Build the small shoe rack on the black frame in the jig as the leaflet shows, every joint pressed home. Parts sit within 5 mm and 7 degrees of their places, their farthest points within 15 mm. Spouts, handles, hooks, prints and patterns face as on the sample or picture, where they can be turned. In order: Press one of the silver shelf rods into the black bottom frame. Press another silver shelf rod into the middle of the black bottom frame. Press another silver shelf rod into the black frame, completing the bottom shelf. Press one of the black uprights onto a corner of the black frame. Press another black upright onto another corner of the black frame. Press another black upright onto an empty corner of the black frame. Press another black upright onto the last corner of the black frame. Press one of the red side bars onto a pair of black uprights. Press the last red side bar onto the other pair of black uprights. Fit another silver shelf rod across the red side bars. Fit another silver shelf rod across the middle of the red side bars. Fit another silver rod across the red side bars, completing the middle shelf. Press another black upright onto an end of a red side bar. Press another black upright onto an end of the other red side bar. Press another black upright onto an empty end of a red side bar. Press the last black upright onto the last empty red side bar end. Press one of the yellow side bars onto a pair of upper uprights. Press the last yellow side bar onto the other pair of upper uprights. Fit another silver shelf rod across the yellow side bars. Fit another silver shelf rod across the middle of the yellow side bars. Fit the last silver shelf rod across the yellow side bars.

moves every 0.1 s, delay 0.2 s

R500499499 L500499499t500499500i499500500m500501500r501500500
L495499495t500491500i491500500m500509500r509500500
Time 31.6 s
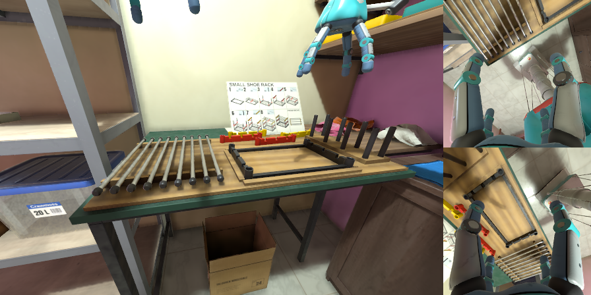C521 R560489348501600500410501456126t500427623i572500623m500572623r428500623e618448306 L473472311500600500589500545126t500573623i573500623m500427623r427500623e426431258

L486498490t500488500i488500500m500512500r512500500
R500498499 L472498481t500489500i489500500m500511500r511500500
L459499473t500491500i489500500m500511500r511500500
L452499468t500494500i489500500m500511500r511500500
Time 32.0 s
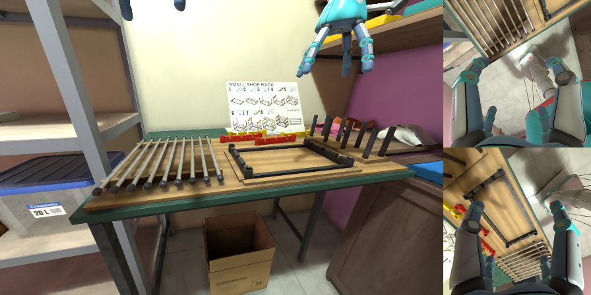C521 R560489347501600500410501456126t500427623i572500623m500572623r428500623e618448306 L469472308500600500589500545113t500563623i563500624m500437624r437500624e422431256

L449498466t500495500i489500500m500511500r511500500
L449498465t500495500i489500500m500511500r511500500
L449499465t500494500i489500500m500511500r511500500e457502460
L450499467t500493500i489500500m500511500r511500500
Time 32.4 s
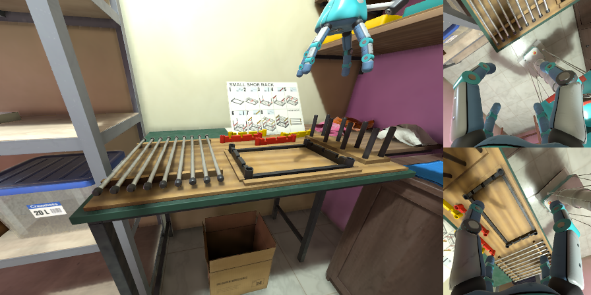C521 R560489348501600500410501456126t500427623i572500623m500572623r428500623e618448306 L448472294500600500589499545093t500555624i551500623m500449623r449500623e401431245

L453498469t500492500i488500500m500512500r512500500
L460498473t500491500i488500500m500512500r512500500
L467499477500500501500t500491500i488500500m500512500r512500500
L476499483t500489500i488500500m500512500r512500500
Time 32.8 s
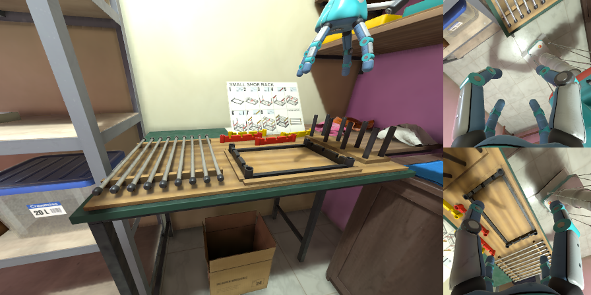C521 R560488348501600500410501456126t500427623i572500623m500572623r428500623e618448306 L427472280501600500589499545073t500547624i539500624m500461624r461500624e383432227

L485499489t500488500i494500500m500506500r506500500
L492498495t500487500i494500500m500506500r506500500
L497498498t500495499i497500499m500503499r503500499
Lt500491497i483500494m500517494r517500494
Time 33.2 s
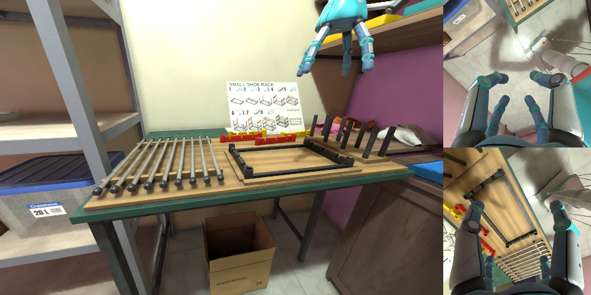C521 R560488348501600500410501456126t500427623i572500623m500572623r428500623e618448306 L417472274500600500589500545046t500532624i527500624m500473624r473500624e377435216

L501499499t500495500i499500500m500501500r501500500
Lt500491498i490500496m500510496r510500496
Lt500485495i484500492m500516492r516500492
Lt500501501i505500502m500495502r495500502
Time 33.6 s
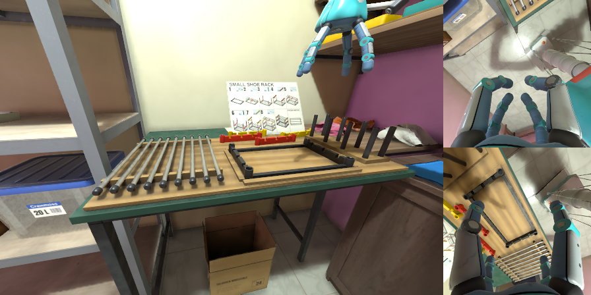C521 R560488348501600500410501456126t500427623i572500623m500572623r428500623e618448306 L417472274500600500589500545031t500525622i519500621m500481621r481500621e376435216

L501498499
L501497499
hold
Lt500501500i503500500m500497500r497500500
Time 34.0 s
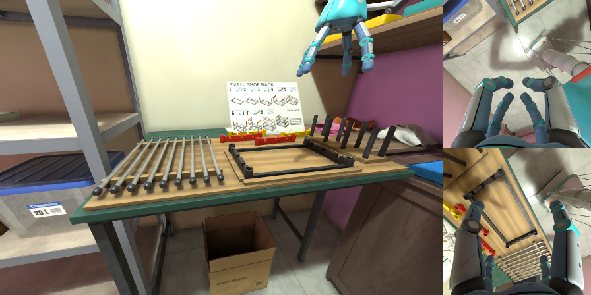C521 R560488348501600500410501456126t500427623i572500623m500572623r428500623e618448306 L417472274500600500589500545030t500523623i520500622m500480622r480500622e377435216

hold
B501500502
B506500511
B516500529
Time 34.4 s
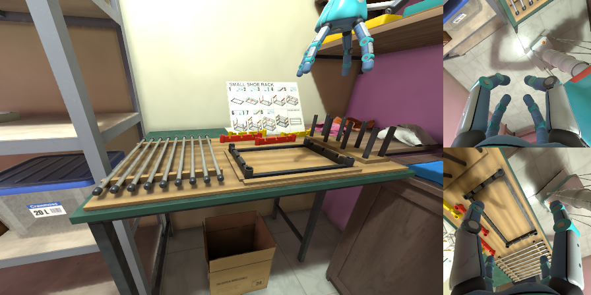C521 R560488348501600500410501456126t500427623i572500623m500572623r428500623e618448306 L417471274500600500589500545036t500525623i524500623m500476623r476500623e377435216

L498500501 B525501547
R496500503 L497501502 B530502559
L499500500 B532502562
B530504552
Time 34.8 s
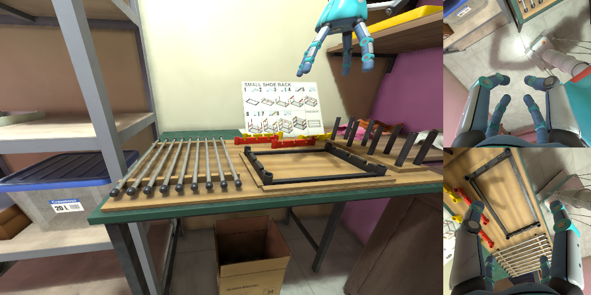C521 R560488348501600500410501455126t500427623i572500623m500572623r428500623e620448302 L417471274500600500589500545036t500525623i525500623m500475623r475500623e377435218

B525506534
B516508513
R503498497 L502498499
R505497495
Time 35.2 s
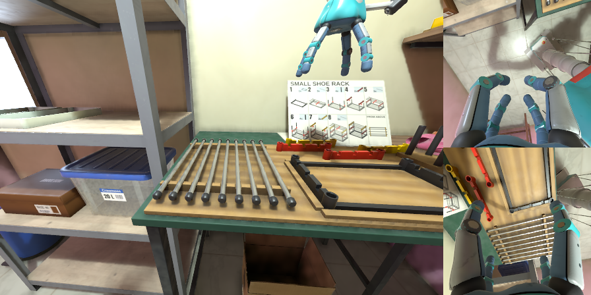C521 R560489348501600499410501455126t500427623i572500623m500572623r428500623e619448304 L417472274500600500589500545036t500525623i525500623m500475623r475500623e377435216

hold
hold
hold
hold
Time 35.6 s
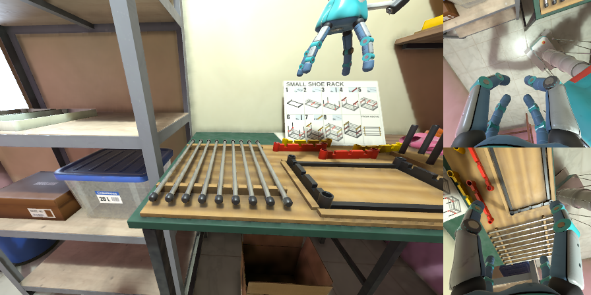C521 R560488347501600500410501456126t500427623i572500623m500572623r428500623e617448306 L417471274500600500589500545036t500525623i525500623m500475623r475500623e376435217

hold
hold
hold
hold
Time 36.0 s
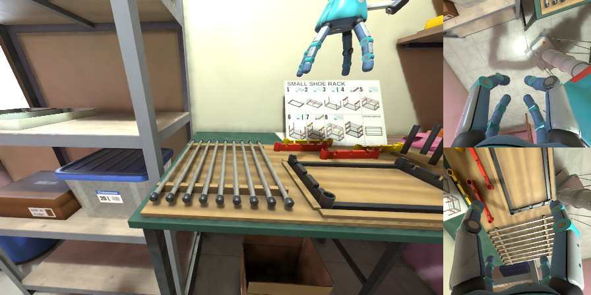C521 R560488348501600500410501456126t500427623i572500623m500572623r428500623e618448306 L417471274500600500589500545036t500525623i525500623m500475623r475500623e377435216

R496501499500494500500t500507500i494500500m500494500r506500500 B500500500
R491505499500488500500t500512500i488500500m500488500r512500500
R485509500500480500500t500511500
R479513503500473500500t500509499i490500499m500490499r510500499
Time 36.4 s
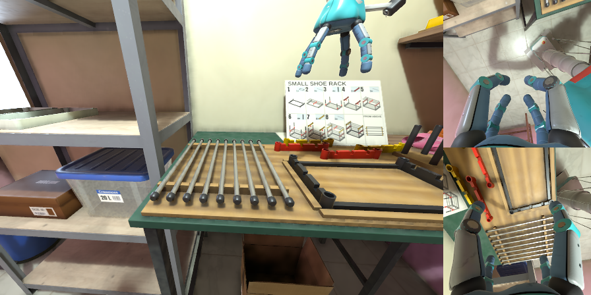C521 R559489348501600500413501450125t500431624i569500624m500569624r431500624e617448306 L417471274500600500589500545036t500525623i525500623m500475623r475500623e377435216

R476516504500469500500t500506500i490500500m500490500r510500500
R476515502501468500500t500506500i489500500m500489500r511500500
R476515501501468501500t500505500i488500500m500488500r512500500
R476516501500468500500t500506500i489500500m500489500r511500500
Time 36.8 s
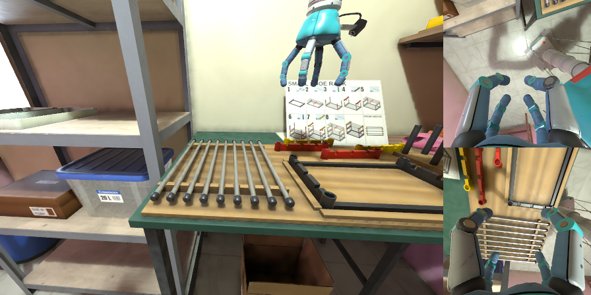C521 R550496349501600500440500420100t500443623i556500623m500556623r444500623e612451311 L417471274500600500589500545036t500525623i525500623m500475623r475500623e377435216

R475516502500468500500t500507500i489500500m500489500r511500500
R475515502500468500500t500508500i488500500m500488500r512500500
R476515502501468500500t500508500i488500500m500488500r512500500e481505512
R476516502501467501500t500508500i488500500m500488500r512500500e482507511
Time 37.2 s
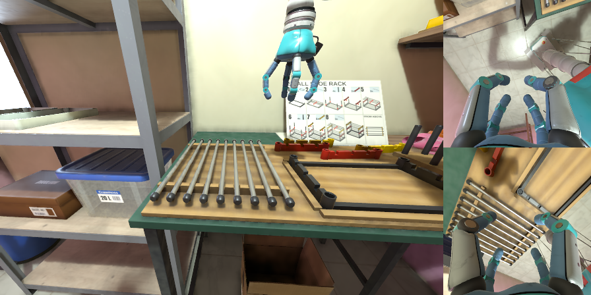C521 R539503350501600500485500401080t500450623i543500623m500543623r457500623e605455318 L417471274500600500589500545036t500525623i525500623m500475623r475500623e377435216

R475515502500467501500t500510500i488500500m500488500r512500500
R475516502500468500500t500512500i488500500m500488500r512500500 L501499500
R475515502500468500500t500512500i494500500m500494500r506500500
R476515502501468500500t500512500i495500500m500495500r505500500
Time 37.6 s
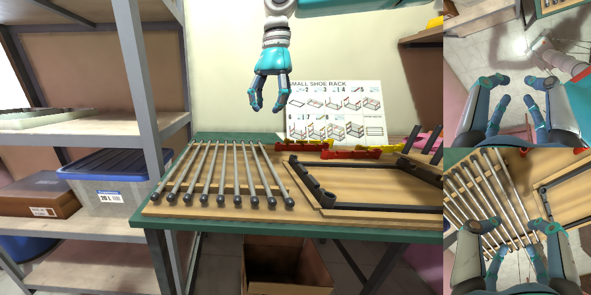C521 R528510351500600500534500406056t500460623i530500624m500530624r470500624e596458323 L417471274500600500589500545036t500525623i525500623m500475623r475500623e377435216

R476515502501467500500t500505500i497500499m500497499r503500499
R476516502500467500500t500508497i485500494m500485494r515500494
R475516502500468500500t500504500i499500500m500499500r501500500
R475515502501468500500t500507498i492500497m500492497r508500497
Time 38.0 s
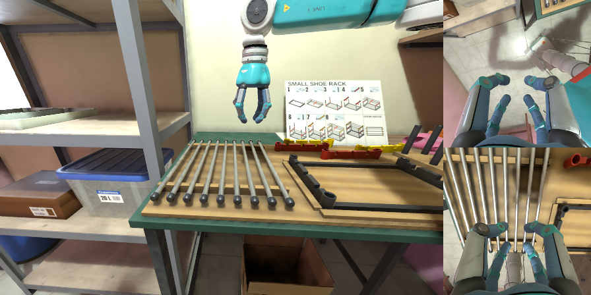C521 R516518352500600500578500438036t500473623i522500622m500522622r478500622e584465328 L417471274500600500589500545036t500525623i525500623m500475623r475500623e377435216

R476515502501467500500t500514495i484500492m500484492r516500492
R476515502500467500500t500501500i501500500m500501500r499500500
R475515502500468500500t500497502i508500503m500508503r492500503
R475515502500468500500
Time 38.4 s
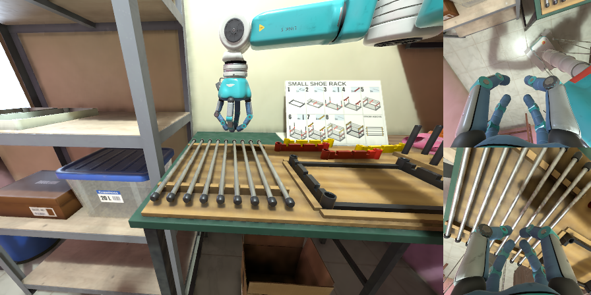C521 R505526353500600500598500482012t500484620i509500617m500509617r491500617e573470331 L417471274500600500589500545036t500525623i525500623m500475623r475500623e377435216

R476515502500467500500
R476515502501467500500
R477514502501469500500
R479513502500472500500
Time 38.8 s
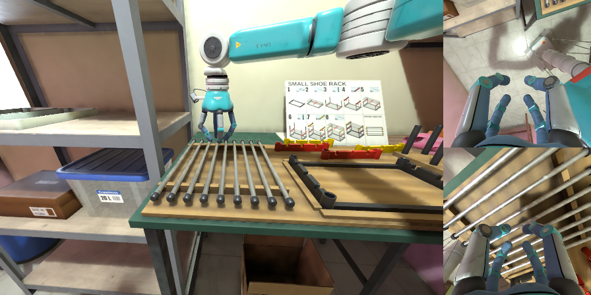C521 R494533354500600500595500530031t500477623i522500623m500522623r478500623e562475331 L417471274500600500589500545036t500525623i525500623m500475623r475500623e377435216

R483510502500477500500
R487508501501482500500
R491505500501487501500
R494502499500492500500
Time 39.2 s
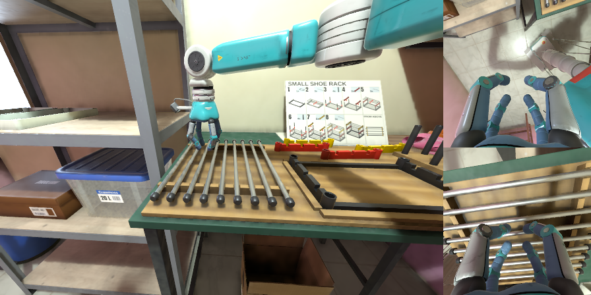C521 R486538355501600500581500559032t500477623i522500623m500522623r478500623e554477330 L417471274500600500589500545036t500525623i525500623m500475623r475500623e377435216

R497500500500496500500
hold
hold
hold
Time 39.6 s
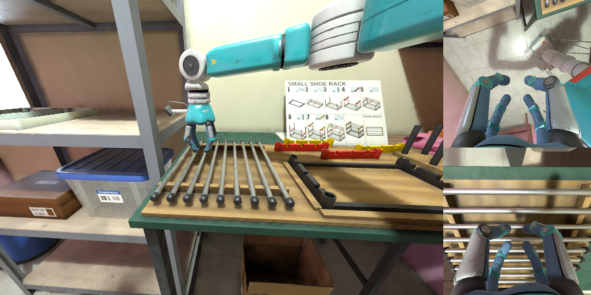C521 R484540356500600500574500568032t500477623i522500623m500522623r478500623e551478329 L417471274500600500589500545036t500525623i525500623m500475623r475500623e377435216

hold
hold
hold
R501497498
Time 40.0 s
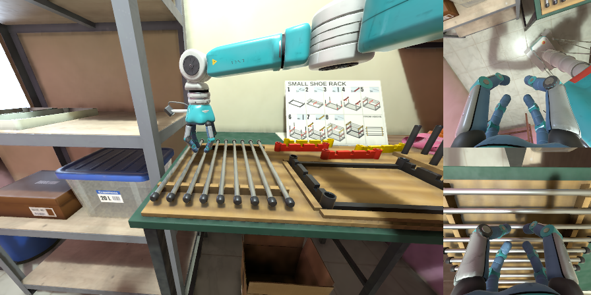C521 R484540356500600500574500567032t500477623i522500623m500522623r478500623e551478329 L417471274500600500589500545036t500525623i525500623m500475623r475500623e377435216

hold
hold
hold
R501505499
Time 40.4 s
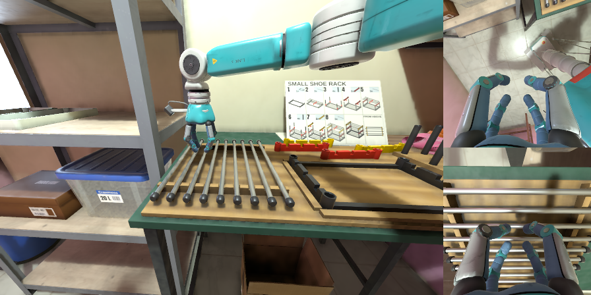C521 R484539355500600500574500567032t500477623i522500623m500522623r478500623e551478329 L417471274500600500589500545036t500525623i525500623m500475623r475500623e377435216

R501511498499500500500
R500515497 L500498498
R500514498
R501511499
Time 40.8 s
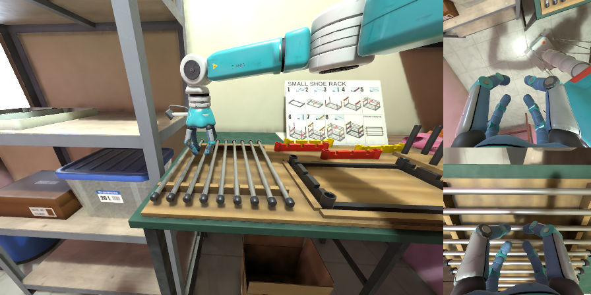C521 R484543355500600499574501567032t500477623i522500623m500522623r478500623e551480329 L417471274500600500589500545036t500525623i525500623m500475623r475500623e377435216

R501507500 L501499499
hold
R500499499
Rt500504500i497500500m500497500r503500500
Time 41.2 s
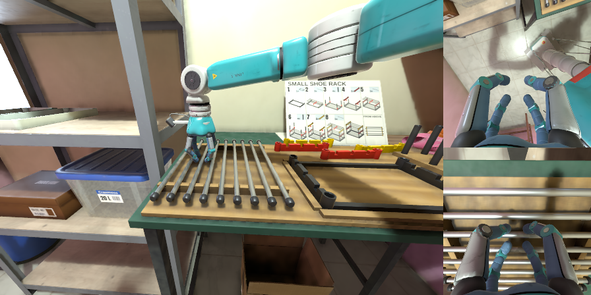C521 R484548355500600499574501567032t500477623i522500623m500522623r478500623e551483329 L417471274500600500589500545036t500525623i525500623m500475623r475500623e377435216

Rt500505500i496500500m500496500r504500500
Rt500505500
Rt500505500i496500500m500496500r504500500
Rt500505500i496500500m500496500r504500500
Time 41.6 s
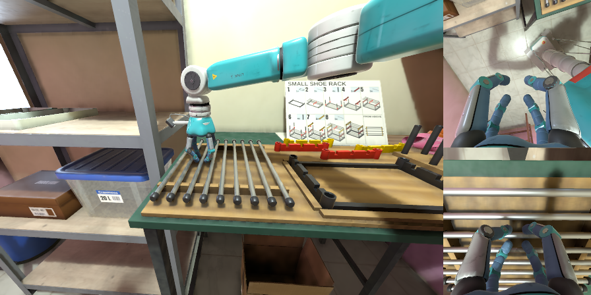C521 R484548355500600499574501567025t500481623i519500623m500519623r481500623e551483329 L417471274500600500589500545036t500525623i525500623m500475623r475500623e377435216

Rt500505500i496500500m500496500r504500500
Rt500505500i496500500m500496500r504500500
Rt500505500i496500500m500496500r504500500
Rt500500499i496500500m500496500r504500500
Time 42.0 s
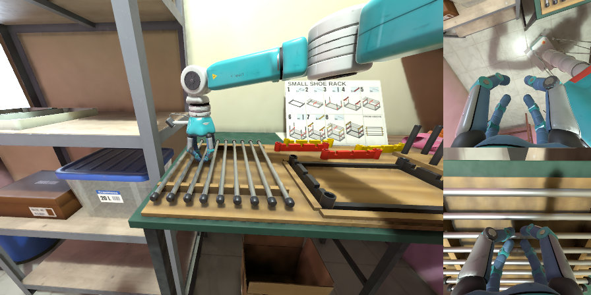C521 R484548355500600499574501567016t500486623i516500623m500516623r484500623e551483329 L417471274500600500589500545036t500525623i525500623m500475623r475500623e377435216

Rt500499499i495500500m500495500r505500500
Ri495500500m500501500r499500500
Rt500506497i493500496m500492496r507500496
Ri492500495m500491495r509500495
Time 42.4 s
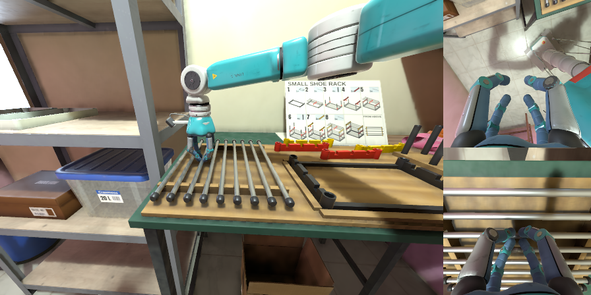C521 R484547355500600499574501567013t500487623i512500624m500513624r487500624e551483329 L417471274500600500589500545036t500525623i525500623m500475623r475500623e377435216

Rt500506498i492500495
Rt500505498i490500495m500489495r510500495
Rt500506497i489500494m500488494r512500494
Rt500507496i487500493m500487493r513500493
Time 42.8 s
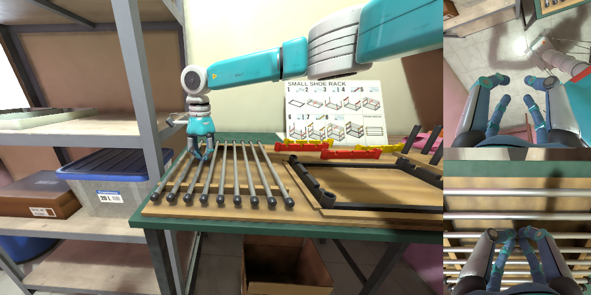C521 R484547355500600499574501567010t500489622i512500623m500513623r487500623e551483329 L417471274500600500589500545036t500525623i525500623m500475623r475500623e377435216

R501498499t500508496i486500492m500486492r514500492
R501490499t500509495i485500491m500484491r515500491
R502480499500501500500t500510495i483500490m500483490r517500491
R508474499500503500500t500511494i482500489m500482489r518500489
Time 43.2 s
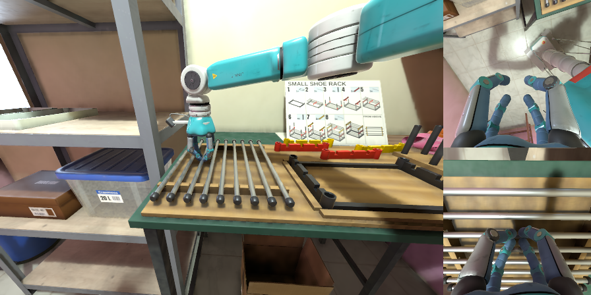C521 R484547355500600499574501567010t500489622i512500623m500513623r487500623e551483329 L417471274500600500589500545036t500525623i525500623m500475623r475500623e377435216

R517475497500506500500i481500488m500481488r519500488
R530482496500512500500t500512493i480500488m500480488r520500488
R541491495500518500500t500513492i479500486m500478486r521500486
R549496495499521500500t500514491i478500485m500477485r522500485
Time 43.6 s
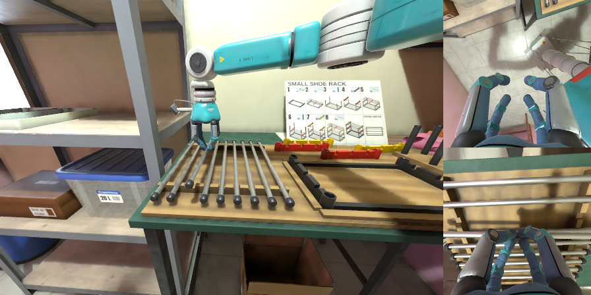C521 R489537354500600499578500562010t500490622i512500623m500513623r487500623e556478330 L417471274500600500589500545036t500525623i525500623m500475623r475500623e377435216

R553497494499522500500t500515491i477500484m500476484r524500484
R554497493500522500500t500516490i475500483m500475483r525500483e553490492
R555497493500522500500
R555497494499522500500t500517489i473500481m500473481r527500481
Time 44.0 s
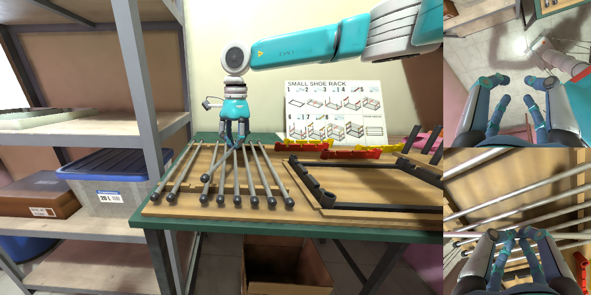C521 R511536352500600499594500535010t500490622i512500623m500513623r487500623e576475330 L417471274500600500589500545036t500525623i525500623m500475623r475500623e377435216

R555498494499522500500t500518488i472500480m500472480r528500480
R555498494500523500500i471500479m500471479r529500479
R555497494500523500500t500519487i471500478m500470478r530500478
R555497494499522500500t500520487i470500477m500469477r530500477
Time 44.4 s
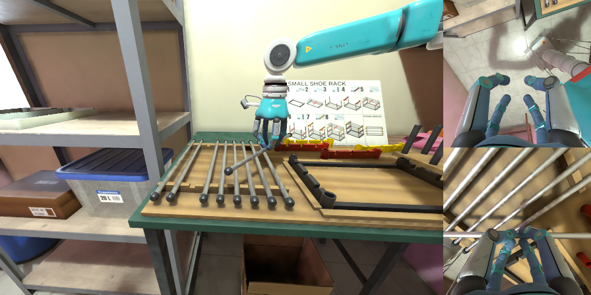C521 R535535350500600499600500502010t500490622i512500623m500513623r488500623e598470324 L417471274500600500589500545036t500525623i525500623m500475623r475500623e377435216

R555497494499522500500
R555497494500522499500
R555497494500522499500
R555498494500522499500
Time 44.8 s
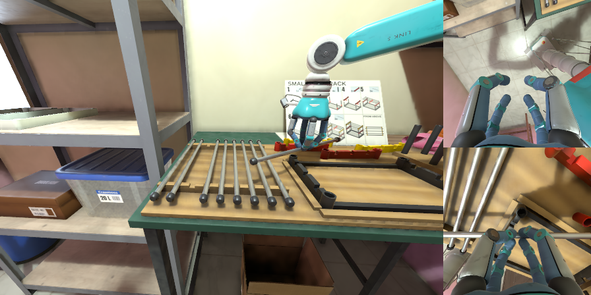C521 R559535348499600499595500468010t500490622i512500623m500513623r488500623e616465312 L417471274500600500589500545036t500525623i525500623m500475623r475500623e377435216

R554498494500522500500
R549497495500519500500
R541498496500516499500
R530503497500512499500
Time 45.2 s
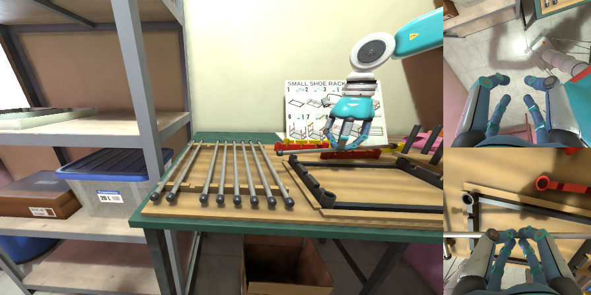C521 R582534346500600499579500439010t500490622i512500623m500513623r488500623e628457298 L417471274500600500589500545036t500525623i525500623m500475623r475500623e377435216

R520508498500509500500
R511510499
R504509499
R501505499
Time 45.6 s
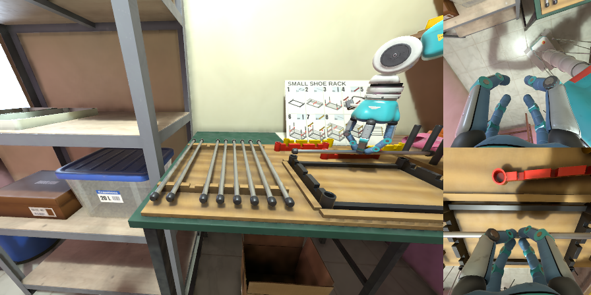C521 R594537345500600499567499426010t500490622i512500623m500513623r488500623e631454291 L417471274500600500589500545036t500525623i525500623m500475623r475500623e377435216

R500501499
hold
hold
hold
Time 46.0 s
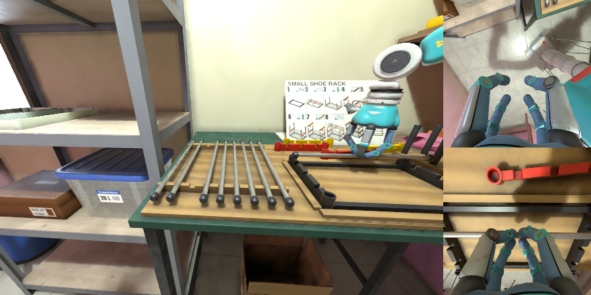C521 R594539345500600499568499426010t500490622i512500623m500513623r488500623e631454291 L417471274500600500589500545036t500525623i525500623m500475623r475500623e377435216

R498503499
R496507499501500500500
R496509499
R498508500
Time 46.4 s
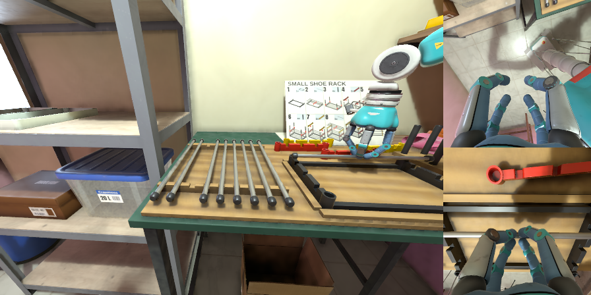C521 R593541345500600499568500426010t500490622i512500623m500513623r488500623e631455292 L417471274500600500589500545036t500525623i525500623m500475623r475500623e377435216

R499508500
R500509499
R501510499
R501511498
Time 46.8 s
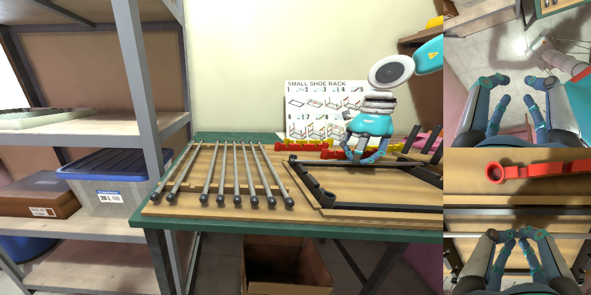C521 R593545345500600500568500426010t500490622i512500623m500513623r488500623e631457293 L417471274500600500589500545036t500525623i525500623m500475623r475500623e377435216

R501512498t500521485i468500475m500468475r532500475
R502516498t500524482i465500470m500465470r535500470
R502515498t500526479i463500465m500462465r537500465
R502513497t500526479i463500464m500462464r538500464
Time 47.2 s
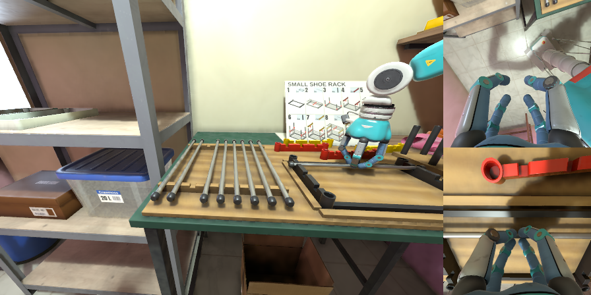C521 R593548345500600501568501426008t500490622i511500623m500512623r488500623e631458295 L417471274500600500589500545036t500525623i525500623m500475623r475500623e377435216

hold
hold
R501506498
R501500499t500520486i470500476m500469476r531500476
R501499499t500507496i488500494m500488494r512500494 L501498501
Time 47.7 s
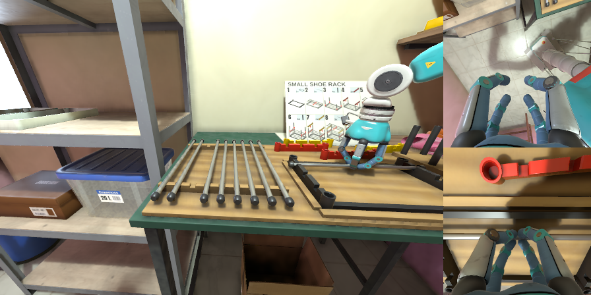C521 R593548346499600501567501426008t500491621i510500622m500512622r488500622e631458295 L417471274500600500589500545036t500525623i525500623m500475623r475500623e377435217

Rt500499500i501500500m500501500r499500500
R500499499t500498500i502500500m500502500r498500500
Rt500497500i503500500m500503500r497500500
Rt500496500i504500500m500504500r496500500
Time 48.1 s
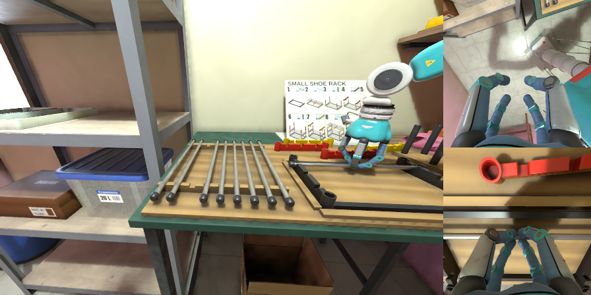C521 R593547345500600500567500426010t500489622i512500623m500513623r487500623e631458294 L417471274500600500589500545036t500525623i525500623m500475623r475500623e377435216

Rt500491501i508500500m500507500r493500500
Rt500490502i509500500m500508500r492500500
Rt500492501m500505500r495500500
Rt500498501i503500501r498500501
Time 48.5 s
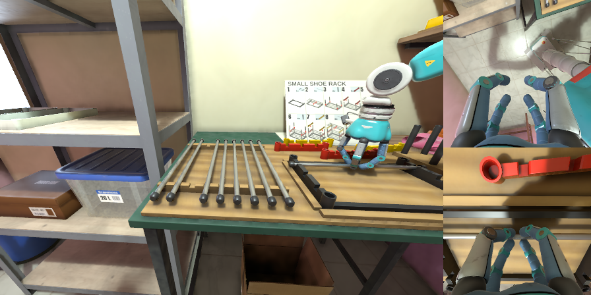C521 R593548345500600500568500426018t500485621i515500623m500516623r484500623e630458294 L417471274500600500589500545036t500525623i525500623m500475623r475500623e377435216

R500497500t500498501i502500501m500502501r498500501
R499490499
R497483499t500499500i501500500
R488482500500505500500m500501500r499500500
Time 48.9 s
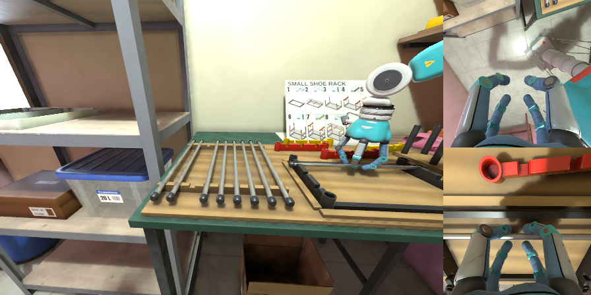C521 R593548345500600500568500426029t500479623i522500623m500521623r479500623e630458294 L417471274500600500589500545036t500525623i525500623m500475623r475500623e377435216

R476485501500510500500
R462491503500515500500e489508519
R450496504500519500500e483512527
R443498505499522500500
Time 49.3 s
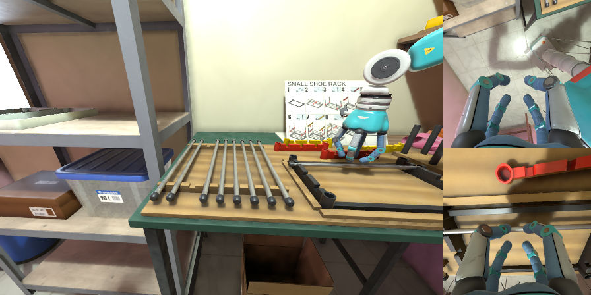C521 R587541345500600500562500422032t500478623i523500623m500522623r478500623e630457295 L417471274500600500589500545036t500525623i525500623m500475623r475500623e377435216

R441498506499523500500
R441497506500523500500
R440498505500523500500
R440498505500524500500
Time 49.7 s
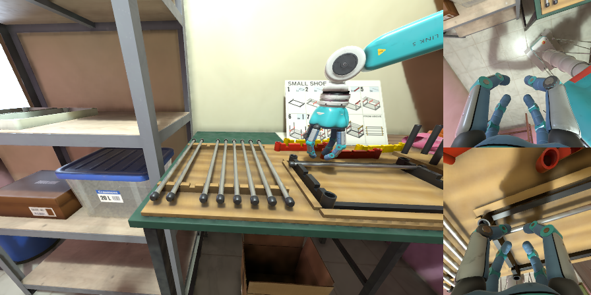C521 R561540347500600499531499405032t500478623i523500623m500523623r478500623e617466312 L417471274500600500589500545036t500525623i525500623m500475623r475500623e377435216

R440497506500524500500
R440497506501524500500e451509526
R440497505501524500500
R441497505500523500500
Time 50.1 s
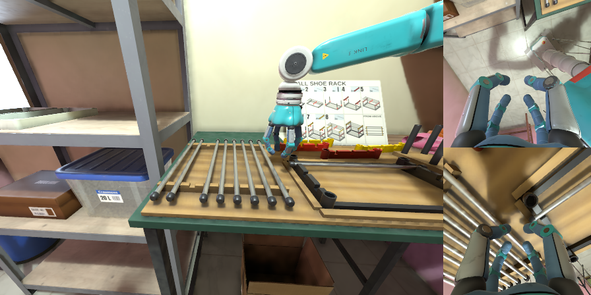C521 R538539350500600499501499400032t500478623i523500623m500523623r478500623e603471322 L417471274500600500589500545036t500525623i525500623m500475623r475500623e377435216

R441498505500523501500
R441497506501523501500
R442497505501523500500
R445497505500522500500
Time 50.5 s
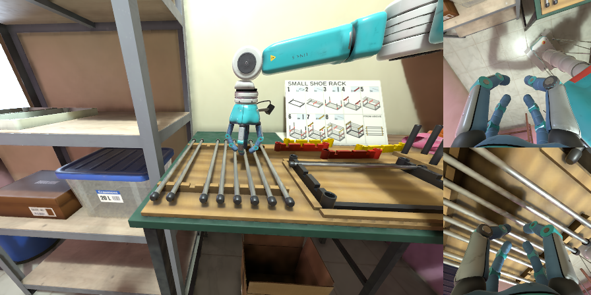C521 R511539352500600499466499406032t500478623i523500623m500523623r478500623e579475330 L417471274500600500589500545036t500525623i525500623m500475623r475500623e377435216

R449497505500520500500
R457497504501517500500
R467497503501513500500
R478497502501509501500
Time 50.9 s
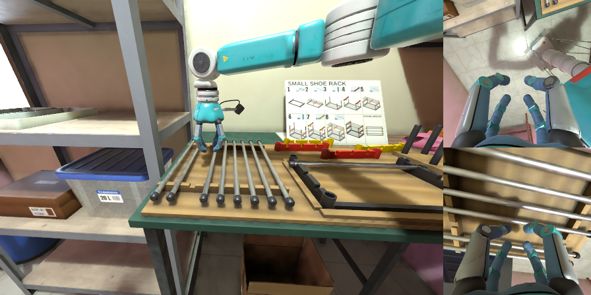C521 R487538354500600498437499422032t500478623i523500623m500523623r478500623e555477330 L417471274500600500589500545036t500525623i525500623m500475623r475500623e377435216

R487498501501506501500
R494498500
hold
hold
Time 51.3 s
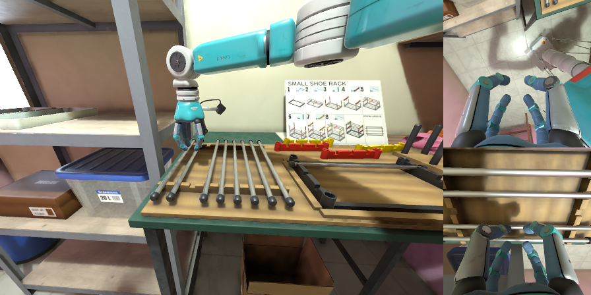C521 R476538355500600499426500433032t500478623i523500623m500523623r478500623e542477327 L417471274500600500589500545036t500525623i525500623m500475623r475500623e377435216

hold
hold
R500506500
R500513500
R500517500
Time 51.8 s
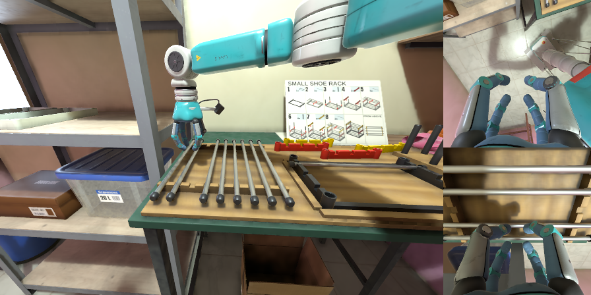C521 R476538355500600499426500433032t500478623i523500623m500523623r478500623e542477327 L417471274500600500589500545036t500525623i525500623m500475623r475500623e377435216

R500517500
R500514499
R500509499
hold
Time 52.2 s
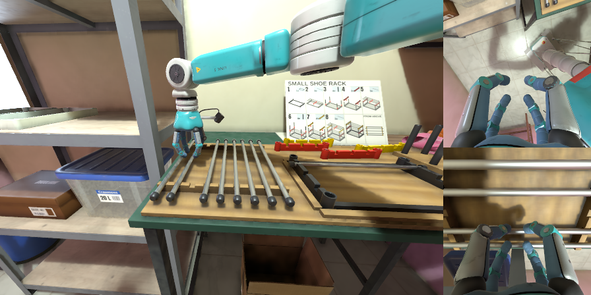C521 R475546355500600499426499433032t500478623i523500623m500523623r478500623e541482326 L417471274500600500589500545036t500525623i525500623m500475623r475500623e377435216

hold
R500499499t500504500i496500500m500496500r505500500
Rt500505500i495500500m500495500r506500500
Rt500505500i495500500m500495500
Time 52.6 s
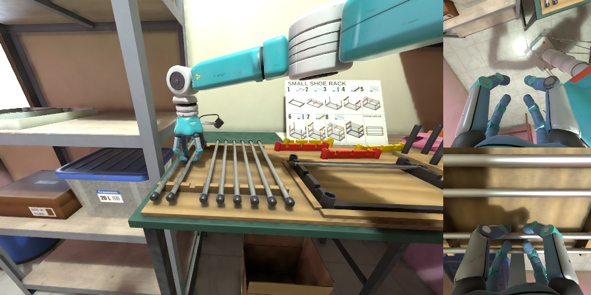C521 R475548355500600499426499433032t500478623i523500623m500523623r478500623e540483326 L417471274500600500589500545036t500525623i525500623m500475623r475500623e377435216

Rt500505500i495500500m500495500r506500500
Rt500505500i495500500m500495500r506500500
Rt500505500i495500500m500495500r506500500
Rt500505500i494500500m500494500r506500500
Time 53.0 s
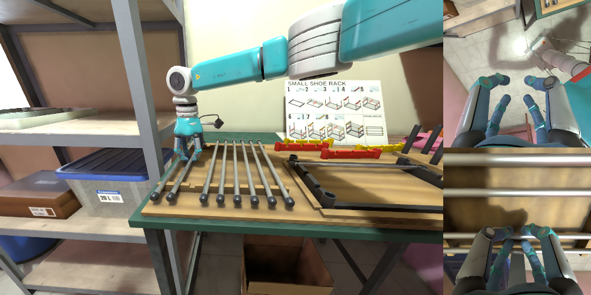C521 R475548355500600499426499433020t500484623i517500623m500517623r484500624e540483326 L417471274500600500589500545036t500525623i525500623m500475623r475500623e377435216

Rt500499500i498500500m500494500r501500499
Rt500507496i490500495m500490495r512500494
Rt500519488i474500482m500475482r528500480
Rt500528479i463500467m500464467r538500467
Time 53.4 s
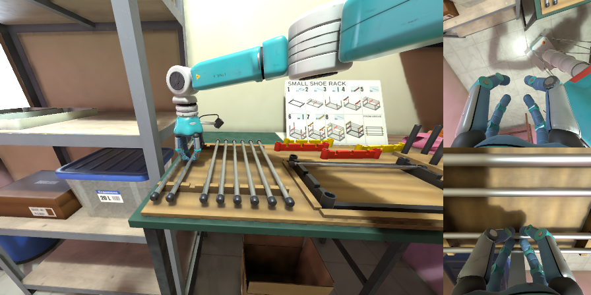C521 R475548355500600499426499433015t500485624i515500624m500514625r486500624e540483326 L417471274500600500589500545036t500525623i525500623m500475623r475500623e377435216

Rt500527479i462500464m500464465r538500464
Rt500527479m500464464r538500463
Ri463500465m500464465
hold
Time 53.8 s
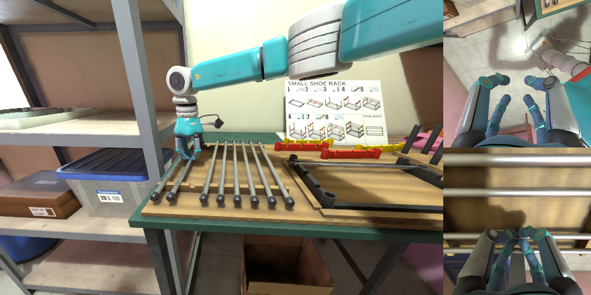C521 R475548355500600499426500433008t500489621i512500623m500511622r489500623e540483326 L417471274500600500589500545036t500525623i525500623m500475623r475500623e377435216

hold
R501487499499500500500
R503477499499499500500
R510473497500496500500
R520476495500493500500
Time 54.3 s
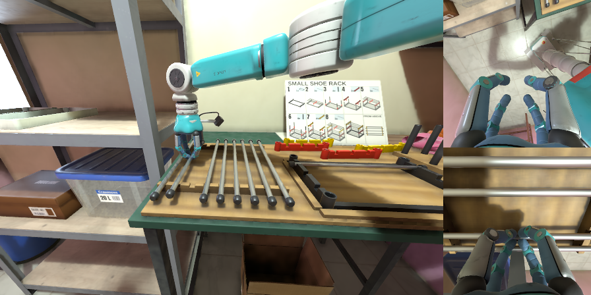C521 R475545355500600499426499433008t500489621i512500623m500511622r489500623e541482326 L417471274500600500589500545036t500525623i525500623m500475623r475500623e377435216

R534484492500488500500
R545492489499482500500
R553497487499479500500
R556497487500479500500
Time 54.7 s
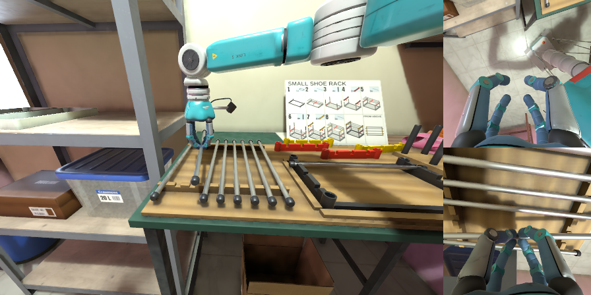C521 R486537353500600499437500423008t500489621i512500623m500511622r489500623e552476330 L417471274500600500589500545036t500525623i525500623m500475623r475500623e377435216

R557498486500478500500
R557498486499478500500
R557498486499478500500
R557498487500478500500
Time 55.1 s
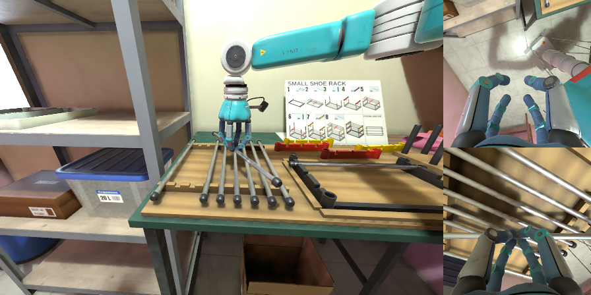C521 R511536348500600500465500406008t500489621i512500623m500511622r489500623e577474330 L417471274500600500589500545036t500525623i525500623m500475623r475500623e377435216

R557498487500478500500
R557497487499478500500
R557497487499478500500
R557498487500478500500
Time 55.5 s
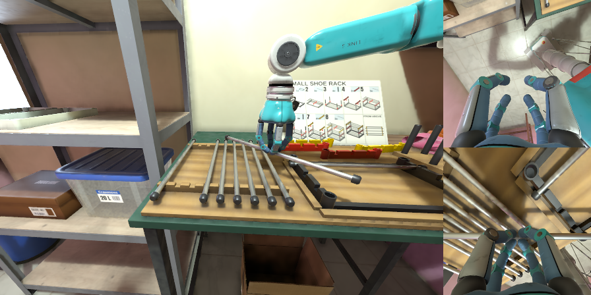C521 R539536342500600499502499400008t500489621i512500623m500511622r489500623e606469320 L417471274500600500589500545036t500525623i525500623m500475623r475500623e377435216

R558498487501478500500
R558497487500478500500
R557497487500478500500
R557498487500478500500
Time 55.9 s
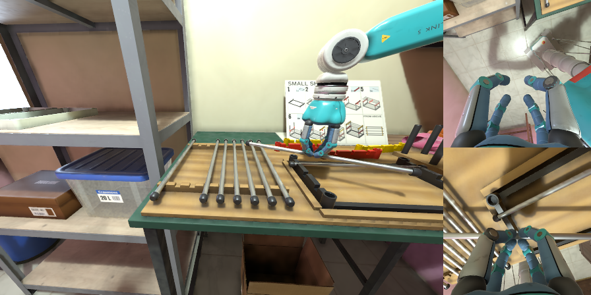C521 R561536338500600500530500405008t500489621i512500623m500511622r489500623e620463308 L417471274500600500589500545036t500525623i525500623m500475623r475500623e377435216

R552498488500480500500
R546498490500483500500
R535503492500486500500
R524508495500490499500
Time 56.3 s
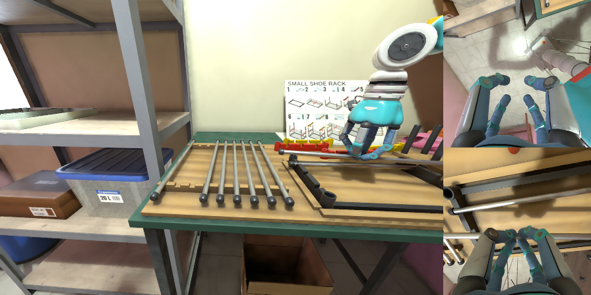C521 R584535333500600499558500418008t500489621i512500623m500511622r489500623e631453290 L417471274500600500589500545036t500525623i525500623m500475623r475500623e377435216

R512510497500495499500
R504509499
R501505499
hold
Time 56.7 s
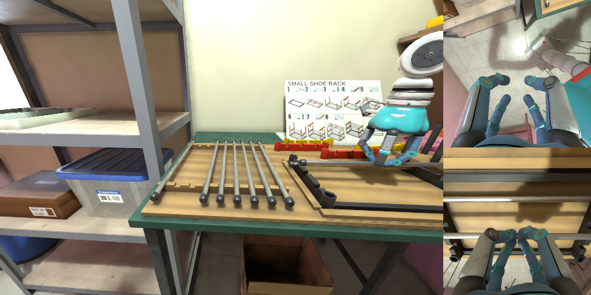C521 R593539331500600499567499426008t500489621i512500623m500511622r489500623e633449284 L417471274500600500589500545036t500525623i525500623m500475623r475500623e377435216

hold
hold
R500499500
hold
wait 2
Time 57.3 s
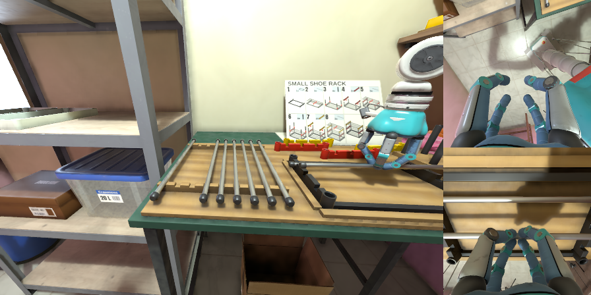C521 R593540331500600499567499426008t500489621i512500623m500511622r489500623e633449284 L417471274500600500589500545036t500525623i525500623m500475623r475500623e377435216

R500502499501500501500
R499506499
R500508500
R500508500500500501500
R500508499
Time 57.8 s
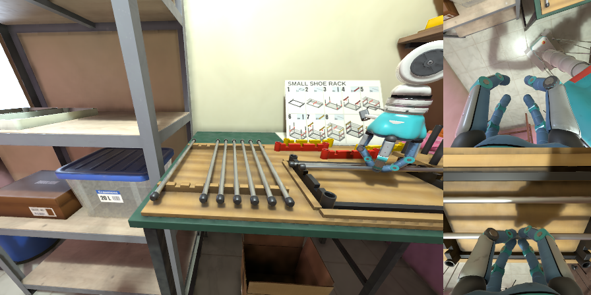C521 R593543331499600500567500426008t500489621i512500623m500511622r489500623e633450285 L417471274500600500589500545036t500525623i525500623m500475623r475500623e377435216

R500509499
R501510499
R501512499
R502516498
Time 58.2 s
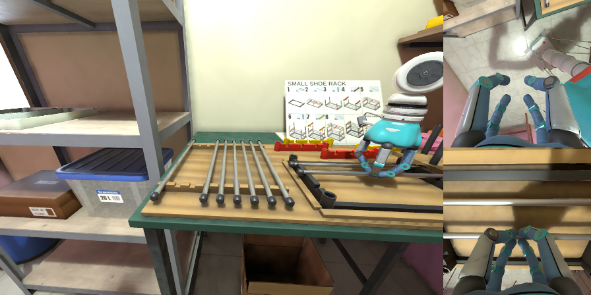C521 R592546331498600500567501426008t500489621i512500622m500511622r489500623e633452286 L417471274500600500589500545036t500525623i525500623m500475623r475500623e377435216

R502517498
R503515497
hold
hold
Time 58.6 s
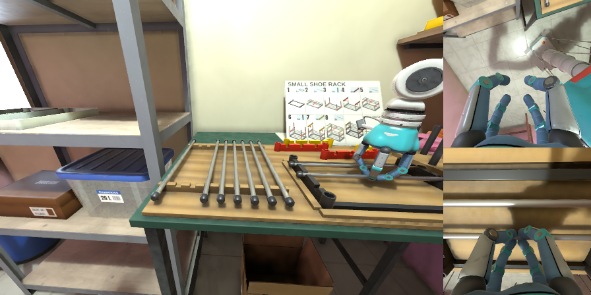C521 R593548332498600501567502426008t500490621i511500622m500511622r490500622e633453288 L417471274500600500589500545036t500525623i525500623m500475623r475500623e377435217

R502508499
R501501499t500520486i470500476m500471476r531500475
R501500500t500507496i488500494m500488494r512500494
Rt500499500i501500500m500501500r499500500
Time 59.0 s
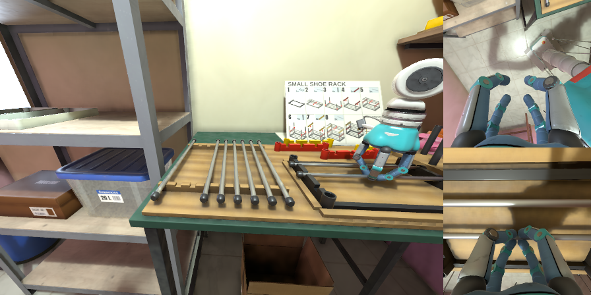C521 R592548331498600501567502426008t500490621i511500622m500510622r490500622e633452287 L417471274500600500589500545036t500525623i525500623m500475623r475500623e377435216

R500500499t500498500i502500500m500502500r498500500
Rt500497500i503500500m500503500r497500500
Rt500496500i503500500m500504500r496500500
Rt500493501i506500500m500507500r492500500
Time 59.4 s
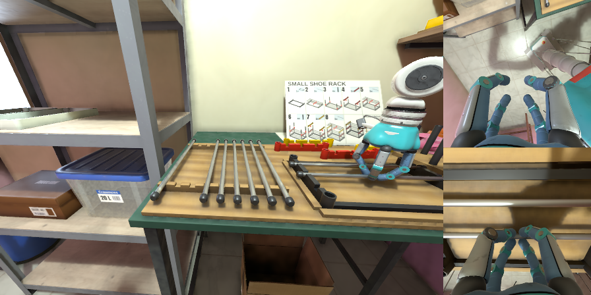C521 R592547331498600500567501426012t500488621i514500623m500512622r488500623e633452287 L417471274500600500589500545036t500525623i525500623m500475623r475500623e377435216

Rt500491501i507500500m500508500r491500500
Rt500492502i507500501m500507501
Rt500498501i503500501m500503501r497500501
R500497500t500499501i503500501m500503501r498500501
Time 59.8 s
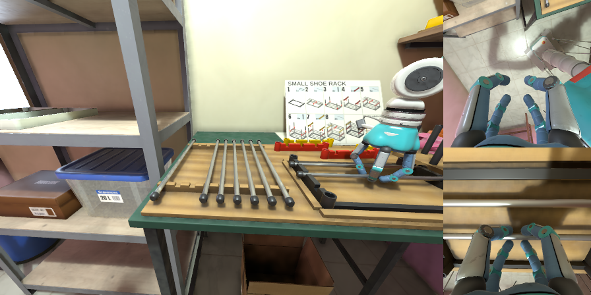C521 R592548331498600500567501426026t500480622i519500622m500519622r481500623e633452287 L417471274500600500589500545036t500525623i525500623m500475623r475500623e377435216

R499489500i501500500
R496482500500501500500t500499500r499500500
R485483501500505500500
R472488504500511500500
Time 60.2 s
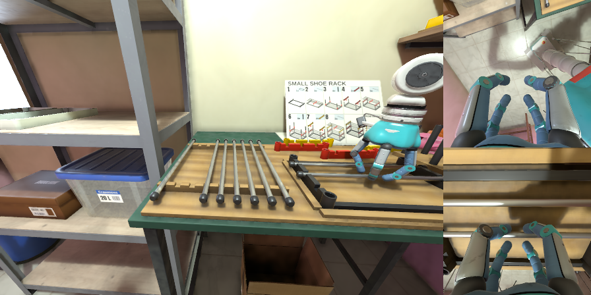C521 R592545331499600500567501426031t500478623i522500623m500522623r478500623e633452287 L417471274500600500589500545036t500525623i525500623m500475623r475500623e377435216

R457493509499516500500
R445496512499520500500e482522539
R439498512500522500500e473522545
R437497513500522499500e467523546
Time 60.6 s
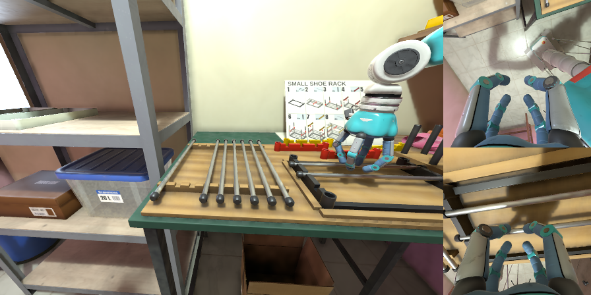C521 R578541334499600499552500415032t500477623i522500623m500523623r477500623e631455292 L417471274500600500589500545036t500525623i525500623m500475623r475500623e377435216

R437498512500523499500
R437498512500523500500
R438497512500523500500
R438497512500523500500
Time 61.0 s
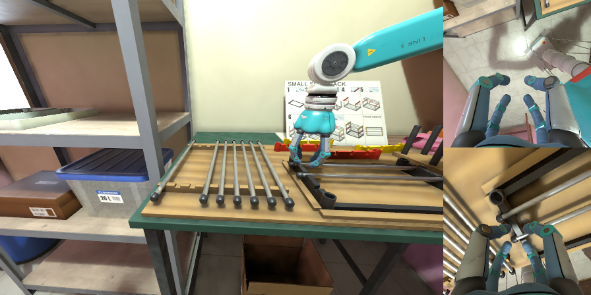C521 R550541339500600500521500402032t500477623i522500623m500523623r477500623e617465311 L417471274500600500589500545036t500525623i525500623m500475623r475500623e377435216

R437497513500523500500
R438497513500522500500
R438497512500522500500e440507518
R438497512501523500500
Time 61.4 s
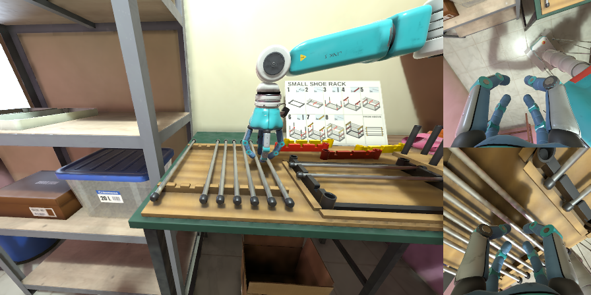C521 R523540345500600499487499401032t500477623i522500623m500523623r477500623e595473325 L417471274500600500589500545036t500525623i525500623m500475623r475500623e377435216

R438496512501523500500
R438496512501522500500
R440497512501521500500
R445497512501520501500
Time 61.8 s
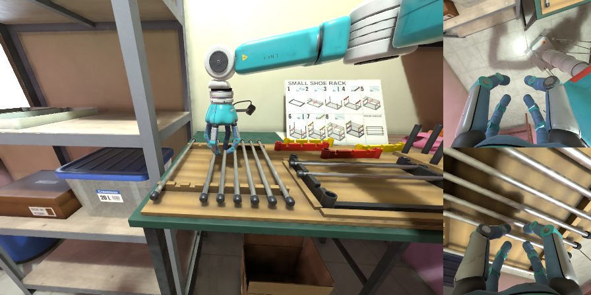C521 R495538350500600499454499411032t500477623i522500623m500523623r477500623e568476331 L417471274500600500589500545036t500525623i525500623m500475623r475500623e377434216

R454497510501517501500
R463497508501514501500
R475497506501510500500
R485497503500506500500
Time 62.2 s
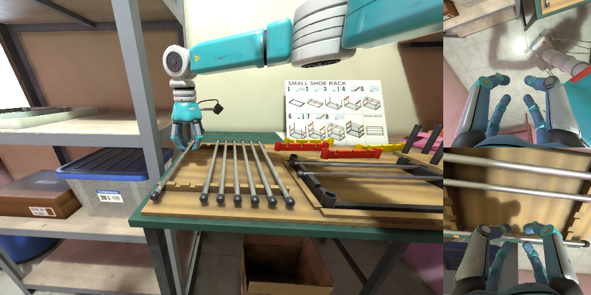C521 R473538354500600499432499427032t500477623i522500623m500523623r477500623e542477327 L417471274500600500589500545036t500525623i525500623m500475623r475500623e377434216

R493498501
hold
hold
R501498500
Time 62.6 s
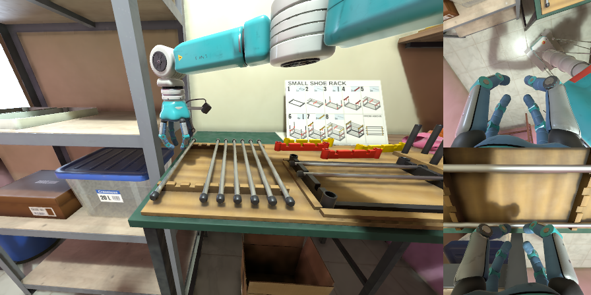C521 R467538355500600498426499433032t500477623i522500623m500523623r477500623e531478322 L417471274500600500589500545036t500525623i525500623m500475623r475500623e377434216

hold
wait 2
R501506499
R501513500
R501517500
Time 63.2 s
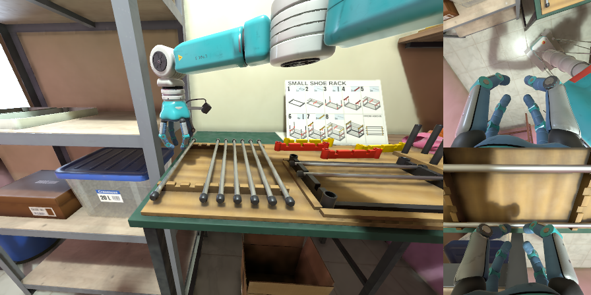C521 R467538356500600499426499433032t500477623i522500623m500523623r477500623e530478322 L417471274500600500589500545036t500525623i525500623m500475623r475500623e377435216

R500517500
R500514499
R500509499
hold
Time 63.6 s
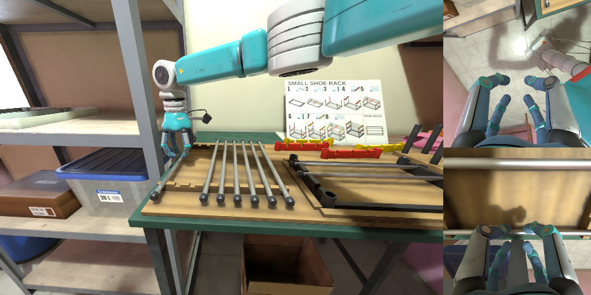C521 R467546356500600498426499433032t500477623i522500623m500523623r477500623e530482322 L417471274500600500589500545036t500525623i525500623m500475623r475500623e377434216

hold
R501498499t500504500i496500500m500495500r505500500
Rt500505500i495500500
Rm500494500r505500500
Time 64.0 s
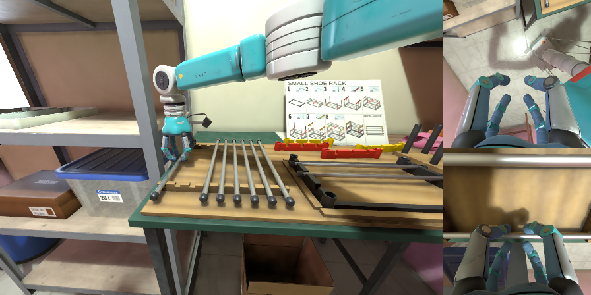C521 R467548356500600498426499433032t500477623i522500623m500523623r477500623e529483321 L417471274500600500589500545036t500525623i525500623m500475623r475500623e377434216

Rt500505500i495500500m500494500r506500500
Rt500505500i495500500m500494500r506500500
Rt500505500i495500500m500494500r506500500
Rt500505500i495500500m500494500r506500500
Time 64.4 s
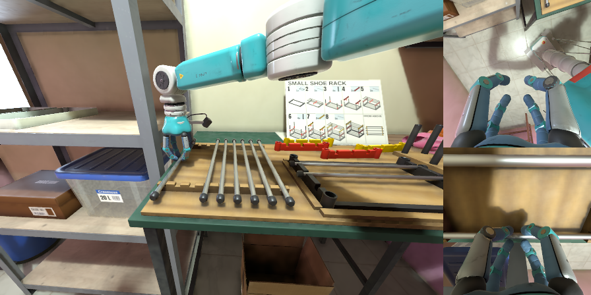C521 R467548356500600499426499433020t500483623i517500623m500516624r483500624e529483321 L417471274500600500589500545036t500525623i525500623m500475623r475500623e377434216

Rt500499500i495500500m500499500r502500500
Rt500507496i490500495m500489494r511500494
Rt500518488i475500482m500473481r526500481
Rt500527479i464500467m500463466r537500466
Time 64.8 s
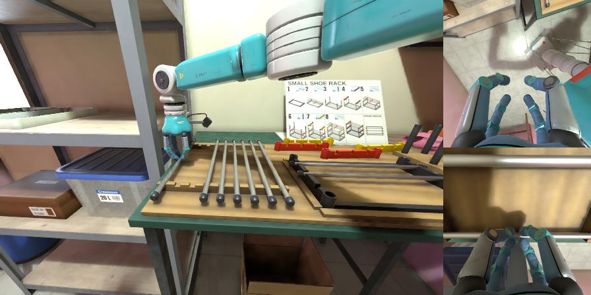C521 R467548356500600499426499433015t500486624i514500624m500514625r486500624e529483321 L417471274500600500589500545036t500525623i525500623m500475623r475500623e377435216

Rt500527479i462500464m500462463r538500464
hold
hold
R501488499
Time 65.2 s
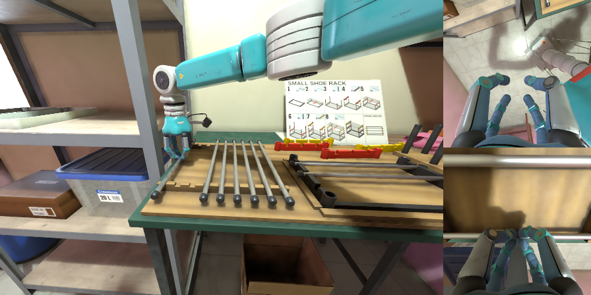C521 R467548356500600499426499433009t500489621i512500623m500511623r489500623e529483321 L417471274500600500589500545036t500525623i525500623m500475623r475500623e377435216

R502477498
R509473496500497500500
R519476493500494500500
R532484489500489500500
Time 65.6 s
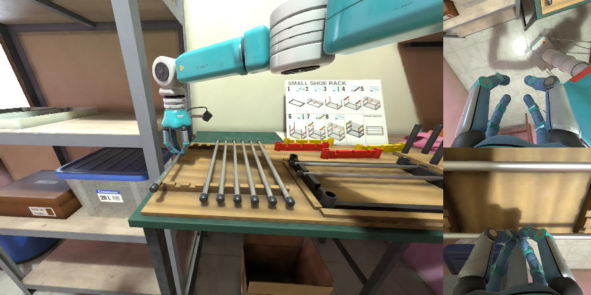C521 R467542355500600499426499432009t500489621i512500623m500511623r489500623e531481322 L417471274500600500589500545036t500525623i525500623m500475623r475500623e377434216

R543493485499484500500
R551498483499481500500
R554498481499480500500
R555498480499480500500
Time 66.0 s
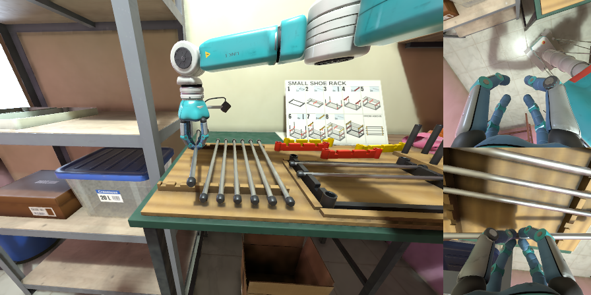C521 R483537351500600499441500419009t500489621i512500623m500511623r489500623e548476329 L417471274500600500589500545036t500525623i525500623m500475623r475500623e377435216

R554498480499480500500
R555498481499480500500
R555498481499480500500
R555497481499480500500
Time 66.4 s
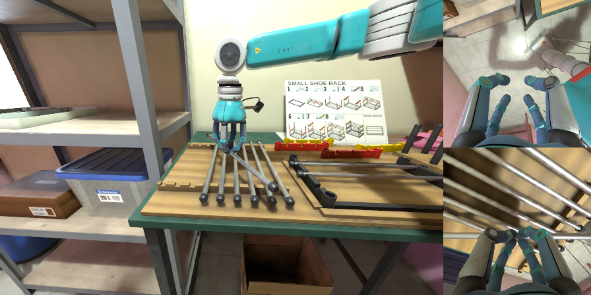C521 R507536343500600499467499405009t500489621i512500623m500511623r489500623e574474330 L417471274500600500589500545036t500525623i525500623m500475623r475500623e377435216

R555497482500480500500
R555497482500480500500
R555498482500480500500
R555498482500480499500
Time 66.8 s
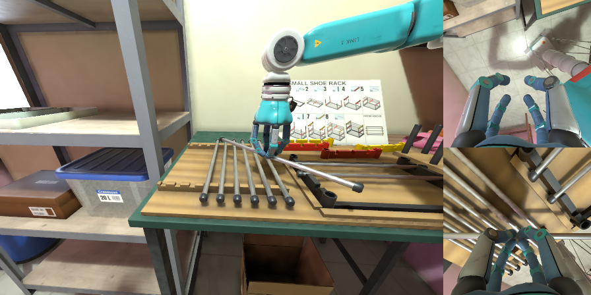C521 R531536336500600500497500400009t500489621i512500623m500511623r489500623e598470324 L417471274500600500589500545036t500525623i525500623m500475623r475500623e377435216

R555497482500480500500
R555497482499480500500
R556498482500480500500
R555498482500480500500
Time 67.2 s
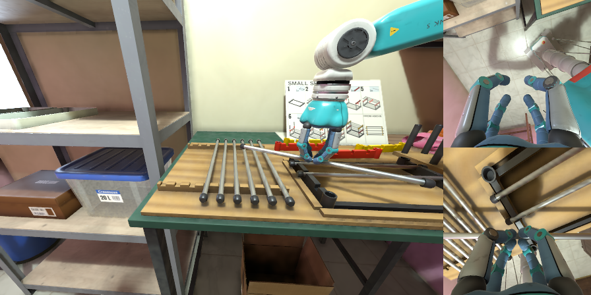C521 R555535329500600500528500404009t500489621i512500623m500511623r489500623e619463309 L417471274500600500589500545036t500525623i525500623m500475623r475500623e377435216

R554497482500480500500
R550497484500482500500
R545498487500484500500
R534503489500488499500
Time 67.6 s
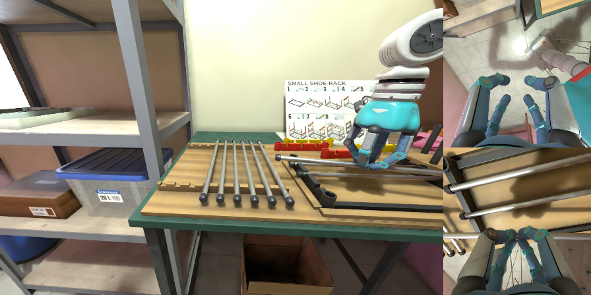C521 R579535321500600499555499416009t500489621i512500623m500511623r489500623e632451288 L417471274500600500589500545036t500525623i525500623m500475623r475500623e377435216

R522508493500492499500
R511510496500495500500
R505510499
hold
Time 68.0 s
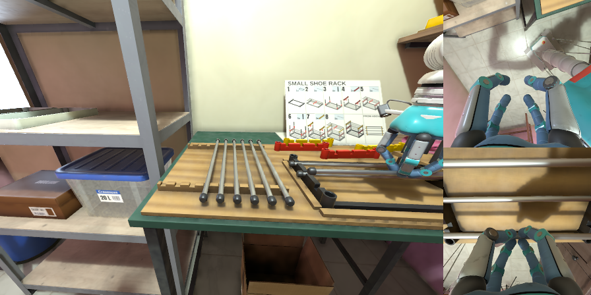C521 R592537317501600499567499426009t500489621i512500623m500511623r489500623e635444276 L417471274500600500589500545036t500525623i525500623m500475623r475500623e377435216

R500501499
R500499499
hold
hold
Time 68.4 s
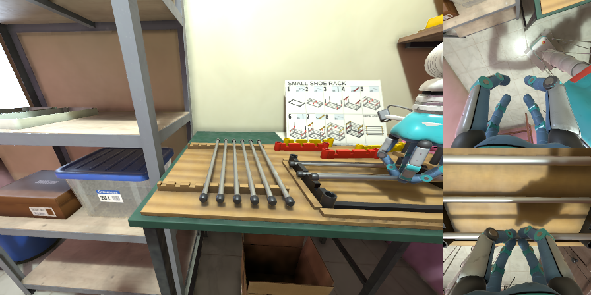C521 R592540317501600499568499427009t500489621i512500623m500511623r489500623e634444277 L417471274500600500589500545036t500525623i525500623m500475623r475500623e377435216

R501502500
R501506499501501501500
R501508499
R501508500
R501508500
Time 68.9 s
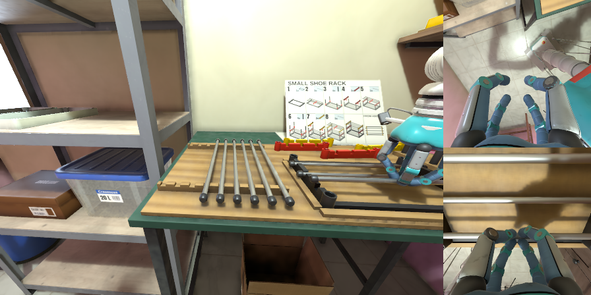C521 R592542317500600500567500426009t500489621i512500623m500511623r489500623e634445277 L417471274500600500589500545036t500525623i525500623m500475623r475500623e377435216

R500509499
R501510499
R501512498
R502516498
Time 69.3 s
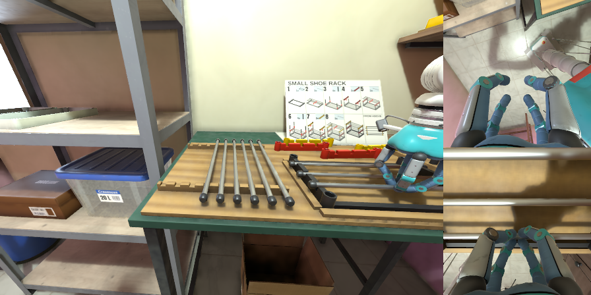C521 R592546317500600500567500426008t500489621i512500622m500511622r489500623e634446279 L417471274500600500589500545036t500525623i525500623m500475623r475500623e377435216

R502517498
R503514497
R503515497
hold
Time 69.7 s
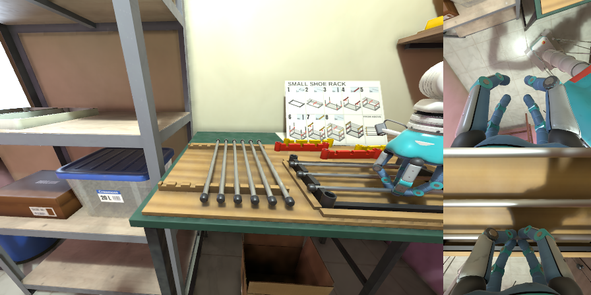C521 R593548318499600502567502426008t500490621i511500622m500510622r489500622e635447281 L417471274500600500589500545036t500525623i525500623m500475623r475500623e377435217

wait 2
R502507499
R501501500t500520487i470500477m500470476r530500476
R500500500t500507496i488500494m500488494r512500494
Rt500499500i501500500m500501500r499500500
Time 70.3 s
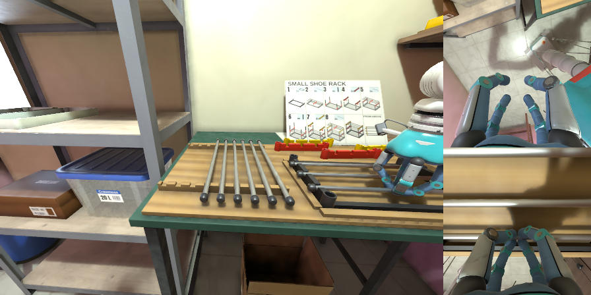C521 R593548317499600501567501426008t500490621i511500622m500510622r489500622e634447280 L417471274500600500589500545036t500525623i525500623m500475623r475500623e377435216

Rt500498500i502500500m500502500r498500500
Rt500497500i503500500m500503500r497500500
Rt500496500i504500500m500504500r496500500
Rt500492501i506500500m500508500r492500500
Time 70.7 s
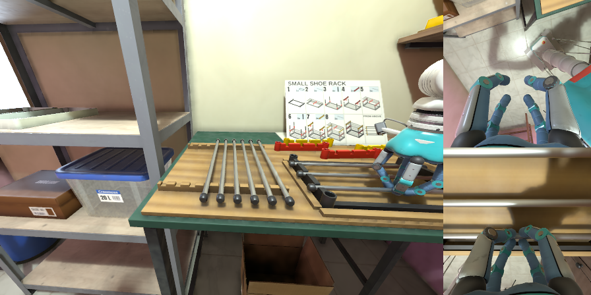C521 R592547318500600500567500426011t500488621i513500622m500512622r488500622e634447281 L417471274500600500589500545036t500525623i525500623m500475623r475500623e377435216

Rt500490502i507500500m500508500r491500500
Rt500491503i507500501m500508501r492500501
Rt500498502i503500501m500503501r497500501
R501497499t500499501i503500501m500503501r497500501
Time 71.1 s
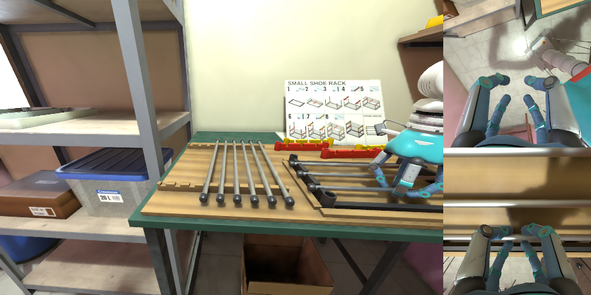C521 R592548317500600500567500426029t500478623i520500622m500520622r479500622e634448281 L417471274500600500589500545036t500525623i525500623m500475623r475500623e377434216

R503492500
R507486502500499500500r499500500
R513478508500496500500i501500500
R517472515500495500500
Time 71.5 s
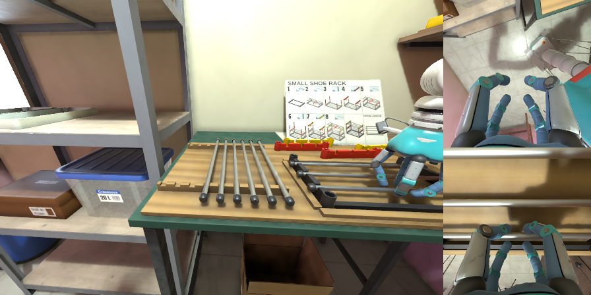C521 R593546317500600500567500426032t500478624i523500623m500523623r477500623e634447280 L417471274500600500589500545036t500525623i525500623m500475623r475500623e377434216

R519469518500494499500e503494486
R519470517500494499500
R517474515500495500500
R514480511500496500500
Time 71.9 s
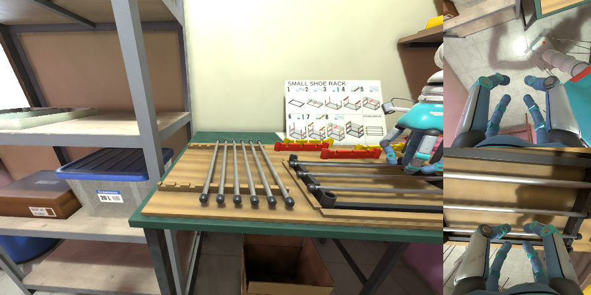C521 R600535324500600500573500432032t500477624i523500623m500523623r477500623e635443274 L417471274500600500589500545036t500525623i525500623m500475623r475500623e377435216

R509486508
R506491505500499500500
R503495502500499499500
hold
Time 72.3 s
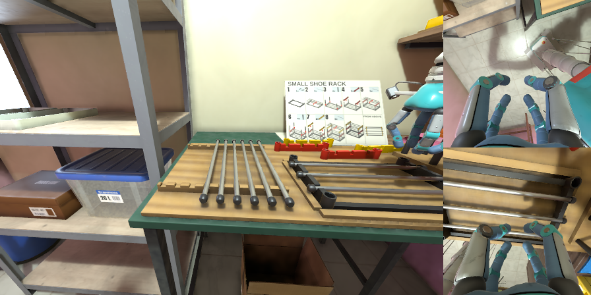C521 R605527329500600500576500435032t500477624i523500623m500523623r477500623e635442271 L417471274500600500589500545036t500525623i525500623m500475623r475500623e377435216

hold
hold
hold
B499500500
B492500506
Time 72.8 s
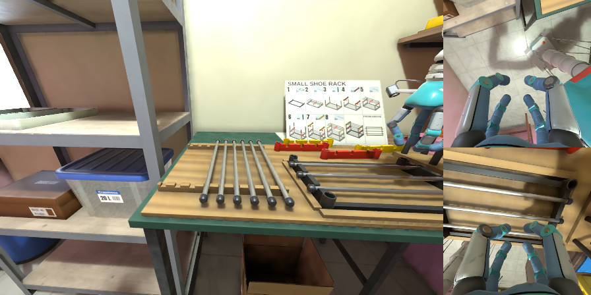C521 R606527329501600500577499436032t500477624i523500623m500523623r477500623e635442271 L417471274500600500589500545036t500525623i525500623m500475623r475500623e377435216

B480500516
B467499529
R502497496 L502497494 B455499540
R500498498 B446500548
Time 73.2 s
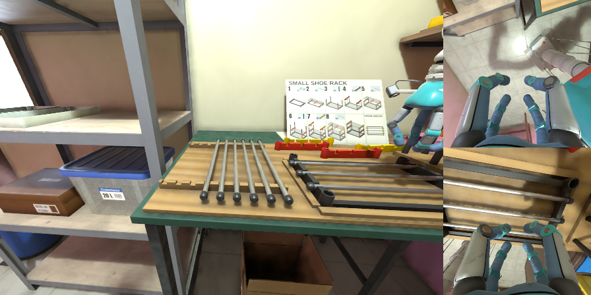C521 R606527329501600499577499436033t500477624i523500623m500523623r477500623e636442270 L417471274500600500589500545036t500525623i525500623m500475623r475500623e377435215

B441500554
L500499499 B441500559
B445501560
B452501556
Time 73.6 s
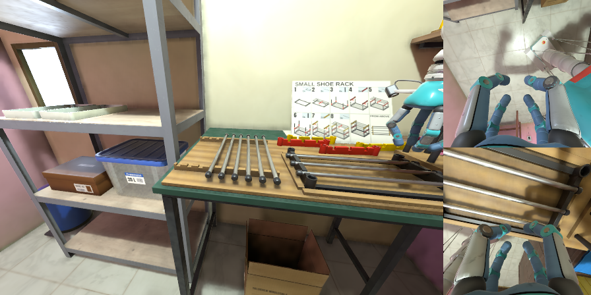C521 R606527329501600500577499436033t500477624i523500623m500523623r477500623e636442270 L417471274500600500589500545036t500525623i525500623m500475623r475500623e378435211

B461501552
B474502543
hold
R499500502 L499500504 B499502511
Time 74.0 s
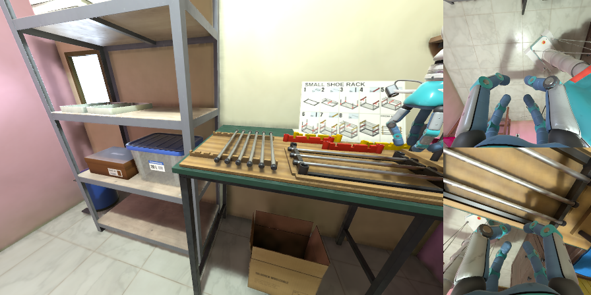C521 R606527329501600500577499436033t500477624i523500623m500523623r477500623e635442271 L417471273500600500589500545036t500525623i525500623m500475623r475500623e376435216

R500500502 B503501486
R503499499 B506500464
R503498496 L503498498 B509500445
R501499498 B512498434
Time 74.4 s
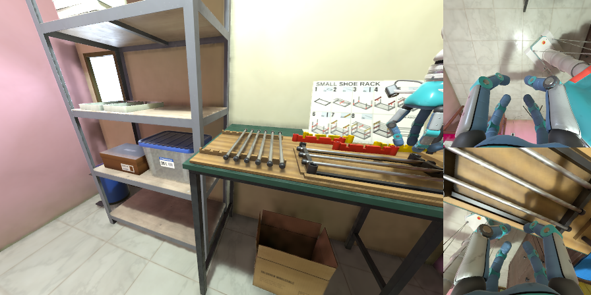C521 R606527329501600499577499436033t500477624i523500623m500523623r477500623e636442270 L417471274500600500589500545036t500525623i525500623m500475623r475500623e377435216

B514497425
R501500501 B515497420
R501498498 L500498499 B515495423
B514492432
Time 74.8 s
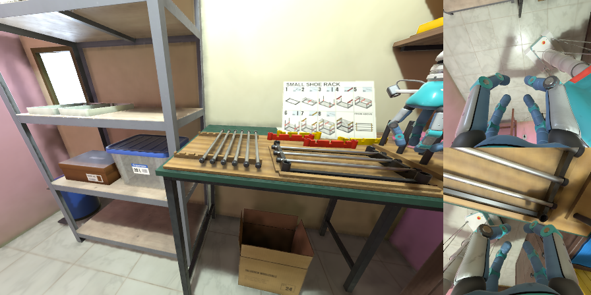C521 R606527329501600499577499436033t500477624i523500623m500523623r477500623e636442267 L417471274500600500589500545036t500525623i525500623m500475623r475500623e376435221

B513491442
R500499501 B511490455
B509488473
R499499501 L499499499 B505486488
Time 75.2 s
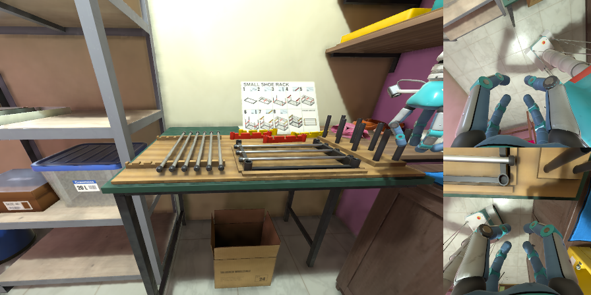C521 R606527328501600500577499436033t500477624i523500623m500523623r477500623e636442269 L417471274500600500589500545036t500525623i525500623m500475623r475500623e376435219

R498499501 L499500499 B502485500
L500499497 B506485505
R500498498 B517485505
B529486515
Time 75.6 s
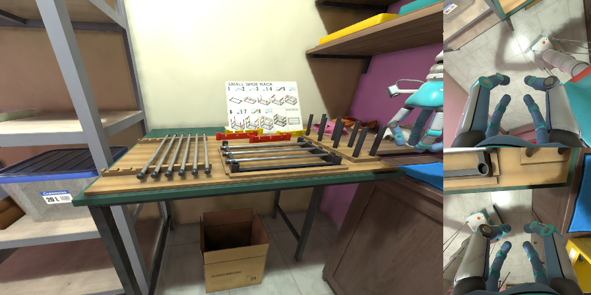C521 R606527329501600500577499436033t500477624i523500623m500523623r477500623e635442270 L417471274500600500589500545036t500525623i525500623m500475623r475500623e376435218

B540487522
R498500503 B549489524
B554490526
R501499500 B558491527
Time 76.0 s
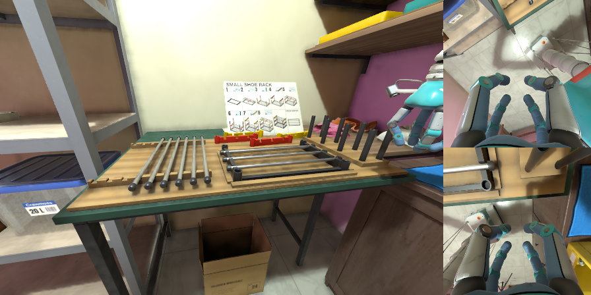C521 R606527329501600500577499436033t500477624i523500623m500523623r477500623e635442271 L417471274500600500589500545036t500525623i525500623m500475623r475500623e376435216

B559492529
B556494530
B551495531
B543496530
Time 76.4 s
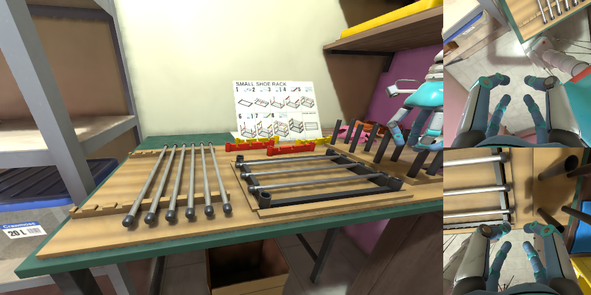C521 R606527329501600500577499436033t500477624i523500623m500523623r477500623e635442271 L417471274500600500589500545036t500525623i525500623m500475623r475500623e377435216

R501498497 B532496529
B519497527
hold
hold
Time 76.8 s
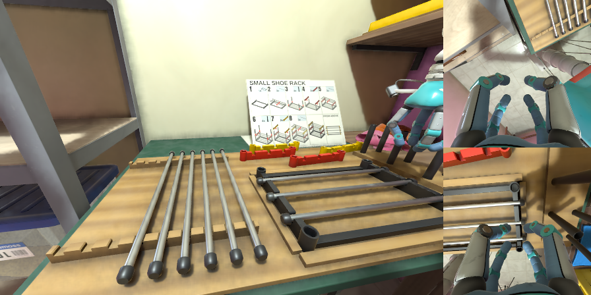C521 R606527329501600499577499436033t500477624i523500623m500523623r477500623e636442270 L417471274500600500589500545036t500525623i525500623m500475623r475500623e377435215

R502498497
hold
hold
hold
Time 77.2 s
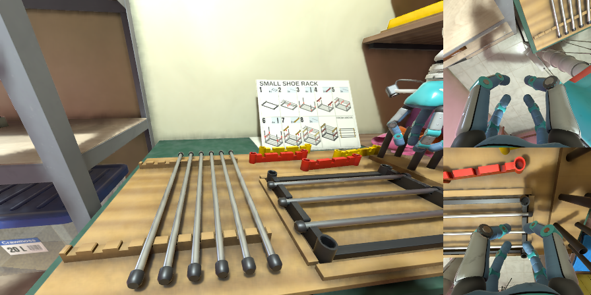C521 R606526329501600500577499436033t500477624i523500623m500523623r477500623e635442271 L417471274500600500589500545036t500525623i525500623m500475623r475500623e376435216

hold
hold
hold
R501498501
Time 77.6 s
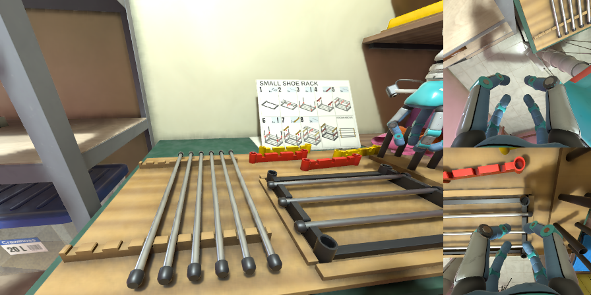C521 R606527329501600500577499436033t500477624i523500623m500523623r477500623e635442271 L417471274500600500589500545036t500525623i525500623m500475623r475500623e377435216

R506496508t500498500i502500500m500502500r498500500
R513493518
R523489531500499500500
R530486541
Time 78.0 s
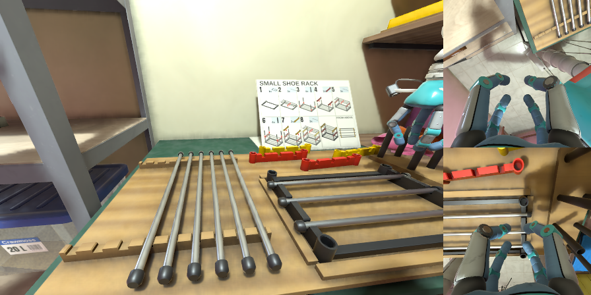C521 R607526330501600500577499436033t500477624i523500623m500523623r477500623e635442271 L417471274500600500589500545036t500525623i525500623m500475623r475500623e377435216

R533484546500499499500
R533483546
R530485540501499500500
R525488534501499500500
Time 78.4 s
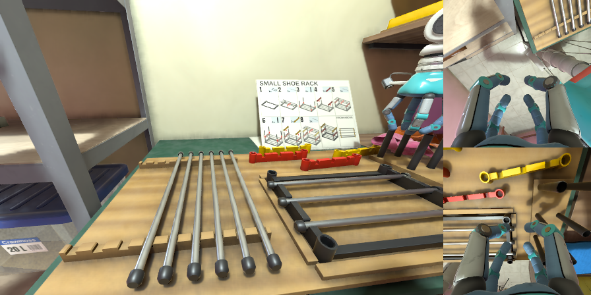C521 R620520350501600499578499437036t500475624i525500623m500525623r475500623e633448283 L417471274500600500589500545036t500525623i525500623m500475623r475500623e377435216

R519495525
R513502516
R507507508500500499500
R503508502
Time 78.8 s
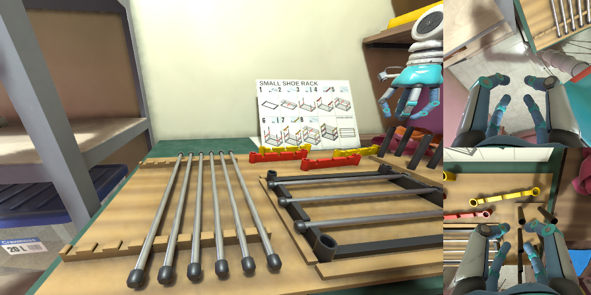C521 R629517363500600499578500438036t500475624i525500623m500525623r475500623e631454292 L417471274500600500589500545036t500525623i525500623m500475623r475500623e377435216

R501505500
hold
hold
hold
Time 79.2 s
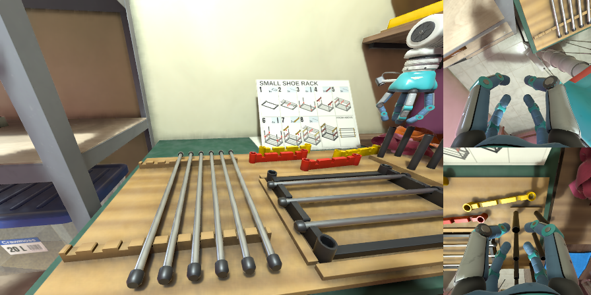C521 R630520365501600499578499438036t500475624i525500623m500525623r475500623e630455293 L417471274500600500589500545036t500525623i525500623m500475623r475500623e377435216

hold
R499506499
R499513499500499501500
R499518500
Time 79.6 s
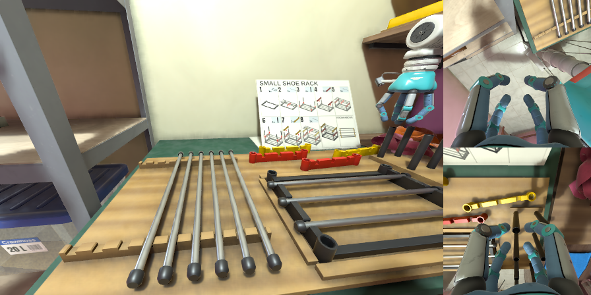C521 R630520365501600499578499438036t500475624i525500623m500525623r475500623e630455293 L417471274500600500589500545036t500525623i525500623m500475623r475500623e377435216

R500519500
R500519499
R500518499
R500514499
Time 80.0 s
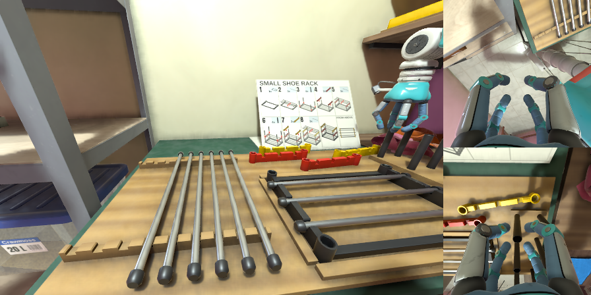C521 R630528365500600499579500438036t500475624i525500623m500525623r475500623e630457295 L417471274500600500589500545036t500525623i525500623m500475623r475500623e377435216

R501509499
R501504500
hold
R500499499
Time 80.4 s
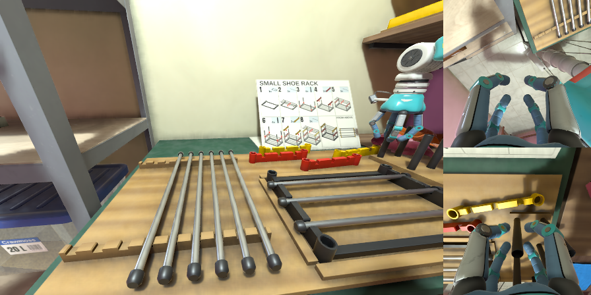C521 R630534365500600499579500438036t500475624i525500623m500525623r475500623e630459296 L417471274500600500589500545036t500525623i525500623m500475623r475500623e377435216

Rt500505500i495500500m500495500r504500500
Rt500513500i487500500m500488500r512500500
Rt500513500m500488500r512500500
Rt500503499i494500499m500494499r506500499
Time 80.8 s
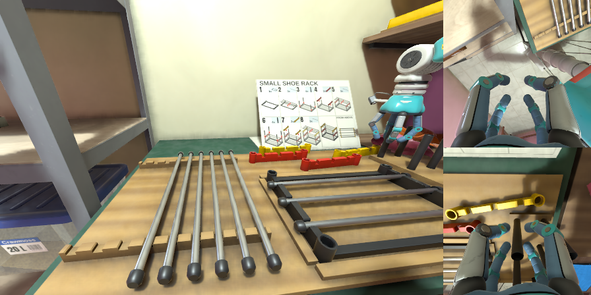C521 R630535365500600499579500438035t500476624i525500623m500524623r476500623e630459296 L417471274500600500589500545036t500525623i525500623m500475623r475500623e377435216

Rt500510495i485500493m500485493r515500493
Rt500502500i496500500m500496500r504500500
Rt500508497i491500496m500491496r509500496
Rt500516491i479500487m500479487r521500487
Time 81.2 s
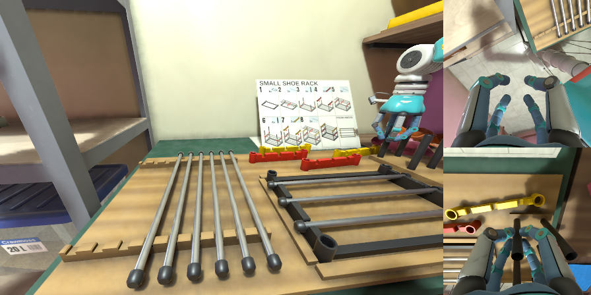C521 R630535365500600499579500438012t500487622i512500622m500512622r487500622e630459296 L417471274500600500589500545036t500525623i525500623m500475623r475500623e377435216

Rt500523484i469500475m500469475r531500476
Rt500519487i474500481m500474481r526500481
Rt500517489i476500484m500476484r524500484
Ri477500485m500477485r523500485
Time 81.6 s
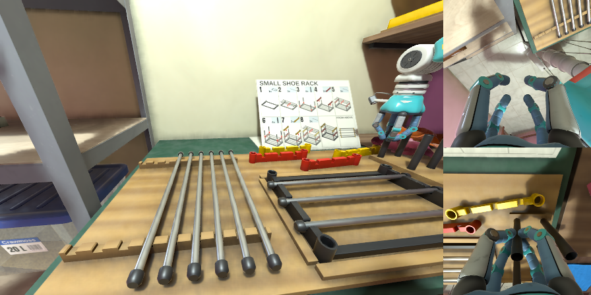C521 R630534365500600499579500438010t500489623i511500622m500511622r488500622e630459296 L417471274500600500589500545036t500525623i525500623m500475623r475500623e377435216

hold
R500497499t500516490r522500485
R500487499
R499476499i478500485m500478485
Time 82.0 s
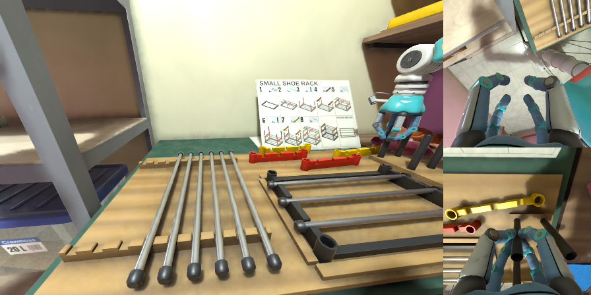C521 R630534365500600499579500438009t500489622i511500622m500511622r489500622e630459296 L417471274500600500589500545036t500525623i525500623m500475623r475500623e377435216

R494471498
R486471495
R474480490
R462491486
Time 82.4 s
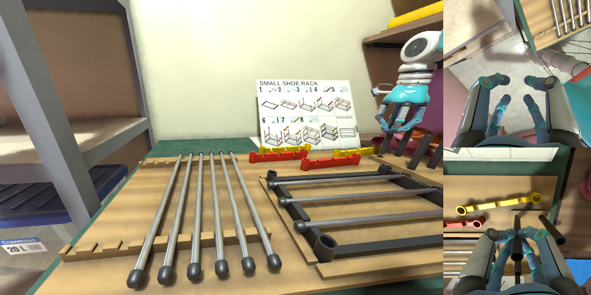C521 R628525364500600499579499438010t500489622i511500622m500512622r489500622e630455293 L417471274500600500589500545036t500525623i525500623m500475623r475500623e377435216

R452497483
R446499481500501501500
R444500479
R444501479500500501500
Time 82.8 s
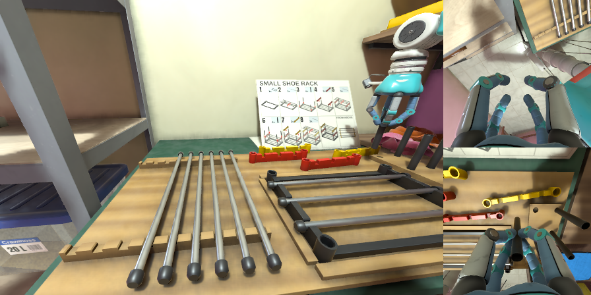C521 R613521359501600499579499439010t500489622i511500622m500512622r489500622e631452290 L417471274500600500589500545036t500525623i525500623m500475623r475500623e377435216

R444501479
R444500479
R443500479e490507519
R443500480e486506523
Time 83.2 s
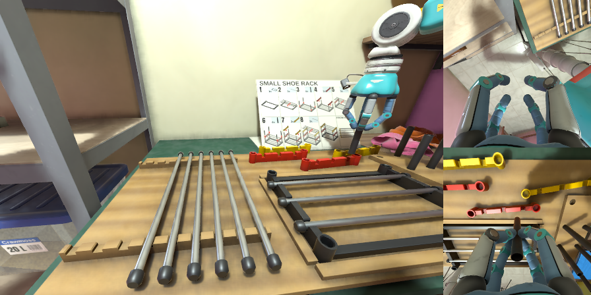C521 R590522349500600500579500438010t500489622i511500622m500512622r489500622e630453292 L417471274500600500589500545036t500525623i525500623m500475623r475500623e377435216

R444500480e482509527
R445500479e479512529
R446501479499500500500e475513531
R448500480
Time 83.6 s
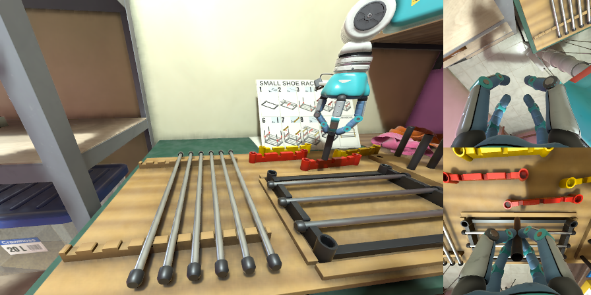C521 R565522340501600500579500438010t500489622i511500622m500512622r489500622e625456301 L417471274500600500589500545036t500525623i525500623m500475623r475500623e377435216

R455500483
R465500486
R476499490
R485499493
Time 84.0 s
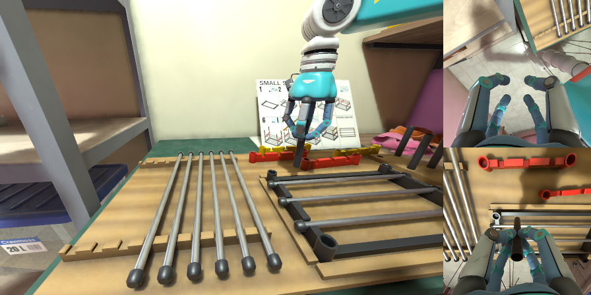C521 R543523332501600500579499438010t500489622i511500622m500512622r489500622e613461314 L417471274500600500589500545036t500525623i525500623m500475623r475500623e377435216

R493499497
hold
hold
hold
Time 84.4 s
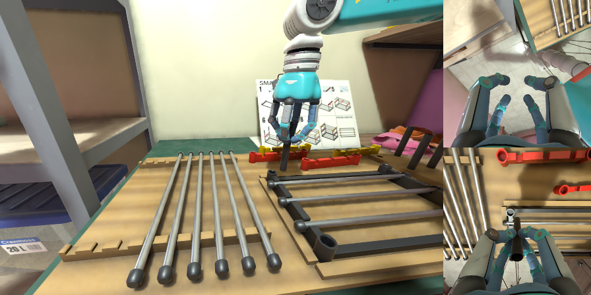C521 R536523329501600500579499438010t500489622i511500622m500512622r489500622e607463319 L417471274500600500589500545036t500525623i525500623m500475623r475500623e377435216

hold
R496499501501500500500
R491499504
R490500505501500500500
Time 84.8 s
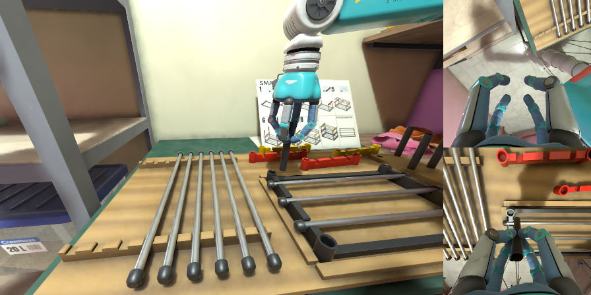C521 R536523329501600500579499438010t500489622i511500622m500512622r489500622e607463319 L417471274500600500589500545036t500525623i525500623m500475623r475500623e377435216

R491502504
R495504502501500501500
R498505501
R500506500
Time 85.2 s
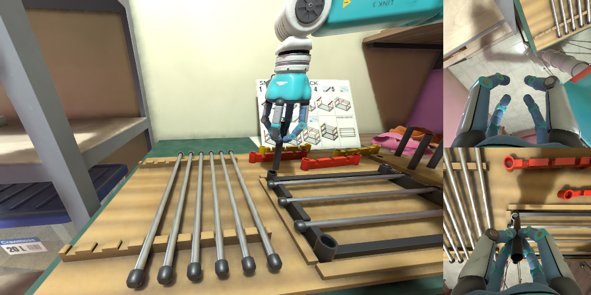C521 R532524331501600501579500438010t500489622i511500622m500512622r489500622e603464321 L417471274500600500589500545036t500525623i525500623m500475623r475500623e377435216

R500507499
R500508499i478501485r522501485
R500510499i478501485r522501485
R502515499i478501485r522501485
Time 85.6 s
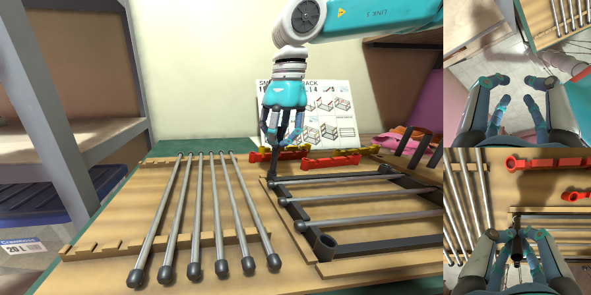C521 R531527332500600502578501438009t500489622i511500622m500511622r489500622e603466321 L417471274500600500589500545036t500525623i525500623m500475623r475500623e377435216

R503517499t500517490i477501485m500477485r523501485
R503512499t500517489i477501484r523501484
R503511499500500499500i476500484m500476484
R503511499
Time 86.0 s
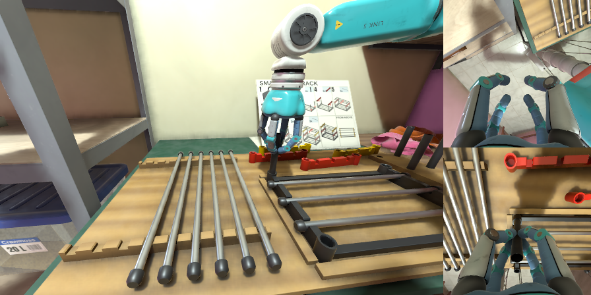C521 R531531332499600503579502438009t500489622i511500622m500511622r489500621e603468322 L417471274500600500589500545036t500525623i525500623m500475623r475500623e377435216

Rt500518488i475500482m500475483r525500483
Rt500519487i473500481m500474481r526500482
Rt500520487i473500480m500473481r527500481
Rt500521486i472500479m500472479r528500480
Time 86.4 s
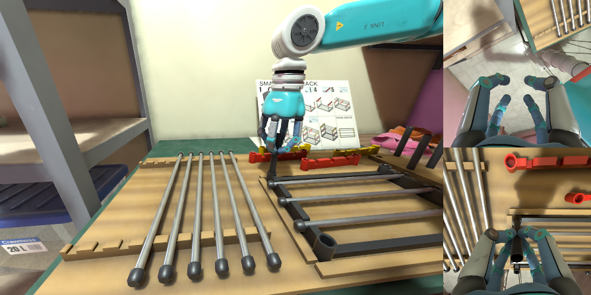C521 R531531332499600504579503438009t500489622i511500622m500511621r489500621e603468322 L417471274500600500589500545036t500525623i525500623m500475623r475500623e377435216

R502506499i471500478r528500479
R501502499t500517490i477500485m500477485r523500485
R500501499t500506497i491500496m500492496r508500496
Rt500499500i501500500m500501500r499500500
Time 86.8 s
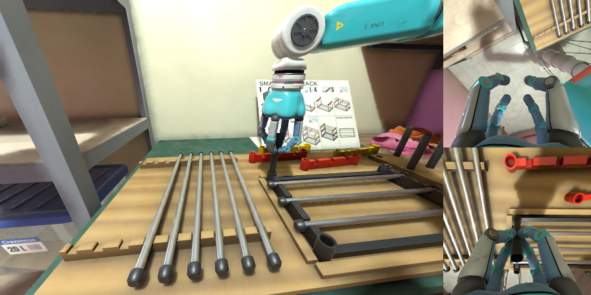C521 R531530332500600503579502438009t500489622i511500621m500511621r489500621e603468322 L417471274500600500589500545036t500525623i525500623m500475623r475500623e377435216

Rt500498500i502500500m500502500r498500500
Rt500497500i503500500m500503500r497500500
Rt500496500i503500500m500503500r497500500
Rr497500500
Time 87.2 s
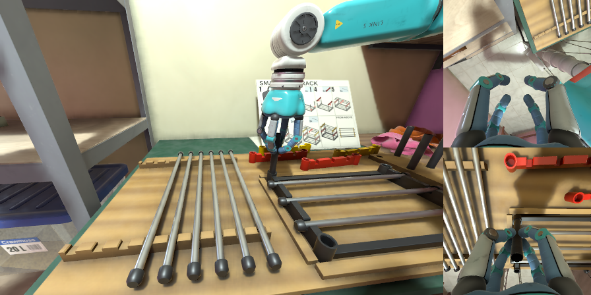C521 R531531332500600503579502438014t500487622i513500622m500513622r486500622e602468322 L417471274500600500589500545036t500525623i525500623m500475623r475500623e377435216

Ri503500500m500502500r498500500
Rt500498500i503500500m500503500r498500500
Rt500498501i503500501m500503501r497500501
R501497500t500495501i506500501m500506501r494500501
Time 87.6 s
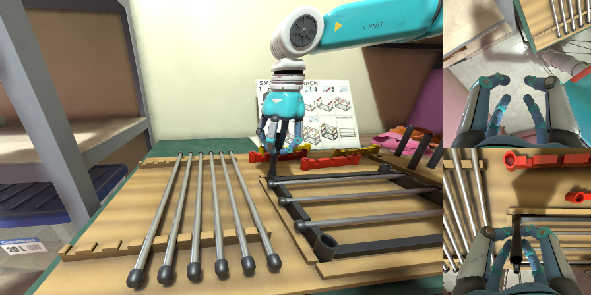C521 R531531332500600503579501438019t500483622i516500622m500516622r484500622e602468322 L417471274500600500589500545036t500525623i525500623m500475623r475500623e377435216

R501488499t500493500i507500501m500507501r493500501
R501478499t500494500r494500501
R503470500i504500500e504482496
R507466501
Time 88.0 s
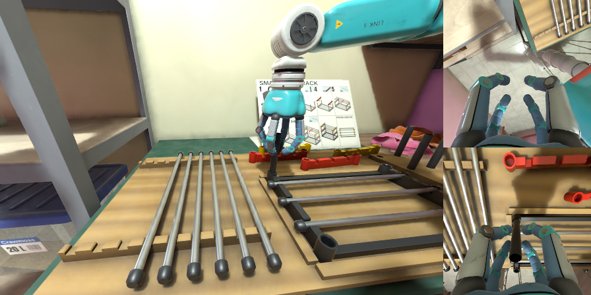C521 R531528332500600503579502438031t500478623i522500623m500522623r478500623e603466321 L417471274500600500589500545036t500525623i525500623m500475623r475500623e377435216

R517473504
R529484507499501500500m500501500
R542493511
R551499515
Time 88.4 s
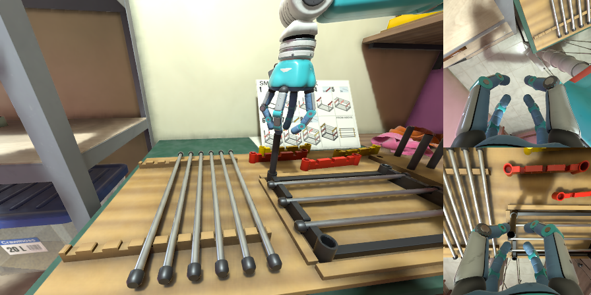C521 R535517333500600503579502438036t500475623i524500623m500524623r476500623e606460319 L417471274500600500589500545036t500525623i525500623m500475623r475500623e377435216

R556501516
R558501516
R558501516
R558501517
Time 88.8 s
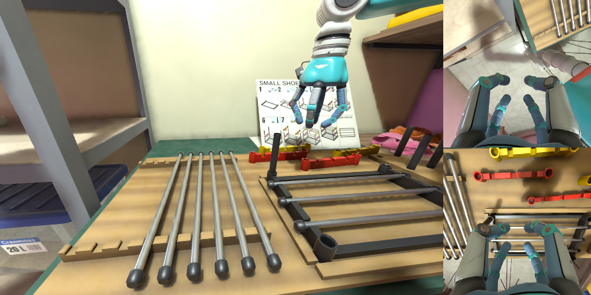C521 R555516339500600502578501438036t500475623i525500623m500525623r476500623e620457306 L417471274500600500589500545036t500525623i525500623m500475623r475500623e377435216

R559501517
R559501516
R559501516
R558501516
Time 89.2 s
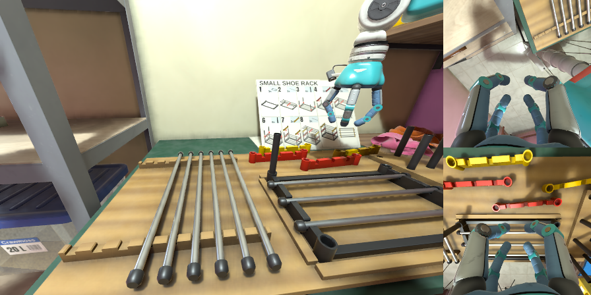C521 R580517346500600501578501438036t500475623i525500623m500525623r476500623e629452294 L417471274500600500589500545036t500525623i525500623m500475623r475500623e377435216

R558501516
R558501516500499499500
R558501516
R557501516
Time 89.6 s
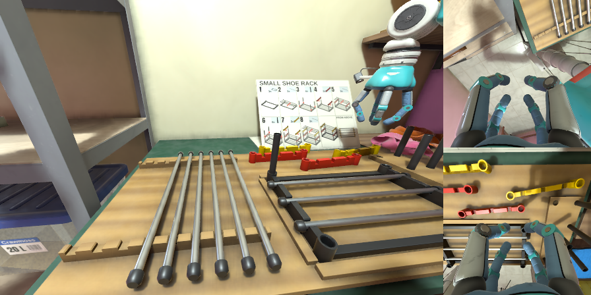C521 R605518354499600501578501438036t500475623i525500623m500525623r476500623e632450288 L417471274500600500589500545036t500525623i525500623m500475623r475500623e377435216

R555501514499500499500
R551501513
R542500511
R532499509
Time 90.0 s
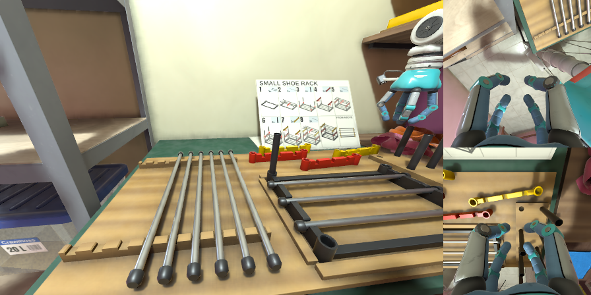C521 R630519361499600500578500438036t500475623i525500623m500525623r476500623e631453290 L417471274500600500589500545036t500525623i525500623m500475623r475500623e377435216

R522499506
R514499504
R507499501
hold
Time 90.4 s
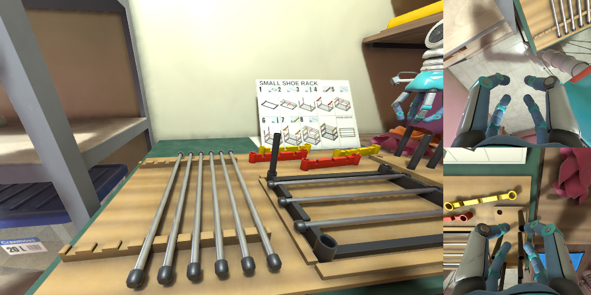C521 R644520366499600499578500438036t500475623i525500623m500525623r476500623e629458296 L417471274500600500589500545036t500525623i525500623m500475623r475500623e377435216

hold
hold
hold
hold
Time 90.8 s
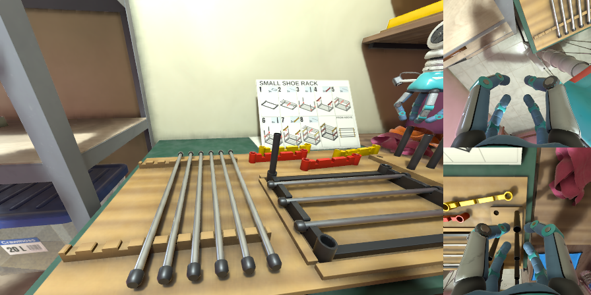C521 R646520366499600499578500438036t500475623i525500623m500525623r476500623e629458297 L417471274500600500589500545036t500525623i525500623m500475623r475500623e377435216

hold
R500499501
hold
hold
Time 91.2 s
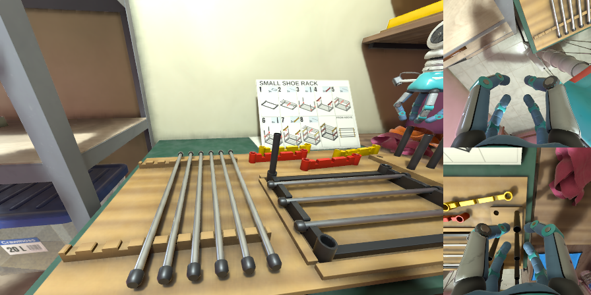C521 R646520366500600499578500438036t500475623i525500623m500525623r476500623e629459297 L417471274500600500589500545036t500525623i525500623m500475623r475500623e377435216

hold
R500506500e498499503
R500513501
R500517502
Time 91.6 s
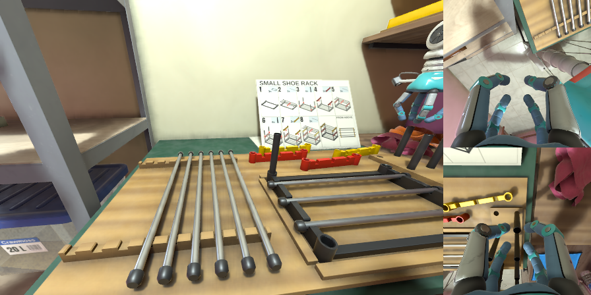C521 R646520367500600499578500438036t500475623i525500623m500525623r476500623e629459297 L417471274500600500589500545036t500525623i525500623m500475623r475500623e377435216

R501519500
R500519499
R500518499
R500514499
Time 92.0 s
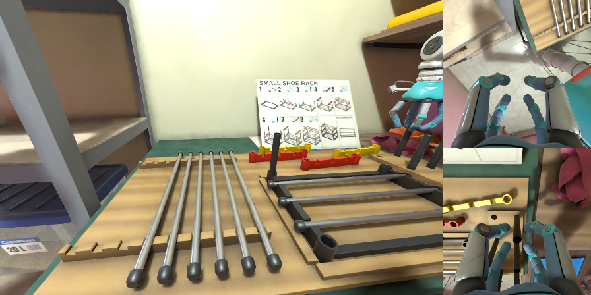C521 R646527367499600499578500438036t500475623i525500623m500525623r476500623e628460299 L417471274500600500589500545036t500525623i525500623m500475623r475500623e377435216

R501509500
R500504500
R500501499
hold
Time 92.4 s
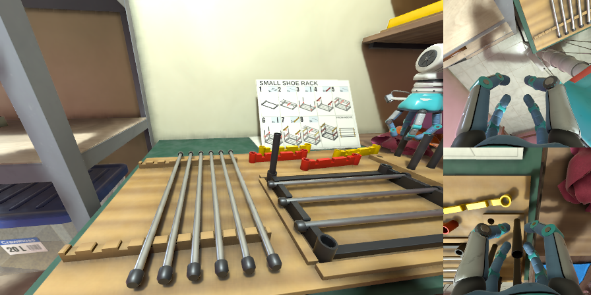C521 R646534367499600499578500438036t500475623i525500623m500525623r476500623e628463300 L417471274500600500589500545036t500525623i525500623m500475623r475500623e377435216

hold
Rt500504500i496500500m500496500r504500500
Rt500512500i488500500m500488500r512500500
Rt500512500r512500500
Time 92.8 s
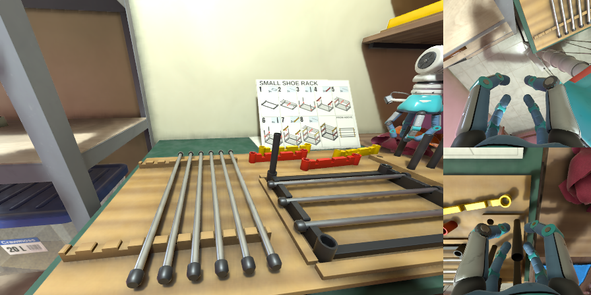C521 R646535367499600499578500438036t500475623i525500623m500525623r476500623e628463300 L417471274500600500589500545036t500525623i525500623m500475623r475500623e377435216

Rr509500500
Rt500508496i487500494m500487494r513500494
Rt500503500i497500500m500497500r503500500
Rt500507497i490500496m500490496r510500495
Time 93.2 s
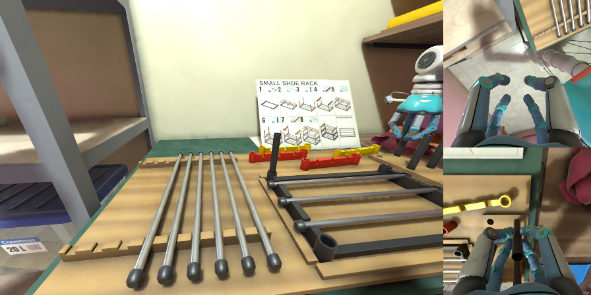C521 R646534367499600499578500438015t500487623i515500623m500515623r486500624e628463300 L417471274500600500589500545036t500525623i525500623m500475623r475500623e377435216

Rt500513493i481500489m500481489r519500488
Rt500519488i473500481m500473481r527500481
Rt500516490i477500485m500477485r523500485
Rt500514492i479500487m500479487r521500487
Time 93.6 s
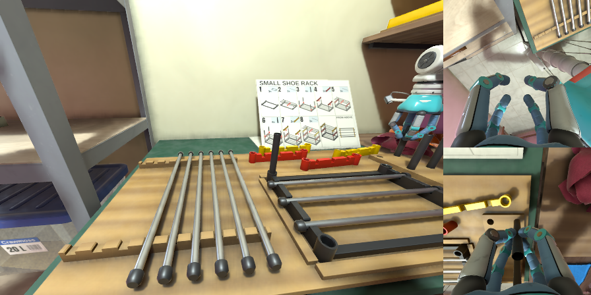C521 R646534367499600499578500438011t500489623i512500623m500513623r488500623e628463300 L417471274500600500589500545036t500525623i525500623m500475623r475500623e377435216

Rt500513492i480500488m500480488r520500488
Ri481500488m500481488
R500497500r519500488
R500489500
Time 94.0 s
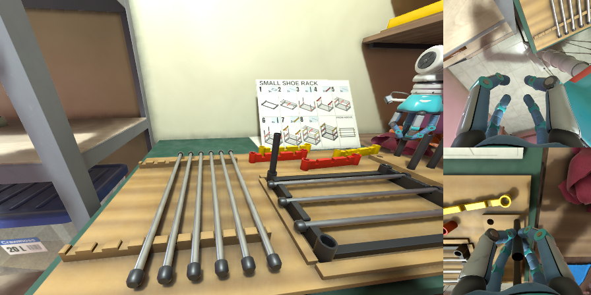C521 R646534367499600499578500438010t500489622i512500623m500512622r489500622e628463300 L417471274500600500589500545036t500525623i525500623m500475623r475500623e377435216

R500479499
R496468495
R490460491
R482461483
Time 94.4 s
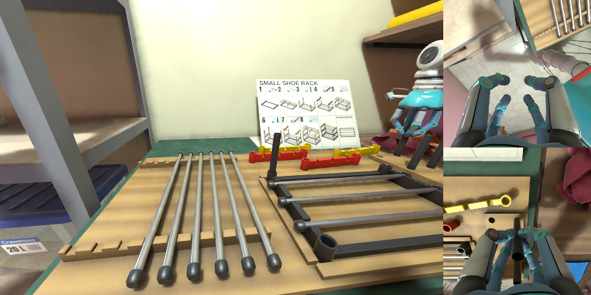C521 R646530367499600499578500438010t500489622i512500623m500512622r489500622e628461299 L417471274500600500589500545036t500525623i525500623m500475623r475500623e377435216

R474466476
R469469472500500501500
R467470471
R467474471
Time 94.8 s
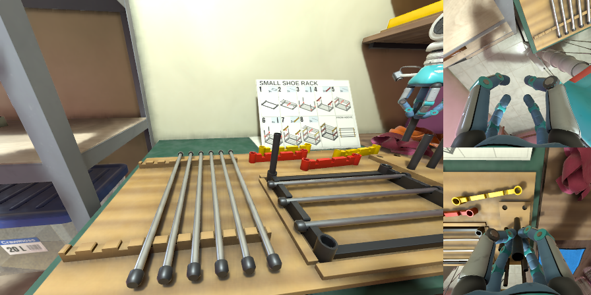C521 R638514360500600500579500438010t500489622i512500622m500512622r489500622e632452289 L417471274500600500589500545036t500525623i525500623m500475623r475500623e377435216

R469480473
R474488476500500501500
R478497480
R481507483
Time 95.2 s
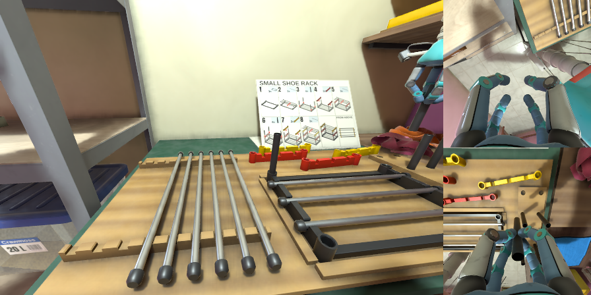C521 R623503347500600500579500438010t500489622i512500622m500512622r489500622e635443274 L417471274500600500589500545036t500525623i525500623m500475623r475500623e377435216

R485516487501500500500
R490525491
R494530493
R497530496
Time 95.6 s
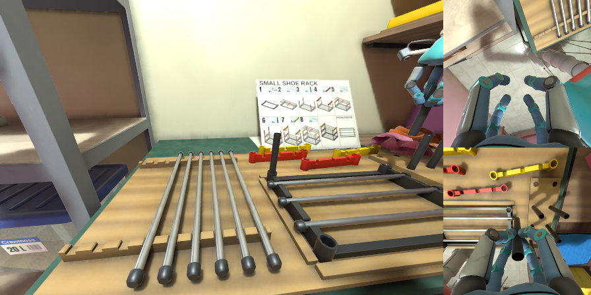C521 R616508340501600501579500438010t500489622i512500622m500512622r489500622e635442271 L417471274500600500589500545036t500525623i525500623m500475623r475500623e377435216

R500527498
R500520499
R500513500
hold
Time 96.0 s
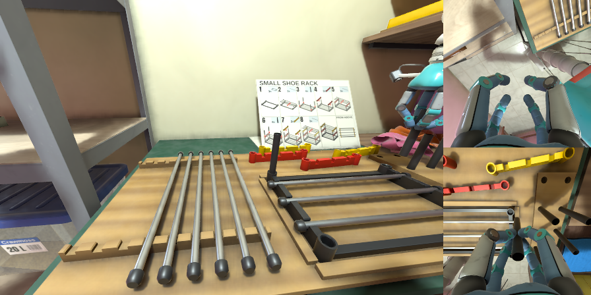C521 R615519339500600501579500438010t500489622i512500622m500512622r489500622e635442272 L417471274500600500589500545036t500525623i525500623m500475623r475500623e377435216

R501500500r518500489
hold
R500499499
R500499499
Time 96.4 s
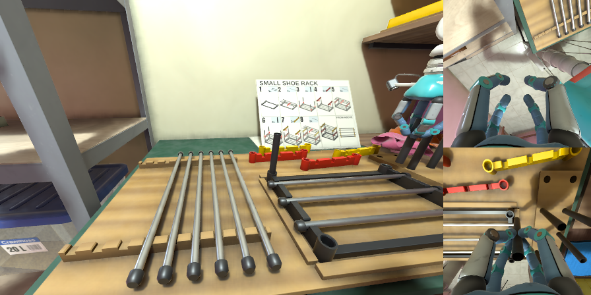C521 R615523339500600501579501438010t500489622i512500622m500512622r489500622e635443274 L417471274500600500589500545036t500525623i525500623m500475623r475500623e377435216

hold
hold
R495499501
R490500502
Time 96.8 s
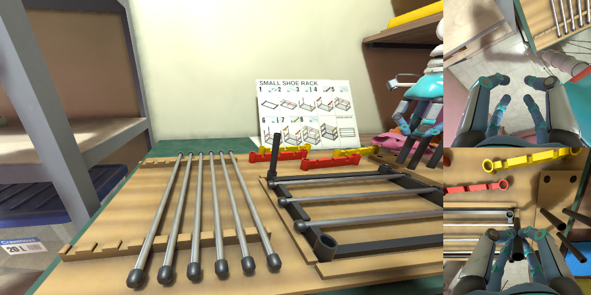C521 R614523339500600501579501438010t500489622i512500622m500512622r489500622e635443274 L417471274500600500589500545036t500525623i525500623m500475623r475500623e377435216

R488502503501500499500
R489503503
R493504501
R497505500
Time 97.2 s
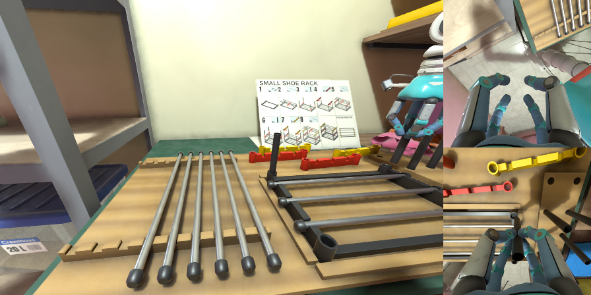C521 R611524340501600502579500438010t500489622i512500622m500512622r489500622e635444276 L417471274500600500589500545036t500525623i525500623m500475623r475500623e377435216

R500506500
R500507500
R500509500
R501511499
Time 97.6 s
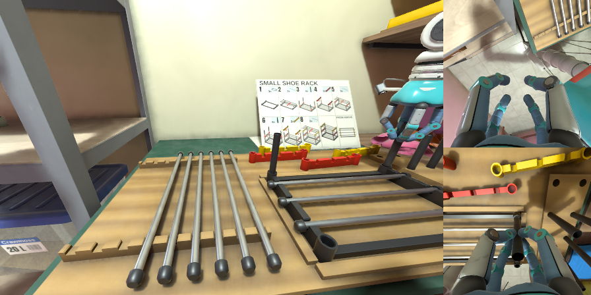C521 R609526340501600502579500438010t500489622i512500622m500512622r489500622e634445277 L417471274500600500589500545036t500525623i525500623m500475623r475500623e377435216

R502515498
R501515498t500514491i480500487m500480487r520499488
R501512497
R501512496t500515491i478500486m500478486r522500486
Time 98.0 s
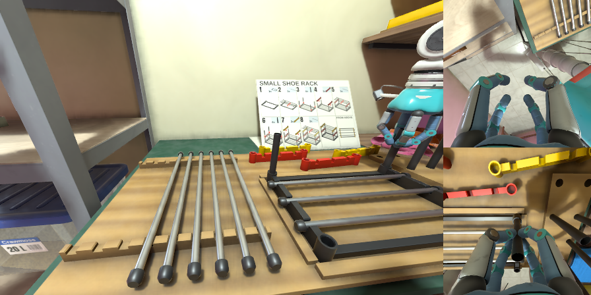C521 R609530340501600503579501438010t500489622i511500622m500512622r489500622e634446279 L417471274500600500589500545036t500525623i525500623m500475623r475500623e377435216

R502512498t500517489i475500483m500475483r525500482
Rt500519488i473500481m500473481r527500480
Ri472500480r528500480
Rt500520487i472500479m500472480r528500479
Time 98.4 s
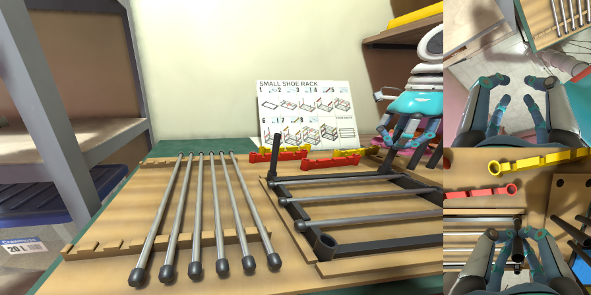C521 R609531341501600504578501438009t500489622i512500622m500512621r489500622e635446279 L417471274500600500589500545036t500525623i525500623m500475623r475500623e377435216

R501511497
R501506498
R500502500t500515491i478500486m500478486r522500486
R500502501t500505497i492500496m500492496r508500496
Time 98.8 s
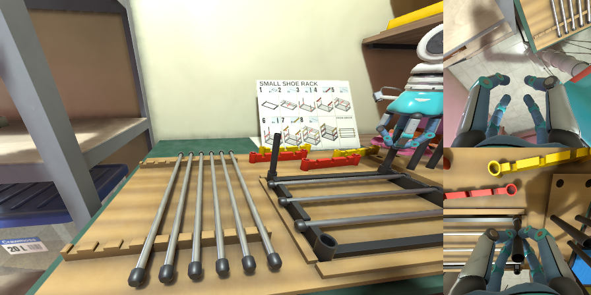C521 R609531341501600504578501438009t500490622i511500621m500512621r489500621e635446279 L417471274500600500589500545036t500525623i525500623m500475623r475500623e377435216

Rt500499500i501500500m500501500r499500500
R501502499t500498500i502500500m500502500r498500500
R501502499t500497500i503500500m500503500r498500500
Rt500496500i503500500m500503500r497500500
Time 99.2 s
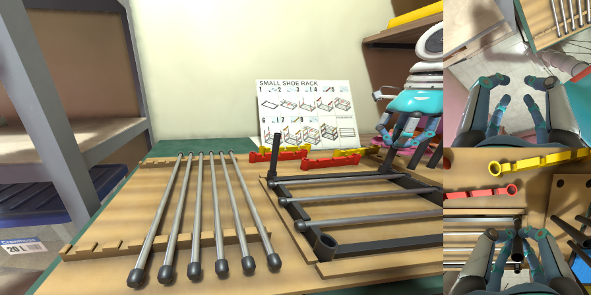C521 R609531341501600503579501438011t500488622i512500622m500513622r488500622e634446279 L417471274500600500589500545036t500525623i525500623m500475623r475500623e377435216

Ri503500500m500503500
Ri502500500m500501500
Rt500498500i502500500m500502500r497500500
Rt500497501i502500501m500502501r497500501
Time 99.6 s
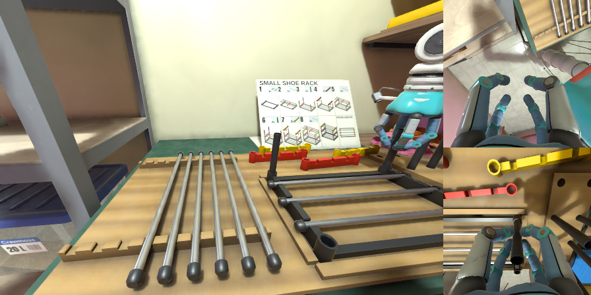C521 R609531340501600502579500438019t500484622i516500622m500516622r485500622e634446279 L417471274500600500589500545036t500525623i525500623m500475623r475500623e377435216

R500497499t500494501i506500501m500506501r494500501
R501490499i506500501r494500501
R501481499m500505501
R500474500t500498500r497500500e503498491
R500471502
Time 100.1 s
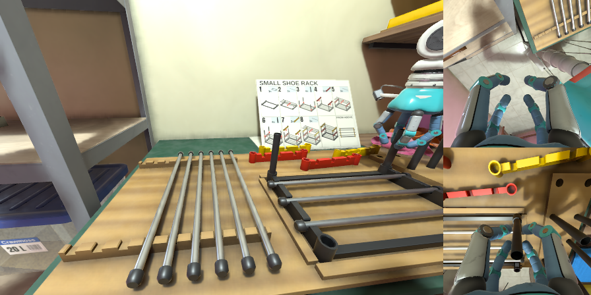C521 R609529340501600502579500438030t500478623i521500623m500521623r479500623e634446279 L417471274500600500589500545036t500525623i525500623m500475623r475500623e377435216

R499473511499498500500
R498477520498497501500
R497480524498497501500
R498482521499498500500
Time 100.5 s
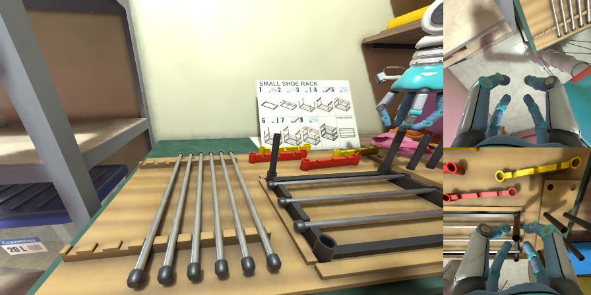C521 R609518344501600501580500440033t500477623i523500623m500523623r477500623e635445277 L417471274500600500589500545036t500525623i525500623m500475623r475500623e377435216

R498487514500498500500
R499491509500499500500
hold
R500498501500500500500
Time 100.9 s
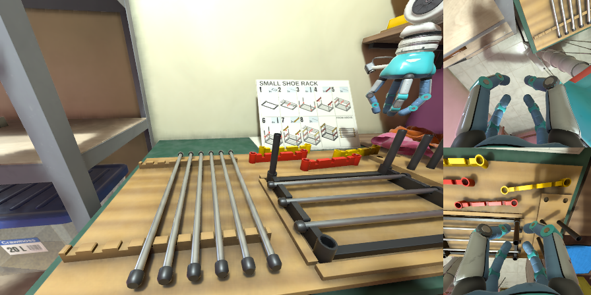C521 R608511351500600500582500442033t500477623i523500623m500523623r477500623e633448284 L417471274500600500589500545036t500525623i525500623m500475623r475500623e377435216

hold
hold
B499500500
B490500496
B476500489
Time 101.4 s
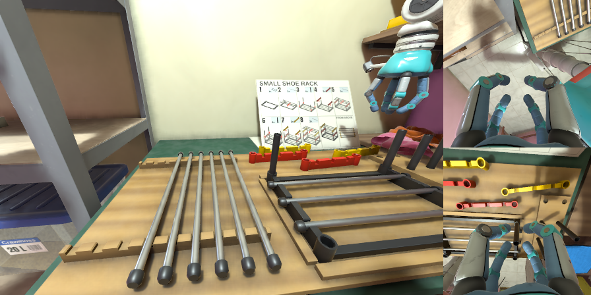C521 R608511352500600500582500442033t500477623i523500623m500523623r477500623e633449285 L417471274500600500589500545036t500525623i525500623m500475623r475500623e377435216

B465501481
B463501478
B471500481
B485499487
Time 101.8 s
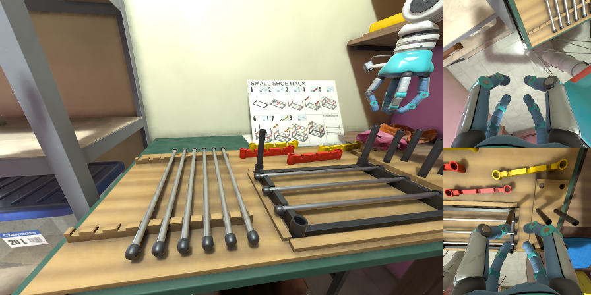C521 R608511352500600500582500442033t500477623i523500623m500523623r477500623e631449288 L417471273500600500589500545036t500525623i525500623m500475623r475500623e376435217

hold
hold
hold
hold
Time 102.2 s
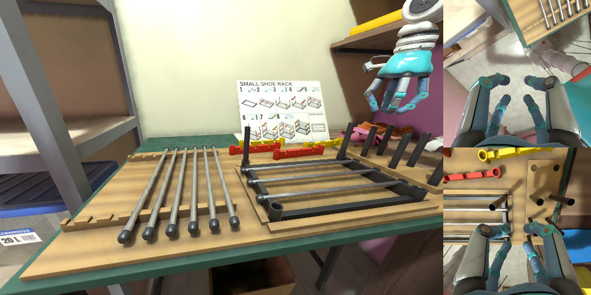C521 R608511352500600499582499442033t500477623i523500623m500523623r477500623e633448284 L417472274500600500589500545036t500525623i525500623m500475623r475500623e377435215

hold
hold
hold
hold
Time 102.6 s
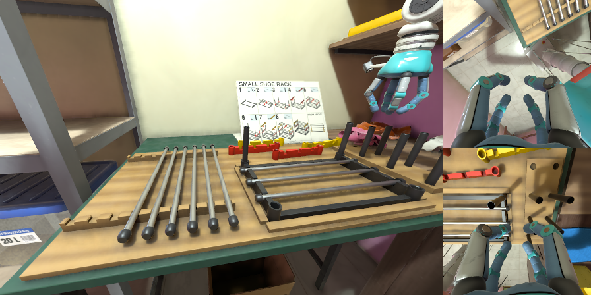C521 R608511352500600500582500442033t500477623i523500623m500523623r477500623e633449285 L417471274500600500589500545036t500525623i525500623m500475623r475500623e377435216

hold
R504503505t500498500i502500500m500502500r498500500 B500500500
R509507512
R514512519
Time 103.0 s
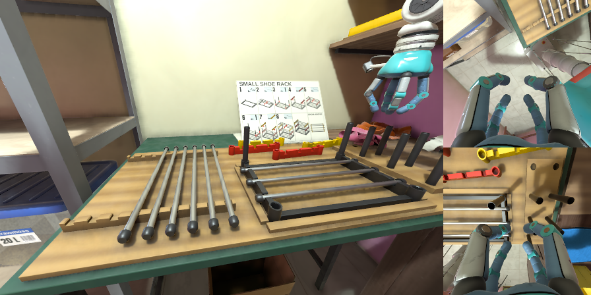C521 R608511352500600500582500442033t500477623i523500623m500523623r477500623e633449285 L417471274500600500589500545036t500525623i525500623m500475623r475500623e377435216

R517515523
R516514521
R514511517
R510507512
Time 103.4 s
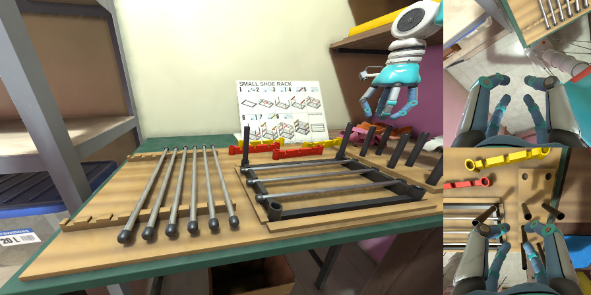C521 R614517361500600499582500442037t500475623i525500623m500525623r475500623e631452291 L417471274500600500589500545036t500525623i525500623m500475623r475500623e377435216

R506504507
hold
hold
R500499500
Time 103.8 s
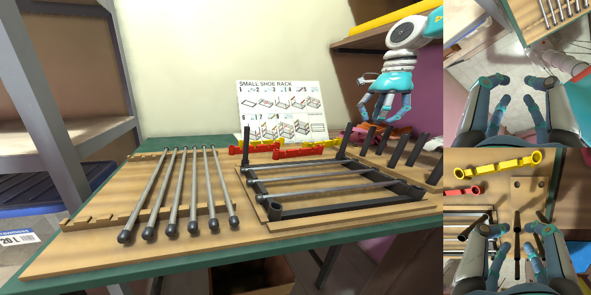C521 R617520366499600499582500442037t500475623i525500623m500525623r475500623e629455295 L417471274500600500589500545036t500525623i525500623m500475623r475500623e377435216

hold
hold
hold
hold
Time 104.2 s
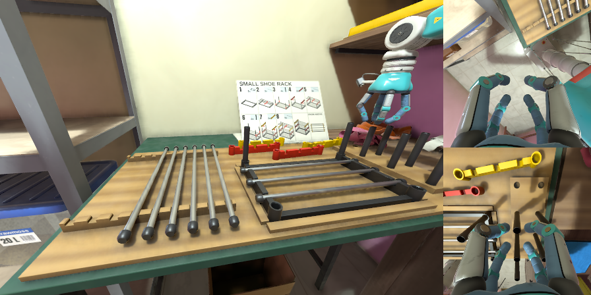C521 R617520366500600499582500442037t500475623i525500623m500525623r475500623e629456296 L417471274500600500589500545036t500525623i525500623m500475623r475500623e377435216

hold
R501498498
hold
hold
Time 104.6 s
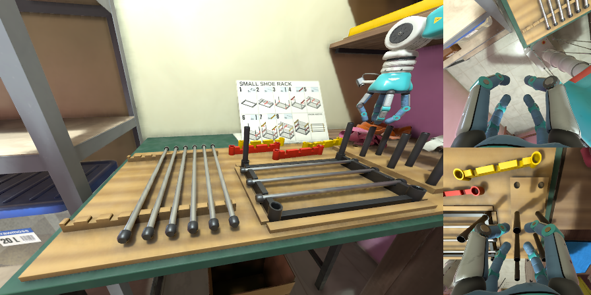C521 R617520366500600499582500442037t500475623i525500623m500525623r475500623e629456296 L417471274500600500589500545036t500525623i525500623m500475623r475500623e377435216

hold
R500506499
R500513499
R501517499
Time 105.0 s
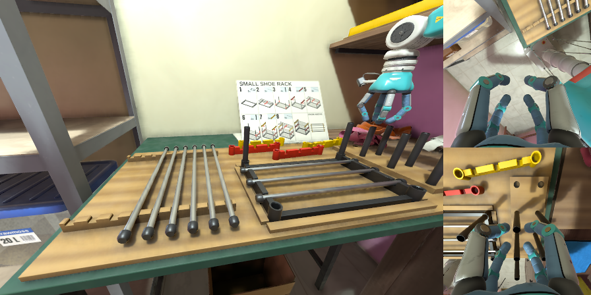C521 R617520366500600500581500442037t500475623i525500623m500525623r475500623e629455295 L417471274500600500589500545036t500525623i525500623m500475623r475500623e377435216

R501518499
R500519499
R500518499
R500514499
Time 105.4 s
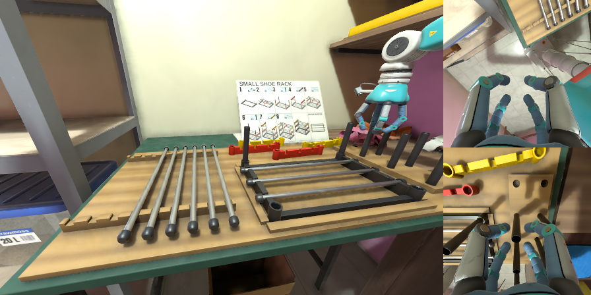C521 R617528366499600499581500442037t500475623i525500623m500525623r475500623e629457296 L417471274500600500589500545036t500525623i525500623m500475623r475500623e377435216

R500508500
R501503500
R501500499
hold
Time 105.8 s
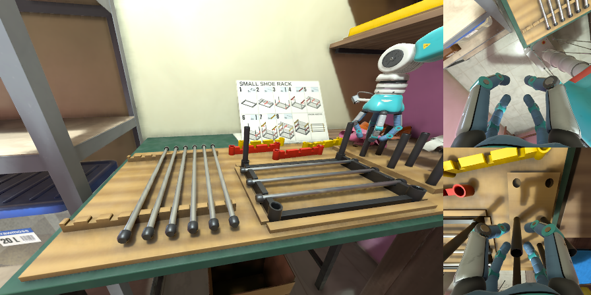C521 R617534366499600499581500442037t500475623i525500623m500525623r475500623e628459298 L417471274500600500589500545036t500525623i525500623m500475623r475500623e377435216

hold
Rt500504500i496500500m500496500r504500500
Rt500512500i488500500m500488500r512500500
Ri488500500m500488500
Rt500507500i492500500m500492500r508500500
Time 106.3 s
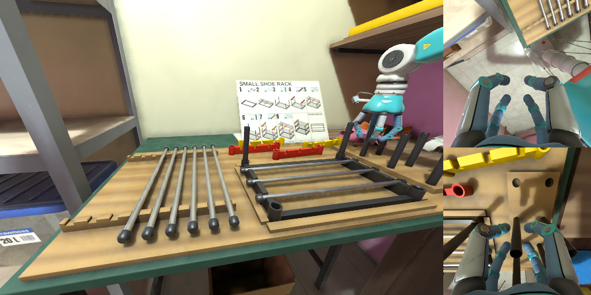C521 R617534366499600499581500442034t500477623i524500623m500524623r476500623e628459298 L417471274500600500589500545036t500525623i525500623m500475623r475500623e377435216

Rt500509496i486500494m500486494r513500494
Rt500503500i496500500m500496500r504500500
Rt500507496i489500494m500489494r511500494
Rt500515491i478500486m500478486r521500487
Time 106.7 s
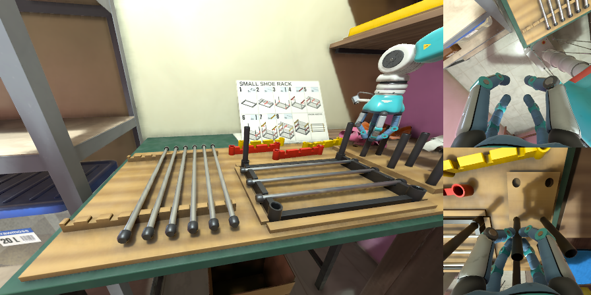C521 R617534366499600499581500442012t500487622i512500623m500512623r487500622e628459297 L417471274500600500589500545036t500525623i525500623m500475623r475500623e377435216

Rt500521486i470500477m500470477r529500478
Rt500518488i473500480m500473480r526500481
Ri474500482m500474481
Rr525500482
Ri474500481m500473481r526500482
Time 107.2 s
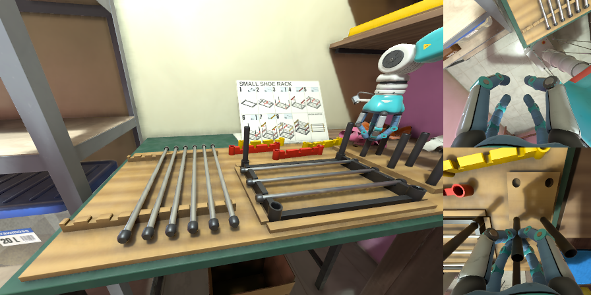C521 R617534366499600499581500442009t500489622i511500622m500511622r489500622e628459297 L417471274500600500589500545036t500525623i525500623m500475623r475500623e377435216

R500497499t500518488i473500480m500473480r527500481
R500489500
R499478499
R496467497
R491462493
R482468487
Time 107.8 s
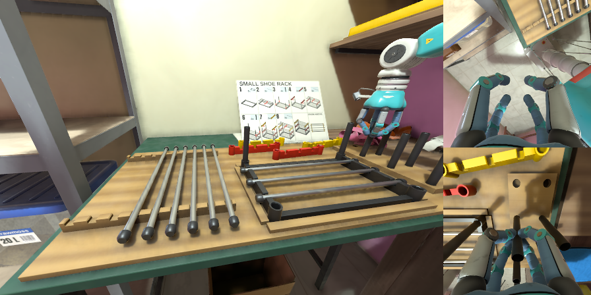C521 R617530366499600499581500442009t500489622i511500622m500511622r489500622e629458296 L417471274500600500589500545036t500525623i525500623m500475623r475500623e377435216

R473478480
R464489474
R457496469
R455500467500500501500
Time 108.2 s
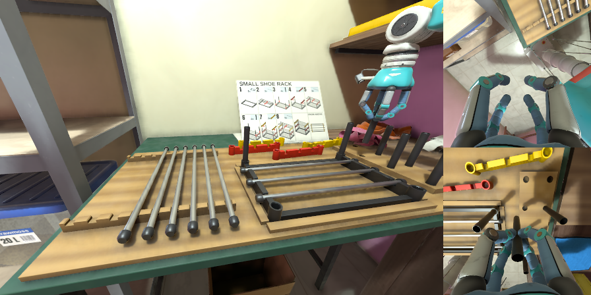C521 R610517360500600500582500442009t500489622i511500622m500511622r489500622e631453292 L417471274500600500589500545036t500525623i525500623m500475623r475500623e377435216

R454500468
R454500467
R454500467
R454500467
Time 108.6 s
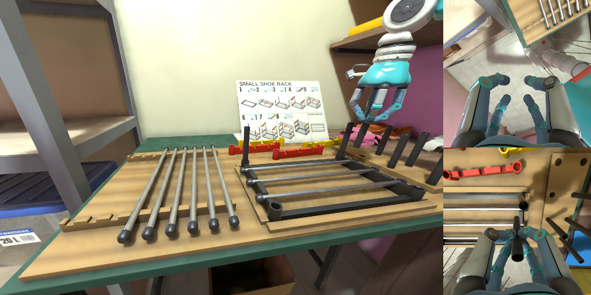C521 R591516346500600500582500442009t500489622i511500622m500511622r489500622e632450288 L417471274500600500589500545036t500525623i525500623m500475623r475500623e377435216

R454500467
R454500467
R455500467e487508524
R455500466499500501500e482508528
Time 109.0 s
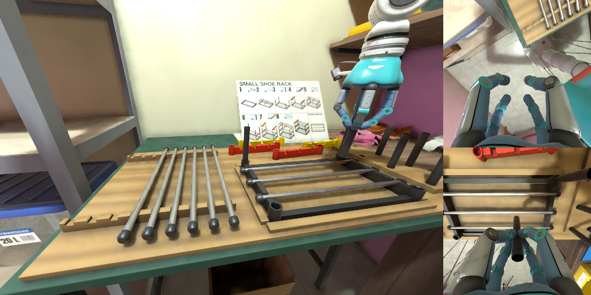C521 R571517332501600501582500442009t500489622i511500622m500511622r489500622e630451291 L417471274500600500589500545036t500525623i525500623m500475623r475500623e377435216

R454500466e475511534
R454500467e469513538
R456500468e461513539
R460500470
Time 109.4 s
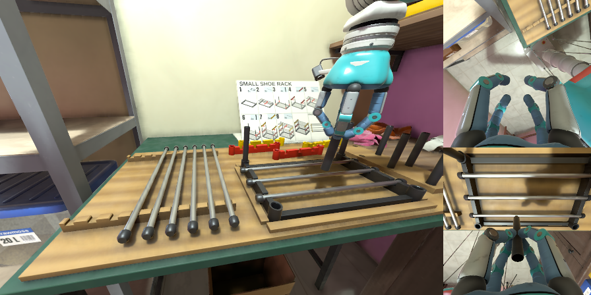C521 R552518317500600501582500443009t500489622i511500622m500511622r489500622e622455304 L417471274500600500589500545036t500525623i525500623m500475623r475500623e377435216

R466500474500500499500e458523533
R475505480e464546528
R483510486e472557518
R492511493e484546507
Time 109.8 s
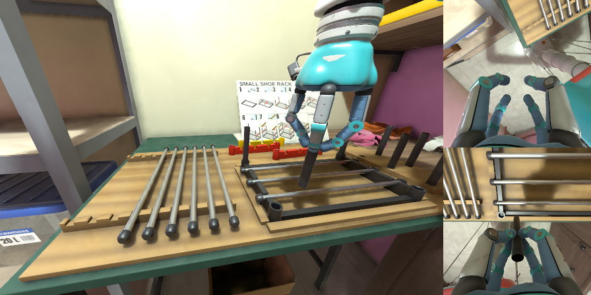C521 R533518304501600502582500443009t500489622i511500622m500511622r489500622e601468322 L417471274500600500589500545036t500525623i525500623m500475623r475500623e377435216

R498509497500500501500e495530500
R500505498e500516499
hold
hold
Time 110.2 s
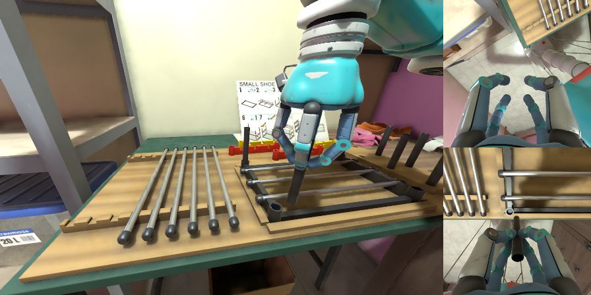C521 R530523301500600501582501442009t500489622i511500622m500511622r489500622e597482324 L417472274500600500589500545036t500525623i525500623m500475623r475500623e377435216

hold
hold
R495500502499500499500
R489501505499500498500
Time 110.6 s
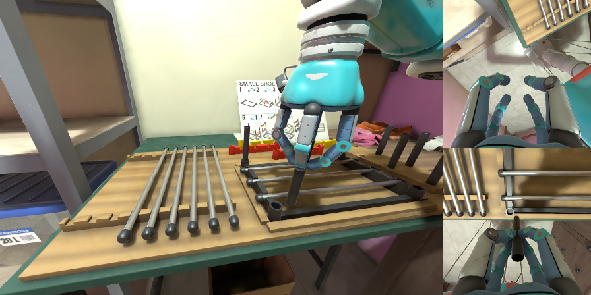C521 R530523301500600501582501442009t500489622i511500622m500511622r489500622e597483324 L417471274500600500589500545036t500525623i525500623m500475623r475500623e377435216

R488502506499500498500
R490503505500500498500e489497505
R494504503e493494503
R496504501500500500500e496497501
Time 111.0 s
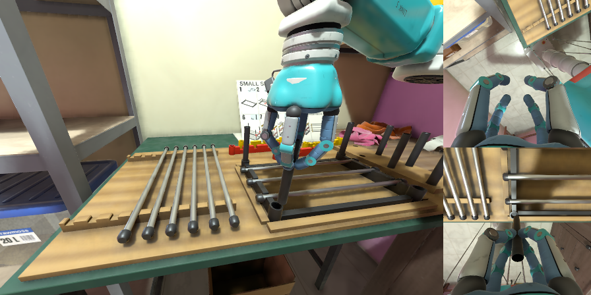C521 R525524304503600500582498442009t500489622i511500622m500511622r489500622e591483326 L417471274500600500589500545036t500525623i525500623m500475623r475500623e377435216

R499506500
R500507499
R501508499
R501511499
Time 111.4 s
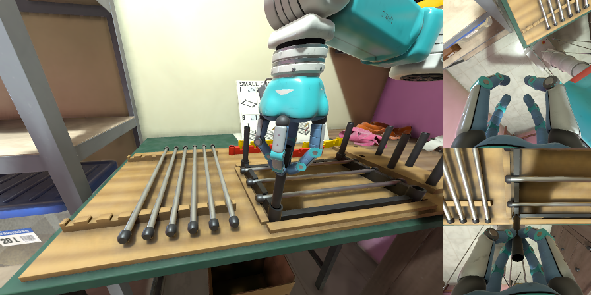C521 R524527304503600499582497442009t500489622i511500622m500511622r489500622e591483326 L417471274500600500589500545036t500525623i525500623m500475623r475500623e377435216

R502516500
R503516500t500519488i472500479m500472479r527500480
R503512499
R503512500t500520487i471500478m500471478r529500479
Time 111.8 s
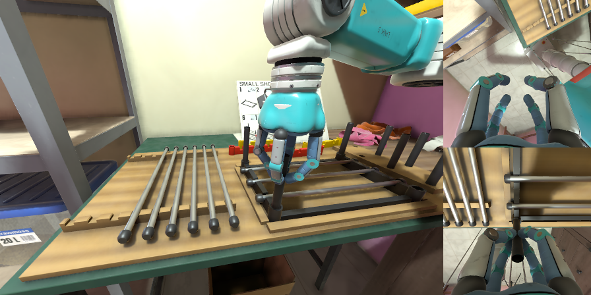C521 R524531304502600500582498442009t500489622i511500622m500511622r489500621e592486326 L417471274500600500589500545036t500525623i525500623m500475623r475500623e377435216

Rt500520486i471500477m500470477r529500478
R503512500t500521486i470500477
Rm500470476r530500477
Rt500521485i470500476
R503511500m500469476r530500476
R502507499i469500476
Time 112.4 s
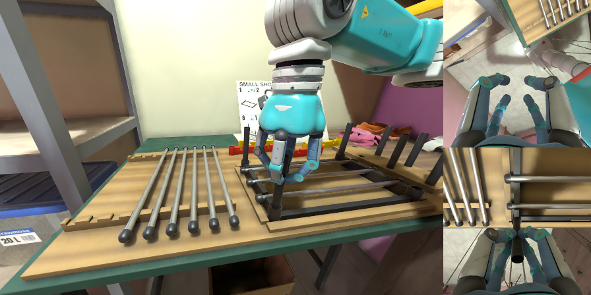C521 R524531305502600500582499442009t500489621i511500621m500511621r489500621e592486326 L417472274500600500589500545036t500525623i525500623m500475623r475500623e377435217

R501503499t500517489i475500483m500475483r525500483
R501502499t500506497i490500495m500490495r509500495
Rt500499500i501500500m500501500r499500500
Rt500498500i502500500m500502500r498500500
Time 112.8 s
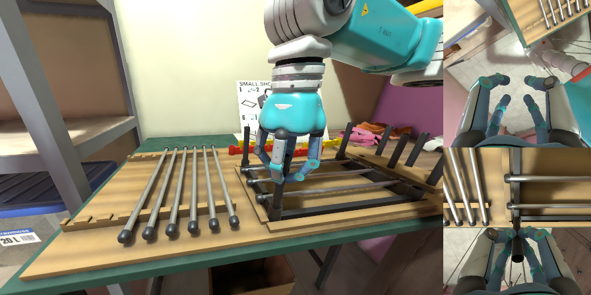C521 R524531304502600500582498442009t500489621i511500622m500511622r489500621e591486326 L417471274500600500589500545036t500525623i525500623m500475623r475500623e377435216

Rt500497500i503500500m500503500r497500500
Rt500497500m500503500
Ri502500500r498500500
hold
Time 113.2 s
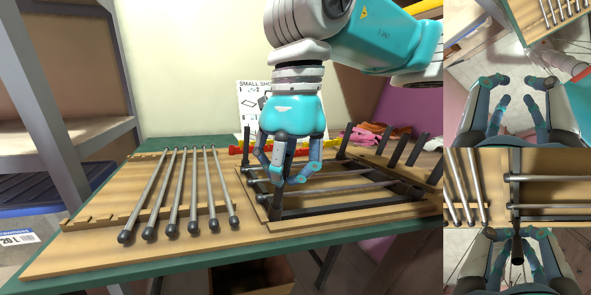C521 R524532304503600499582497442016t500485622i514500622m500514622r485500622e591486326 L417471274500600500589500545036t500525623i525500623m500475623r475500623e377435216

R500497499t500496500i505500500m500504500r496500500
R500488500t500493501i508500501m500508501r492500501
R501477500t500493501i508500501m500508501r492500501
R504468502t500494501i506500501
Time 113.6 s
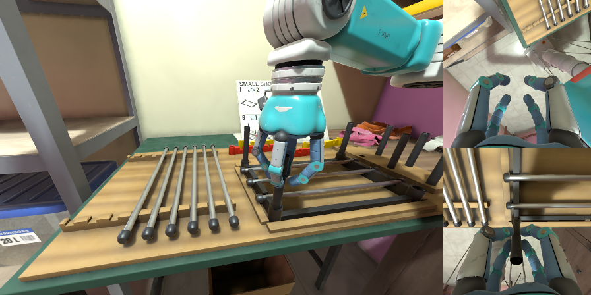C521 R524531304503600499582497442021t500483622i517500622m500517622r483500622e591486326 L417471274500600500589500545036t500525623i525500623m500475623r475500623e377435216

R509465504r496500501
R518474510i502500500m500502500
R528486516
R540494523500501501500
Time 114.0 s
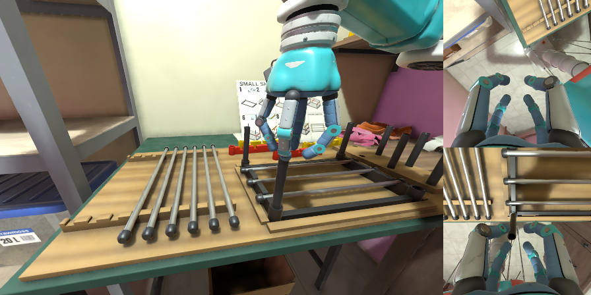C521 R527518306503600500582498442035t500476623i524500623m500524623r476500623e593479326 L417471274500600500589500545036t500525623i525500623m500475623r475500623e377435216

R549499528
R554501530
R555501531
R555501532
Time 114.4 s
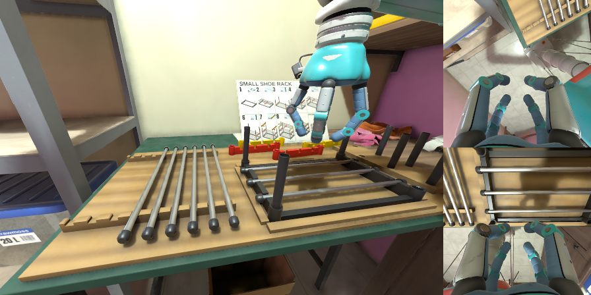C521 R545516316502600499581498442036t500475623i524500623m500525623r476500623e613471315 L417471274500600500589500545036t500525623i525500623m500475623r475500623e377435216

R555501532501500501500
R555501531
R555501531
R555501531501499500500
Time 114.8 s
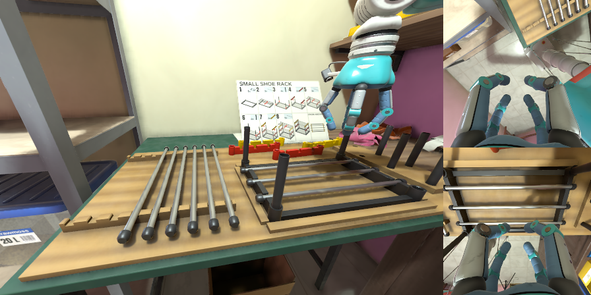C521 R571518332501600499581498442036t500475623i524500623m500525623r475500623e630454292 L417471274500600500589500545036t500525623i525500623m500475623r475500623e377435216

R555501531
R555501530
R555501530
R555501530
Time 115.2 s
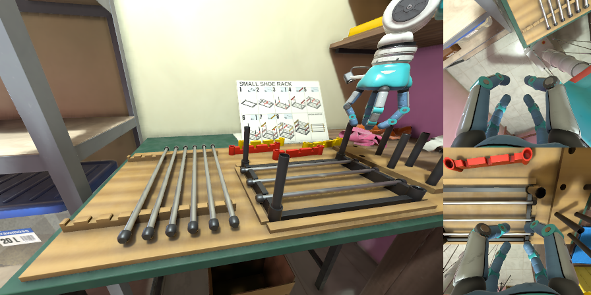C521 R592518344500600499582499442036t500475623i524500623m500525623r475500623e632448287 L417471274500600500589500545036t500525623i525500623m500475623r475500623e377435216

R554501530
R552501528501500499500
R548501526
R540501522
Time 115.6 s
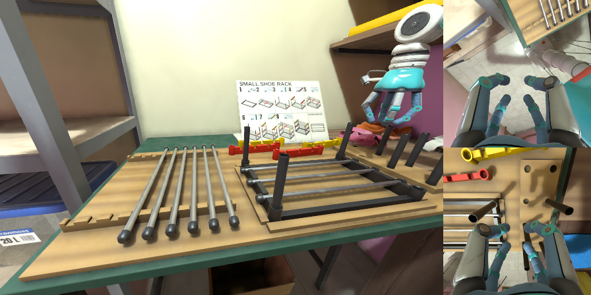C521 R615519358500600499582500442036t500475623i524500623m500525623r475500623e632451288 L417471274500600500589500545036t500525623i525500623m500475623r475500623e377435216

R531500517e495514515
R522499512e495510512
R513498508
R507500503
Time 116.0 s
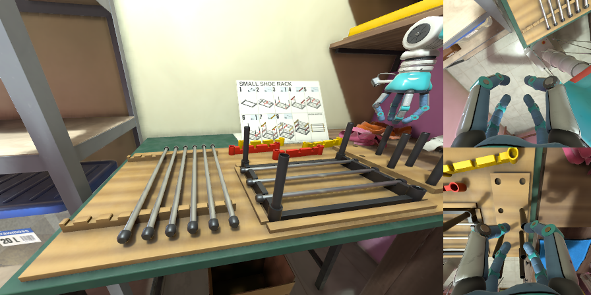C521 R631520367499600499581500442036t500475623i524500623m500525623r475500623e630459295 L417471274500600500589500545036t500525623i525500623m500475623r475500623e376435216

hold
hold
hold
hold
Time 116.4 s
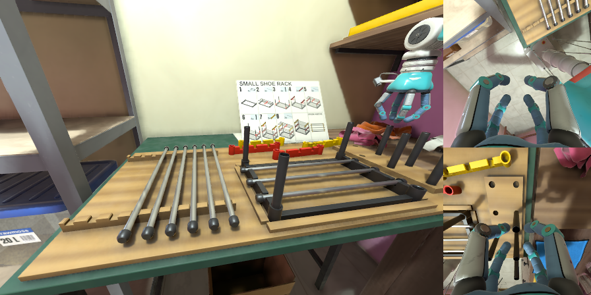C521 R633520369500600499582500442036t500475623i524500623m500525623r475500623e630461297 L417471274500600500589500545036t500525623i525500623m500475623r475500623e377435216

R500506500
R500513500
R500518500
R500519499
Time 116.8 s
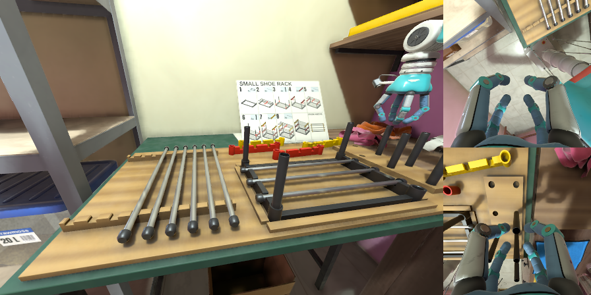C521 R633522369500600500581500442036t500475623i524500623m500525623r475500623e630462297 L417471274500600500589500545036t500525623i525500623m500475623r475500623e377435216

R500519499
R500518499
R501514499
R501510500
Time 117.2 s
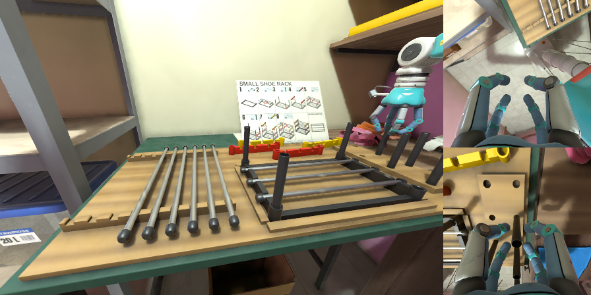C521 R633532369500600499581500442036t500475623i524500623m500525623r475500623e630465298 L417471274500600500589500545036t500525623i525500623m500475623r475500623e377435216

R500504500
hold
hold
Rt500504500i496500500m500496500r504500500
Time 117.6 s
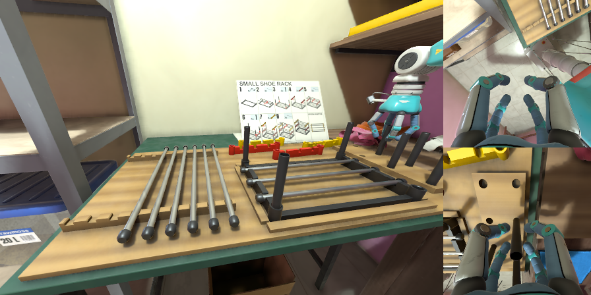C521 R633535369500600499581500442036t500475623i524500623m500525623r475500623e629467298 L417471274500600500589500545036t500525623i525500623m500475623r475500623e377435216

Rt500512500i489500500m500488500r512500500
Ri489500500r512500500
Ri491500500
Rt500508496i487500494m500488494r513500494
Rt500503500i497500500m500497500r504500500
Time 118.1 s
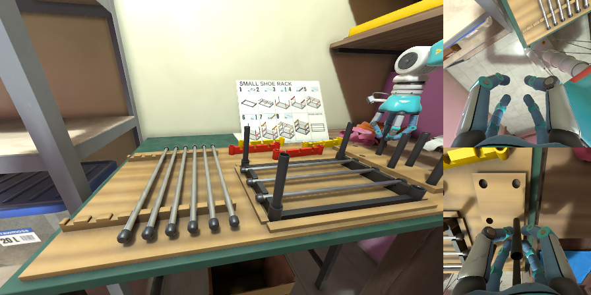C521 R633535369500600500581500442015t500486623i515500623m500515623r486500624e630467298 L417471274500600500589500545036t500525623i525500623m500475623r475500623e377435216

Rt500506497i491500495m500491495r509500495
Rt500514492i480500488m500480488r521500487
Rt500522485i469500476m500469476r531500476
Rt500519487i472500479m500472479r528500479
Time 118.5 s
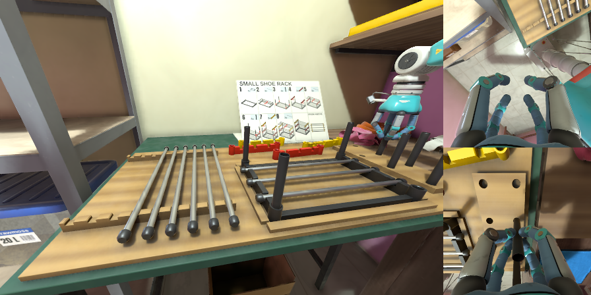C521 R633534369500600500581500442012t500488623i513500623m500513623r488500623e630467298 L417471274500600500589500545036t500525623i525500623m500475623r475500623e377435216

Rt500518488i473500481m500473481
Rr526500480
Rr527500480
R500497499
R500488499
R500475499
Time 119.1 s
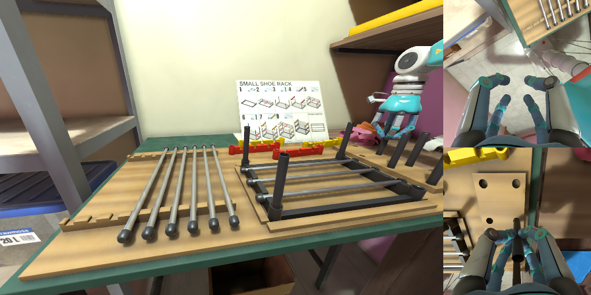C521 R633534369500600500581500442009t500489622i512500622m500512622r489500622e630467298 L417471274500600500589500545036t500525623i525500623m500475623r475500623e377435216

R500460499
R499450498
R498449495
R496455491
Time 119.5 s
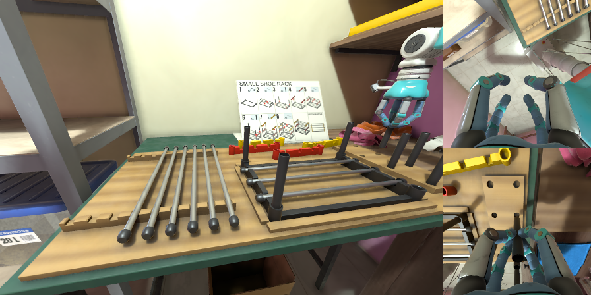C521 R633522369500600500581500442009t500489622i512500622m500512622r489500622e630463297 L417471274500600500589500545036t500525623i525500623m500475623r475500623e377435216

R493463485
R491470481
R489478476
R486486471500500501500
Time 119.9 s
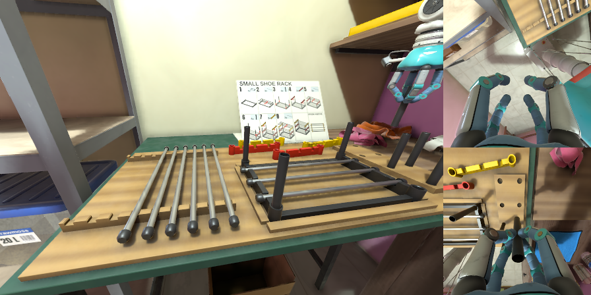C521 R631504364500600500582500442009t500489622i512500622m500512622r489500622e631455292 L417471274500600500589500545036t500525623i525500623m500475623r475500623e377435216

R484495465
R482501460
R480509455
R478515453e495474463
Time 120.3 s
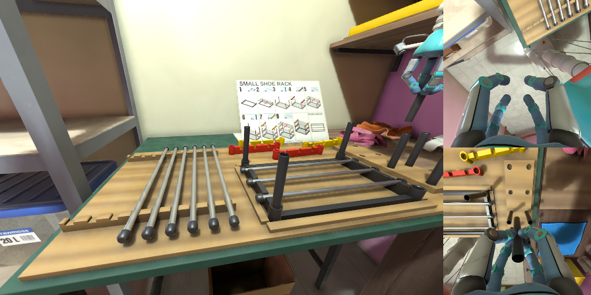C521 R624500350500600500582500442009t500489622i512500622m500512622r489500622e632442281 L417471274500600500589500545036t500525623i525500623m500475623r475500623e377435216

R476518451e495478464
R476518451e493481467
R478520455
R481523462
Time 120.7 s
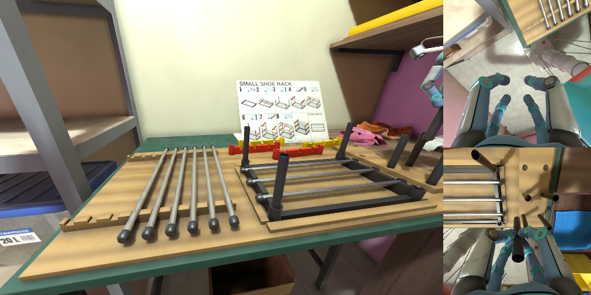C521 R614508327501600500582499442009t500489622i512500622m500512622r489500622e629428261 L417471274500600500589500545036t500525623i525500623m500475623r475500623e377435216

R488525474500500500500
R494525486
R498520494
R499514497
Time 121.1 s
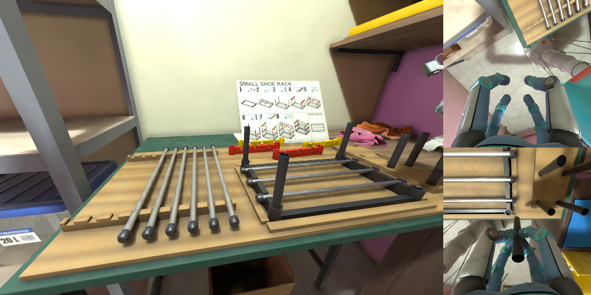C521 R608517315501600500582499442009t500489622i512500622m500512622r489500622e627425257 L417471274500600500589500545036t500525623i525500623m500475623r475500623e377435216

R500506499
R500501500
hold
hold
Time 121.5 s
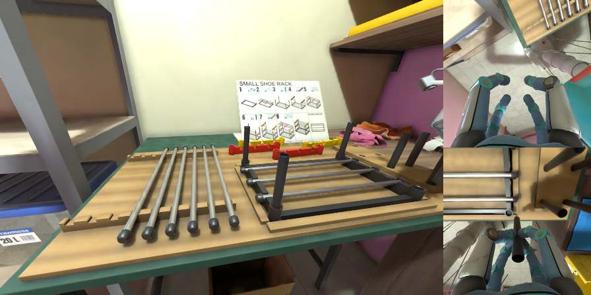C521 R608523315501600500582500442009t500489622i512500622m500512622r489500622e627426260 L417471274500600500589500545036t500525623i525500623m500475623r475500623e377435216

hold
R494501501
R488504503
R487505504499499499500
R488504503
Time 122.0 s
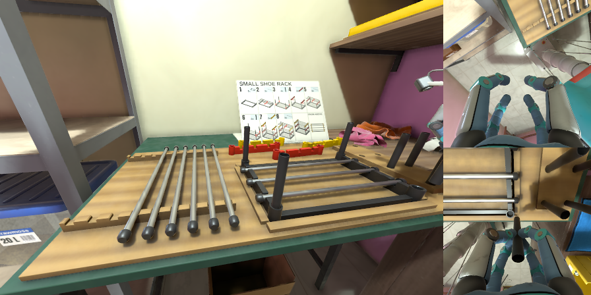C521 R605524315501600500582499442009t500489622i512500622m500512622r489500622e628427262 L417471274500600500589500545036t500525623i525500623m500475623r475500623e377435216

R492504502
R496505501
R499506500
R500507499
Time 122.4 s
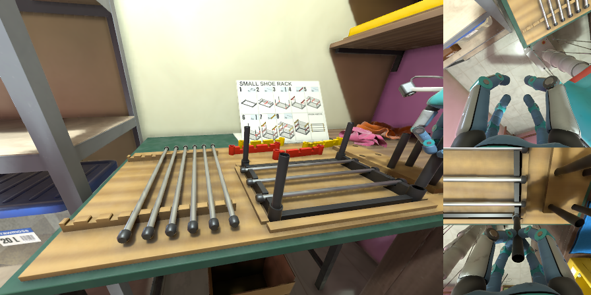C521 R602526316502600499582498443009t500489622i512500622m500512622r489500622e628429265 L417471274500600500589500545036t500525623i525500623m500475623r475500623e377435216

R500508499
R501511499
R501515498
R501515498
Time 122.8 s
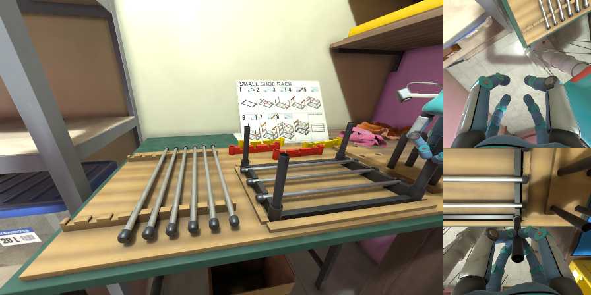C521 R602529317502600499582498443009t500489622i512500622m500512622r489500622e629430268 L417471274500600500589500545036t500525623i525500623m500475623r475500623e377435216

R501512497
R501512497t500519487i471500479m500472479r528500479
Rt500520486i470500477m500471478r529500477
Rm500470477r530500477
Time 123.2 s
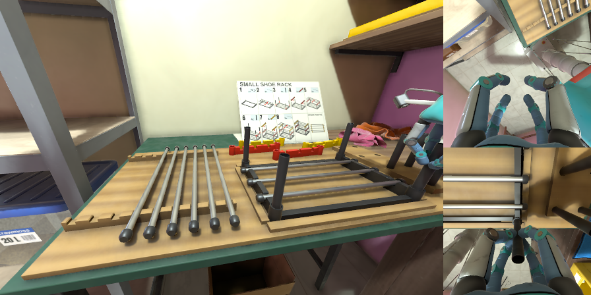C521 R602532317502600501582499443009t500489621i512500622m500511621r490500621e629431270 L417471274500600500589500545036t500525623i525500623m500475623r475500623e377435217

R501512497t500521485i469500476m500469476r530500476
Rt500522485i468500475r531500475
R501511498m500468475
R501506498t500522484i468500474r531500474
R501502499t500517489i474500482m500474483r525500482
R500501499t500506497i490500495m500490495r510500495
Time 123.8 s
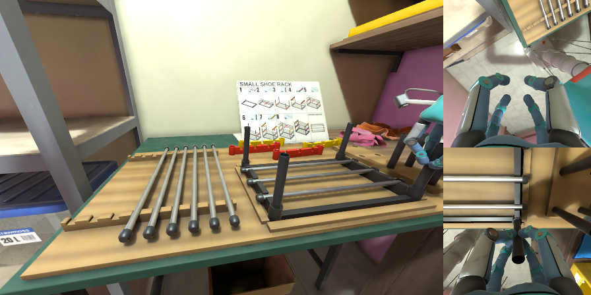C521 R602531317502600500582499443009t500490621i512500621m500511621r490500621e629431269 L417471274500600500589500545036t500525623i525500623m500475623r475500623e377435216

Rt500499500i501500500m500501500r499500500
Rt500498500i502500500m500502500r499500500
R501502499t500497500i503500500m500503500r498500500
Rt500497500i503500500m500503500r497500500
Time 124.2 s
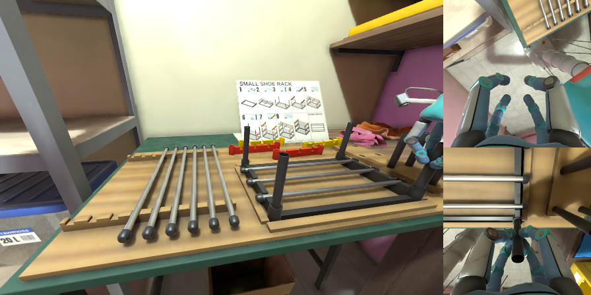C521 R601531316502600500582498443012t500488622i513500622m500513622r488500622e629431269 L417471274500600500589500545036t500525623i525500623m500475623r475500623e377435216

hold
Rm500501500
Rt500498500i502500500m500502500r497500500
Rt500497501i502500501m500502501r496500501
R500497500t500494501i505500501m500506501r493500501
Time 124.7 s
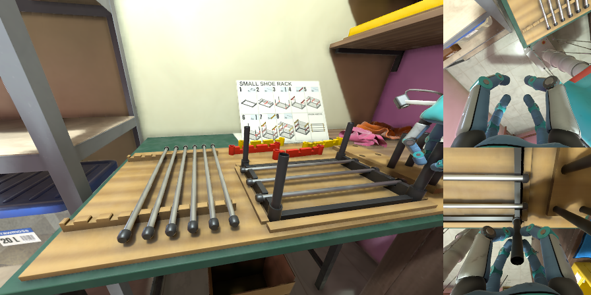C521 R602532316502600499582498443019t500484622i517500622m500516622r484500622e629431269 L417471274500600500589500545036t500525623i525500623m500475623r475500623e377435216

R500487500t500494501i506500501m500506501
R500476500r495500501
R498466501
R494461505t500499500
R487469512m500501500e503503499
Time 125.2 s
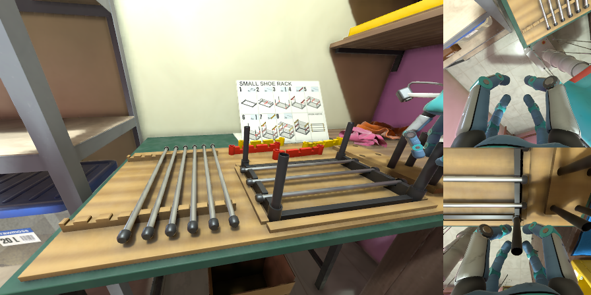C521 R602527316502600499582498443030t500478623i522500623m500522623r479500623e628429266 L417471274500600500589500545036t500525623i525500623m500475623r475500623e377435216

R478483519
R469499529
R462510535499499501500
R457515539
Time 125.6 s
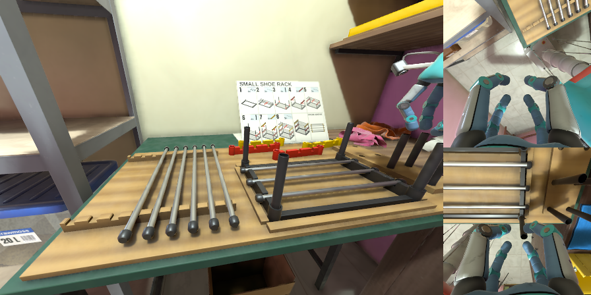C521 R596515321502600499582498443033t500477623i523500623m500523623r477500623e629430266 L417471274500600500589500545036t500525623i525500623m500475623r475500623e377435216

R455516540
R454517540
R454517540501499500500e474563555
R453516540e463549549
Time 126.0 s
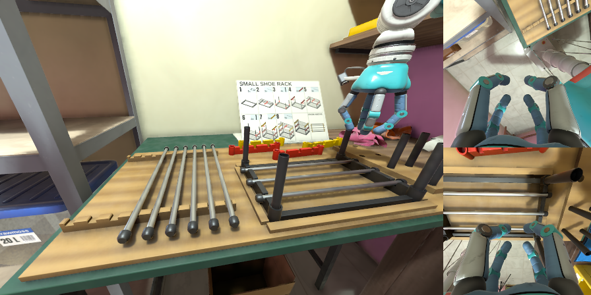C521 R576521340501600499582499443033t500477623i523500623m500523623r477500623e629462297 L417471274500600500589500545036t500525623i525500623m500475623r475500623e376435216

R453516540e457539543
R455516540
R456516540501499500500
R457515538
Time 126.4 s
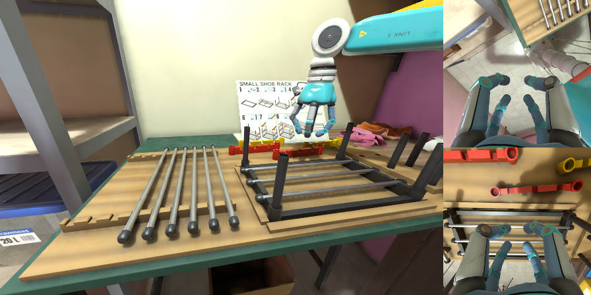C521 R556528358501600499583499444033t500477623i523500623m500523623r477500623e611480317 L417472274500600500589500545036t500525623i525500623m500475623r475500623e377435216

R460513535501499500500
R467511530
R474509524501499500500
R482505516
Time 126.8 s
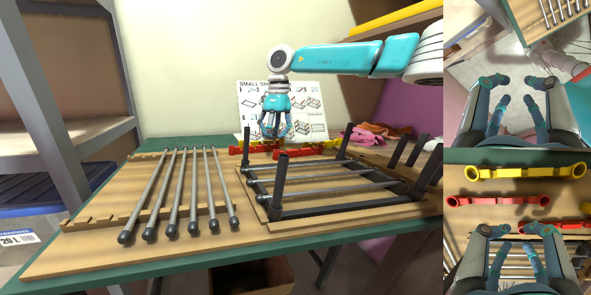C521 R539534372501600499583499444033t500477623i523500623m500523623r477500623e593485325 L417472274500600500589500545036t500525623i525500623m500475623r475500623e377435216

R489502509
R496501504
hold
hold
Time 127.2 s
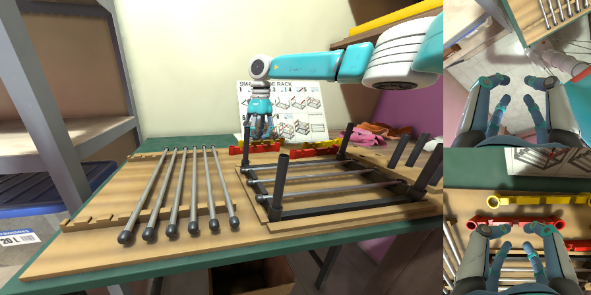C521 R530538380501600499583499445033t500477623i523500623m500523623r477500623e580487328 L417472274500600500589500545036t500525623i525500623m500475623r475500623e377435216

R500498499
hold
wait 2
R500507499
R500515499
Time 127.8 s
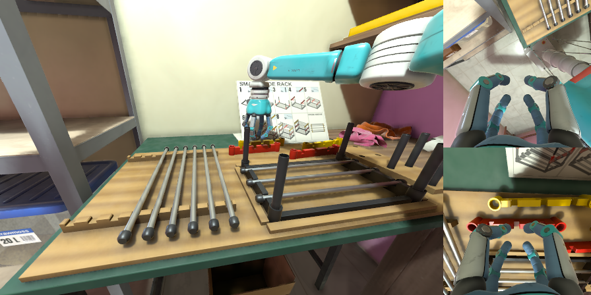C521 R530538381501600500583499445033t500477623i523500623m500523623r477500623e580487328 L417472274500600500589500545036t500525623i525500623m500475623r475500623e377435216

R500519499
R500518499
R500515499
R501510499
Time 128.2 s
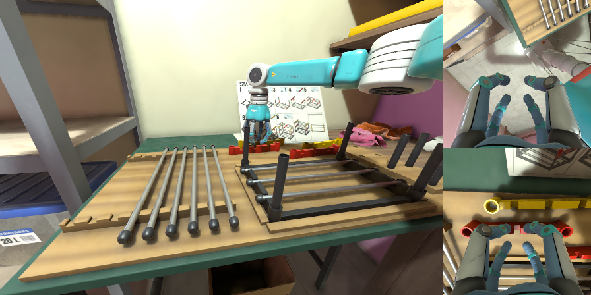C521 R530544381501600499583499445033t500477623i523500623m500523623r477500623e579489328 L417472274500600500589500545036t500525623i525500623m500475623r475500623e377435216

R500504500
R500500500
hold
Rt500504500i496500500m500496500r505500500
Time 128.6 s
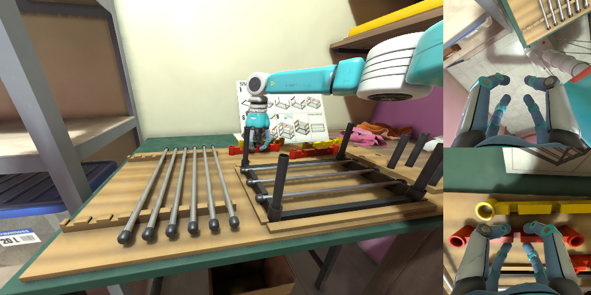C521 R530549381501600499583499445033t500477623i523500623m500523623r477500623e579492328 L417472274500600500589500545036t500525623i525500623m500475623r475500623e377435216

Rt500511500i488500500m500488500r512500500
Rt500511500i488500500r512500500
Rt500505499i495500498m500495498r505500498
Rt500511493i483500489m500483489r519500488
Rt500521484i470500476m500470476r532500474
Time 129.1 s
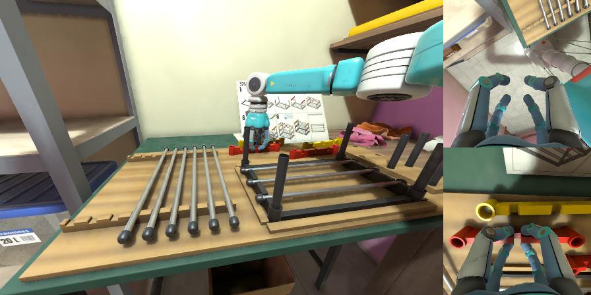C521 R530549381501600499583499445019t500484624i516500624m500516624r484500624e579492328 L417472274500600500589500545036t500525623i525500623m500475623r475500623e377435216

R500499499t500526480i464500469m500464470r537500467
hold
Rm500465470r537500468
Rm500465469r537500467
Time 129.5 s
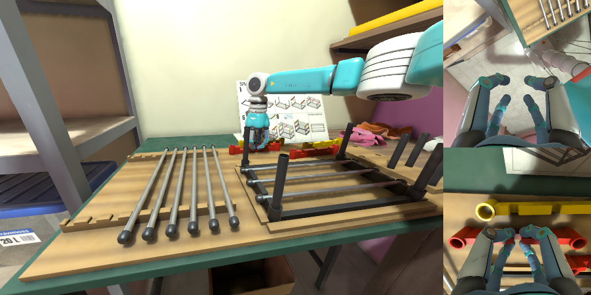C521 R530549381501600499583499445014t500487621i514500622m500514621r486500622e579492328 L417472274500600500589500545036t500525623i525500623m500475623r475500623e377435216

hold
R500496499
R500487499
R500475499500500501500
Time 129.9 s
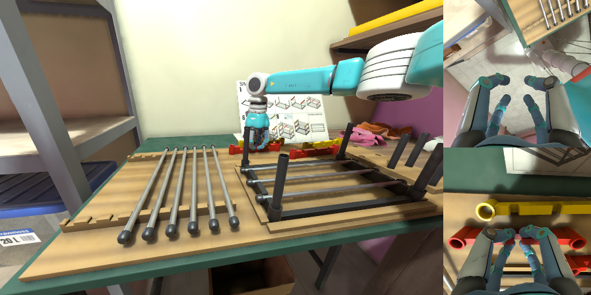C521 R530549381501600499583499445014t500487621i514500621m500514622r486500622e578492328 L417472274500600500589500545036t500525623i525500623m500475623r475500623e377435216

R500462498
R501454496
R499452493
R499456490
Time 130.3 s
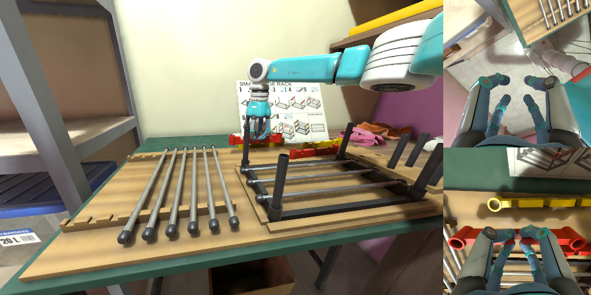C521 R530537380500600500583500445014t500487621i514500621m500514622r486500622e580488328 L417472274500600500589500545036t500525623i525500623m500475623r475500623e377435216

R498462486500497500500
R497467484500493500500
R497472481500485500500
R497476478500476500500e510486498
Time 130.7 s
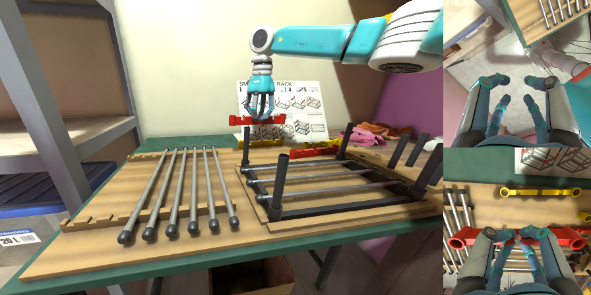C521 R529519375500600500585500448014t500487621i514500621m500514622r486500622e583479329 L417472274500600500589500545036t500525623i525500623m500475623r475500623e377435216

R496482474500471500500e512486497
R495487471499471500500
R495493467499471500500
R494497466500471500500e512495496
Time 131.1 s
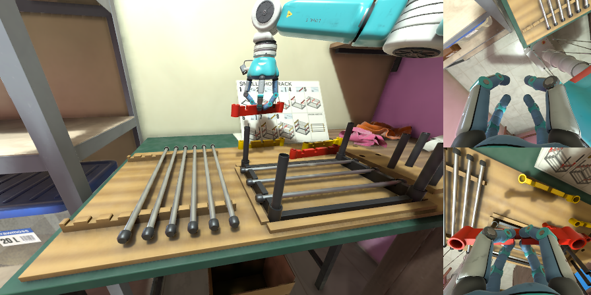C521 R527510366500600501598500481014t500487621i514500621m500514622r486500622e587473328 L417471274500600500589500545036t500525623i525500623m500475623r475500623e377435216

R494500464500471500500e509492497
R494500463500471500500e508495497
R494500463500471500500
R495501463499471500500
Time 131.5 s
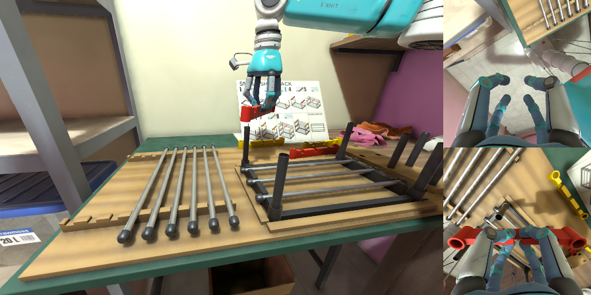C521 R525510351500600501597499525014t500487621i514500621m500514622r486500622e591471327 L417471274500600500589500545036t500525623i525500623m500475623r475500623e377435216

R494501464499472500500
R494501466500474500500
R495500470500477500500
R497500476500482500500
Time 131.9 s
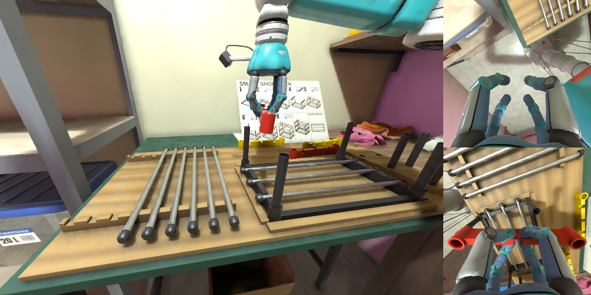C521 R523511335500600501577499563014t500487621i514500621m500514622r486500622e593471326 L417471274500600500589500545036t500525623i525500623m500475623r475500623e377435216

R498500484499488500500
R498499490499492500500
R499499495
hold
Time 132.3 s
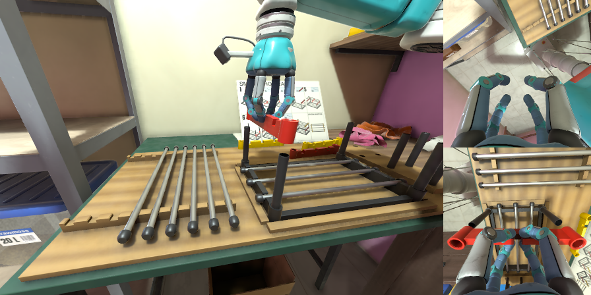C521 R521512326500600501558499581014t500487621i514500621m500514622r486500622e592472326 L417471274500600500589500545036t500525623i525500623m500475623r475500623e377435216

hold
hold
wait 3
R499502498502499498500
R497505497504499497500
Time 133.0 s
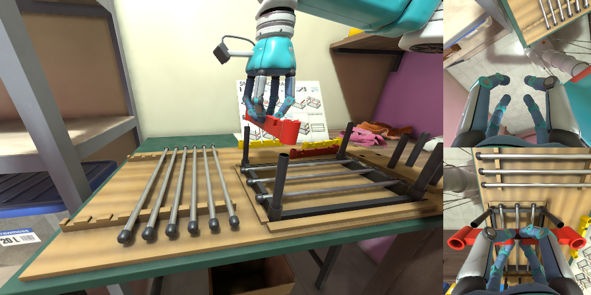C521 R521512326500600501558499581014t500487621i514500621m500514622r486500622e592472326 L417471274500600500589500545036t500525623i525500623m500475623r475500623e377435216

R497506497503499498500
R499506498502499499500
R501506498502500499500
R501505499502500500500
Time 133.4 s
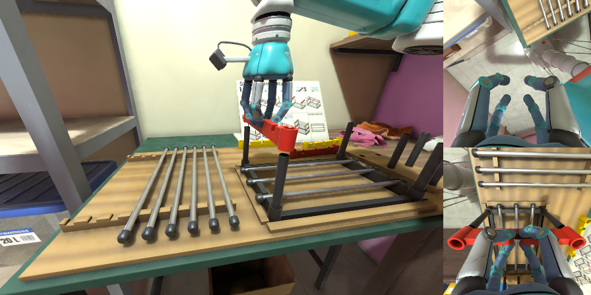C521 R520514325503600505557495582014t500487621i514500621m500514622r486500622e590473327 L417471274500600500589500545036t500525623i525500623m500475623r475500623e377435216

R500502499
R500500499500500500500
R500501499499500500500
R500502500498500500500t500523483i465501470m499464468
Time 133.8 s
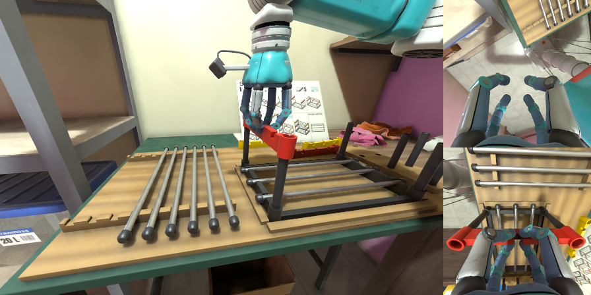C521 R520516325503600507557493582014t500487621i514500621m500514622r486500622e590474327 L417471274500600500589500545036t500525623i525500623m500475623r475500623e377435216

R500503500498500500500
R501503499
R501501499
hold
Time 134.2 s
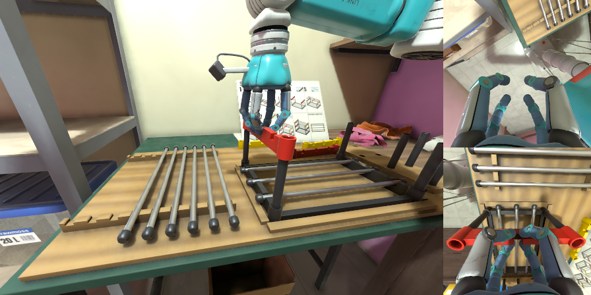C521 R520517325504600504557495582014t500487621i514500622m500514622r486500622e590475327 L417471274500600500589500545036t500525623i525500623m500475623r475500623e377435216

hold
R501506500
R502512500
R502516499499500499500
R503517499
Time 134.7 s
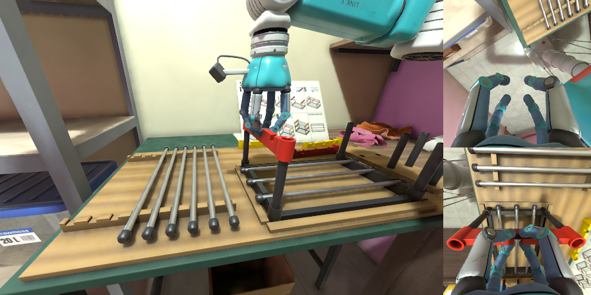C521 R520518325503600504557494582014t500487621i514500621m500514621r486500622e590475327 L417471274500600500589500545036t500525623i525500623m500475623r475500623e377435216

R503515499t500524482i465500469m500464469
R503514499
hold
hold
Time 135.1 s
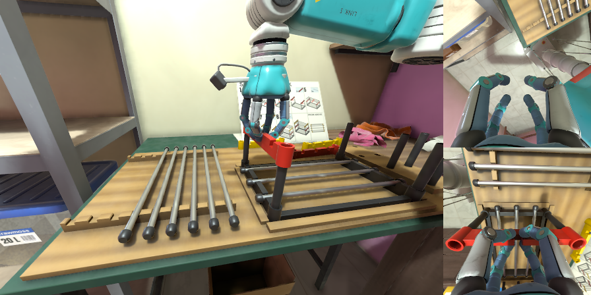C521 R521521326504600505557494582014t500488620i514500621m500515621r486500622e590476327 L417471274500600500589500545036t500525623i525500623m500475623r475500623e377435216

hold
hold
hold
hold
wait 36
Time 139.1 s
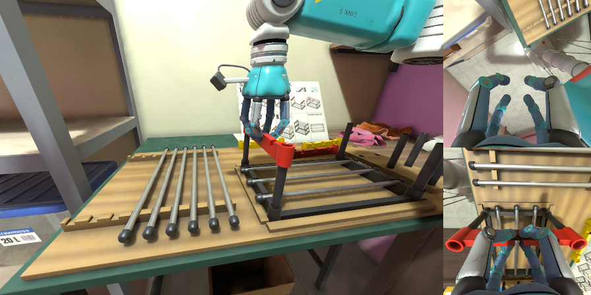C521 R521521326504600504557494582014t500488620i514500621m500515622r486500622e590476327 L417471274500600500589500545036t500525623i525500623m500475623r475500623e377435216

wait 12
R501506499
R500501499t500518488i471500479m500471479r530500478
R500500500t500507496i489500494m500489494r512500494
Rt500499500i501500500m500501500r499500500
Rt500498500i502500500m500502500r498500500
R501501499t500497500i504500500m500503500r497500500
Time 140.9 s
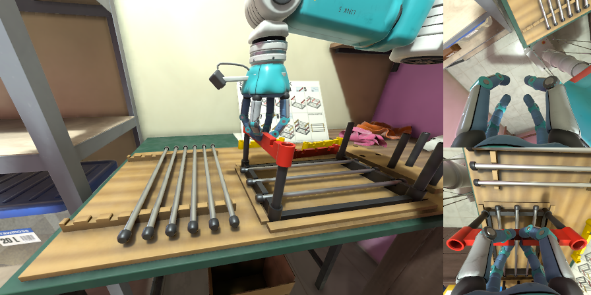C521 R520520325504600503556495582014t500487620i514500621m500515622r486500622e590476327 L417471274500600500589500545036t500525623i525500623m500475623r475500623e377435216

hold
Rm500502500
Rr499500500
R501498499t500499500i501500500m500502500r498500500
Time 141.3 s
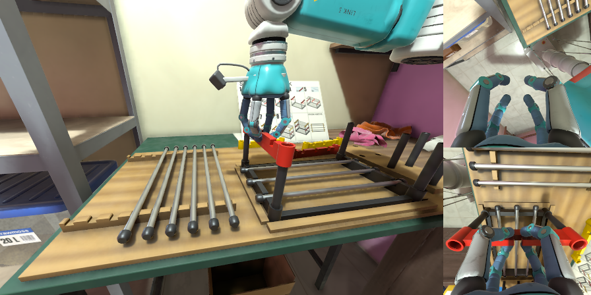C521 R520521325504600503557495582021t500484621i517500621m500518622r483500622e590476327 L417471274500600500589500545036t500525623i525500623m500475623r475500623e377435216

R501490499i501500500m500501500r499500500
R502480501t500499500
R507475504500501500500
R513475508500504500500i501500500m500501500r499500500
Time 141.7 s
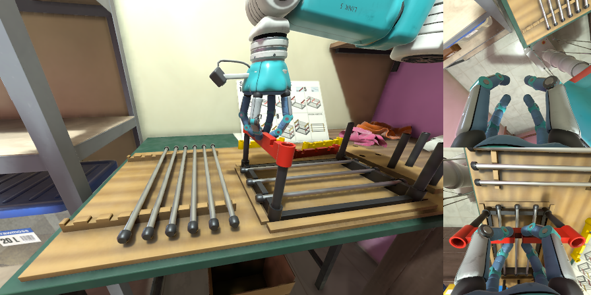C521 R521518325504600503557495582024t500482621i518500621m500519622r481500622e590476327 L417471274500600500589500545036t500525623i525500623m500475623r475500623e377435216

R520485514500513501500t500498501i503500501m500502501r497500500
R527497520500522501500t500496502i504500501m500503501r496500501
R535510526500527501500t500496502
R540517531501529501500t500497502
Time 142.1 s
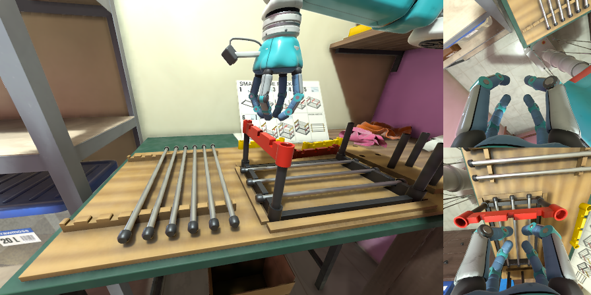C521 R529511332504600502571495570027t500481621i520500622m500521622r479500622e598470324 L417471274500600500589500545036t500525623i525500623m500475623r475500623e377435216

R543520533501530501500t500498501i502500501
R544521533500531501500r499500500
R544521533500531501500t500499500m500501500
R545521533501530501500
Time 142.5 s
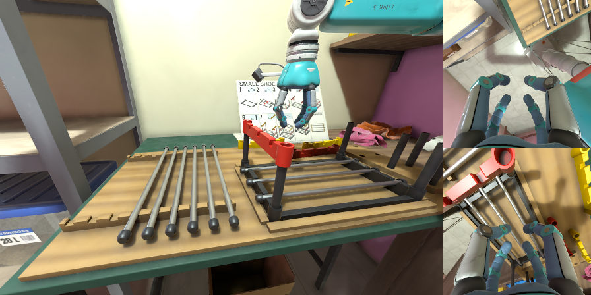C521 R547520346503600501595497532032t500478623i523500623m500522623r478500623e611471316 L417471274500600500589500545036t500525623i525500623m500475623r475500623e377435216

R544521533501530501500e513498489
R543521532501530501500
R541519531501528501500
R538518528500525500500
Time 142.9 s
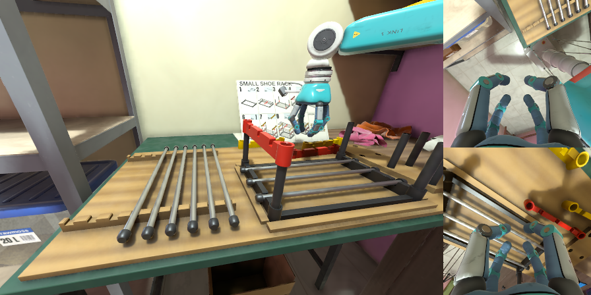C521 R563528359502600500600498492033t500477623i523500623m500523623r477500623e617470312 L417471274500600500589500545036t500525623i525500623m500475623r475500623e377435216

R532514523500521500500
R524511517501517500500
R516507511501512500500
R510504507500507500500
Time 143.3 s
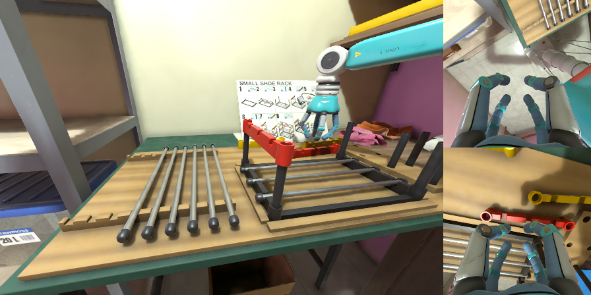C521 R578535371500600499590499457033t500477623i523500623m500523623r477500623e618473311 L417471274500600500589500545036t500525623i525500623m500475623r475500623e377435216

R505501503500503500500
hold
hold
hold
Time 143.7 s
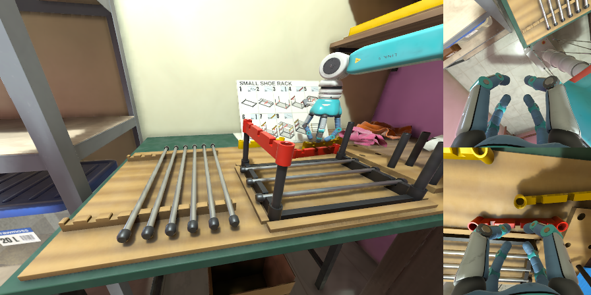C521 R582537373500600499586499449033t500477623i523500623m500523623r477500623e618474312 L417471274500600500589500545036t500525623i525500623m500475623r475500623e377435216

hold
R501507500
R501515500
R501519500
R501519500501500500500
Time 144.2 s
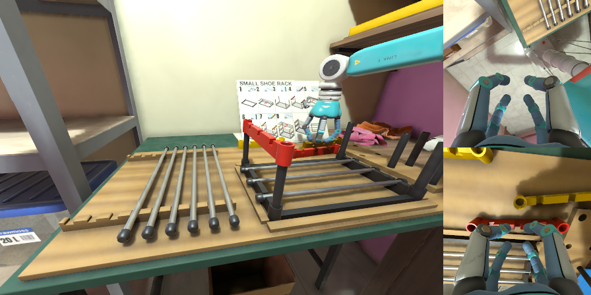C521 R582540373500600499586500449033t500477623i523500623m500523623r477500623e618475312 L417471274500600500589500545036t500525623i525500623m500475623r475500623e377435216

R500515499
R500510499
R501505499
hold
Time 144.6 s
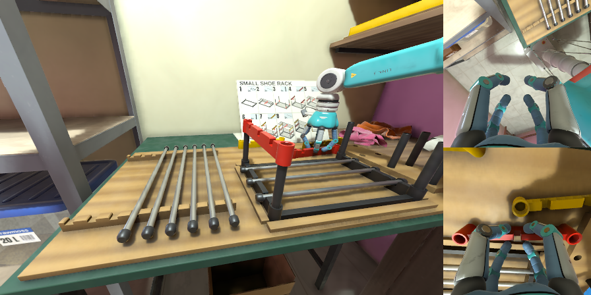C521 R582547374500600500586500449033t500477623i523500623m500523623r477500623e617478312 L417471274500600500589500545036t500525623i525500623m500475623r475500623e377435216

hold
R500498500t500504500i496500500m500497500r504500500
Rt500512500i488500500m500489500r512500500
Rt500512500i488500500m500489500r512500500
Rt500506500i493500500m500493500r506500500
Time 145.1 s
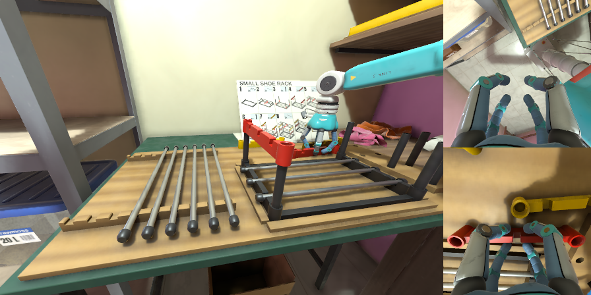C521 R582548374500600500586500449032t500477623i523500623m500523623r477500623e617479312 L417471274500600500589500545036t500525623i525500623m500475623r475500623e377435216

Rt500508495i487500493m500488493r513500492
Rt500518487i473500480m500473481r528500479
Rt500524482i467500472m500467473r535500471
Rt500525481i466500471m500466472r535500471
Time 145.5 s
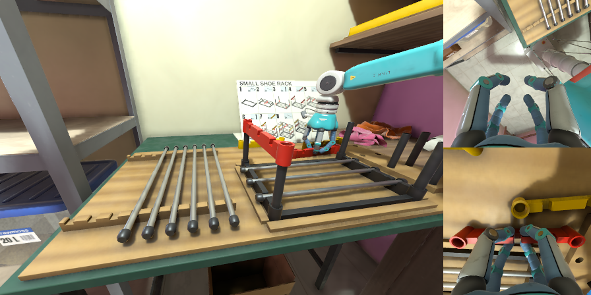C521 R582548374500600500586500449018t500485624i515500624m500516624r484500624e617479312 L417471274500600500589500545036t500525623i525500623m500475623r475500623e377435216

Rt500525480i465500468m500465469r536500468
Rt500525481m500464468r537500467
hold
R500497499
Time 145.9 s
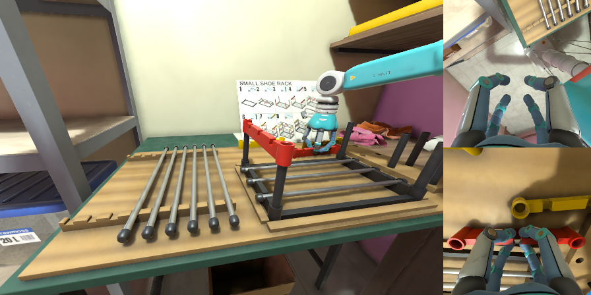C521 R582548374500600500586500449014t500488621i513500622m500514622r486500622e617479312 L417471274500600500589500545036t500525623i525500623m500475623r475500623e377435216

R500488499
R500476499
R501463499
R501454498
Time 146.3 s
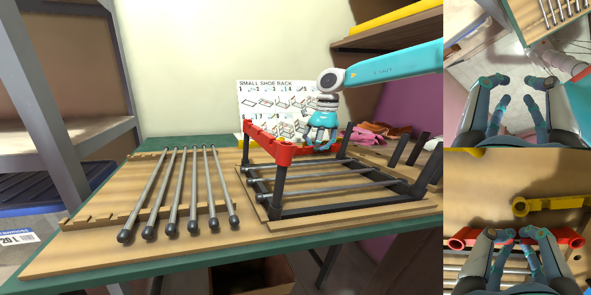C521 R582544374500600500586500449014t500488621i513500622m500514622r486500622e617477312 L417471274500600500589500545036t500525623i525500623m500475623r475500623e377435216

R501453495
R502457493499499501500
R504462491499498501500
R505466490500495500500
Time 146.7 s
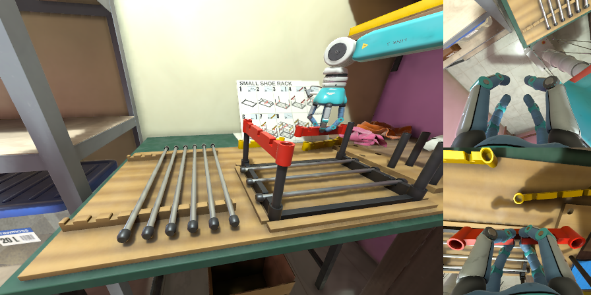C521 R582525372500600500586500450014t500488621i513500622m500514622r486500622e620469310 L417471274500600500589500545036t500525623i525500623m500475623r475500623e377435216

R506472488500486500500
R507477486500477500500
R508482484500472500500
R509487481500471500500
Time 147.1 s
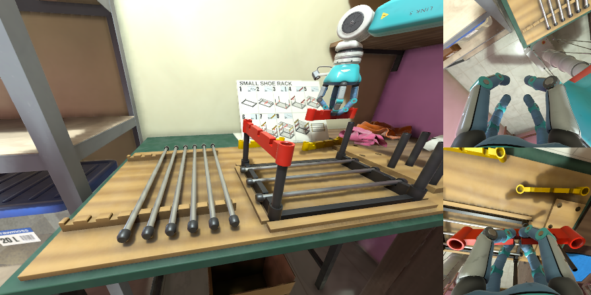C521 R584514368500600500593500463014t500488621i513500622m500514622r486500622e622464307 L417471274500600500589500545036t500525623i525500623m500475623r475500623e377435216

R510492479500472500500
R511496478500472501500
R512499477500471501500
R512500476500471500500
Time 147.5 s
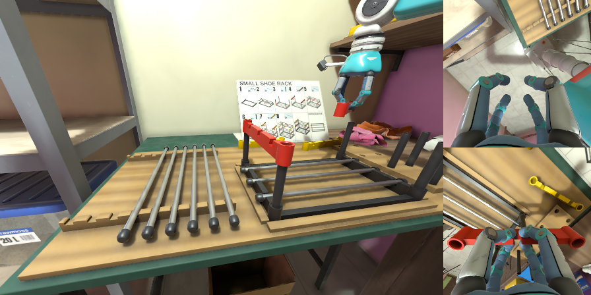C521 R588509360500600500600500505014t500488621i513500622m500514622r486500622e627458299 L417471274500600500589500545036t500525623i525500623m500475623r475500623e377435216

R512501476500472500500
R512501477500472500500t500524482i464500467m499464467
R512501477500472500500
R511500478500474500500
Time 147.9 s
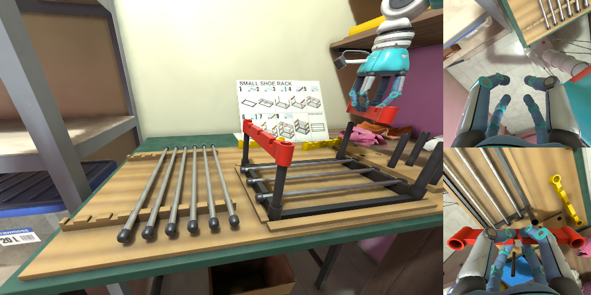C521 R594510348499600500586501552014t500488621i513500622m500514622r486500622e632448287 L417471274500600500589500545036t500525623i525500623m500475623r475500623e377435216

R510500481500478500500
R507500485500482500500
R505500490500488500500
R503499494500493500500
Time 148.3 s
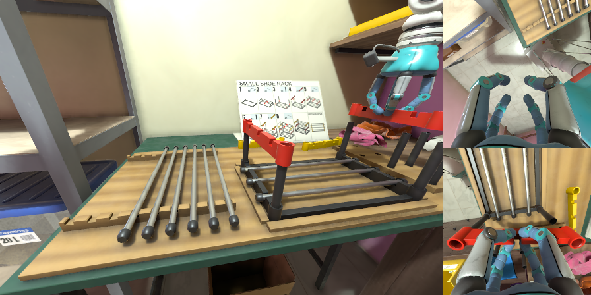C521 R598511341499600500566501575014t500488621i513500622m500514622r486500622e632442280 L417471274500600500589500545036t500525623i525500623m500475623r475500623e377435216

R502499496500496500500
hold
hold
hold
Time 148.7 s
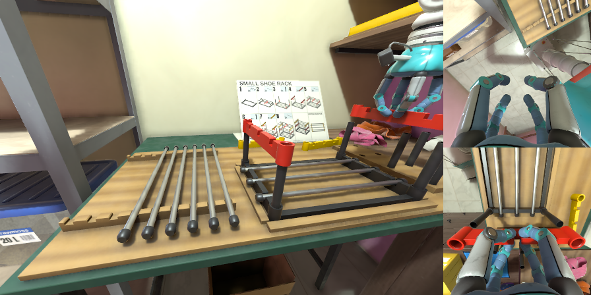C521 R599511339499600500558501582014t500488621i513500622m500514622r486500622e632440277 L417471274500600500589500545036t500525623i525500623m500475623r475500623e377435216

hold
hold
Rm499464466
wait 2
R498502499502500499500
R496506498503499497500
R497507497503499497500t500523483m499464466
R498506498
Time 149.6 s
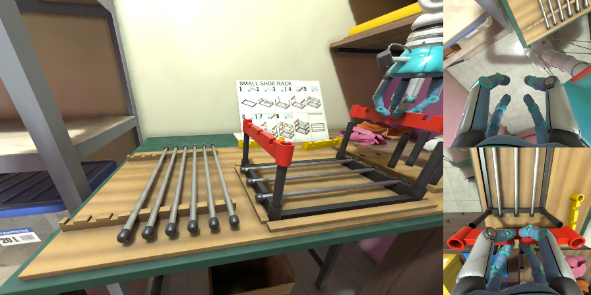C521 R598512339501600501558498582014t500488621i513500622m500514622r486500622e632440276 L417471274500600500589500545036t500525623i525500623m500475623r475500623e377435216

R500505499502500500500m499464466
R500504499m499464466
R500502498501500500500m499464466
R500501498m499464466
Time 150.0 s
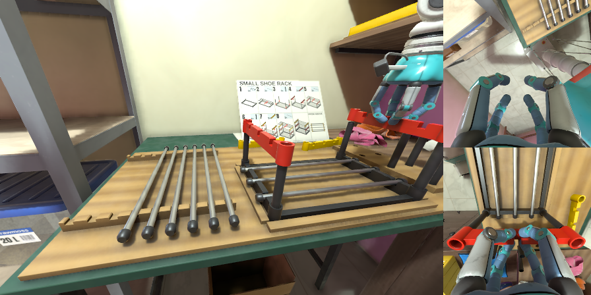C521 R598515338502600505557495582014t500488621i513500622m500514622r486500622e632440277 L417471274500600500589500545036t500525623i525500623m500475623r475500623e377435216

R501501499499500500500m499464466
R501502500498500499500m499464466
R500503501498500499500m499464466
R500503500498500500500m499464466
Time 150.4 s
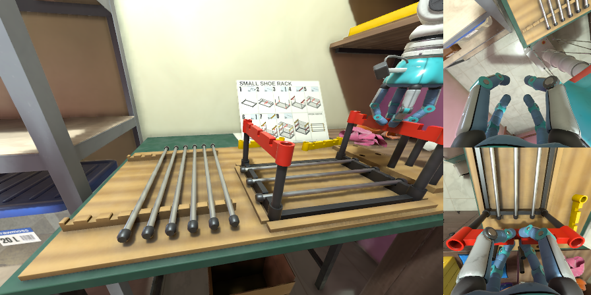C521 R598517338503600504557495582014t500488621i513500622m500514622r486500622e632440277 L417471274500600500589500545036t500525623i525500623m500475623r475500623e377435216

Rm499464466
Rm499464466
Rm499464466
Rm498464466
Rm498464466
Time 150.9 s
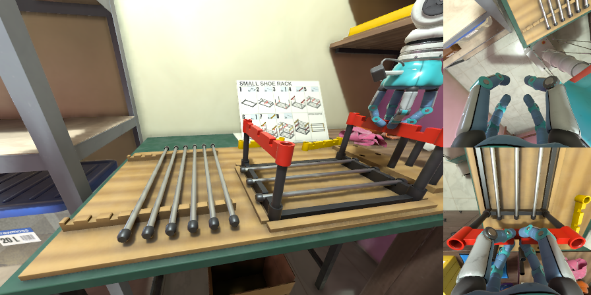C521 R598517338503600502557496582014t500488621i513500622m500514622r486500622e632441278 L417471274500600500589500545036t500525623i525500623m500475623r475500623e377435216

Rm498464466
R500502500t499523484m498464466
R501506500m498464466
R502512499m498464466
R502515498m498464466
R501517498m498464466
R501515498499500500500m498464466
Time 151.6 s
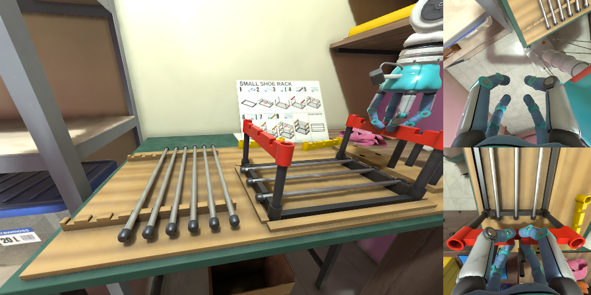C521 R598520338503600503557496582014t500488621i513500622m500514622r486500622e632442279 L417471274500600500589500545036t500525623i525500623m500475623r475500623e377435216

R501514498t500525480m500464468
hold
hold
hold
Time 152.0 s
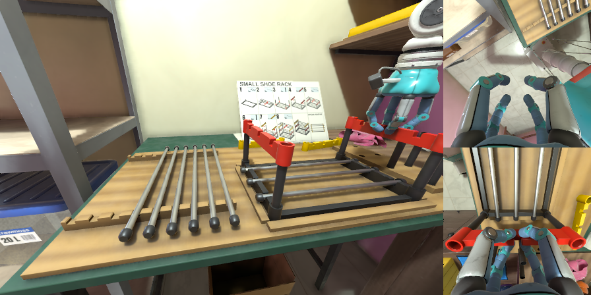C521 R598521339504600504557495582014t500488621i513500622m500515622r486500622e633442280 L417471274500600500589500545036t500525623i525500623m500475623r475500623e377435217

hold
hold
hold
Rt500524482
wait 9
R501506499
R500501500t500519487i471500477m500470478r530500477
R500500500t500507496i489500494m500489494r512500494
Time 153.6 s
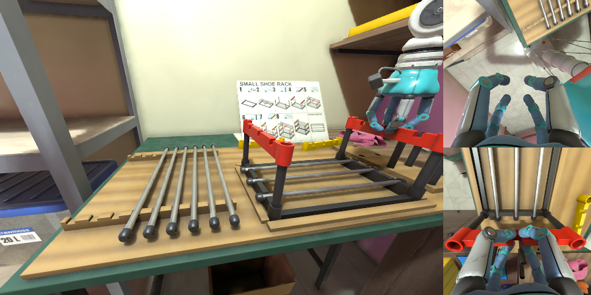C521 R598521339504600504557495582014t500488620i513500622m500515622r486500622e632442280 L417471274500600500589500545036t500525623i525500623m500475623r475500623e377435217

Rt500499500i501500500m500501500r499500500
Rt500498500i502500500m500502500r498500500
R501501500t500498500i503500500m500503500r497500500
Rt500498500i503500500m500503500r497500500
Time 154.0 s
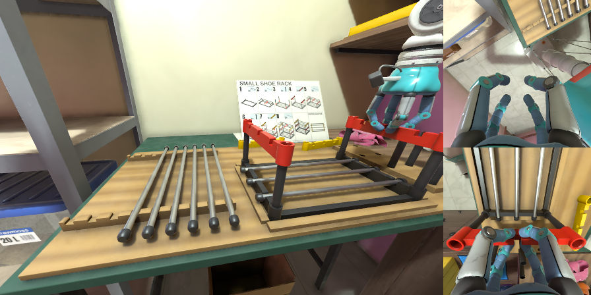C521 R598520338503600502557496582017t500486621i514500622m500516622r485500623e632442279 L417471274500600500589500545036t500525623i525500623m500475623r475500623e377435216

Rt500498500i503500500m500503500
Rr498500500
Rt500499499m500501500r499500500
hold
R500497499t500499500
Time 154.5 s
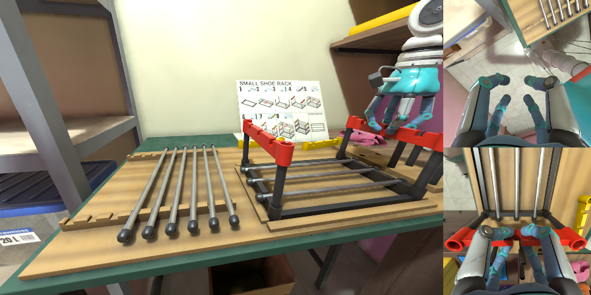C521 R598521338503600502557497582024t500483621i518500622m500520622r481500623e632442279 L417471274500600500589500545036t500525623i525500623m500475623r475500623e377435216

R499489499t500499500
R497480499
R488476499i501500500r499500500
R477478500t500499501i503500500m500501500r498500500
R461485501499500501500t500497502i504500500m500502500r497500500
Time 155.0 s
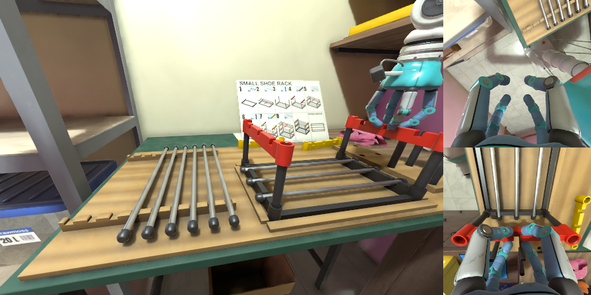C521 R597517338503600502557497582025t500482620i518500622m500520622r481500623e632441278 L417471274500600500589500545036t500525623i525500623m500475623r475500623e377435216

R449492501i503500501m500502501
R442494502t500497502i502500501m500502501e491534544
R438495502r499500501e482535550
R436494501500500501500i501500500e471536553
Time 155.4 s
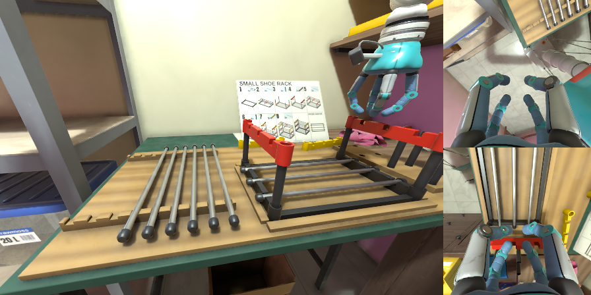C521 R582510338503600502557497582028t500480622i521500622m500521622r479500623e631448287 L417471274500600500589500545036t500525623i525500623m500475623r475500623e377435216

R437495501499500501500t500499500e462531551
R438495502
R438494501
R438494501
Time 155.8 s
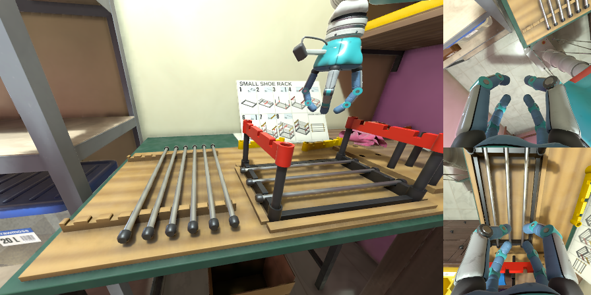C521 R555508339502600502557498582031t500478623i522500623m500522623r477500623e620463309 L417471274500600500589500545036t500525623i525500623m500475623r475500623e377435216

R439496501e445504529
R443499501e448498522
R448504501e452501516
R454511500500501501500e458506512
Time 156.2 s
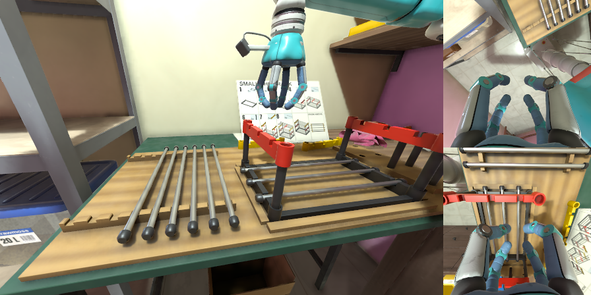C521 R528506340502600501557498582032t500477623i523500623m500522623r477500623e596468324 L417471274500600500589500545036t500525623i525500623m500475623r475500623e377435216

R461518500
R468525501
R474531500
R482538500
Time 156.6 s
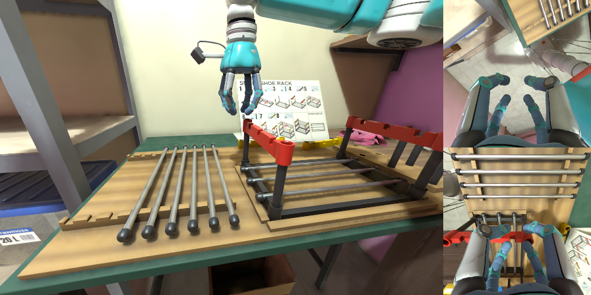C521 R506512340501600501558499581032t500477623i523500623m500522623r477500623e574471330 L417471274500600500589500545036t500525623i525500623m500475623r475500623e377434216

R488540500
R494537499
R498531499500499501500
R500522499
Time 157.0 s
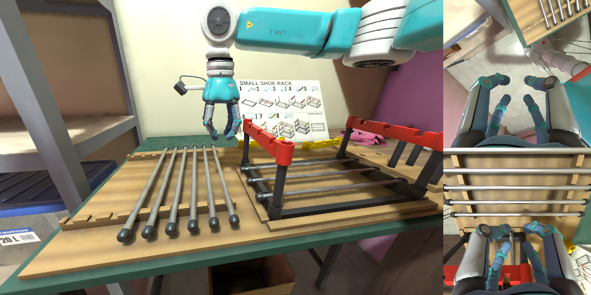C521 R498526341501600501558499581032t500477623i523500623m500522623r477500623e569478331 L417471274500600500589500545036t500525623i525500623m500475623r475500623e377434216

R501514499
R501506499
R500501499
hold
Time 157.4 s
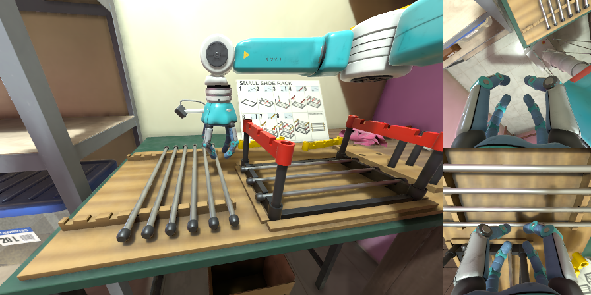C521 R498538341500600500558500582032t500477623i523500623m500522623r477500623e569484330 L417471274500600500589500545036t500525623i525500623m500475623r475500623e377435216

hold
hold
R501505500
R500512500
R500517499
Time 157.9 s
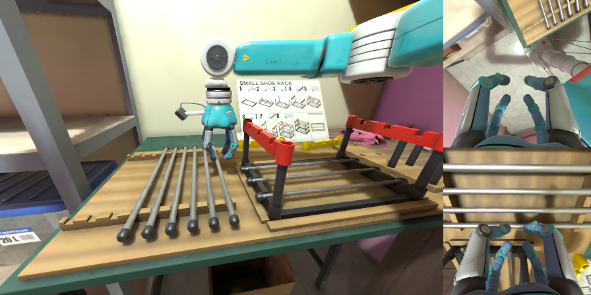C521 R498538341500600500558500582032t500477623i523500623m500522623r477500623e569484330 L417471274500600500589500545036t500525623i525500623m500475623r475500623e377435216

R500517499
R501513499
R501508499
hold
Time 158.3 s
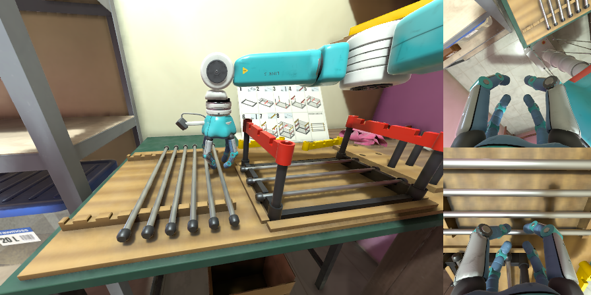C521 R497545341500600500558500582032t500477623i523500623m500522623r477500623e569488330 L417471274500600500589500545036t500525623i525500623m500475623r475500623e377435216

hold
Rt500504500i496500500m500496500r505500500
Ri495500500m500495500r506500500
Rt500505500
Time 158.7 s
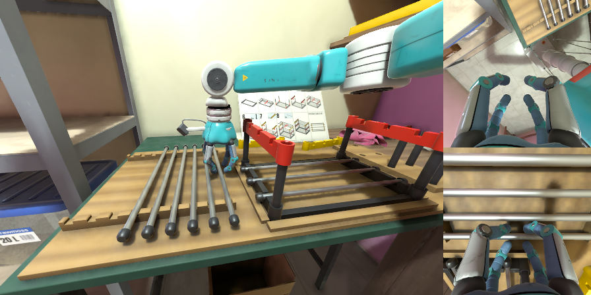C521 R498547341500600500558500582031t500478623i522500623m500522623r478500624e569489329 L417471274500600500589500545036t500525623i525500623m500475623r475500623e377435216

Rt500505500i495500500m500495500r506500499
Rt500505500i495500500m500495500r506500499
Rt500505500i495500500m500495500r506500500
Rt500505500i495500500m500495500r505500500
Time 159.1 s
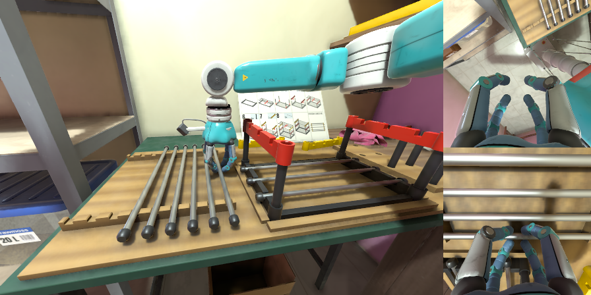C521 R498547341500600500558500582021t500483623i517500623m500517623r484500623e569489329 L417471274500600500589500545036t500525623i525500623m500475623r475500623e377435216

Rt500501499i498500499m500498499r501500499
Rt500512493i483500490m500483490r518500489
Rt500522484i469500476m500469476r532500475
Rt500528478i463500465m500463465r538500464
Rt500525480i463500466m500464466
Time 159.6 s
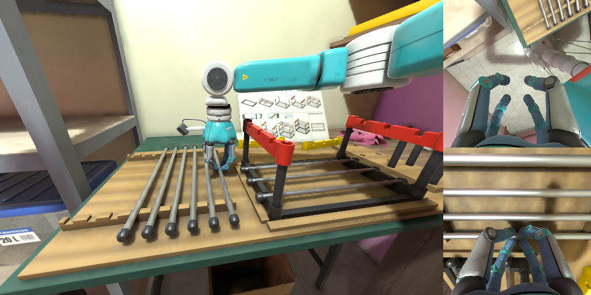C521 R498547341500600500558500582011t500488622i513500622m500512622r488500622e569489329 L417471274500600500589500545036t500525623i525500623m500475623r475500623e377435216

Rr536500466
R500499500t500524481i465500467
hold
R500497499
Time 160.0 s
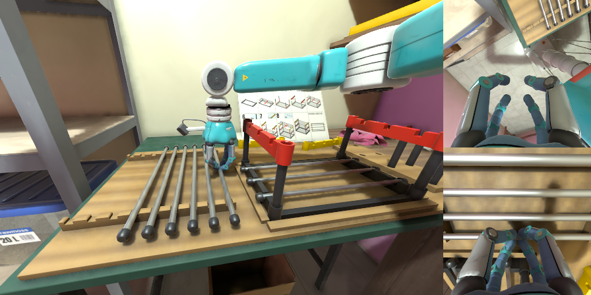C521 R498547341500600500558500582008t500490620i511500622m500511622r489500622e569489329 L417471274500600500589500545036t500525623i525500623m500475623r475500623e377435216

R500487499
R501475499
R502462500
R503453500
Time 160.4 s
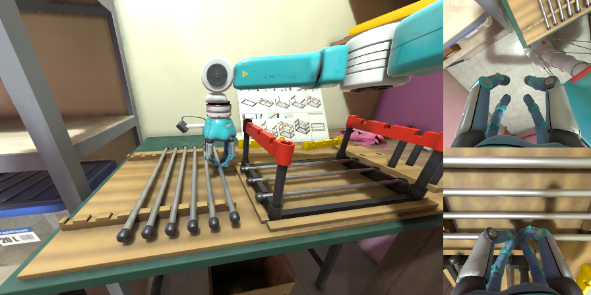C521 R498544341500600500558500582008t500490620i511500622m500511622r489500622e569488329 L417471274500600500589500545036t500525623i525500623m500475623r475500623e377435216

R505450500
R509453500
R512458500
R515463500500502500500
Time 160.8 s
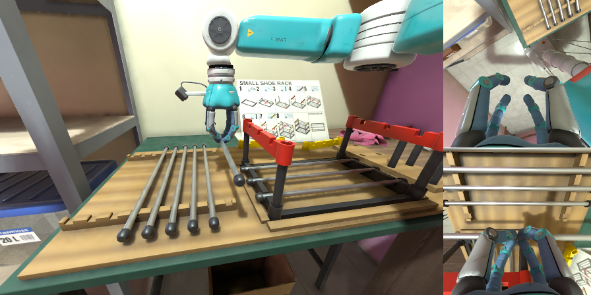C521 R499525341500600501558499582008t500490620i511500622m500511622r489500622e570479331 L417471274500600500589500545036t500525623i525500623m500475623r475500623e377435216

R518469500500511500500
R520473501500520500500
R524477501499525500500
R526481501500528500500
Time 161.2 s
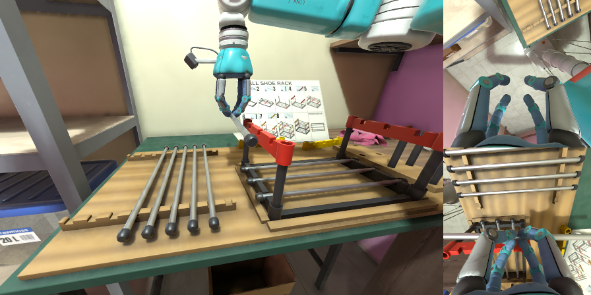C521 R508509342500600501570499572008t500490620i511500622m500511622r489500622e578469330 L417471274500600500589500545036t500525623i525500623m500475623r475500623e377435216

R530487501500530500500
R532492501500529500500
R535496502500529500500
R537499502499529500500
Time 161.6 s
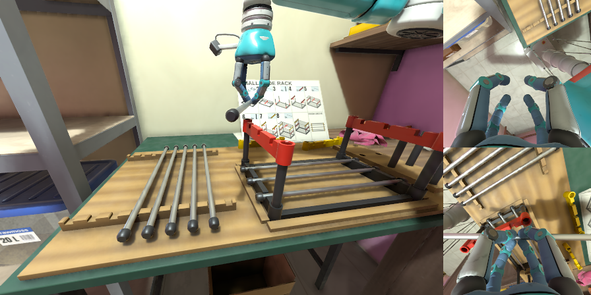C521 R518504342500600501591500541008t500490620i511500622m500511622r489500622e586466328 L417471274500600500589500545036t500525623i525500623m500475623r475500623e377435216

R538500502499529500500
R539500502500529500500
R539501502500530500500
R538501502500529500500
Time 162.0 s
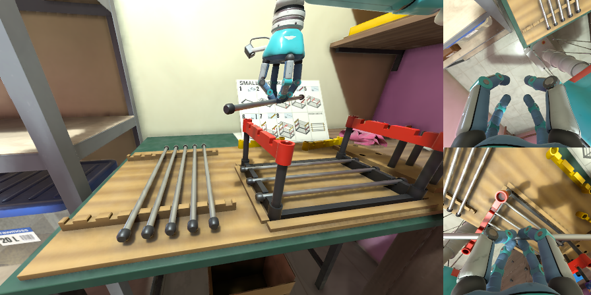C521 R534504344500600500600500498008t500490620i511500622m500511622r489500622e600464323 L417471274500600500589500545036t500525623i525500623m500475623r475500623e377435216

R536501502500527500500
R533501502500525500500
R525505501500519500500
R517509501500513500500
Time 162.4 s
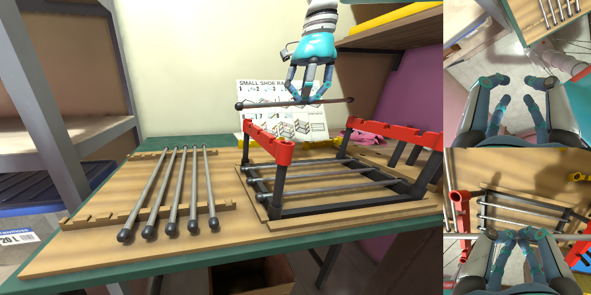C521 R550505345500600500590500457008t500490620i511500622m500511622r489500622e613461314 L417471274500600500589500545036t500525623i525500623m500475623r475500623e377435216

R509511500500507500500
R504510499
R501505499
hold
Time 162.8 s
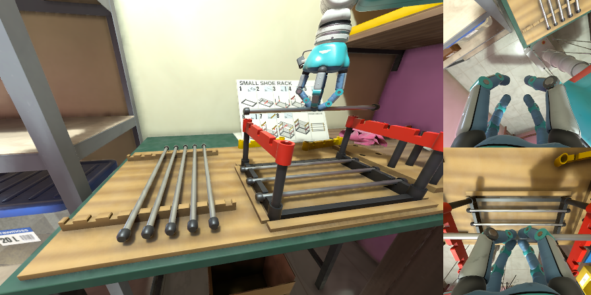C521 R557509345500600500581500442008t500490620i511500622m500511622r489500622e619460309 L417471274500600500589500545036t500525623i525500623m500475623r475500623e377435216

hold
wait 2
R500503500
R500507499
R500509499500500501500
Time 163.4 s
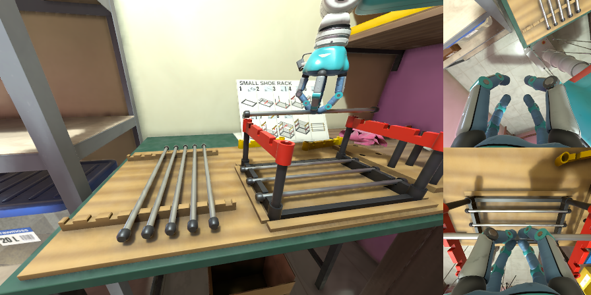C521 R557510345500600500582500442008t500490620i511500622m500511622r489500622e619461309 L417471274500600500589500545036t500525623i525500623m500475623r475500623e377435216

R500508499
R500508499
R500509499
R501510499
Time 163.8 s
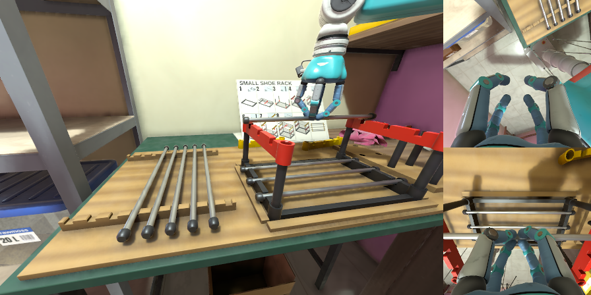C521 R556515345499600500582501442008t500490620i511500622m500511622r489500622e619462309 L417471274500600500589500545036t500525623i525500623m500475623r475500623e377435216

R502512499
R502517498
R503519498
R503518499
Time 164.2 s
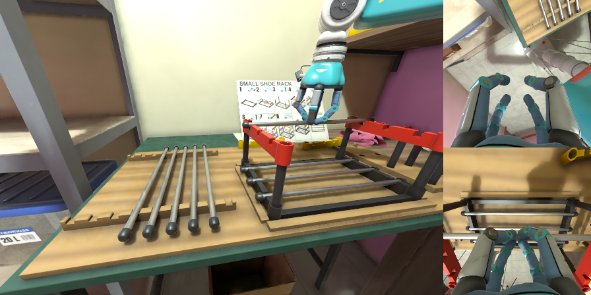C521 R556517346498600501581502442008t500490620i511500621m500511621r489500622e620463309 L417471274500600500589500545036t500525623i525500623m500475623r475500623e377435217

R503516499
hold
hold
R501507499
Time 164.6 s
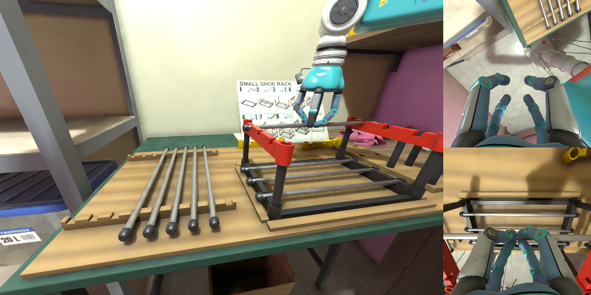C521 R557519346498600502581503442008t500490620i511500621m500511621r489500622e620463309 L417471274500600500589500545036t500525623i525500623m500475623r475500623e377435217

R500501500t500519488i471500478m500471478r529500477
R500499500t500507496i489500494m500489494r511500494
Rt500499500i501500500m500501500r499500500
Rt500498500i502500500m500502500r498500500
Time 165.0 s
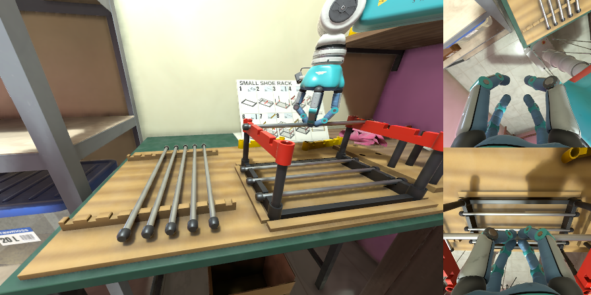C521 R556518345499600500582501442008t500490620i511500621m500511621r489500622e620463309 L417471274500600500589500545036t500525623i525500623m500475623r475500623e377435216

Rt500497500i503500500m500503500r497500500
Rt500496500i503500500m500503500r496500500
Ri503500500m500503500
Rt500497500m500503500
Rt500499500i502500500
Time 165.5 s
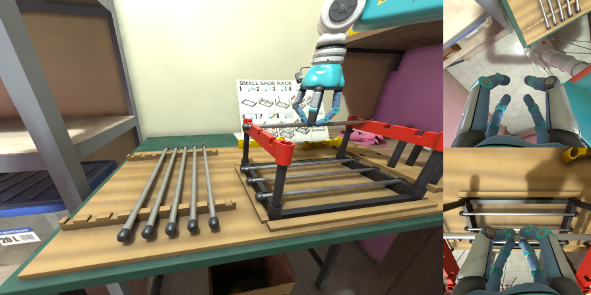C521 R556518345499600500582501442015t500486620i515500622m500514622r486500622e620463309 L417471274500600500589500545036t500525623i525500623m500475623r475500623e377434216

hold
R500497500t500499500i504500500m500504500r496500500
R499490499t500496502i504500501m500505501r495500501
R496482498500498500500t500495502i504500501r495500501
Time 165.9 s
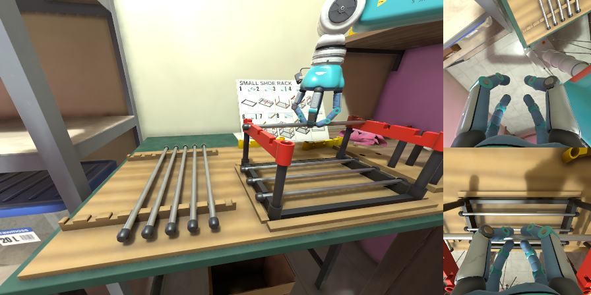C521 R556518345499600500582501442020t500484621i517500622m500517622r484500622e620463309 L417471274500600500589500545036t500525623i525500623m500475623r475500623e377434216

R486482497500492500500i503500501m500503501r496500501
R473487496500484500500t500497501m500502501
R458492496500475500500e471508525
R446494496500469499500i501500500e459510531
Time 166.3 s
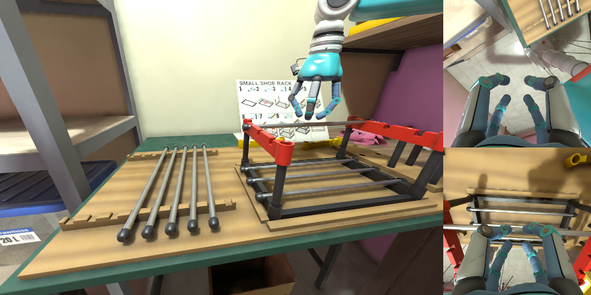C521 R552512345499600500586501449029t500479622i521500623m500521623r479500623e618463310 L417471274500600500589500545036t500525623i525500623m500475623r475500623e377435216

R440495495500467499500m500501500e451510531
R439496494501466500500
R439496494501466500500
R441497494501466500500
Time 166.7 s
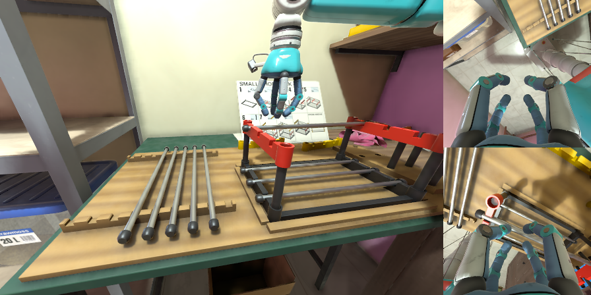C521 R529511343500600500600500493031t500478623i522500623m500522623r478500623e601467322 L417471274500600500589500545036t500525623i525500623m500475623r475500623e377435216

R446503494500466500500
R453510495500467500500
R461518496501470500500
R468526497501474501500
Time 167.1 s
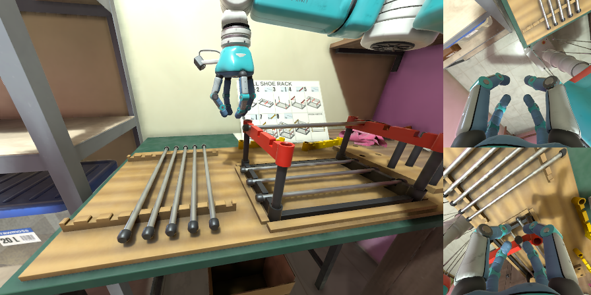C521 R502512340501600500587500549032t500478623i522500623m500523623r478500623e572471331 L417471274500600500589500545036t500525623i525500623m500475623r475500623e377435216

R477534498501479501500
R485538498500484500500
R492536498500488500500
R496531499501490501500
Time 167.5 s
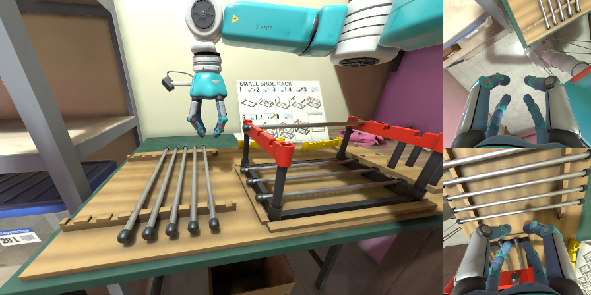C521 R491525339500600500569500573032t500478623i522500623m500523623r478500623e563476331 L417471274500600500589500545036t500525623i525500623m500475623r475500623e377435216

R500523499501493501500
R501515499500496500500
R501506499
R500501499
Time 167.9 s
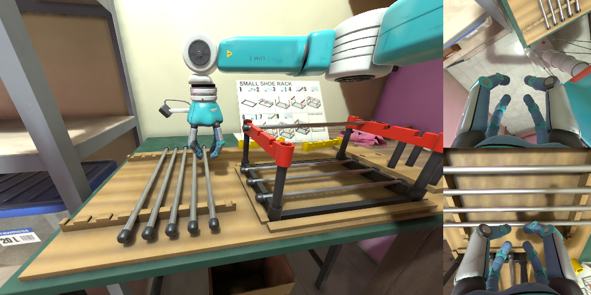C521 R489537339500600500559500581032t500478623i522500623m500523623r478500623e561483330 L417471274500600500589500545036t500525623i525500623m500475623r475500623e377435216

hold
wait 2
R501505500
R501512500
R500516500
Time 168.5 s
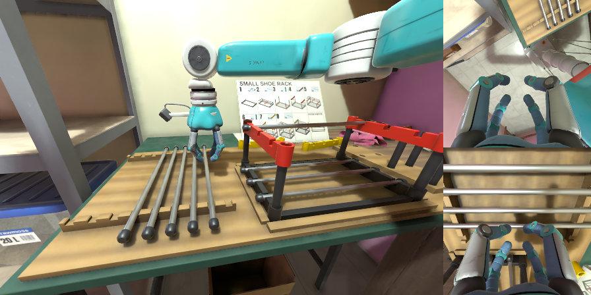C521 R489539339500600500558500581032t500478623i522500623m500523623r478500623e561484330 L417471274500600500589500545036t500525623i525500623m500475623r475500623e377435216

R500516500
R501513500
R501508499
R500503499
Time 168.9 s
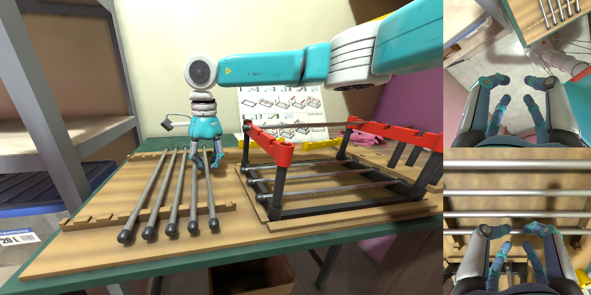C521 R489545339500600500558500581032t500478623i522500623m500523623r478500623e561488329 L417471274500600500589500545036t500525623i525500623m500475623r475500623e377435216

hold
hold
Rt500504500i497500500m500496500r504500500
Ri496500500m500495500r505500500
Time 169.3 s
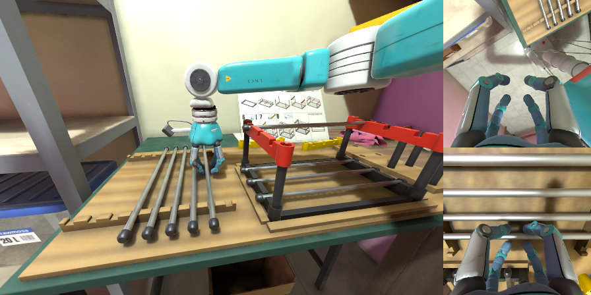C521 R489548339500600500558500581032t500478623i522500623m500523623r478500623e561489329 L417471274500600500589500545036t500525623i525500623m500475623r475500623e377435216

Rt500504500
Rt500504500i496500500m500495500r505500500
Rt500504500i496500500m500495500r505500500
Rt500504500i496500500m500495500r505500500
Rt500504500i496500500m500495500r505500500
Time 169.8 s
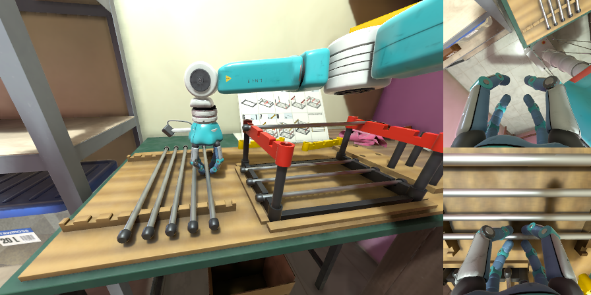C521 R489548339500600500558500581023t500482623i519500623m500518623r482500623e561489329 L417471274500600500589500545036t500525623i525500623m500475623r475500623e377435216

Rt500499500i496500500m500495500r501500500
Rt500499500i495500500m500500499
Rt500512494i485500492m500483491r518500490
Rt500523486i470500478m500469477r532500477
Rt500529478i462500464m500461464r539500463
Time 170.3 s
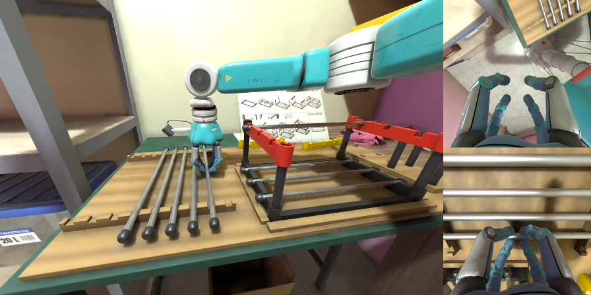C521 R489548340500600500558500581017t500484623i514500624m500514624r485500624e561489329 L417471274500600500589500545036t500525623i525500623m500475623r475500623e377435216

Rt500526480r537500465
Ri464500466m500463465
hold
hold
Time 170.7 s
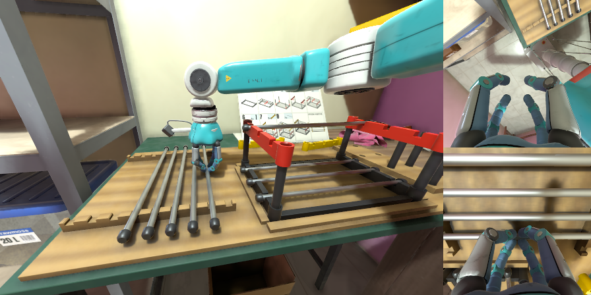C521 R489548339500600500558500581008t500490621i512500622m500511622r489500622e561489329 L417471274500600500589500545036t500525623i525500623m500475623r475500623e377435216

R500488499
R501475499
R502462499
R504455499
R507452498
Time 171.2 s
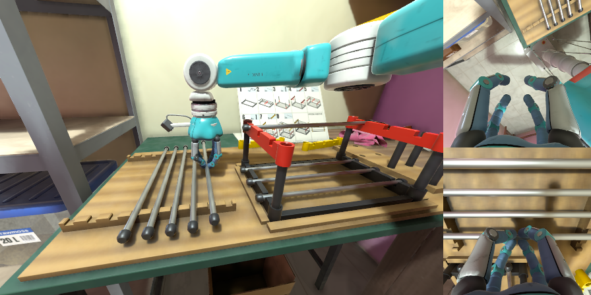C521 R489543339500600500558500581008t500490621i512500622m500511622r489500622e561487330 L417471274500600500589500545036t500525623i525500623m500475623r475500623e377435216

R511456498
R515461497500501500500
R518465497500504500500
R522470497500514500500
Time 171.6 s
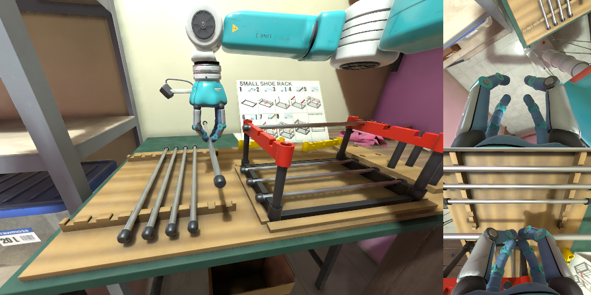C521 R492524339500600501558499581008t500490621i512500622m500511622r489500622e564477331 L417471274500600500589500545036t500525623i525500623m500475623r475500623e377435216

R526474496499524500500
R530479496499528500500
R534484495500529500500
R537490495500529500500
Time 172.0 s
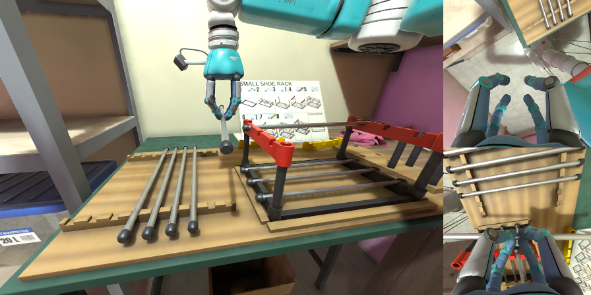C521 R503510338500600500577500564008t500490621i512500622m500511622r489500622e576469330 L417471274500600500589500545036t500525623i525500623m500475623r475500623e377435216

R540493495500528500500
R543496494499528500500
R544497494499529500500
R544498494500529500500
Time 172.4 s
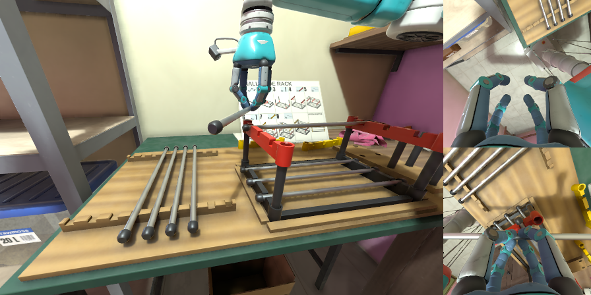C521 R518507336500600501595500531008t500490621i512500622m500511622r489500622e588467327 L417471274500600500589500545036t500525623i525500623m500475623r475500623e377435216

R544497494500528500500
R544497495500528500500
R544498495499528500500
R541498495499526500500
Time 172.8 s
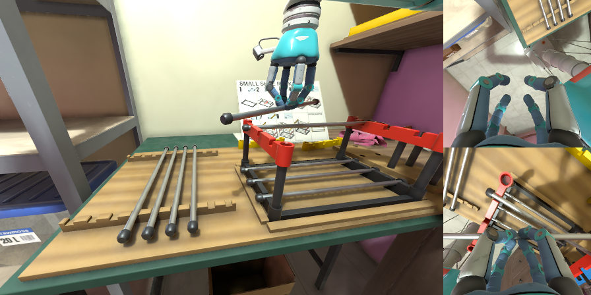C521 R537506334500600501599500489008t500490621i512500622m500511622r489500622e607463318 L417471274500600500589500545036t500525623i525500623m500475623r475500623e377435216

R536499495500523500500
R527503496500517500500
R518508498500512499500
R509510499500506499500
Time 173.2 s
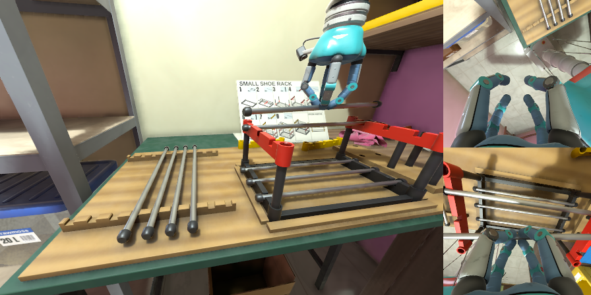C521 R554506332500600500587500451008t500490621i512500622m500511622r489500622e622457305 L417471274500600500589500545036t500525623i525500623m500475623r475500623e377435216

R503509499
R501505499500500500500
hold
hold
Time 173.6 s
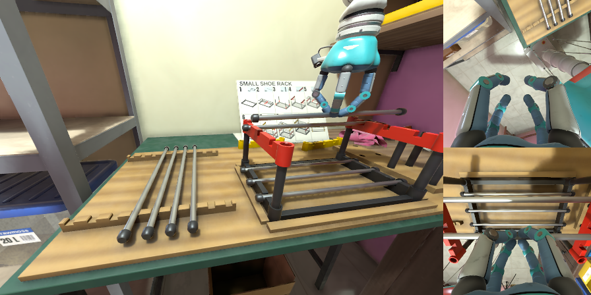C521 R559510332501600500581500442008t500490621i512500622m500511622r489500622e625456301 L417471274500600500589500545036t500525623i525500623m500475623r475500623e377435216

hold
hold
R500503500500500501500
R500507500
R501508499500500501500
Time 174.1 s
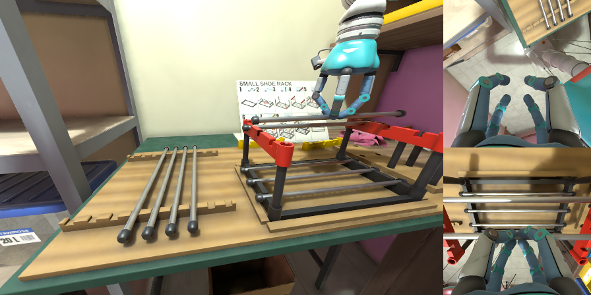C521 R559512332500600500581500442008t500490621i512500622m500511622r489500622e625457301 L417471274500600500589500545036t500525623i525500623m500475623r475500623e377435216

R501508499
R500508499
R500509499
R501511499
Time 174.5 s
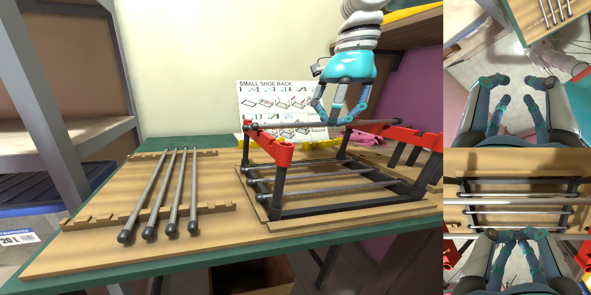C521 R559515332499600500581501442008t500490621i512500622m500511622r489500622e625457301 L417471274500600500589500545036t500525623i525500623m500475623r475500623e377435216

R502512499i465500468r537500464
R503517499
R503519499
R503518498
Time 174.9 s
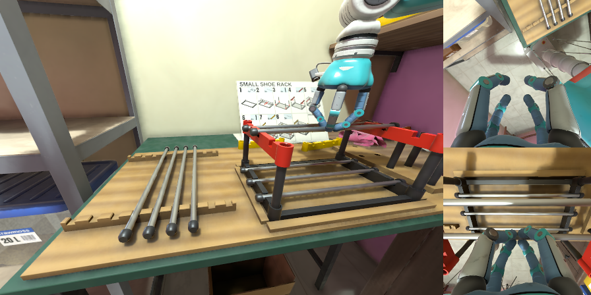C521 R559518332498600501581502442008t500490621i511500622m500511622r489500622e626458302 L417471274500600500589500545036t500525623i525500623m500475623r475500623e377435217

R503515498
Ri465500468r537500466
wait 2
R502508499
R501501500t500520486i471500477m500470476r530500476
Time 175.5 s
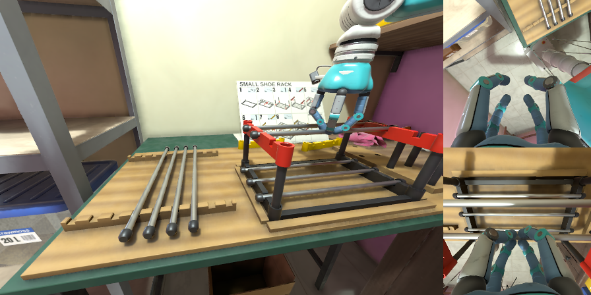C521 R560519332498600502581503442008t500490621i511500622m500511622r489500622e626458301 L417471274500600500589500545036t500525623i525500623m500475623r475500623e377435217

R500500500t500507496i489500494m500488494r512500494
Rt500499500i501500500m500501500r499500500
Rt500498500i502500500m500502500r498500500
Rt500497500i503500500m500503500r497500500
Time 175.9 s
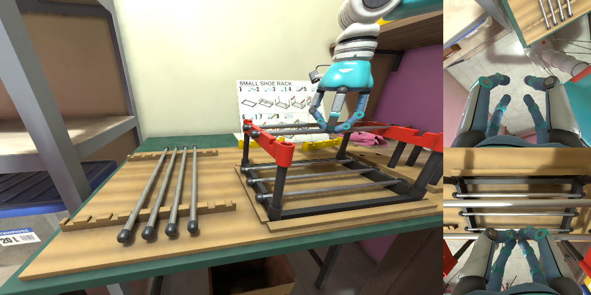C521 R559518332499600500581501442009t500489621i513500622m500511622r489500622e625458301 L417471274500600500589500545036t500525623i525500623m500475623r475500623e377435216

Rt500496500i503500500m500504500r496500500
Rt500496500i503500500r496500500
Ri503500500m500503500
Rt500498500m500503500r497500500
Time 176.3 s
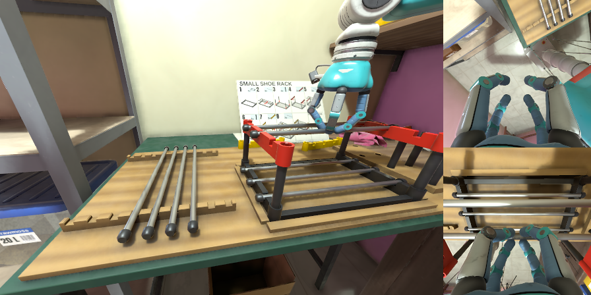C521 R559519332499600500581501442017t500485621i516500622m500515622r485500622e625459301 L417471274500600500589500545036t500525623i525500623m500475623r475500623e377435216

Rt500499500i502500500m500501500r499500500
R500497499t500497501i504500500m500505500r495500500
R499490499t500496502i504500501m500505501
R497482500500499500500t500496502i504500501r495500501
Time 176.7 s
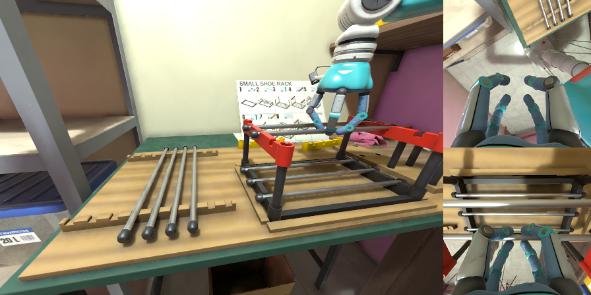C521 R559519332499600500581501442021t500483621i518500622m500517622r483500622e625459301 L417471274500600500589500545036t500525623i525500623m500475623r475500623e377435216

R487482500500494500500t500497501m500503501e493499509
R475486501500487500500e484505520
R459492503500479500500t500498500e471513533
R447495504500474500500
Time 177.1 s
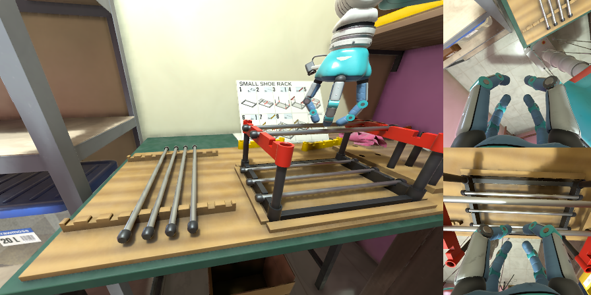C521 R555513332499600500585501447030t500479623i522500623m500522623r478500623e624458303 L417471274500600500589500545036t500525623i525500623m500475623r475500623e377435216

R441496504500471500500i501500500
R439496504501470500500
R439496504501470500500
R439496504501470500500
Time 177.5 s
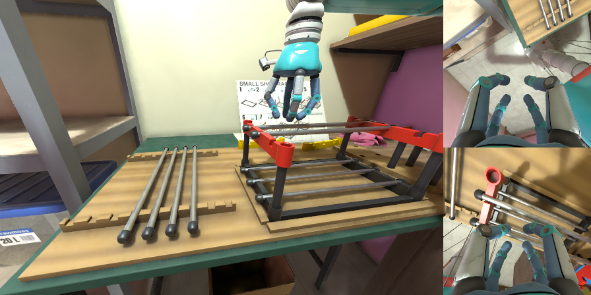C521 R529511334499600500600501490032t500477623i522500623m500522623r478500623e600466322 L417471274500600500589500545036t500525623i525500623m500475623r475500623e377435216

R440497505501470500500
R442499504501470500500
R448505503501470500500
R454512503501470500500
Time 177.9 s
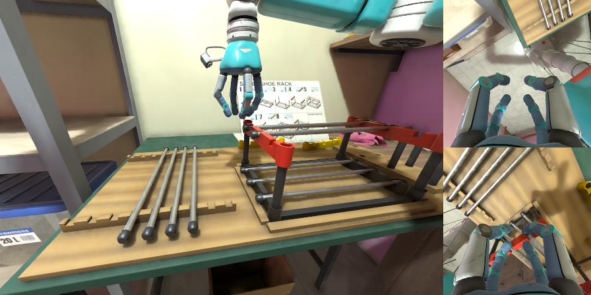C521 R506510336500600500596500530032t500477623i523500623m500522623r478500623e580469329 L417471274500600500589500545036t500525623i525500623m500475623r475500623e377435216

R462520503501474500500
R470527502501478500500
R479533501501483501500
R486537501500487501500
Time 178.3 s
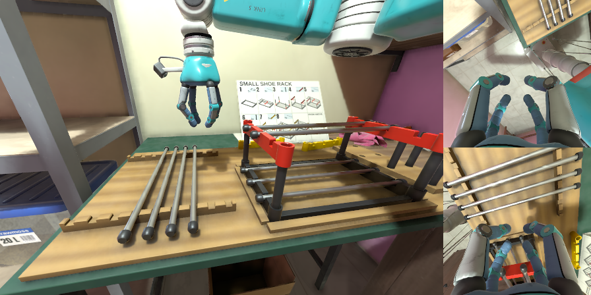C521 R487517337501600500576499566032t500477623i523500623m500522623r478500623e559472331 L417471274500600500589500545036t500525623i525500623m500475623r475500623e377435216

R493535500500490501500
R497530499501492500500
R500522499501494500500
R500514499500496500500
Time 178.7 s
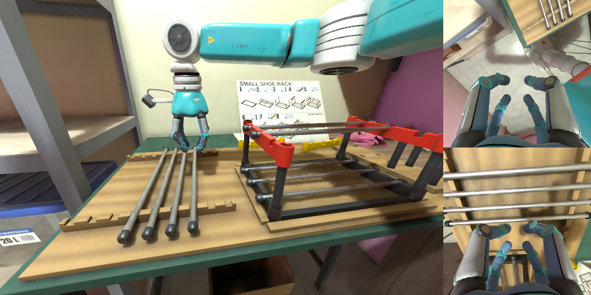C521 R481534338500600500561500579032t500477623i523500623m500522623r478500623e553482329 L417471274500600500589500545036t500525623i525500623m500475623r475500623e377435216

R501506499
hold
hold
hold
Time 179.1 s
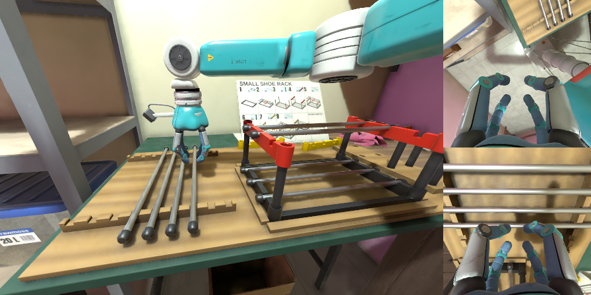C521 R481539338500600500558500582032t500477623i523500623m500522623r478500623e553484329 L417471274500600500589500545036t500525623i525500623m500475623r475500623e377435216

hold
R500505500
R500512500
R501517500
R501516500
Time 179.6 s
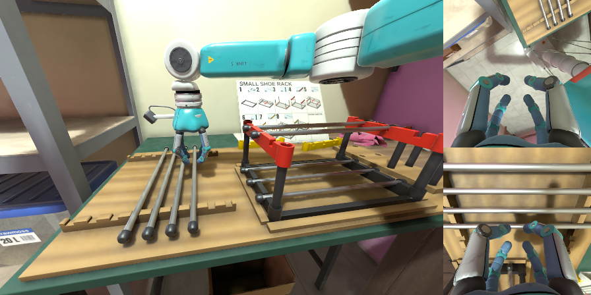C521 R481540338500600500558500582032t500477623i523500623m500522623r478500623e553484329 L417471274500600500589500545036t500525623i525500623m500475623r475500623e377435216

R501513499
R500508499
hold
hold
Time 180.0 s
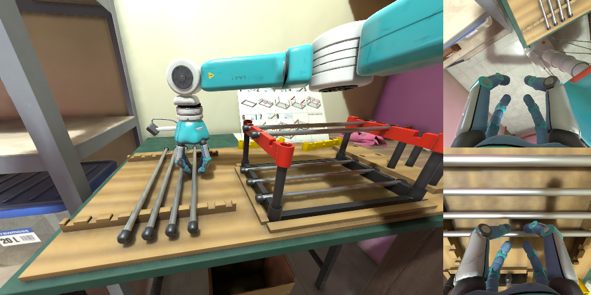C521 R481547338500600500558500581032t500477623i523500623m500522623r478500623e552488328 L417471274500600500589500545036t500525623i525500623m500475623r475500623e377435216

R501499499t500503500i496500500m500496500r504500500
Rt500504500m500495500r505500500
Rt500504500i495500500r505500500
Rt500504500i495500500m500495500r505500500
Rt500504500i495500500m500495500r505500500
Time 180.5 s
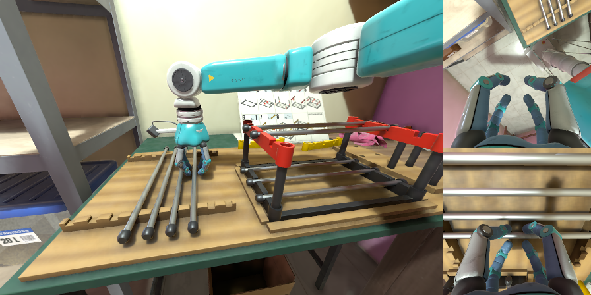C521 R481548338500600500558500581028t500479623i521500623m500520623r480500623e552489328 L417471274500600500589500545036t500525623i525500623m500475623r475500623e377435216

Rt500504500i495500500m500495500r505500500
Rt500504500i495500500m500495500r505500500
Rt500504500i495500500m500494500r506500500
Rt500505498i492500496m500491496r509500496
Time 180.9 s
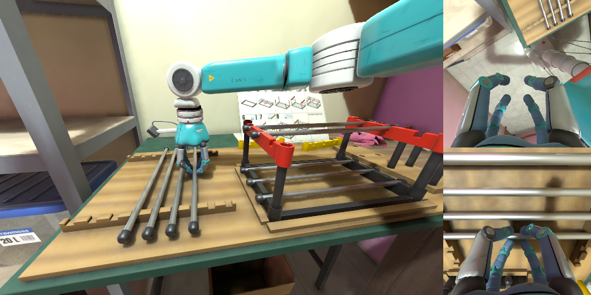C521 R481548338500600500558500581017t500484623i515500623m500514623r485500624e552489328 L417471274500600500589500545036t500525623i525500623m500475623r475500623e377435216

Rt500516490i476500483m500475483r525500483
Rt500525481i464500468m500464467r536500467
R500499499t500526479i462500464m500463464r536500464
Rt500525480i463500465
Rm500464465r536500465
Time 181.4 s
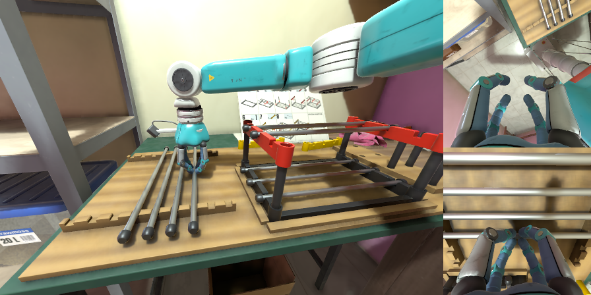C521 R481548338500600500558500581009t500488621i513500623m500511623r489500623e553488328 L417471274500600500589500545036t500525623i525500623m500475623r475500623e377435216

Rt500524481i464500466
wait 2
R500487499
R501474499
R502461499
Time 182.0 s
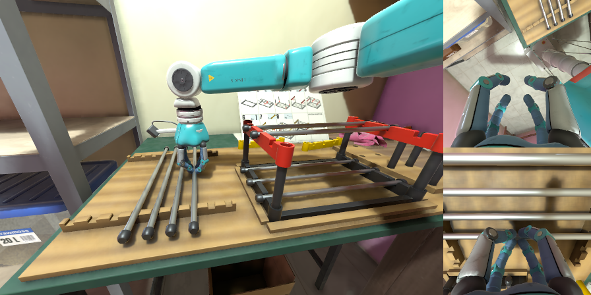C521 R481548338500600500558500581008t500489621i512500622m500510622r490500622e552489328 L417471274500600500589500545036t500525623i525500623m500475623r475500623e377435216

R505453498
R509452497
R514456496500501501500
R519461494500503500500
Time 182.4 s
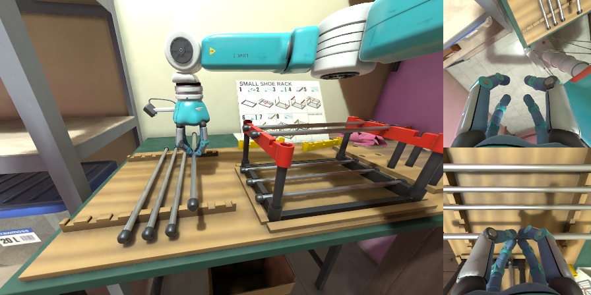C521 R482533338500600500558500582008t500489621i512500622m500510622r490500622e554481330 L417471274500600500589500545036t500525623i525500623m500475623r475500623e377435216

R523466493500507500500
R528473492499517500500
R532477491499525500500
R537483490500529500500
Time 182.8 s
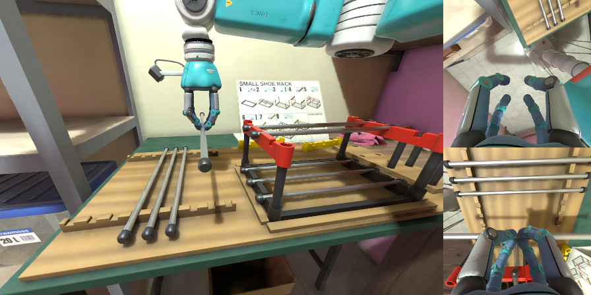C521 R491515335500600501565500576008t500489621i512500622m500510622r490500622e565471331 L417471274500600500589500545036t500525623i525500623m500475623r475500623e377435216

R541488488500530500500
R546494487499530500500
R550498487499530500500
R552500486499530500500
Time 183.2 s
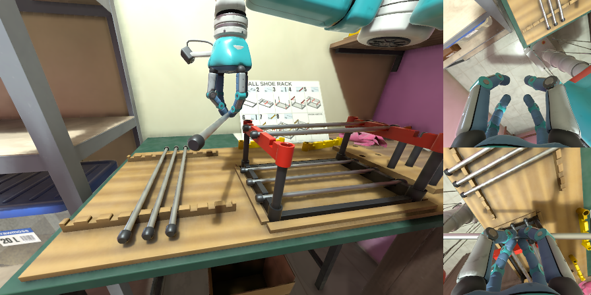C521 R506509332500600501588500547008t500489621i512500622m500510622r490500622e577468330 L417471274500600500589500545036t500525623i525500623m500475623r475500623e377435216

R552500486499529499500
R552501486500529499500
R552501487500530500500
R552501487499529500500
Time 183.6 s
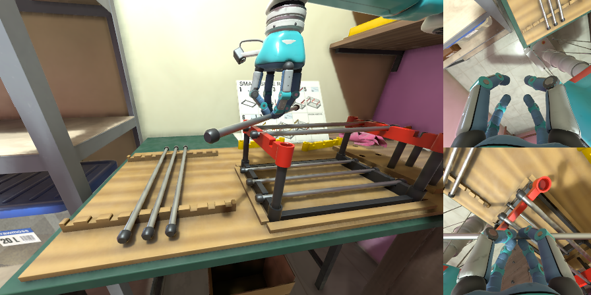C521 R528509326500600501600500504008t500489621i512500622m500510622r490500622e600465323 L417471274500600500589500545036t500525623i525500623m500475623r475500623e377435216

R549501487499527500500
R542500489500523500500
R534500491500519500500
R523500494500513500500
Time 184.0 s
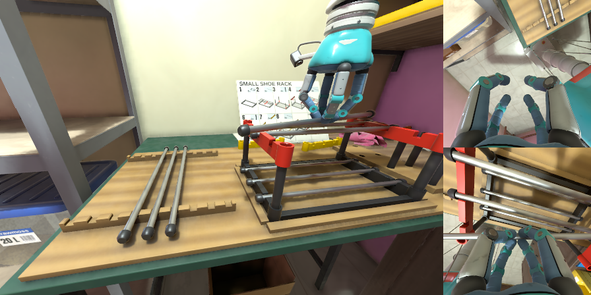C521 R550511321500600500592500462008t500489621i512500622m500510622r490500622e621458306 L417471274500600500589500545036t500525623i525500623m500475623r475500623e376435216

R514499496500508500500
R507499499
R503499500500501499500
hold
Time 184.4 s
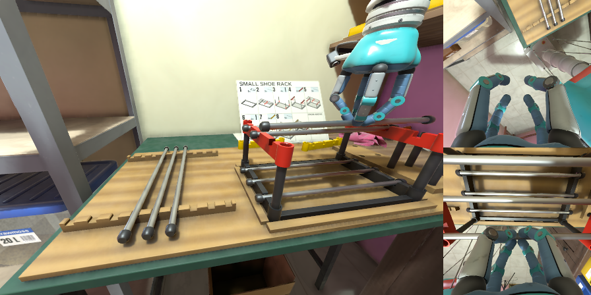C521 R561511318500600501582500442008t500489621i512500622m500510622r490500622e629451293 L417471274500600500589500545036t500525623i525500623m500475623r475500623e377435216

hold
hold
R501502499
R501506499
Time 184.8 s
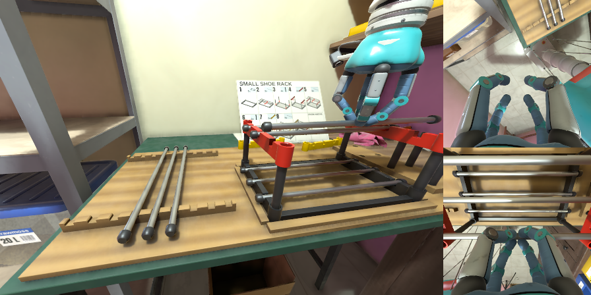C521 R562511318501600501582500442008t500489621i512500622m500510622r490500622e629451293 L417471274500600500589500545036t500525623i525500623m500475623r475500623e377435216

R501508499499501500500
R501508500
R501509500
R501509499
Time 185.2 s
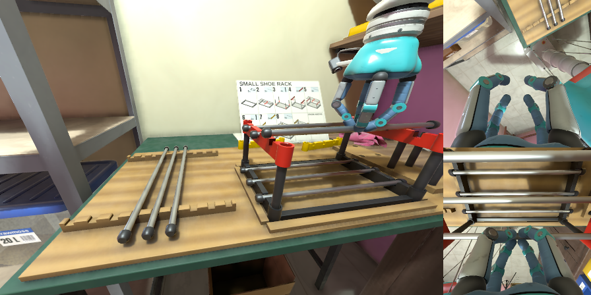C521 R562515318501600500581499442008t500489621i512500622m500510622r490500622e629452294 L417471274500600500589500545036t500525623i525500623m500475623r475500623e377435216

R501510499
R501512499
R502516499
R503518499
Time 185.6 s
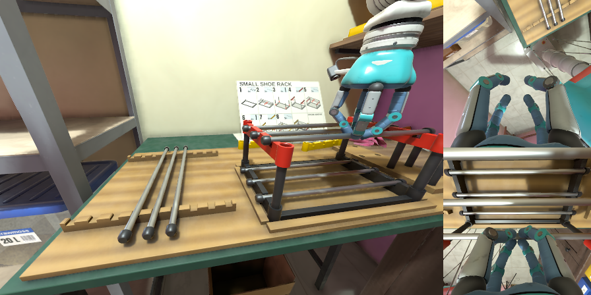C521 R562518319500600500581500442008t500489621i512500622m500510622r490500622e629453294 L417471274500600500589500545036t500525623i525500623m500475623r475500623e377435216

R503516499
R503515498499500499500
hold
hold
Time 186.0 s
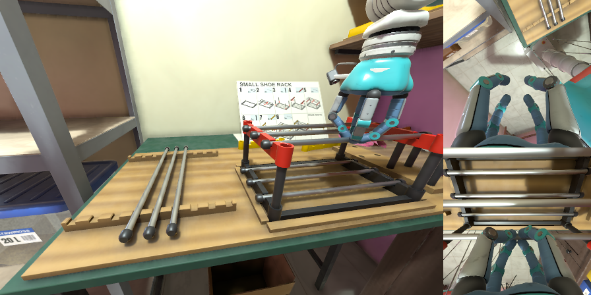C521 R562519319500600502581501442008t500489620i512500622m500510622r490500622e630453294 L417472274500600500589500545036t500525623i525500623m500475623r475500623e377435217

hold
R502507499
R501501499t500519487i470500477m500471476r529500476
R500500500t500507497i488500494m500489494r511500494
Rt500499500i501500500m500501500r499500500
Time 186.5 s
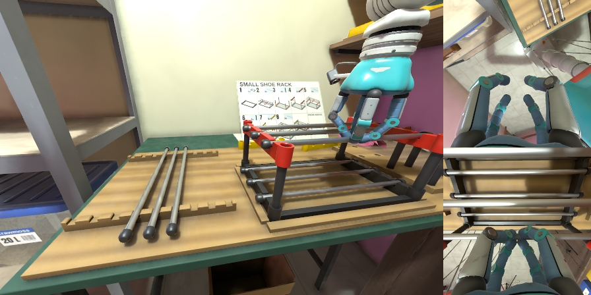C521 R562519319501600501581500442008t500489620i512500622m500510622r490500622e629453294 L417472274500600500589500545036t500525623i525500623m500475623r475500623e377435216

Rt500498500i502500500m500502500r498500500
Rt500497500i503500500m500503500r497500500
Rt500496500i503500500m500503500r496500500
Ri503500500m500503500
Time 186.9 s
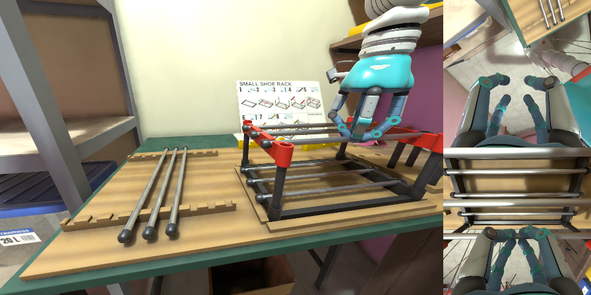C521 R562519319501600500581500442011t500488621i514500622m500512622r488500622e629453295 L417471274500600500589500545036t500525623i525500623m500475623r475500623e377435216

Rt500497500i503500500m500503500r497500500
Rt500498500
hold
R501497499t500495501i505500500m500507500r493500500
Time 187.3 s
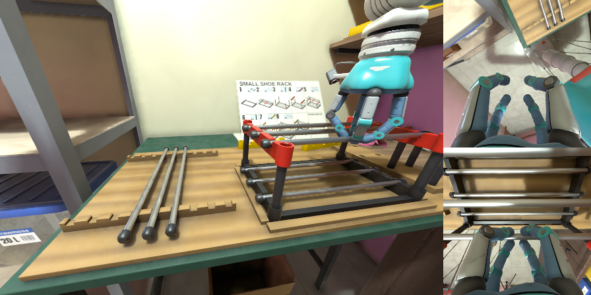C521 R562519318501600500581499442018t500484621i517500622m500515622r485500622e629454295 L417471274500600500589500545036t500525623i525500623m500475623r475500623e377435216

R502490500t500493502i506500501m500508501r492500501
R506483501t500493502i506500501
R514483505t500496502m500505501
R524486510
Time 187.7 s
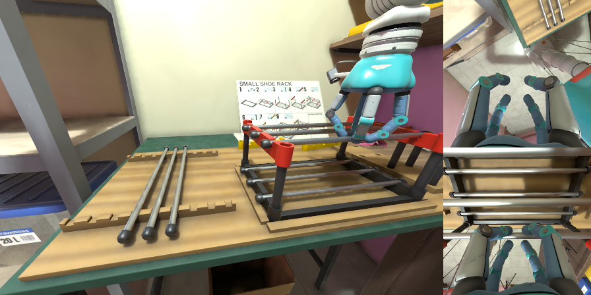C521 R562518318501600500581499442027t500480621i520500622m500520622r480500622e629453294 L417471274500600500589500545036t500525623i525500623m500475623r475500623e377435216

R536491516
R546495520r499500500
R552496523i501500500e507486471
R555497524501500500500e505491477
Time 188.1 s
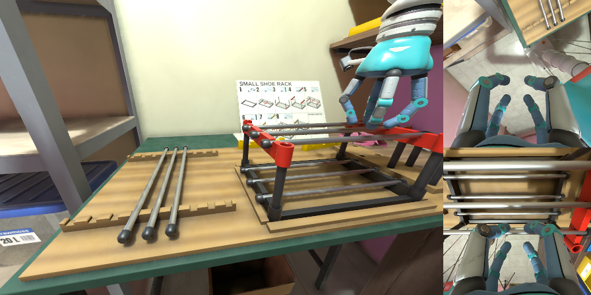C521 R572512323501600500581499442035t500476623i524500623m500524623r476500623e632447285 L417471274500600500589500545036t500525623i525500623m500475623r475500623e377435216

R555497525
R554497524
R552497523
R549498521
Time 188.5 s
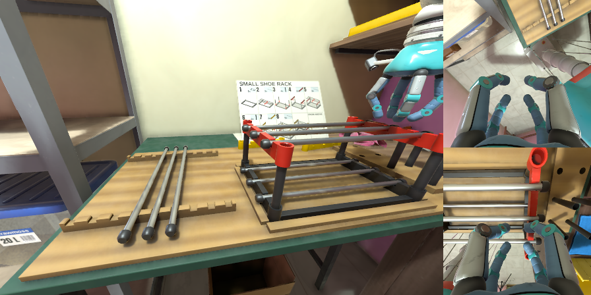C521 R595511334500600500581500442036t500476623i525500623m500524623r476500623e634442275 L417471274500600500589500545036t500525623i525500623m500475623r475500623e377435216

R541503517
R531508513
R520514509501499499500
R511518505
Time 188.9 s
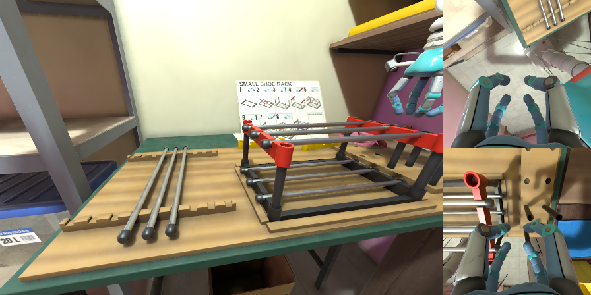C521 R615511343499600499581500442036t500476623i525500623m500524623r476500623e634442275 L417471274500600500589500545036t500525623i525500623m500475623r475500623e377435216

R504516501
R501511500
R500505499
R500501499
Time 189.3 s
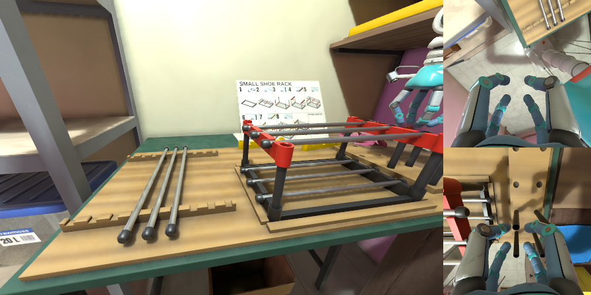C521 R621518346500600500582500442036t500476623i525500623m500524623r476500623e634444278 L417471274500600500589500545036t500525623i525500623m500475623r475500623e377435216

hold
hold
hold
R499506500
R498513501
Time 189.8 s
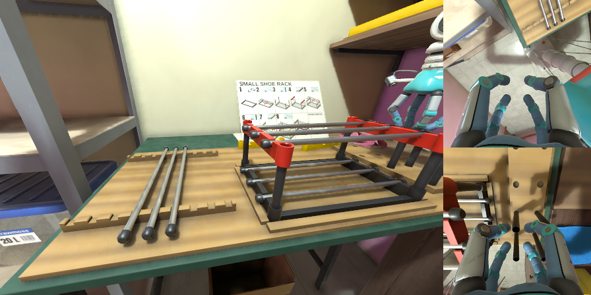C521 R621520346500600500582500442036t500476623i525500623m500524623r476500623e634444278 L417471274500600500589500545036t500525623i525500623m500475623r475500623e377435216

R498517500
R499519500
R500520499
R501518499
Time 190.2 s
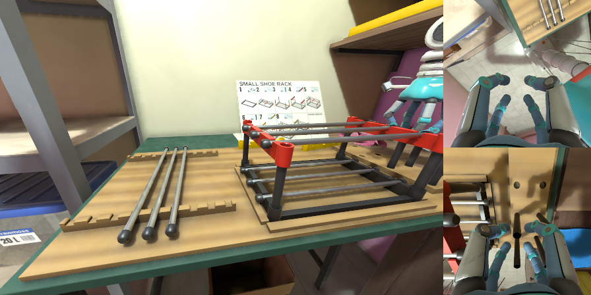C521 R620525346500600500582500442036t500476623i525500623m500524623r476500623e634446280 L417471274500600500589500545036t500525623i525500623m500475623r475500623e377435216

R500514499
R500509500
R500504499
hold
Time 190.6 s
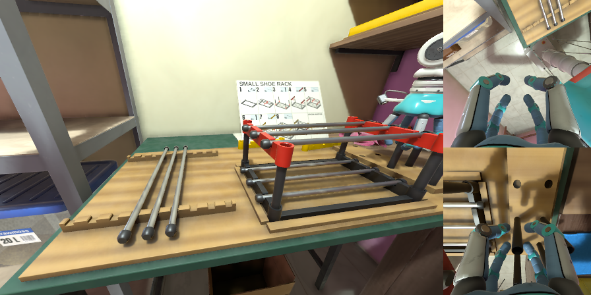C521 R620533346500600500582500442036t500476623i525500623m500524623r476500623e634448282 L417471274500600500589500545036t500525623i525500623m500475623r475500623e377435216

hold
Rt500504500i496500500m500496500r504500500
Rt500512500i488500500m500489500r511500500
Rt500512500m500488500r511500500
Rt500507500m500491500r509500500
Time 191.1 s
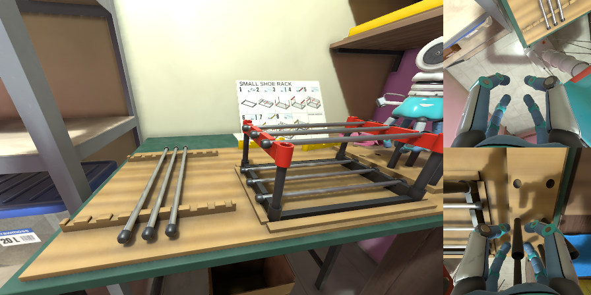C521 R620535346500600500582500442035t500476623i524500623m500524623r476500623e634448283 L417471274500600500589500545036t500525623i525500623m500475623r475500623e377435216

Rt500509496i487500494m500487494r513500494
Rt500503500i497500500m500497500r503500500
Rt500507497i492500496m500491496r508500496
Rt500514492i481500489m500481489r518500490
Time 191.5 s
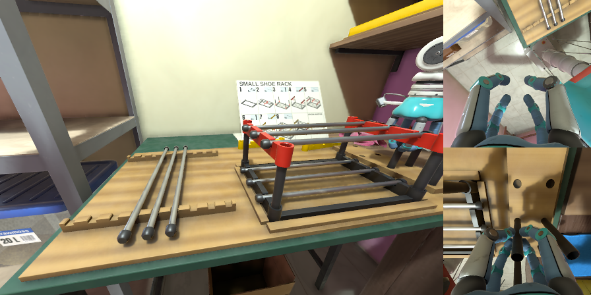C521 R620535346500600500582500442013t500487623i513500623m500513623r487500623e634448283 L417471274500600500589500545036t500525623i525500623m500475623r475500623e377435216

Rt500518488i476500483m500475483r524500484
Rt500512493i483500490m500482489r516500490
Ri484500491m500484490r515500491
Rt500510494i485500492m500484491r514500492
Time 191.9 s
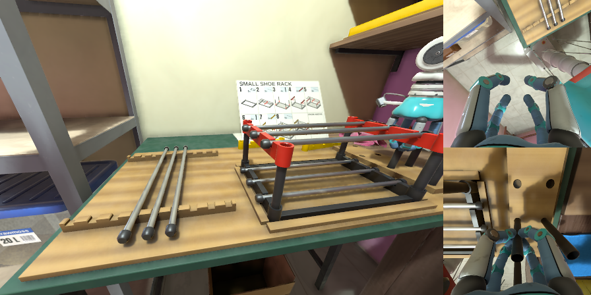C521 R620535346500600500582500442010t500489622i512500622m500512622r489500622e634448283 L417471274500600500589500545036t500525623i525500623m500475623r475500623e377435216

hold
R500497500
R500488500
R500476500
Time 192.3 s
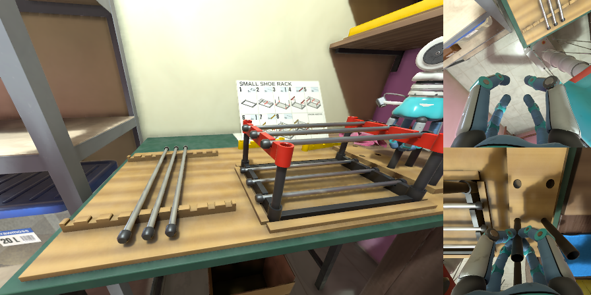C521 R620535346500600500582500442010t500489623i512500622m500512622r489500622e634448283 L417471274500600500589500545036t500525623i525500623m500475623r475500623e377435216

R499462499
R496452500
R492451500
R487455500
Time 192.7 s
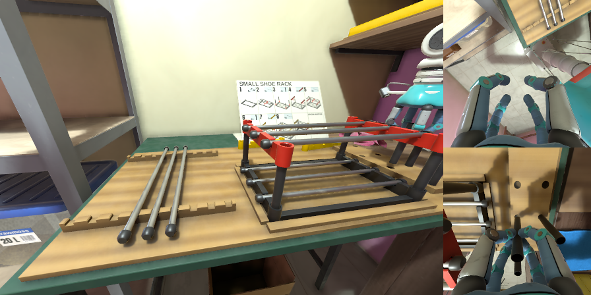C521 R620525346500600500582500442010t500489623i512500622m500512622r489500622e634446280 L417471274500600500589500545036t500525623i525500623m500475623r475500623e377435216

R482460500e501501499
R477465500499500501500
R471470500
R467475500500500500500
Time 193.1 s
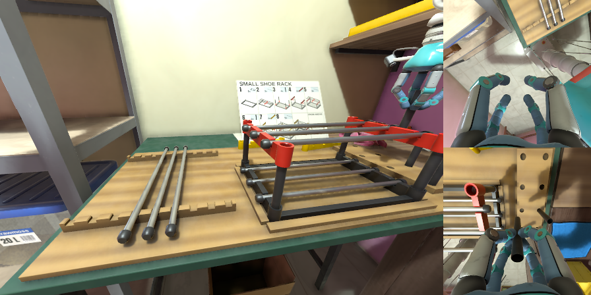C521 R613504346500600500582500442010t500489623i512500622m500512622r489500622e634444277 L417471274500600500589500545036t500525623i525500623m500475623r475500623e377435216

R462480500
R457485500
R452490500
R447494499
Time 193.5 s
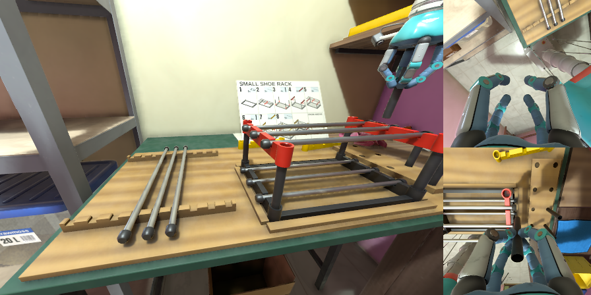C521 R601495346500600500582500442010t500489623i512500622m500512622r489500622e633445281 L417471274500600500589500545036t500525623i525500623m500475623r475500623e377435216

R444497499
R442500499
R441501499
R441501499501500501500e470513538
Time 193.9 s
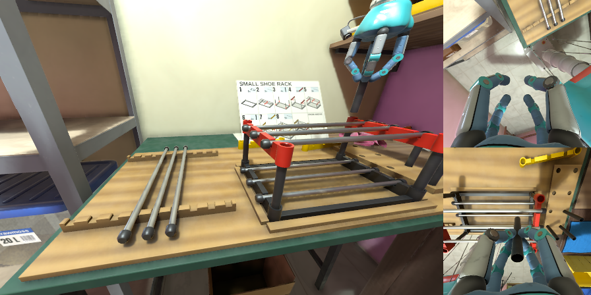C521 R579492346501600501582500442010t500489623i512500622m500512622r489500622e628451295 L417471274500600500589500545036t500525623i525500623m500475623r475500623e377435216

R441500499e464510537
R442500498e460508535
R444501499
R447500499
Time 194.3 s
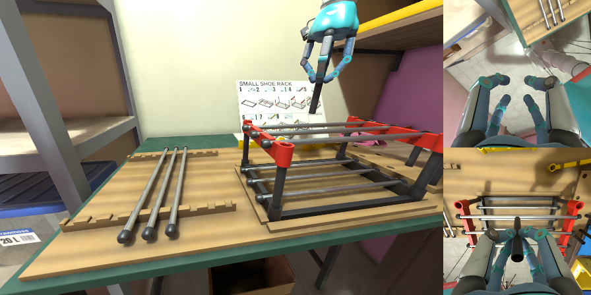C521 R553493346500600502582501442010t500489623i512500622m500512622r489500622e615457312 L417471274500600500589500545036t500525623i525500623m500475623r475500623e377435216

R455500499501500500500
R464500499e471494512
R476499499e479493507
R485498499e487496504
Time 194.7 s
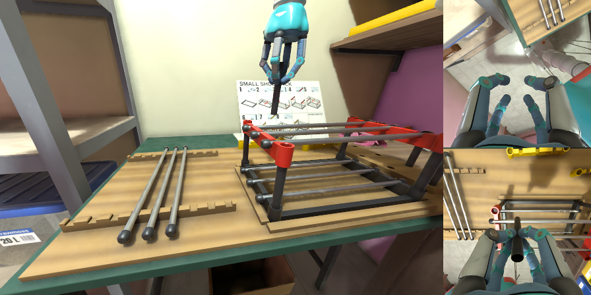C521 R530494345500600502582501442010t500489623i512500622m500512622r489500622e596460323 L417471274500600500589500545036t500525623i525500623m500475623r475500623e377435216

R493499499
hold
R501499499
hold
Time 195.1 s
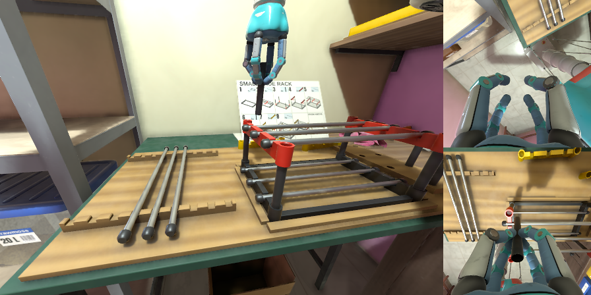C521 R522494345500600503582501442010t500489623i512500622m500512622r489500622e590458326 L417471274500600500589500545036t500525623i525500623m500475623r475500623e377435216

hold
hold
R495500501
R489502503499500500500
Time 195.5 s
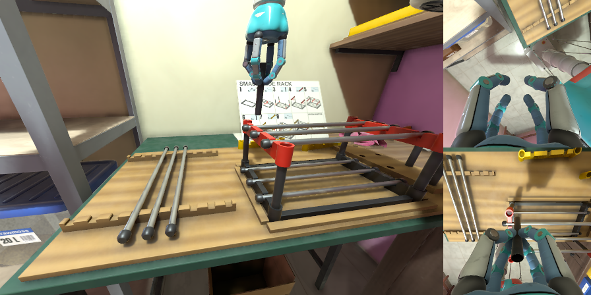C521 R522494345500600503582502442010t500489623i512500622m500512622r489500622e590458325 L417471274500600500589500545036t500525623i525500623m500475623r475500623e377435216

R487503504
R489504503
R494504501500500500500
R497504500
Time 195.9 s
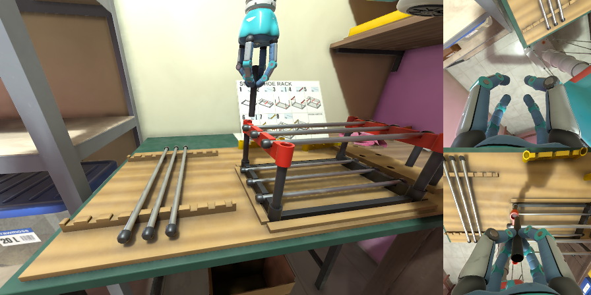C521 R517496347500600501582501442010t500489623i512500622m500512622r489500622e585459327 L417471274500600500589500545036t500525623i525500623m500475623r475500623e377435216

R499505500
R500507500
R501509499
R502511499t500512493i483500490m501483490r515500491
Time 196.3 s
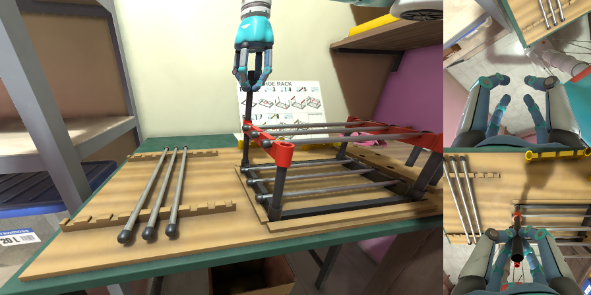C521 R516498347500600501582501442010t500489623i512500622m500512622r489500622e584460328 L417471274500600500589500545036t500525623i525500623m500475623r475500623e377435216

R503516499t500514492i481500488m501480488r518500489
R503520499t500516490i478500486m501477485r521500487
R502513500t500517489i476500484m501475483r523500485
R503512499t500518489i475500484m500475483r524500484
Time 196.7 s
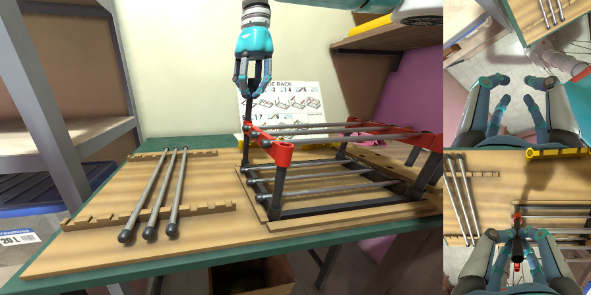C521 R517502347499600502582502442010t500489622i512500622m500512622r489500622e585462328 L417471274500600500589500545036t500525623i525500623m500475623r475500623e377435216

Rt500518488i474500482m500474482r525500483
Rt500519488m500473481r525500482
Ri474500481
Ri473500481r526500482
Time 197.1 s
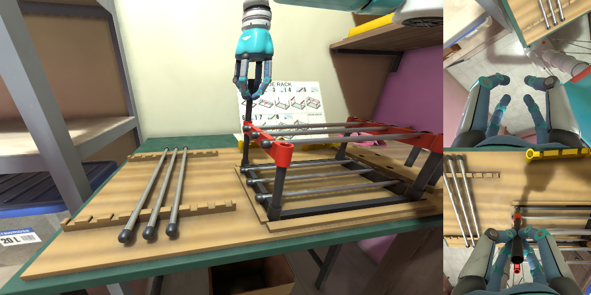C521 R517502348499600503582502442009t500489622i511500622m500511622r489500621e586462328 L417471274500600500589500545036t500525623i525500623m500475623r475500623e377435216

R502511499t500519487m500473480r526500481
R501506500
R500501500t500515491i479500486m500478486r521500487
R500501499t500505497i492500496m500492496r508500496
R500501499t500499500i501500500m500501500r499500500
Rt500498500i502500500m500502500r498500500
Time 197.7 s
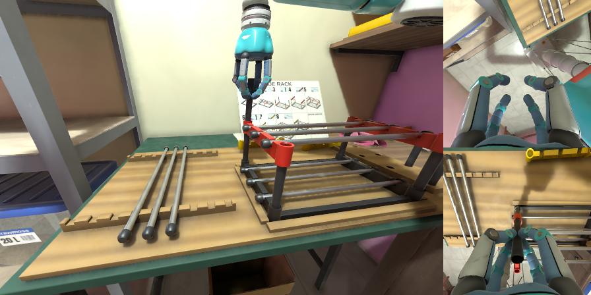C521 R516502347500600502582501442009t500489622i511500622m500511622r489500621e585462328 L417471274500600500589500545036t500525623i525500623m500475623r475500623e377435216

Rt500497500i503500500m500503500r497500500
Rt500496500i503500500m500503500r497500500
Ri503500500m500503500r497500500
Ri502500500
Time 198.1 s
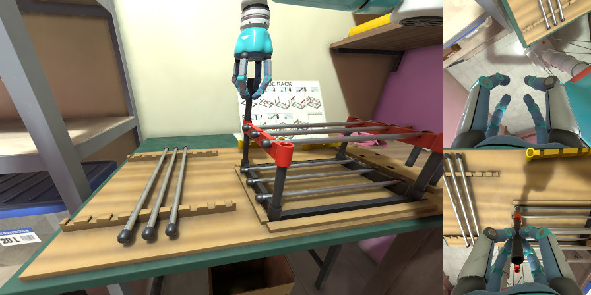C521 R516502347500600501582501442015t500487622i514500622m500514622r486500622e585462328 L417471274500600500589500545036t500525623i525500623m500475623r475500623e377435216

Rt500498500m500502500
Rt500498501i502500501m500502501r498500501
R501497499t500494501i506500501m500505501r494500501
R501487499t500493501i508500501m500507501r492500501
R501476499t500494500
R504466500
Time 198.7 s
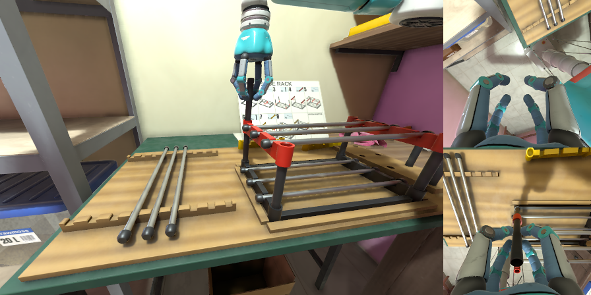C521 R516502347500600501582501442024t500481623i518500622m500518623r482500622e585462328 L417471274500600500589500545036t500525623i525500623m500475623r475500623e377435216

R510461499e504476494
R520469499m500501500e514478491
R529482499e522488490
R541498500499500500500e535498486
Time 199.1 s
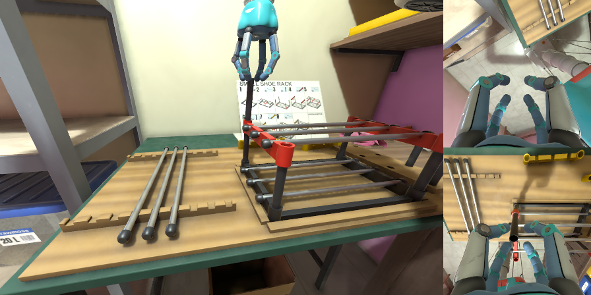C521 R520487347500600502582501442035t500476623i524500623m500524623r476500623e587453325 L417471274500600500589500545036t500525623i525500623m500475623r475500623e377435216

R551510500
R557516499
R560517499
R560518499
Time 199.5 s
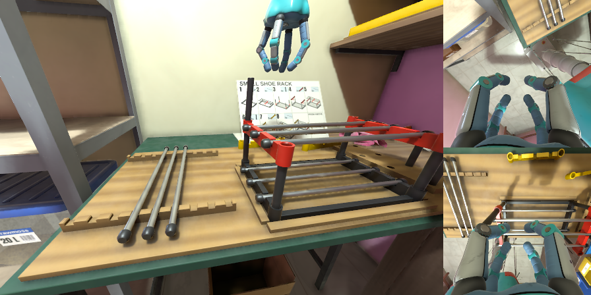C521 R535488348500600501582500442036t500475623i525500623m500524623r476500623e600453320 L417471274500600500589500545036t500525623i525500623m500475623r475500623e377435216

R560518500
R560518500500500500500
R561517500
R561517499
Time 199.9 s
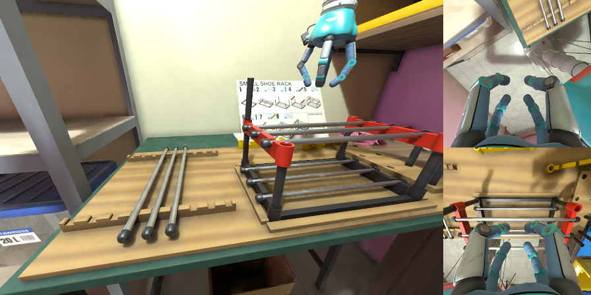C521 R561496348500600501582500442036t500475623i525500623m500524623r476500623e619453306 L417471274500600500589500545036t500525623i525500623m500475623r475500623e377435216

R561518499
R561518500
R560518500
R560518499
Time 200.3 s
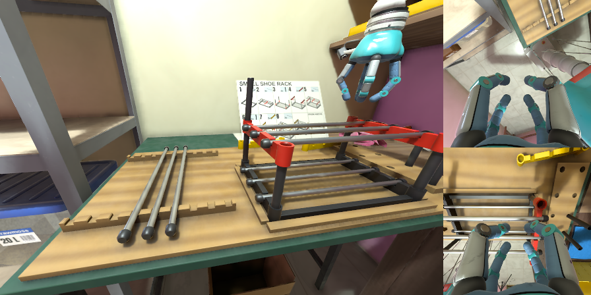C521 R590505348500600500582500442036t500475623i525500623m500524623r476500623e632449287 L417471274500600500589500545036t500525623i525500623m500475623r475500623e377435216

R560517499
R558516499500500499500
R554516499
R545513499
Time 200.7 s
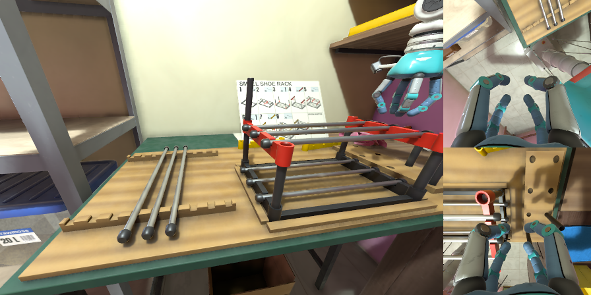C521 R613512349499600500582500442036t500475623i525500623m500524623r476500623e634446280 L417471274500600500589500545036t500525623i525500623m500475623r475500623e377435216

R536510499
R524506500
R515504500500500499500
hold
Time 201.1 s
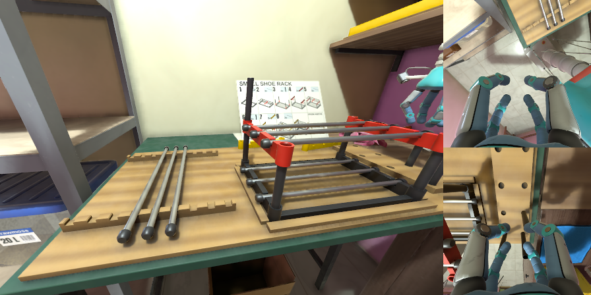C521 R633519349499600499582500442036t500475623i525500623m500524623r476500623e634446279 L417471274500600500589500545036t500525623i525500623m500475623r475500623e377435216

R502499499
hold
hold
hold
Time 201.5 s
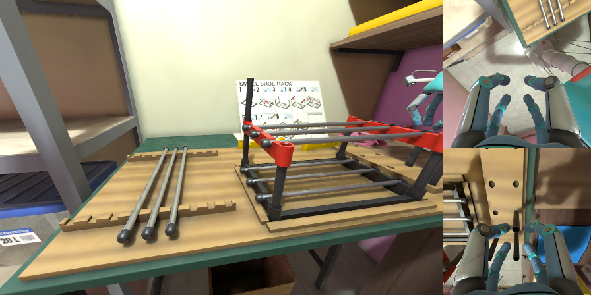C521 R637520349500600499582500442036t500475623i525500623m500524623r476500623e634446279 L417471274500600500589500545036t500525623i525500623m500475623r475500623e377435216

R499506501
R498513501
R499518500
R500519500
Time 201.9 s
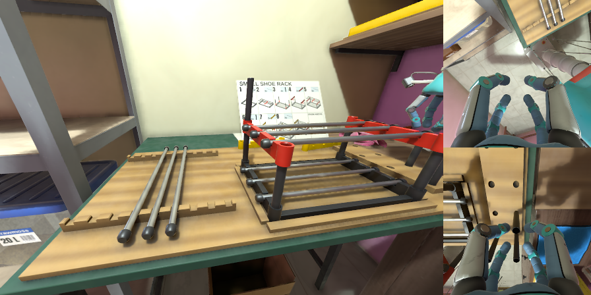C521 R636522349500600499582500442036t500475623i525500623m500524623r476500623e634446280 L417471274500600500589500545036t500525623i525500623m500475623r475500623e377435216

R500519499
R500517499
R500514499
R500509500
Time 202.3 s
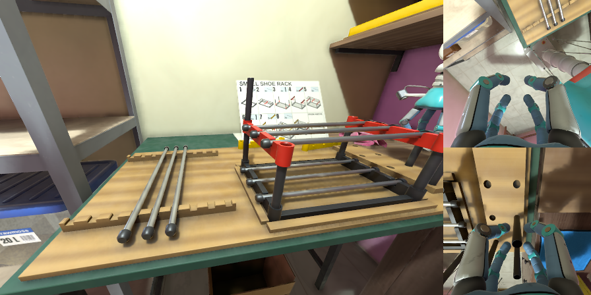C521 R636532349500600499581500442036t500475623i525500623m500524623r476500623e634449283 L417471274500600500589500545036t500525623i525500623m500475623r475500623e377435216

R500504500
hold
hold
Rt500504500i496500500m500495500r504500500
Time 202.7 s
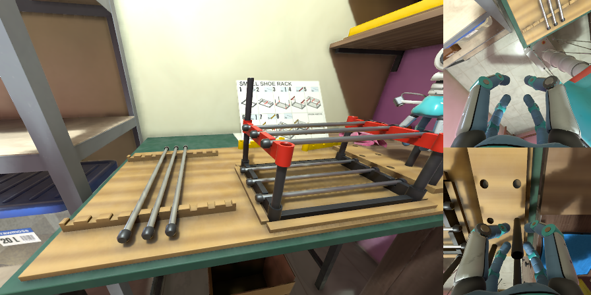C521 R636534349500600499581500442036t500475623i525500623m500524623r476500623e634450284 L417471274500600500589500545036t500525623i525500623m500475623r475500623e377435216

Rt500512500i488500500m500488500r511500500
Rm500488500r511500500
Rt500507500i493500500m500493500r507500500
Rt500508496i487500494m500486493r513500494
Rt500503500i496500500m500496500r503500500
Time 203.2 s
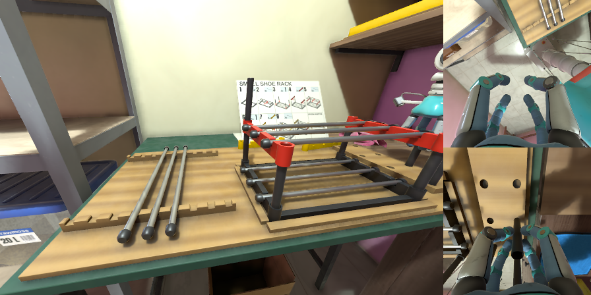C521 R636534349500600499581500442016t500486623i516500623m500515624r484500623e634450284 L417471274500600500589500545036t500525623i525500623m500475623r475500623e377435216

Rt500506497i491500496m500490495r509500496
Rt500515492i479500487m500478487r520500488
Rt500523483i468500474m500467473r531500475
Rt500520486i471500478m500471478r527500480
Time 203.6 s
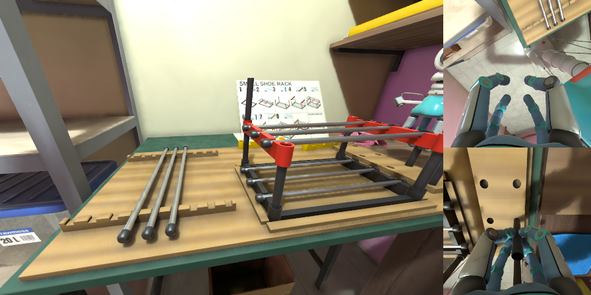C521 R636534349500600499581500442011t500488623i512500623m500512623r488500622e634450284 L417471274500600500589500545036t500525623i525500623m500475623r475500623e377435216

Rt500518488i474500481m500473480r525500482
hold
Rt500518488i473500481m500472480
R501497499i473500480m500472479
R501489499
R499479500
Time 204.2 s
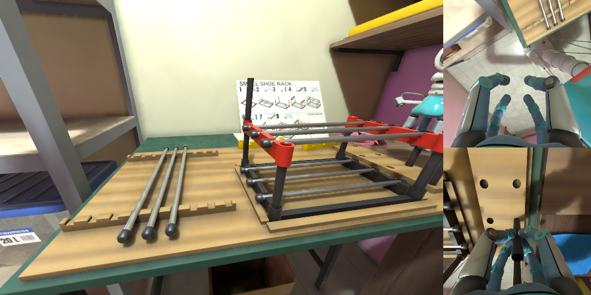C521 R636534349500600499581500442009t500489622i512500622m500511622r489500621e634450284 L417471274500600500589500545036t500525623i525500623m500475623r475500623e377435216

R493473501
R486471503
R475468507
R464466510
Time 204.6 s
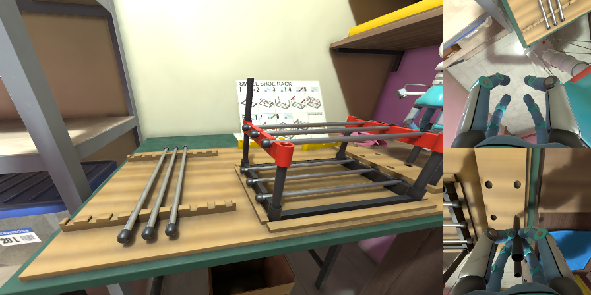C521 R635527349500600499582500442009t500489622i512500622m500511622r489500621e634448282 L417471274500600500589500545036t500525623i525500623m500475623r475500623e377435216

R459464511501500501500
R459463512
R461464511
R462467510
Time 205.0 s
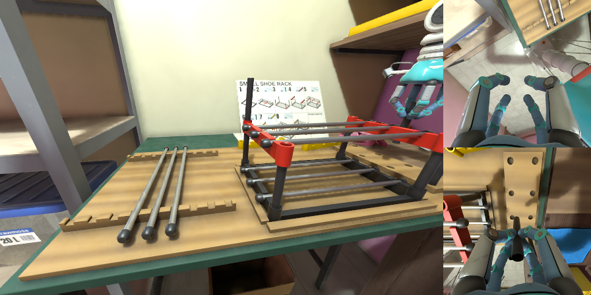C521 R621513353500600500582500442009t500489622i512500622m500511622r489500621e633447282 L417471274500600500589500545036t500525623i525500623m500475623r475500623e377435216

R468471509
R475477507
R483484504
R489489502501500500500
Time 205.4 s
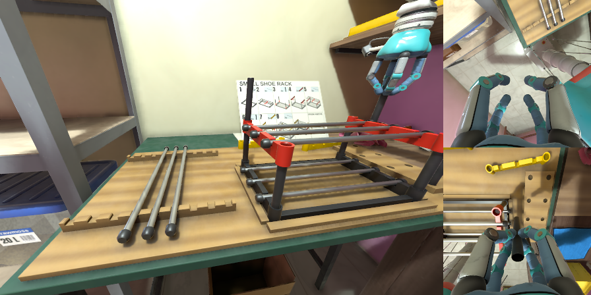C521 R606498357500600501582500442009t500489622i512500622m500511622r489500621e631450289 L417471274500600500589500545036t500525623i525500623m500475623r475500623e377435216

R495494501
hold
hold
hold
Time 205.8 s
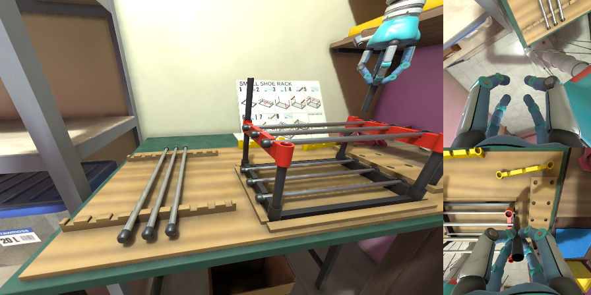C521 R600494359500600502582501442009t500489622i512500622m500511622r489500621e629451292 L417471274500600500589500545036t500525623i525500623m500475623r475500623e377435216

hold
R495500500
R489502502499500500500
R487503503499499499500e495501509
R488503502499500499500
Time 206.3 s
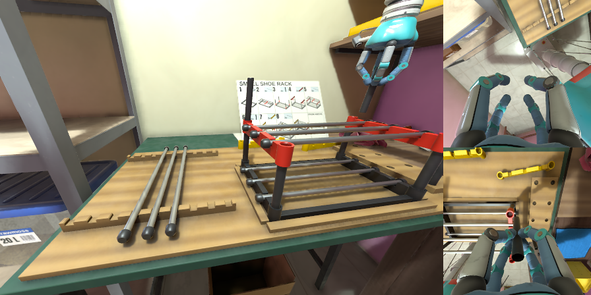C521 R599494359500600502582501442009t500489622i512500622m500511622r489500621e629451293 L417471274500600500589500545036t500525623i525500623m500475623r475500623e377435216

R492503501
R497505500
R500506500
R500507499
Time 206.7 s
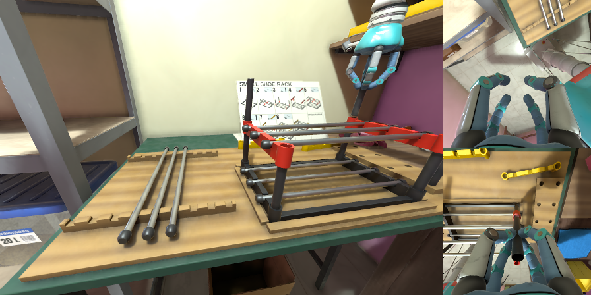C521 R594497360501600500582499442009t500489622i512500622m500511622r489500621e627452296 L417472274500600500589500545036t500525623i525500623m500475623r475500623e377435216

R500508499
R501512499
R502516499t500519487r526499481
R502517499
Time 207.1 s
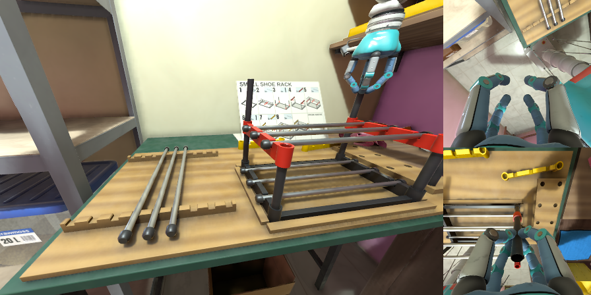C521 R594499360501600501582500442009t500489622i511500622m500511622r489500621e628452296 L417472274500600500589500545036t500525623i525500623m500475623r475500623e377435216

R502512498
R502513498t500520486i471500478m500471477r527500479
R502513499t500521486i470500477m500469476r529500478
Rt500521485i470500476m500469475r529500477
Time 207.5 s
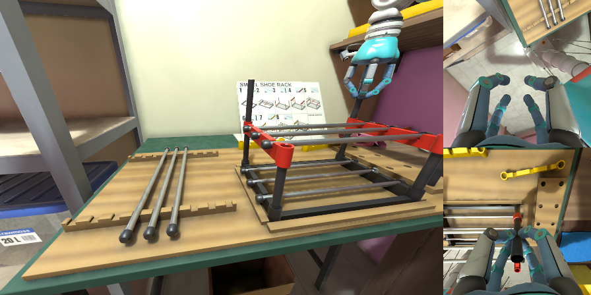C521 R595502360501600502581500442009t500489622i511500621m500511622r489500621e628453296 L417472274500600500589500545036t500525623i525500623m500475623r475500623e377435217

Rt500522484i468500475m500468474r530500476
Ri468500474
R501512499t500523484m500467473r531500475
R501507499t500523483i467500473m500467472r531500474
R501502499t500518488i474500481m500473480r525500482
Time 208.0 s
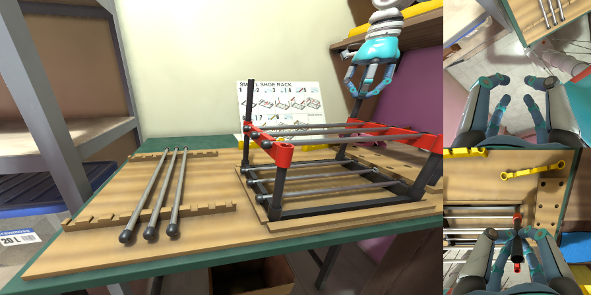C521 R595502360501600502581500442009t500489621i511500621m500511622r489500621e628453296 L417472274500600500589500545036t500525623i525500623m500475623r475500623e377435216

R500501500t500507497i490500495m500490495r510500495
Rt500499500i501500500m500501500r499500500
Rt500498500i502500500m500502500r498500500
R501502499t500497500i503500500m500503500r497500500
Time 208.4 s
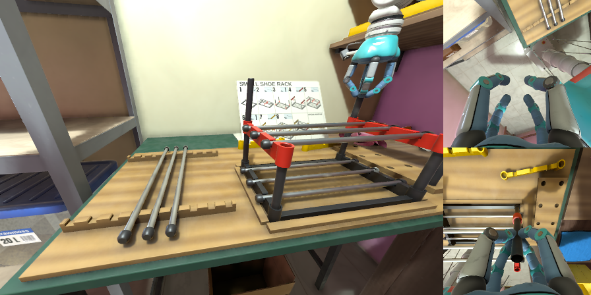C521 R594502360501600501582499442010t500488622i512500622m500512622r489500621e628453296 L417472274500600500589500545036t500525623i525500623m500475623r475500623e377435216

Rt500497500
Ri502500500r498500500
hold
Rt500499500i502500500m500503500r498500500
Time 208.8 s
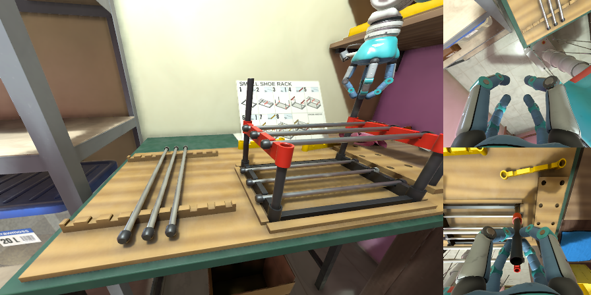C521 R594503360501600500582499442017t500485622i515500622m500514622r486500621e628453296 L417472274500600500589500545036t500525623i525500623m500475623r475500623e377435216

Rt500498501i503500501m500504501r497500501
R501497500t500494501i506500501m500507501r494500501
R500488499t500492501i508500501m500508501r492500501
R500478499r493500501
R501467498
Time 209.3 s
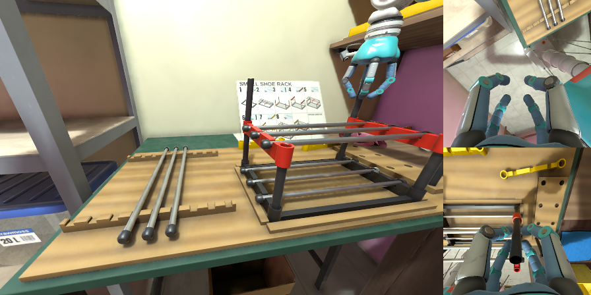C521 R594502360501600500582499442025t500481623i519500623m500519623r482500622e628453296 L417472274500600500589500545036t500525623i525500623m500475623r475500623e377435216

R503461496
R507468492
R511480487
R516496482r499500500
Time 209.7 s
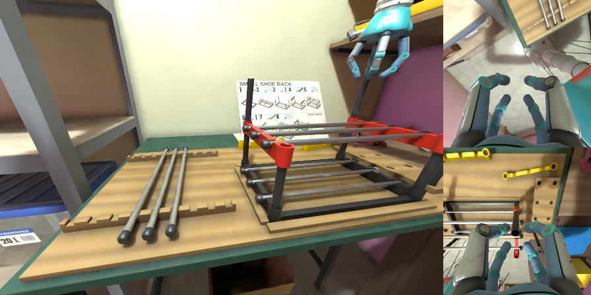C521 R595488359501600500582499442035t500476623i524500623m500524623r476500623e627451296 L417472274500600500589500545036t500525623i525500623m500475623r475500623e377435216

R521512477
R525526472
R527535469e513489459
R528539467500500501500
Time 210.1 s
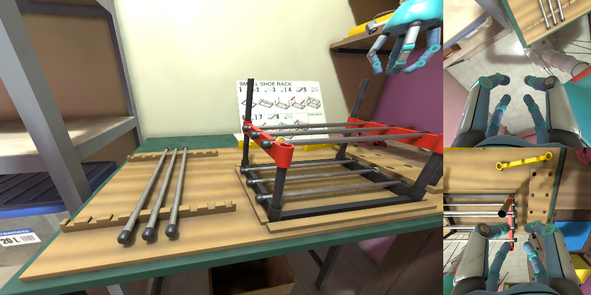C521 R604491349502600500582499442036t500476623i525500623m500524623r475500623e633446283 L417472274500600500589500545036t500525623i525500623m500475623r475500623e377435216

R528540468
R527538469
R525534472
R520528476
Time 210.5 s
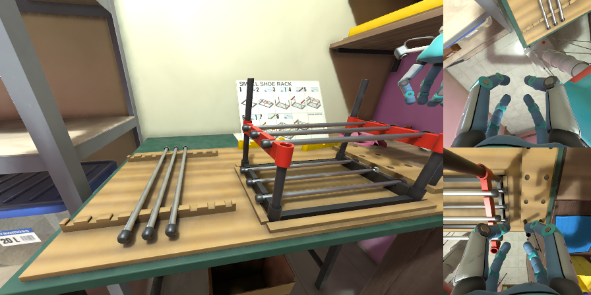C521 R615507337501600500582500442036t500476623i525500623m500524623r475500623e636442270 L417471274500600500589500545036t500525623i525500623m500475623r475500623e377435216

R516522481
R511514487
R507508492
R503504496
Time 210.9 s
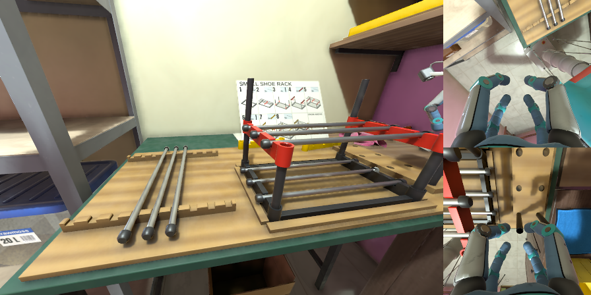C521 R623518328500600500582500442036t500476623i525500623m500524623r475500623e636439262 L417471274500600500589500545036t500525623i525500623m500475623r475500623e377435216

hold
hold
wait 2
R500506500
R499513501499500500500
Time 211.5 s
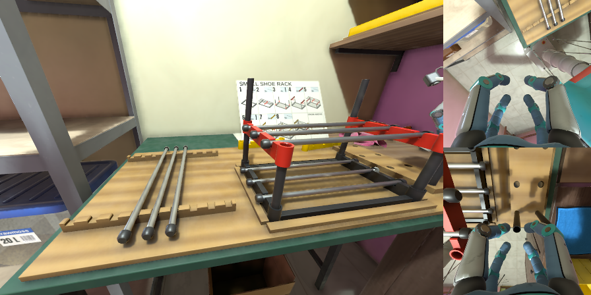C521 R624520326500600500582500442036t500476623i525500623m500524623r475500623e636439260 L417471274500600500589500545036t500525623i525500623m500475623r475500623e377435216

R499518501e502507509
R501519500
R501519499
R501518499
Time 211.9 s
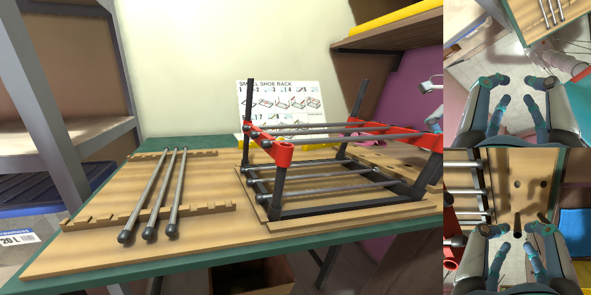C521 R624525327500600499582499442036t500476623i525500623m500524623r475500623e636440263 L417471274500600500589500545036t500525623i525500623m500475623r475500623e377435216

R500514500
R500509500
R500504499
hold
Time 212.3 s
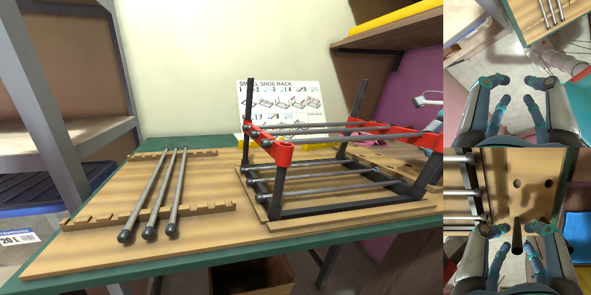C521 R624534327500600499582499442036t500476623i525500623m500524623r475500623e636442267 L417471274500600500589500545036t500525623i525500623m500475623r475500623e377435216

hold
Rt500504500i496500500m500495500r504500500
Rt500512500i488500500m500488500r511500500
Rm500488500r512500500
Rm500494500
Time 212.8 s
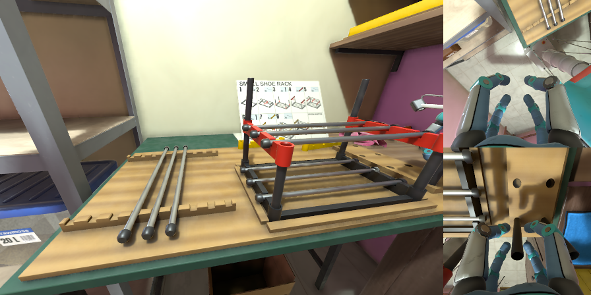C521 R624535327500600499582499442035t500476623i524500623m500524623r476500623e636442267 L417471274500600500589500545036t500525623i525500623m500475623r475500623e377435216

Rt500508496i487500494m500486493r513500494
Rt500503500i497500500m500496500r503500500
Rt500507497i490500495m500489495r509500495
Rt500514492i479500487m500478487r520500488
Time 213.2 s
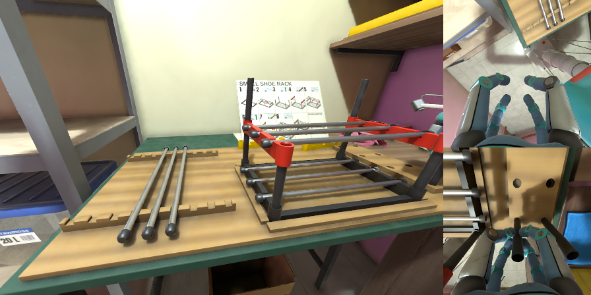C521 R624535327500600499582499442012t500488622i513500622m500513623r488500622e636442267 L417471274500600500589500545036t500525623i525500623m500475623r475500623e377435216

Rt500521486i471500478m500470477r529500479
Rt500518488i475500482m500474481r525500483
Rt500512493i483500490m500482489r517500490
Rt500510494i484500491m500483490r515500491
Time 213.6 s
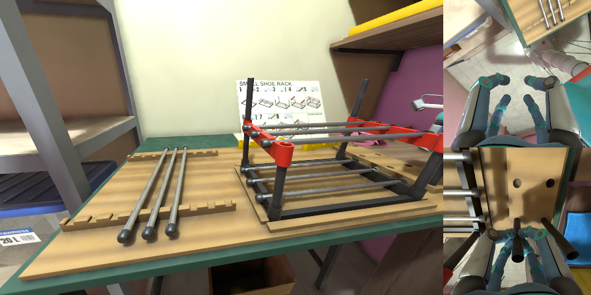C521 R624535327500600499582499442010t500489622i512500622m500512623r489500622e636442267 L417471274500600500589500545036t500525623i525500623m500475623r475500623e377435216

hold
R500497500i484500491m500483490
R500488500
R500477500
R499464499
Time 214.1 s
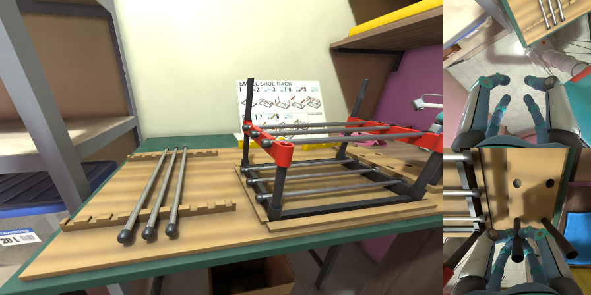C521 R624534327500600499582499442010t500489622i512500622m500512623r489500622e636442267 L417471274500600500589500545036t500525623i525500623m500475623r475500623e377435216

R497454499
R492452498e501496481
R488455497500500501500
R484459496t500512493i483500489m500482489r516500490
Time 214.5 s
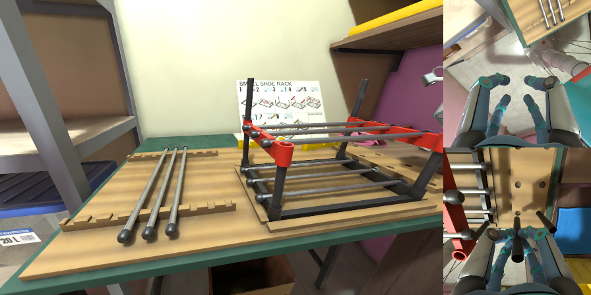C521 R623517327501600499582499442010t500489622i512500622m500512623r489500622e636439261 L417471274500600500589500545036t500525623i525500623m500475623r475500623e377435216

R480463495t500511494i484500491m500483490r515500492
R475468493
R470473492
R465477492
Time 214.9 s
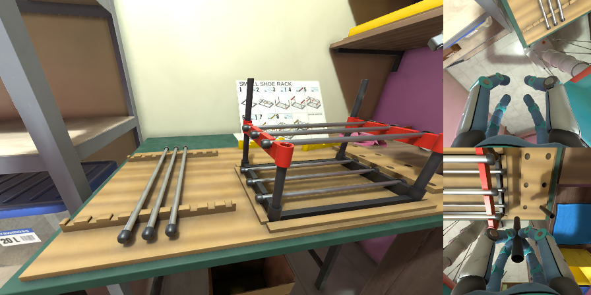C521 R615501324500600499582499442010t500489622i512500622m500512623r488500622e636438256 L417471274500600500589500545036t500525623i525500623m500475623r475500623e377435216

R461481491500500501500
R456486489
R452490488
R449494486e501507526
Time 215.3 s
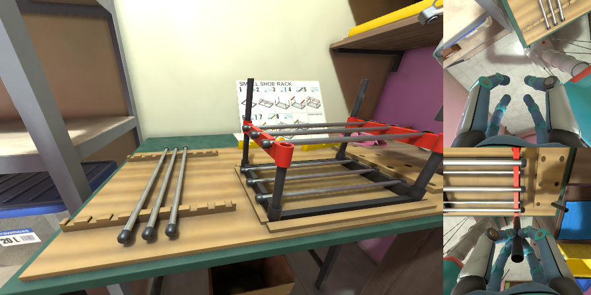C521 R600492320500600500582500442010t500489622i512500622m500512623r488500622e635437257 L417471274500600500589500545036t500525623i525500623m500475623r475500623e377435216

R446496486500500501500
R445497486
R444498485t500512493i483499490m500482489r516499490
R444498484t500511494i484499491m500483490r515499491
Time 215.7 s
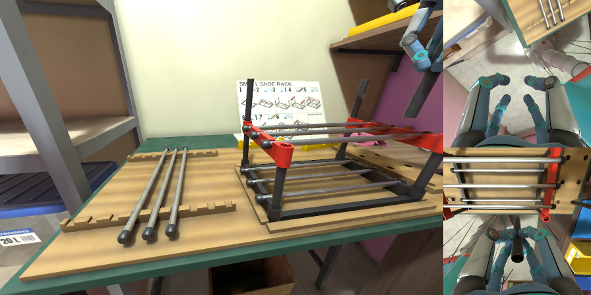C521 R577490314501600501582500442010t500489622i512500622m500512623r488500622e635440268 L417472274500600500589500545036t500525623i525500623m500475623r475500623e377435216

R445498485499500500500i484499491r515499491
R445498485i484499491r515499492e456524573
R446498484
R451497485
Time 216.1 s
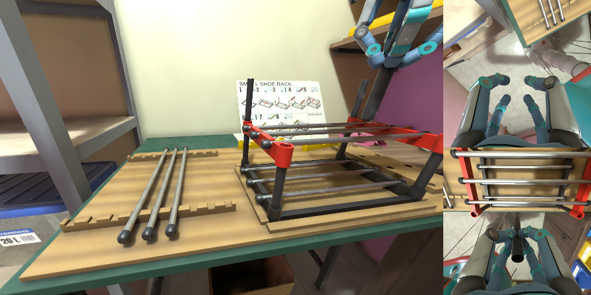C521 R553490308500600501582500443010t500489622i512500622m500512623r489500622e626450296 L417471274500600500589500545036t500525623i525500623m500475623r475500623e376435216

R458498488500501500500
R470504491
R480509493
R490510496
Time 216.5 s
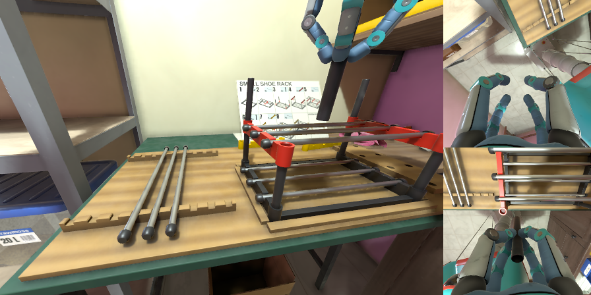C521 R534489303501600501582500442010t500489622i512500622m500512623r488500622e603454319 L417471274500600500589500545036t500525623i525500623m500475623r475500623e377435216

R497509498
R500505499i484499491r515499491
Ri485499491r515499491
Ri485499491r515499491
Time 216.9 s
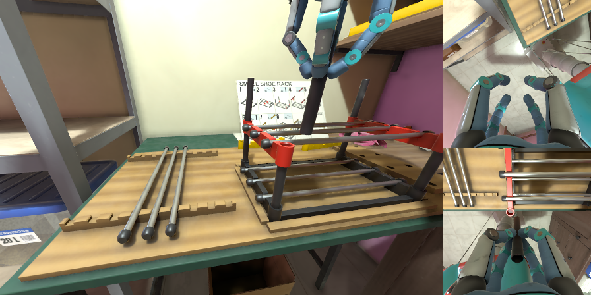C521 R530493301500600501581501442010t500489622i512500622m500512623r488500622e596456323 L417471274500600500589500545036t500525623i525500623m500475623r475500623e377435216

Ri484499491r515499491
Ri484499491r515499491
Ri484499491r515499491
Ri484499491r515499492
Rt500511493i484499491r515499492
R500499500i484499491r515499492
R495501502500500499500i484498491r515498491
R490504503i484498491r515498491
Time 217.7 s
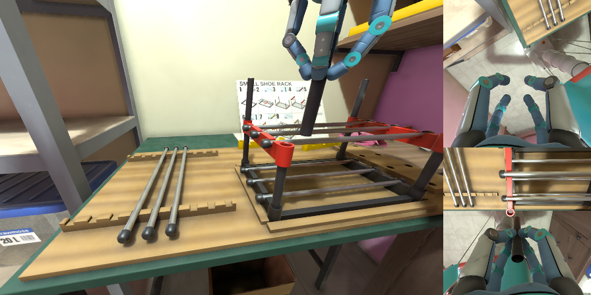C521 R530494301500600501581501442010t500489622i512500622m500512623r488500622e596456323 L417471274500600500589500545036t500525623i525500623m500475623r475500623e377435216

R489504504500500499500t500512493i483498490m500482489r516498490
R490504504500499499500t500513493i482498489m500481488r517498490
R494504502i482498489r517498490
R497504500i482498489r517498490
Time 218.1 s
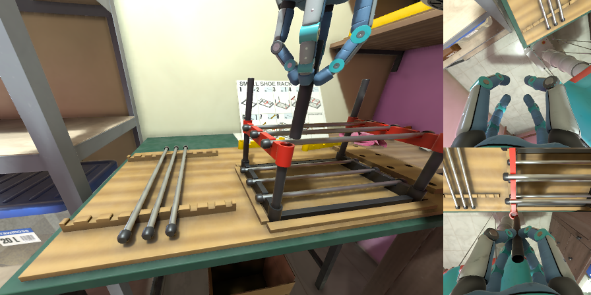C521 R526495303501600501581499442010t500489622i512500622m500512623r489500622e592458325 L417471274500600500589500545036t500525623i525500623m500475623r475500623e377435216

R499505500i482498489r517498490
R500507499i482498490m500481489r516498491
R501509499t500512493i483498490m500482489r516498491
R501510499i483498490r516498491
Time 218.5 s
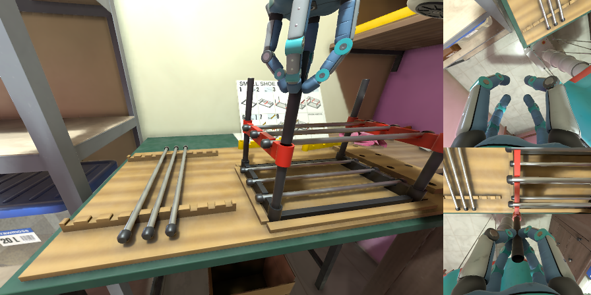C521 R524498304502600501582499443010t500489622i512500622m500512623r489500622e590459326 L417471274500600500589500545036t500525623i525500623m500475623r475500623e377435216

R502515500t500513492i481498488m500480487r518498489
R502516500t500515490i479498486m500478485r520498487
R502511500t500517489i477498484m500475483r523498485
R502511499t500518489i474500482m500473482r525500483
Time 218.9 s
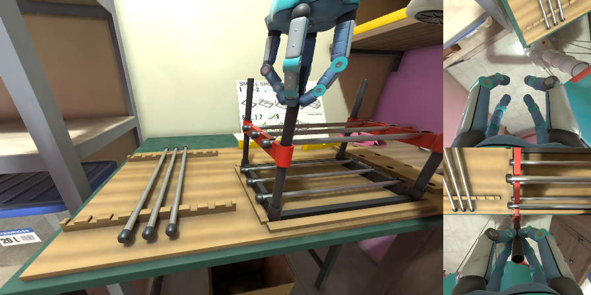C521 R524502304501600501582499443010t500489622i512500622m500512622r489500622e591462326 L417471274500600500589500545036t500525623i525500623m500475623r475500623e377435216

Rt500521486i470500478m500470477r529500478
Rt500522485i469500476m500468475r530500477
hold
Rm500468475r530500477
R502509500
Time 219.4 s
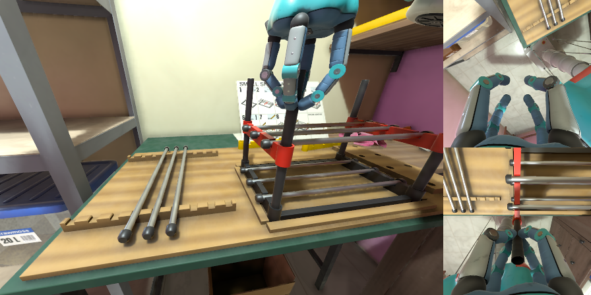C521 R524503304501600502582500443009t500489621i511500621m500511621r489500621e591462326 L417471274500600500589500545036t500525623i525500623m500475623r475500623e377435216

R501505500t500522484i468500475m500468474r531500476
R501501499t500518489i475500483m500474482r525500483
R500501499t500506497i490500495m500490495r509500495
Rt500499500i501500500m500501500r499500500
Rt500498500i502500500m500502500r498500500
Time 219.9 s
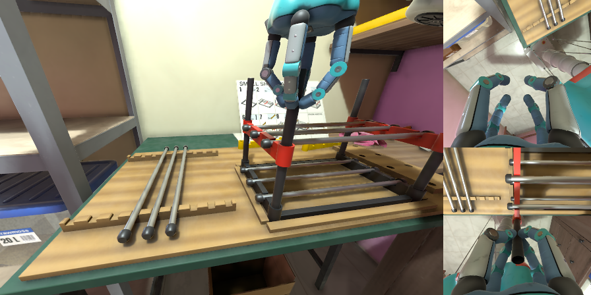C521 R524502304501600501582499443010t500489622i512500621m500512622r489500621e591462326 L417471274500600500589500545036t500525623i525500623m500475623r475500623e377435216

Rt500497500i503500500m500503500r498500500
Rt500497500i503500500m500503500r497500500
hold
hold
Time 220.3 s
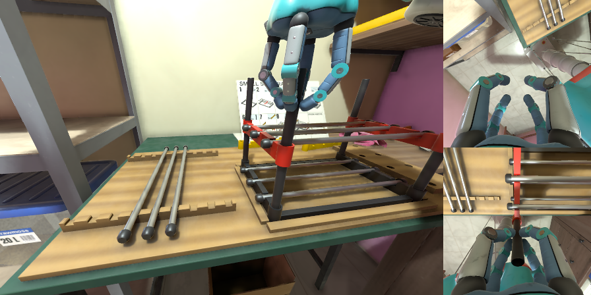C521 R524503304502600501582499443015t500486622i514500622m500514622r486500622e591462326 L417471274500600500589500545036t500525623i525500623m500475623r475500623e377435216

Rt500498500i501500500m500502500
Rt500497501i502500501r498500501
R501497500t500494501i506500501m500505501r494500501
R501487499t500492501i508500501m500507501r492500501
R501476499m500507501r493500501
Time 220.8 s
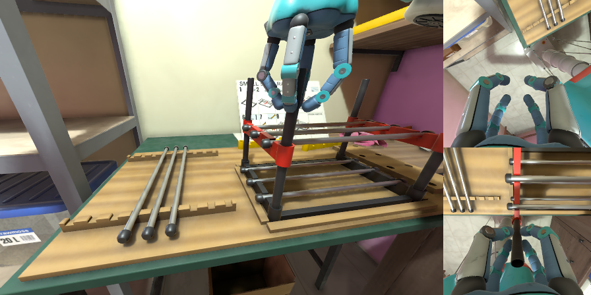C521 R524503304502600501582499443021t500483622i517500622m500517622r484500622e591462326 L417471274500600500589500545036t500525623i525500623m500475623r475500623e377435216

R503466500
R508461501e508473491
R517468503i501500500r498500500e521473485
R528481505e532485481
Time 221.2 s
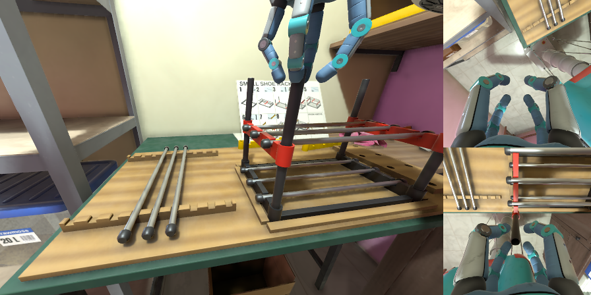C521 R525492304502600501582499443035t500476623i524500623m500524623r477500623e591458325 L417471274500600500589500545036t500525623i525500623m500475623r475500623e377435216

R540497508r499500500e545498475
R549509510
R554516511500500501500
R557518512
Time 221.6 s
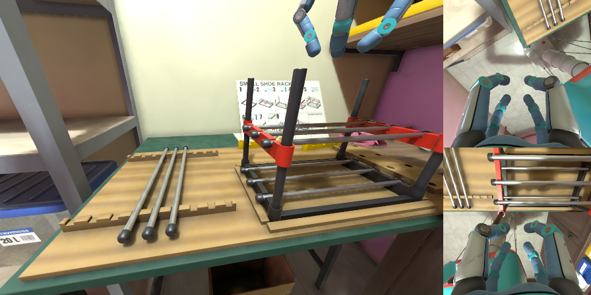C521 R539487307502600501582499443036t500475623i524500623m500525623r475500623e604451317 L417471274500600500589500545036t500525623i525500623m500475623r475500623e377435216

R559518512
R559517512501501500500
R559517512
R560517512
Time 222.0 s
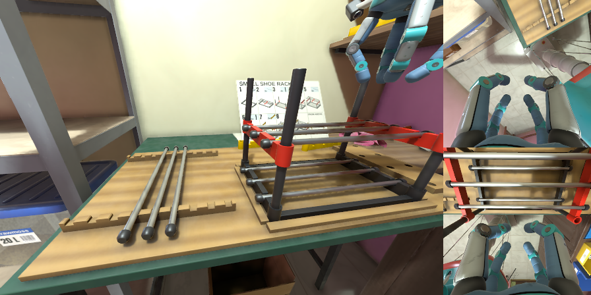C521 R563495312501600500582499442036t500475623i524500623m500525623r475500623e629448292 L417471274500600500589500545036t500525623i525500623m500475623r475500623e376435216

R560518512
R560518512e501490465
R560518512e501495476
R559518512e501497484
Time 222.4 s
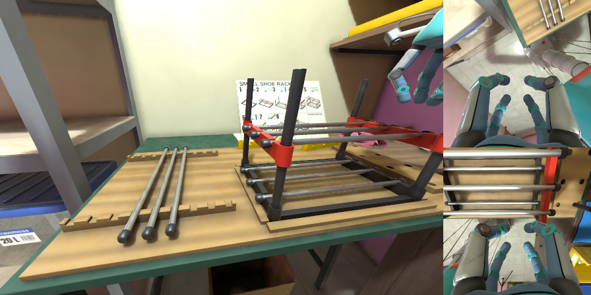C521 R589503318501600499581499442036t500475623i524500623m500525623r475500623e634438265 L417471274500600500589500545036t500525623i525500623m500475623r475500623e377435216

R559519511e500499492
R559518511e501501498
R556517510e502504503
R551516509
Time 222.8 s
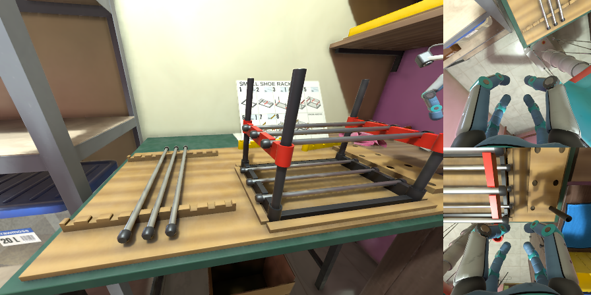C521 R617513324500600499581500442036t500475623i524500623m500525623r475500623e635437258 L417471274500600500589500545036t500525623i525500623m500475623r475500623e377435216

R543513508500499499500
R534510507
R523506504
R514503502
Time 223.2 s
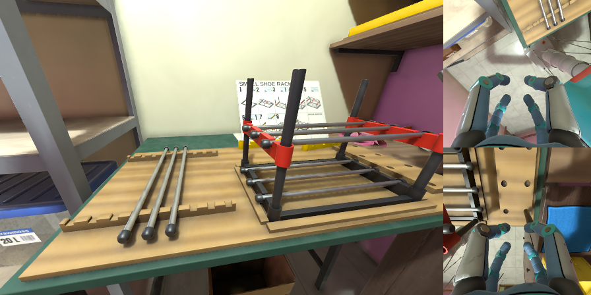C521 R635518328500600499582500442036t500475623i524500623m500525623r475500623e635439260 L417471274500600500589500545036t500525623i525500623m500475623r475500623e377435216

R507501501
hold
hold
hold
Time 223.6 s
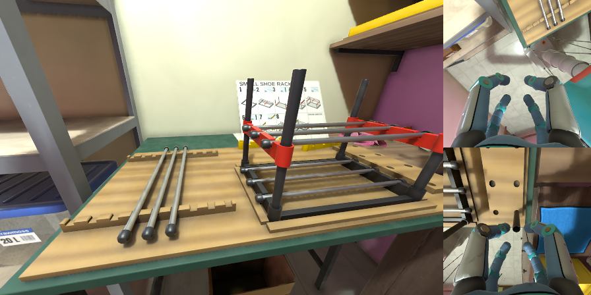C521 R640520329500600499582500443036t500475623i524500623m500525623r475500623e636440262 L417471274500600500589500545036t500525623i525500623m500475623r475500623e377435216

hold
R499505501
R499513502
R499518501
R500519500
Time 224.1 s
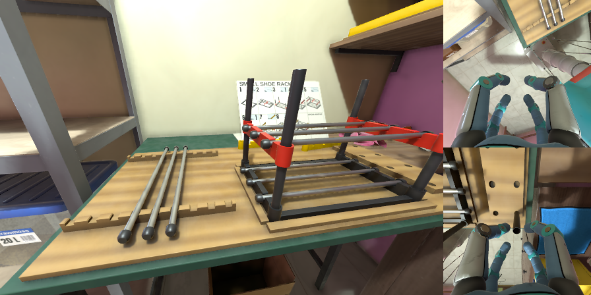C521 R640522330500600499582500443036t500475623i524500623m500525623r475500623e636440263 L417471274500600500589500545036t500525623i525500623m500475623r475500623e377435216

R500519499
R500518499
R501514500
R500509500
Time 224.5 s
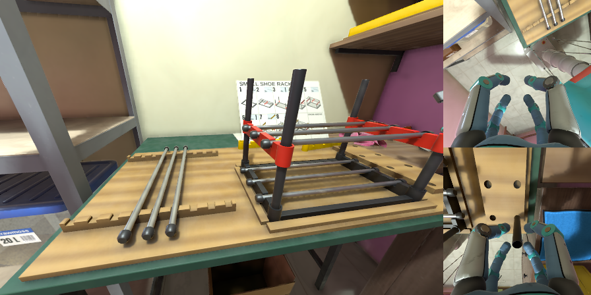C521 R639531330500600499582500442036t500475623i524500623m500525623r475500623e636442267 L417471274500600500589500545036t500525623i525500623m500475623r475500623e377435216

R500504499
R500500499500500499500
hold
hold
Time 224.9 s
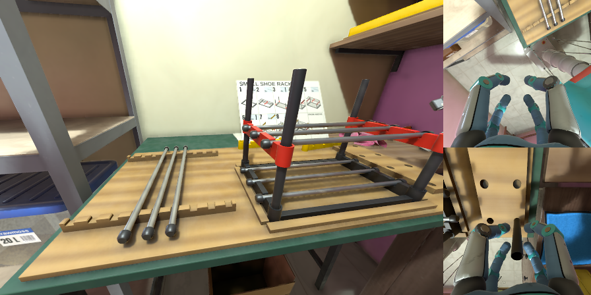C521 R639535330500600499582500442036t500475623i524500623m500525623r475500623e636443269 L417471274500600500589500545036t500525623i525500623m500475623r475500623e377435216

hold
Rt500508500i492500500m500491500r508500500
Rt500512500i489500500m500488500r511500500
Rt500512500i488500500m500487500r512500500
Rt500503498i495500498m500494497r505500498
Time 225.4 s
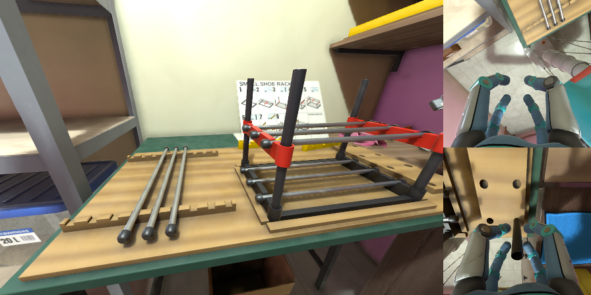C521 R639535330500600499582499442030t500479623i522500623m500522624r478500623e636443269 L417471274500600500589500545036t500525623i525500623m500475623r475500623e377435216

Rt500513493i481500490m500480489r519500490
Rt500502499i497500499m500496498r503500499
Rt500511495i485500493m500484492r514500493
Rt500520488i473500481m500472481r527500482
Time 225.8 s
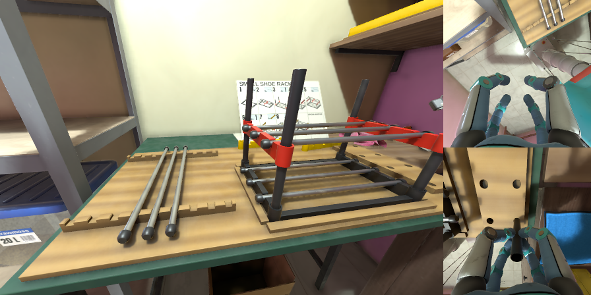C521 R639535330500600499582499442011t500488621i512500621m500512621r488500621e636443269 L417471274500600500589500545036t500525623i525500623m500475623r475500623e377435216

Rt500528479i464500467m500463467r536500468
Rt500526481i466500470m500465470r534500471
Rt500524482i468500473m500467472r532500474
Rt500523484i469500476m500468475r530500476
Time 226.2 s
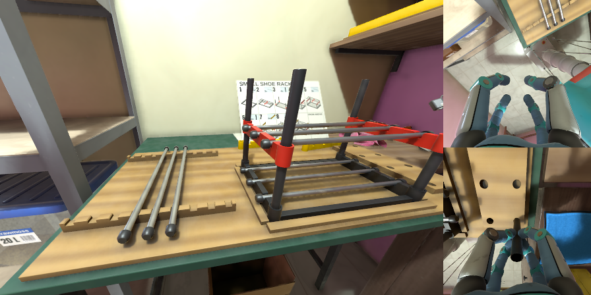C521 R639535330500600499582499442009t500489622i511500621m500511622r489500621e636443269 L417471274500600500589500545036t500525623i525500623m500475623r475500623e377435216

Rt500522485i470500477m500469476r529500477
Rm500470476
Ri471500477r528500478
R500494499t500521486i471500478m500470477r528500479
R500484500
R497476498i472500479m500471478
R491472496e500495484
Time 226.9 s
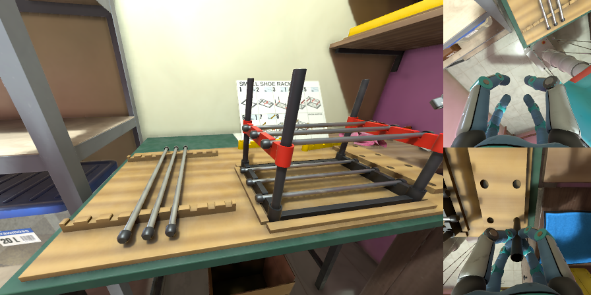C521 R639533330500600499582499442009t500489622i511500622m500511622r489500621e636442268 L417471274500600500589500545036t500525623i525500623m500475623r475500623e377435216

R482469492501500501500
R473466487
R466464484
R463462483
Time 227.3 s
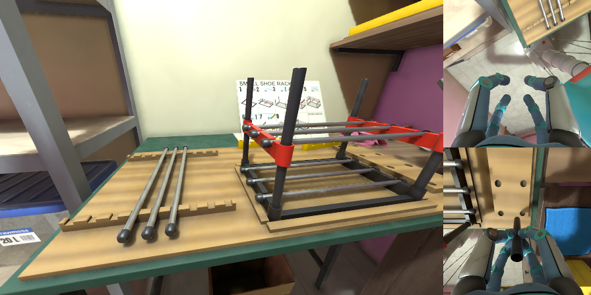C521 R634520327500600500582500443009t500489622i511500622m500511622r489500621e636439262 L417471274500600500589500545036t500525623i525500623m500475623r475500623e377435216

R463463483500500501500
R464464484r527500480e498496481
R469468486501500501500
R475474488
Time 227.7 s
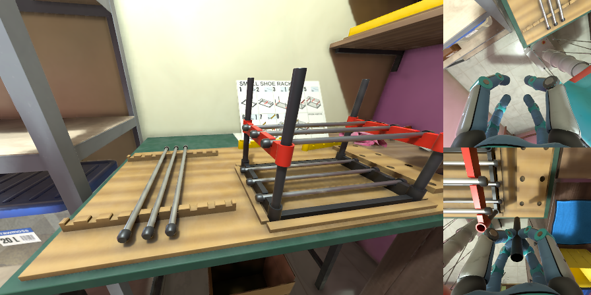C521 R618505320501600500582500443009t500489622i511500622m500511622r489500621e634434252 L417471274500600500589500545036t500525623i525500623m500475623r475500623e377435216

R481481491
R487487494
R493492497
hold
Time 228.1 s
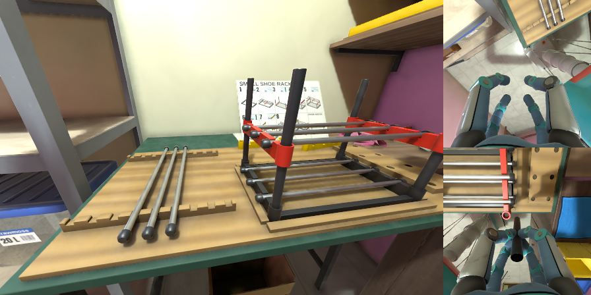C521 R608494315501600501582500443009t500489622i511500622m500511622r489500621e633433246 L417471274500600500589500545036t500525623i525500623m500475623r475500623e377435216

hold
hold
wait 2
R495500501
R489501502
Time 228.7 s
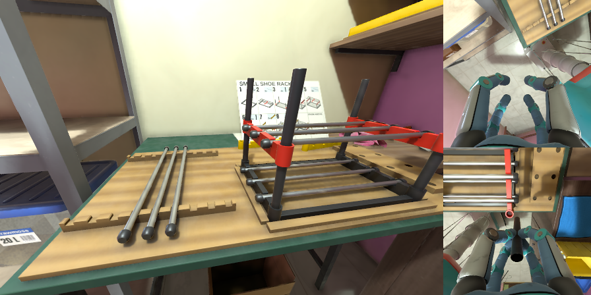C521 R607494314500600501582500443009t500489622i511500622m500511622r489500621e633433246 L417471274500600500589500545036t500525623i525500623m500475623r475500623e377435216

R487503503500501499500
R489504503
R493504501500500500500
R497504500
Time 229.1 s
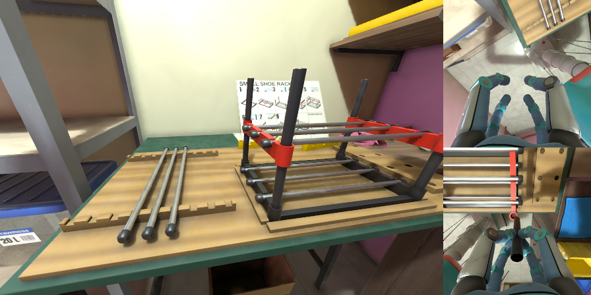C521 R604495315501600501582500442009t500489622i511500622m500511622r489500621e633433249 L417471274500600500589500545036t500525623i525500623m500475623r475500623e377435216

R499505500
R500507500
R500509499
R501511499
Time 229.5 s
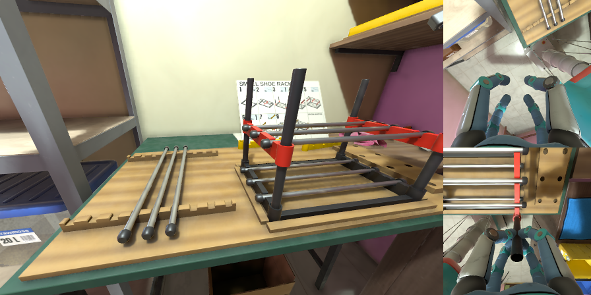C521 R602497316501600501582500442009t500489622i511500622m500511622r489500621e633433251 L417471274500600500589500545036t500525623i525500623m500475623r475500623e377435216

R501513499
R501514499
R501511498
R501510497
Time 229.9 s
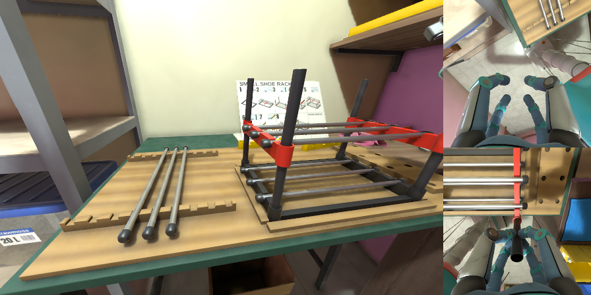C521 R602502316501600501581500442009t500489622i511500622m500511622r489500621e633433252 L417471274500600500589500545036t500525623i525500623m500475623r475500623e377435216

Ri471500478m500470477r528500479
hold
hold
R501506499
R501502500t500517490i477500485m500476484r523500485
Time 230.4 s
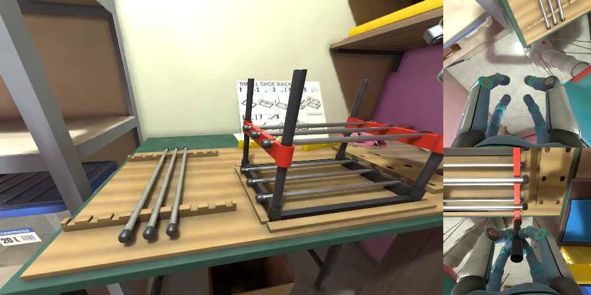C521 R602502316501600503581501442009t500489622i511500621m500511621r489500621e633433251 L417471274500600500589500545036t500525623i525500623m500475623r475500623e377435216

R501501500t500506497i491500496m500491496r509500496
Rt500499500i501500500m500501500r499500500
Rt500498500i502500500m500502500r498500500
Rt500497499i503500499m500503499r497500499
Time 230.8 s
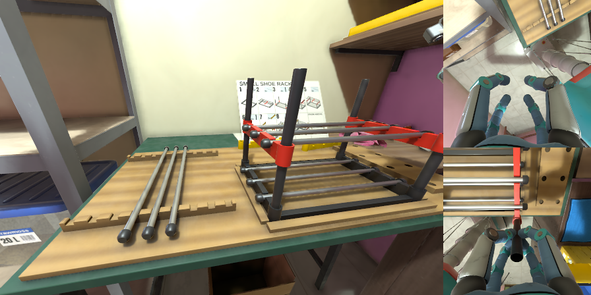C521 R602502316501600502581500442010t500488622i511500622m500511622r489500622e633433251 L417471274500600500589500545036t500525623i525500623m500475623r475500623e377435216

Rt500497500i503500500m500503500r497500500
Rt500497500i503500500m500503500r497500500
R500499499t500498500i502500500m500502500r498500500
R500498499t500496501i505500501m500505501r496500501
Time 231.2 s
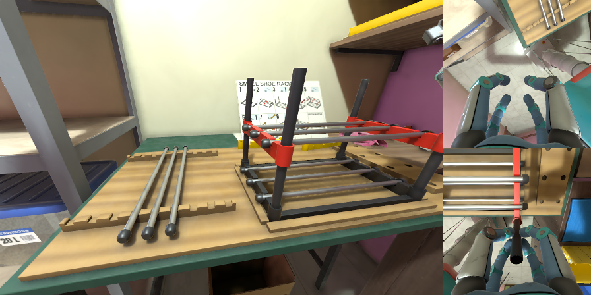C521 R602502316501600501582500442016t500485622i514500621m500514622r486500621e633433252 L417471274500600500589500545036t500525623i525500623m500475623r475500623e377435216

R500492500t500495501i506500501m500507501r494500501
R500484500t500495501i506500501r494500501
R500476499t500496500m500505501r495500501
R501471499500501500500e501502496
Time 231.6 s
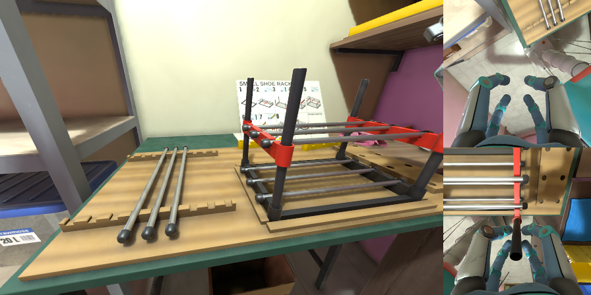C521 R602500316501600501582500442026t500480623i520500622m500519623r481500622e633433251 L417471274500600500589500545036t500525623i525500623m500475623r475500623e377435216

R501476499499505500500
R500485500499508500500i501500500
R500491500499507500500
R500494500499505500500e502503502
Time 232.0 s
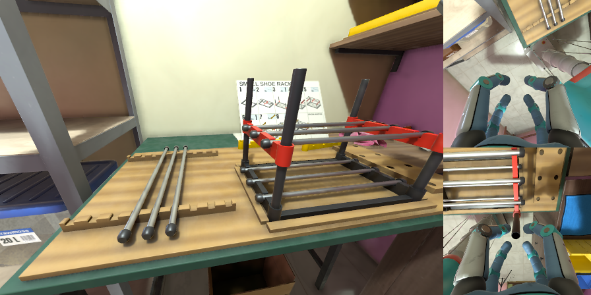C521 R602490315501600500578499437033t500477623i523500623m500523623r477500623e633433250 L417471274500600500589500545036t500525623i525500623m500475623r475500623e377435216

Re503504501
R501499499500501500500
hold
hold
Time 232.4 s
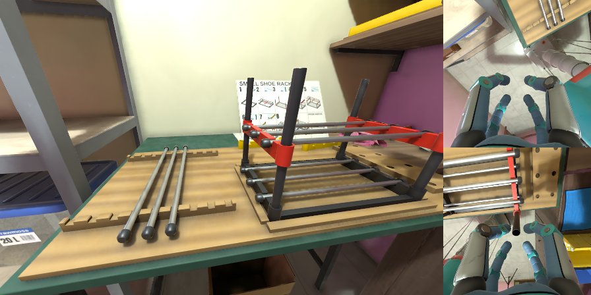C521 R602489315501600500575499433033t500477623i523500623m500523623r477500623e633434250 L417471274500600500589500545036t500525623i525500623m500475623r475500623e377435216

B500500501
B503500508
B508500522
R498500501 B513501540
L498500500 B518501555
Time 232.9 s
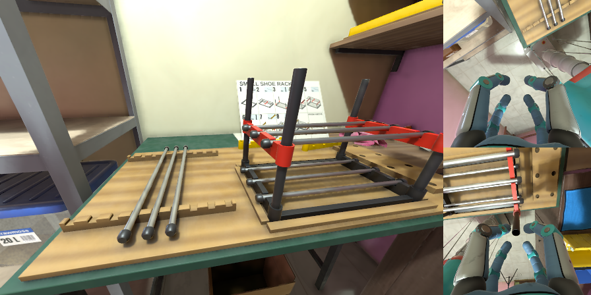C521 R602489315501600500574499433033t500477623i523500623m500523623r477500623e633434251 L417471274500600500589500545036t500525623i525500623m500475623r475500623e376435216

R498499502 B521502564
B524503569
B524504568
B524505561
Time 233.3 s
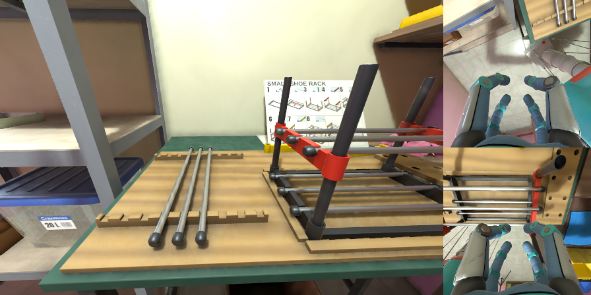C521 R602489316501600500574499433033t500477623i523500623m500523623r477500623e633434251 L417471273500600500589500545036t500525623i525500623m500475623r475500623e376435216

B521507551
B518508535
R501499499 B513510517
L501498499 B508511505
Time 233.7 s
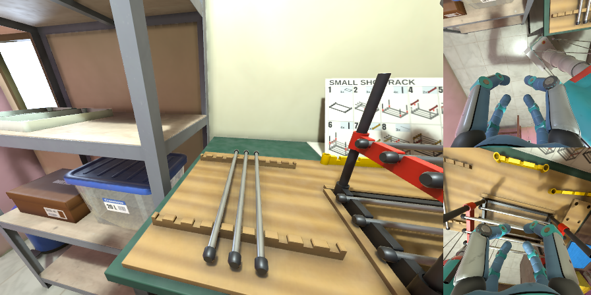C521 R602489316501600500575499433033t500477623i523500623m500523623r477500623e633434251 L417471273500600500589500545036t500525623i525500623m500475623r475500623e376435216

R503498496 L502498499 B501512499
L502498498 B490512502
B477511517
R500499497 L501497495 B464508540
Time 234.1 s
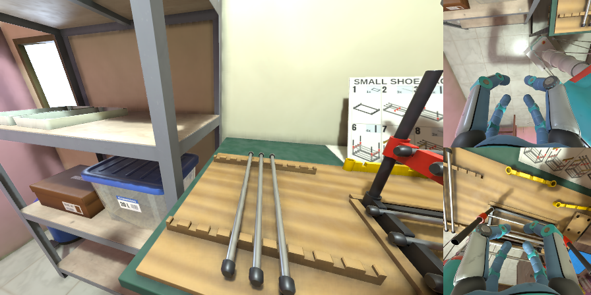C521 R602489315502600499574498433033t500477623i523500623m500523623r477500623e633434250 L417471274500600500589500545036t500525623i525500623m500475623r475500623e377435215

B454506550
B446505555
R501498500 B441504558
B438504560
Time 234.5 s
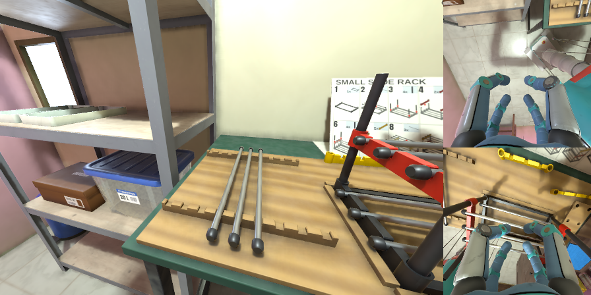C521 R602489315501600500575499433033t500477623i523500623m500523623r477500623e633434250 L417471273500600500589500545036t500525623i525500623m500475623r475500623e377435216

R500499500 B439503560
B444503558
B451503555
B460502550
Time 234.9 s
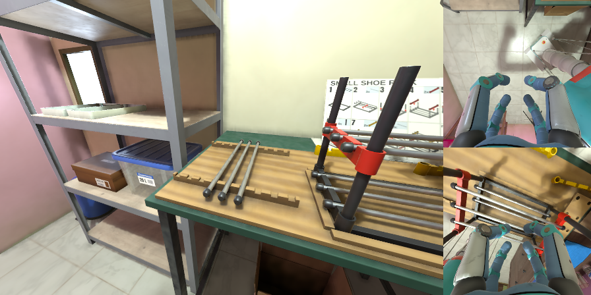C521 R602489316501600500574499433033t500477623i523500623m500523623r477500623e634434250 L417471273500600500589500545036t500525623i525500623m500475623r475500623e377435213

B472502543
B486502533
R499500502 B498502515
R500500501 L499500503 B506501488
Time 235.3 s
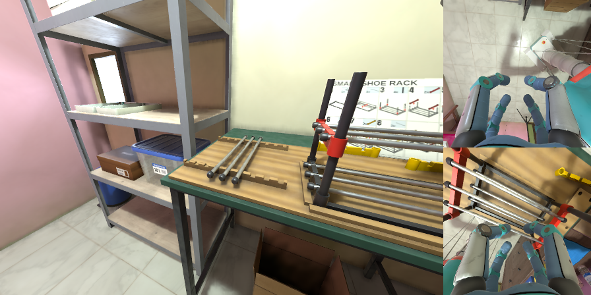C521 R602489316501600500574499433033t500477623i523500623m500523623r477500623e633434252 L417471273500600501589500545036t500525623i525500623m500475623r475500623e376435217

B513500463
L502499501 B519500440
R501498499 B523498425
B525497418
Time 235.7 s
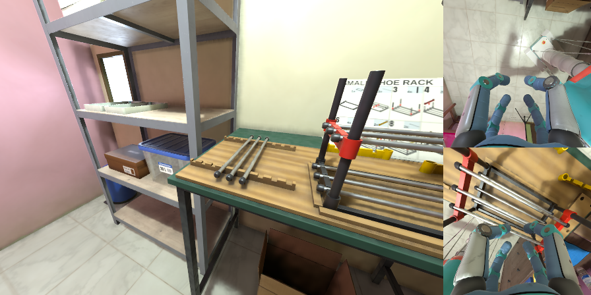C521 R602489315501600500575499433033t500477623i523500623m500523623r477500623e633434251 L417471274500600500589500545036t500525623i525500623m500475623r475500623e376435216

L501499501 B526496419
R501499499 B524494431
B520492449
R500499500 B514491470
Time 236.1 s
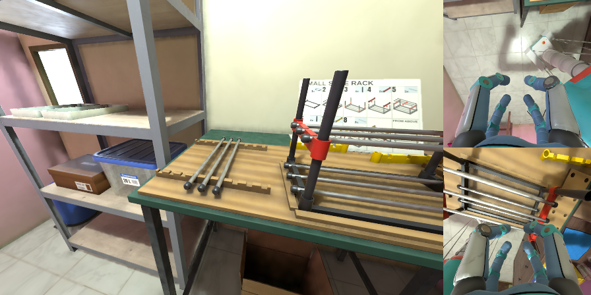C521 R602489315501600500575499433033t500477623i523500623m500523623r477500623e633434248 L417471274500600500589500545036t500525623i525500623m500475623r475500623e376435221

R499499500 L500498498 B507490494
L499498496
R501498498
hold
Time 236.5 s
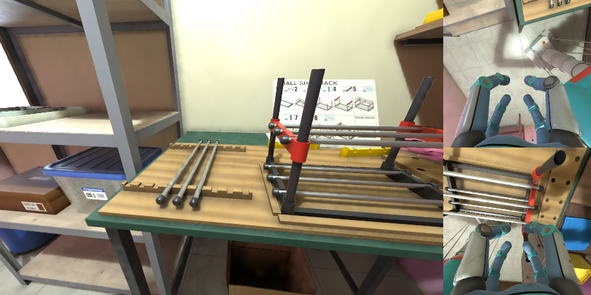C521 R602489315501600500575499433033t500477623i523500623m500523623r477500623e633434250 L417471274500600500589500545036t500525623i525500623m500475623r475500623e377435216

hold
hold
hold
hold
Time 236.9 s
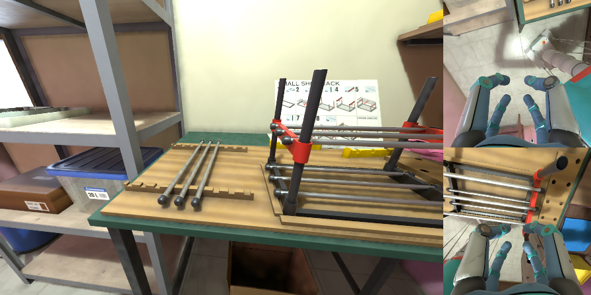C521 R602489315501600500574499433033t500477623i523500623m500523623r477500623e633434250 L417471274500600500589500545036t500525623i525500623m500475623r475500623e377435216

hold
hold
R497504508 B500500500
R493511518501501500500
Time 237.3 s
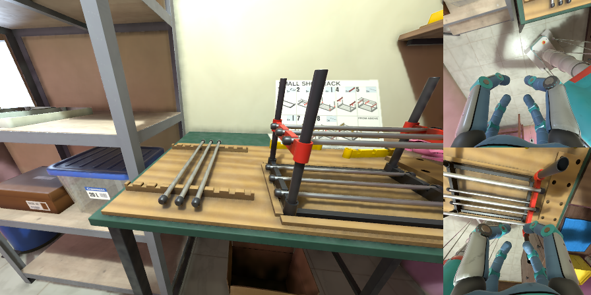C521 R602489315501600500575499433033t500477623i523500623m500523623r477500623e633434251 L417471274500600500589500545036t500525623i525500623m500475623r475500623e376435216

R487520532
R484526540502502500500
R483529544502502500500
R482530547502502500500
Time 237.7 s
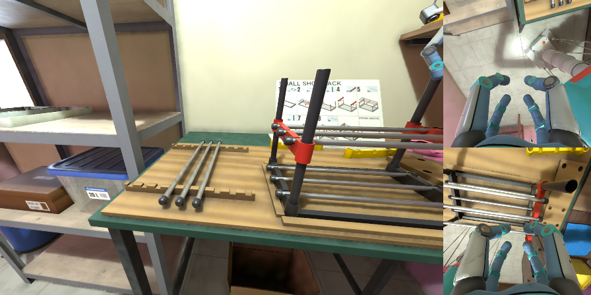C521 R599494323501600501574499433033t500477623i523500623m500523623r477500623e634435260 L417471274500600500589500545036t500525623i525500623m500475623r475500623e377435216

R480531548502502500500
R480530548503502500500
R481530547503501499500
R482530547503501499500
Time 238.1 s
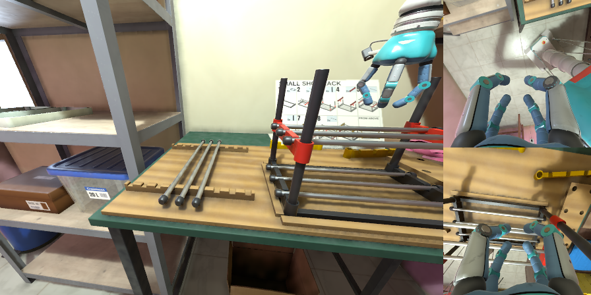C521 R589509346501600503571502430033t500477623i523500623m500523623r477500623e631450289 L417471274500600500589500545036t500525623i525500623m500475623r475500623e377435216

R481530547503502500500e478533540
R481530547503502500500e473530538
R482528545503501500500
R484525541503501500500
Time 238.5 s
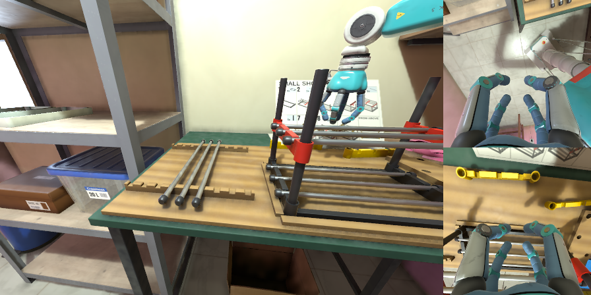C521 R582521365501600506570504428033t500477623i523500623m500523623r477500623e624462303 L417471274500600500589500545036t500525623i525500623m500475623r475500623e377435216

R487520534503501499500
R490516526502501499500
R493510518502501500500
R496506511
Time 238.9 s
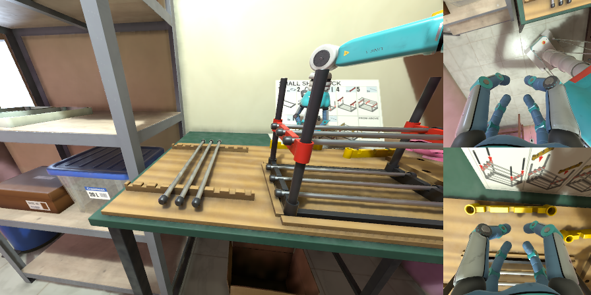C521 R575533383501600509568506427033t500477623i523500623m500523623r477500623e612473316 L417471274500600500589500545036t500525623i525500623m500475623r475500623e377435216

R498502505
hold
hold
hold
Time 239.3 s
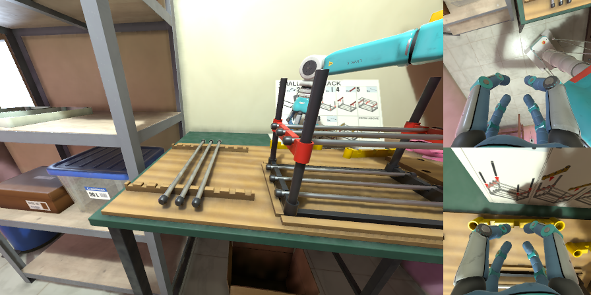C521 R572537389501599510567507426033t500477623i523500623m500523623r477500623e606477320 L417471274500600500589500545036t500525623i525500623m500475623r475500623e377435216

R501498499
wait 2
R500507500
R501517501499500501500
R501522501
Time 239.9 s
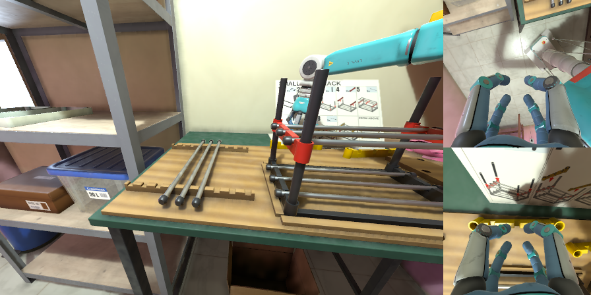C521 R572536389501599511567507426033t500477623i523500623m500523623r477500623e606477320 L417471274500600500589500545036t500525623i525500623m500475623r475500623e377435216

R500522501
R500517501
R500511501
R501505500
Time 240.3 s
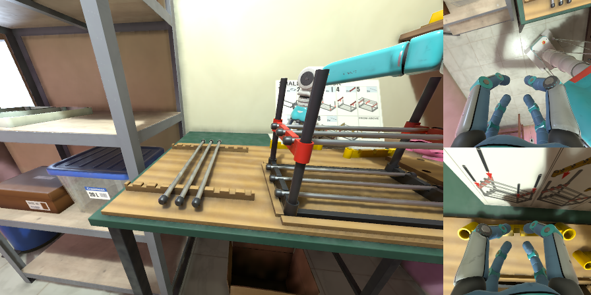C521 R572545390500600510567507426033t500477623i523500623m500523623r477500623e605481320 L417471274500600500589500545036t500525623i525500623m500475623r475500623e377435216

hold
hold
Rt500503500i497500500m500496500r504500500
Rt500511500i489500500m500488500r511500500
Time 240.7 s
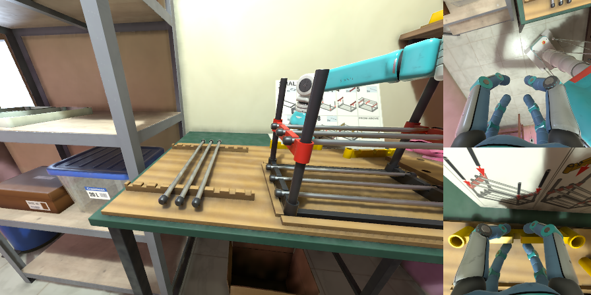C521 R572549390500600510567507426033t500477623i523500623m500523623r477500623e604483321 L417471274500600500589500545036t500525623i525500623m500475623r475500623e377435216

Rt500511500i489500500m500488500r512500500
Rt500507500i493500500m500496499r506500500
Rt500507495i488500493m500487492r513500493
Rt500518487i474500481m500471479r527500480
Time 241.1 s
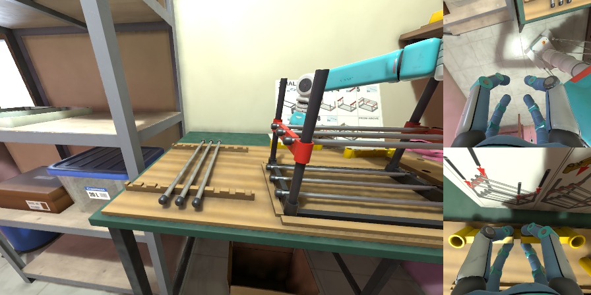C521 R572549390500600510567507426019t500484623i517500623m500516624r484500624e604483321 L417471274500600500589500545036t500525623i525500623m500475623r475500623e377435216

Rt500526480i465500469m500463468r536500468
Rt500525481i466500470m500464468r536500468
Ri466500470m500463468r536500468
Rm500463467r536500467
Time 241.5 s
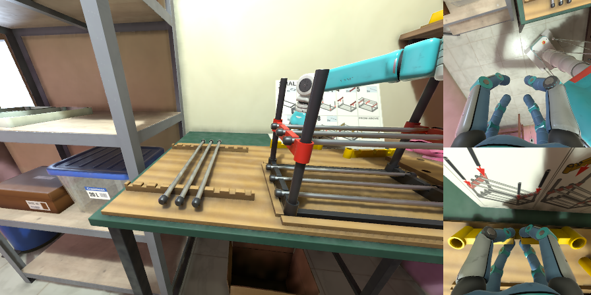C521 R572549390500600510567507426014t500487621i514500622m500514622r486500622e604483321 L417471274500600500589500545036t500525623i525500623m500475623r475500623e377435216

hold
R500497499
R500488498
R501476498
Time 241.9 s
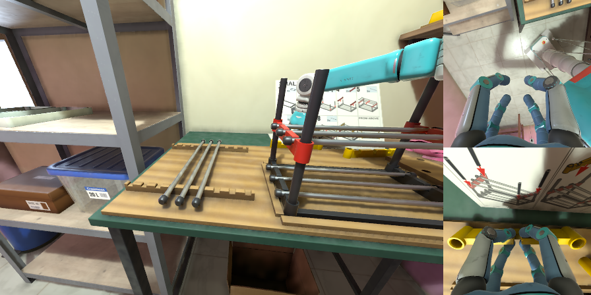C521 R572549390500600510567507426014t500487621i514500621m500514622r486500622e604483321 L417471274500600500589500545036t500525623i525500623m500475623r475500623e377435216

R501464497500501500500
R500456496
R499448497
R499444499
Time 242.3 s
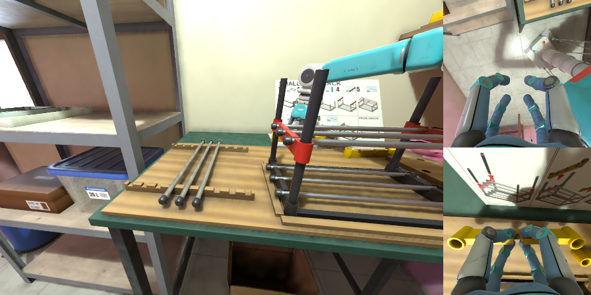C521 R572540389501600510567507426014t500487621i514500621m500514622r486500622e605479320 L417471274500600500589500545036t500525623i525500623m500475623r475500623e377435216

R500442500
R500442499
R499444497
R498447495
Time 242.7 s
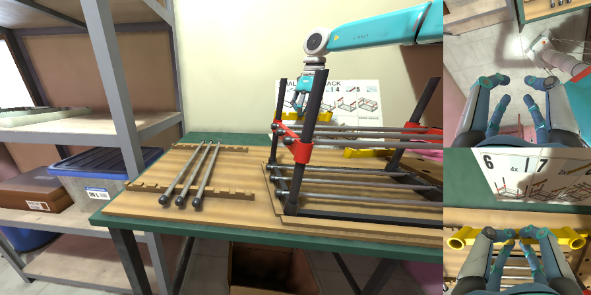C521 R572517389501600510567507426014t500487621i514500621m500514622r486500622e606469320 L417471274500600500589500545036t500525623i525500623m500475623r475500623e377435216

R495453491
R492459487500498500500
R489465482500490500500t500523484r536501466
R487471478500481500500
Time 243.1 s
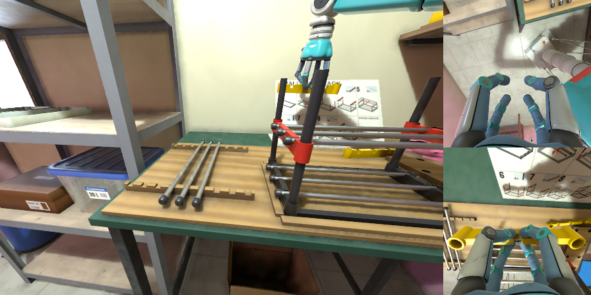C521 R571494387501600510567507426014t500487621i514500621m500514622r486500622e604461320 L417471274500600500589500545036t500525623i525500623m500475623r475500623e377435216

R484478473500475500500
R481484469500472500500
R479490465499472500500
R477494462499471500500
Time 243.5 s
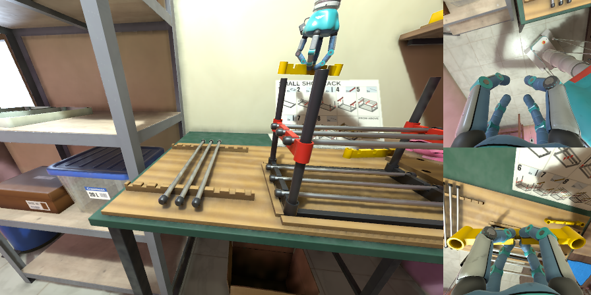C521 R565482377499599510583507445014t500487621i514500621m500514622r486500622e606456318 L417471274500600500589500545036t500525623i525500623m500475623r475500623e377435216

R476495461500471500500
R476496460500472501500
R476496460499472501500
R476496460499471500500
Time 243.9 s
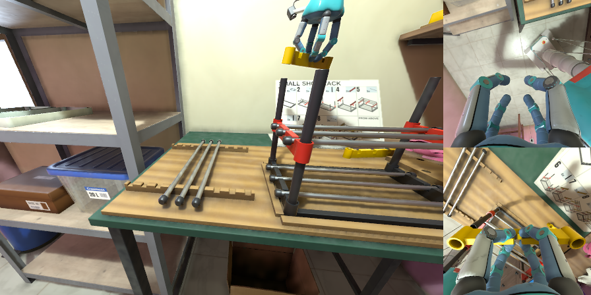C521 R556479361495599509599506486014t500487621i514500621m500514622r486500622e610455315 L417471274500600500589500545036t500525623i525500623m500475623r475500623e377435216

R475496460499471500500e497496501
R475496461499472500500
R478496463500474500500
R481497468500477501500i466501470r536501465
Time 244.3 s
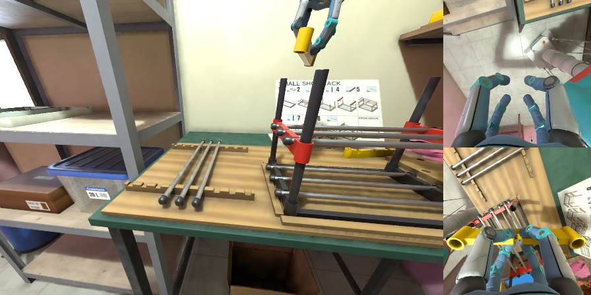C521 R545478344492600505596506529014t500487621i514500621m500514622r486500622e610454314 L417471274500600500589500545036t500525623i525500623m500475623r475500623e377435216

R486502476499483501500
R491507484499488500500
R495509491500494500500
R498509496
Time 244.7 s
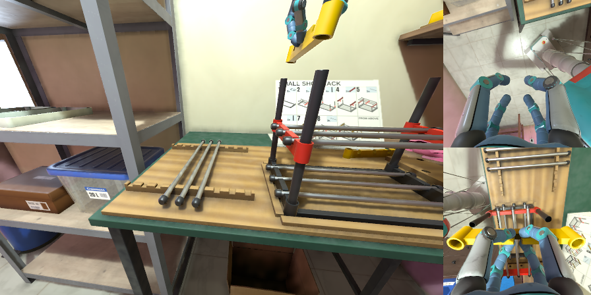C521 R537478331491600502580506559014t500487621i514500621m500514622r486500622e607454316 L417471274500600500589500545036t500525623i525500623m500475623r475500623e377435216

hold
Rt500522484i466501470m499463467r536501465
Ri466501470m499463467r536501465
Ri466501470r536501465
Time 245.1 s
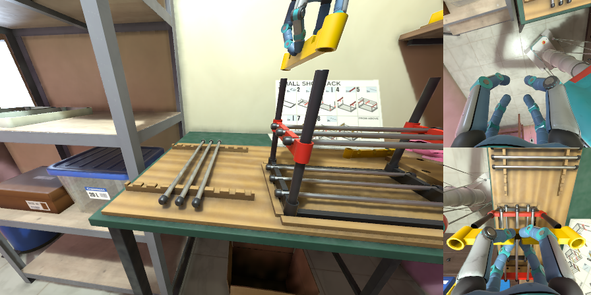C521 R536482328491600502577506563014t500487621i514500621m500514622r486500622e607456317 L417471274500600500589500545036t500525623i525500623m500475623r475500623e377435216

R501499499i466501470m499463467r536501465
Ri466501470m499463467r536501465
Ri466501470m499463467r536501465
Rt500522485i466501470m499463467r536501465
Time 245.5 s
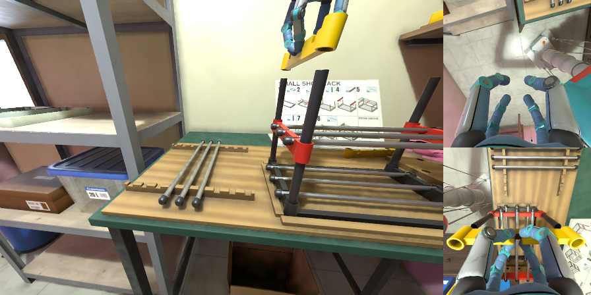C521 R536482328491600502577506563014t500487621i514500621m500514622r486500622e607456317 L417471274500600500589500545036t500525623i525500623m500475623r475500623e377435216

Ri466502470m499463467r536501465
Ri466502470m499463467r536501465
R500499499500500499500i466502470m499463467r536501465
R499499499500499496500i466502470m499463467r537501465
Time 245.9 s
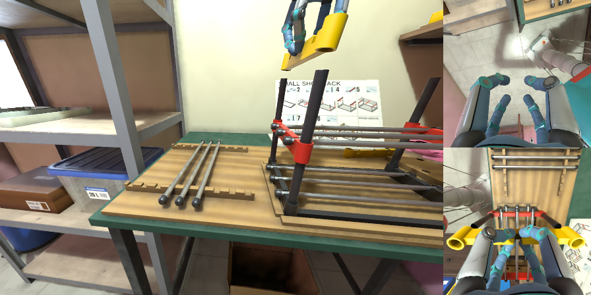C521 R536482328491600502577506563014t500487621i514500621m500514622r486500622e607456317 L417471274500600500589500545036t500525623i525500623m500475623r475500623e377435216

R499498498501499492500i466502470m499463467r537501465e489493505
R499498497501499491500i466502470m499463466r537502464
R500498497501499493500i466502470m499463466r537502464e491492503
Ri466502470m499463466r537502464
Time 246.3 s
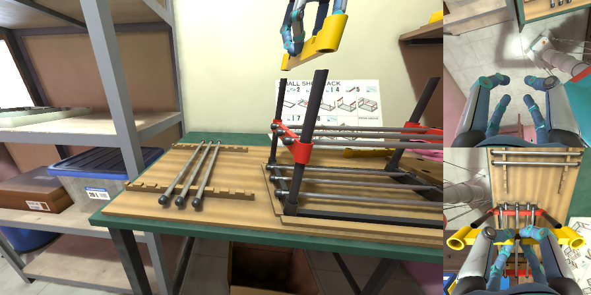C521 R536482328499600503577499564014t500487621i514500621m500514622r486500622e603453319 L417471274500600500589500545036t500525623i525500623m500475623r475500623e377435216

R501498499500500499500i466502470m499463466r537502464
Ri466502470m499463466r537502464
Ri466502470m499463466r537502464
Ri466502470m499463466r537502464
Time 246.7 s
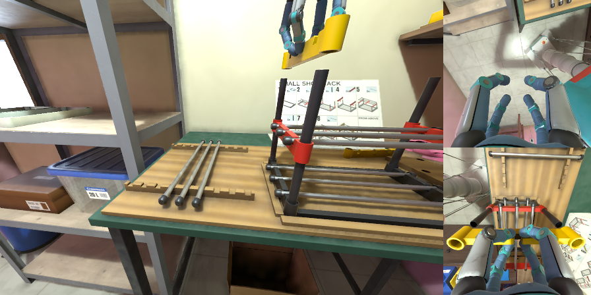C521 R536482328503600503576496565014t500487621i514500621m500514622r486500622e602452319 L417471274500600500589500545036t500525623i525500623m500475623r475500623e377435216

Ri466502470m499463466r537502464
Ri466502470m499463466r537502464
Ri466502470m499463466r537502464
Ri466502470m499463466r537502464
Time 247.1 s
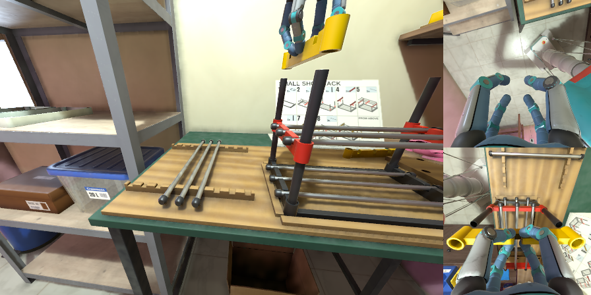C521 R536482328503600503576496565014t500487621i514500621m500514622r486500622e602452319 L417471274500600500589500545036t500525623i525500623m500475623r475500623e377435216

Ri466502470m499463466r537502464
R500499499i466502470m499463466r537502464
R499503499i466502470m499463466r537502463
R498508499499500500500i466502470m499463466r537502463e501499499
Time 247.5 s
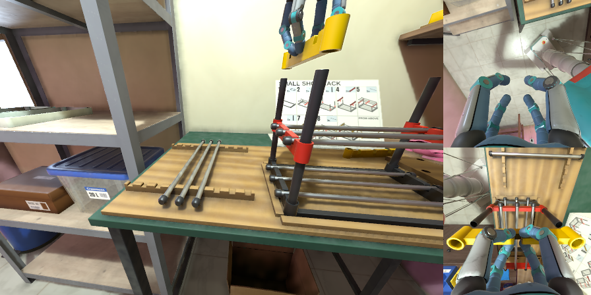C521 R536482328503600503576496565014t500487621i514500621m500514622r486500622e602452319 L417471274500600500589500545036t500525623i525500623m500475623r475500623e377435216

R499508499i466502470m499463466r537502463e502497498
R500506499499500501500i466502470m499463466r537502463e504497497
R500505500499500501500i466502470m499463466r537502463
R500505500498500500500i466502470m499463466r537502463
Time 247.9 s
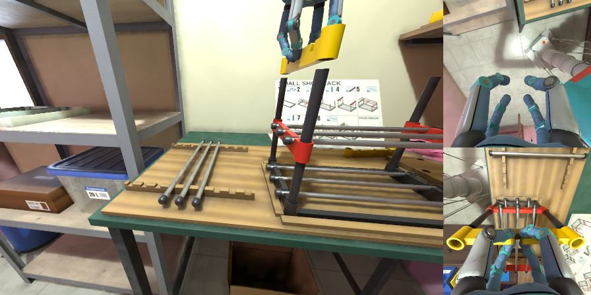C521 R535485327503600502576496565014t500487621i514500621m500514622r486500622e602452319 L417471274500600500589500545036t500525623i525500623m500475623r475500623e377435216

R500503500t500521486i466502470m499463466r537502463
R500501500500500500500i466502470m499463467r537502463
R501501500502500500500i466502470m499463466r537502463
R501502499502500500500i466502470m499463466r537502463
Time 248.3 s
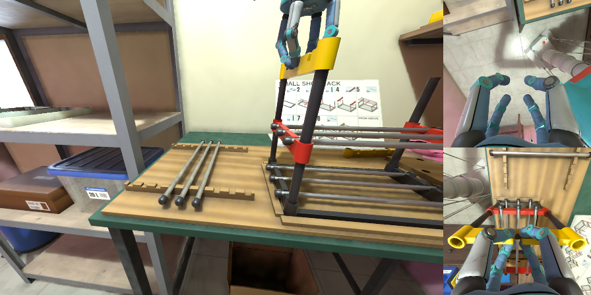C521 R535488328503600500576498565014t500487621i514500621m500514622r487500622e603452319 L417471274500600500589500545036t500525623i525500623m500475623r475500623e377435216

R500502499502500500500i466502470m499463466r537502463
R500502499i466502470m499463466r537502463
Ri466502471m499463467r537502464
Ri466502471m499463467r537502464
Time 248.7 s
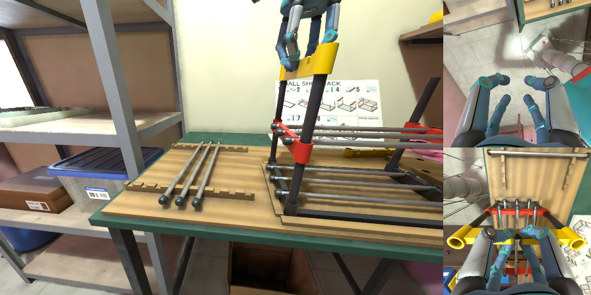C521 R535489328503600502576496565014t500487621i514500621m500514622r487500622e603452318 L417471274500600500589500545036t500525623i525500623m500475623r475500623e377435216

Ri466502471m499463467r537502464
Ri466502471m499463467r537502464
Ri466502471m499463467r537502464
Ri466502471m499463467r537502464
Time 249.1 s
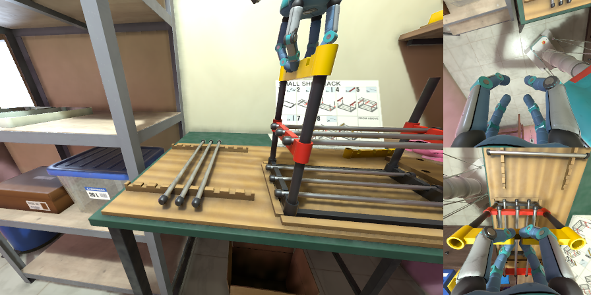C521 R535489328503600503576496565014t500487621i514500621m500514622r487500622e603453318 L417471274500600500589500545036t500525623i525500623m500475623r475500623e377435216

R501502500i466502470m499463467r537502463
R501507500i466502470m499463467r537502463
R502512500i466502470m499463466r537502463
R503516500i466502470m499463466r537502463
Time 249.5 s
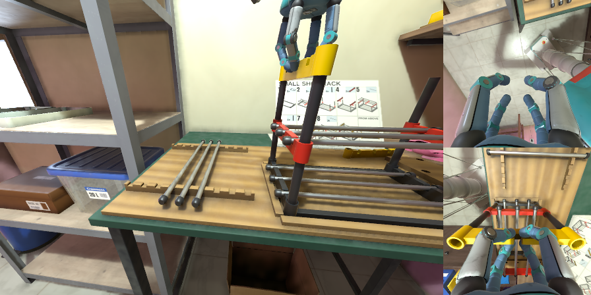C521 R535489328503600503576496565014t500487621i514500621m500514622r487500622e603453318 L417471274500600500589500545036t500525623i525500623m500475623r475500623e377435216

R503517500i466502470m499463466r537502463
R502516500t500524481i465500469m500463467r535500468
R502515500
hold
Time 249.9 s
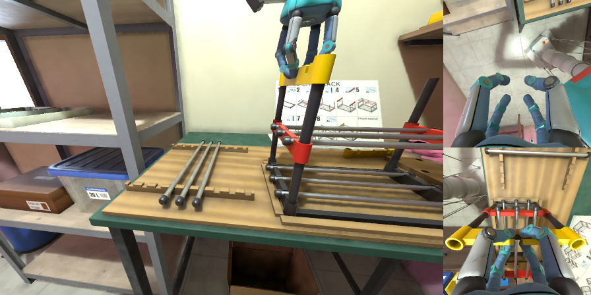C521 R535492328502600504576496565014t500487621i514500621m500514622r487500622e604454319 L417471274500600500589500545036t500525623i525500623m500475623r475500623e377435217

hold
R502514501499500499500t500523484
hold
hold
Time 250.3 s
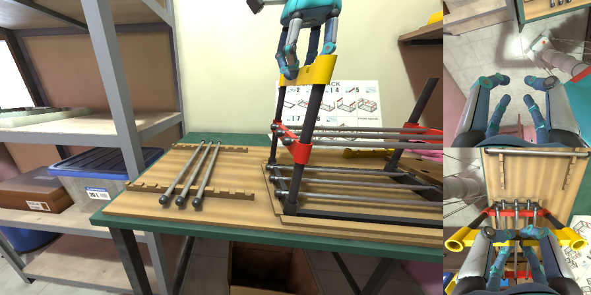C521 R535492328502600504576496564014t500488619i514500621m500514622r486500622e604454319 L417471274500600500589500545036t500525623i525500623m500475623r475500623e377435216

R500506500
R500501500t500518488i472500479m500470477r529500478
R500500501t500506496i489500494m500488494r511500494
Rt500499500i501500500m500501500r499500500
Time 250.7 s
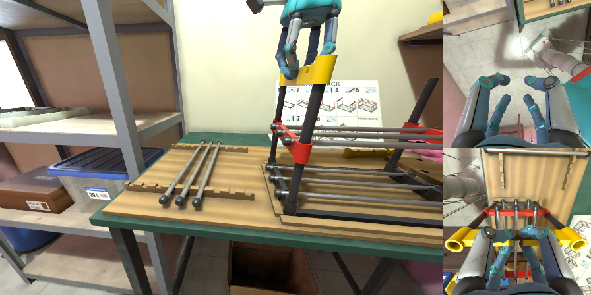C521 R535492328503600504576495565014t500488620i514500621m500514622r486500622e604454319 L417471274500600500589500545036t500525623i525500623m500475623r475500623e377435216

Rt500498500i502500500m500502500r498500500
Rt500498500i503500500m500503500r497500500
hold
Rt500499500i502500500
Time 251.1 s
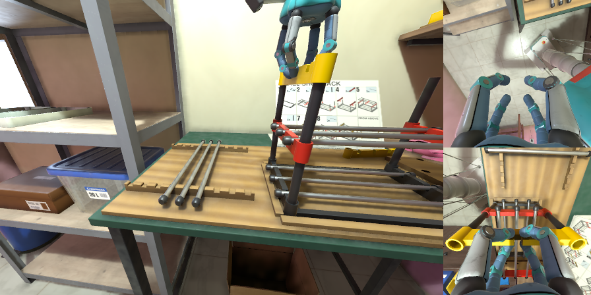C521 R535491328503600503576496564018t500485620i515500622m500516622r485500622e604454319 L417471274500600500589500545036t500525623i525500623m500475623r475500623e377435216

hold
R501497499t500499500i502500500m500501500r499500500
R501489499i501500500
R502481500
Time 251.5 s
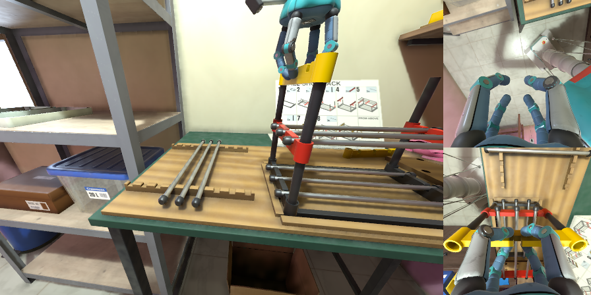C521 R535492328503600503576496564021t500483620i517500622m500518622r483500622e604454318 L417471274500600500589500545036t500525623i525500623m500475623r475500623e377435216

R507476502500501500500
R514477505500503501500
R522488508499508501500t500498501i503500500m500503500r497500500
R530502512499514502500t500496502i504500501m500504501r496500501
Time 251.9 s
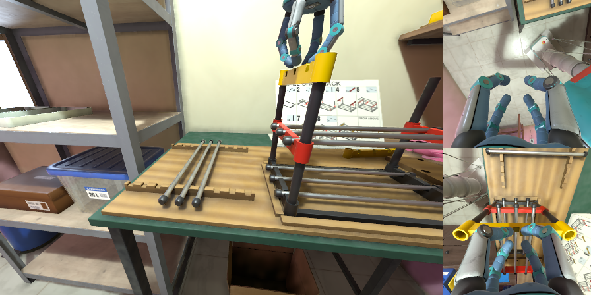C521 R537486329503600503577496564023t500483620i518500622m500519622r482500622e604452318 L417471274500600500589500545036t500525623i525500623m500475623r475500623e377435216

R538515516498518502500r496500501
R544523519498519503500t500496502r497500501
R548527520498519503500i502500501
R549528520498519503500m500501500
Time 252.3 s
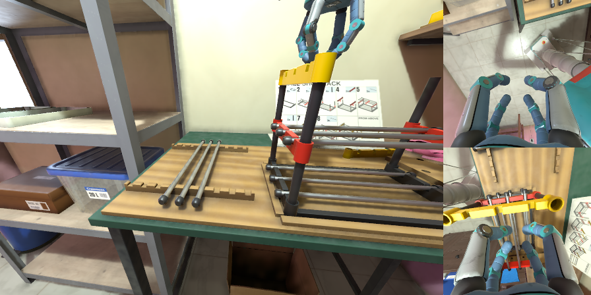C521 R549486334501600500587499549029t500480622i521500622m500522623r479500623e614452311 L417471274500600500589500545036t500525623i525500623m500475623r475500623e377435216

R549528520498520502500
R549528521499520502500
R549528521499520502500
R549528520498520503500
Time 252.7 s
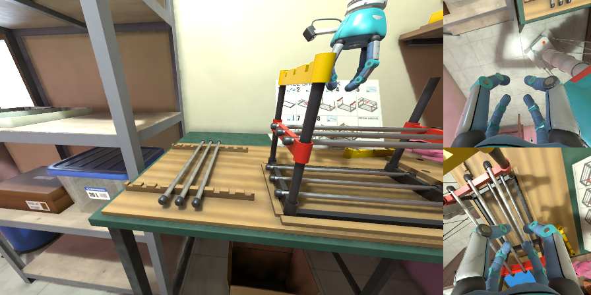C521 R569498343496600497598505521032t500477623i523500623m500523623r477500623e626452298 L417471274500600500589500545036t500525623i525500623m500475623r475500623e377435216

R549528520498519503500
R549528520498519502500
R548527520499520502500
R548528520499520502500
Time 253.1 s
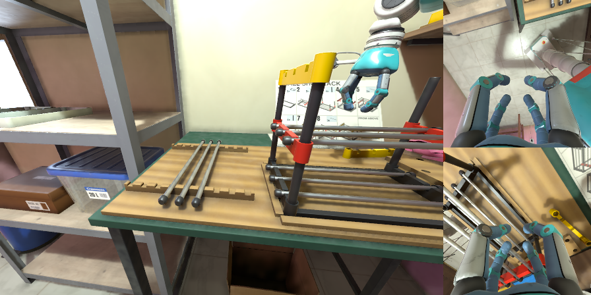C521 R590511353490599496599509491033t500477623i523500623m500523623r477500623e630452292 L417471274500600500589500545036t500525623i525500623m500475623r475500623e377435216

R549528519498519502500
R548527519498519502500
R545525519499519502500e493516516
R541523517499517502500
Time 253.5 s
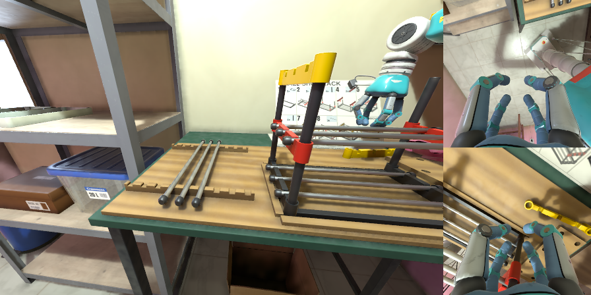C521 R610524362485599496592512462033t500477623i523500623m500523623r477500623e630456294 L417471274500600500589500545036t500525623i525500623m500475623r475500623e377435216

R534518514499513501500
R528515510499511501500
R519509507500508500500
R512505504500505500500
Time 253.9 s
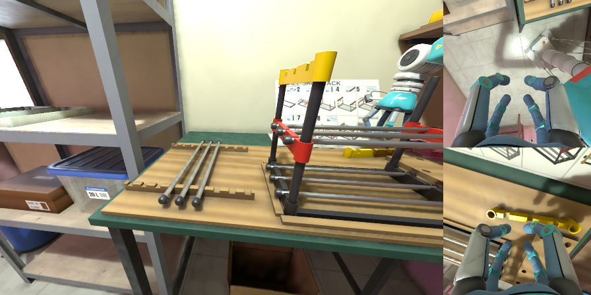C521 R627534370481598497579514440033t500477623i523500623m500523623r477500623e626464302 L417471274500600500589500545036t500525623i525500623m500475623r475500623e377435216

R506502502
hold
hold
hold
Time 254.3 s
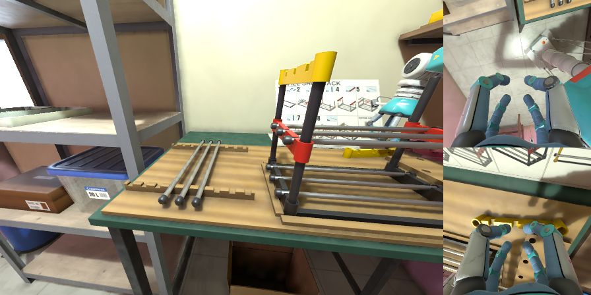C521 R633538372479598498573514433033t500477623i523500623m500523623r477500623e624469305 L417471274500600500589500545036t500525623i525500623m500475623r475500623e377435216

R500498499
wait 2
R497507499
R495515499500500501500
R494520499
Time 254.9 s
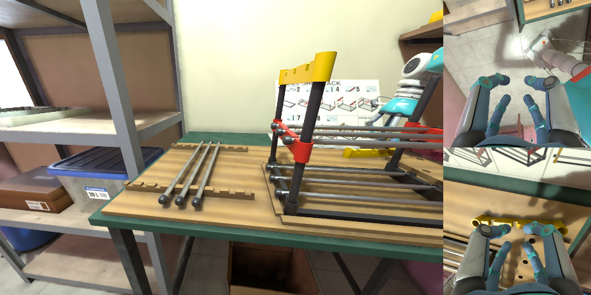C521 R633538372480598498573514433033t500477623i523500623m500523623r477500623e624469305 L417471274500600500589500545036t500525623i525500623m500475623r475500623e377435216

R495519499500500501500
R496515499
R498511499
R499505499
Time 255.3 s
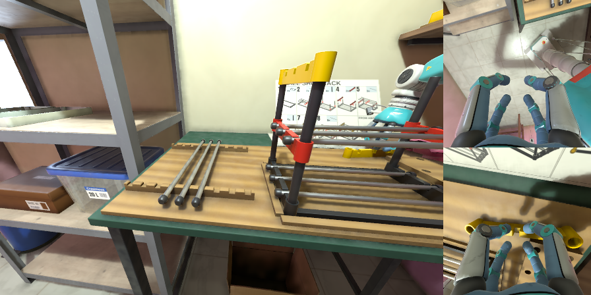C521 R631546372478598498573515433033t500477623i523500623m500523623r477500623e624473306 L417471274500600500589500545036t500525623i525500623m500475623r475500623e377435216

hold
hold
Rt500503500i496500500m500496500r504500500
Rt500511500i488500500m500488500r512500500
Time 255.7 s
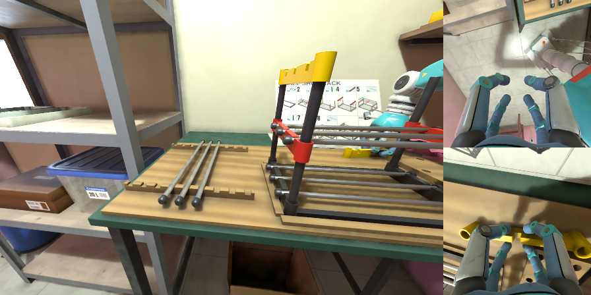C521 R630549372478598498573515433033t500477623i523500623m500523623r477500623e623474306 L417471274500600500589500545036t500525623i525500623m500475623r475500623e377435216

Rt500511500m500488500
Rt500504499i495500498m500495498r505500498
Rt500512493i482500489m500481489r519500489
Rt500522484i469500475m500468475r532500475
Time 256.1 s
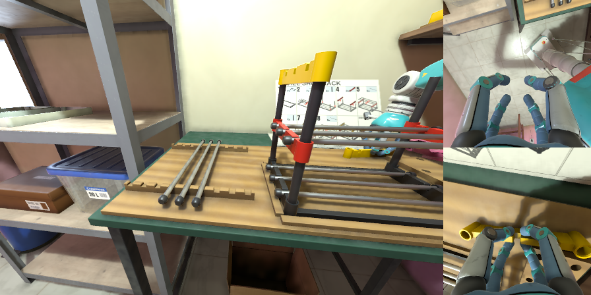C521 R630549372478598498573515433018t500485624i516500624m500516624r484500624e623474306 L417471274500600500589500545036t500525623i525500623m500475623r475500623e377435216

Rt500527480i463500468m500463468r537500468
Rm500464468r536500468
hold
hold
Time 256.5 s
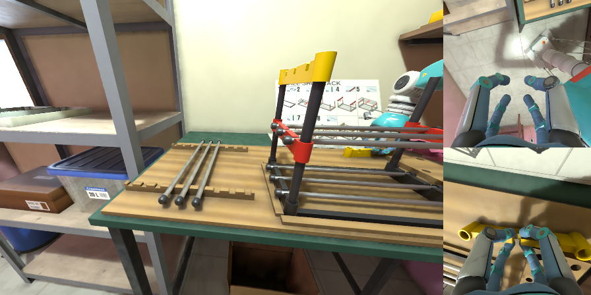C521 R630549372478598498573515433014t500487621i514500622m500514622r486500622e623474306 L417471274500600500589500545036t500525623i525500623m500475623r475500623e377435216

R500488499
R500475499
R500459500
R500448500
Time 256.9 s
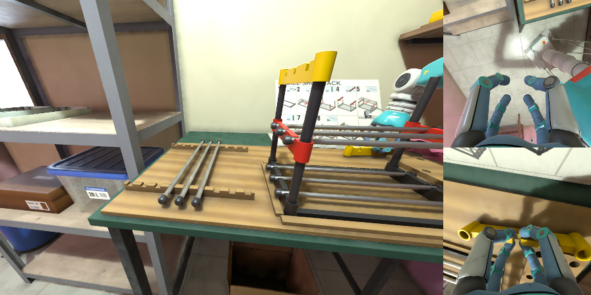C521 R630546372478598498573515433014t500487621i514500622m500514622r486500622e624473306 L417471274500600500589500545036t500525623i525500623m500475623r475500623e377435216

R500442500
R500442499
R499445497
R499448495
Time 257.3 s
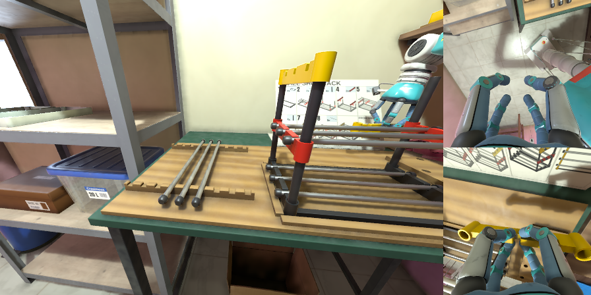C521 R630524372479598498573515434014t500487621i514500622m500514622r486500622e625464303 L417471274500600500589500545036t500525623i525500623m500475623r475500623e377435216

R497452492
R496456489
R496461486500498500500
R495465484500494500500
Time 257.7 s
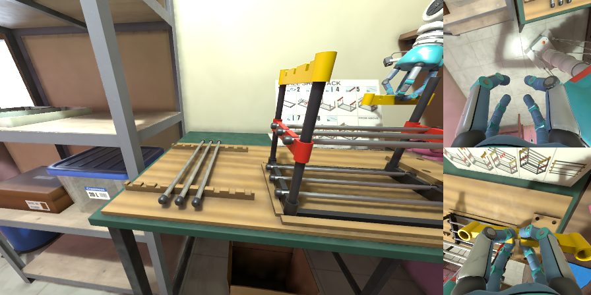C521 R629502369479598498573515434014t500487621i514500622m500514622r486500622e626457300 L417471274500600500589500545036t500525623i525500623m500475623r475500623e377435216

R493469482500485500500
R492473479499476501500
R492478475499471500500
R491481472500470500500
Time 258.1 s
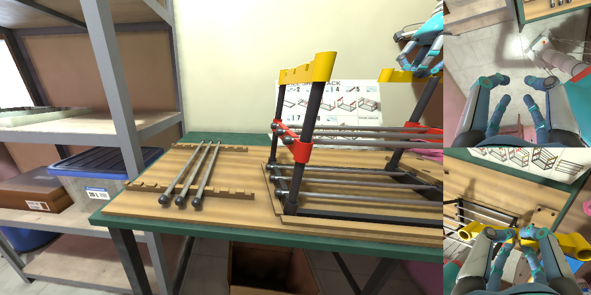C521 R627488362480598495583515446014t500487621i514500622m500514622r486500622e628452295 L417471274500600500589500545036t500525623i525500623m500475623r475500623e377435216

R489485469500471501500
R488489467500471501500
R488493465499471500500
R488494463499471500500m500463467
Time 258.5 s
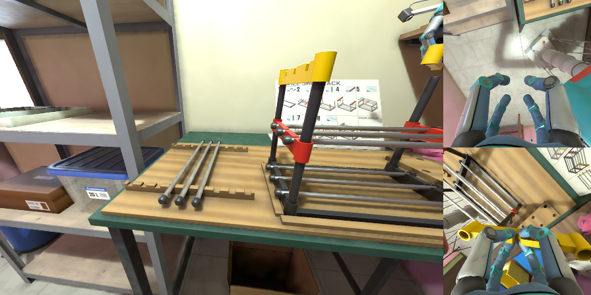C521 R623480349484598487598515487014t500487621i514500622m500514622r486500622e631448288 L417471274500600500589500545036t500525623i525500623m500475623r475500623e377435216

R487494463500472501500e509496472
R487494463500472501500
R488495466500473501500
R490496469500477500500e502492476
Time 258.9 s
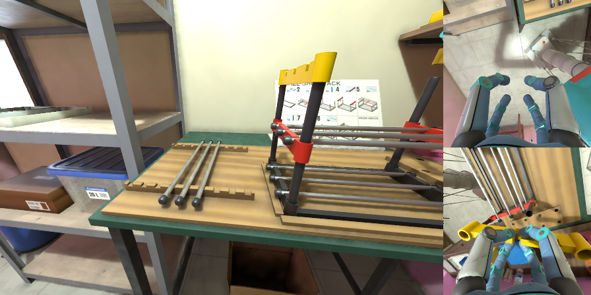C521 R618478333491598481594514530014t500487621i514500622m500514622r486500622e635445276 L417471274500600500589500545036t500525623i525500623m500475623r475500623e377435216

R492501477500482500500e499489479
R495506484499488500500e498490485
R498509492500494501500
R499509497500498501500
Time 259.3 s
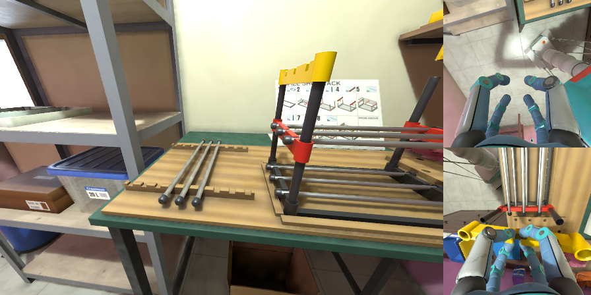C521 R614479321498598479580514559014t500487621i514500622m500514622r486500622e636442266 L417471274500600500589500545036t500525623i525500623m500475623r475500623e377435216

R500505499
Rt500524483
hold
hold
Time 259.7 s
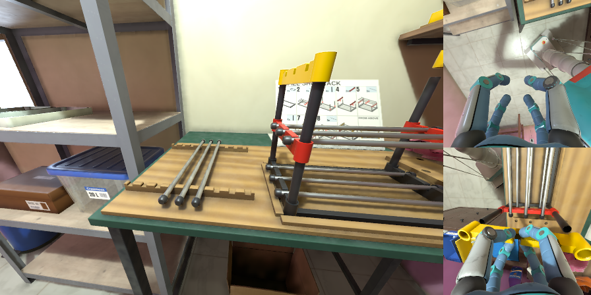C521 R614482320498598479578515561014t500487621i514500622m500514622r486500622e636441263 L417471274500600500589500545036t500525623i525500623m500475623r475500623e377435216

hold
hold
hold
R499503498499499498500
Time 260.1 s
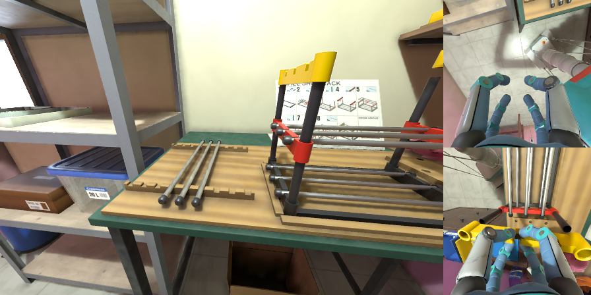C521 R614482320498598479578515561014t500487621i514500622m500514622r486500622e636441263 L417471274500600500589500545036t500525623i525500623m500475623r475500623e377435216

R497507497499497496500
R497508497499498496500
R499506498499499498500
R500505500498499499500
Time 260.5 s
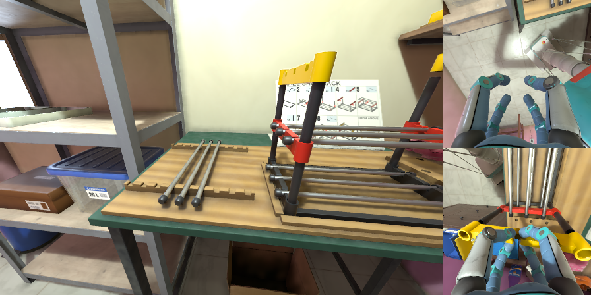C521 R613484319502597478577513563014t500487621i514500622m500514622r486500622e636441263 L417471274500600500589500545036t500525623i525500623m500475623r475500623e377435216

R500505500m500463466r536501467
R500503500
R500501500
R501501500501500500500
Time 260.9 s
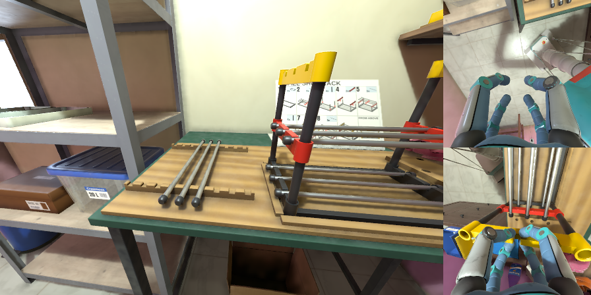C521 R613487319504597476576513563014t500487621i514500622m500514622r486500622e636441264 L417471274500600500589500545036t500525623i525500623m500475623r475500623e377435216

R501502499502500500500
R500503499502500500500
R500503499
hold
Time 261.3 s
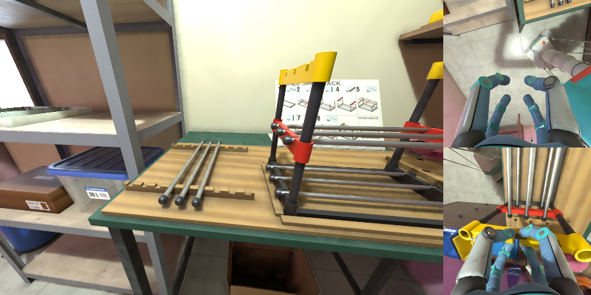C521 R613488319504598478576511564014t500487621i514500622m500514622r486500622e636440263 L417471274500600500589500545036t500525623i525500623m500475623r475500623e377435216

hold
hold
R502506500
R502512499
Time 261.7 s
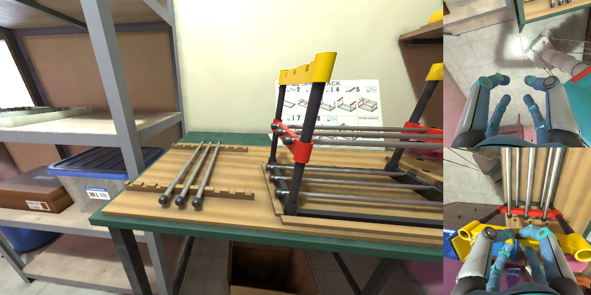C521 R613488319504598478576511564014t500487621i514500622m500514622r486500622e636440263 L417471274500600500589500545036t500525623i525500623m500475623r475500623e377435216

R502516499
R502517499500500500500
R502514499t500525481i464500468m500464467r536500468
R502514499
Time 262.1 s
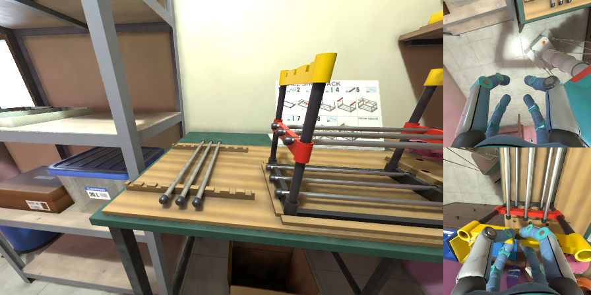C521 R613491319504598479576511564014t500487621i514500622m500514622r486500622e636440263 L417471274500600500589500545036t500525623i525500623m500475623r475500623e377435216

R502514500
hold
hold
R501506500
R501500501t500519488i471500478m500470478r530500478
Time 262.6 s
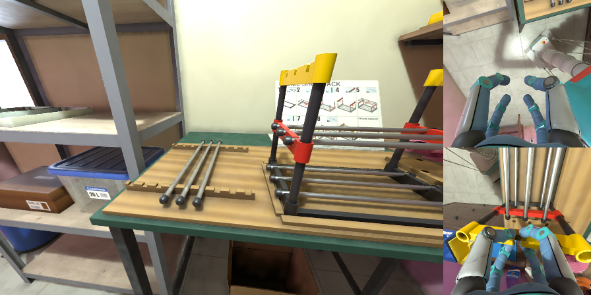C521 R614492319504598480576510564014t500488620i514500621m500514622r486500622e637440263 L417471274500600500589500545036t500525623i525500623m500475623r475500623e377435217

R501500501t500507496i489500494m500488494r511500494
Rt500499500i501500500m500501500r499500500
Rt500498500i502500500m500502500r498500500
Rt500497500i504500500m500503500r497500500
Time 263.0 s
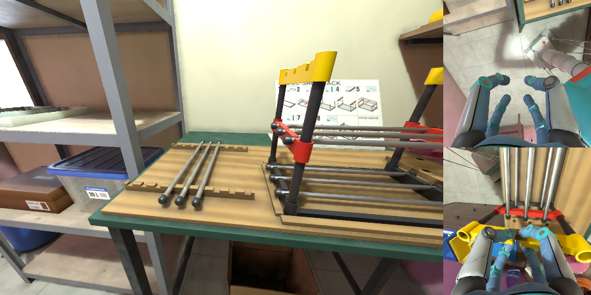C521 R613491319504598479576511564014t500487621i514500622m500514622r486500622e636440262 L417471274500600500589500545036t500525623i525500623m500475623r475500623e377435216

Rm500503500
Rr498500500
Rt500499500
R501497499i501500500m500501500
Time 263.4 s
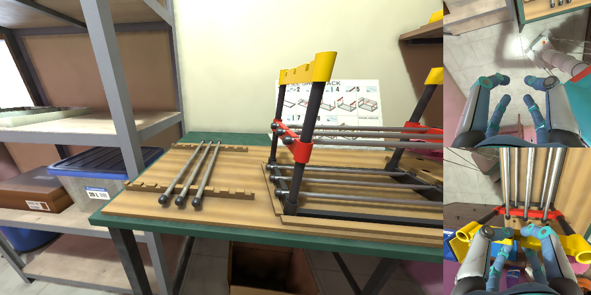C521 R613492319504598479576511564022t500483621i518500622m500518622r483500622e636440262 L417471274500600500589500545036t500525623i525500623m500475623r475500623e377435216

R500488500
R496479500t500499499
R487477502501500500500t500500499
R476480506t500499500i502500500m500502500r498500500
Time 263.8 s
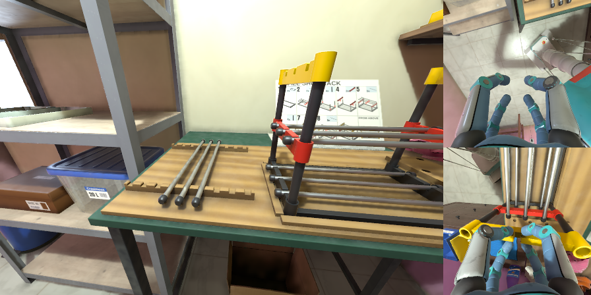C521 R613488319504598479576511564024t500482621i518500622m500519622r482500622e636440262 L417471274500600500589500545036t500525623i525500623m500475623r475500623e377435216

R462487511502501501500t500498502i503500501m500503501r497500501
R449493514503501501500t500497502i503500501r496500501
R441496515504500501500t500497502i503500501
R439497516504500501500t500497501
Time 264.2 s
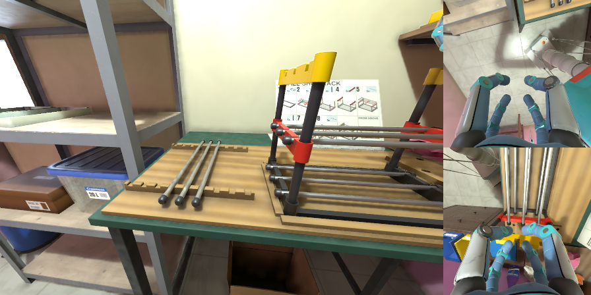C521 R600482323503598482577509563027t500481621i520500622m500521623r480500623e635441269 L417471274500600500589500545036t500525623i525500623m500475623r475500623e377435216

R438497516504501501500m500501500
R438498516504501501500e471516557
R438497516504501500500e465513554
R438497516504500500500e458509550
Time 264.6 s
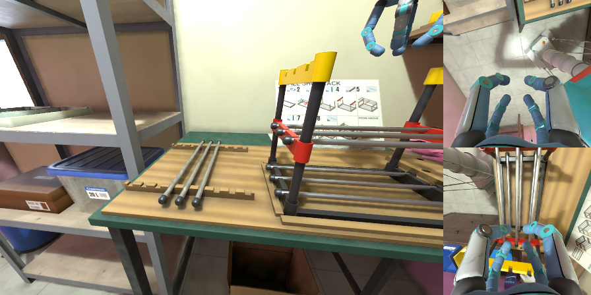C521 R574481330502599488577506564031t500478623i522500623m500522623r478500623e629448291 L417471274500600500589500545036t500525623i525500623m500475623r475500623e377435216

R439498516504500501500e455503542
R440497516504501501500e454494533
R442497515504501501500e453488526
R445497514504500501500e455487520
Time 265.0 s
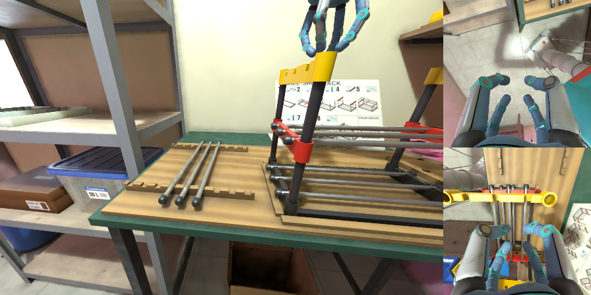C521 R547480337502600494577503563032t500477623i522500623m500522623r478500623e611452313 L417471274500600500589500545036t500525623i525500623m500475623r475500623e377435216

R455497512504500500500e461491515
R465498509503500500500
R476499506502500501500
R485498504502500501500
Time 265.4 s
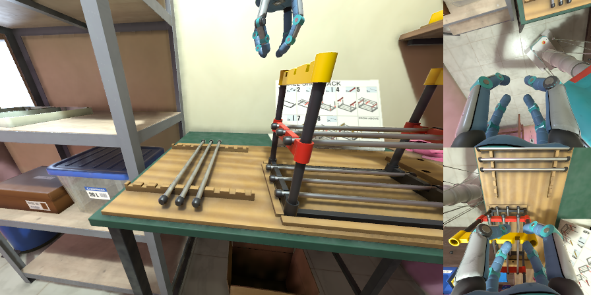C521 R525480343502600499578499563032t500477623i522500623m500522623r478500623e592447322 L417471274500600500589500545036t500525623i525500623m500475623r475500623e377435216

R493498501
hold
hold
hold
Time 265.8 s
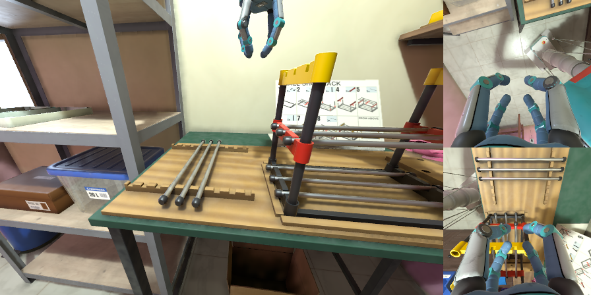C521 R519479345501600501578499563032t500477623i522500623m500522623r478500623e584447324 L417471274500600500589500545036t500525623i525500623m500475623r475500623e377435216

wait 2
R498502500
R492509500498500500500e495500501
R484518500497499501500e489501503
R477528501497499501500e484502504
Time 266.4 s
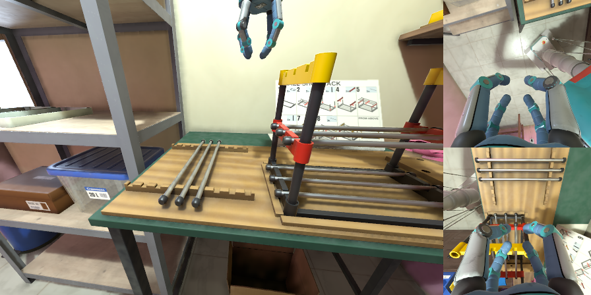C521 R518481345501600500578499563032t500477623i522500623m500522623r478500623e584447324 L417471274500600500589500545036t500525623i525500623m500475623r475500623e377435216

R472538502496499501500e479503505
R469545502496499501500e474505506
R469551502497500501500e471505505
R472555503e470503503
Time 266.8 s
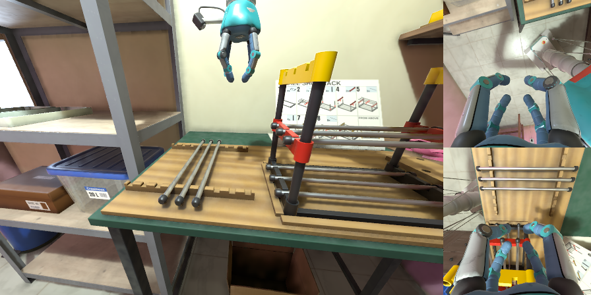C521 R507495345500600494577504564032t500477623i522500623m500522623r478500623e577448326 L417471274500600500589500545036t500525623i525500623m500475623r475500623e377435216

R477554504501501500500e470504502
R482551506503501500500e471505501
R488547508504500500500e474505500
R492539510505500500500e477504499
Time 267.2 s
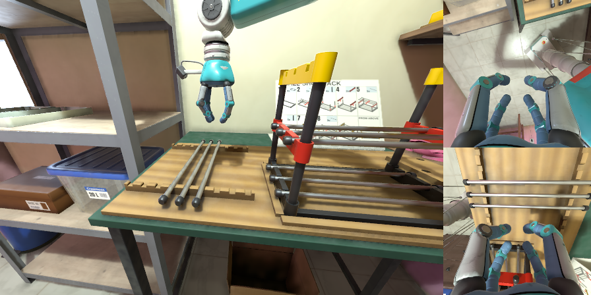C521 R495519347500600492577505563032t500477623i522500623m500522623r478500623e564450328 L417471274500600500589500545036t500525623i525500623m500475623r475500623e377435216

R495531510505500500500e481503498
R498523508504500500500e486502498
R500513506503500500500e492502499
R500505502e496500499
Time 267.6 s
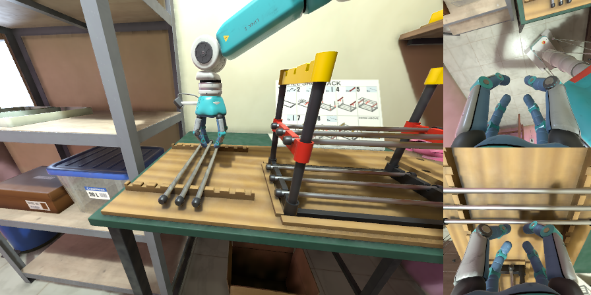C521 R491536351500600498577501563032t500477623i522500623m500522623r478500623e553451327 L417471274500600500589500545036t500525623i525500623m500475623r475500623e377435216

hold
hold
R501498500501500500500
R501498500
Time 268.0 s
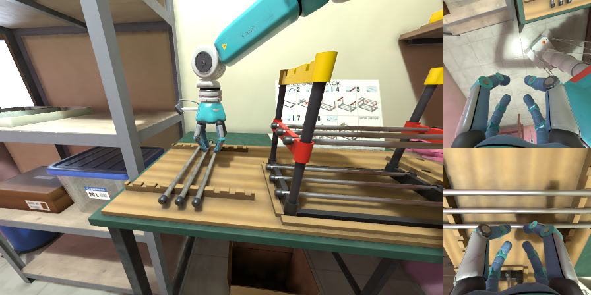C521 R491539352500600500577500563032t500477623i522500623m500522623r478500623e551452327 L417471274500600500589500545036t500525623i525500623m500475623r475500623e377435216

R501502498500500500500
R500509496
R500515495
R501517496
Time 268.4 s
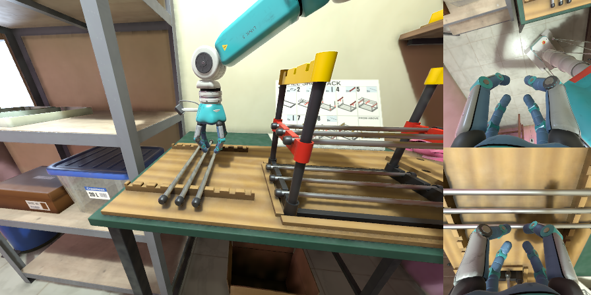C521 R491540352500600500577500563032t500477623i522500623m500522623r478500623e551452327 L417471274500600500589500545036t500525623i525500623m500475623r475500623e377435216

R501515497499500500500
R500511498
R500506499
hold
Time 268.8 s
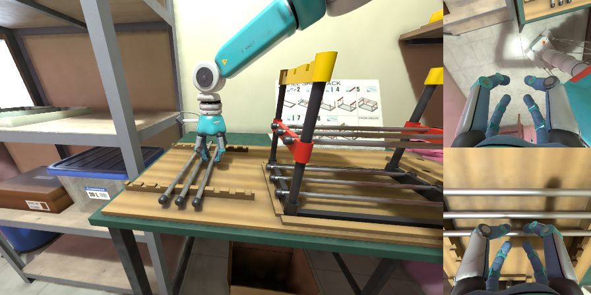C521 R491548351500600499578500563032t500477623i522500623m500522623r478500623e549457328 L417471274500600500589500545036t500525623i525500623m500475623r475500623e377435216

hold
Rt500503500i497500500m500496500r504500500
Rt500504500i496500500m500495500r505500500
Rt500504500
Rt500504500i496500500m500495500r505500500
Rt500504500i496500500m500495500r505500500
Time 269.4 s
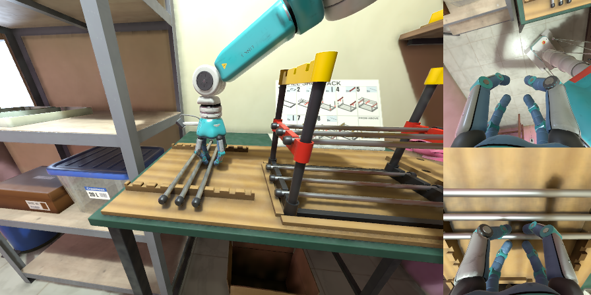C521 R491548351500600499578500563028t500479623i521500623m500520623r480500623e549457328 L417471274500600500589500545036t500525623i525500623m500475623r475500623e377435216

Rt500504500i496500500m500495500r505500500
Rt500504500i496500500m500495500r505500500
Rt500504500i496500500m500495500r506500500
Rt500499500i495500500m500499500r501500500
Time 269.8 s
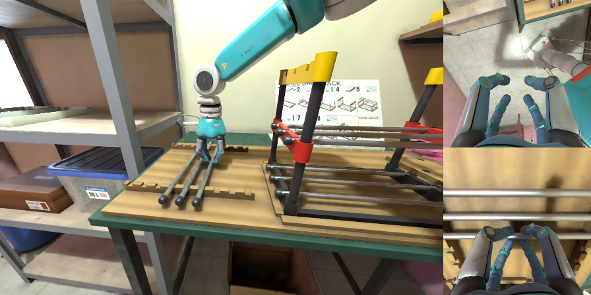C521 R491548351500600499578500563018t500484623i516500623m500515623r485500623e549457328 L417471274500600500589500545036t500525623i525500623m500475623r475500623e377435216

Rt500506497i491500496m500490495r510500495
Rt500518489i475500483m500474482r526500481
Rt500527480i465500468m500463467r537500466
Rt500526480i463500465m500463464r537500464
hold
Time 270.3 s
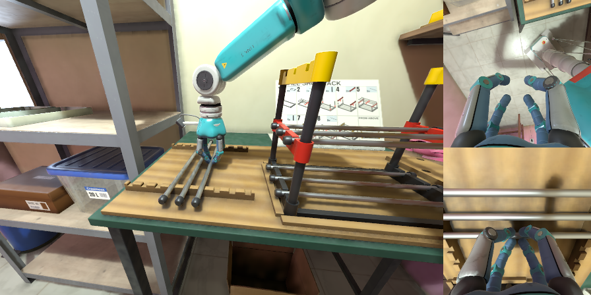C521 R491548351500600499578500563010t500488622i513500623m500511623r489500623e549457328 L417471274500600500589500545036t500525623i525500623m500475623r475500623e377435216

hold
R500488499
R500475499
R500459500
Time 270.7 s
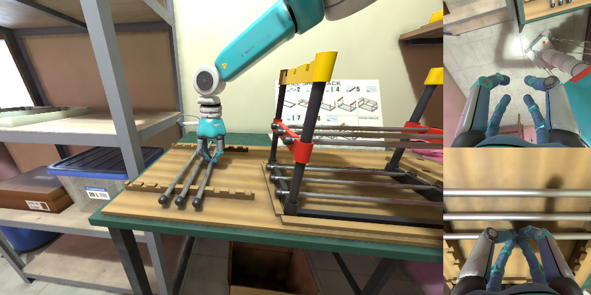C521 R491548351500600499578501563008t500489621i512500622m500510622r490500622e549457328 L417471274500600500589500545036t500525623i525500623m500475623r475500623e377435216

R501449499
R502444499e510469492
R503444499501501500500
R506446498
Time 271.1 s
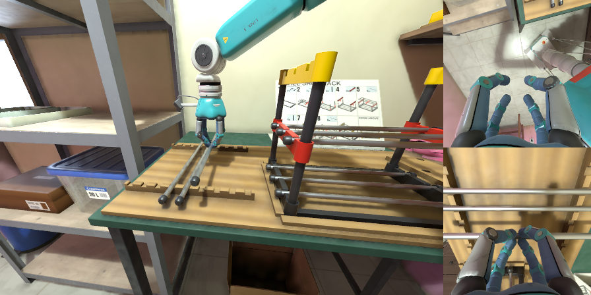C521 R491533351500600499577500563008t500489621i512500622m500510622r490500622e553449326 L417471274500600500589500545036t500525623i525500623m500475623r475500623e377435216

R509450498
R513454498
R516457497
R519461495500501500500e519481490
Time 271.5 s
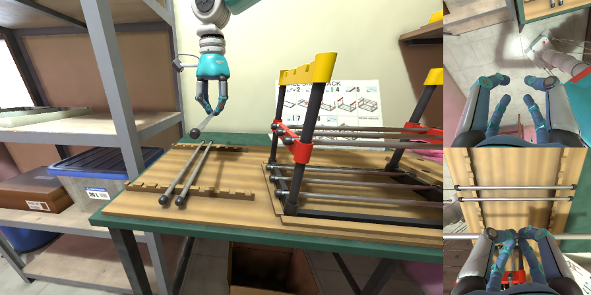C521 R494510351500600501578500563008t500489621i512500622m500510622r490500622e558437322 L417471274500600500589500545036t500525623i525500623m500475623r475500623e377435216

R523465495500504500500e521481489
R528469494500514500500
R531472494500524500500
R535476493499528500500
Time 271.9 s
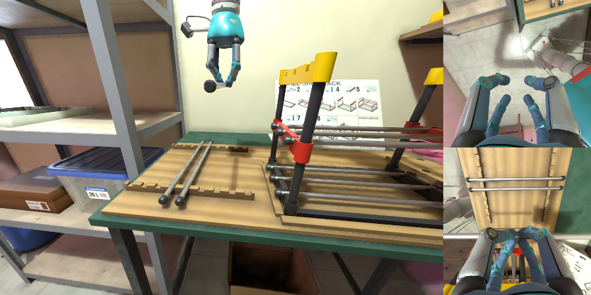C521 R502494349500600501579500561008t500489621i512500622m500510622r490500622e567429318 L417471274500600500589500545036t500525623i525500623m500475623r475500623e377435216

R538479492499529500500
R542484492500529500500
R545487491500529500500
R549490490500529500500e541499480
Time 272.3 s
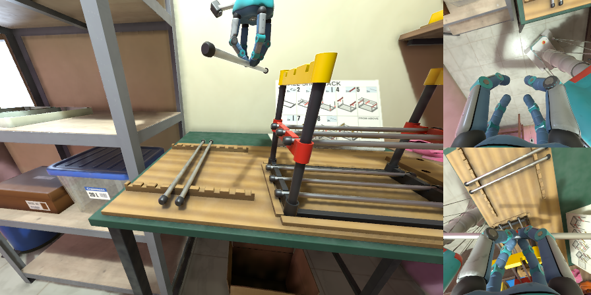C521 R517483347500600501597500526008t500489621i512500622m500510622r490500622e581423313 L417471274500600500589500545036t500525623i525500623m500475623r475500623e377435216

R551493490500528500500e543503479
R552495489499528500500e545513481
R553495490499528500500e545521482
R553496490500529500500
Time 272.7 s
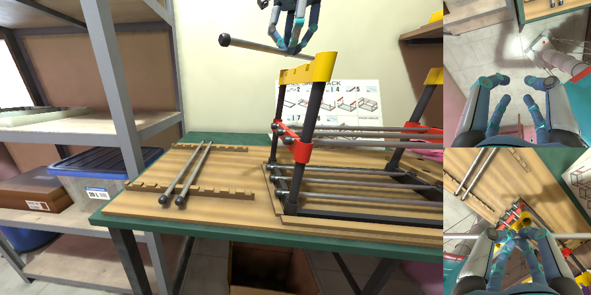C521 R538479344501600501598500483008t500489621i512500622m500510622r490500622e599423304 L417471274500600500589500545036t500525623i525500623m500475623r475500623e377435216

R552496490500528500500
R547496490499525500500
R540497492499522500500
R530502494500517500500
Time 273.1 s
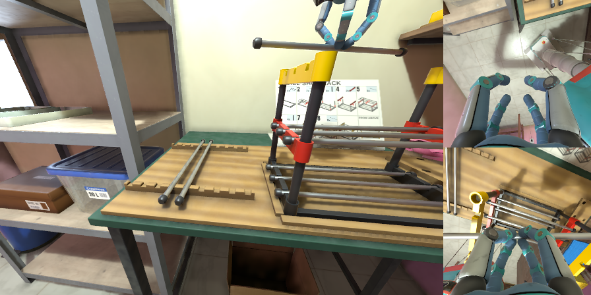C521 R561478340500600501582500443008t500489621i512500622m500510622r490500622e618433296 L417471274500600500589500545036t500525623i525500623m500475623r475500623e377435216

R520506496500511499500
R511509497500506499500
R504509499
R501505499
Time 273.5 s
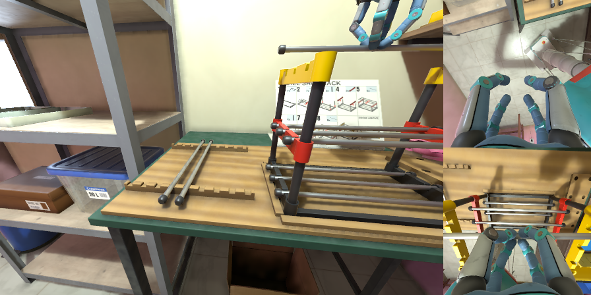C521 R575479337500600501564500423008t500489621i512500622m500510622r490500622e627442290 L417471274500600500589500545036t500525623i525500623m500475623r475500623e377435216

hold
hold
hold
hold
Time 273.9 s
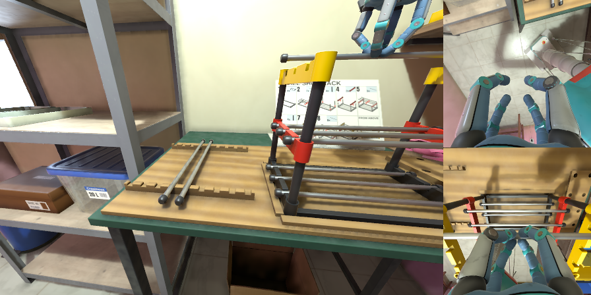C521 R576482337501600501563500422008t500489621i512500622m500510622r490500622e628443289 L417471274500600500589500545036t500525623i525500623m500475623r475500623e377435216

R499502500
R499506499499500501500
R500508498
R500508499
R500508499
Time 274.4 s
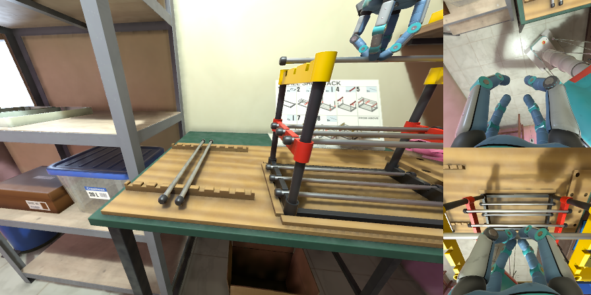C521 R576484337500600500563500422008t500489621i512500622m500510622r490500622e629444289 L417471274500600500589500545036t500525623i525500623m500475623r475500623e377435216

R500509499
R501511499
R502512499
R503516498
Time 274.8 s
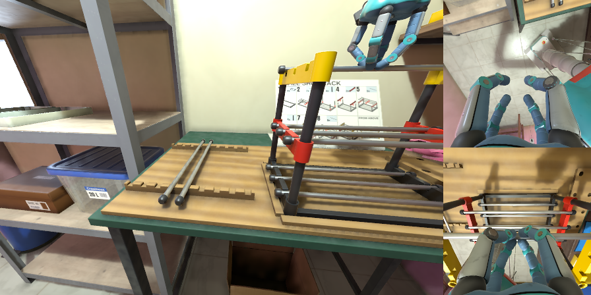C521 R575487337500600500563500422008t500489621i512500622m500510622r490500622e629445289 L417471274500600500589500545036t500525623i525500623m500475623r475500623e377435216

R504518498
R504518499
R503516499
hold
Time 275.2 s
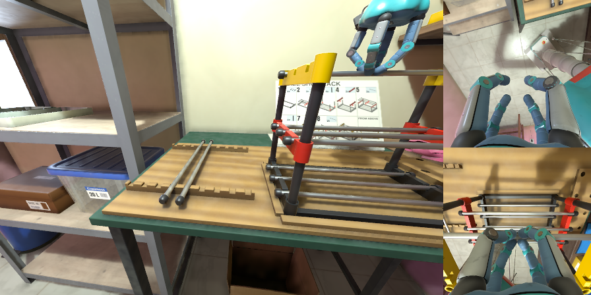C521 R576490337499600502563502422008t500489621i512500622m500510622r490500622e630446289 L417471274500600500589500545036t500525623i525500623m500475623r475500623e377435216

hold
hold
hold
hold
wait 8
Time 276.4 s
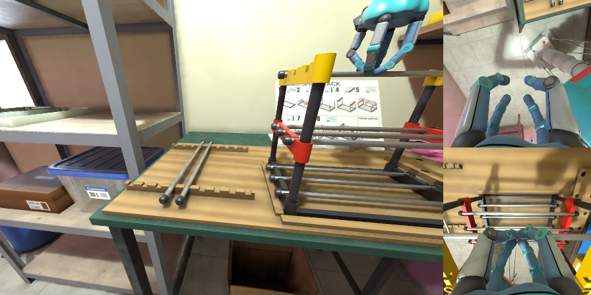C521 R576490337499600502563502422008t500489621i512500622m500510622r490500622e630446289 L417471274500600500589500545036t500525623i525500623m500475623r475500623e377435217

R502507500
R501501501t500519487i471500477m500471476r530500476
R501500501t500507496i489500494m500488494r512500494
R501500500t500499500i501500500m500501500r499500500
Rt500498500i502500500m500502500r498500500
R501501500t500497500i503500500m500503500r497500500
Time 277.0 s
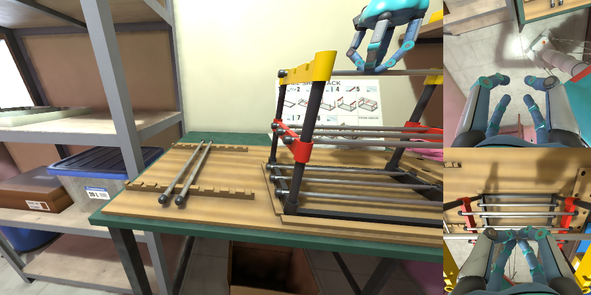C521 R576489337500600500563500422008t500489621i512500622m500510622r490500622e629445289 L417471274500600500589500545036t500525623i525500623m500475623r475500623e377435216

Rt500496500i503500500m500503500r496500500
Ri503500500m500503500
Rt500497500m500503500r497500500
Rt500498500i502500500
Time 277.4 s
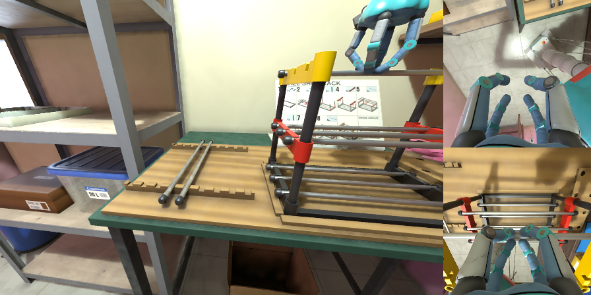C521 R576489337500600500563500422014t500486621i515500622m500513622r487500622e629445289 L417471274500600500589500545036t500525623i525500623m500475623r475500623e377435216

Rt500499500m500502500
R500498500t500498501i503500500m500507500r494500500
R499490499t500497502i504500501m500507501
R496482499500499500500t500496502i504500501r494500501
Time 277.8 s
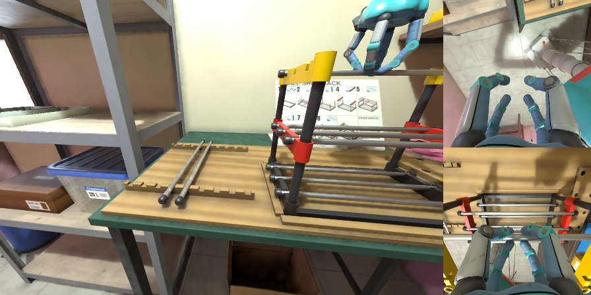C521 R576490337500600500563500422020t500483621i518500622m500516622r484500622e629445289 L417471274500600500589500545036t500525623i525500623m500475623r475500623e377435216

R486482501500494500500t500496501i503500501m500503501
R473486503500489500500t500497501
R458491507500484500500
R447494509501480500500i501500500
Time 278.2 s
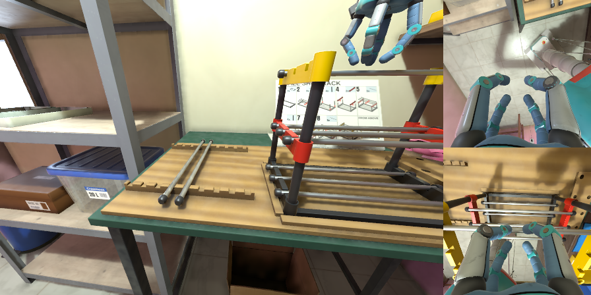C521 R571484337500600500567500426030t500479623i521500623m500522623r478500623e627443291 L417471274500600500589500545036t500525623i525500623m500475623r475500623e377435216

R441495510501477500500
R439496511500477500500
R438496511500477500500
R438496510501477500500
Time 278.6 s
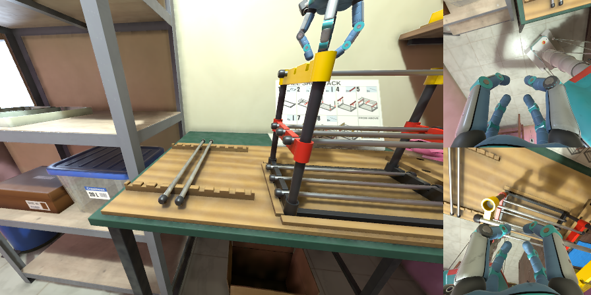C521 R548482341501600500587499450032t500478623i522500623m500522623r478500623e612431301 L417471274500600500589500545036t500525623i525500623m500475623r475500623e377435216

R440498510501476501500
R444501509501476501500
R448506508501477500500
R452510508501477500500e454505513
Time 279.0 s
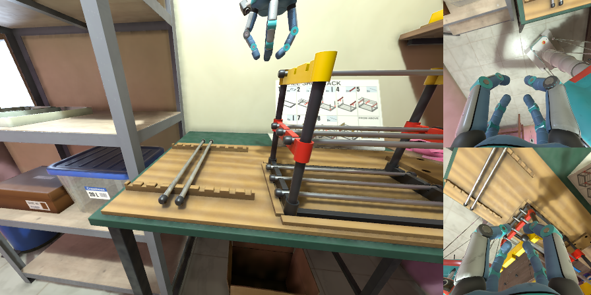C521 R521481346500600500599499484032t500478623i522500623m500522623r478500623e588425312 L417471274500600500589500545036t500525623i525500623m500475623r475500623e377435216

R457515507500477500500
R462520506500477500500
R466525506501480500500
R470529505501484501500
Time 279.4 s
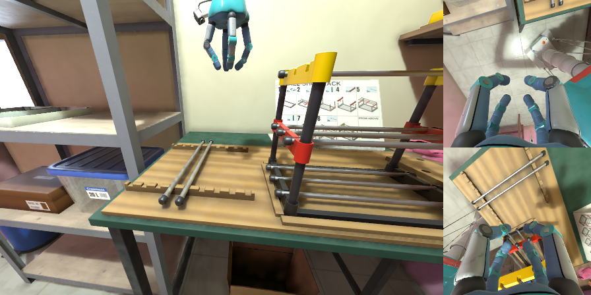C521 R501487349501600499598499519032t500478623i523500623m500522623r478500623e568428318 L417471274500600500589500545036t500525623i525500623m500475623r475500623e377435216

R475534503500487500500
R480539502500488500500
R484545502501489501500
R488548501501490501500e486524507
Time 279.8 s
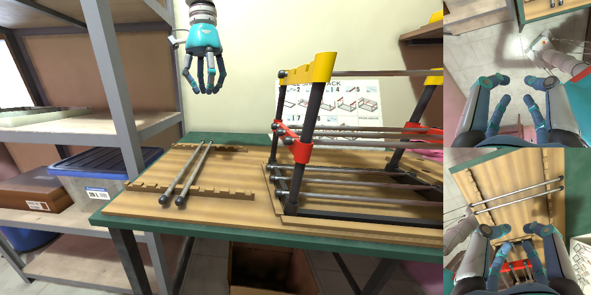C521 R488502351501600499591499542032t500478623i523500623m500522623r478500623e555437322 L417471274500600500589500545036t500525623i525500623m500475623r475500623e377435216

R493551500500490500500e488525506
R497551499500490500500
R500545499500492500500
R501535499500493500500
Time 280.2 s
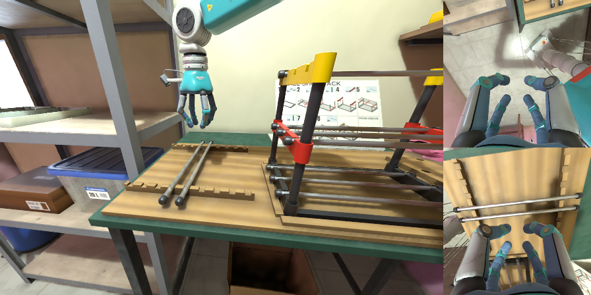C521 R483527351500600499582500557032t500478623i523500623m500522623r478500623e547451326 L417471274500600500589500545036t500525623i525500623m500475623r475500623e377435216

R500524499500495500500
R500514499
R501505499
R501501499
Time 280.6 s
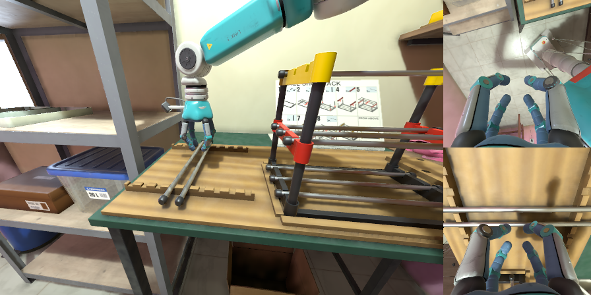C521 R483538351500600499578500563032t500478623i523500623m500522623r478500623e546458327 L417471274500600500589500545036t500525623i525500623m500475623r475500623e377435216

hold
hold
R500498500500499500500
hold
hold
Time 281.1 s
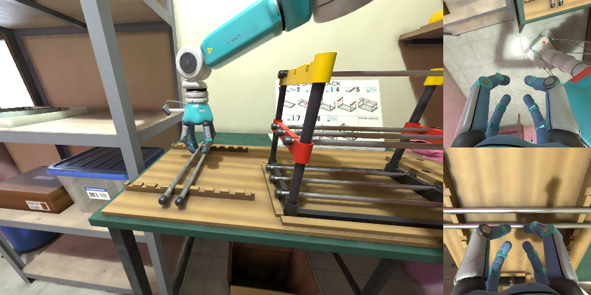C521 R483539351500600499578500563032t500478623i523500623m500522623r478500623e546459327 L417471274500600500589500545036t500525623i525500623m500475623r475500623e377435216

hold
R501505499
R501512500
R501516501501499500500
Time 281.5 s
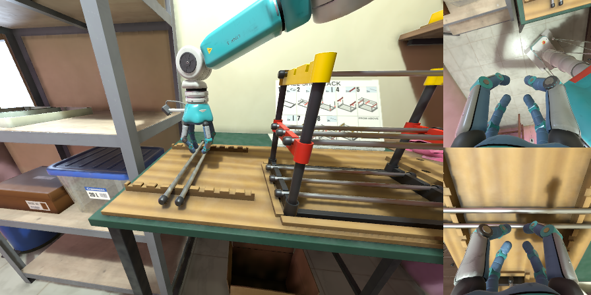C521 R483540352500600499577500563032t500478623i523500623m500522623r478500623e545460327 L417471274500600500589500545036t500525623i525500623m500475623r475500623e377435216

R501516500
R501513499
R500508499
hold
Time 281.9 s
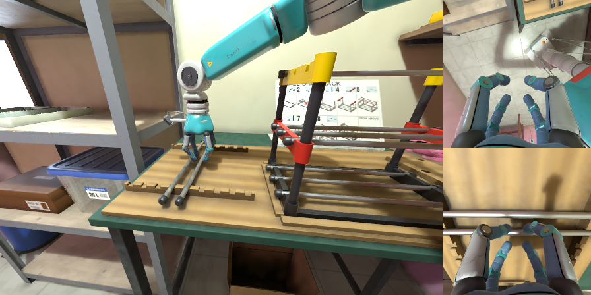C521 R483547352501600500577500564032t500478623i523500623m500522623r478500623e545463327 L417471274500600500589500545036t500525623i525500623m500475623r475500623e377435216

hold
Rt500504500i496500500m500496500r504500500
Rt500505500i495500500r505500500
Rt500505500m500495500
Rt500505500i495500500m500495500r505500500
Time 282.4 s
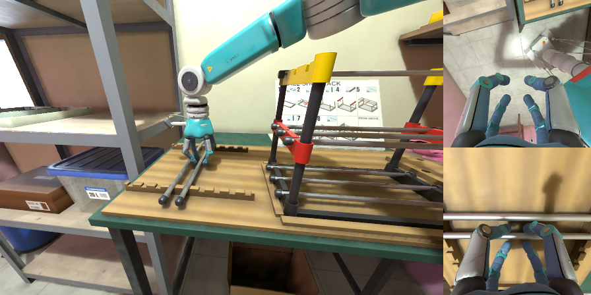C521 R483548352500600500577500564031t500478623i522500623m500522623r478500623e544465328 L417471274500600500589500545036t500525623i525500623m500475623r475500623e377435216

Rt500505500i495500500m500495500r505500500
Rt500505500i495500500m500495500r505500500
Rt500505500i495500500m500495500r505500500
Rt500501500i495500500m500495500r506500500
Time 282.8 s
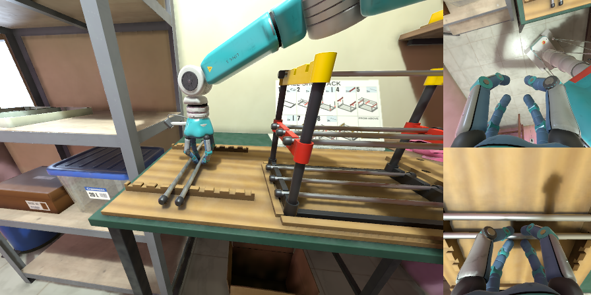C521 R483548352500600500577500564019t500485623i517500623m500517623r484500623e544464328 L417471274500600500589500545036t500525623i525500623m500475623r475500623e377435216

Ri495500500m500500499r500500499
Rt500508496i490500495m500490495r511500495
Rt500520488i475500482m500474482r526500482
Rt500528479i464500467m500463469r537500468
Rt500528478i463500463m500461464r539500463
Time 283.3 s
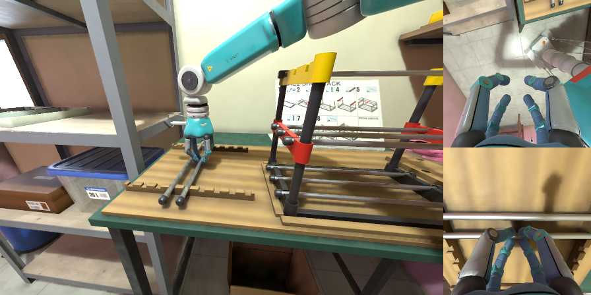C521 R483548352500600500577500564012t500489623i512500624m500513623r487500623e544464328 L417471274500600500589500545036t500525623i525500623m500475623r475500623e377435216

Rt500527478
hold
Rr538500464
Ri464500465
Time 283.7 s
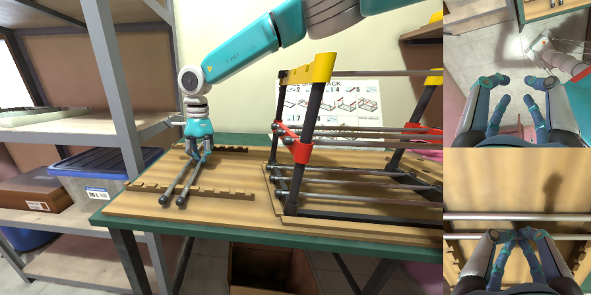C521 R483548352500600499577500564008t500491622i511500622m500512623r488500623e544465328 L417471274500600500589500545036t500525623i525500623m500475623r475500623e377435216

R501497500
R501487500
R500475499
R500459499
R501447499
R502442498500501500500e507466494
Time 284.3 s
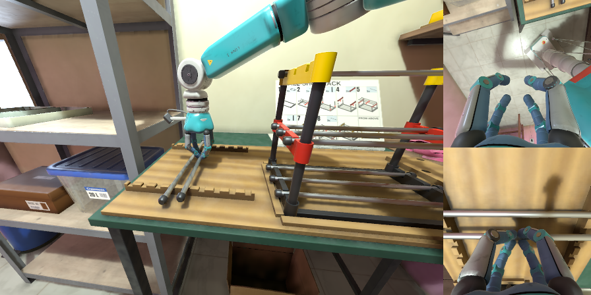C521 R483541352500600500577500564008t500491622i510500622m500512623r488500623e546459327 L417471274500600500589500545036t500525623i525500623m500475623r475500623e377435216

R504444497
R508447497
R511450496
R515454495
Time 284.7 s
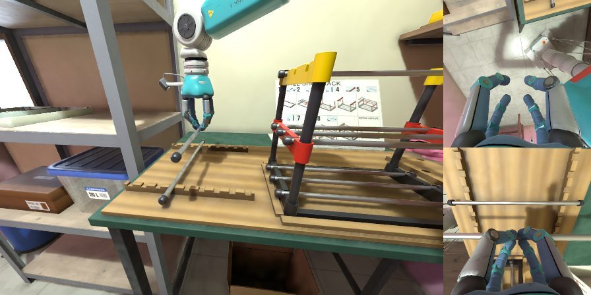C521 R484520352500600500577500563008t500491622i510500622m500512623r488500623e549448325 L417471274500600500589500545036t500525623i525500623m500475623r475500623e377435216

R518458493500501500500
R522462491500504500500
R526465490500508500500
R530469490500516500500
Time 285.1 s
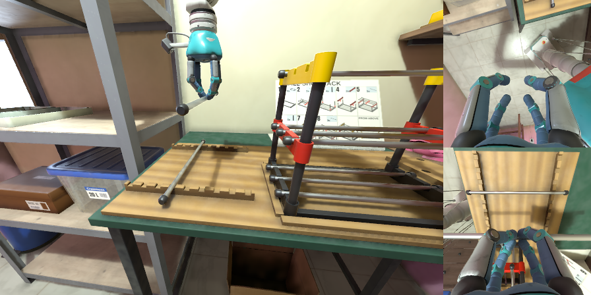C521 R490500350500600500577499563008t500491622i510500622m500512623r488500623e557438323 L417471274500600500589500545036t500525623i525500623m500475623r475500623e377435216

R533473489499524500500e532480487
R537477487499528500500
R541480486500528500500
R545484485500528500500
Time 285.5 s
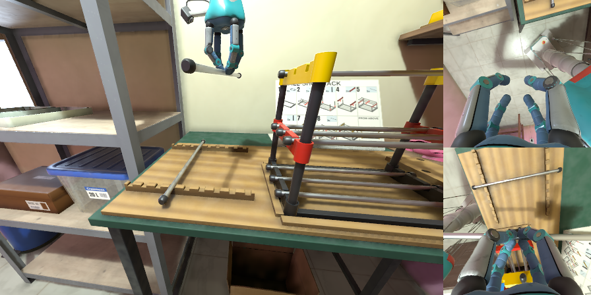C521 R503487346500600500590499544008t500491622i510500622m500512623r488500623e570429319 L417471274500600500589500545036t500525623i525500623m500475623r475500623e377435216

R548487483500528500500
R552491482499528500500
R554494481499528500500
R555495481500528500500
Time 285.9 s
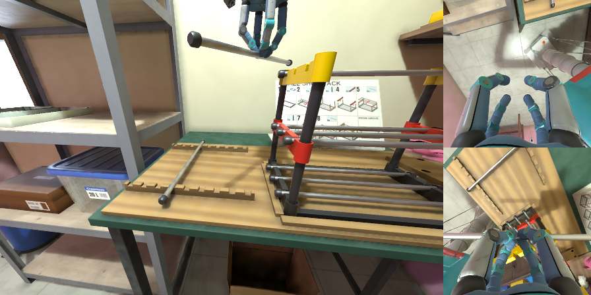C521 R522480340501600501600499503008t500491622i510500622m500512623r488500623e589425311 L417471274500600500589500545036t500525623i525500623m500475623r475500623e377435216

R555495481500528500500
R556496481499528500500
R555496481499527500500
R550496483499525500500
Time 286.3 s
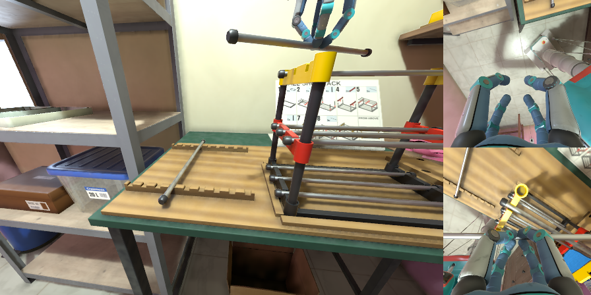C521 R546478332500600501592500461008t500491622i510500622m500512623r488500623e611430301 L417471274500600500589500545036t500525623i525500623m500475623r475500623e377435216

R543496485499522499500
R532501488500516499500
R522507492500511499500
R512509496500506499500
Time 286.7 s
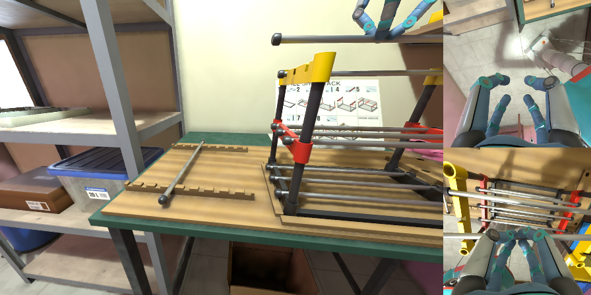C521 R568477325500600501571500430008t500491622i510500622m500512623r488500623e628443290 L417471274500600500589500545036t500525623i525500623m500475623r475500623e376435216

R505509498
R501505499
R500501500
hold
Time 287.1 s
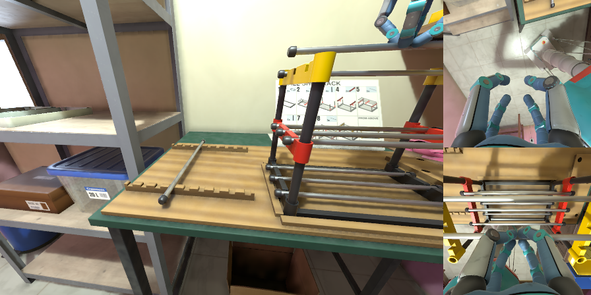C521 R574482323501600501563500422008t500491622i510500622m500512623r488500623e632448285 L417471274500600500589500545036t500525623i525500623m500475623r475500623e377435216

hold
hold
R500502500500500502500
R501506501500501503500
R501508500
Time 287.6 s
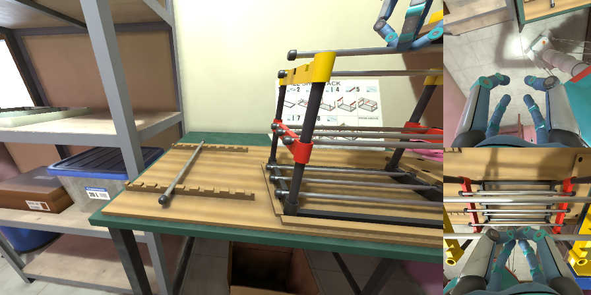C521 R574482323501600501563500423008t500491622i510500622m500512623r488500623e632448285 L417471274500600500589500545036t500525623i525500623m500475623r475500623e377435216

R500508499500500501500
R500509499500500501500
R501509500
R502510500
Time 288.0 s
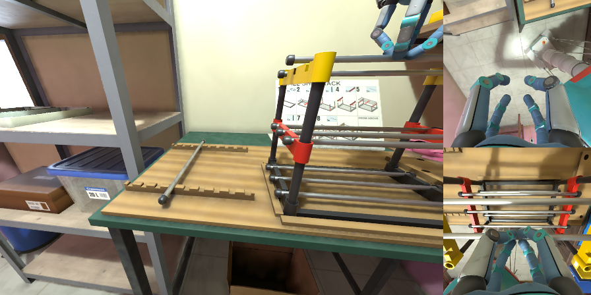C521 R574485324499600501563501422008t500491622i510500622m500512623r488500623e633450284 L417471274500600500589500545036t500525623i525500623m500475623r475500623e377435216

R502512499
R502517500
R503519500
R503517500
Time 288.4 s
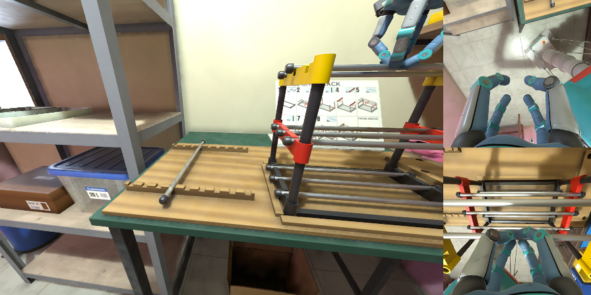C521 R574488324498600502563503422008t500491621i510500622m500512622r488500623e634451284 L417471274500600500589500545036t500525623i525500623m500475623r475500623e377435217

R503515499
hold
hold
R502508500
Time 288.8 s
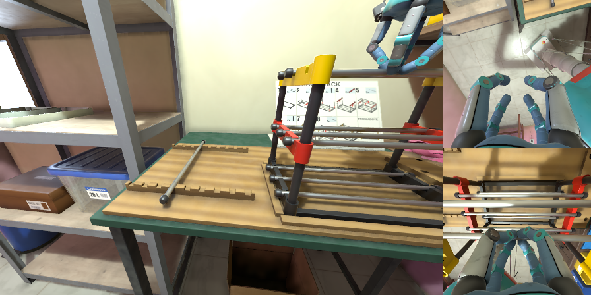C521 R574490324497600502563503422007t500491621i510500622m500512622r488500623e635451284 L417471274500600500589500545036t500525623i525500623m500475623r475500623e377435217

R501501501t500520485i470500476m500469476r531500475
R501500501t500507496i488500494m500488494r512500494
Rt500499500i501500500m500501500r499500500
Rt500498500i502500500m500502500r498500500
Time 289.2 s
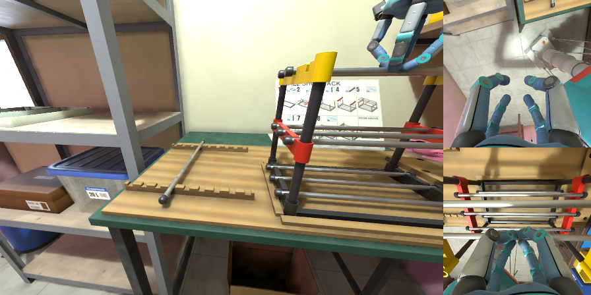C521 R574489324498600501563502422008t500491621i510500622m500512622r488500623e634451284 L417471274500600500589500545036t500525623i525500623m500475623r475500623e377435216

Rt500497500i503500500m500503500r497500500
Rt500496500i504500500m500504500r496500500
Rt500492501i508500500m500507500r493500500
Rt500490501i509500500m500508500r493500500
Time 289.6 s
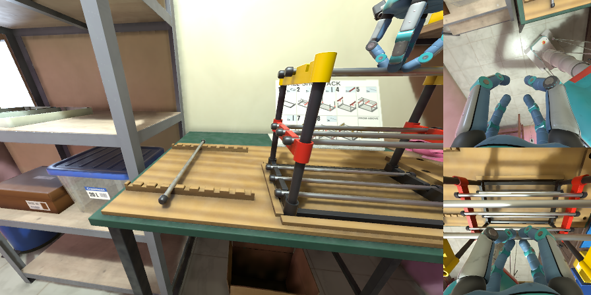C521 R574489324498600501563502422013t500489621i513500622m500514622r486500623e634451284 L417471274500600500589500545036t500525623i525500623m500475623r475500623e377435216

Rt500492502i508500501m500507501r493500501
Rt500497501i503500501m500502501r498500500
R500497499t500498501i502500501m500502501r498500501
R500489499r499500500
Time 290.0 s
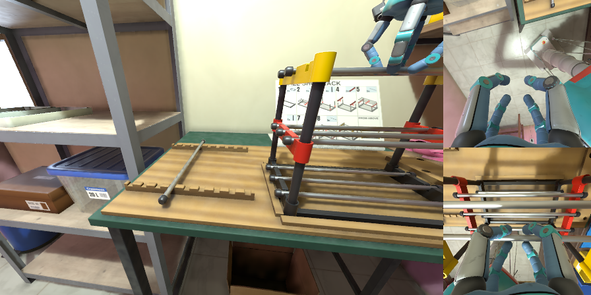C521 R574490324498600501563502422031t500478623i522500623m500522623r478500623e634451283 L417471274500600500589500545036t500525623i525500623m500475623r475500623e377435216

R499479500i501500500
R494471502
R486469504500498500500
R475477506500491500500
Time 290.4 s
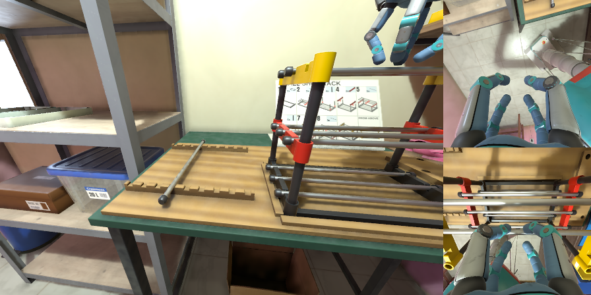C521 R574484324498600501562502422032t500478623i522500623m500523623r478500623e633450284 L417471274500600500589500545036t500525623i525500623m500475623r475500623e377435216

R466487509500484500500e476471519
R456498513500480500500
R449505516501479500500
R445511516501479500500
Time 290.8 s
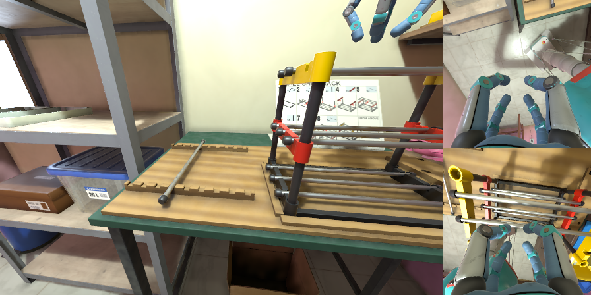C521 R562476327498600500575501434032t500478623i523500623m500523623r477500623e626440291 L417471274500600500589500545036t500525623i525500623m500475623r475500623e377435216

R444511517501479500500
R444511517501479500500
R444510516501479500500
R445510516501479500500e446494523
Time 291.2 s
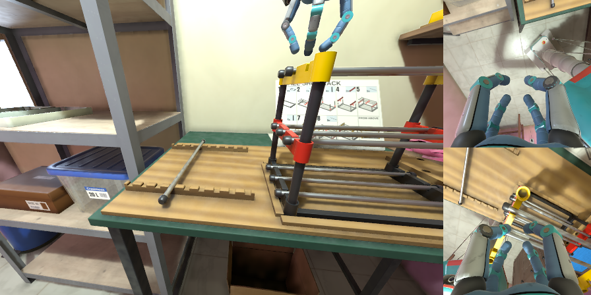C521 R537481335499600499592501461032t500478623i523500623m500523623r477500623e607428303 L417471274500600500589500545036t500525623i525500623m500475623r475500623e377435216

R445511517501479500500e446499521
R446512516501479500500e447505519
R448513515501478500500e448510516
R452516514501478500500
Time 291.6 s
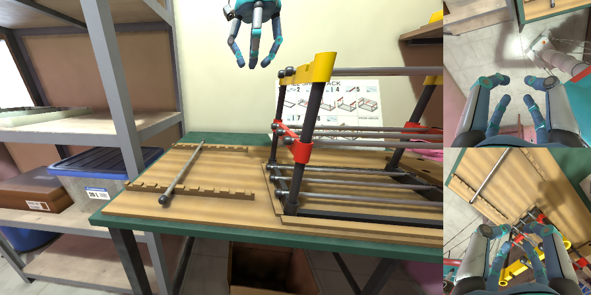C521 R513486342500600499600500492032t500478623i523500623m500523623r477500623e583425314 L417471274500600500589500545036t500525623i525500623m500475623r475500623e377435216

R457520512501479500500
R462525511501479500500
R466528510501479500500
R470532508500482500500
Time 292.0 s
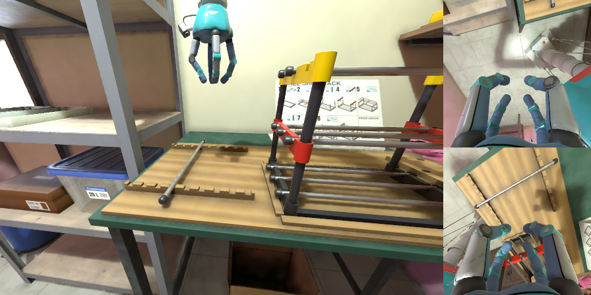C521 R492495347500600499597500524032t500478623i523500623m500523623r477500623e561431320 L417471274500600500589500545036t500525623i525500623m500475623r475500623e377435216

R475536507500486500500
R480540506501489501500
R484543504501490501500
R489544503501491500500
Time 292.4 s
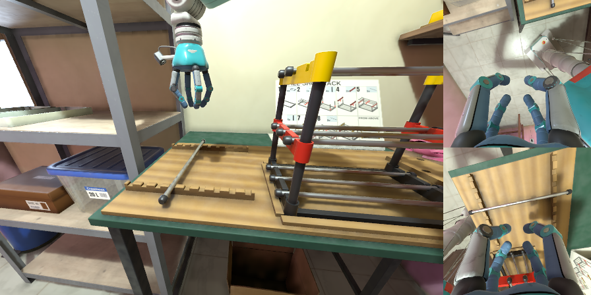C521 R479510351501600499588500548032t500478623i523500623m500523623r477500623e546443323 L417471274500600500589500545036t500525623i525500623m500475623r475500623e377435216

R493543502501491500500e487524502
R496538500500492500500
R499531499500494500500
R500521499501497500500
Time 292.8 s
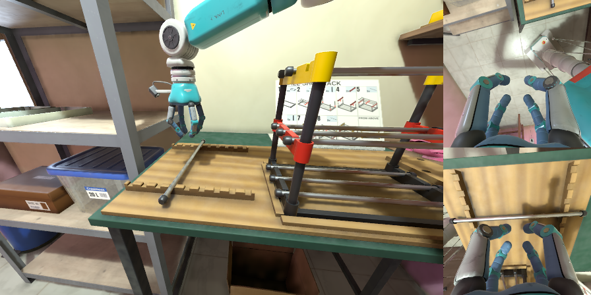C521 R475530353500600499580500559032t500478623i523500623m500523623r477500623e539455324 L417471274500600500589500545036t500525623i525500623m500475623r475500623e377435216

R500513499501498500500
R500505499
hold
hold
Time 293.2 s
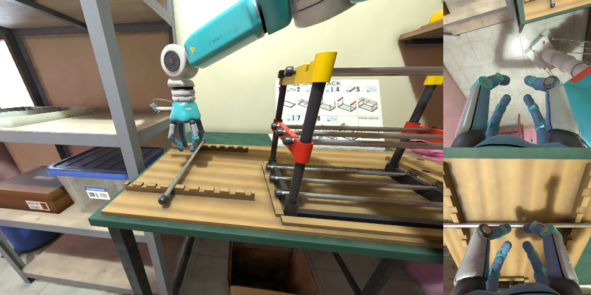C521 R474539352500600499577500563032t500478623i523500623m500523623r477500623e537461325 L417471274500600500589500545036t500525623i525500623m500475623r475500623e377435216

R501498499
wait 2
R501505499
R501512499
R501517499
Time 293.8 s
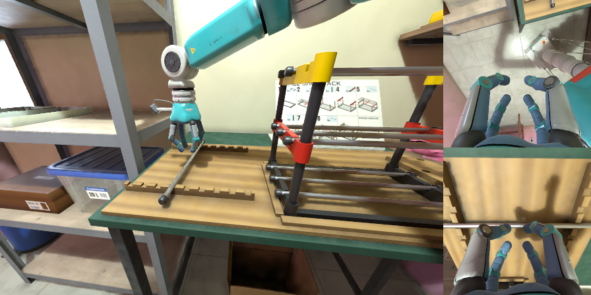C521 R474539353500600500577500563032t500478623i523500623m500523623r477500623e537462325 L417471274500600500589500545036t500525623i525500623m500475623r475500623e377435216

R501517499
R501513499
R501508499
R500504499
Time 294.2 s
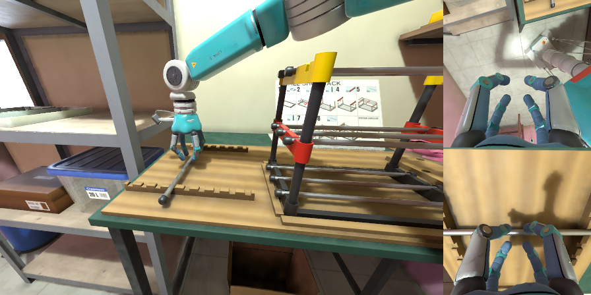C521 R475546352500600499577500563032t500478623i523500623m500523623r477500623e536466325 L417471274500600500589500545036t500525623i525500623m500475623r475500623e377435216

hold
hold
Rt500505500i496500500m500495500r504500500
R501498499i495500500r505500500
Rt500506500i495500500m500494500r505500500
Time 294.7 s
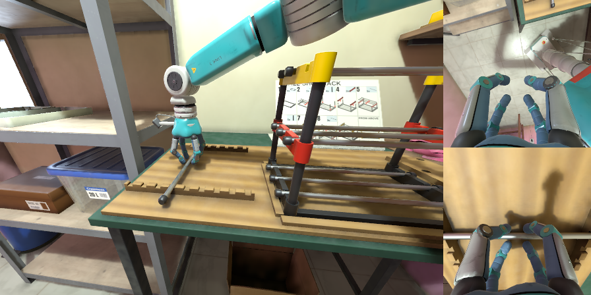C521 R475549352500600499578500563032t500478623i523500623m500523623r477500623e536468325 L417471274500600500589500545036t500525623i525500623m500475623r475500623e377435216

Rt500506500i494500500m500494500r505500500
Rt500505500i494500500m500494500r505500500
Rt500506500i494500500m500494500r505500500
Rt500501500i494500500m500494500r506500500
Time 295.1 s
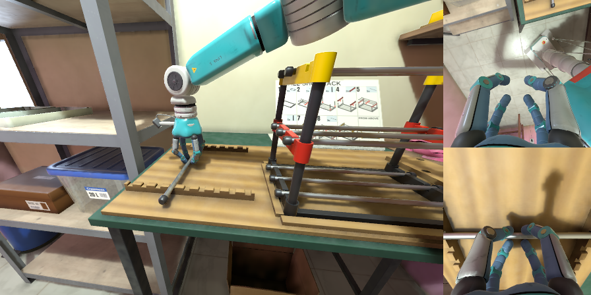C521 R475548352500600499577500563020t500484623i518500623m500517624r482500623e536467325 L417471274500600500589500545036t500525623i525500623m500475623r475500623e377435216

Rt500500499i494500499m500499499r504500499
Rt500513492i483500490m500482489r517500490
Rt500524484i469500476m500468475r530500477
Rt500530477i462500462m500461463r538500464
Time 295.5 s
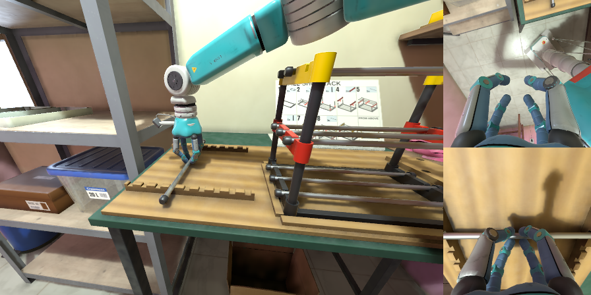C521 R475548352500600500578500563015t500486624i513500624m500514624r486500624e536467325 L417471274500600500589500545036t500525623i525500623m500475623r475500623e377435216

hold
Rt500527479
Ri463500464
hold
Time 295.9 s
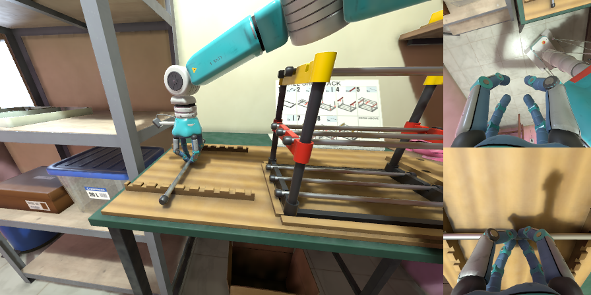C521 R475548352500600499578500563008t500490621i511500623m500512623r488500623e536467325 L417471274500600500589500545036t500525623i525500623m500475623r475500623e377435216

R500496500
R500487499
R500475499
R501459499
R501448499
R503444498
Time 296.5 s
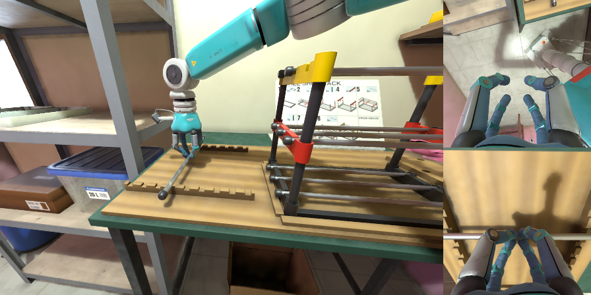C521 R475541352500600500578500563008t500490621i511500623m500512623r488500623e538461325 L417471274500600500589500545036t500525623i525500623m500475623r475500623e377435216

R506446496e510468496
R509449495e513469495
R512453494e516474496
R515456493e519476496
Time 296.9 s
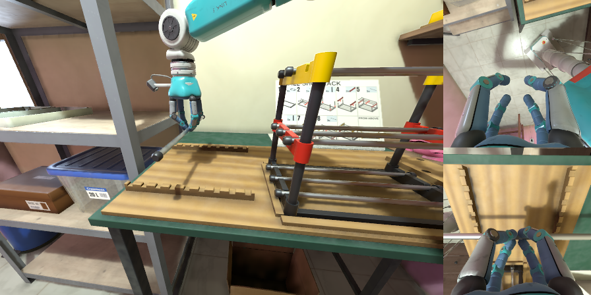C521 R476521352500600500577500563008t500490621i511500623m500512623r488500623e541451324 L417471274500600500589500545036t500525623i525500623m500475623r475500623e377435216

R519459492499501500500e521475495
R522462489499503500500
R525466488500507500500
R528469487500514500500
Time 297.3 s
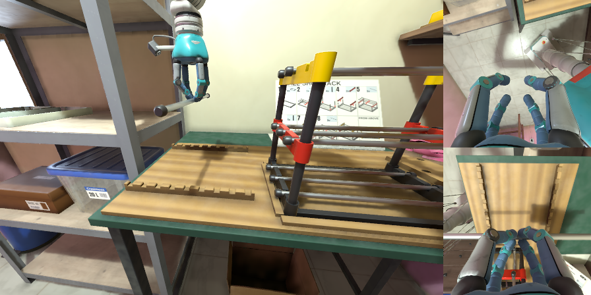C521 R482502349500600500577500563008t500490621i511500623m500512623r488500623e549439322 L417471274500600500589500545036t500525623i525500623m500475623r475500623e377435216

R531472486500521500500
R534475484500524500500
R537479482499525500500
R540483481499525500500
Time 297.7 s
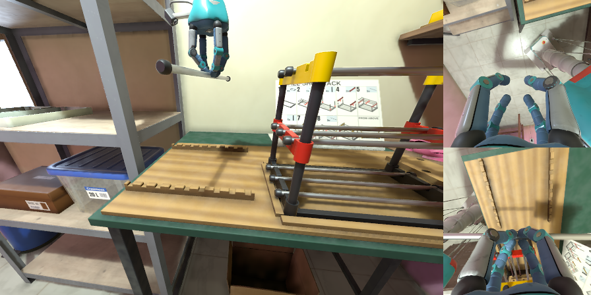C521 R494489344500600500588500547008t500490621i511500623m500512623r488500623e562430319 L417471274500600500589500545036t500525623i525500623m500475623r475500623e377435216

R543485480500525500500
R547489478500525500500e547491481
R550492476499525500500e549495478
R552494476499524500500
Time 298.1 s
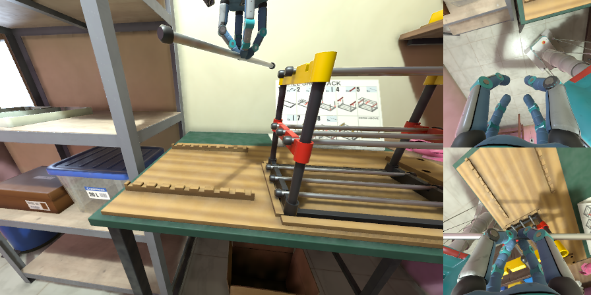C521 R512481337500600501599500511008t500490621i511500623m500512623r488500623e580424314 L417471274500600500589500545036t500525623i525500623m500475623r475500623e377435216

R552495476500524500500
R553495476500525499500
R553495475499525499500
R553496475499524500500
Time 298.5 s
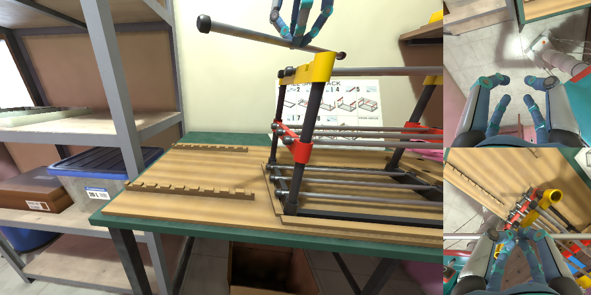C521 R534479327500600501597500474008t500490621i511500623m500512623r488500623e603425304 L417471274500600500589500545036t500525623i525500623m500475623r475500623e377435216

R552496476499524500500
R548496478499522499500
R542497481499519499500
R531501486500515499500
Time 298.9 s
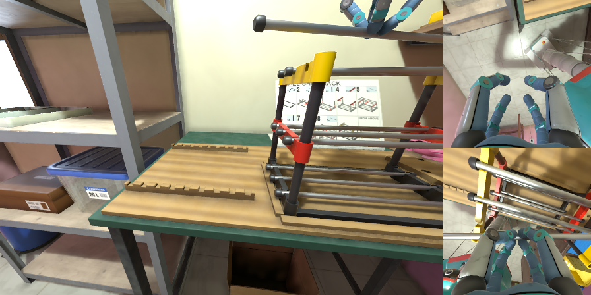C521 R560478316500600501578500437008t500490621i511500623m500512623r488500623e628441289 L417471274500600500589500545036t500525623i525500623m500475623r475500623e376435216

R521506490500510499500
R511509494500505500500
R504509498
R501505500
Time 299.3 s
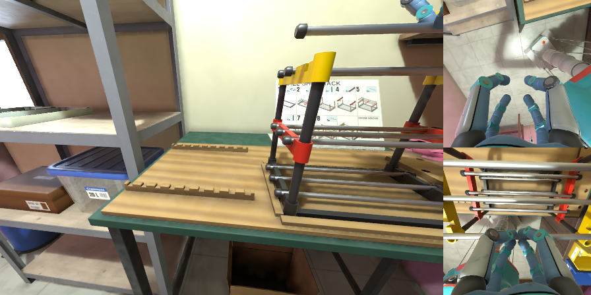C521 R572479311501600501564500423008t500490621i511500623m500512623r488500623e634450284 L417471274500600500589500545036t500525623i525500623m500475623r475500623e376435216

hold
hold
hold
hold
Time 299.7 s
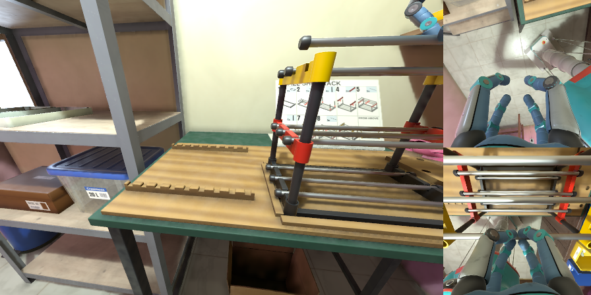C521 R573482310501600501563500423008t500490621i511500623m500512623r488500623e635452282 L417471274500600500589500545036t500525623i525500623m500475623r475500623e377435216

R500502499
R500506500
R500508500
R500508500
R500509499
R500509499
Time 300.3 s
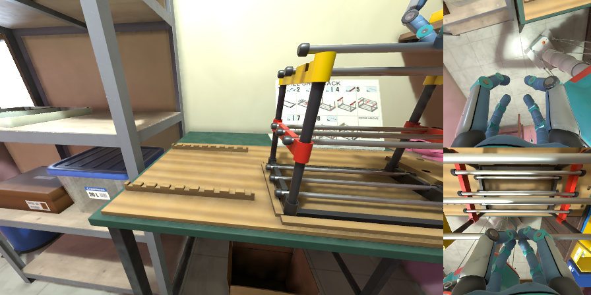C521 R573484310501600501563500423008t500490621i511500623m500512623r488500623e635453282 L417471274500600500589500545036t500525623i525500623m500475623r475500623e377435216

R501510499
R502512499e501508499
R503516499499500499500
R503517499
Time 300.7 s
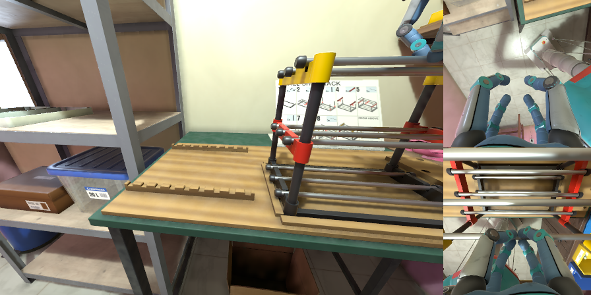C521 R573488310501600501563501422008t500490621i511500622m500511622r488500622e636454281 L417471274500600500589500545036t500525623i525500623m500475623r475500623e377435216

R503515499
R502515499
hold
hold
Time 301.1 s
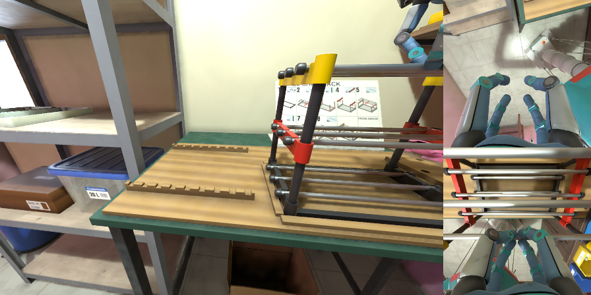C521 R573490311501600502563501422008t500491621i510500622m500511622r489500622e637456281 L417471274500600500589500545036t500525623i525500623m500475623r475500623e377435217

R501507500
R501501500t500520486i470500476m500469476r530500476
R501500500t500507496i488500494m500488494r512500494
Rt500499500i501500500m500501500r499500500
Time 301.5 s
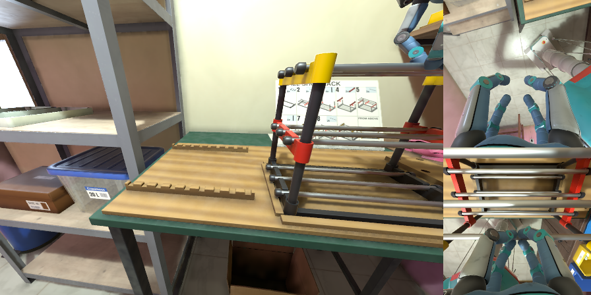C521 R573490310501600501563500422008t500491621i510500622m500511622r489500622e636455281 L417471274500600500589500545036t500525623i525500623m500475623r475500623e377435216

Rt500498500i502500500m500502500r498500500
Rt500497500i503500500m500503500r497500500
Rt500496500i503500500m500504500r496500500
Rt500492501i507500500m500507500r493500500
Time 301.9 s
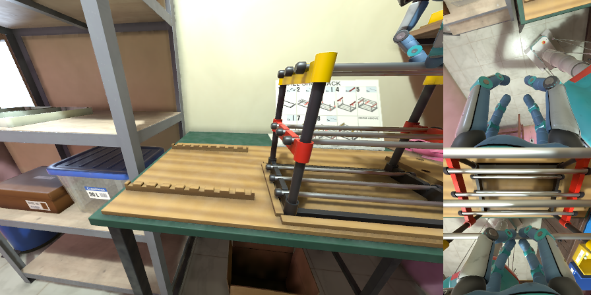C521 R573489310501600501563500422011t500489621i513500623m500513622r487500622e636455281 L417471274500600500589500545036t500525623i525500623m500475623r475500623e377435216

Rt500490502i508500500m500507500r493500500
R500500500t500491502i508500500m500507501r493500501
Rt500497502i504500501m500503501r498500501
R501497499t500495501i506500501m500505501r495500501
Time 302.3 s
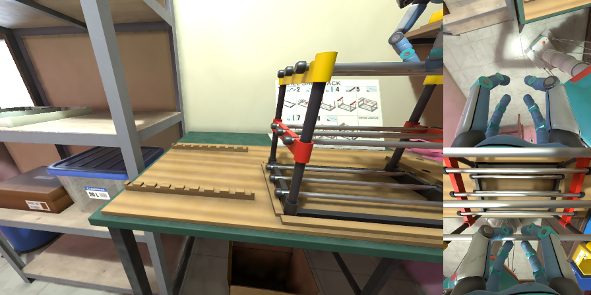C521 R573490310502600500563499422026t500480622i519500622m500519622r481500622e636455281 L417471274500600500589500545036t500525623i525500623m500475623r475500623e377435216

R506491498t500493500i508500500m500508500r492500500
R513483497i507500500
R523475497
R530470496500500501500e507509485
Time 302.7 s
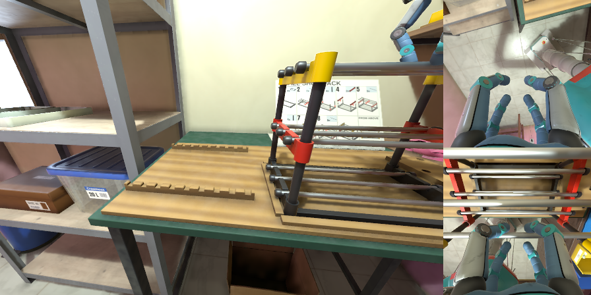C521 R575488310502600500563499422039t500473623i526500623m500526623r475500623e636455281 L417471274500600500589500545036t500525623i525500623m500475623r475500623e377435216

R528473496m500501500e506499482
R522479497e505489479
R517484498e503486480
R513488499e501487484
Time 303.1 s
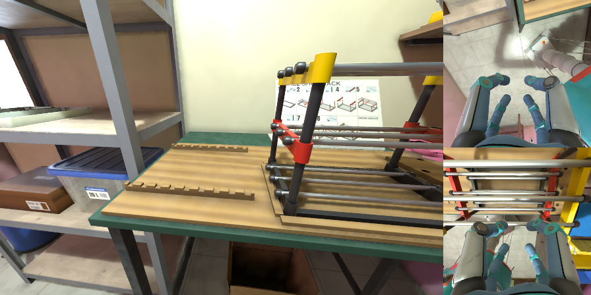C521 R586477309500600500563500422045t500471623i529500623m500529623r471500623e639458275 L417471274500600500589500545036t500525623i525500623m500475623r475500623e376435216

R508492499e500491490
R503496499
hold
hold
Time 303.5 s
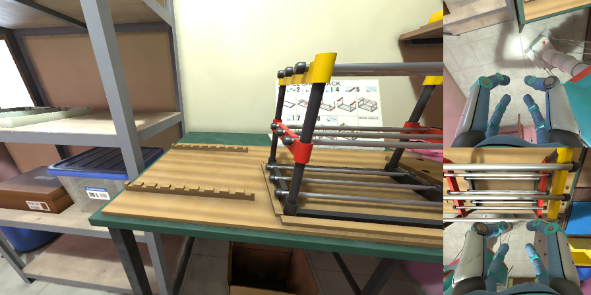C521 R591473308501600500563499422045t500471623i529500623m500529623r471500623e640453268 L417471274500600500589500545036t500525623i525500623m500475623r475500623e377435216

hold
hold
hold
hold
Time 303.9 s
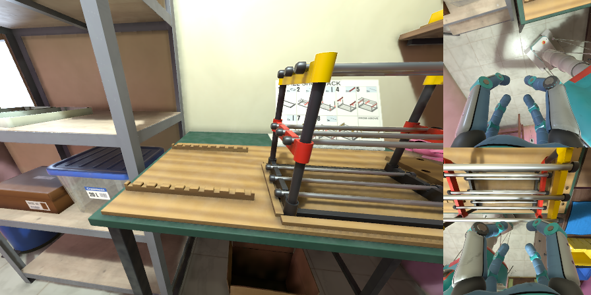C521 R591473308501600500563499422045t500471623i529500623m500529623r471500623e640453268 L417471274500600500589500545036t500525623i525500623m500475623r475500623e377435216

hold
hold
hold
hold
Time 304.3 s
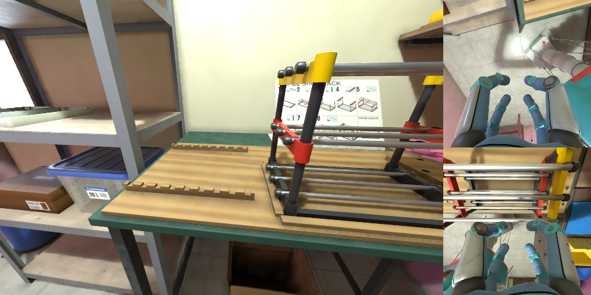C521 R591473308501600500563499422045t500471623i529500623m500529623r471500623e640453268 L417471274500600500589500545036t500525623i525500623m500475623r475500623e377435216

done
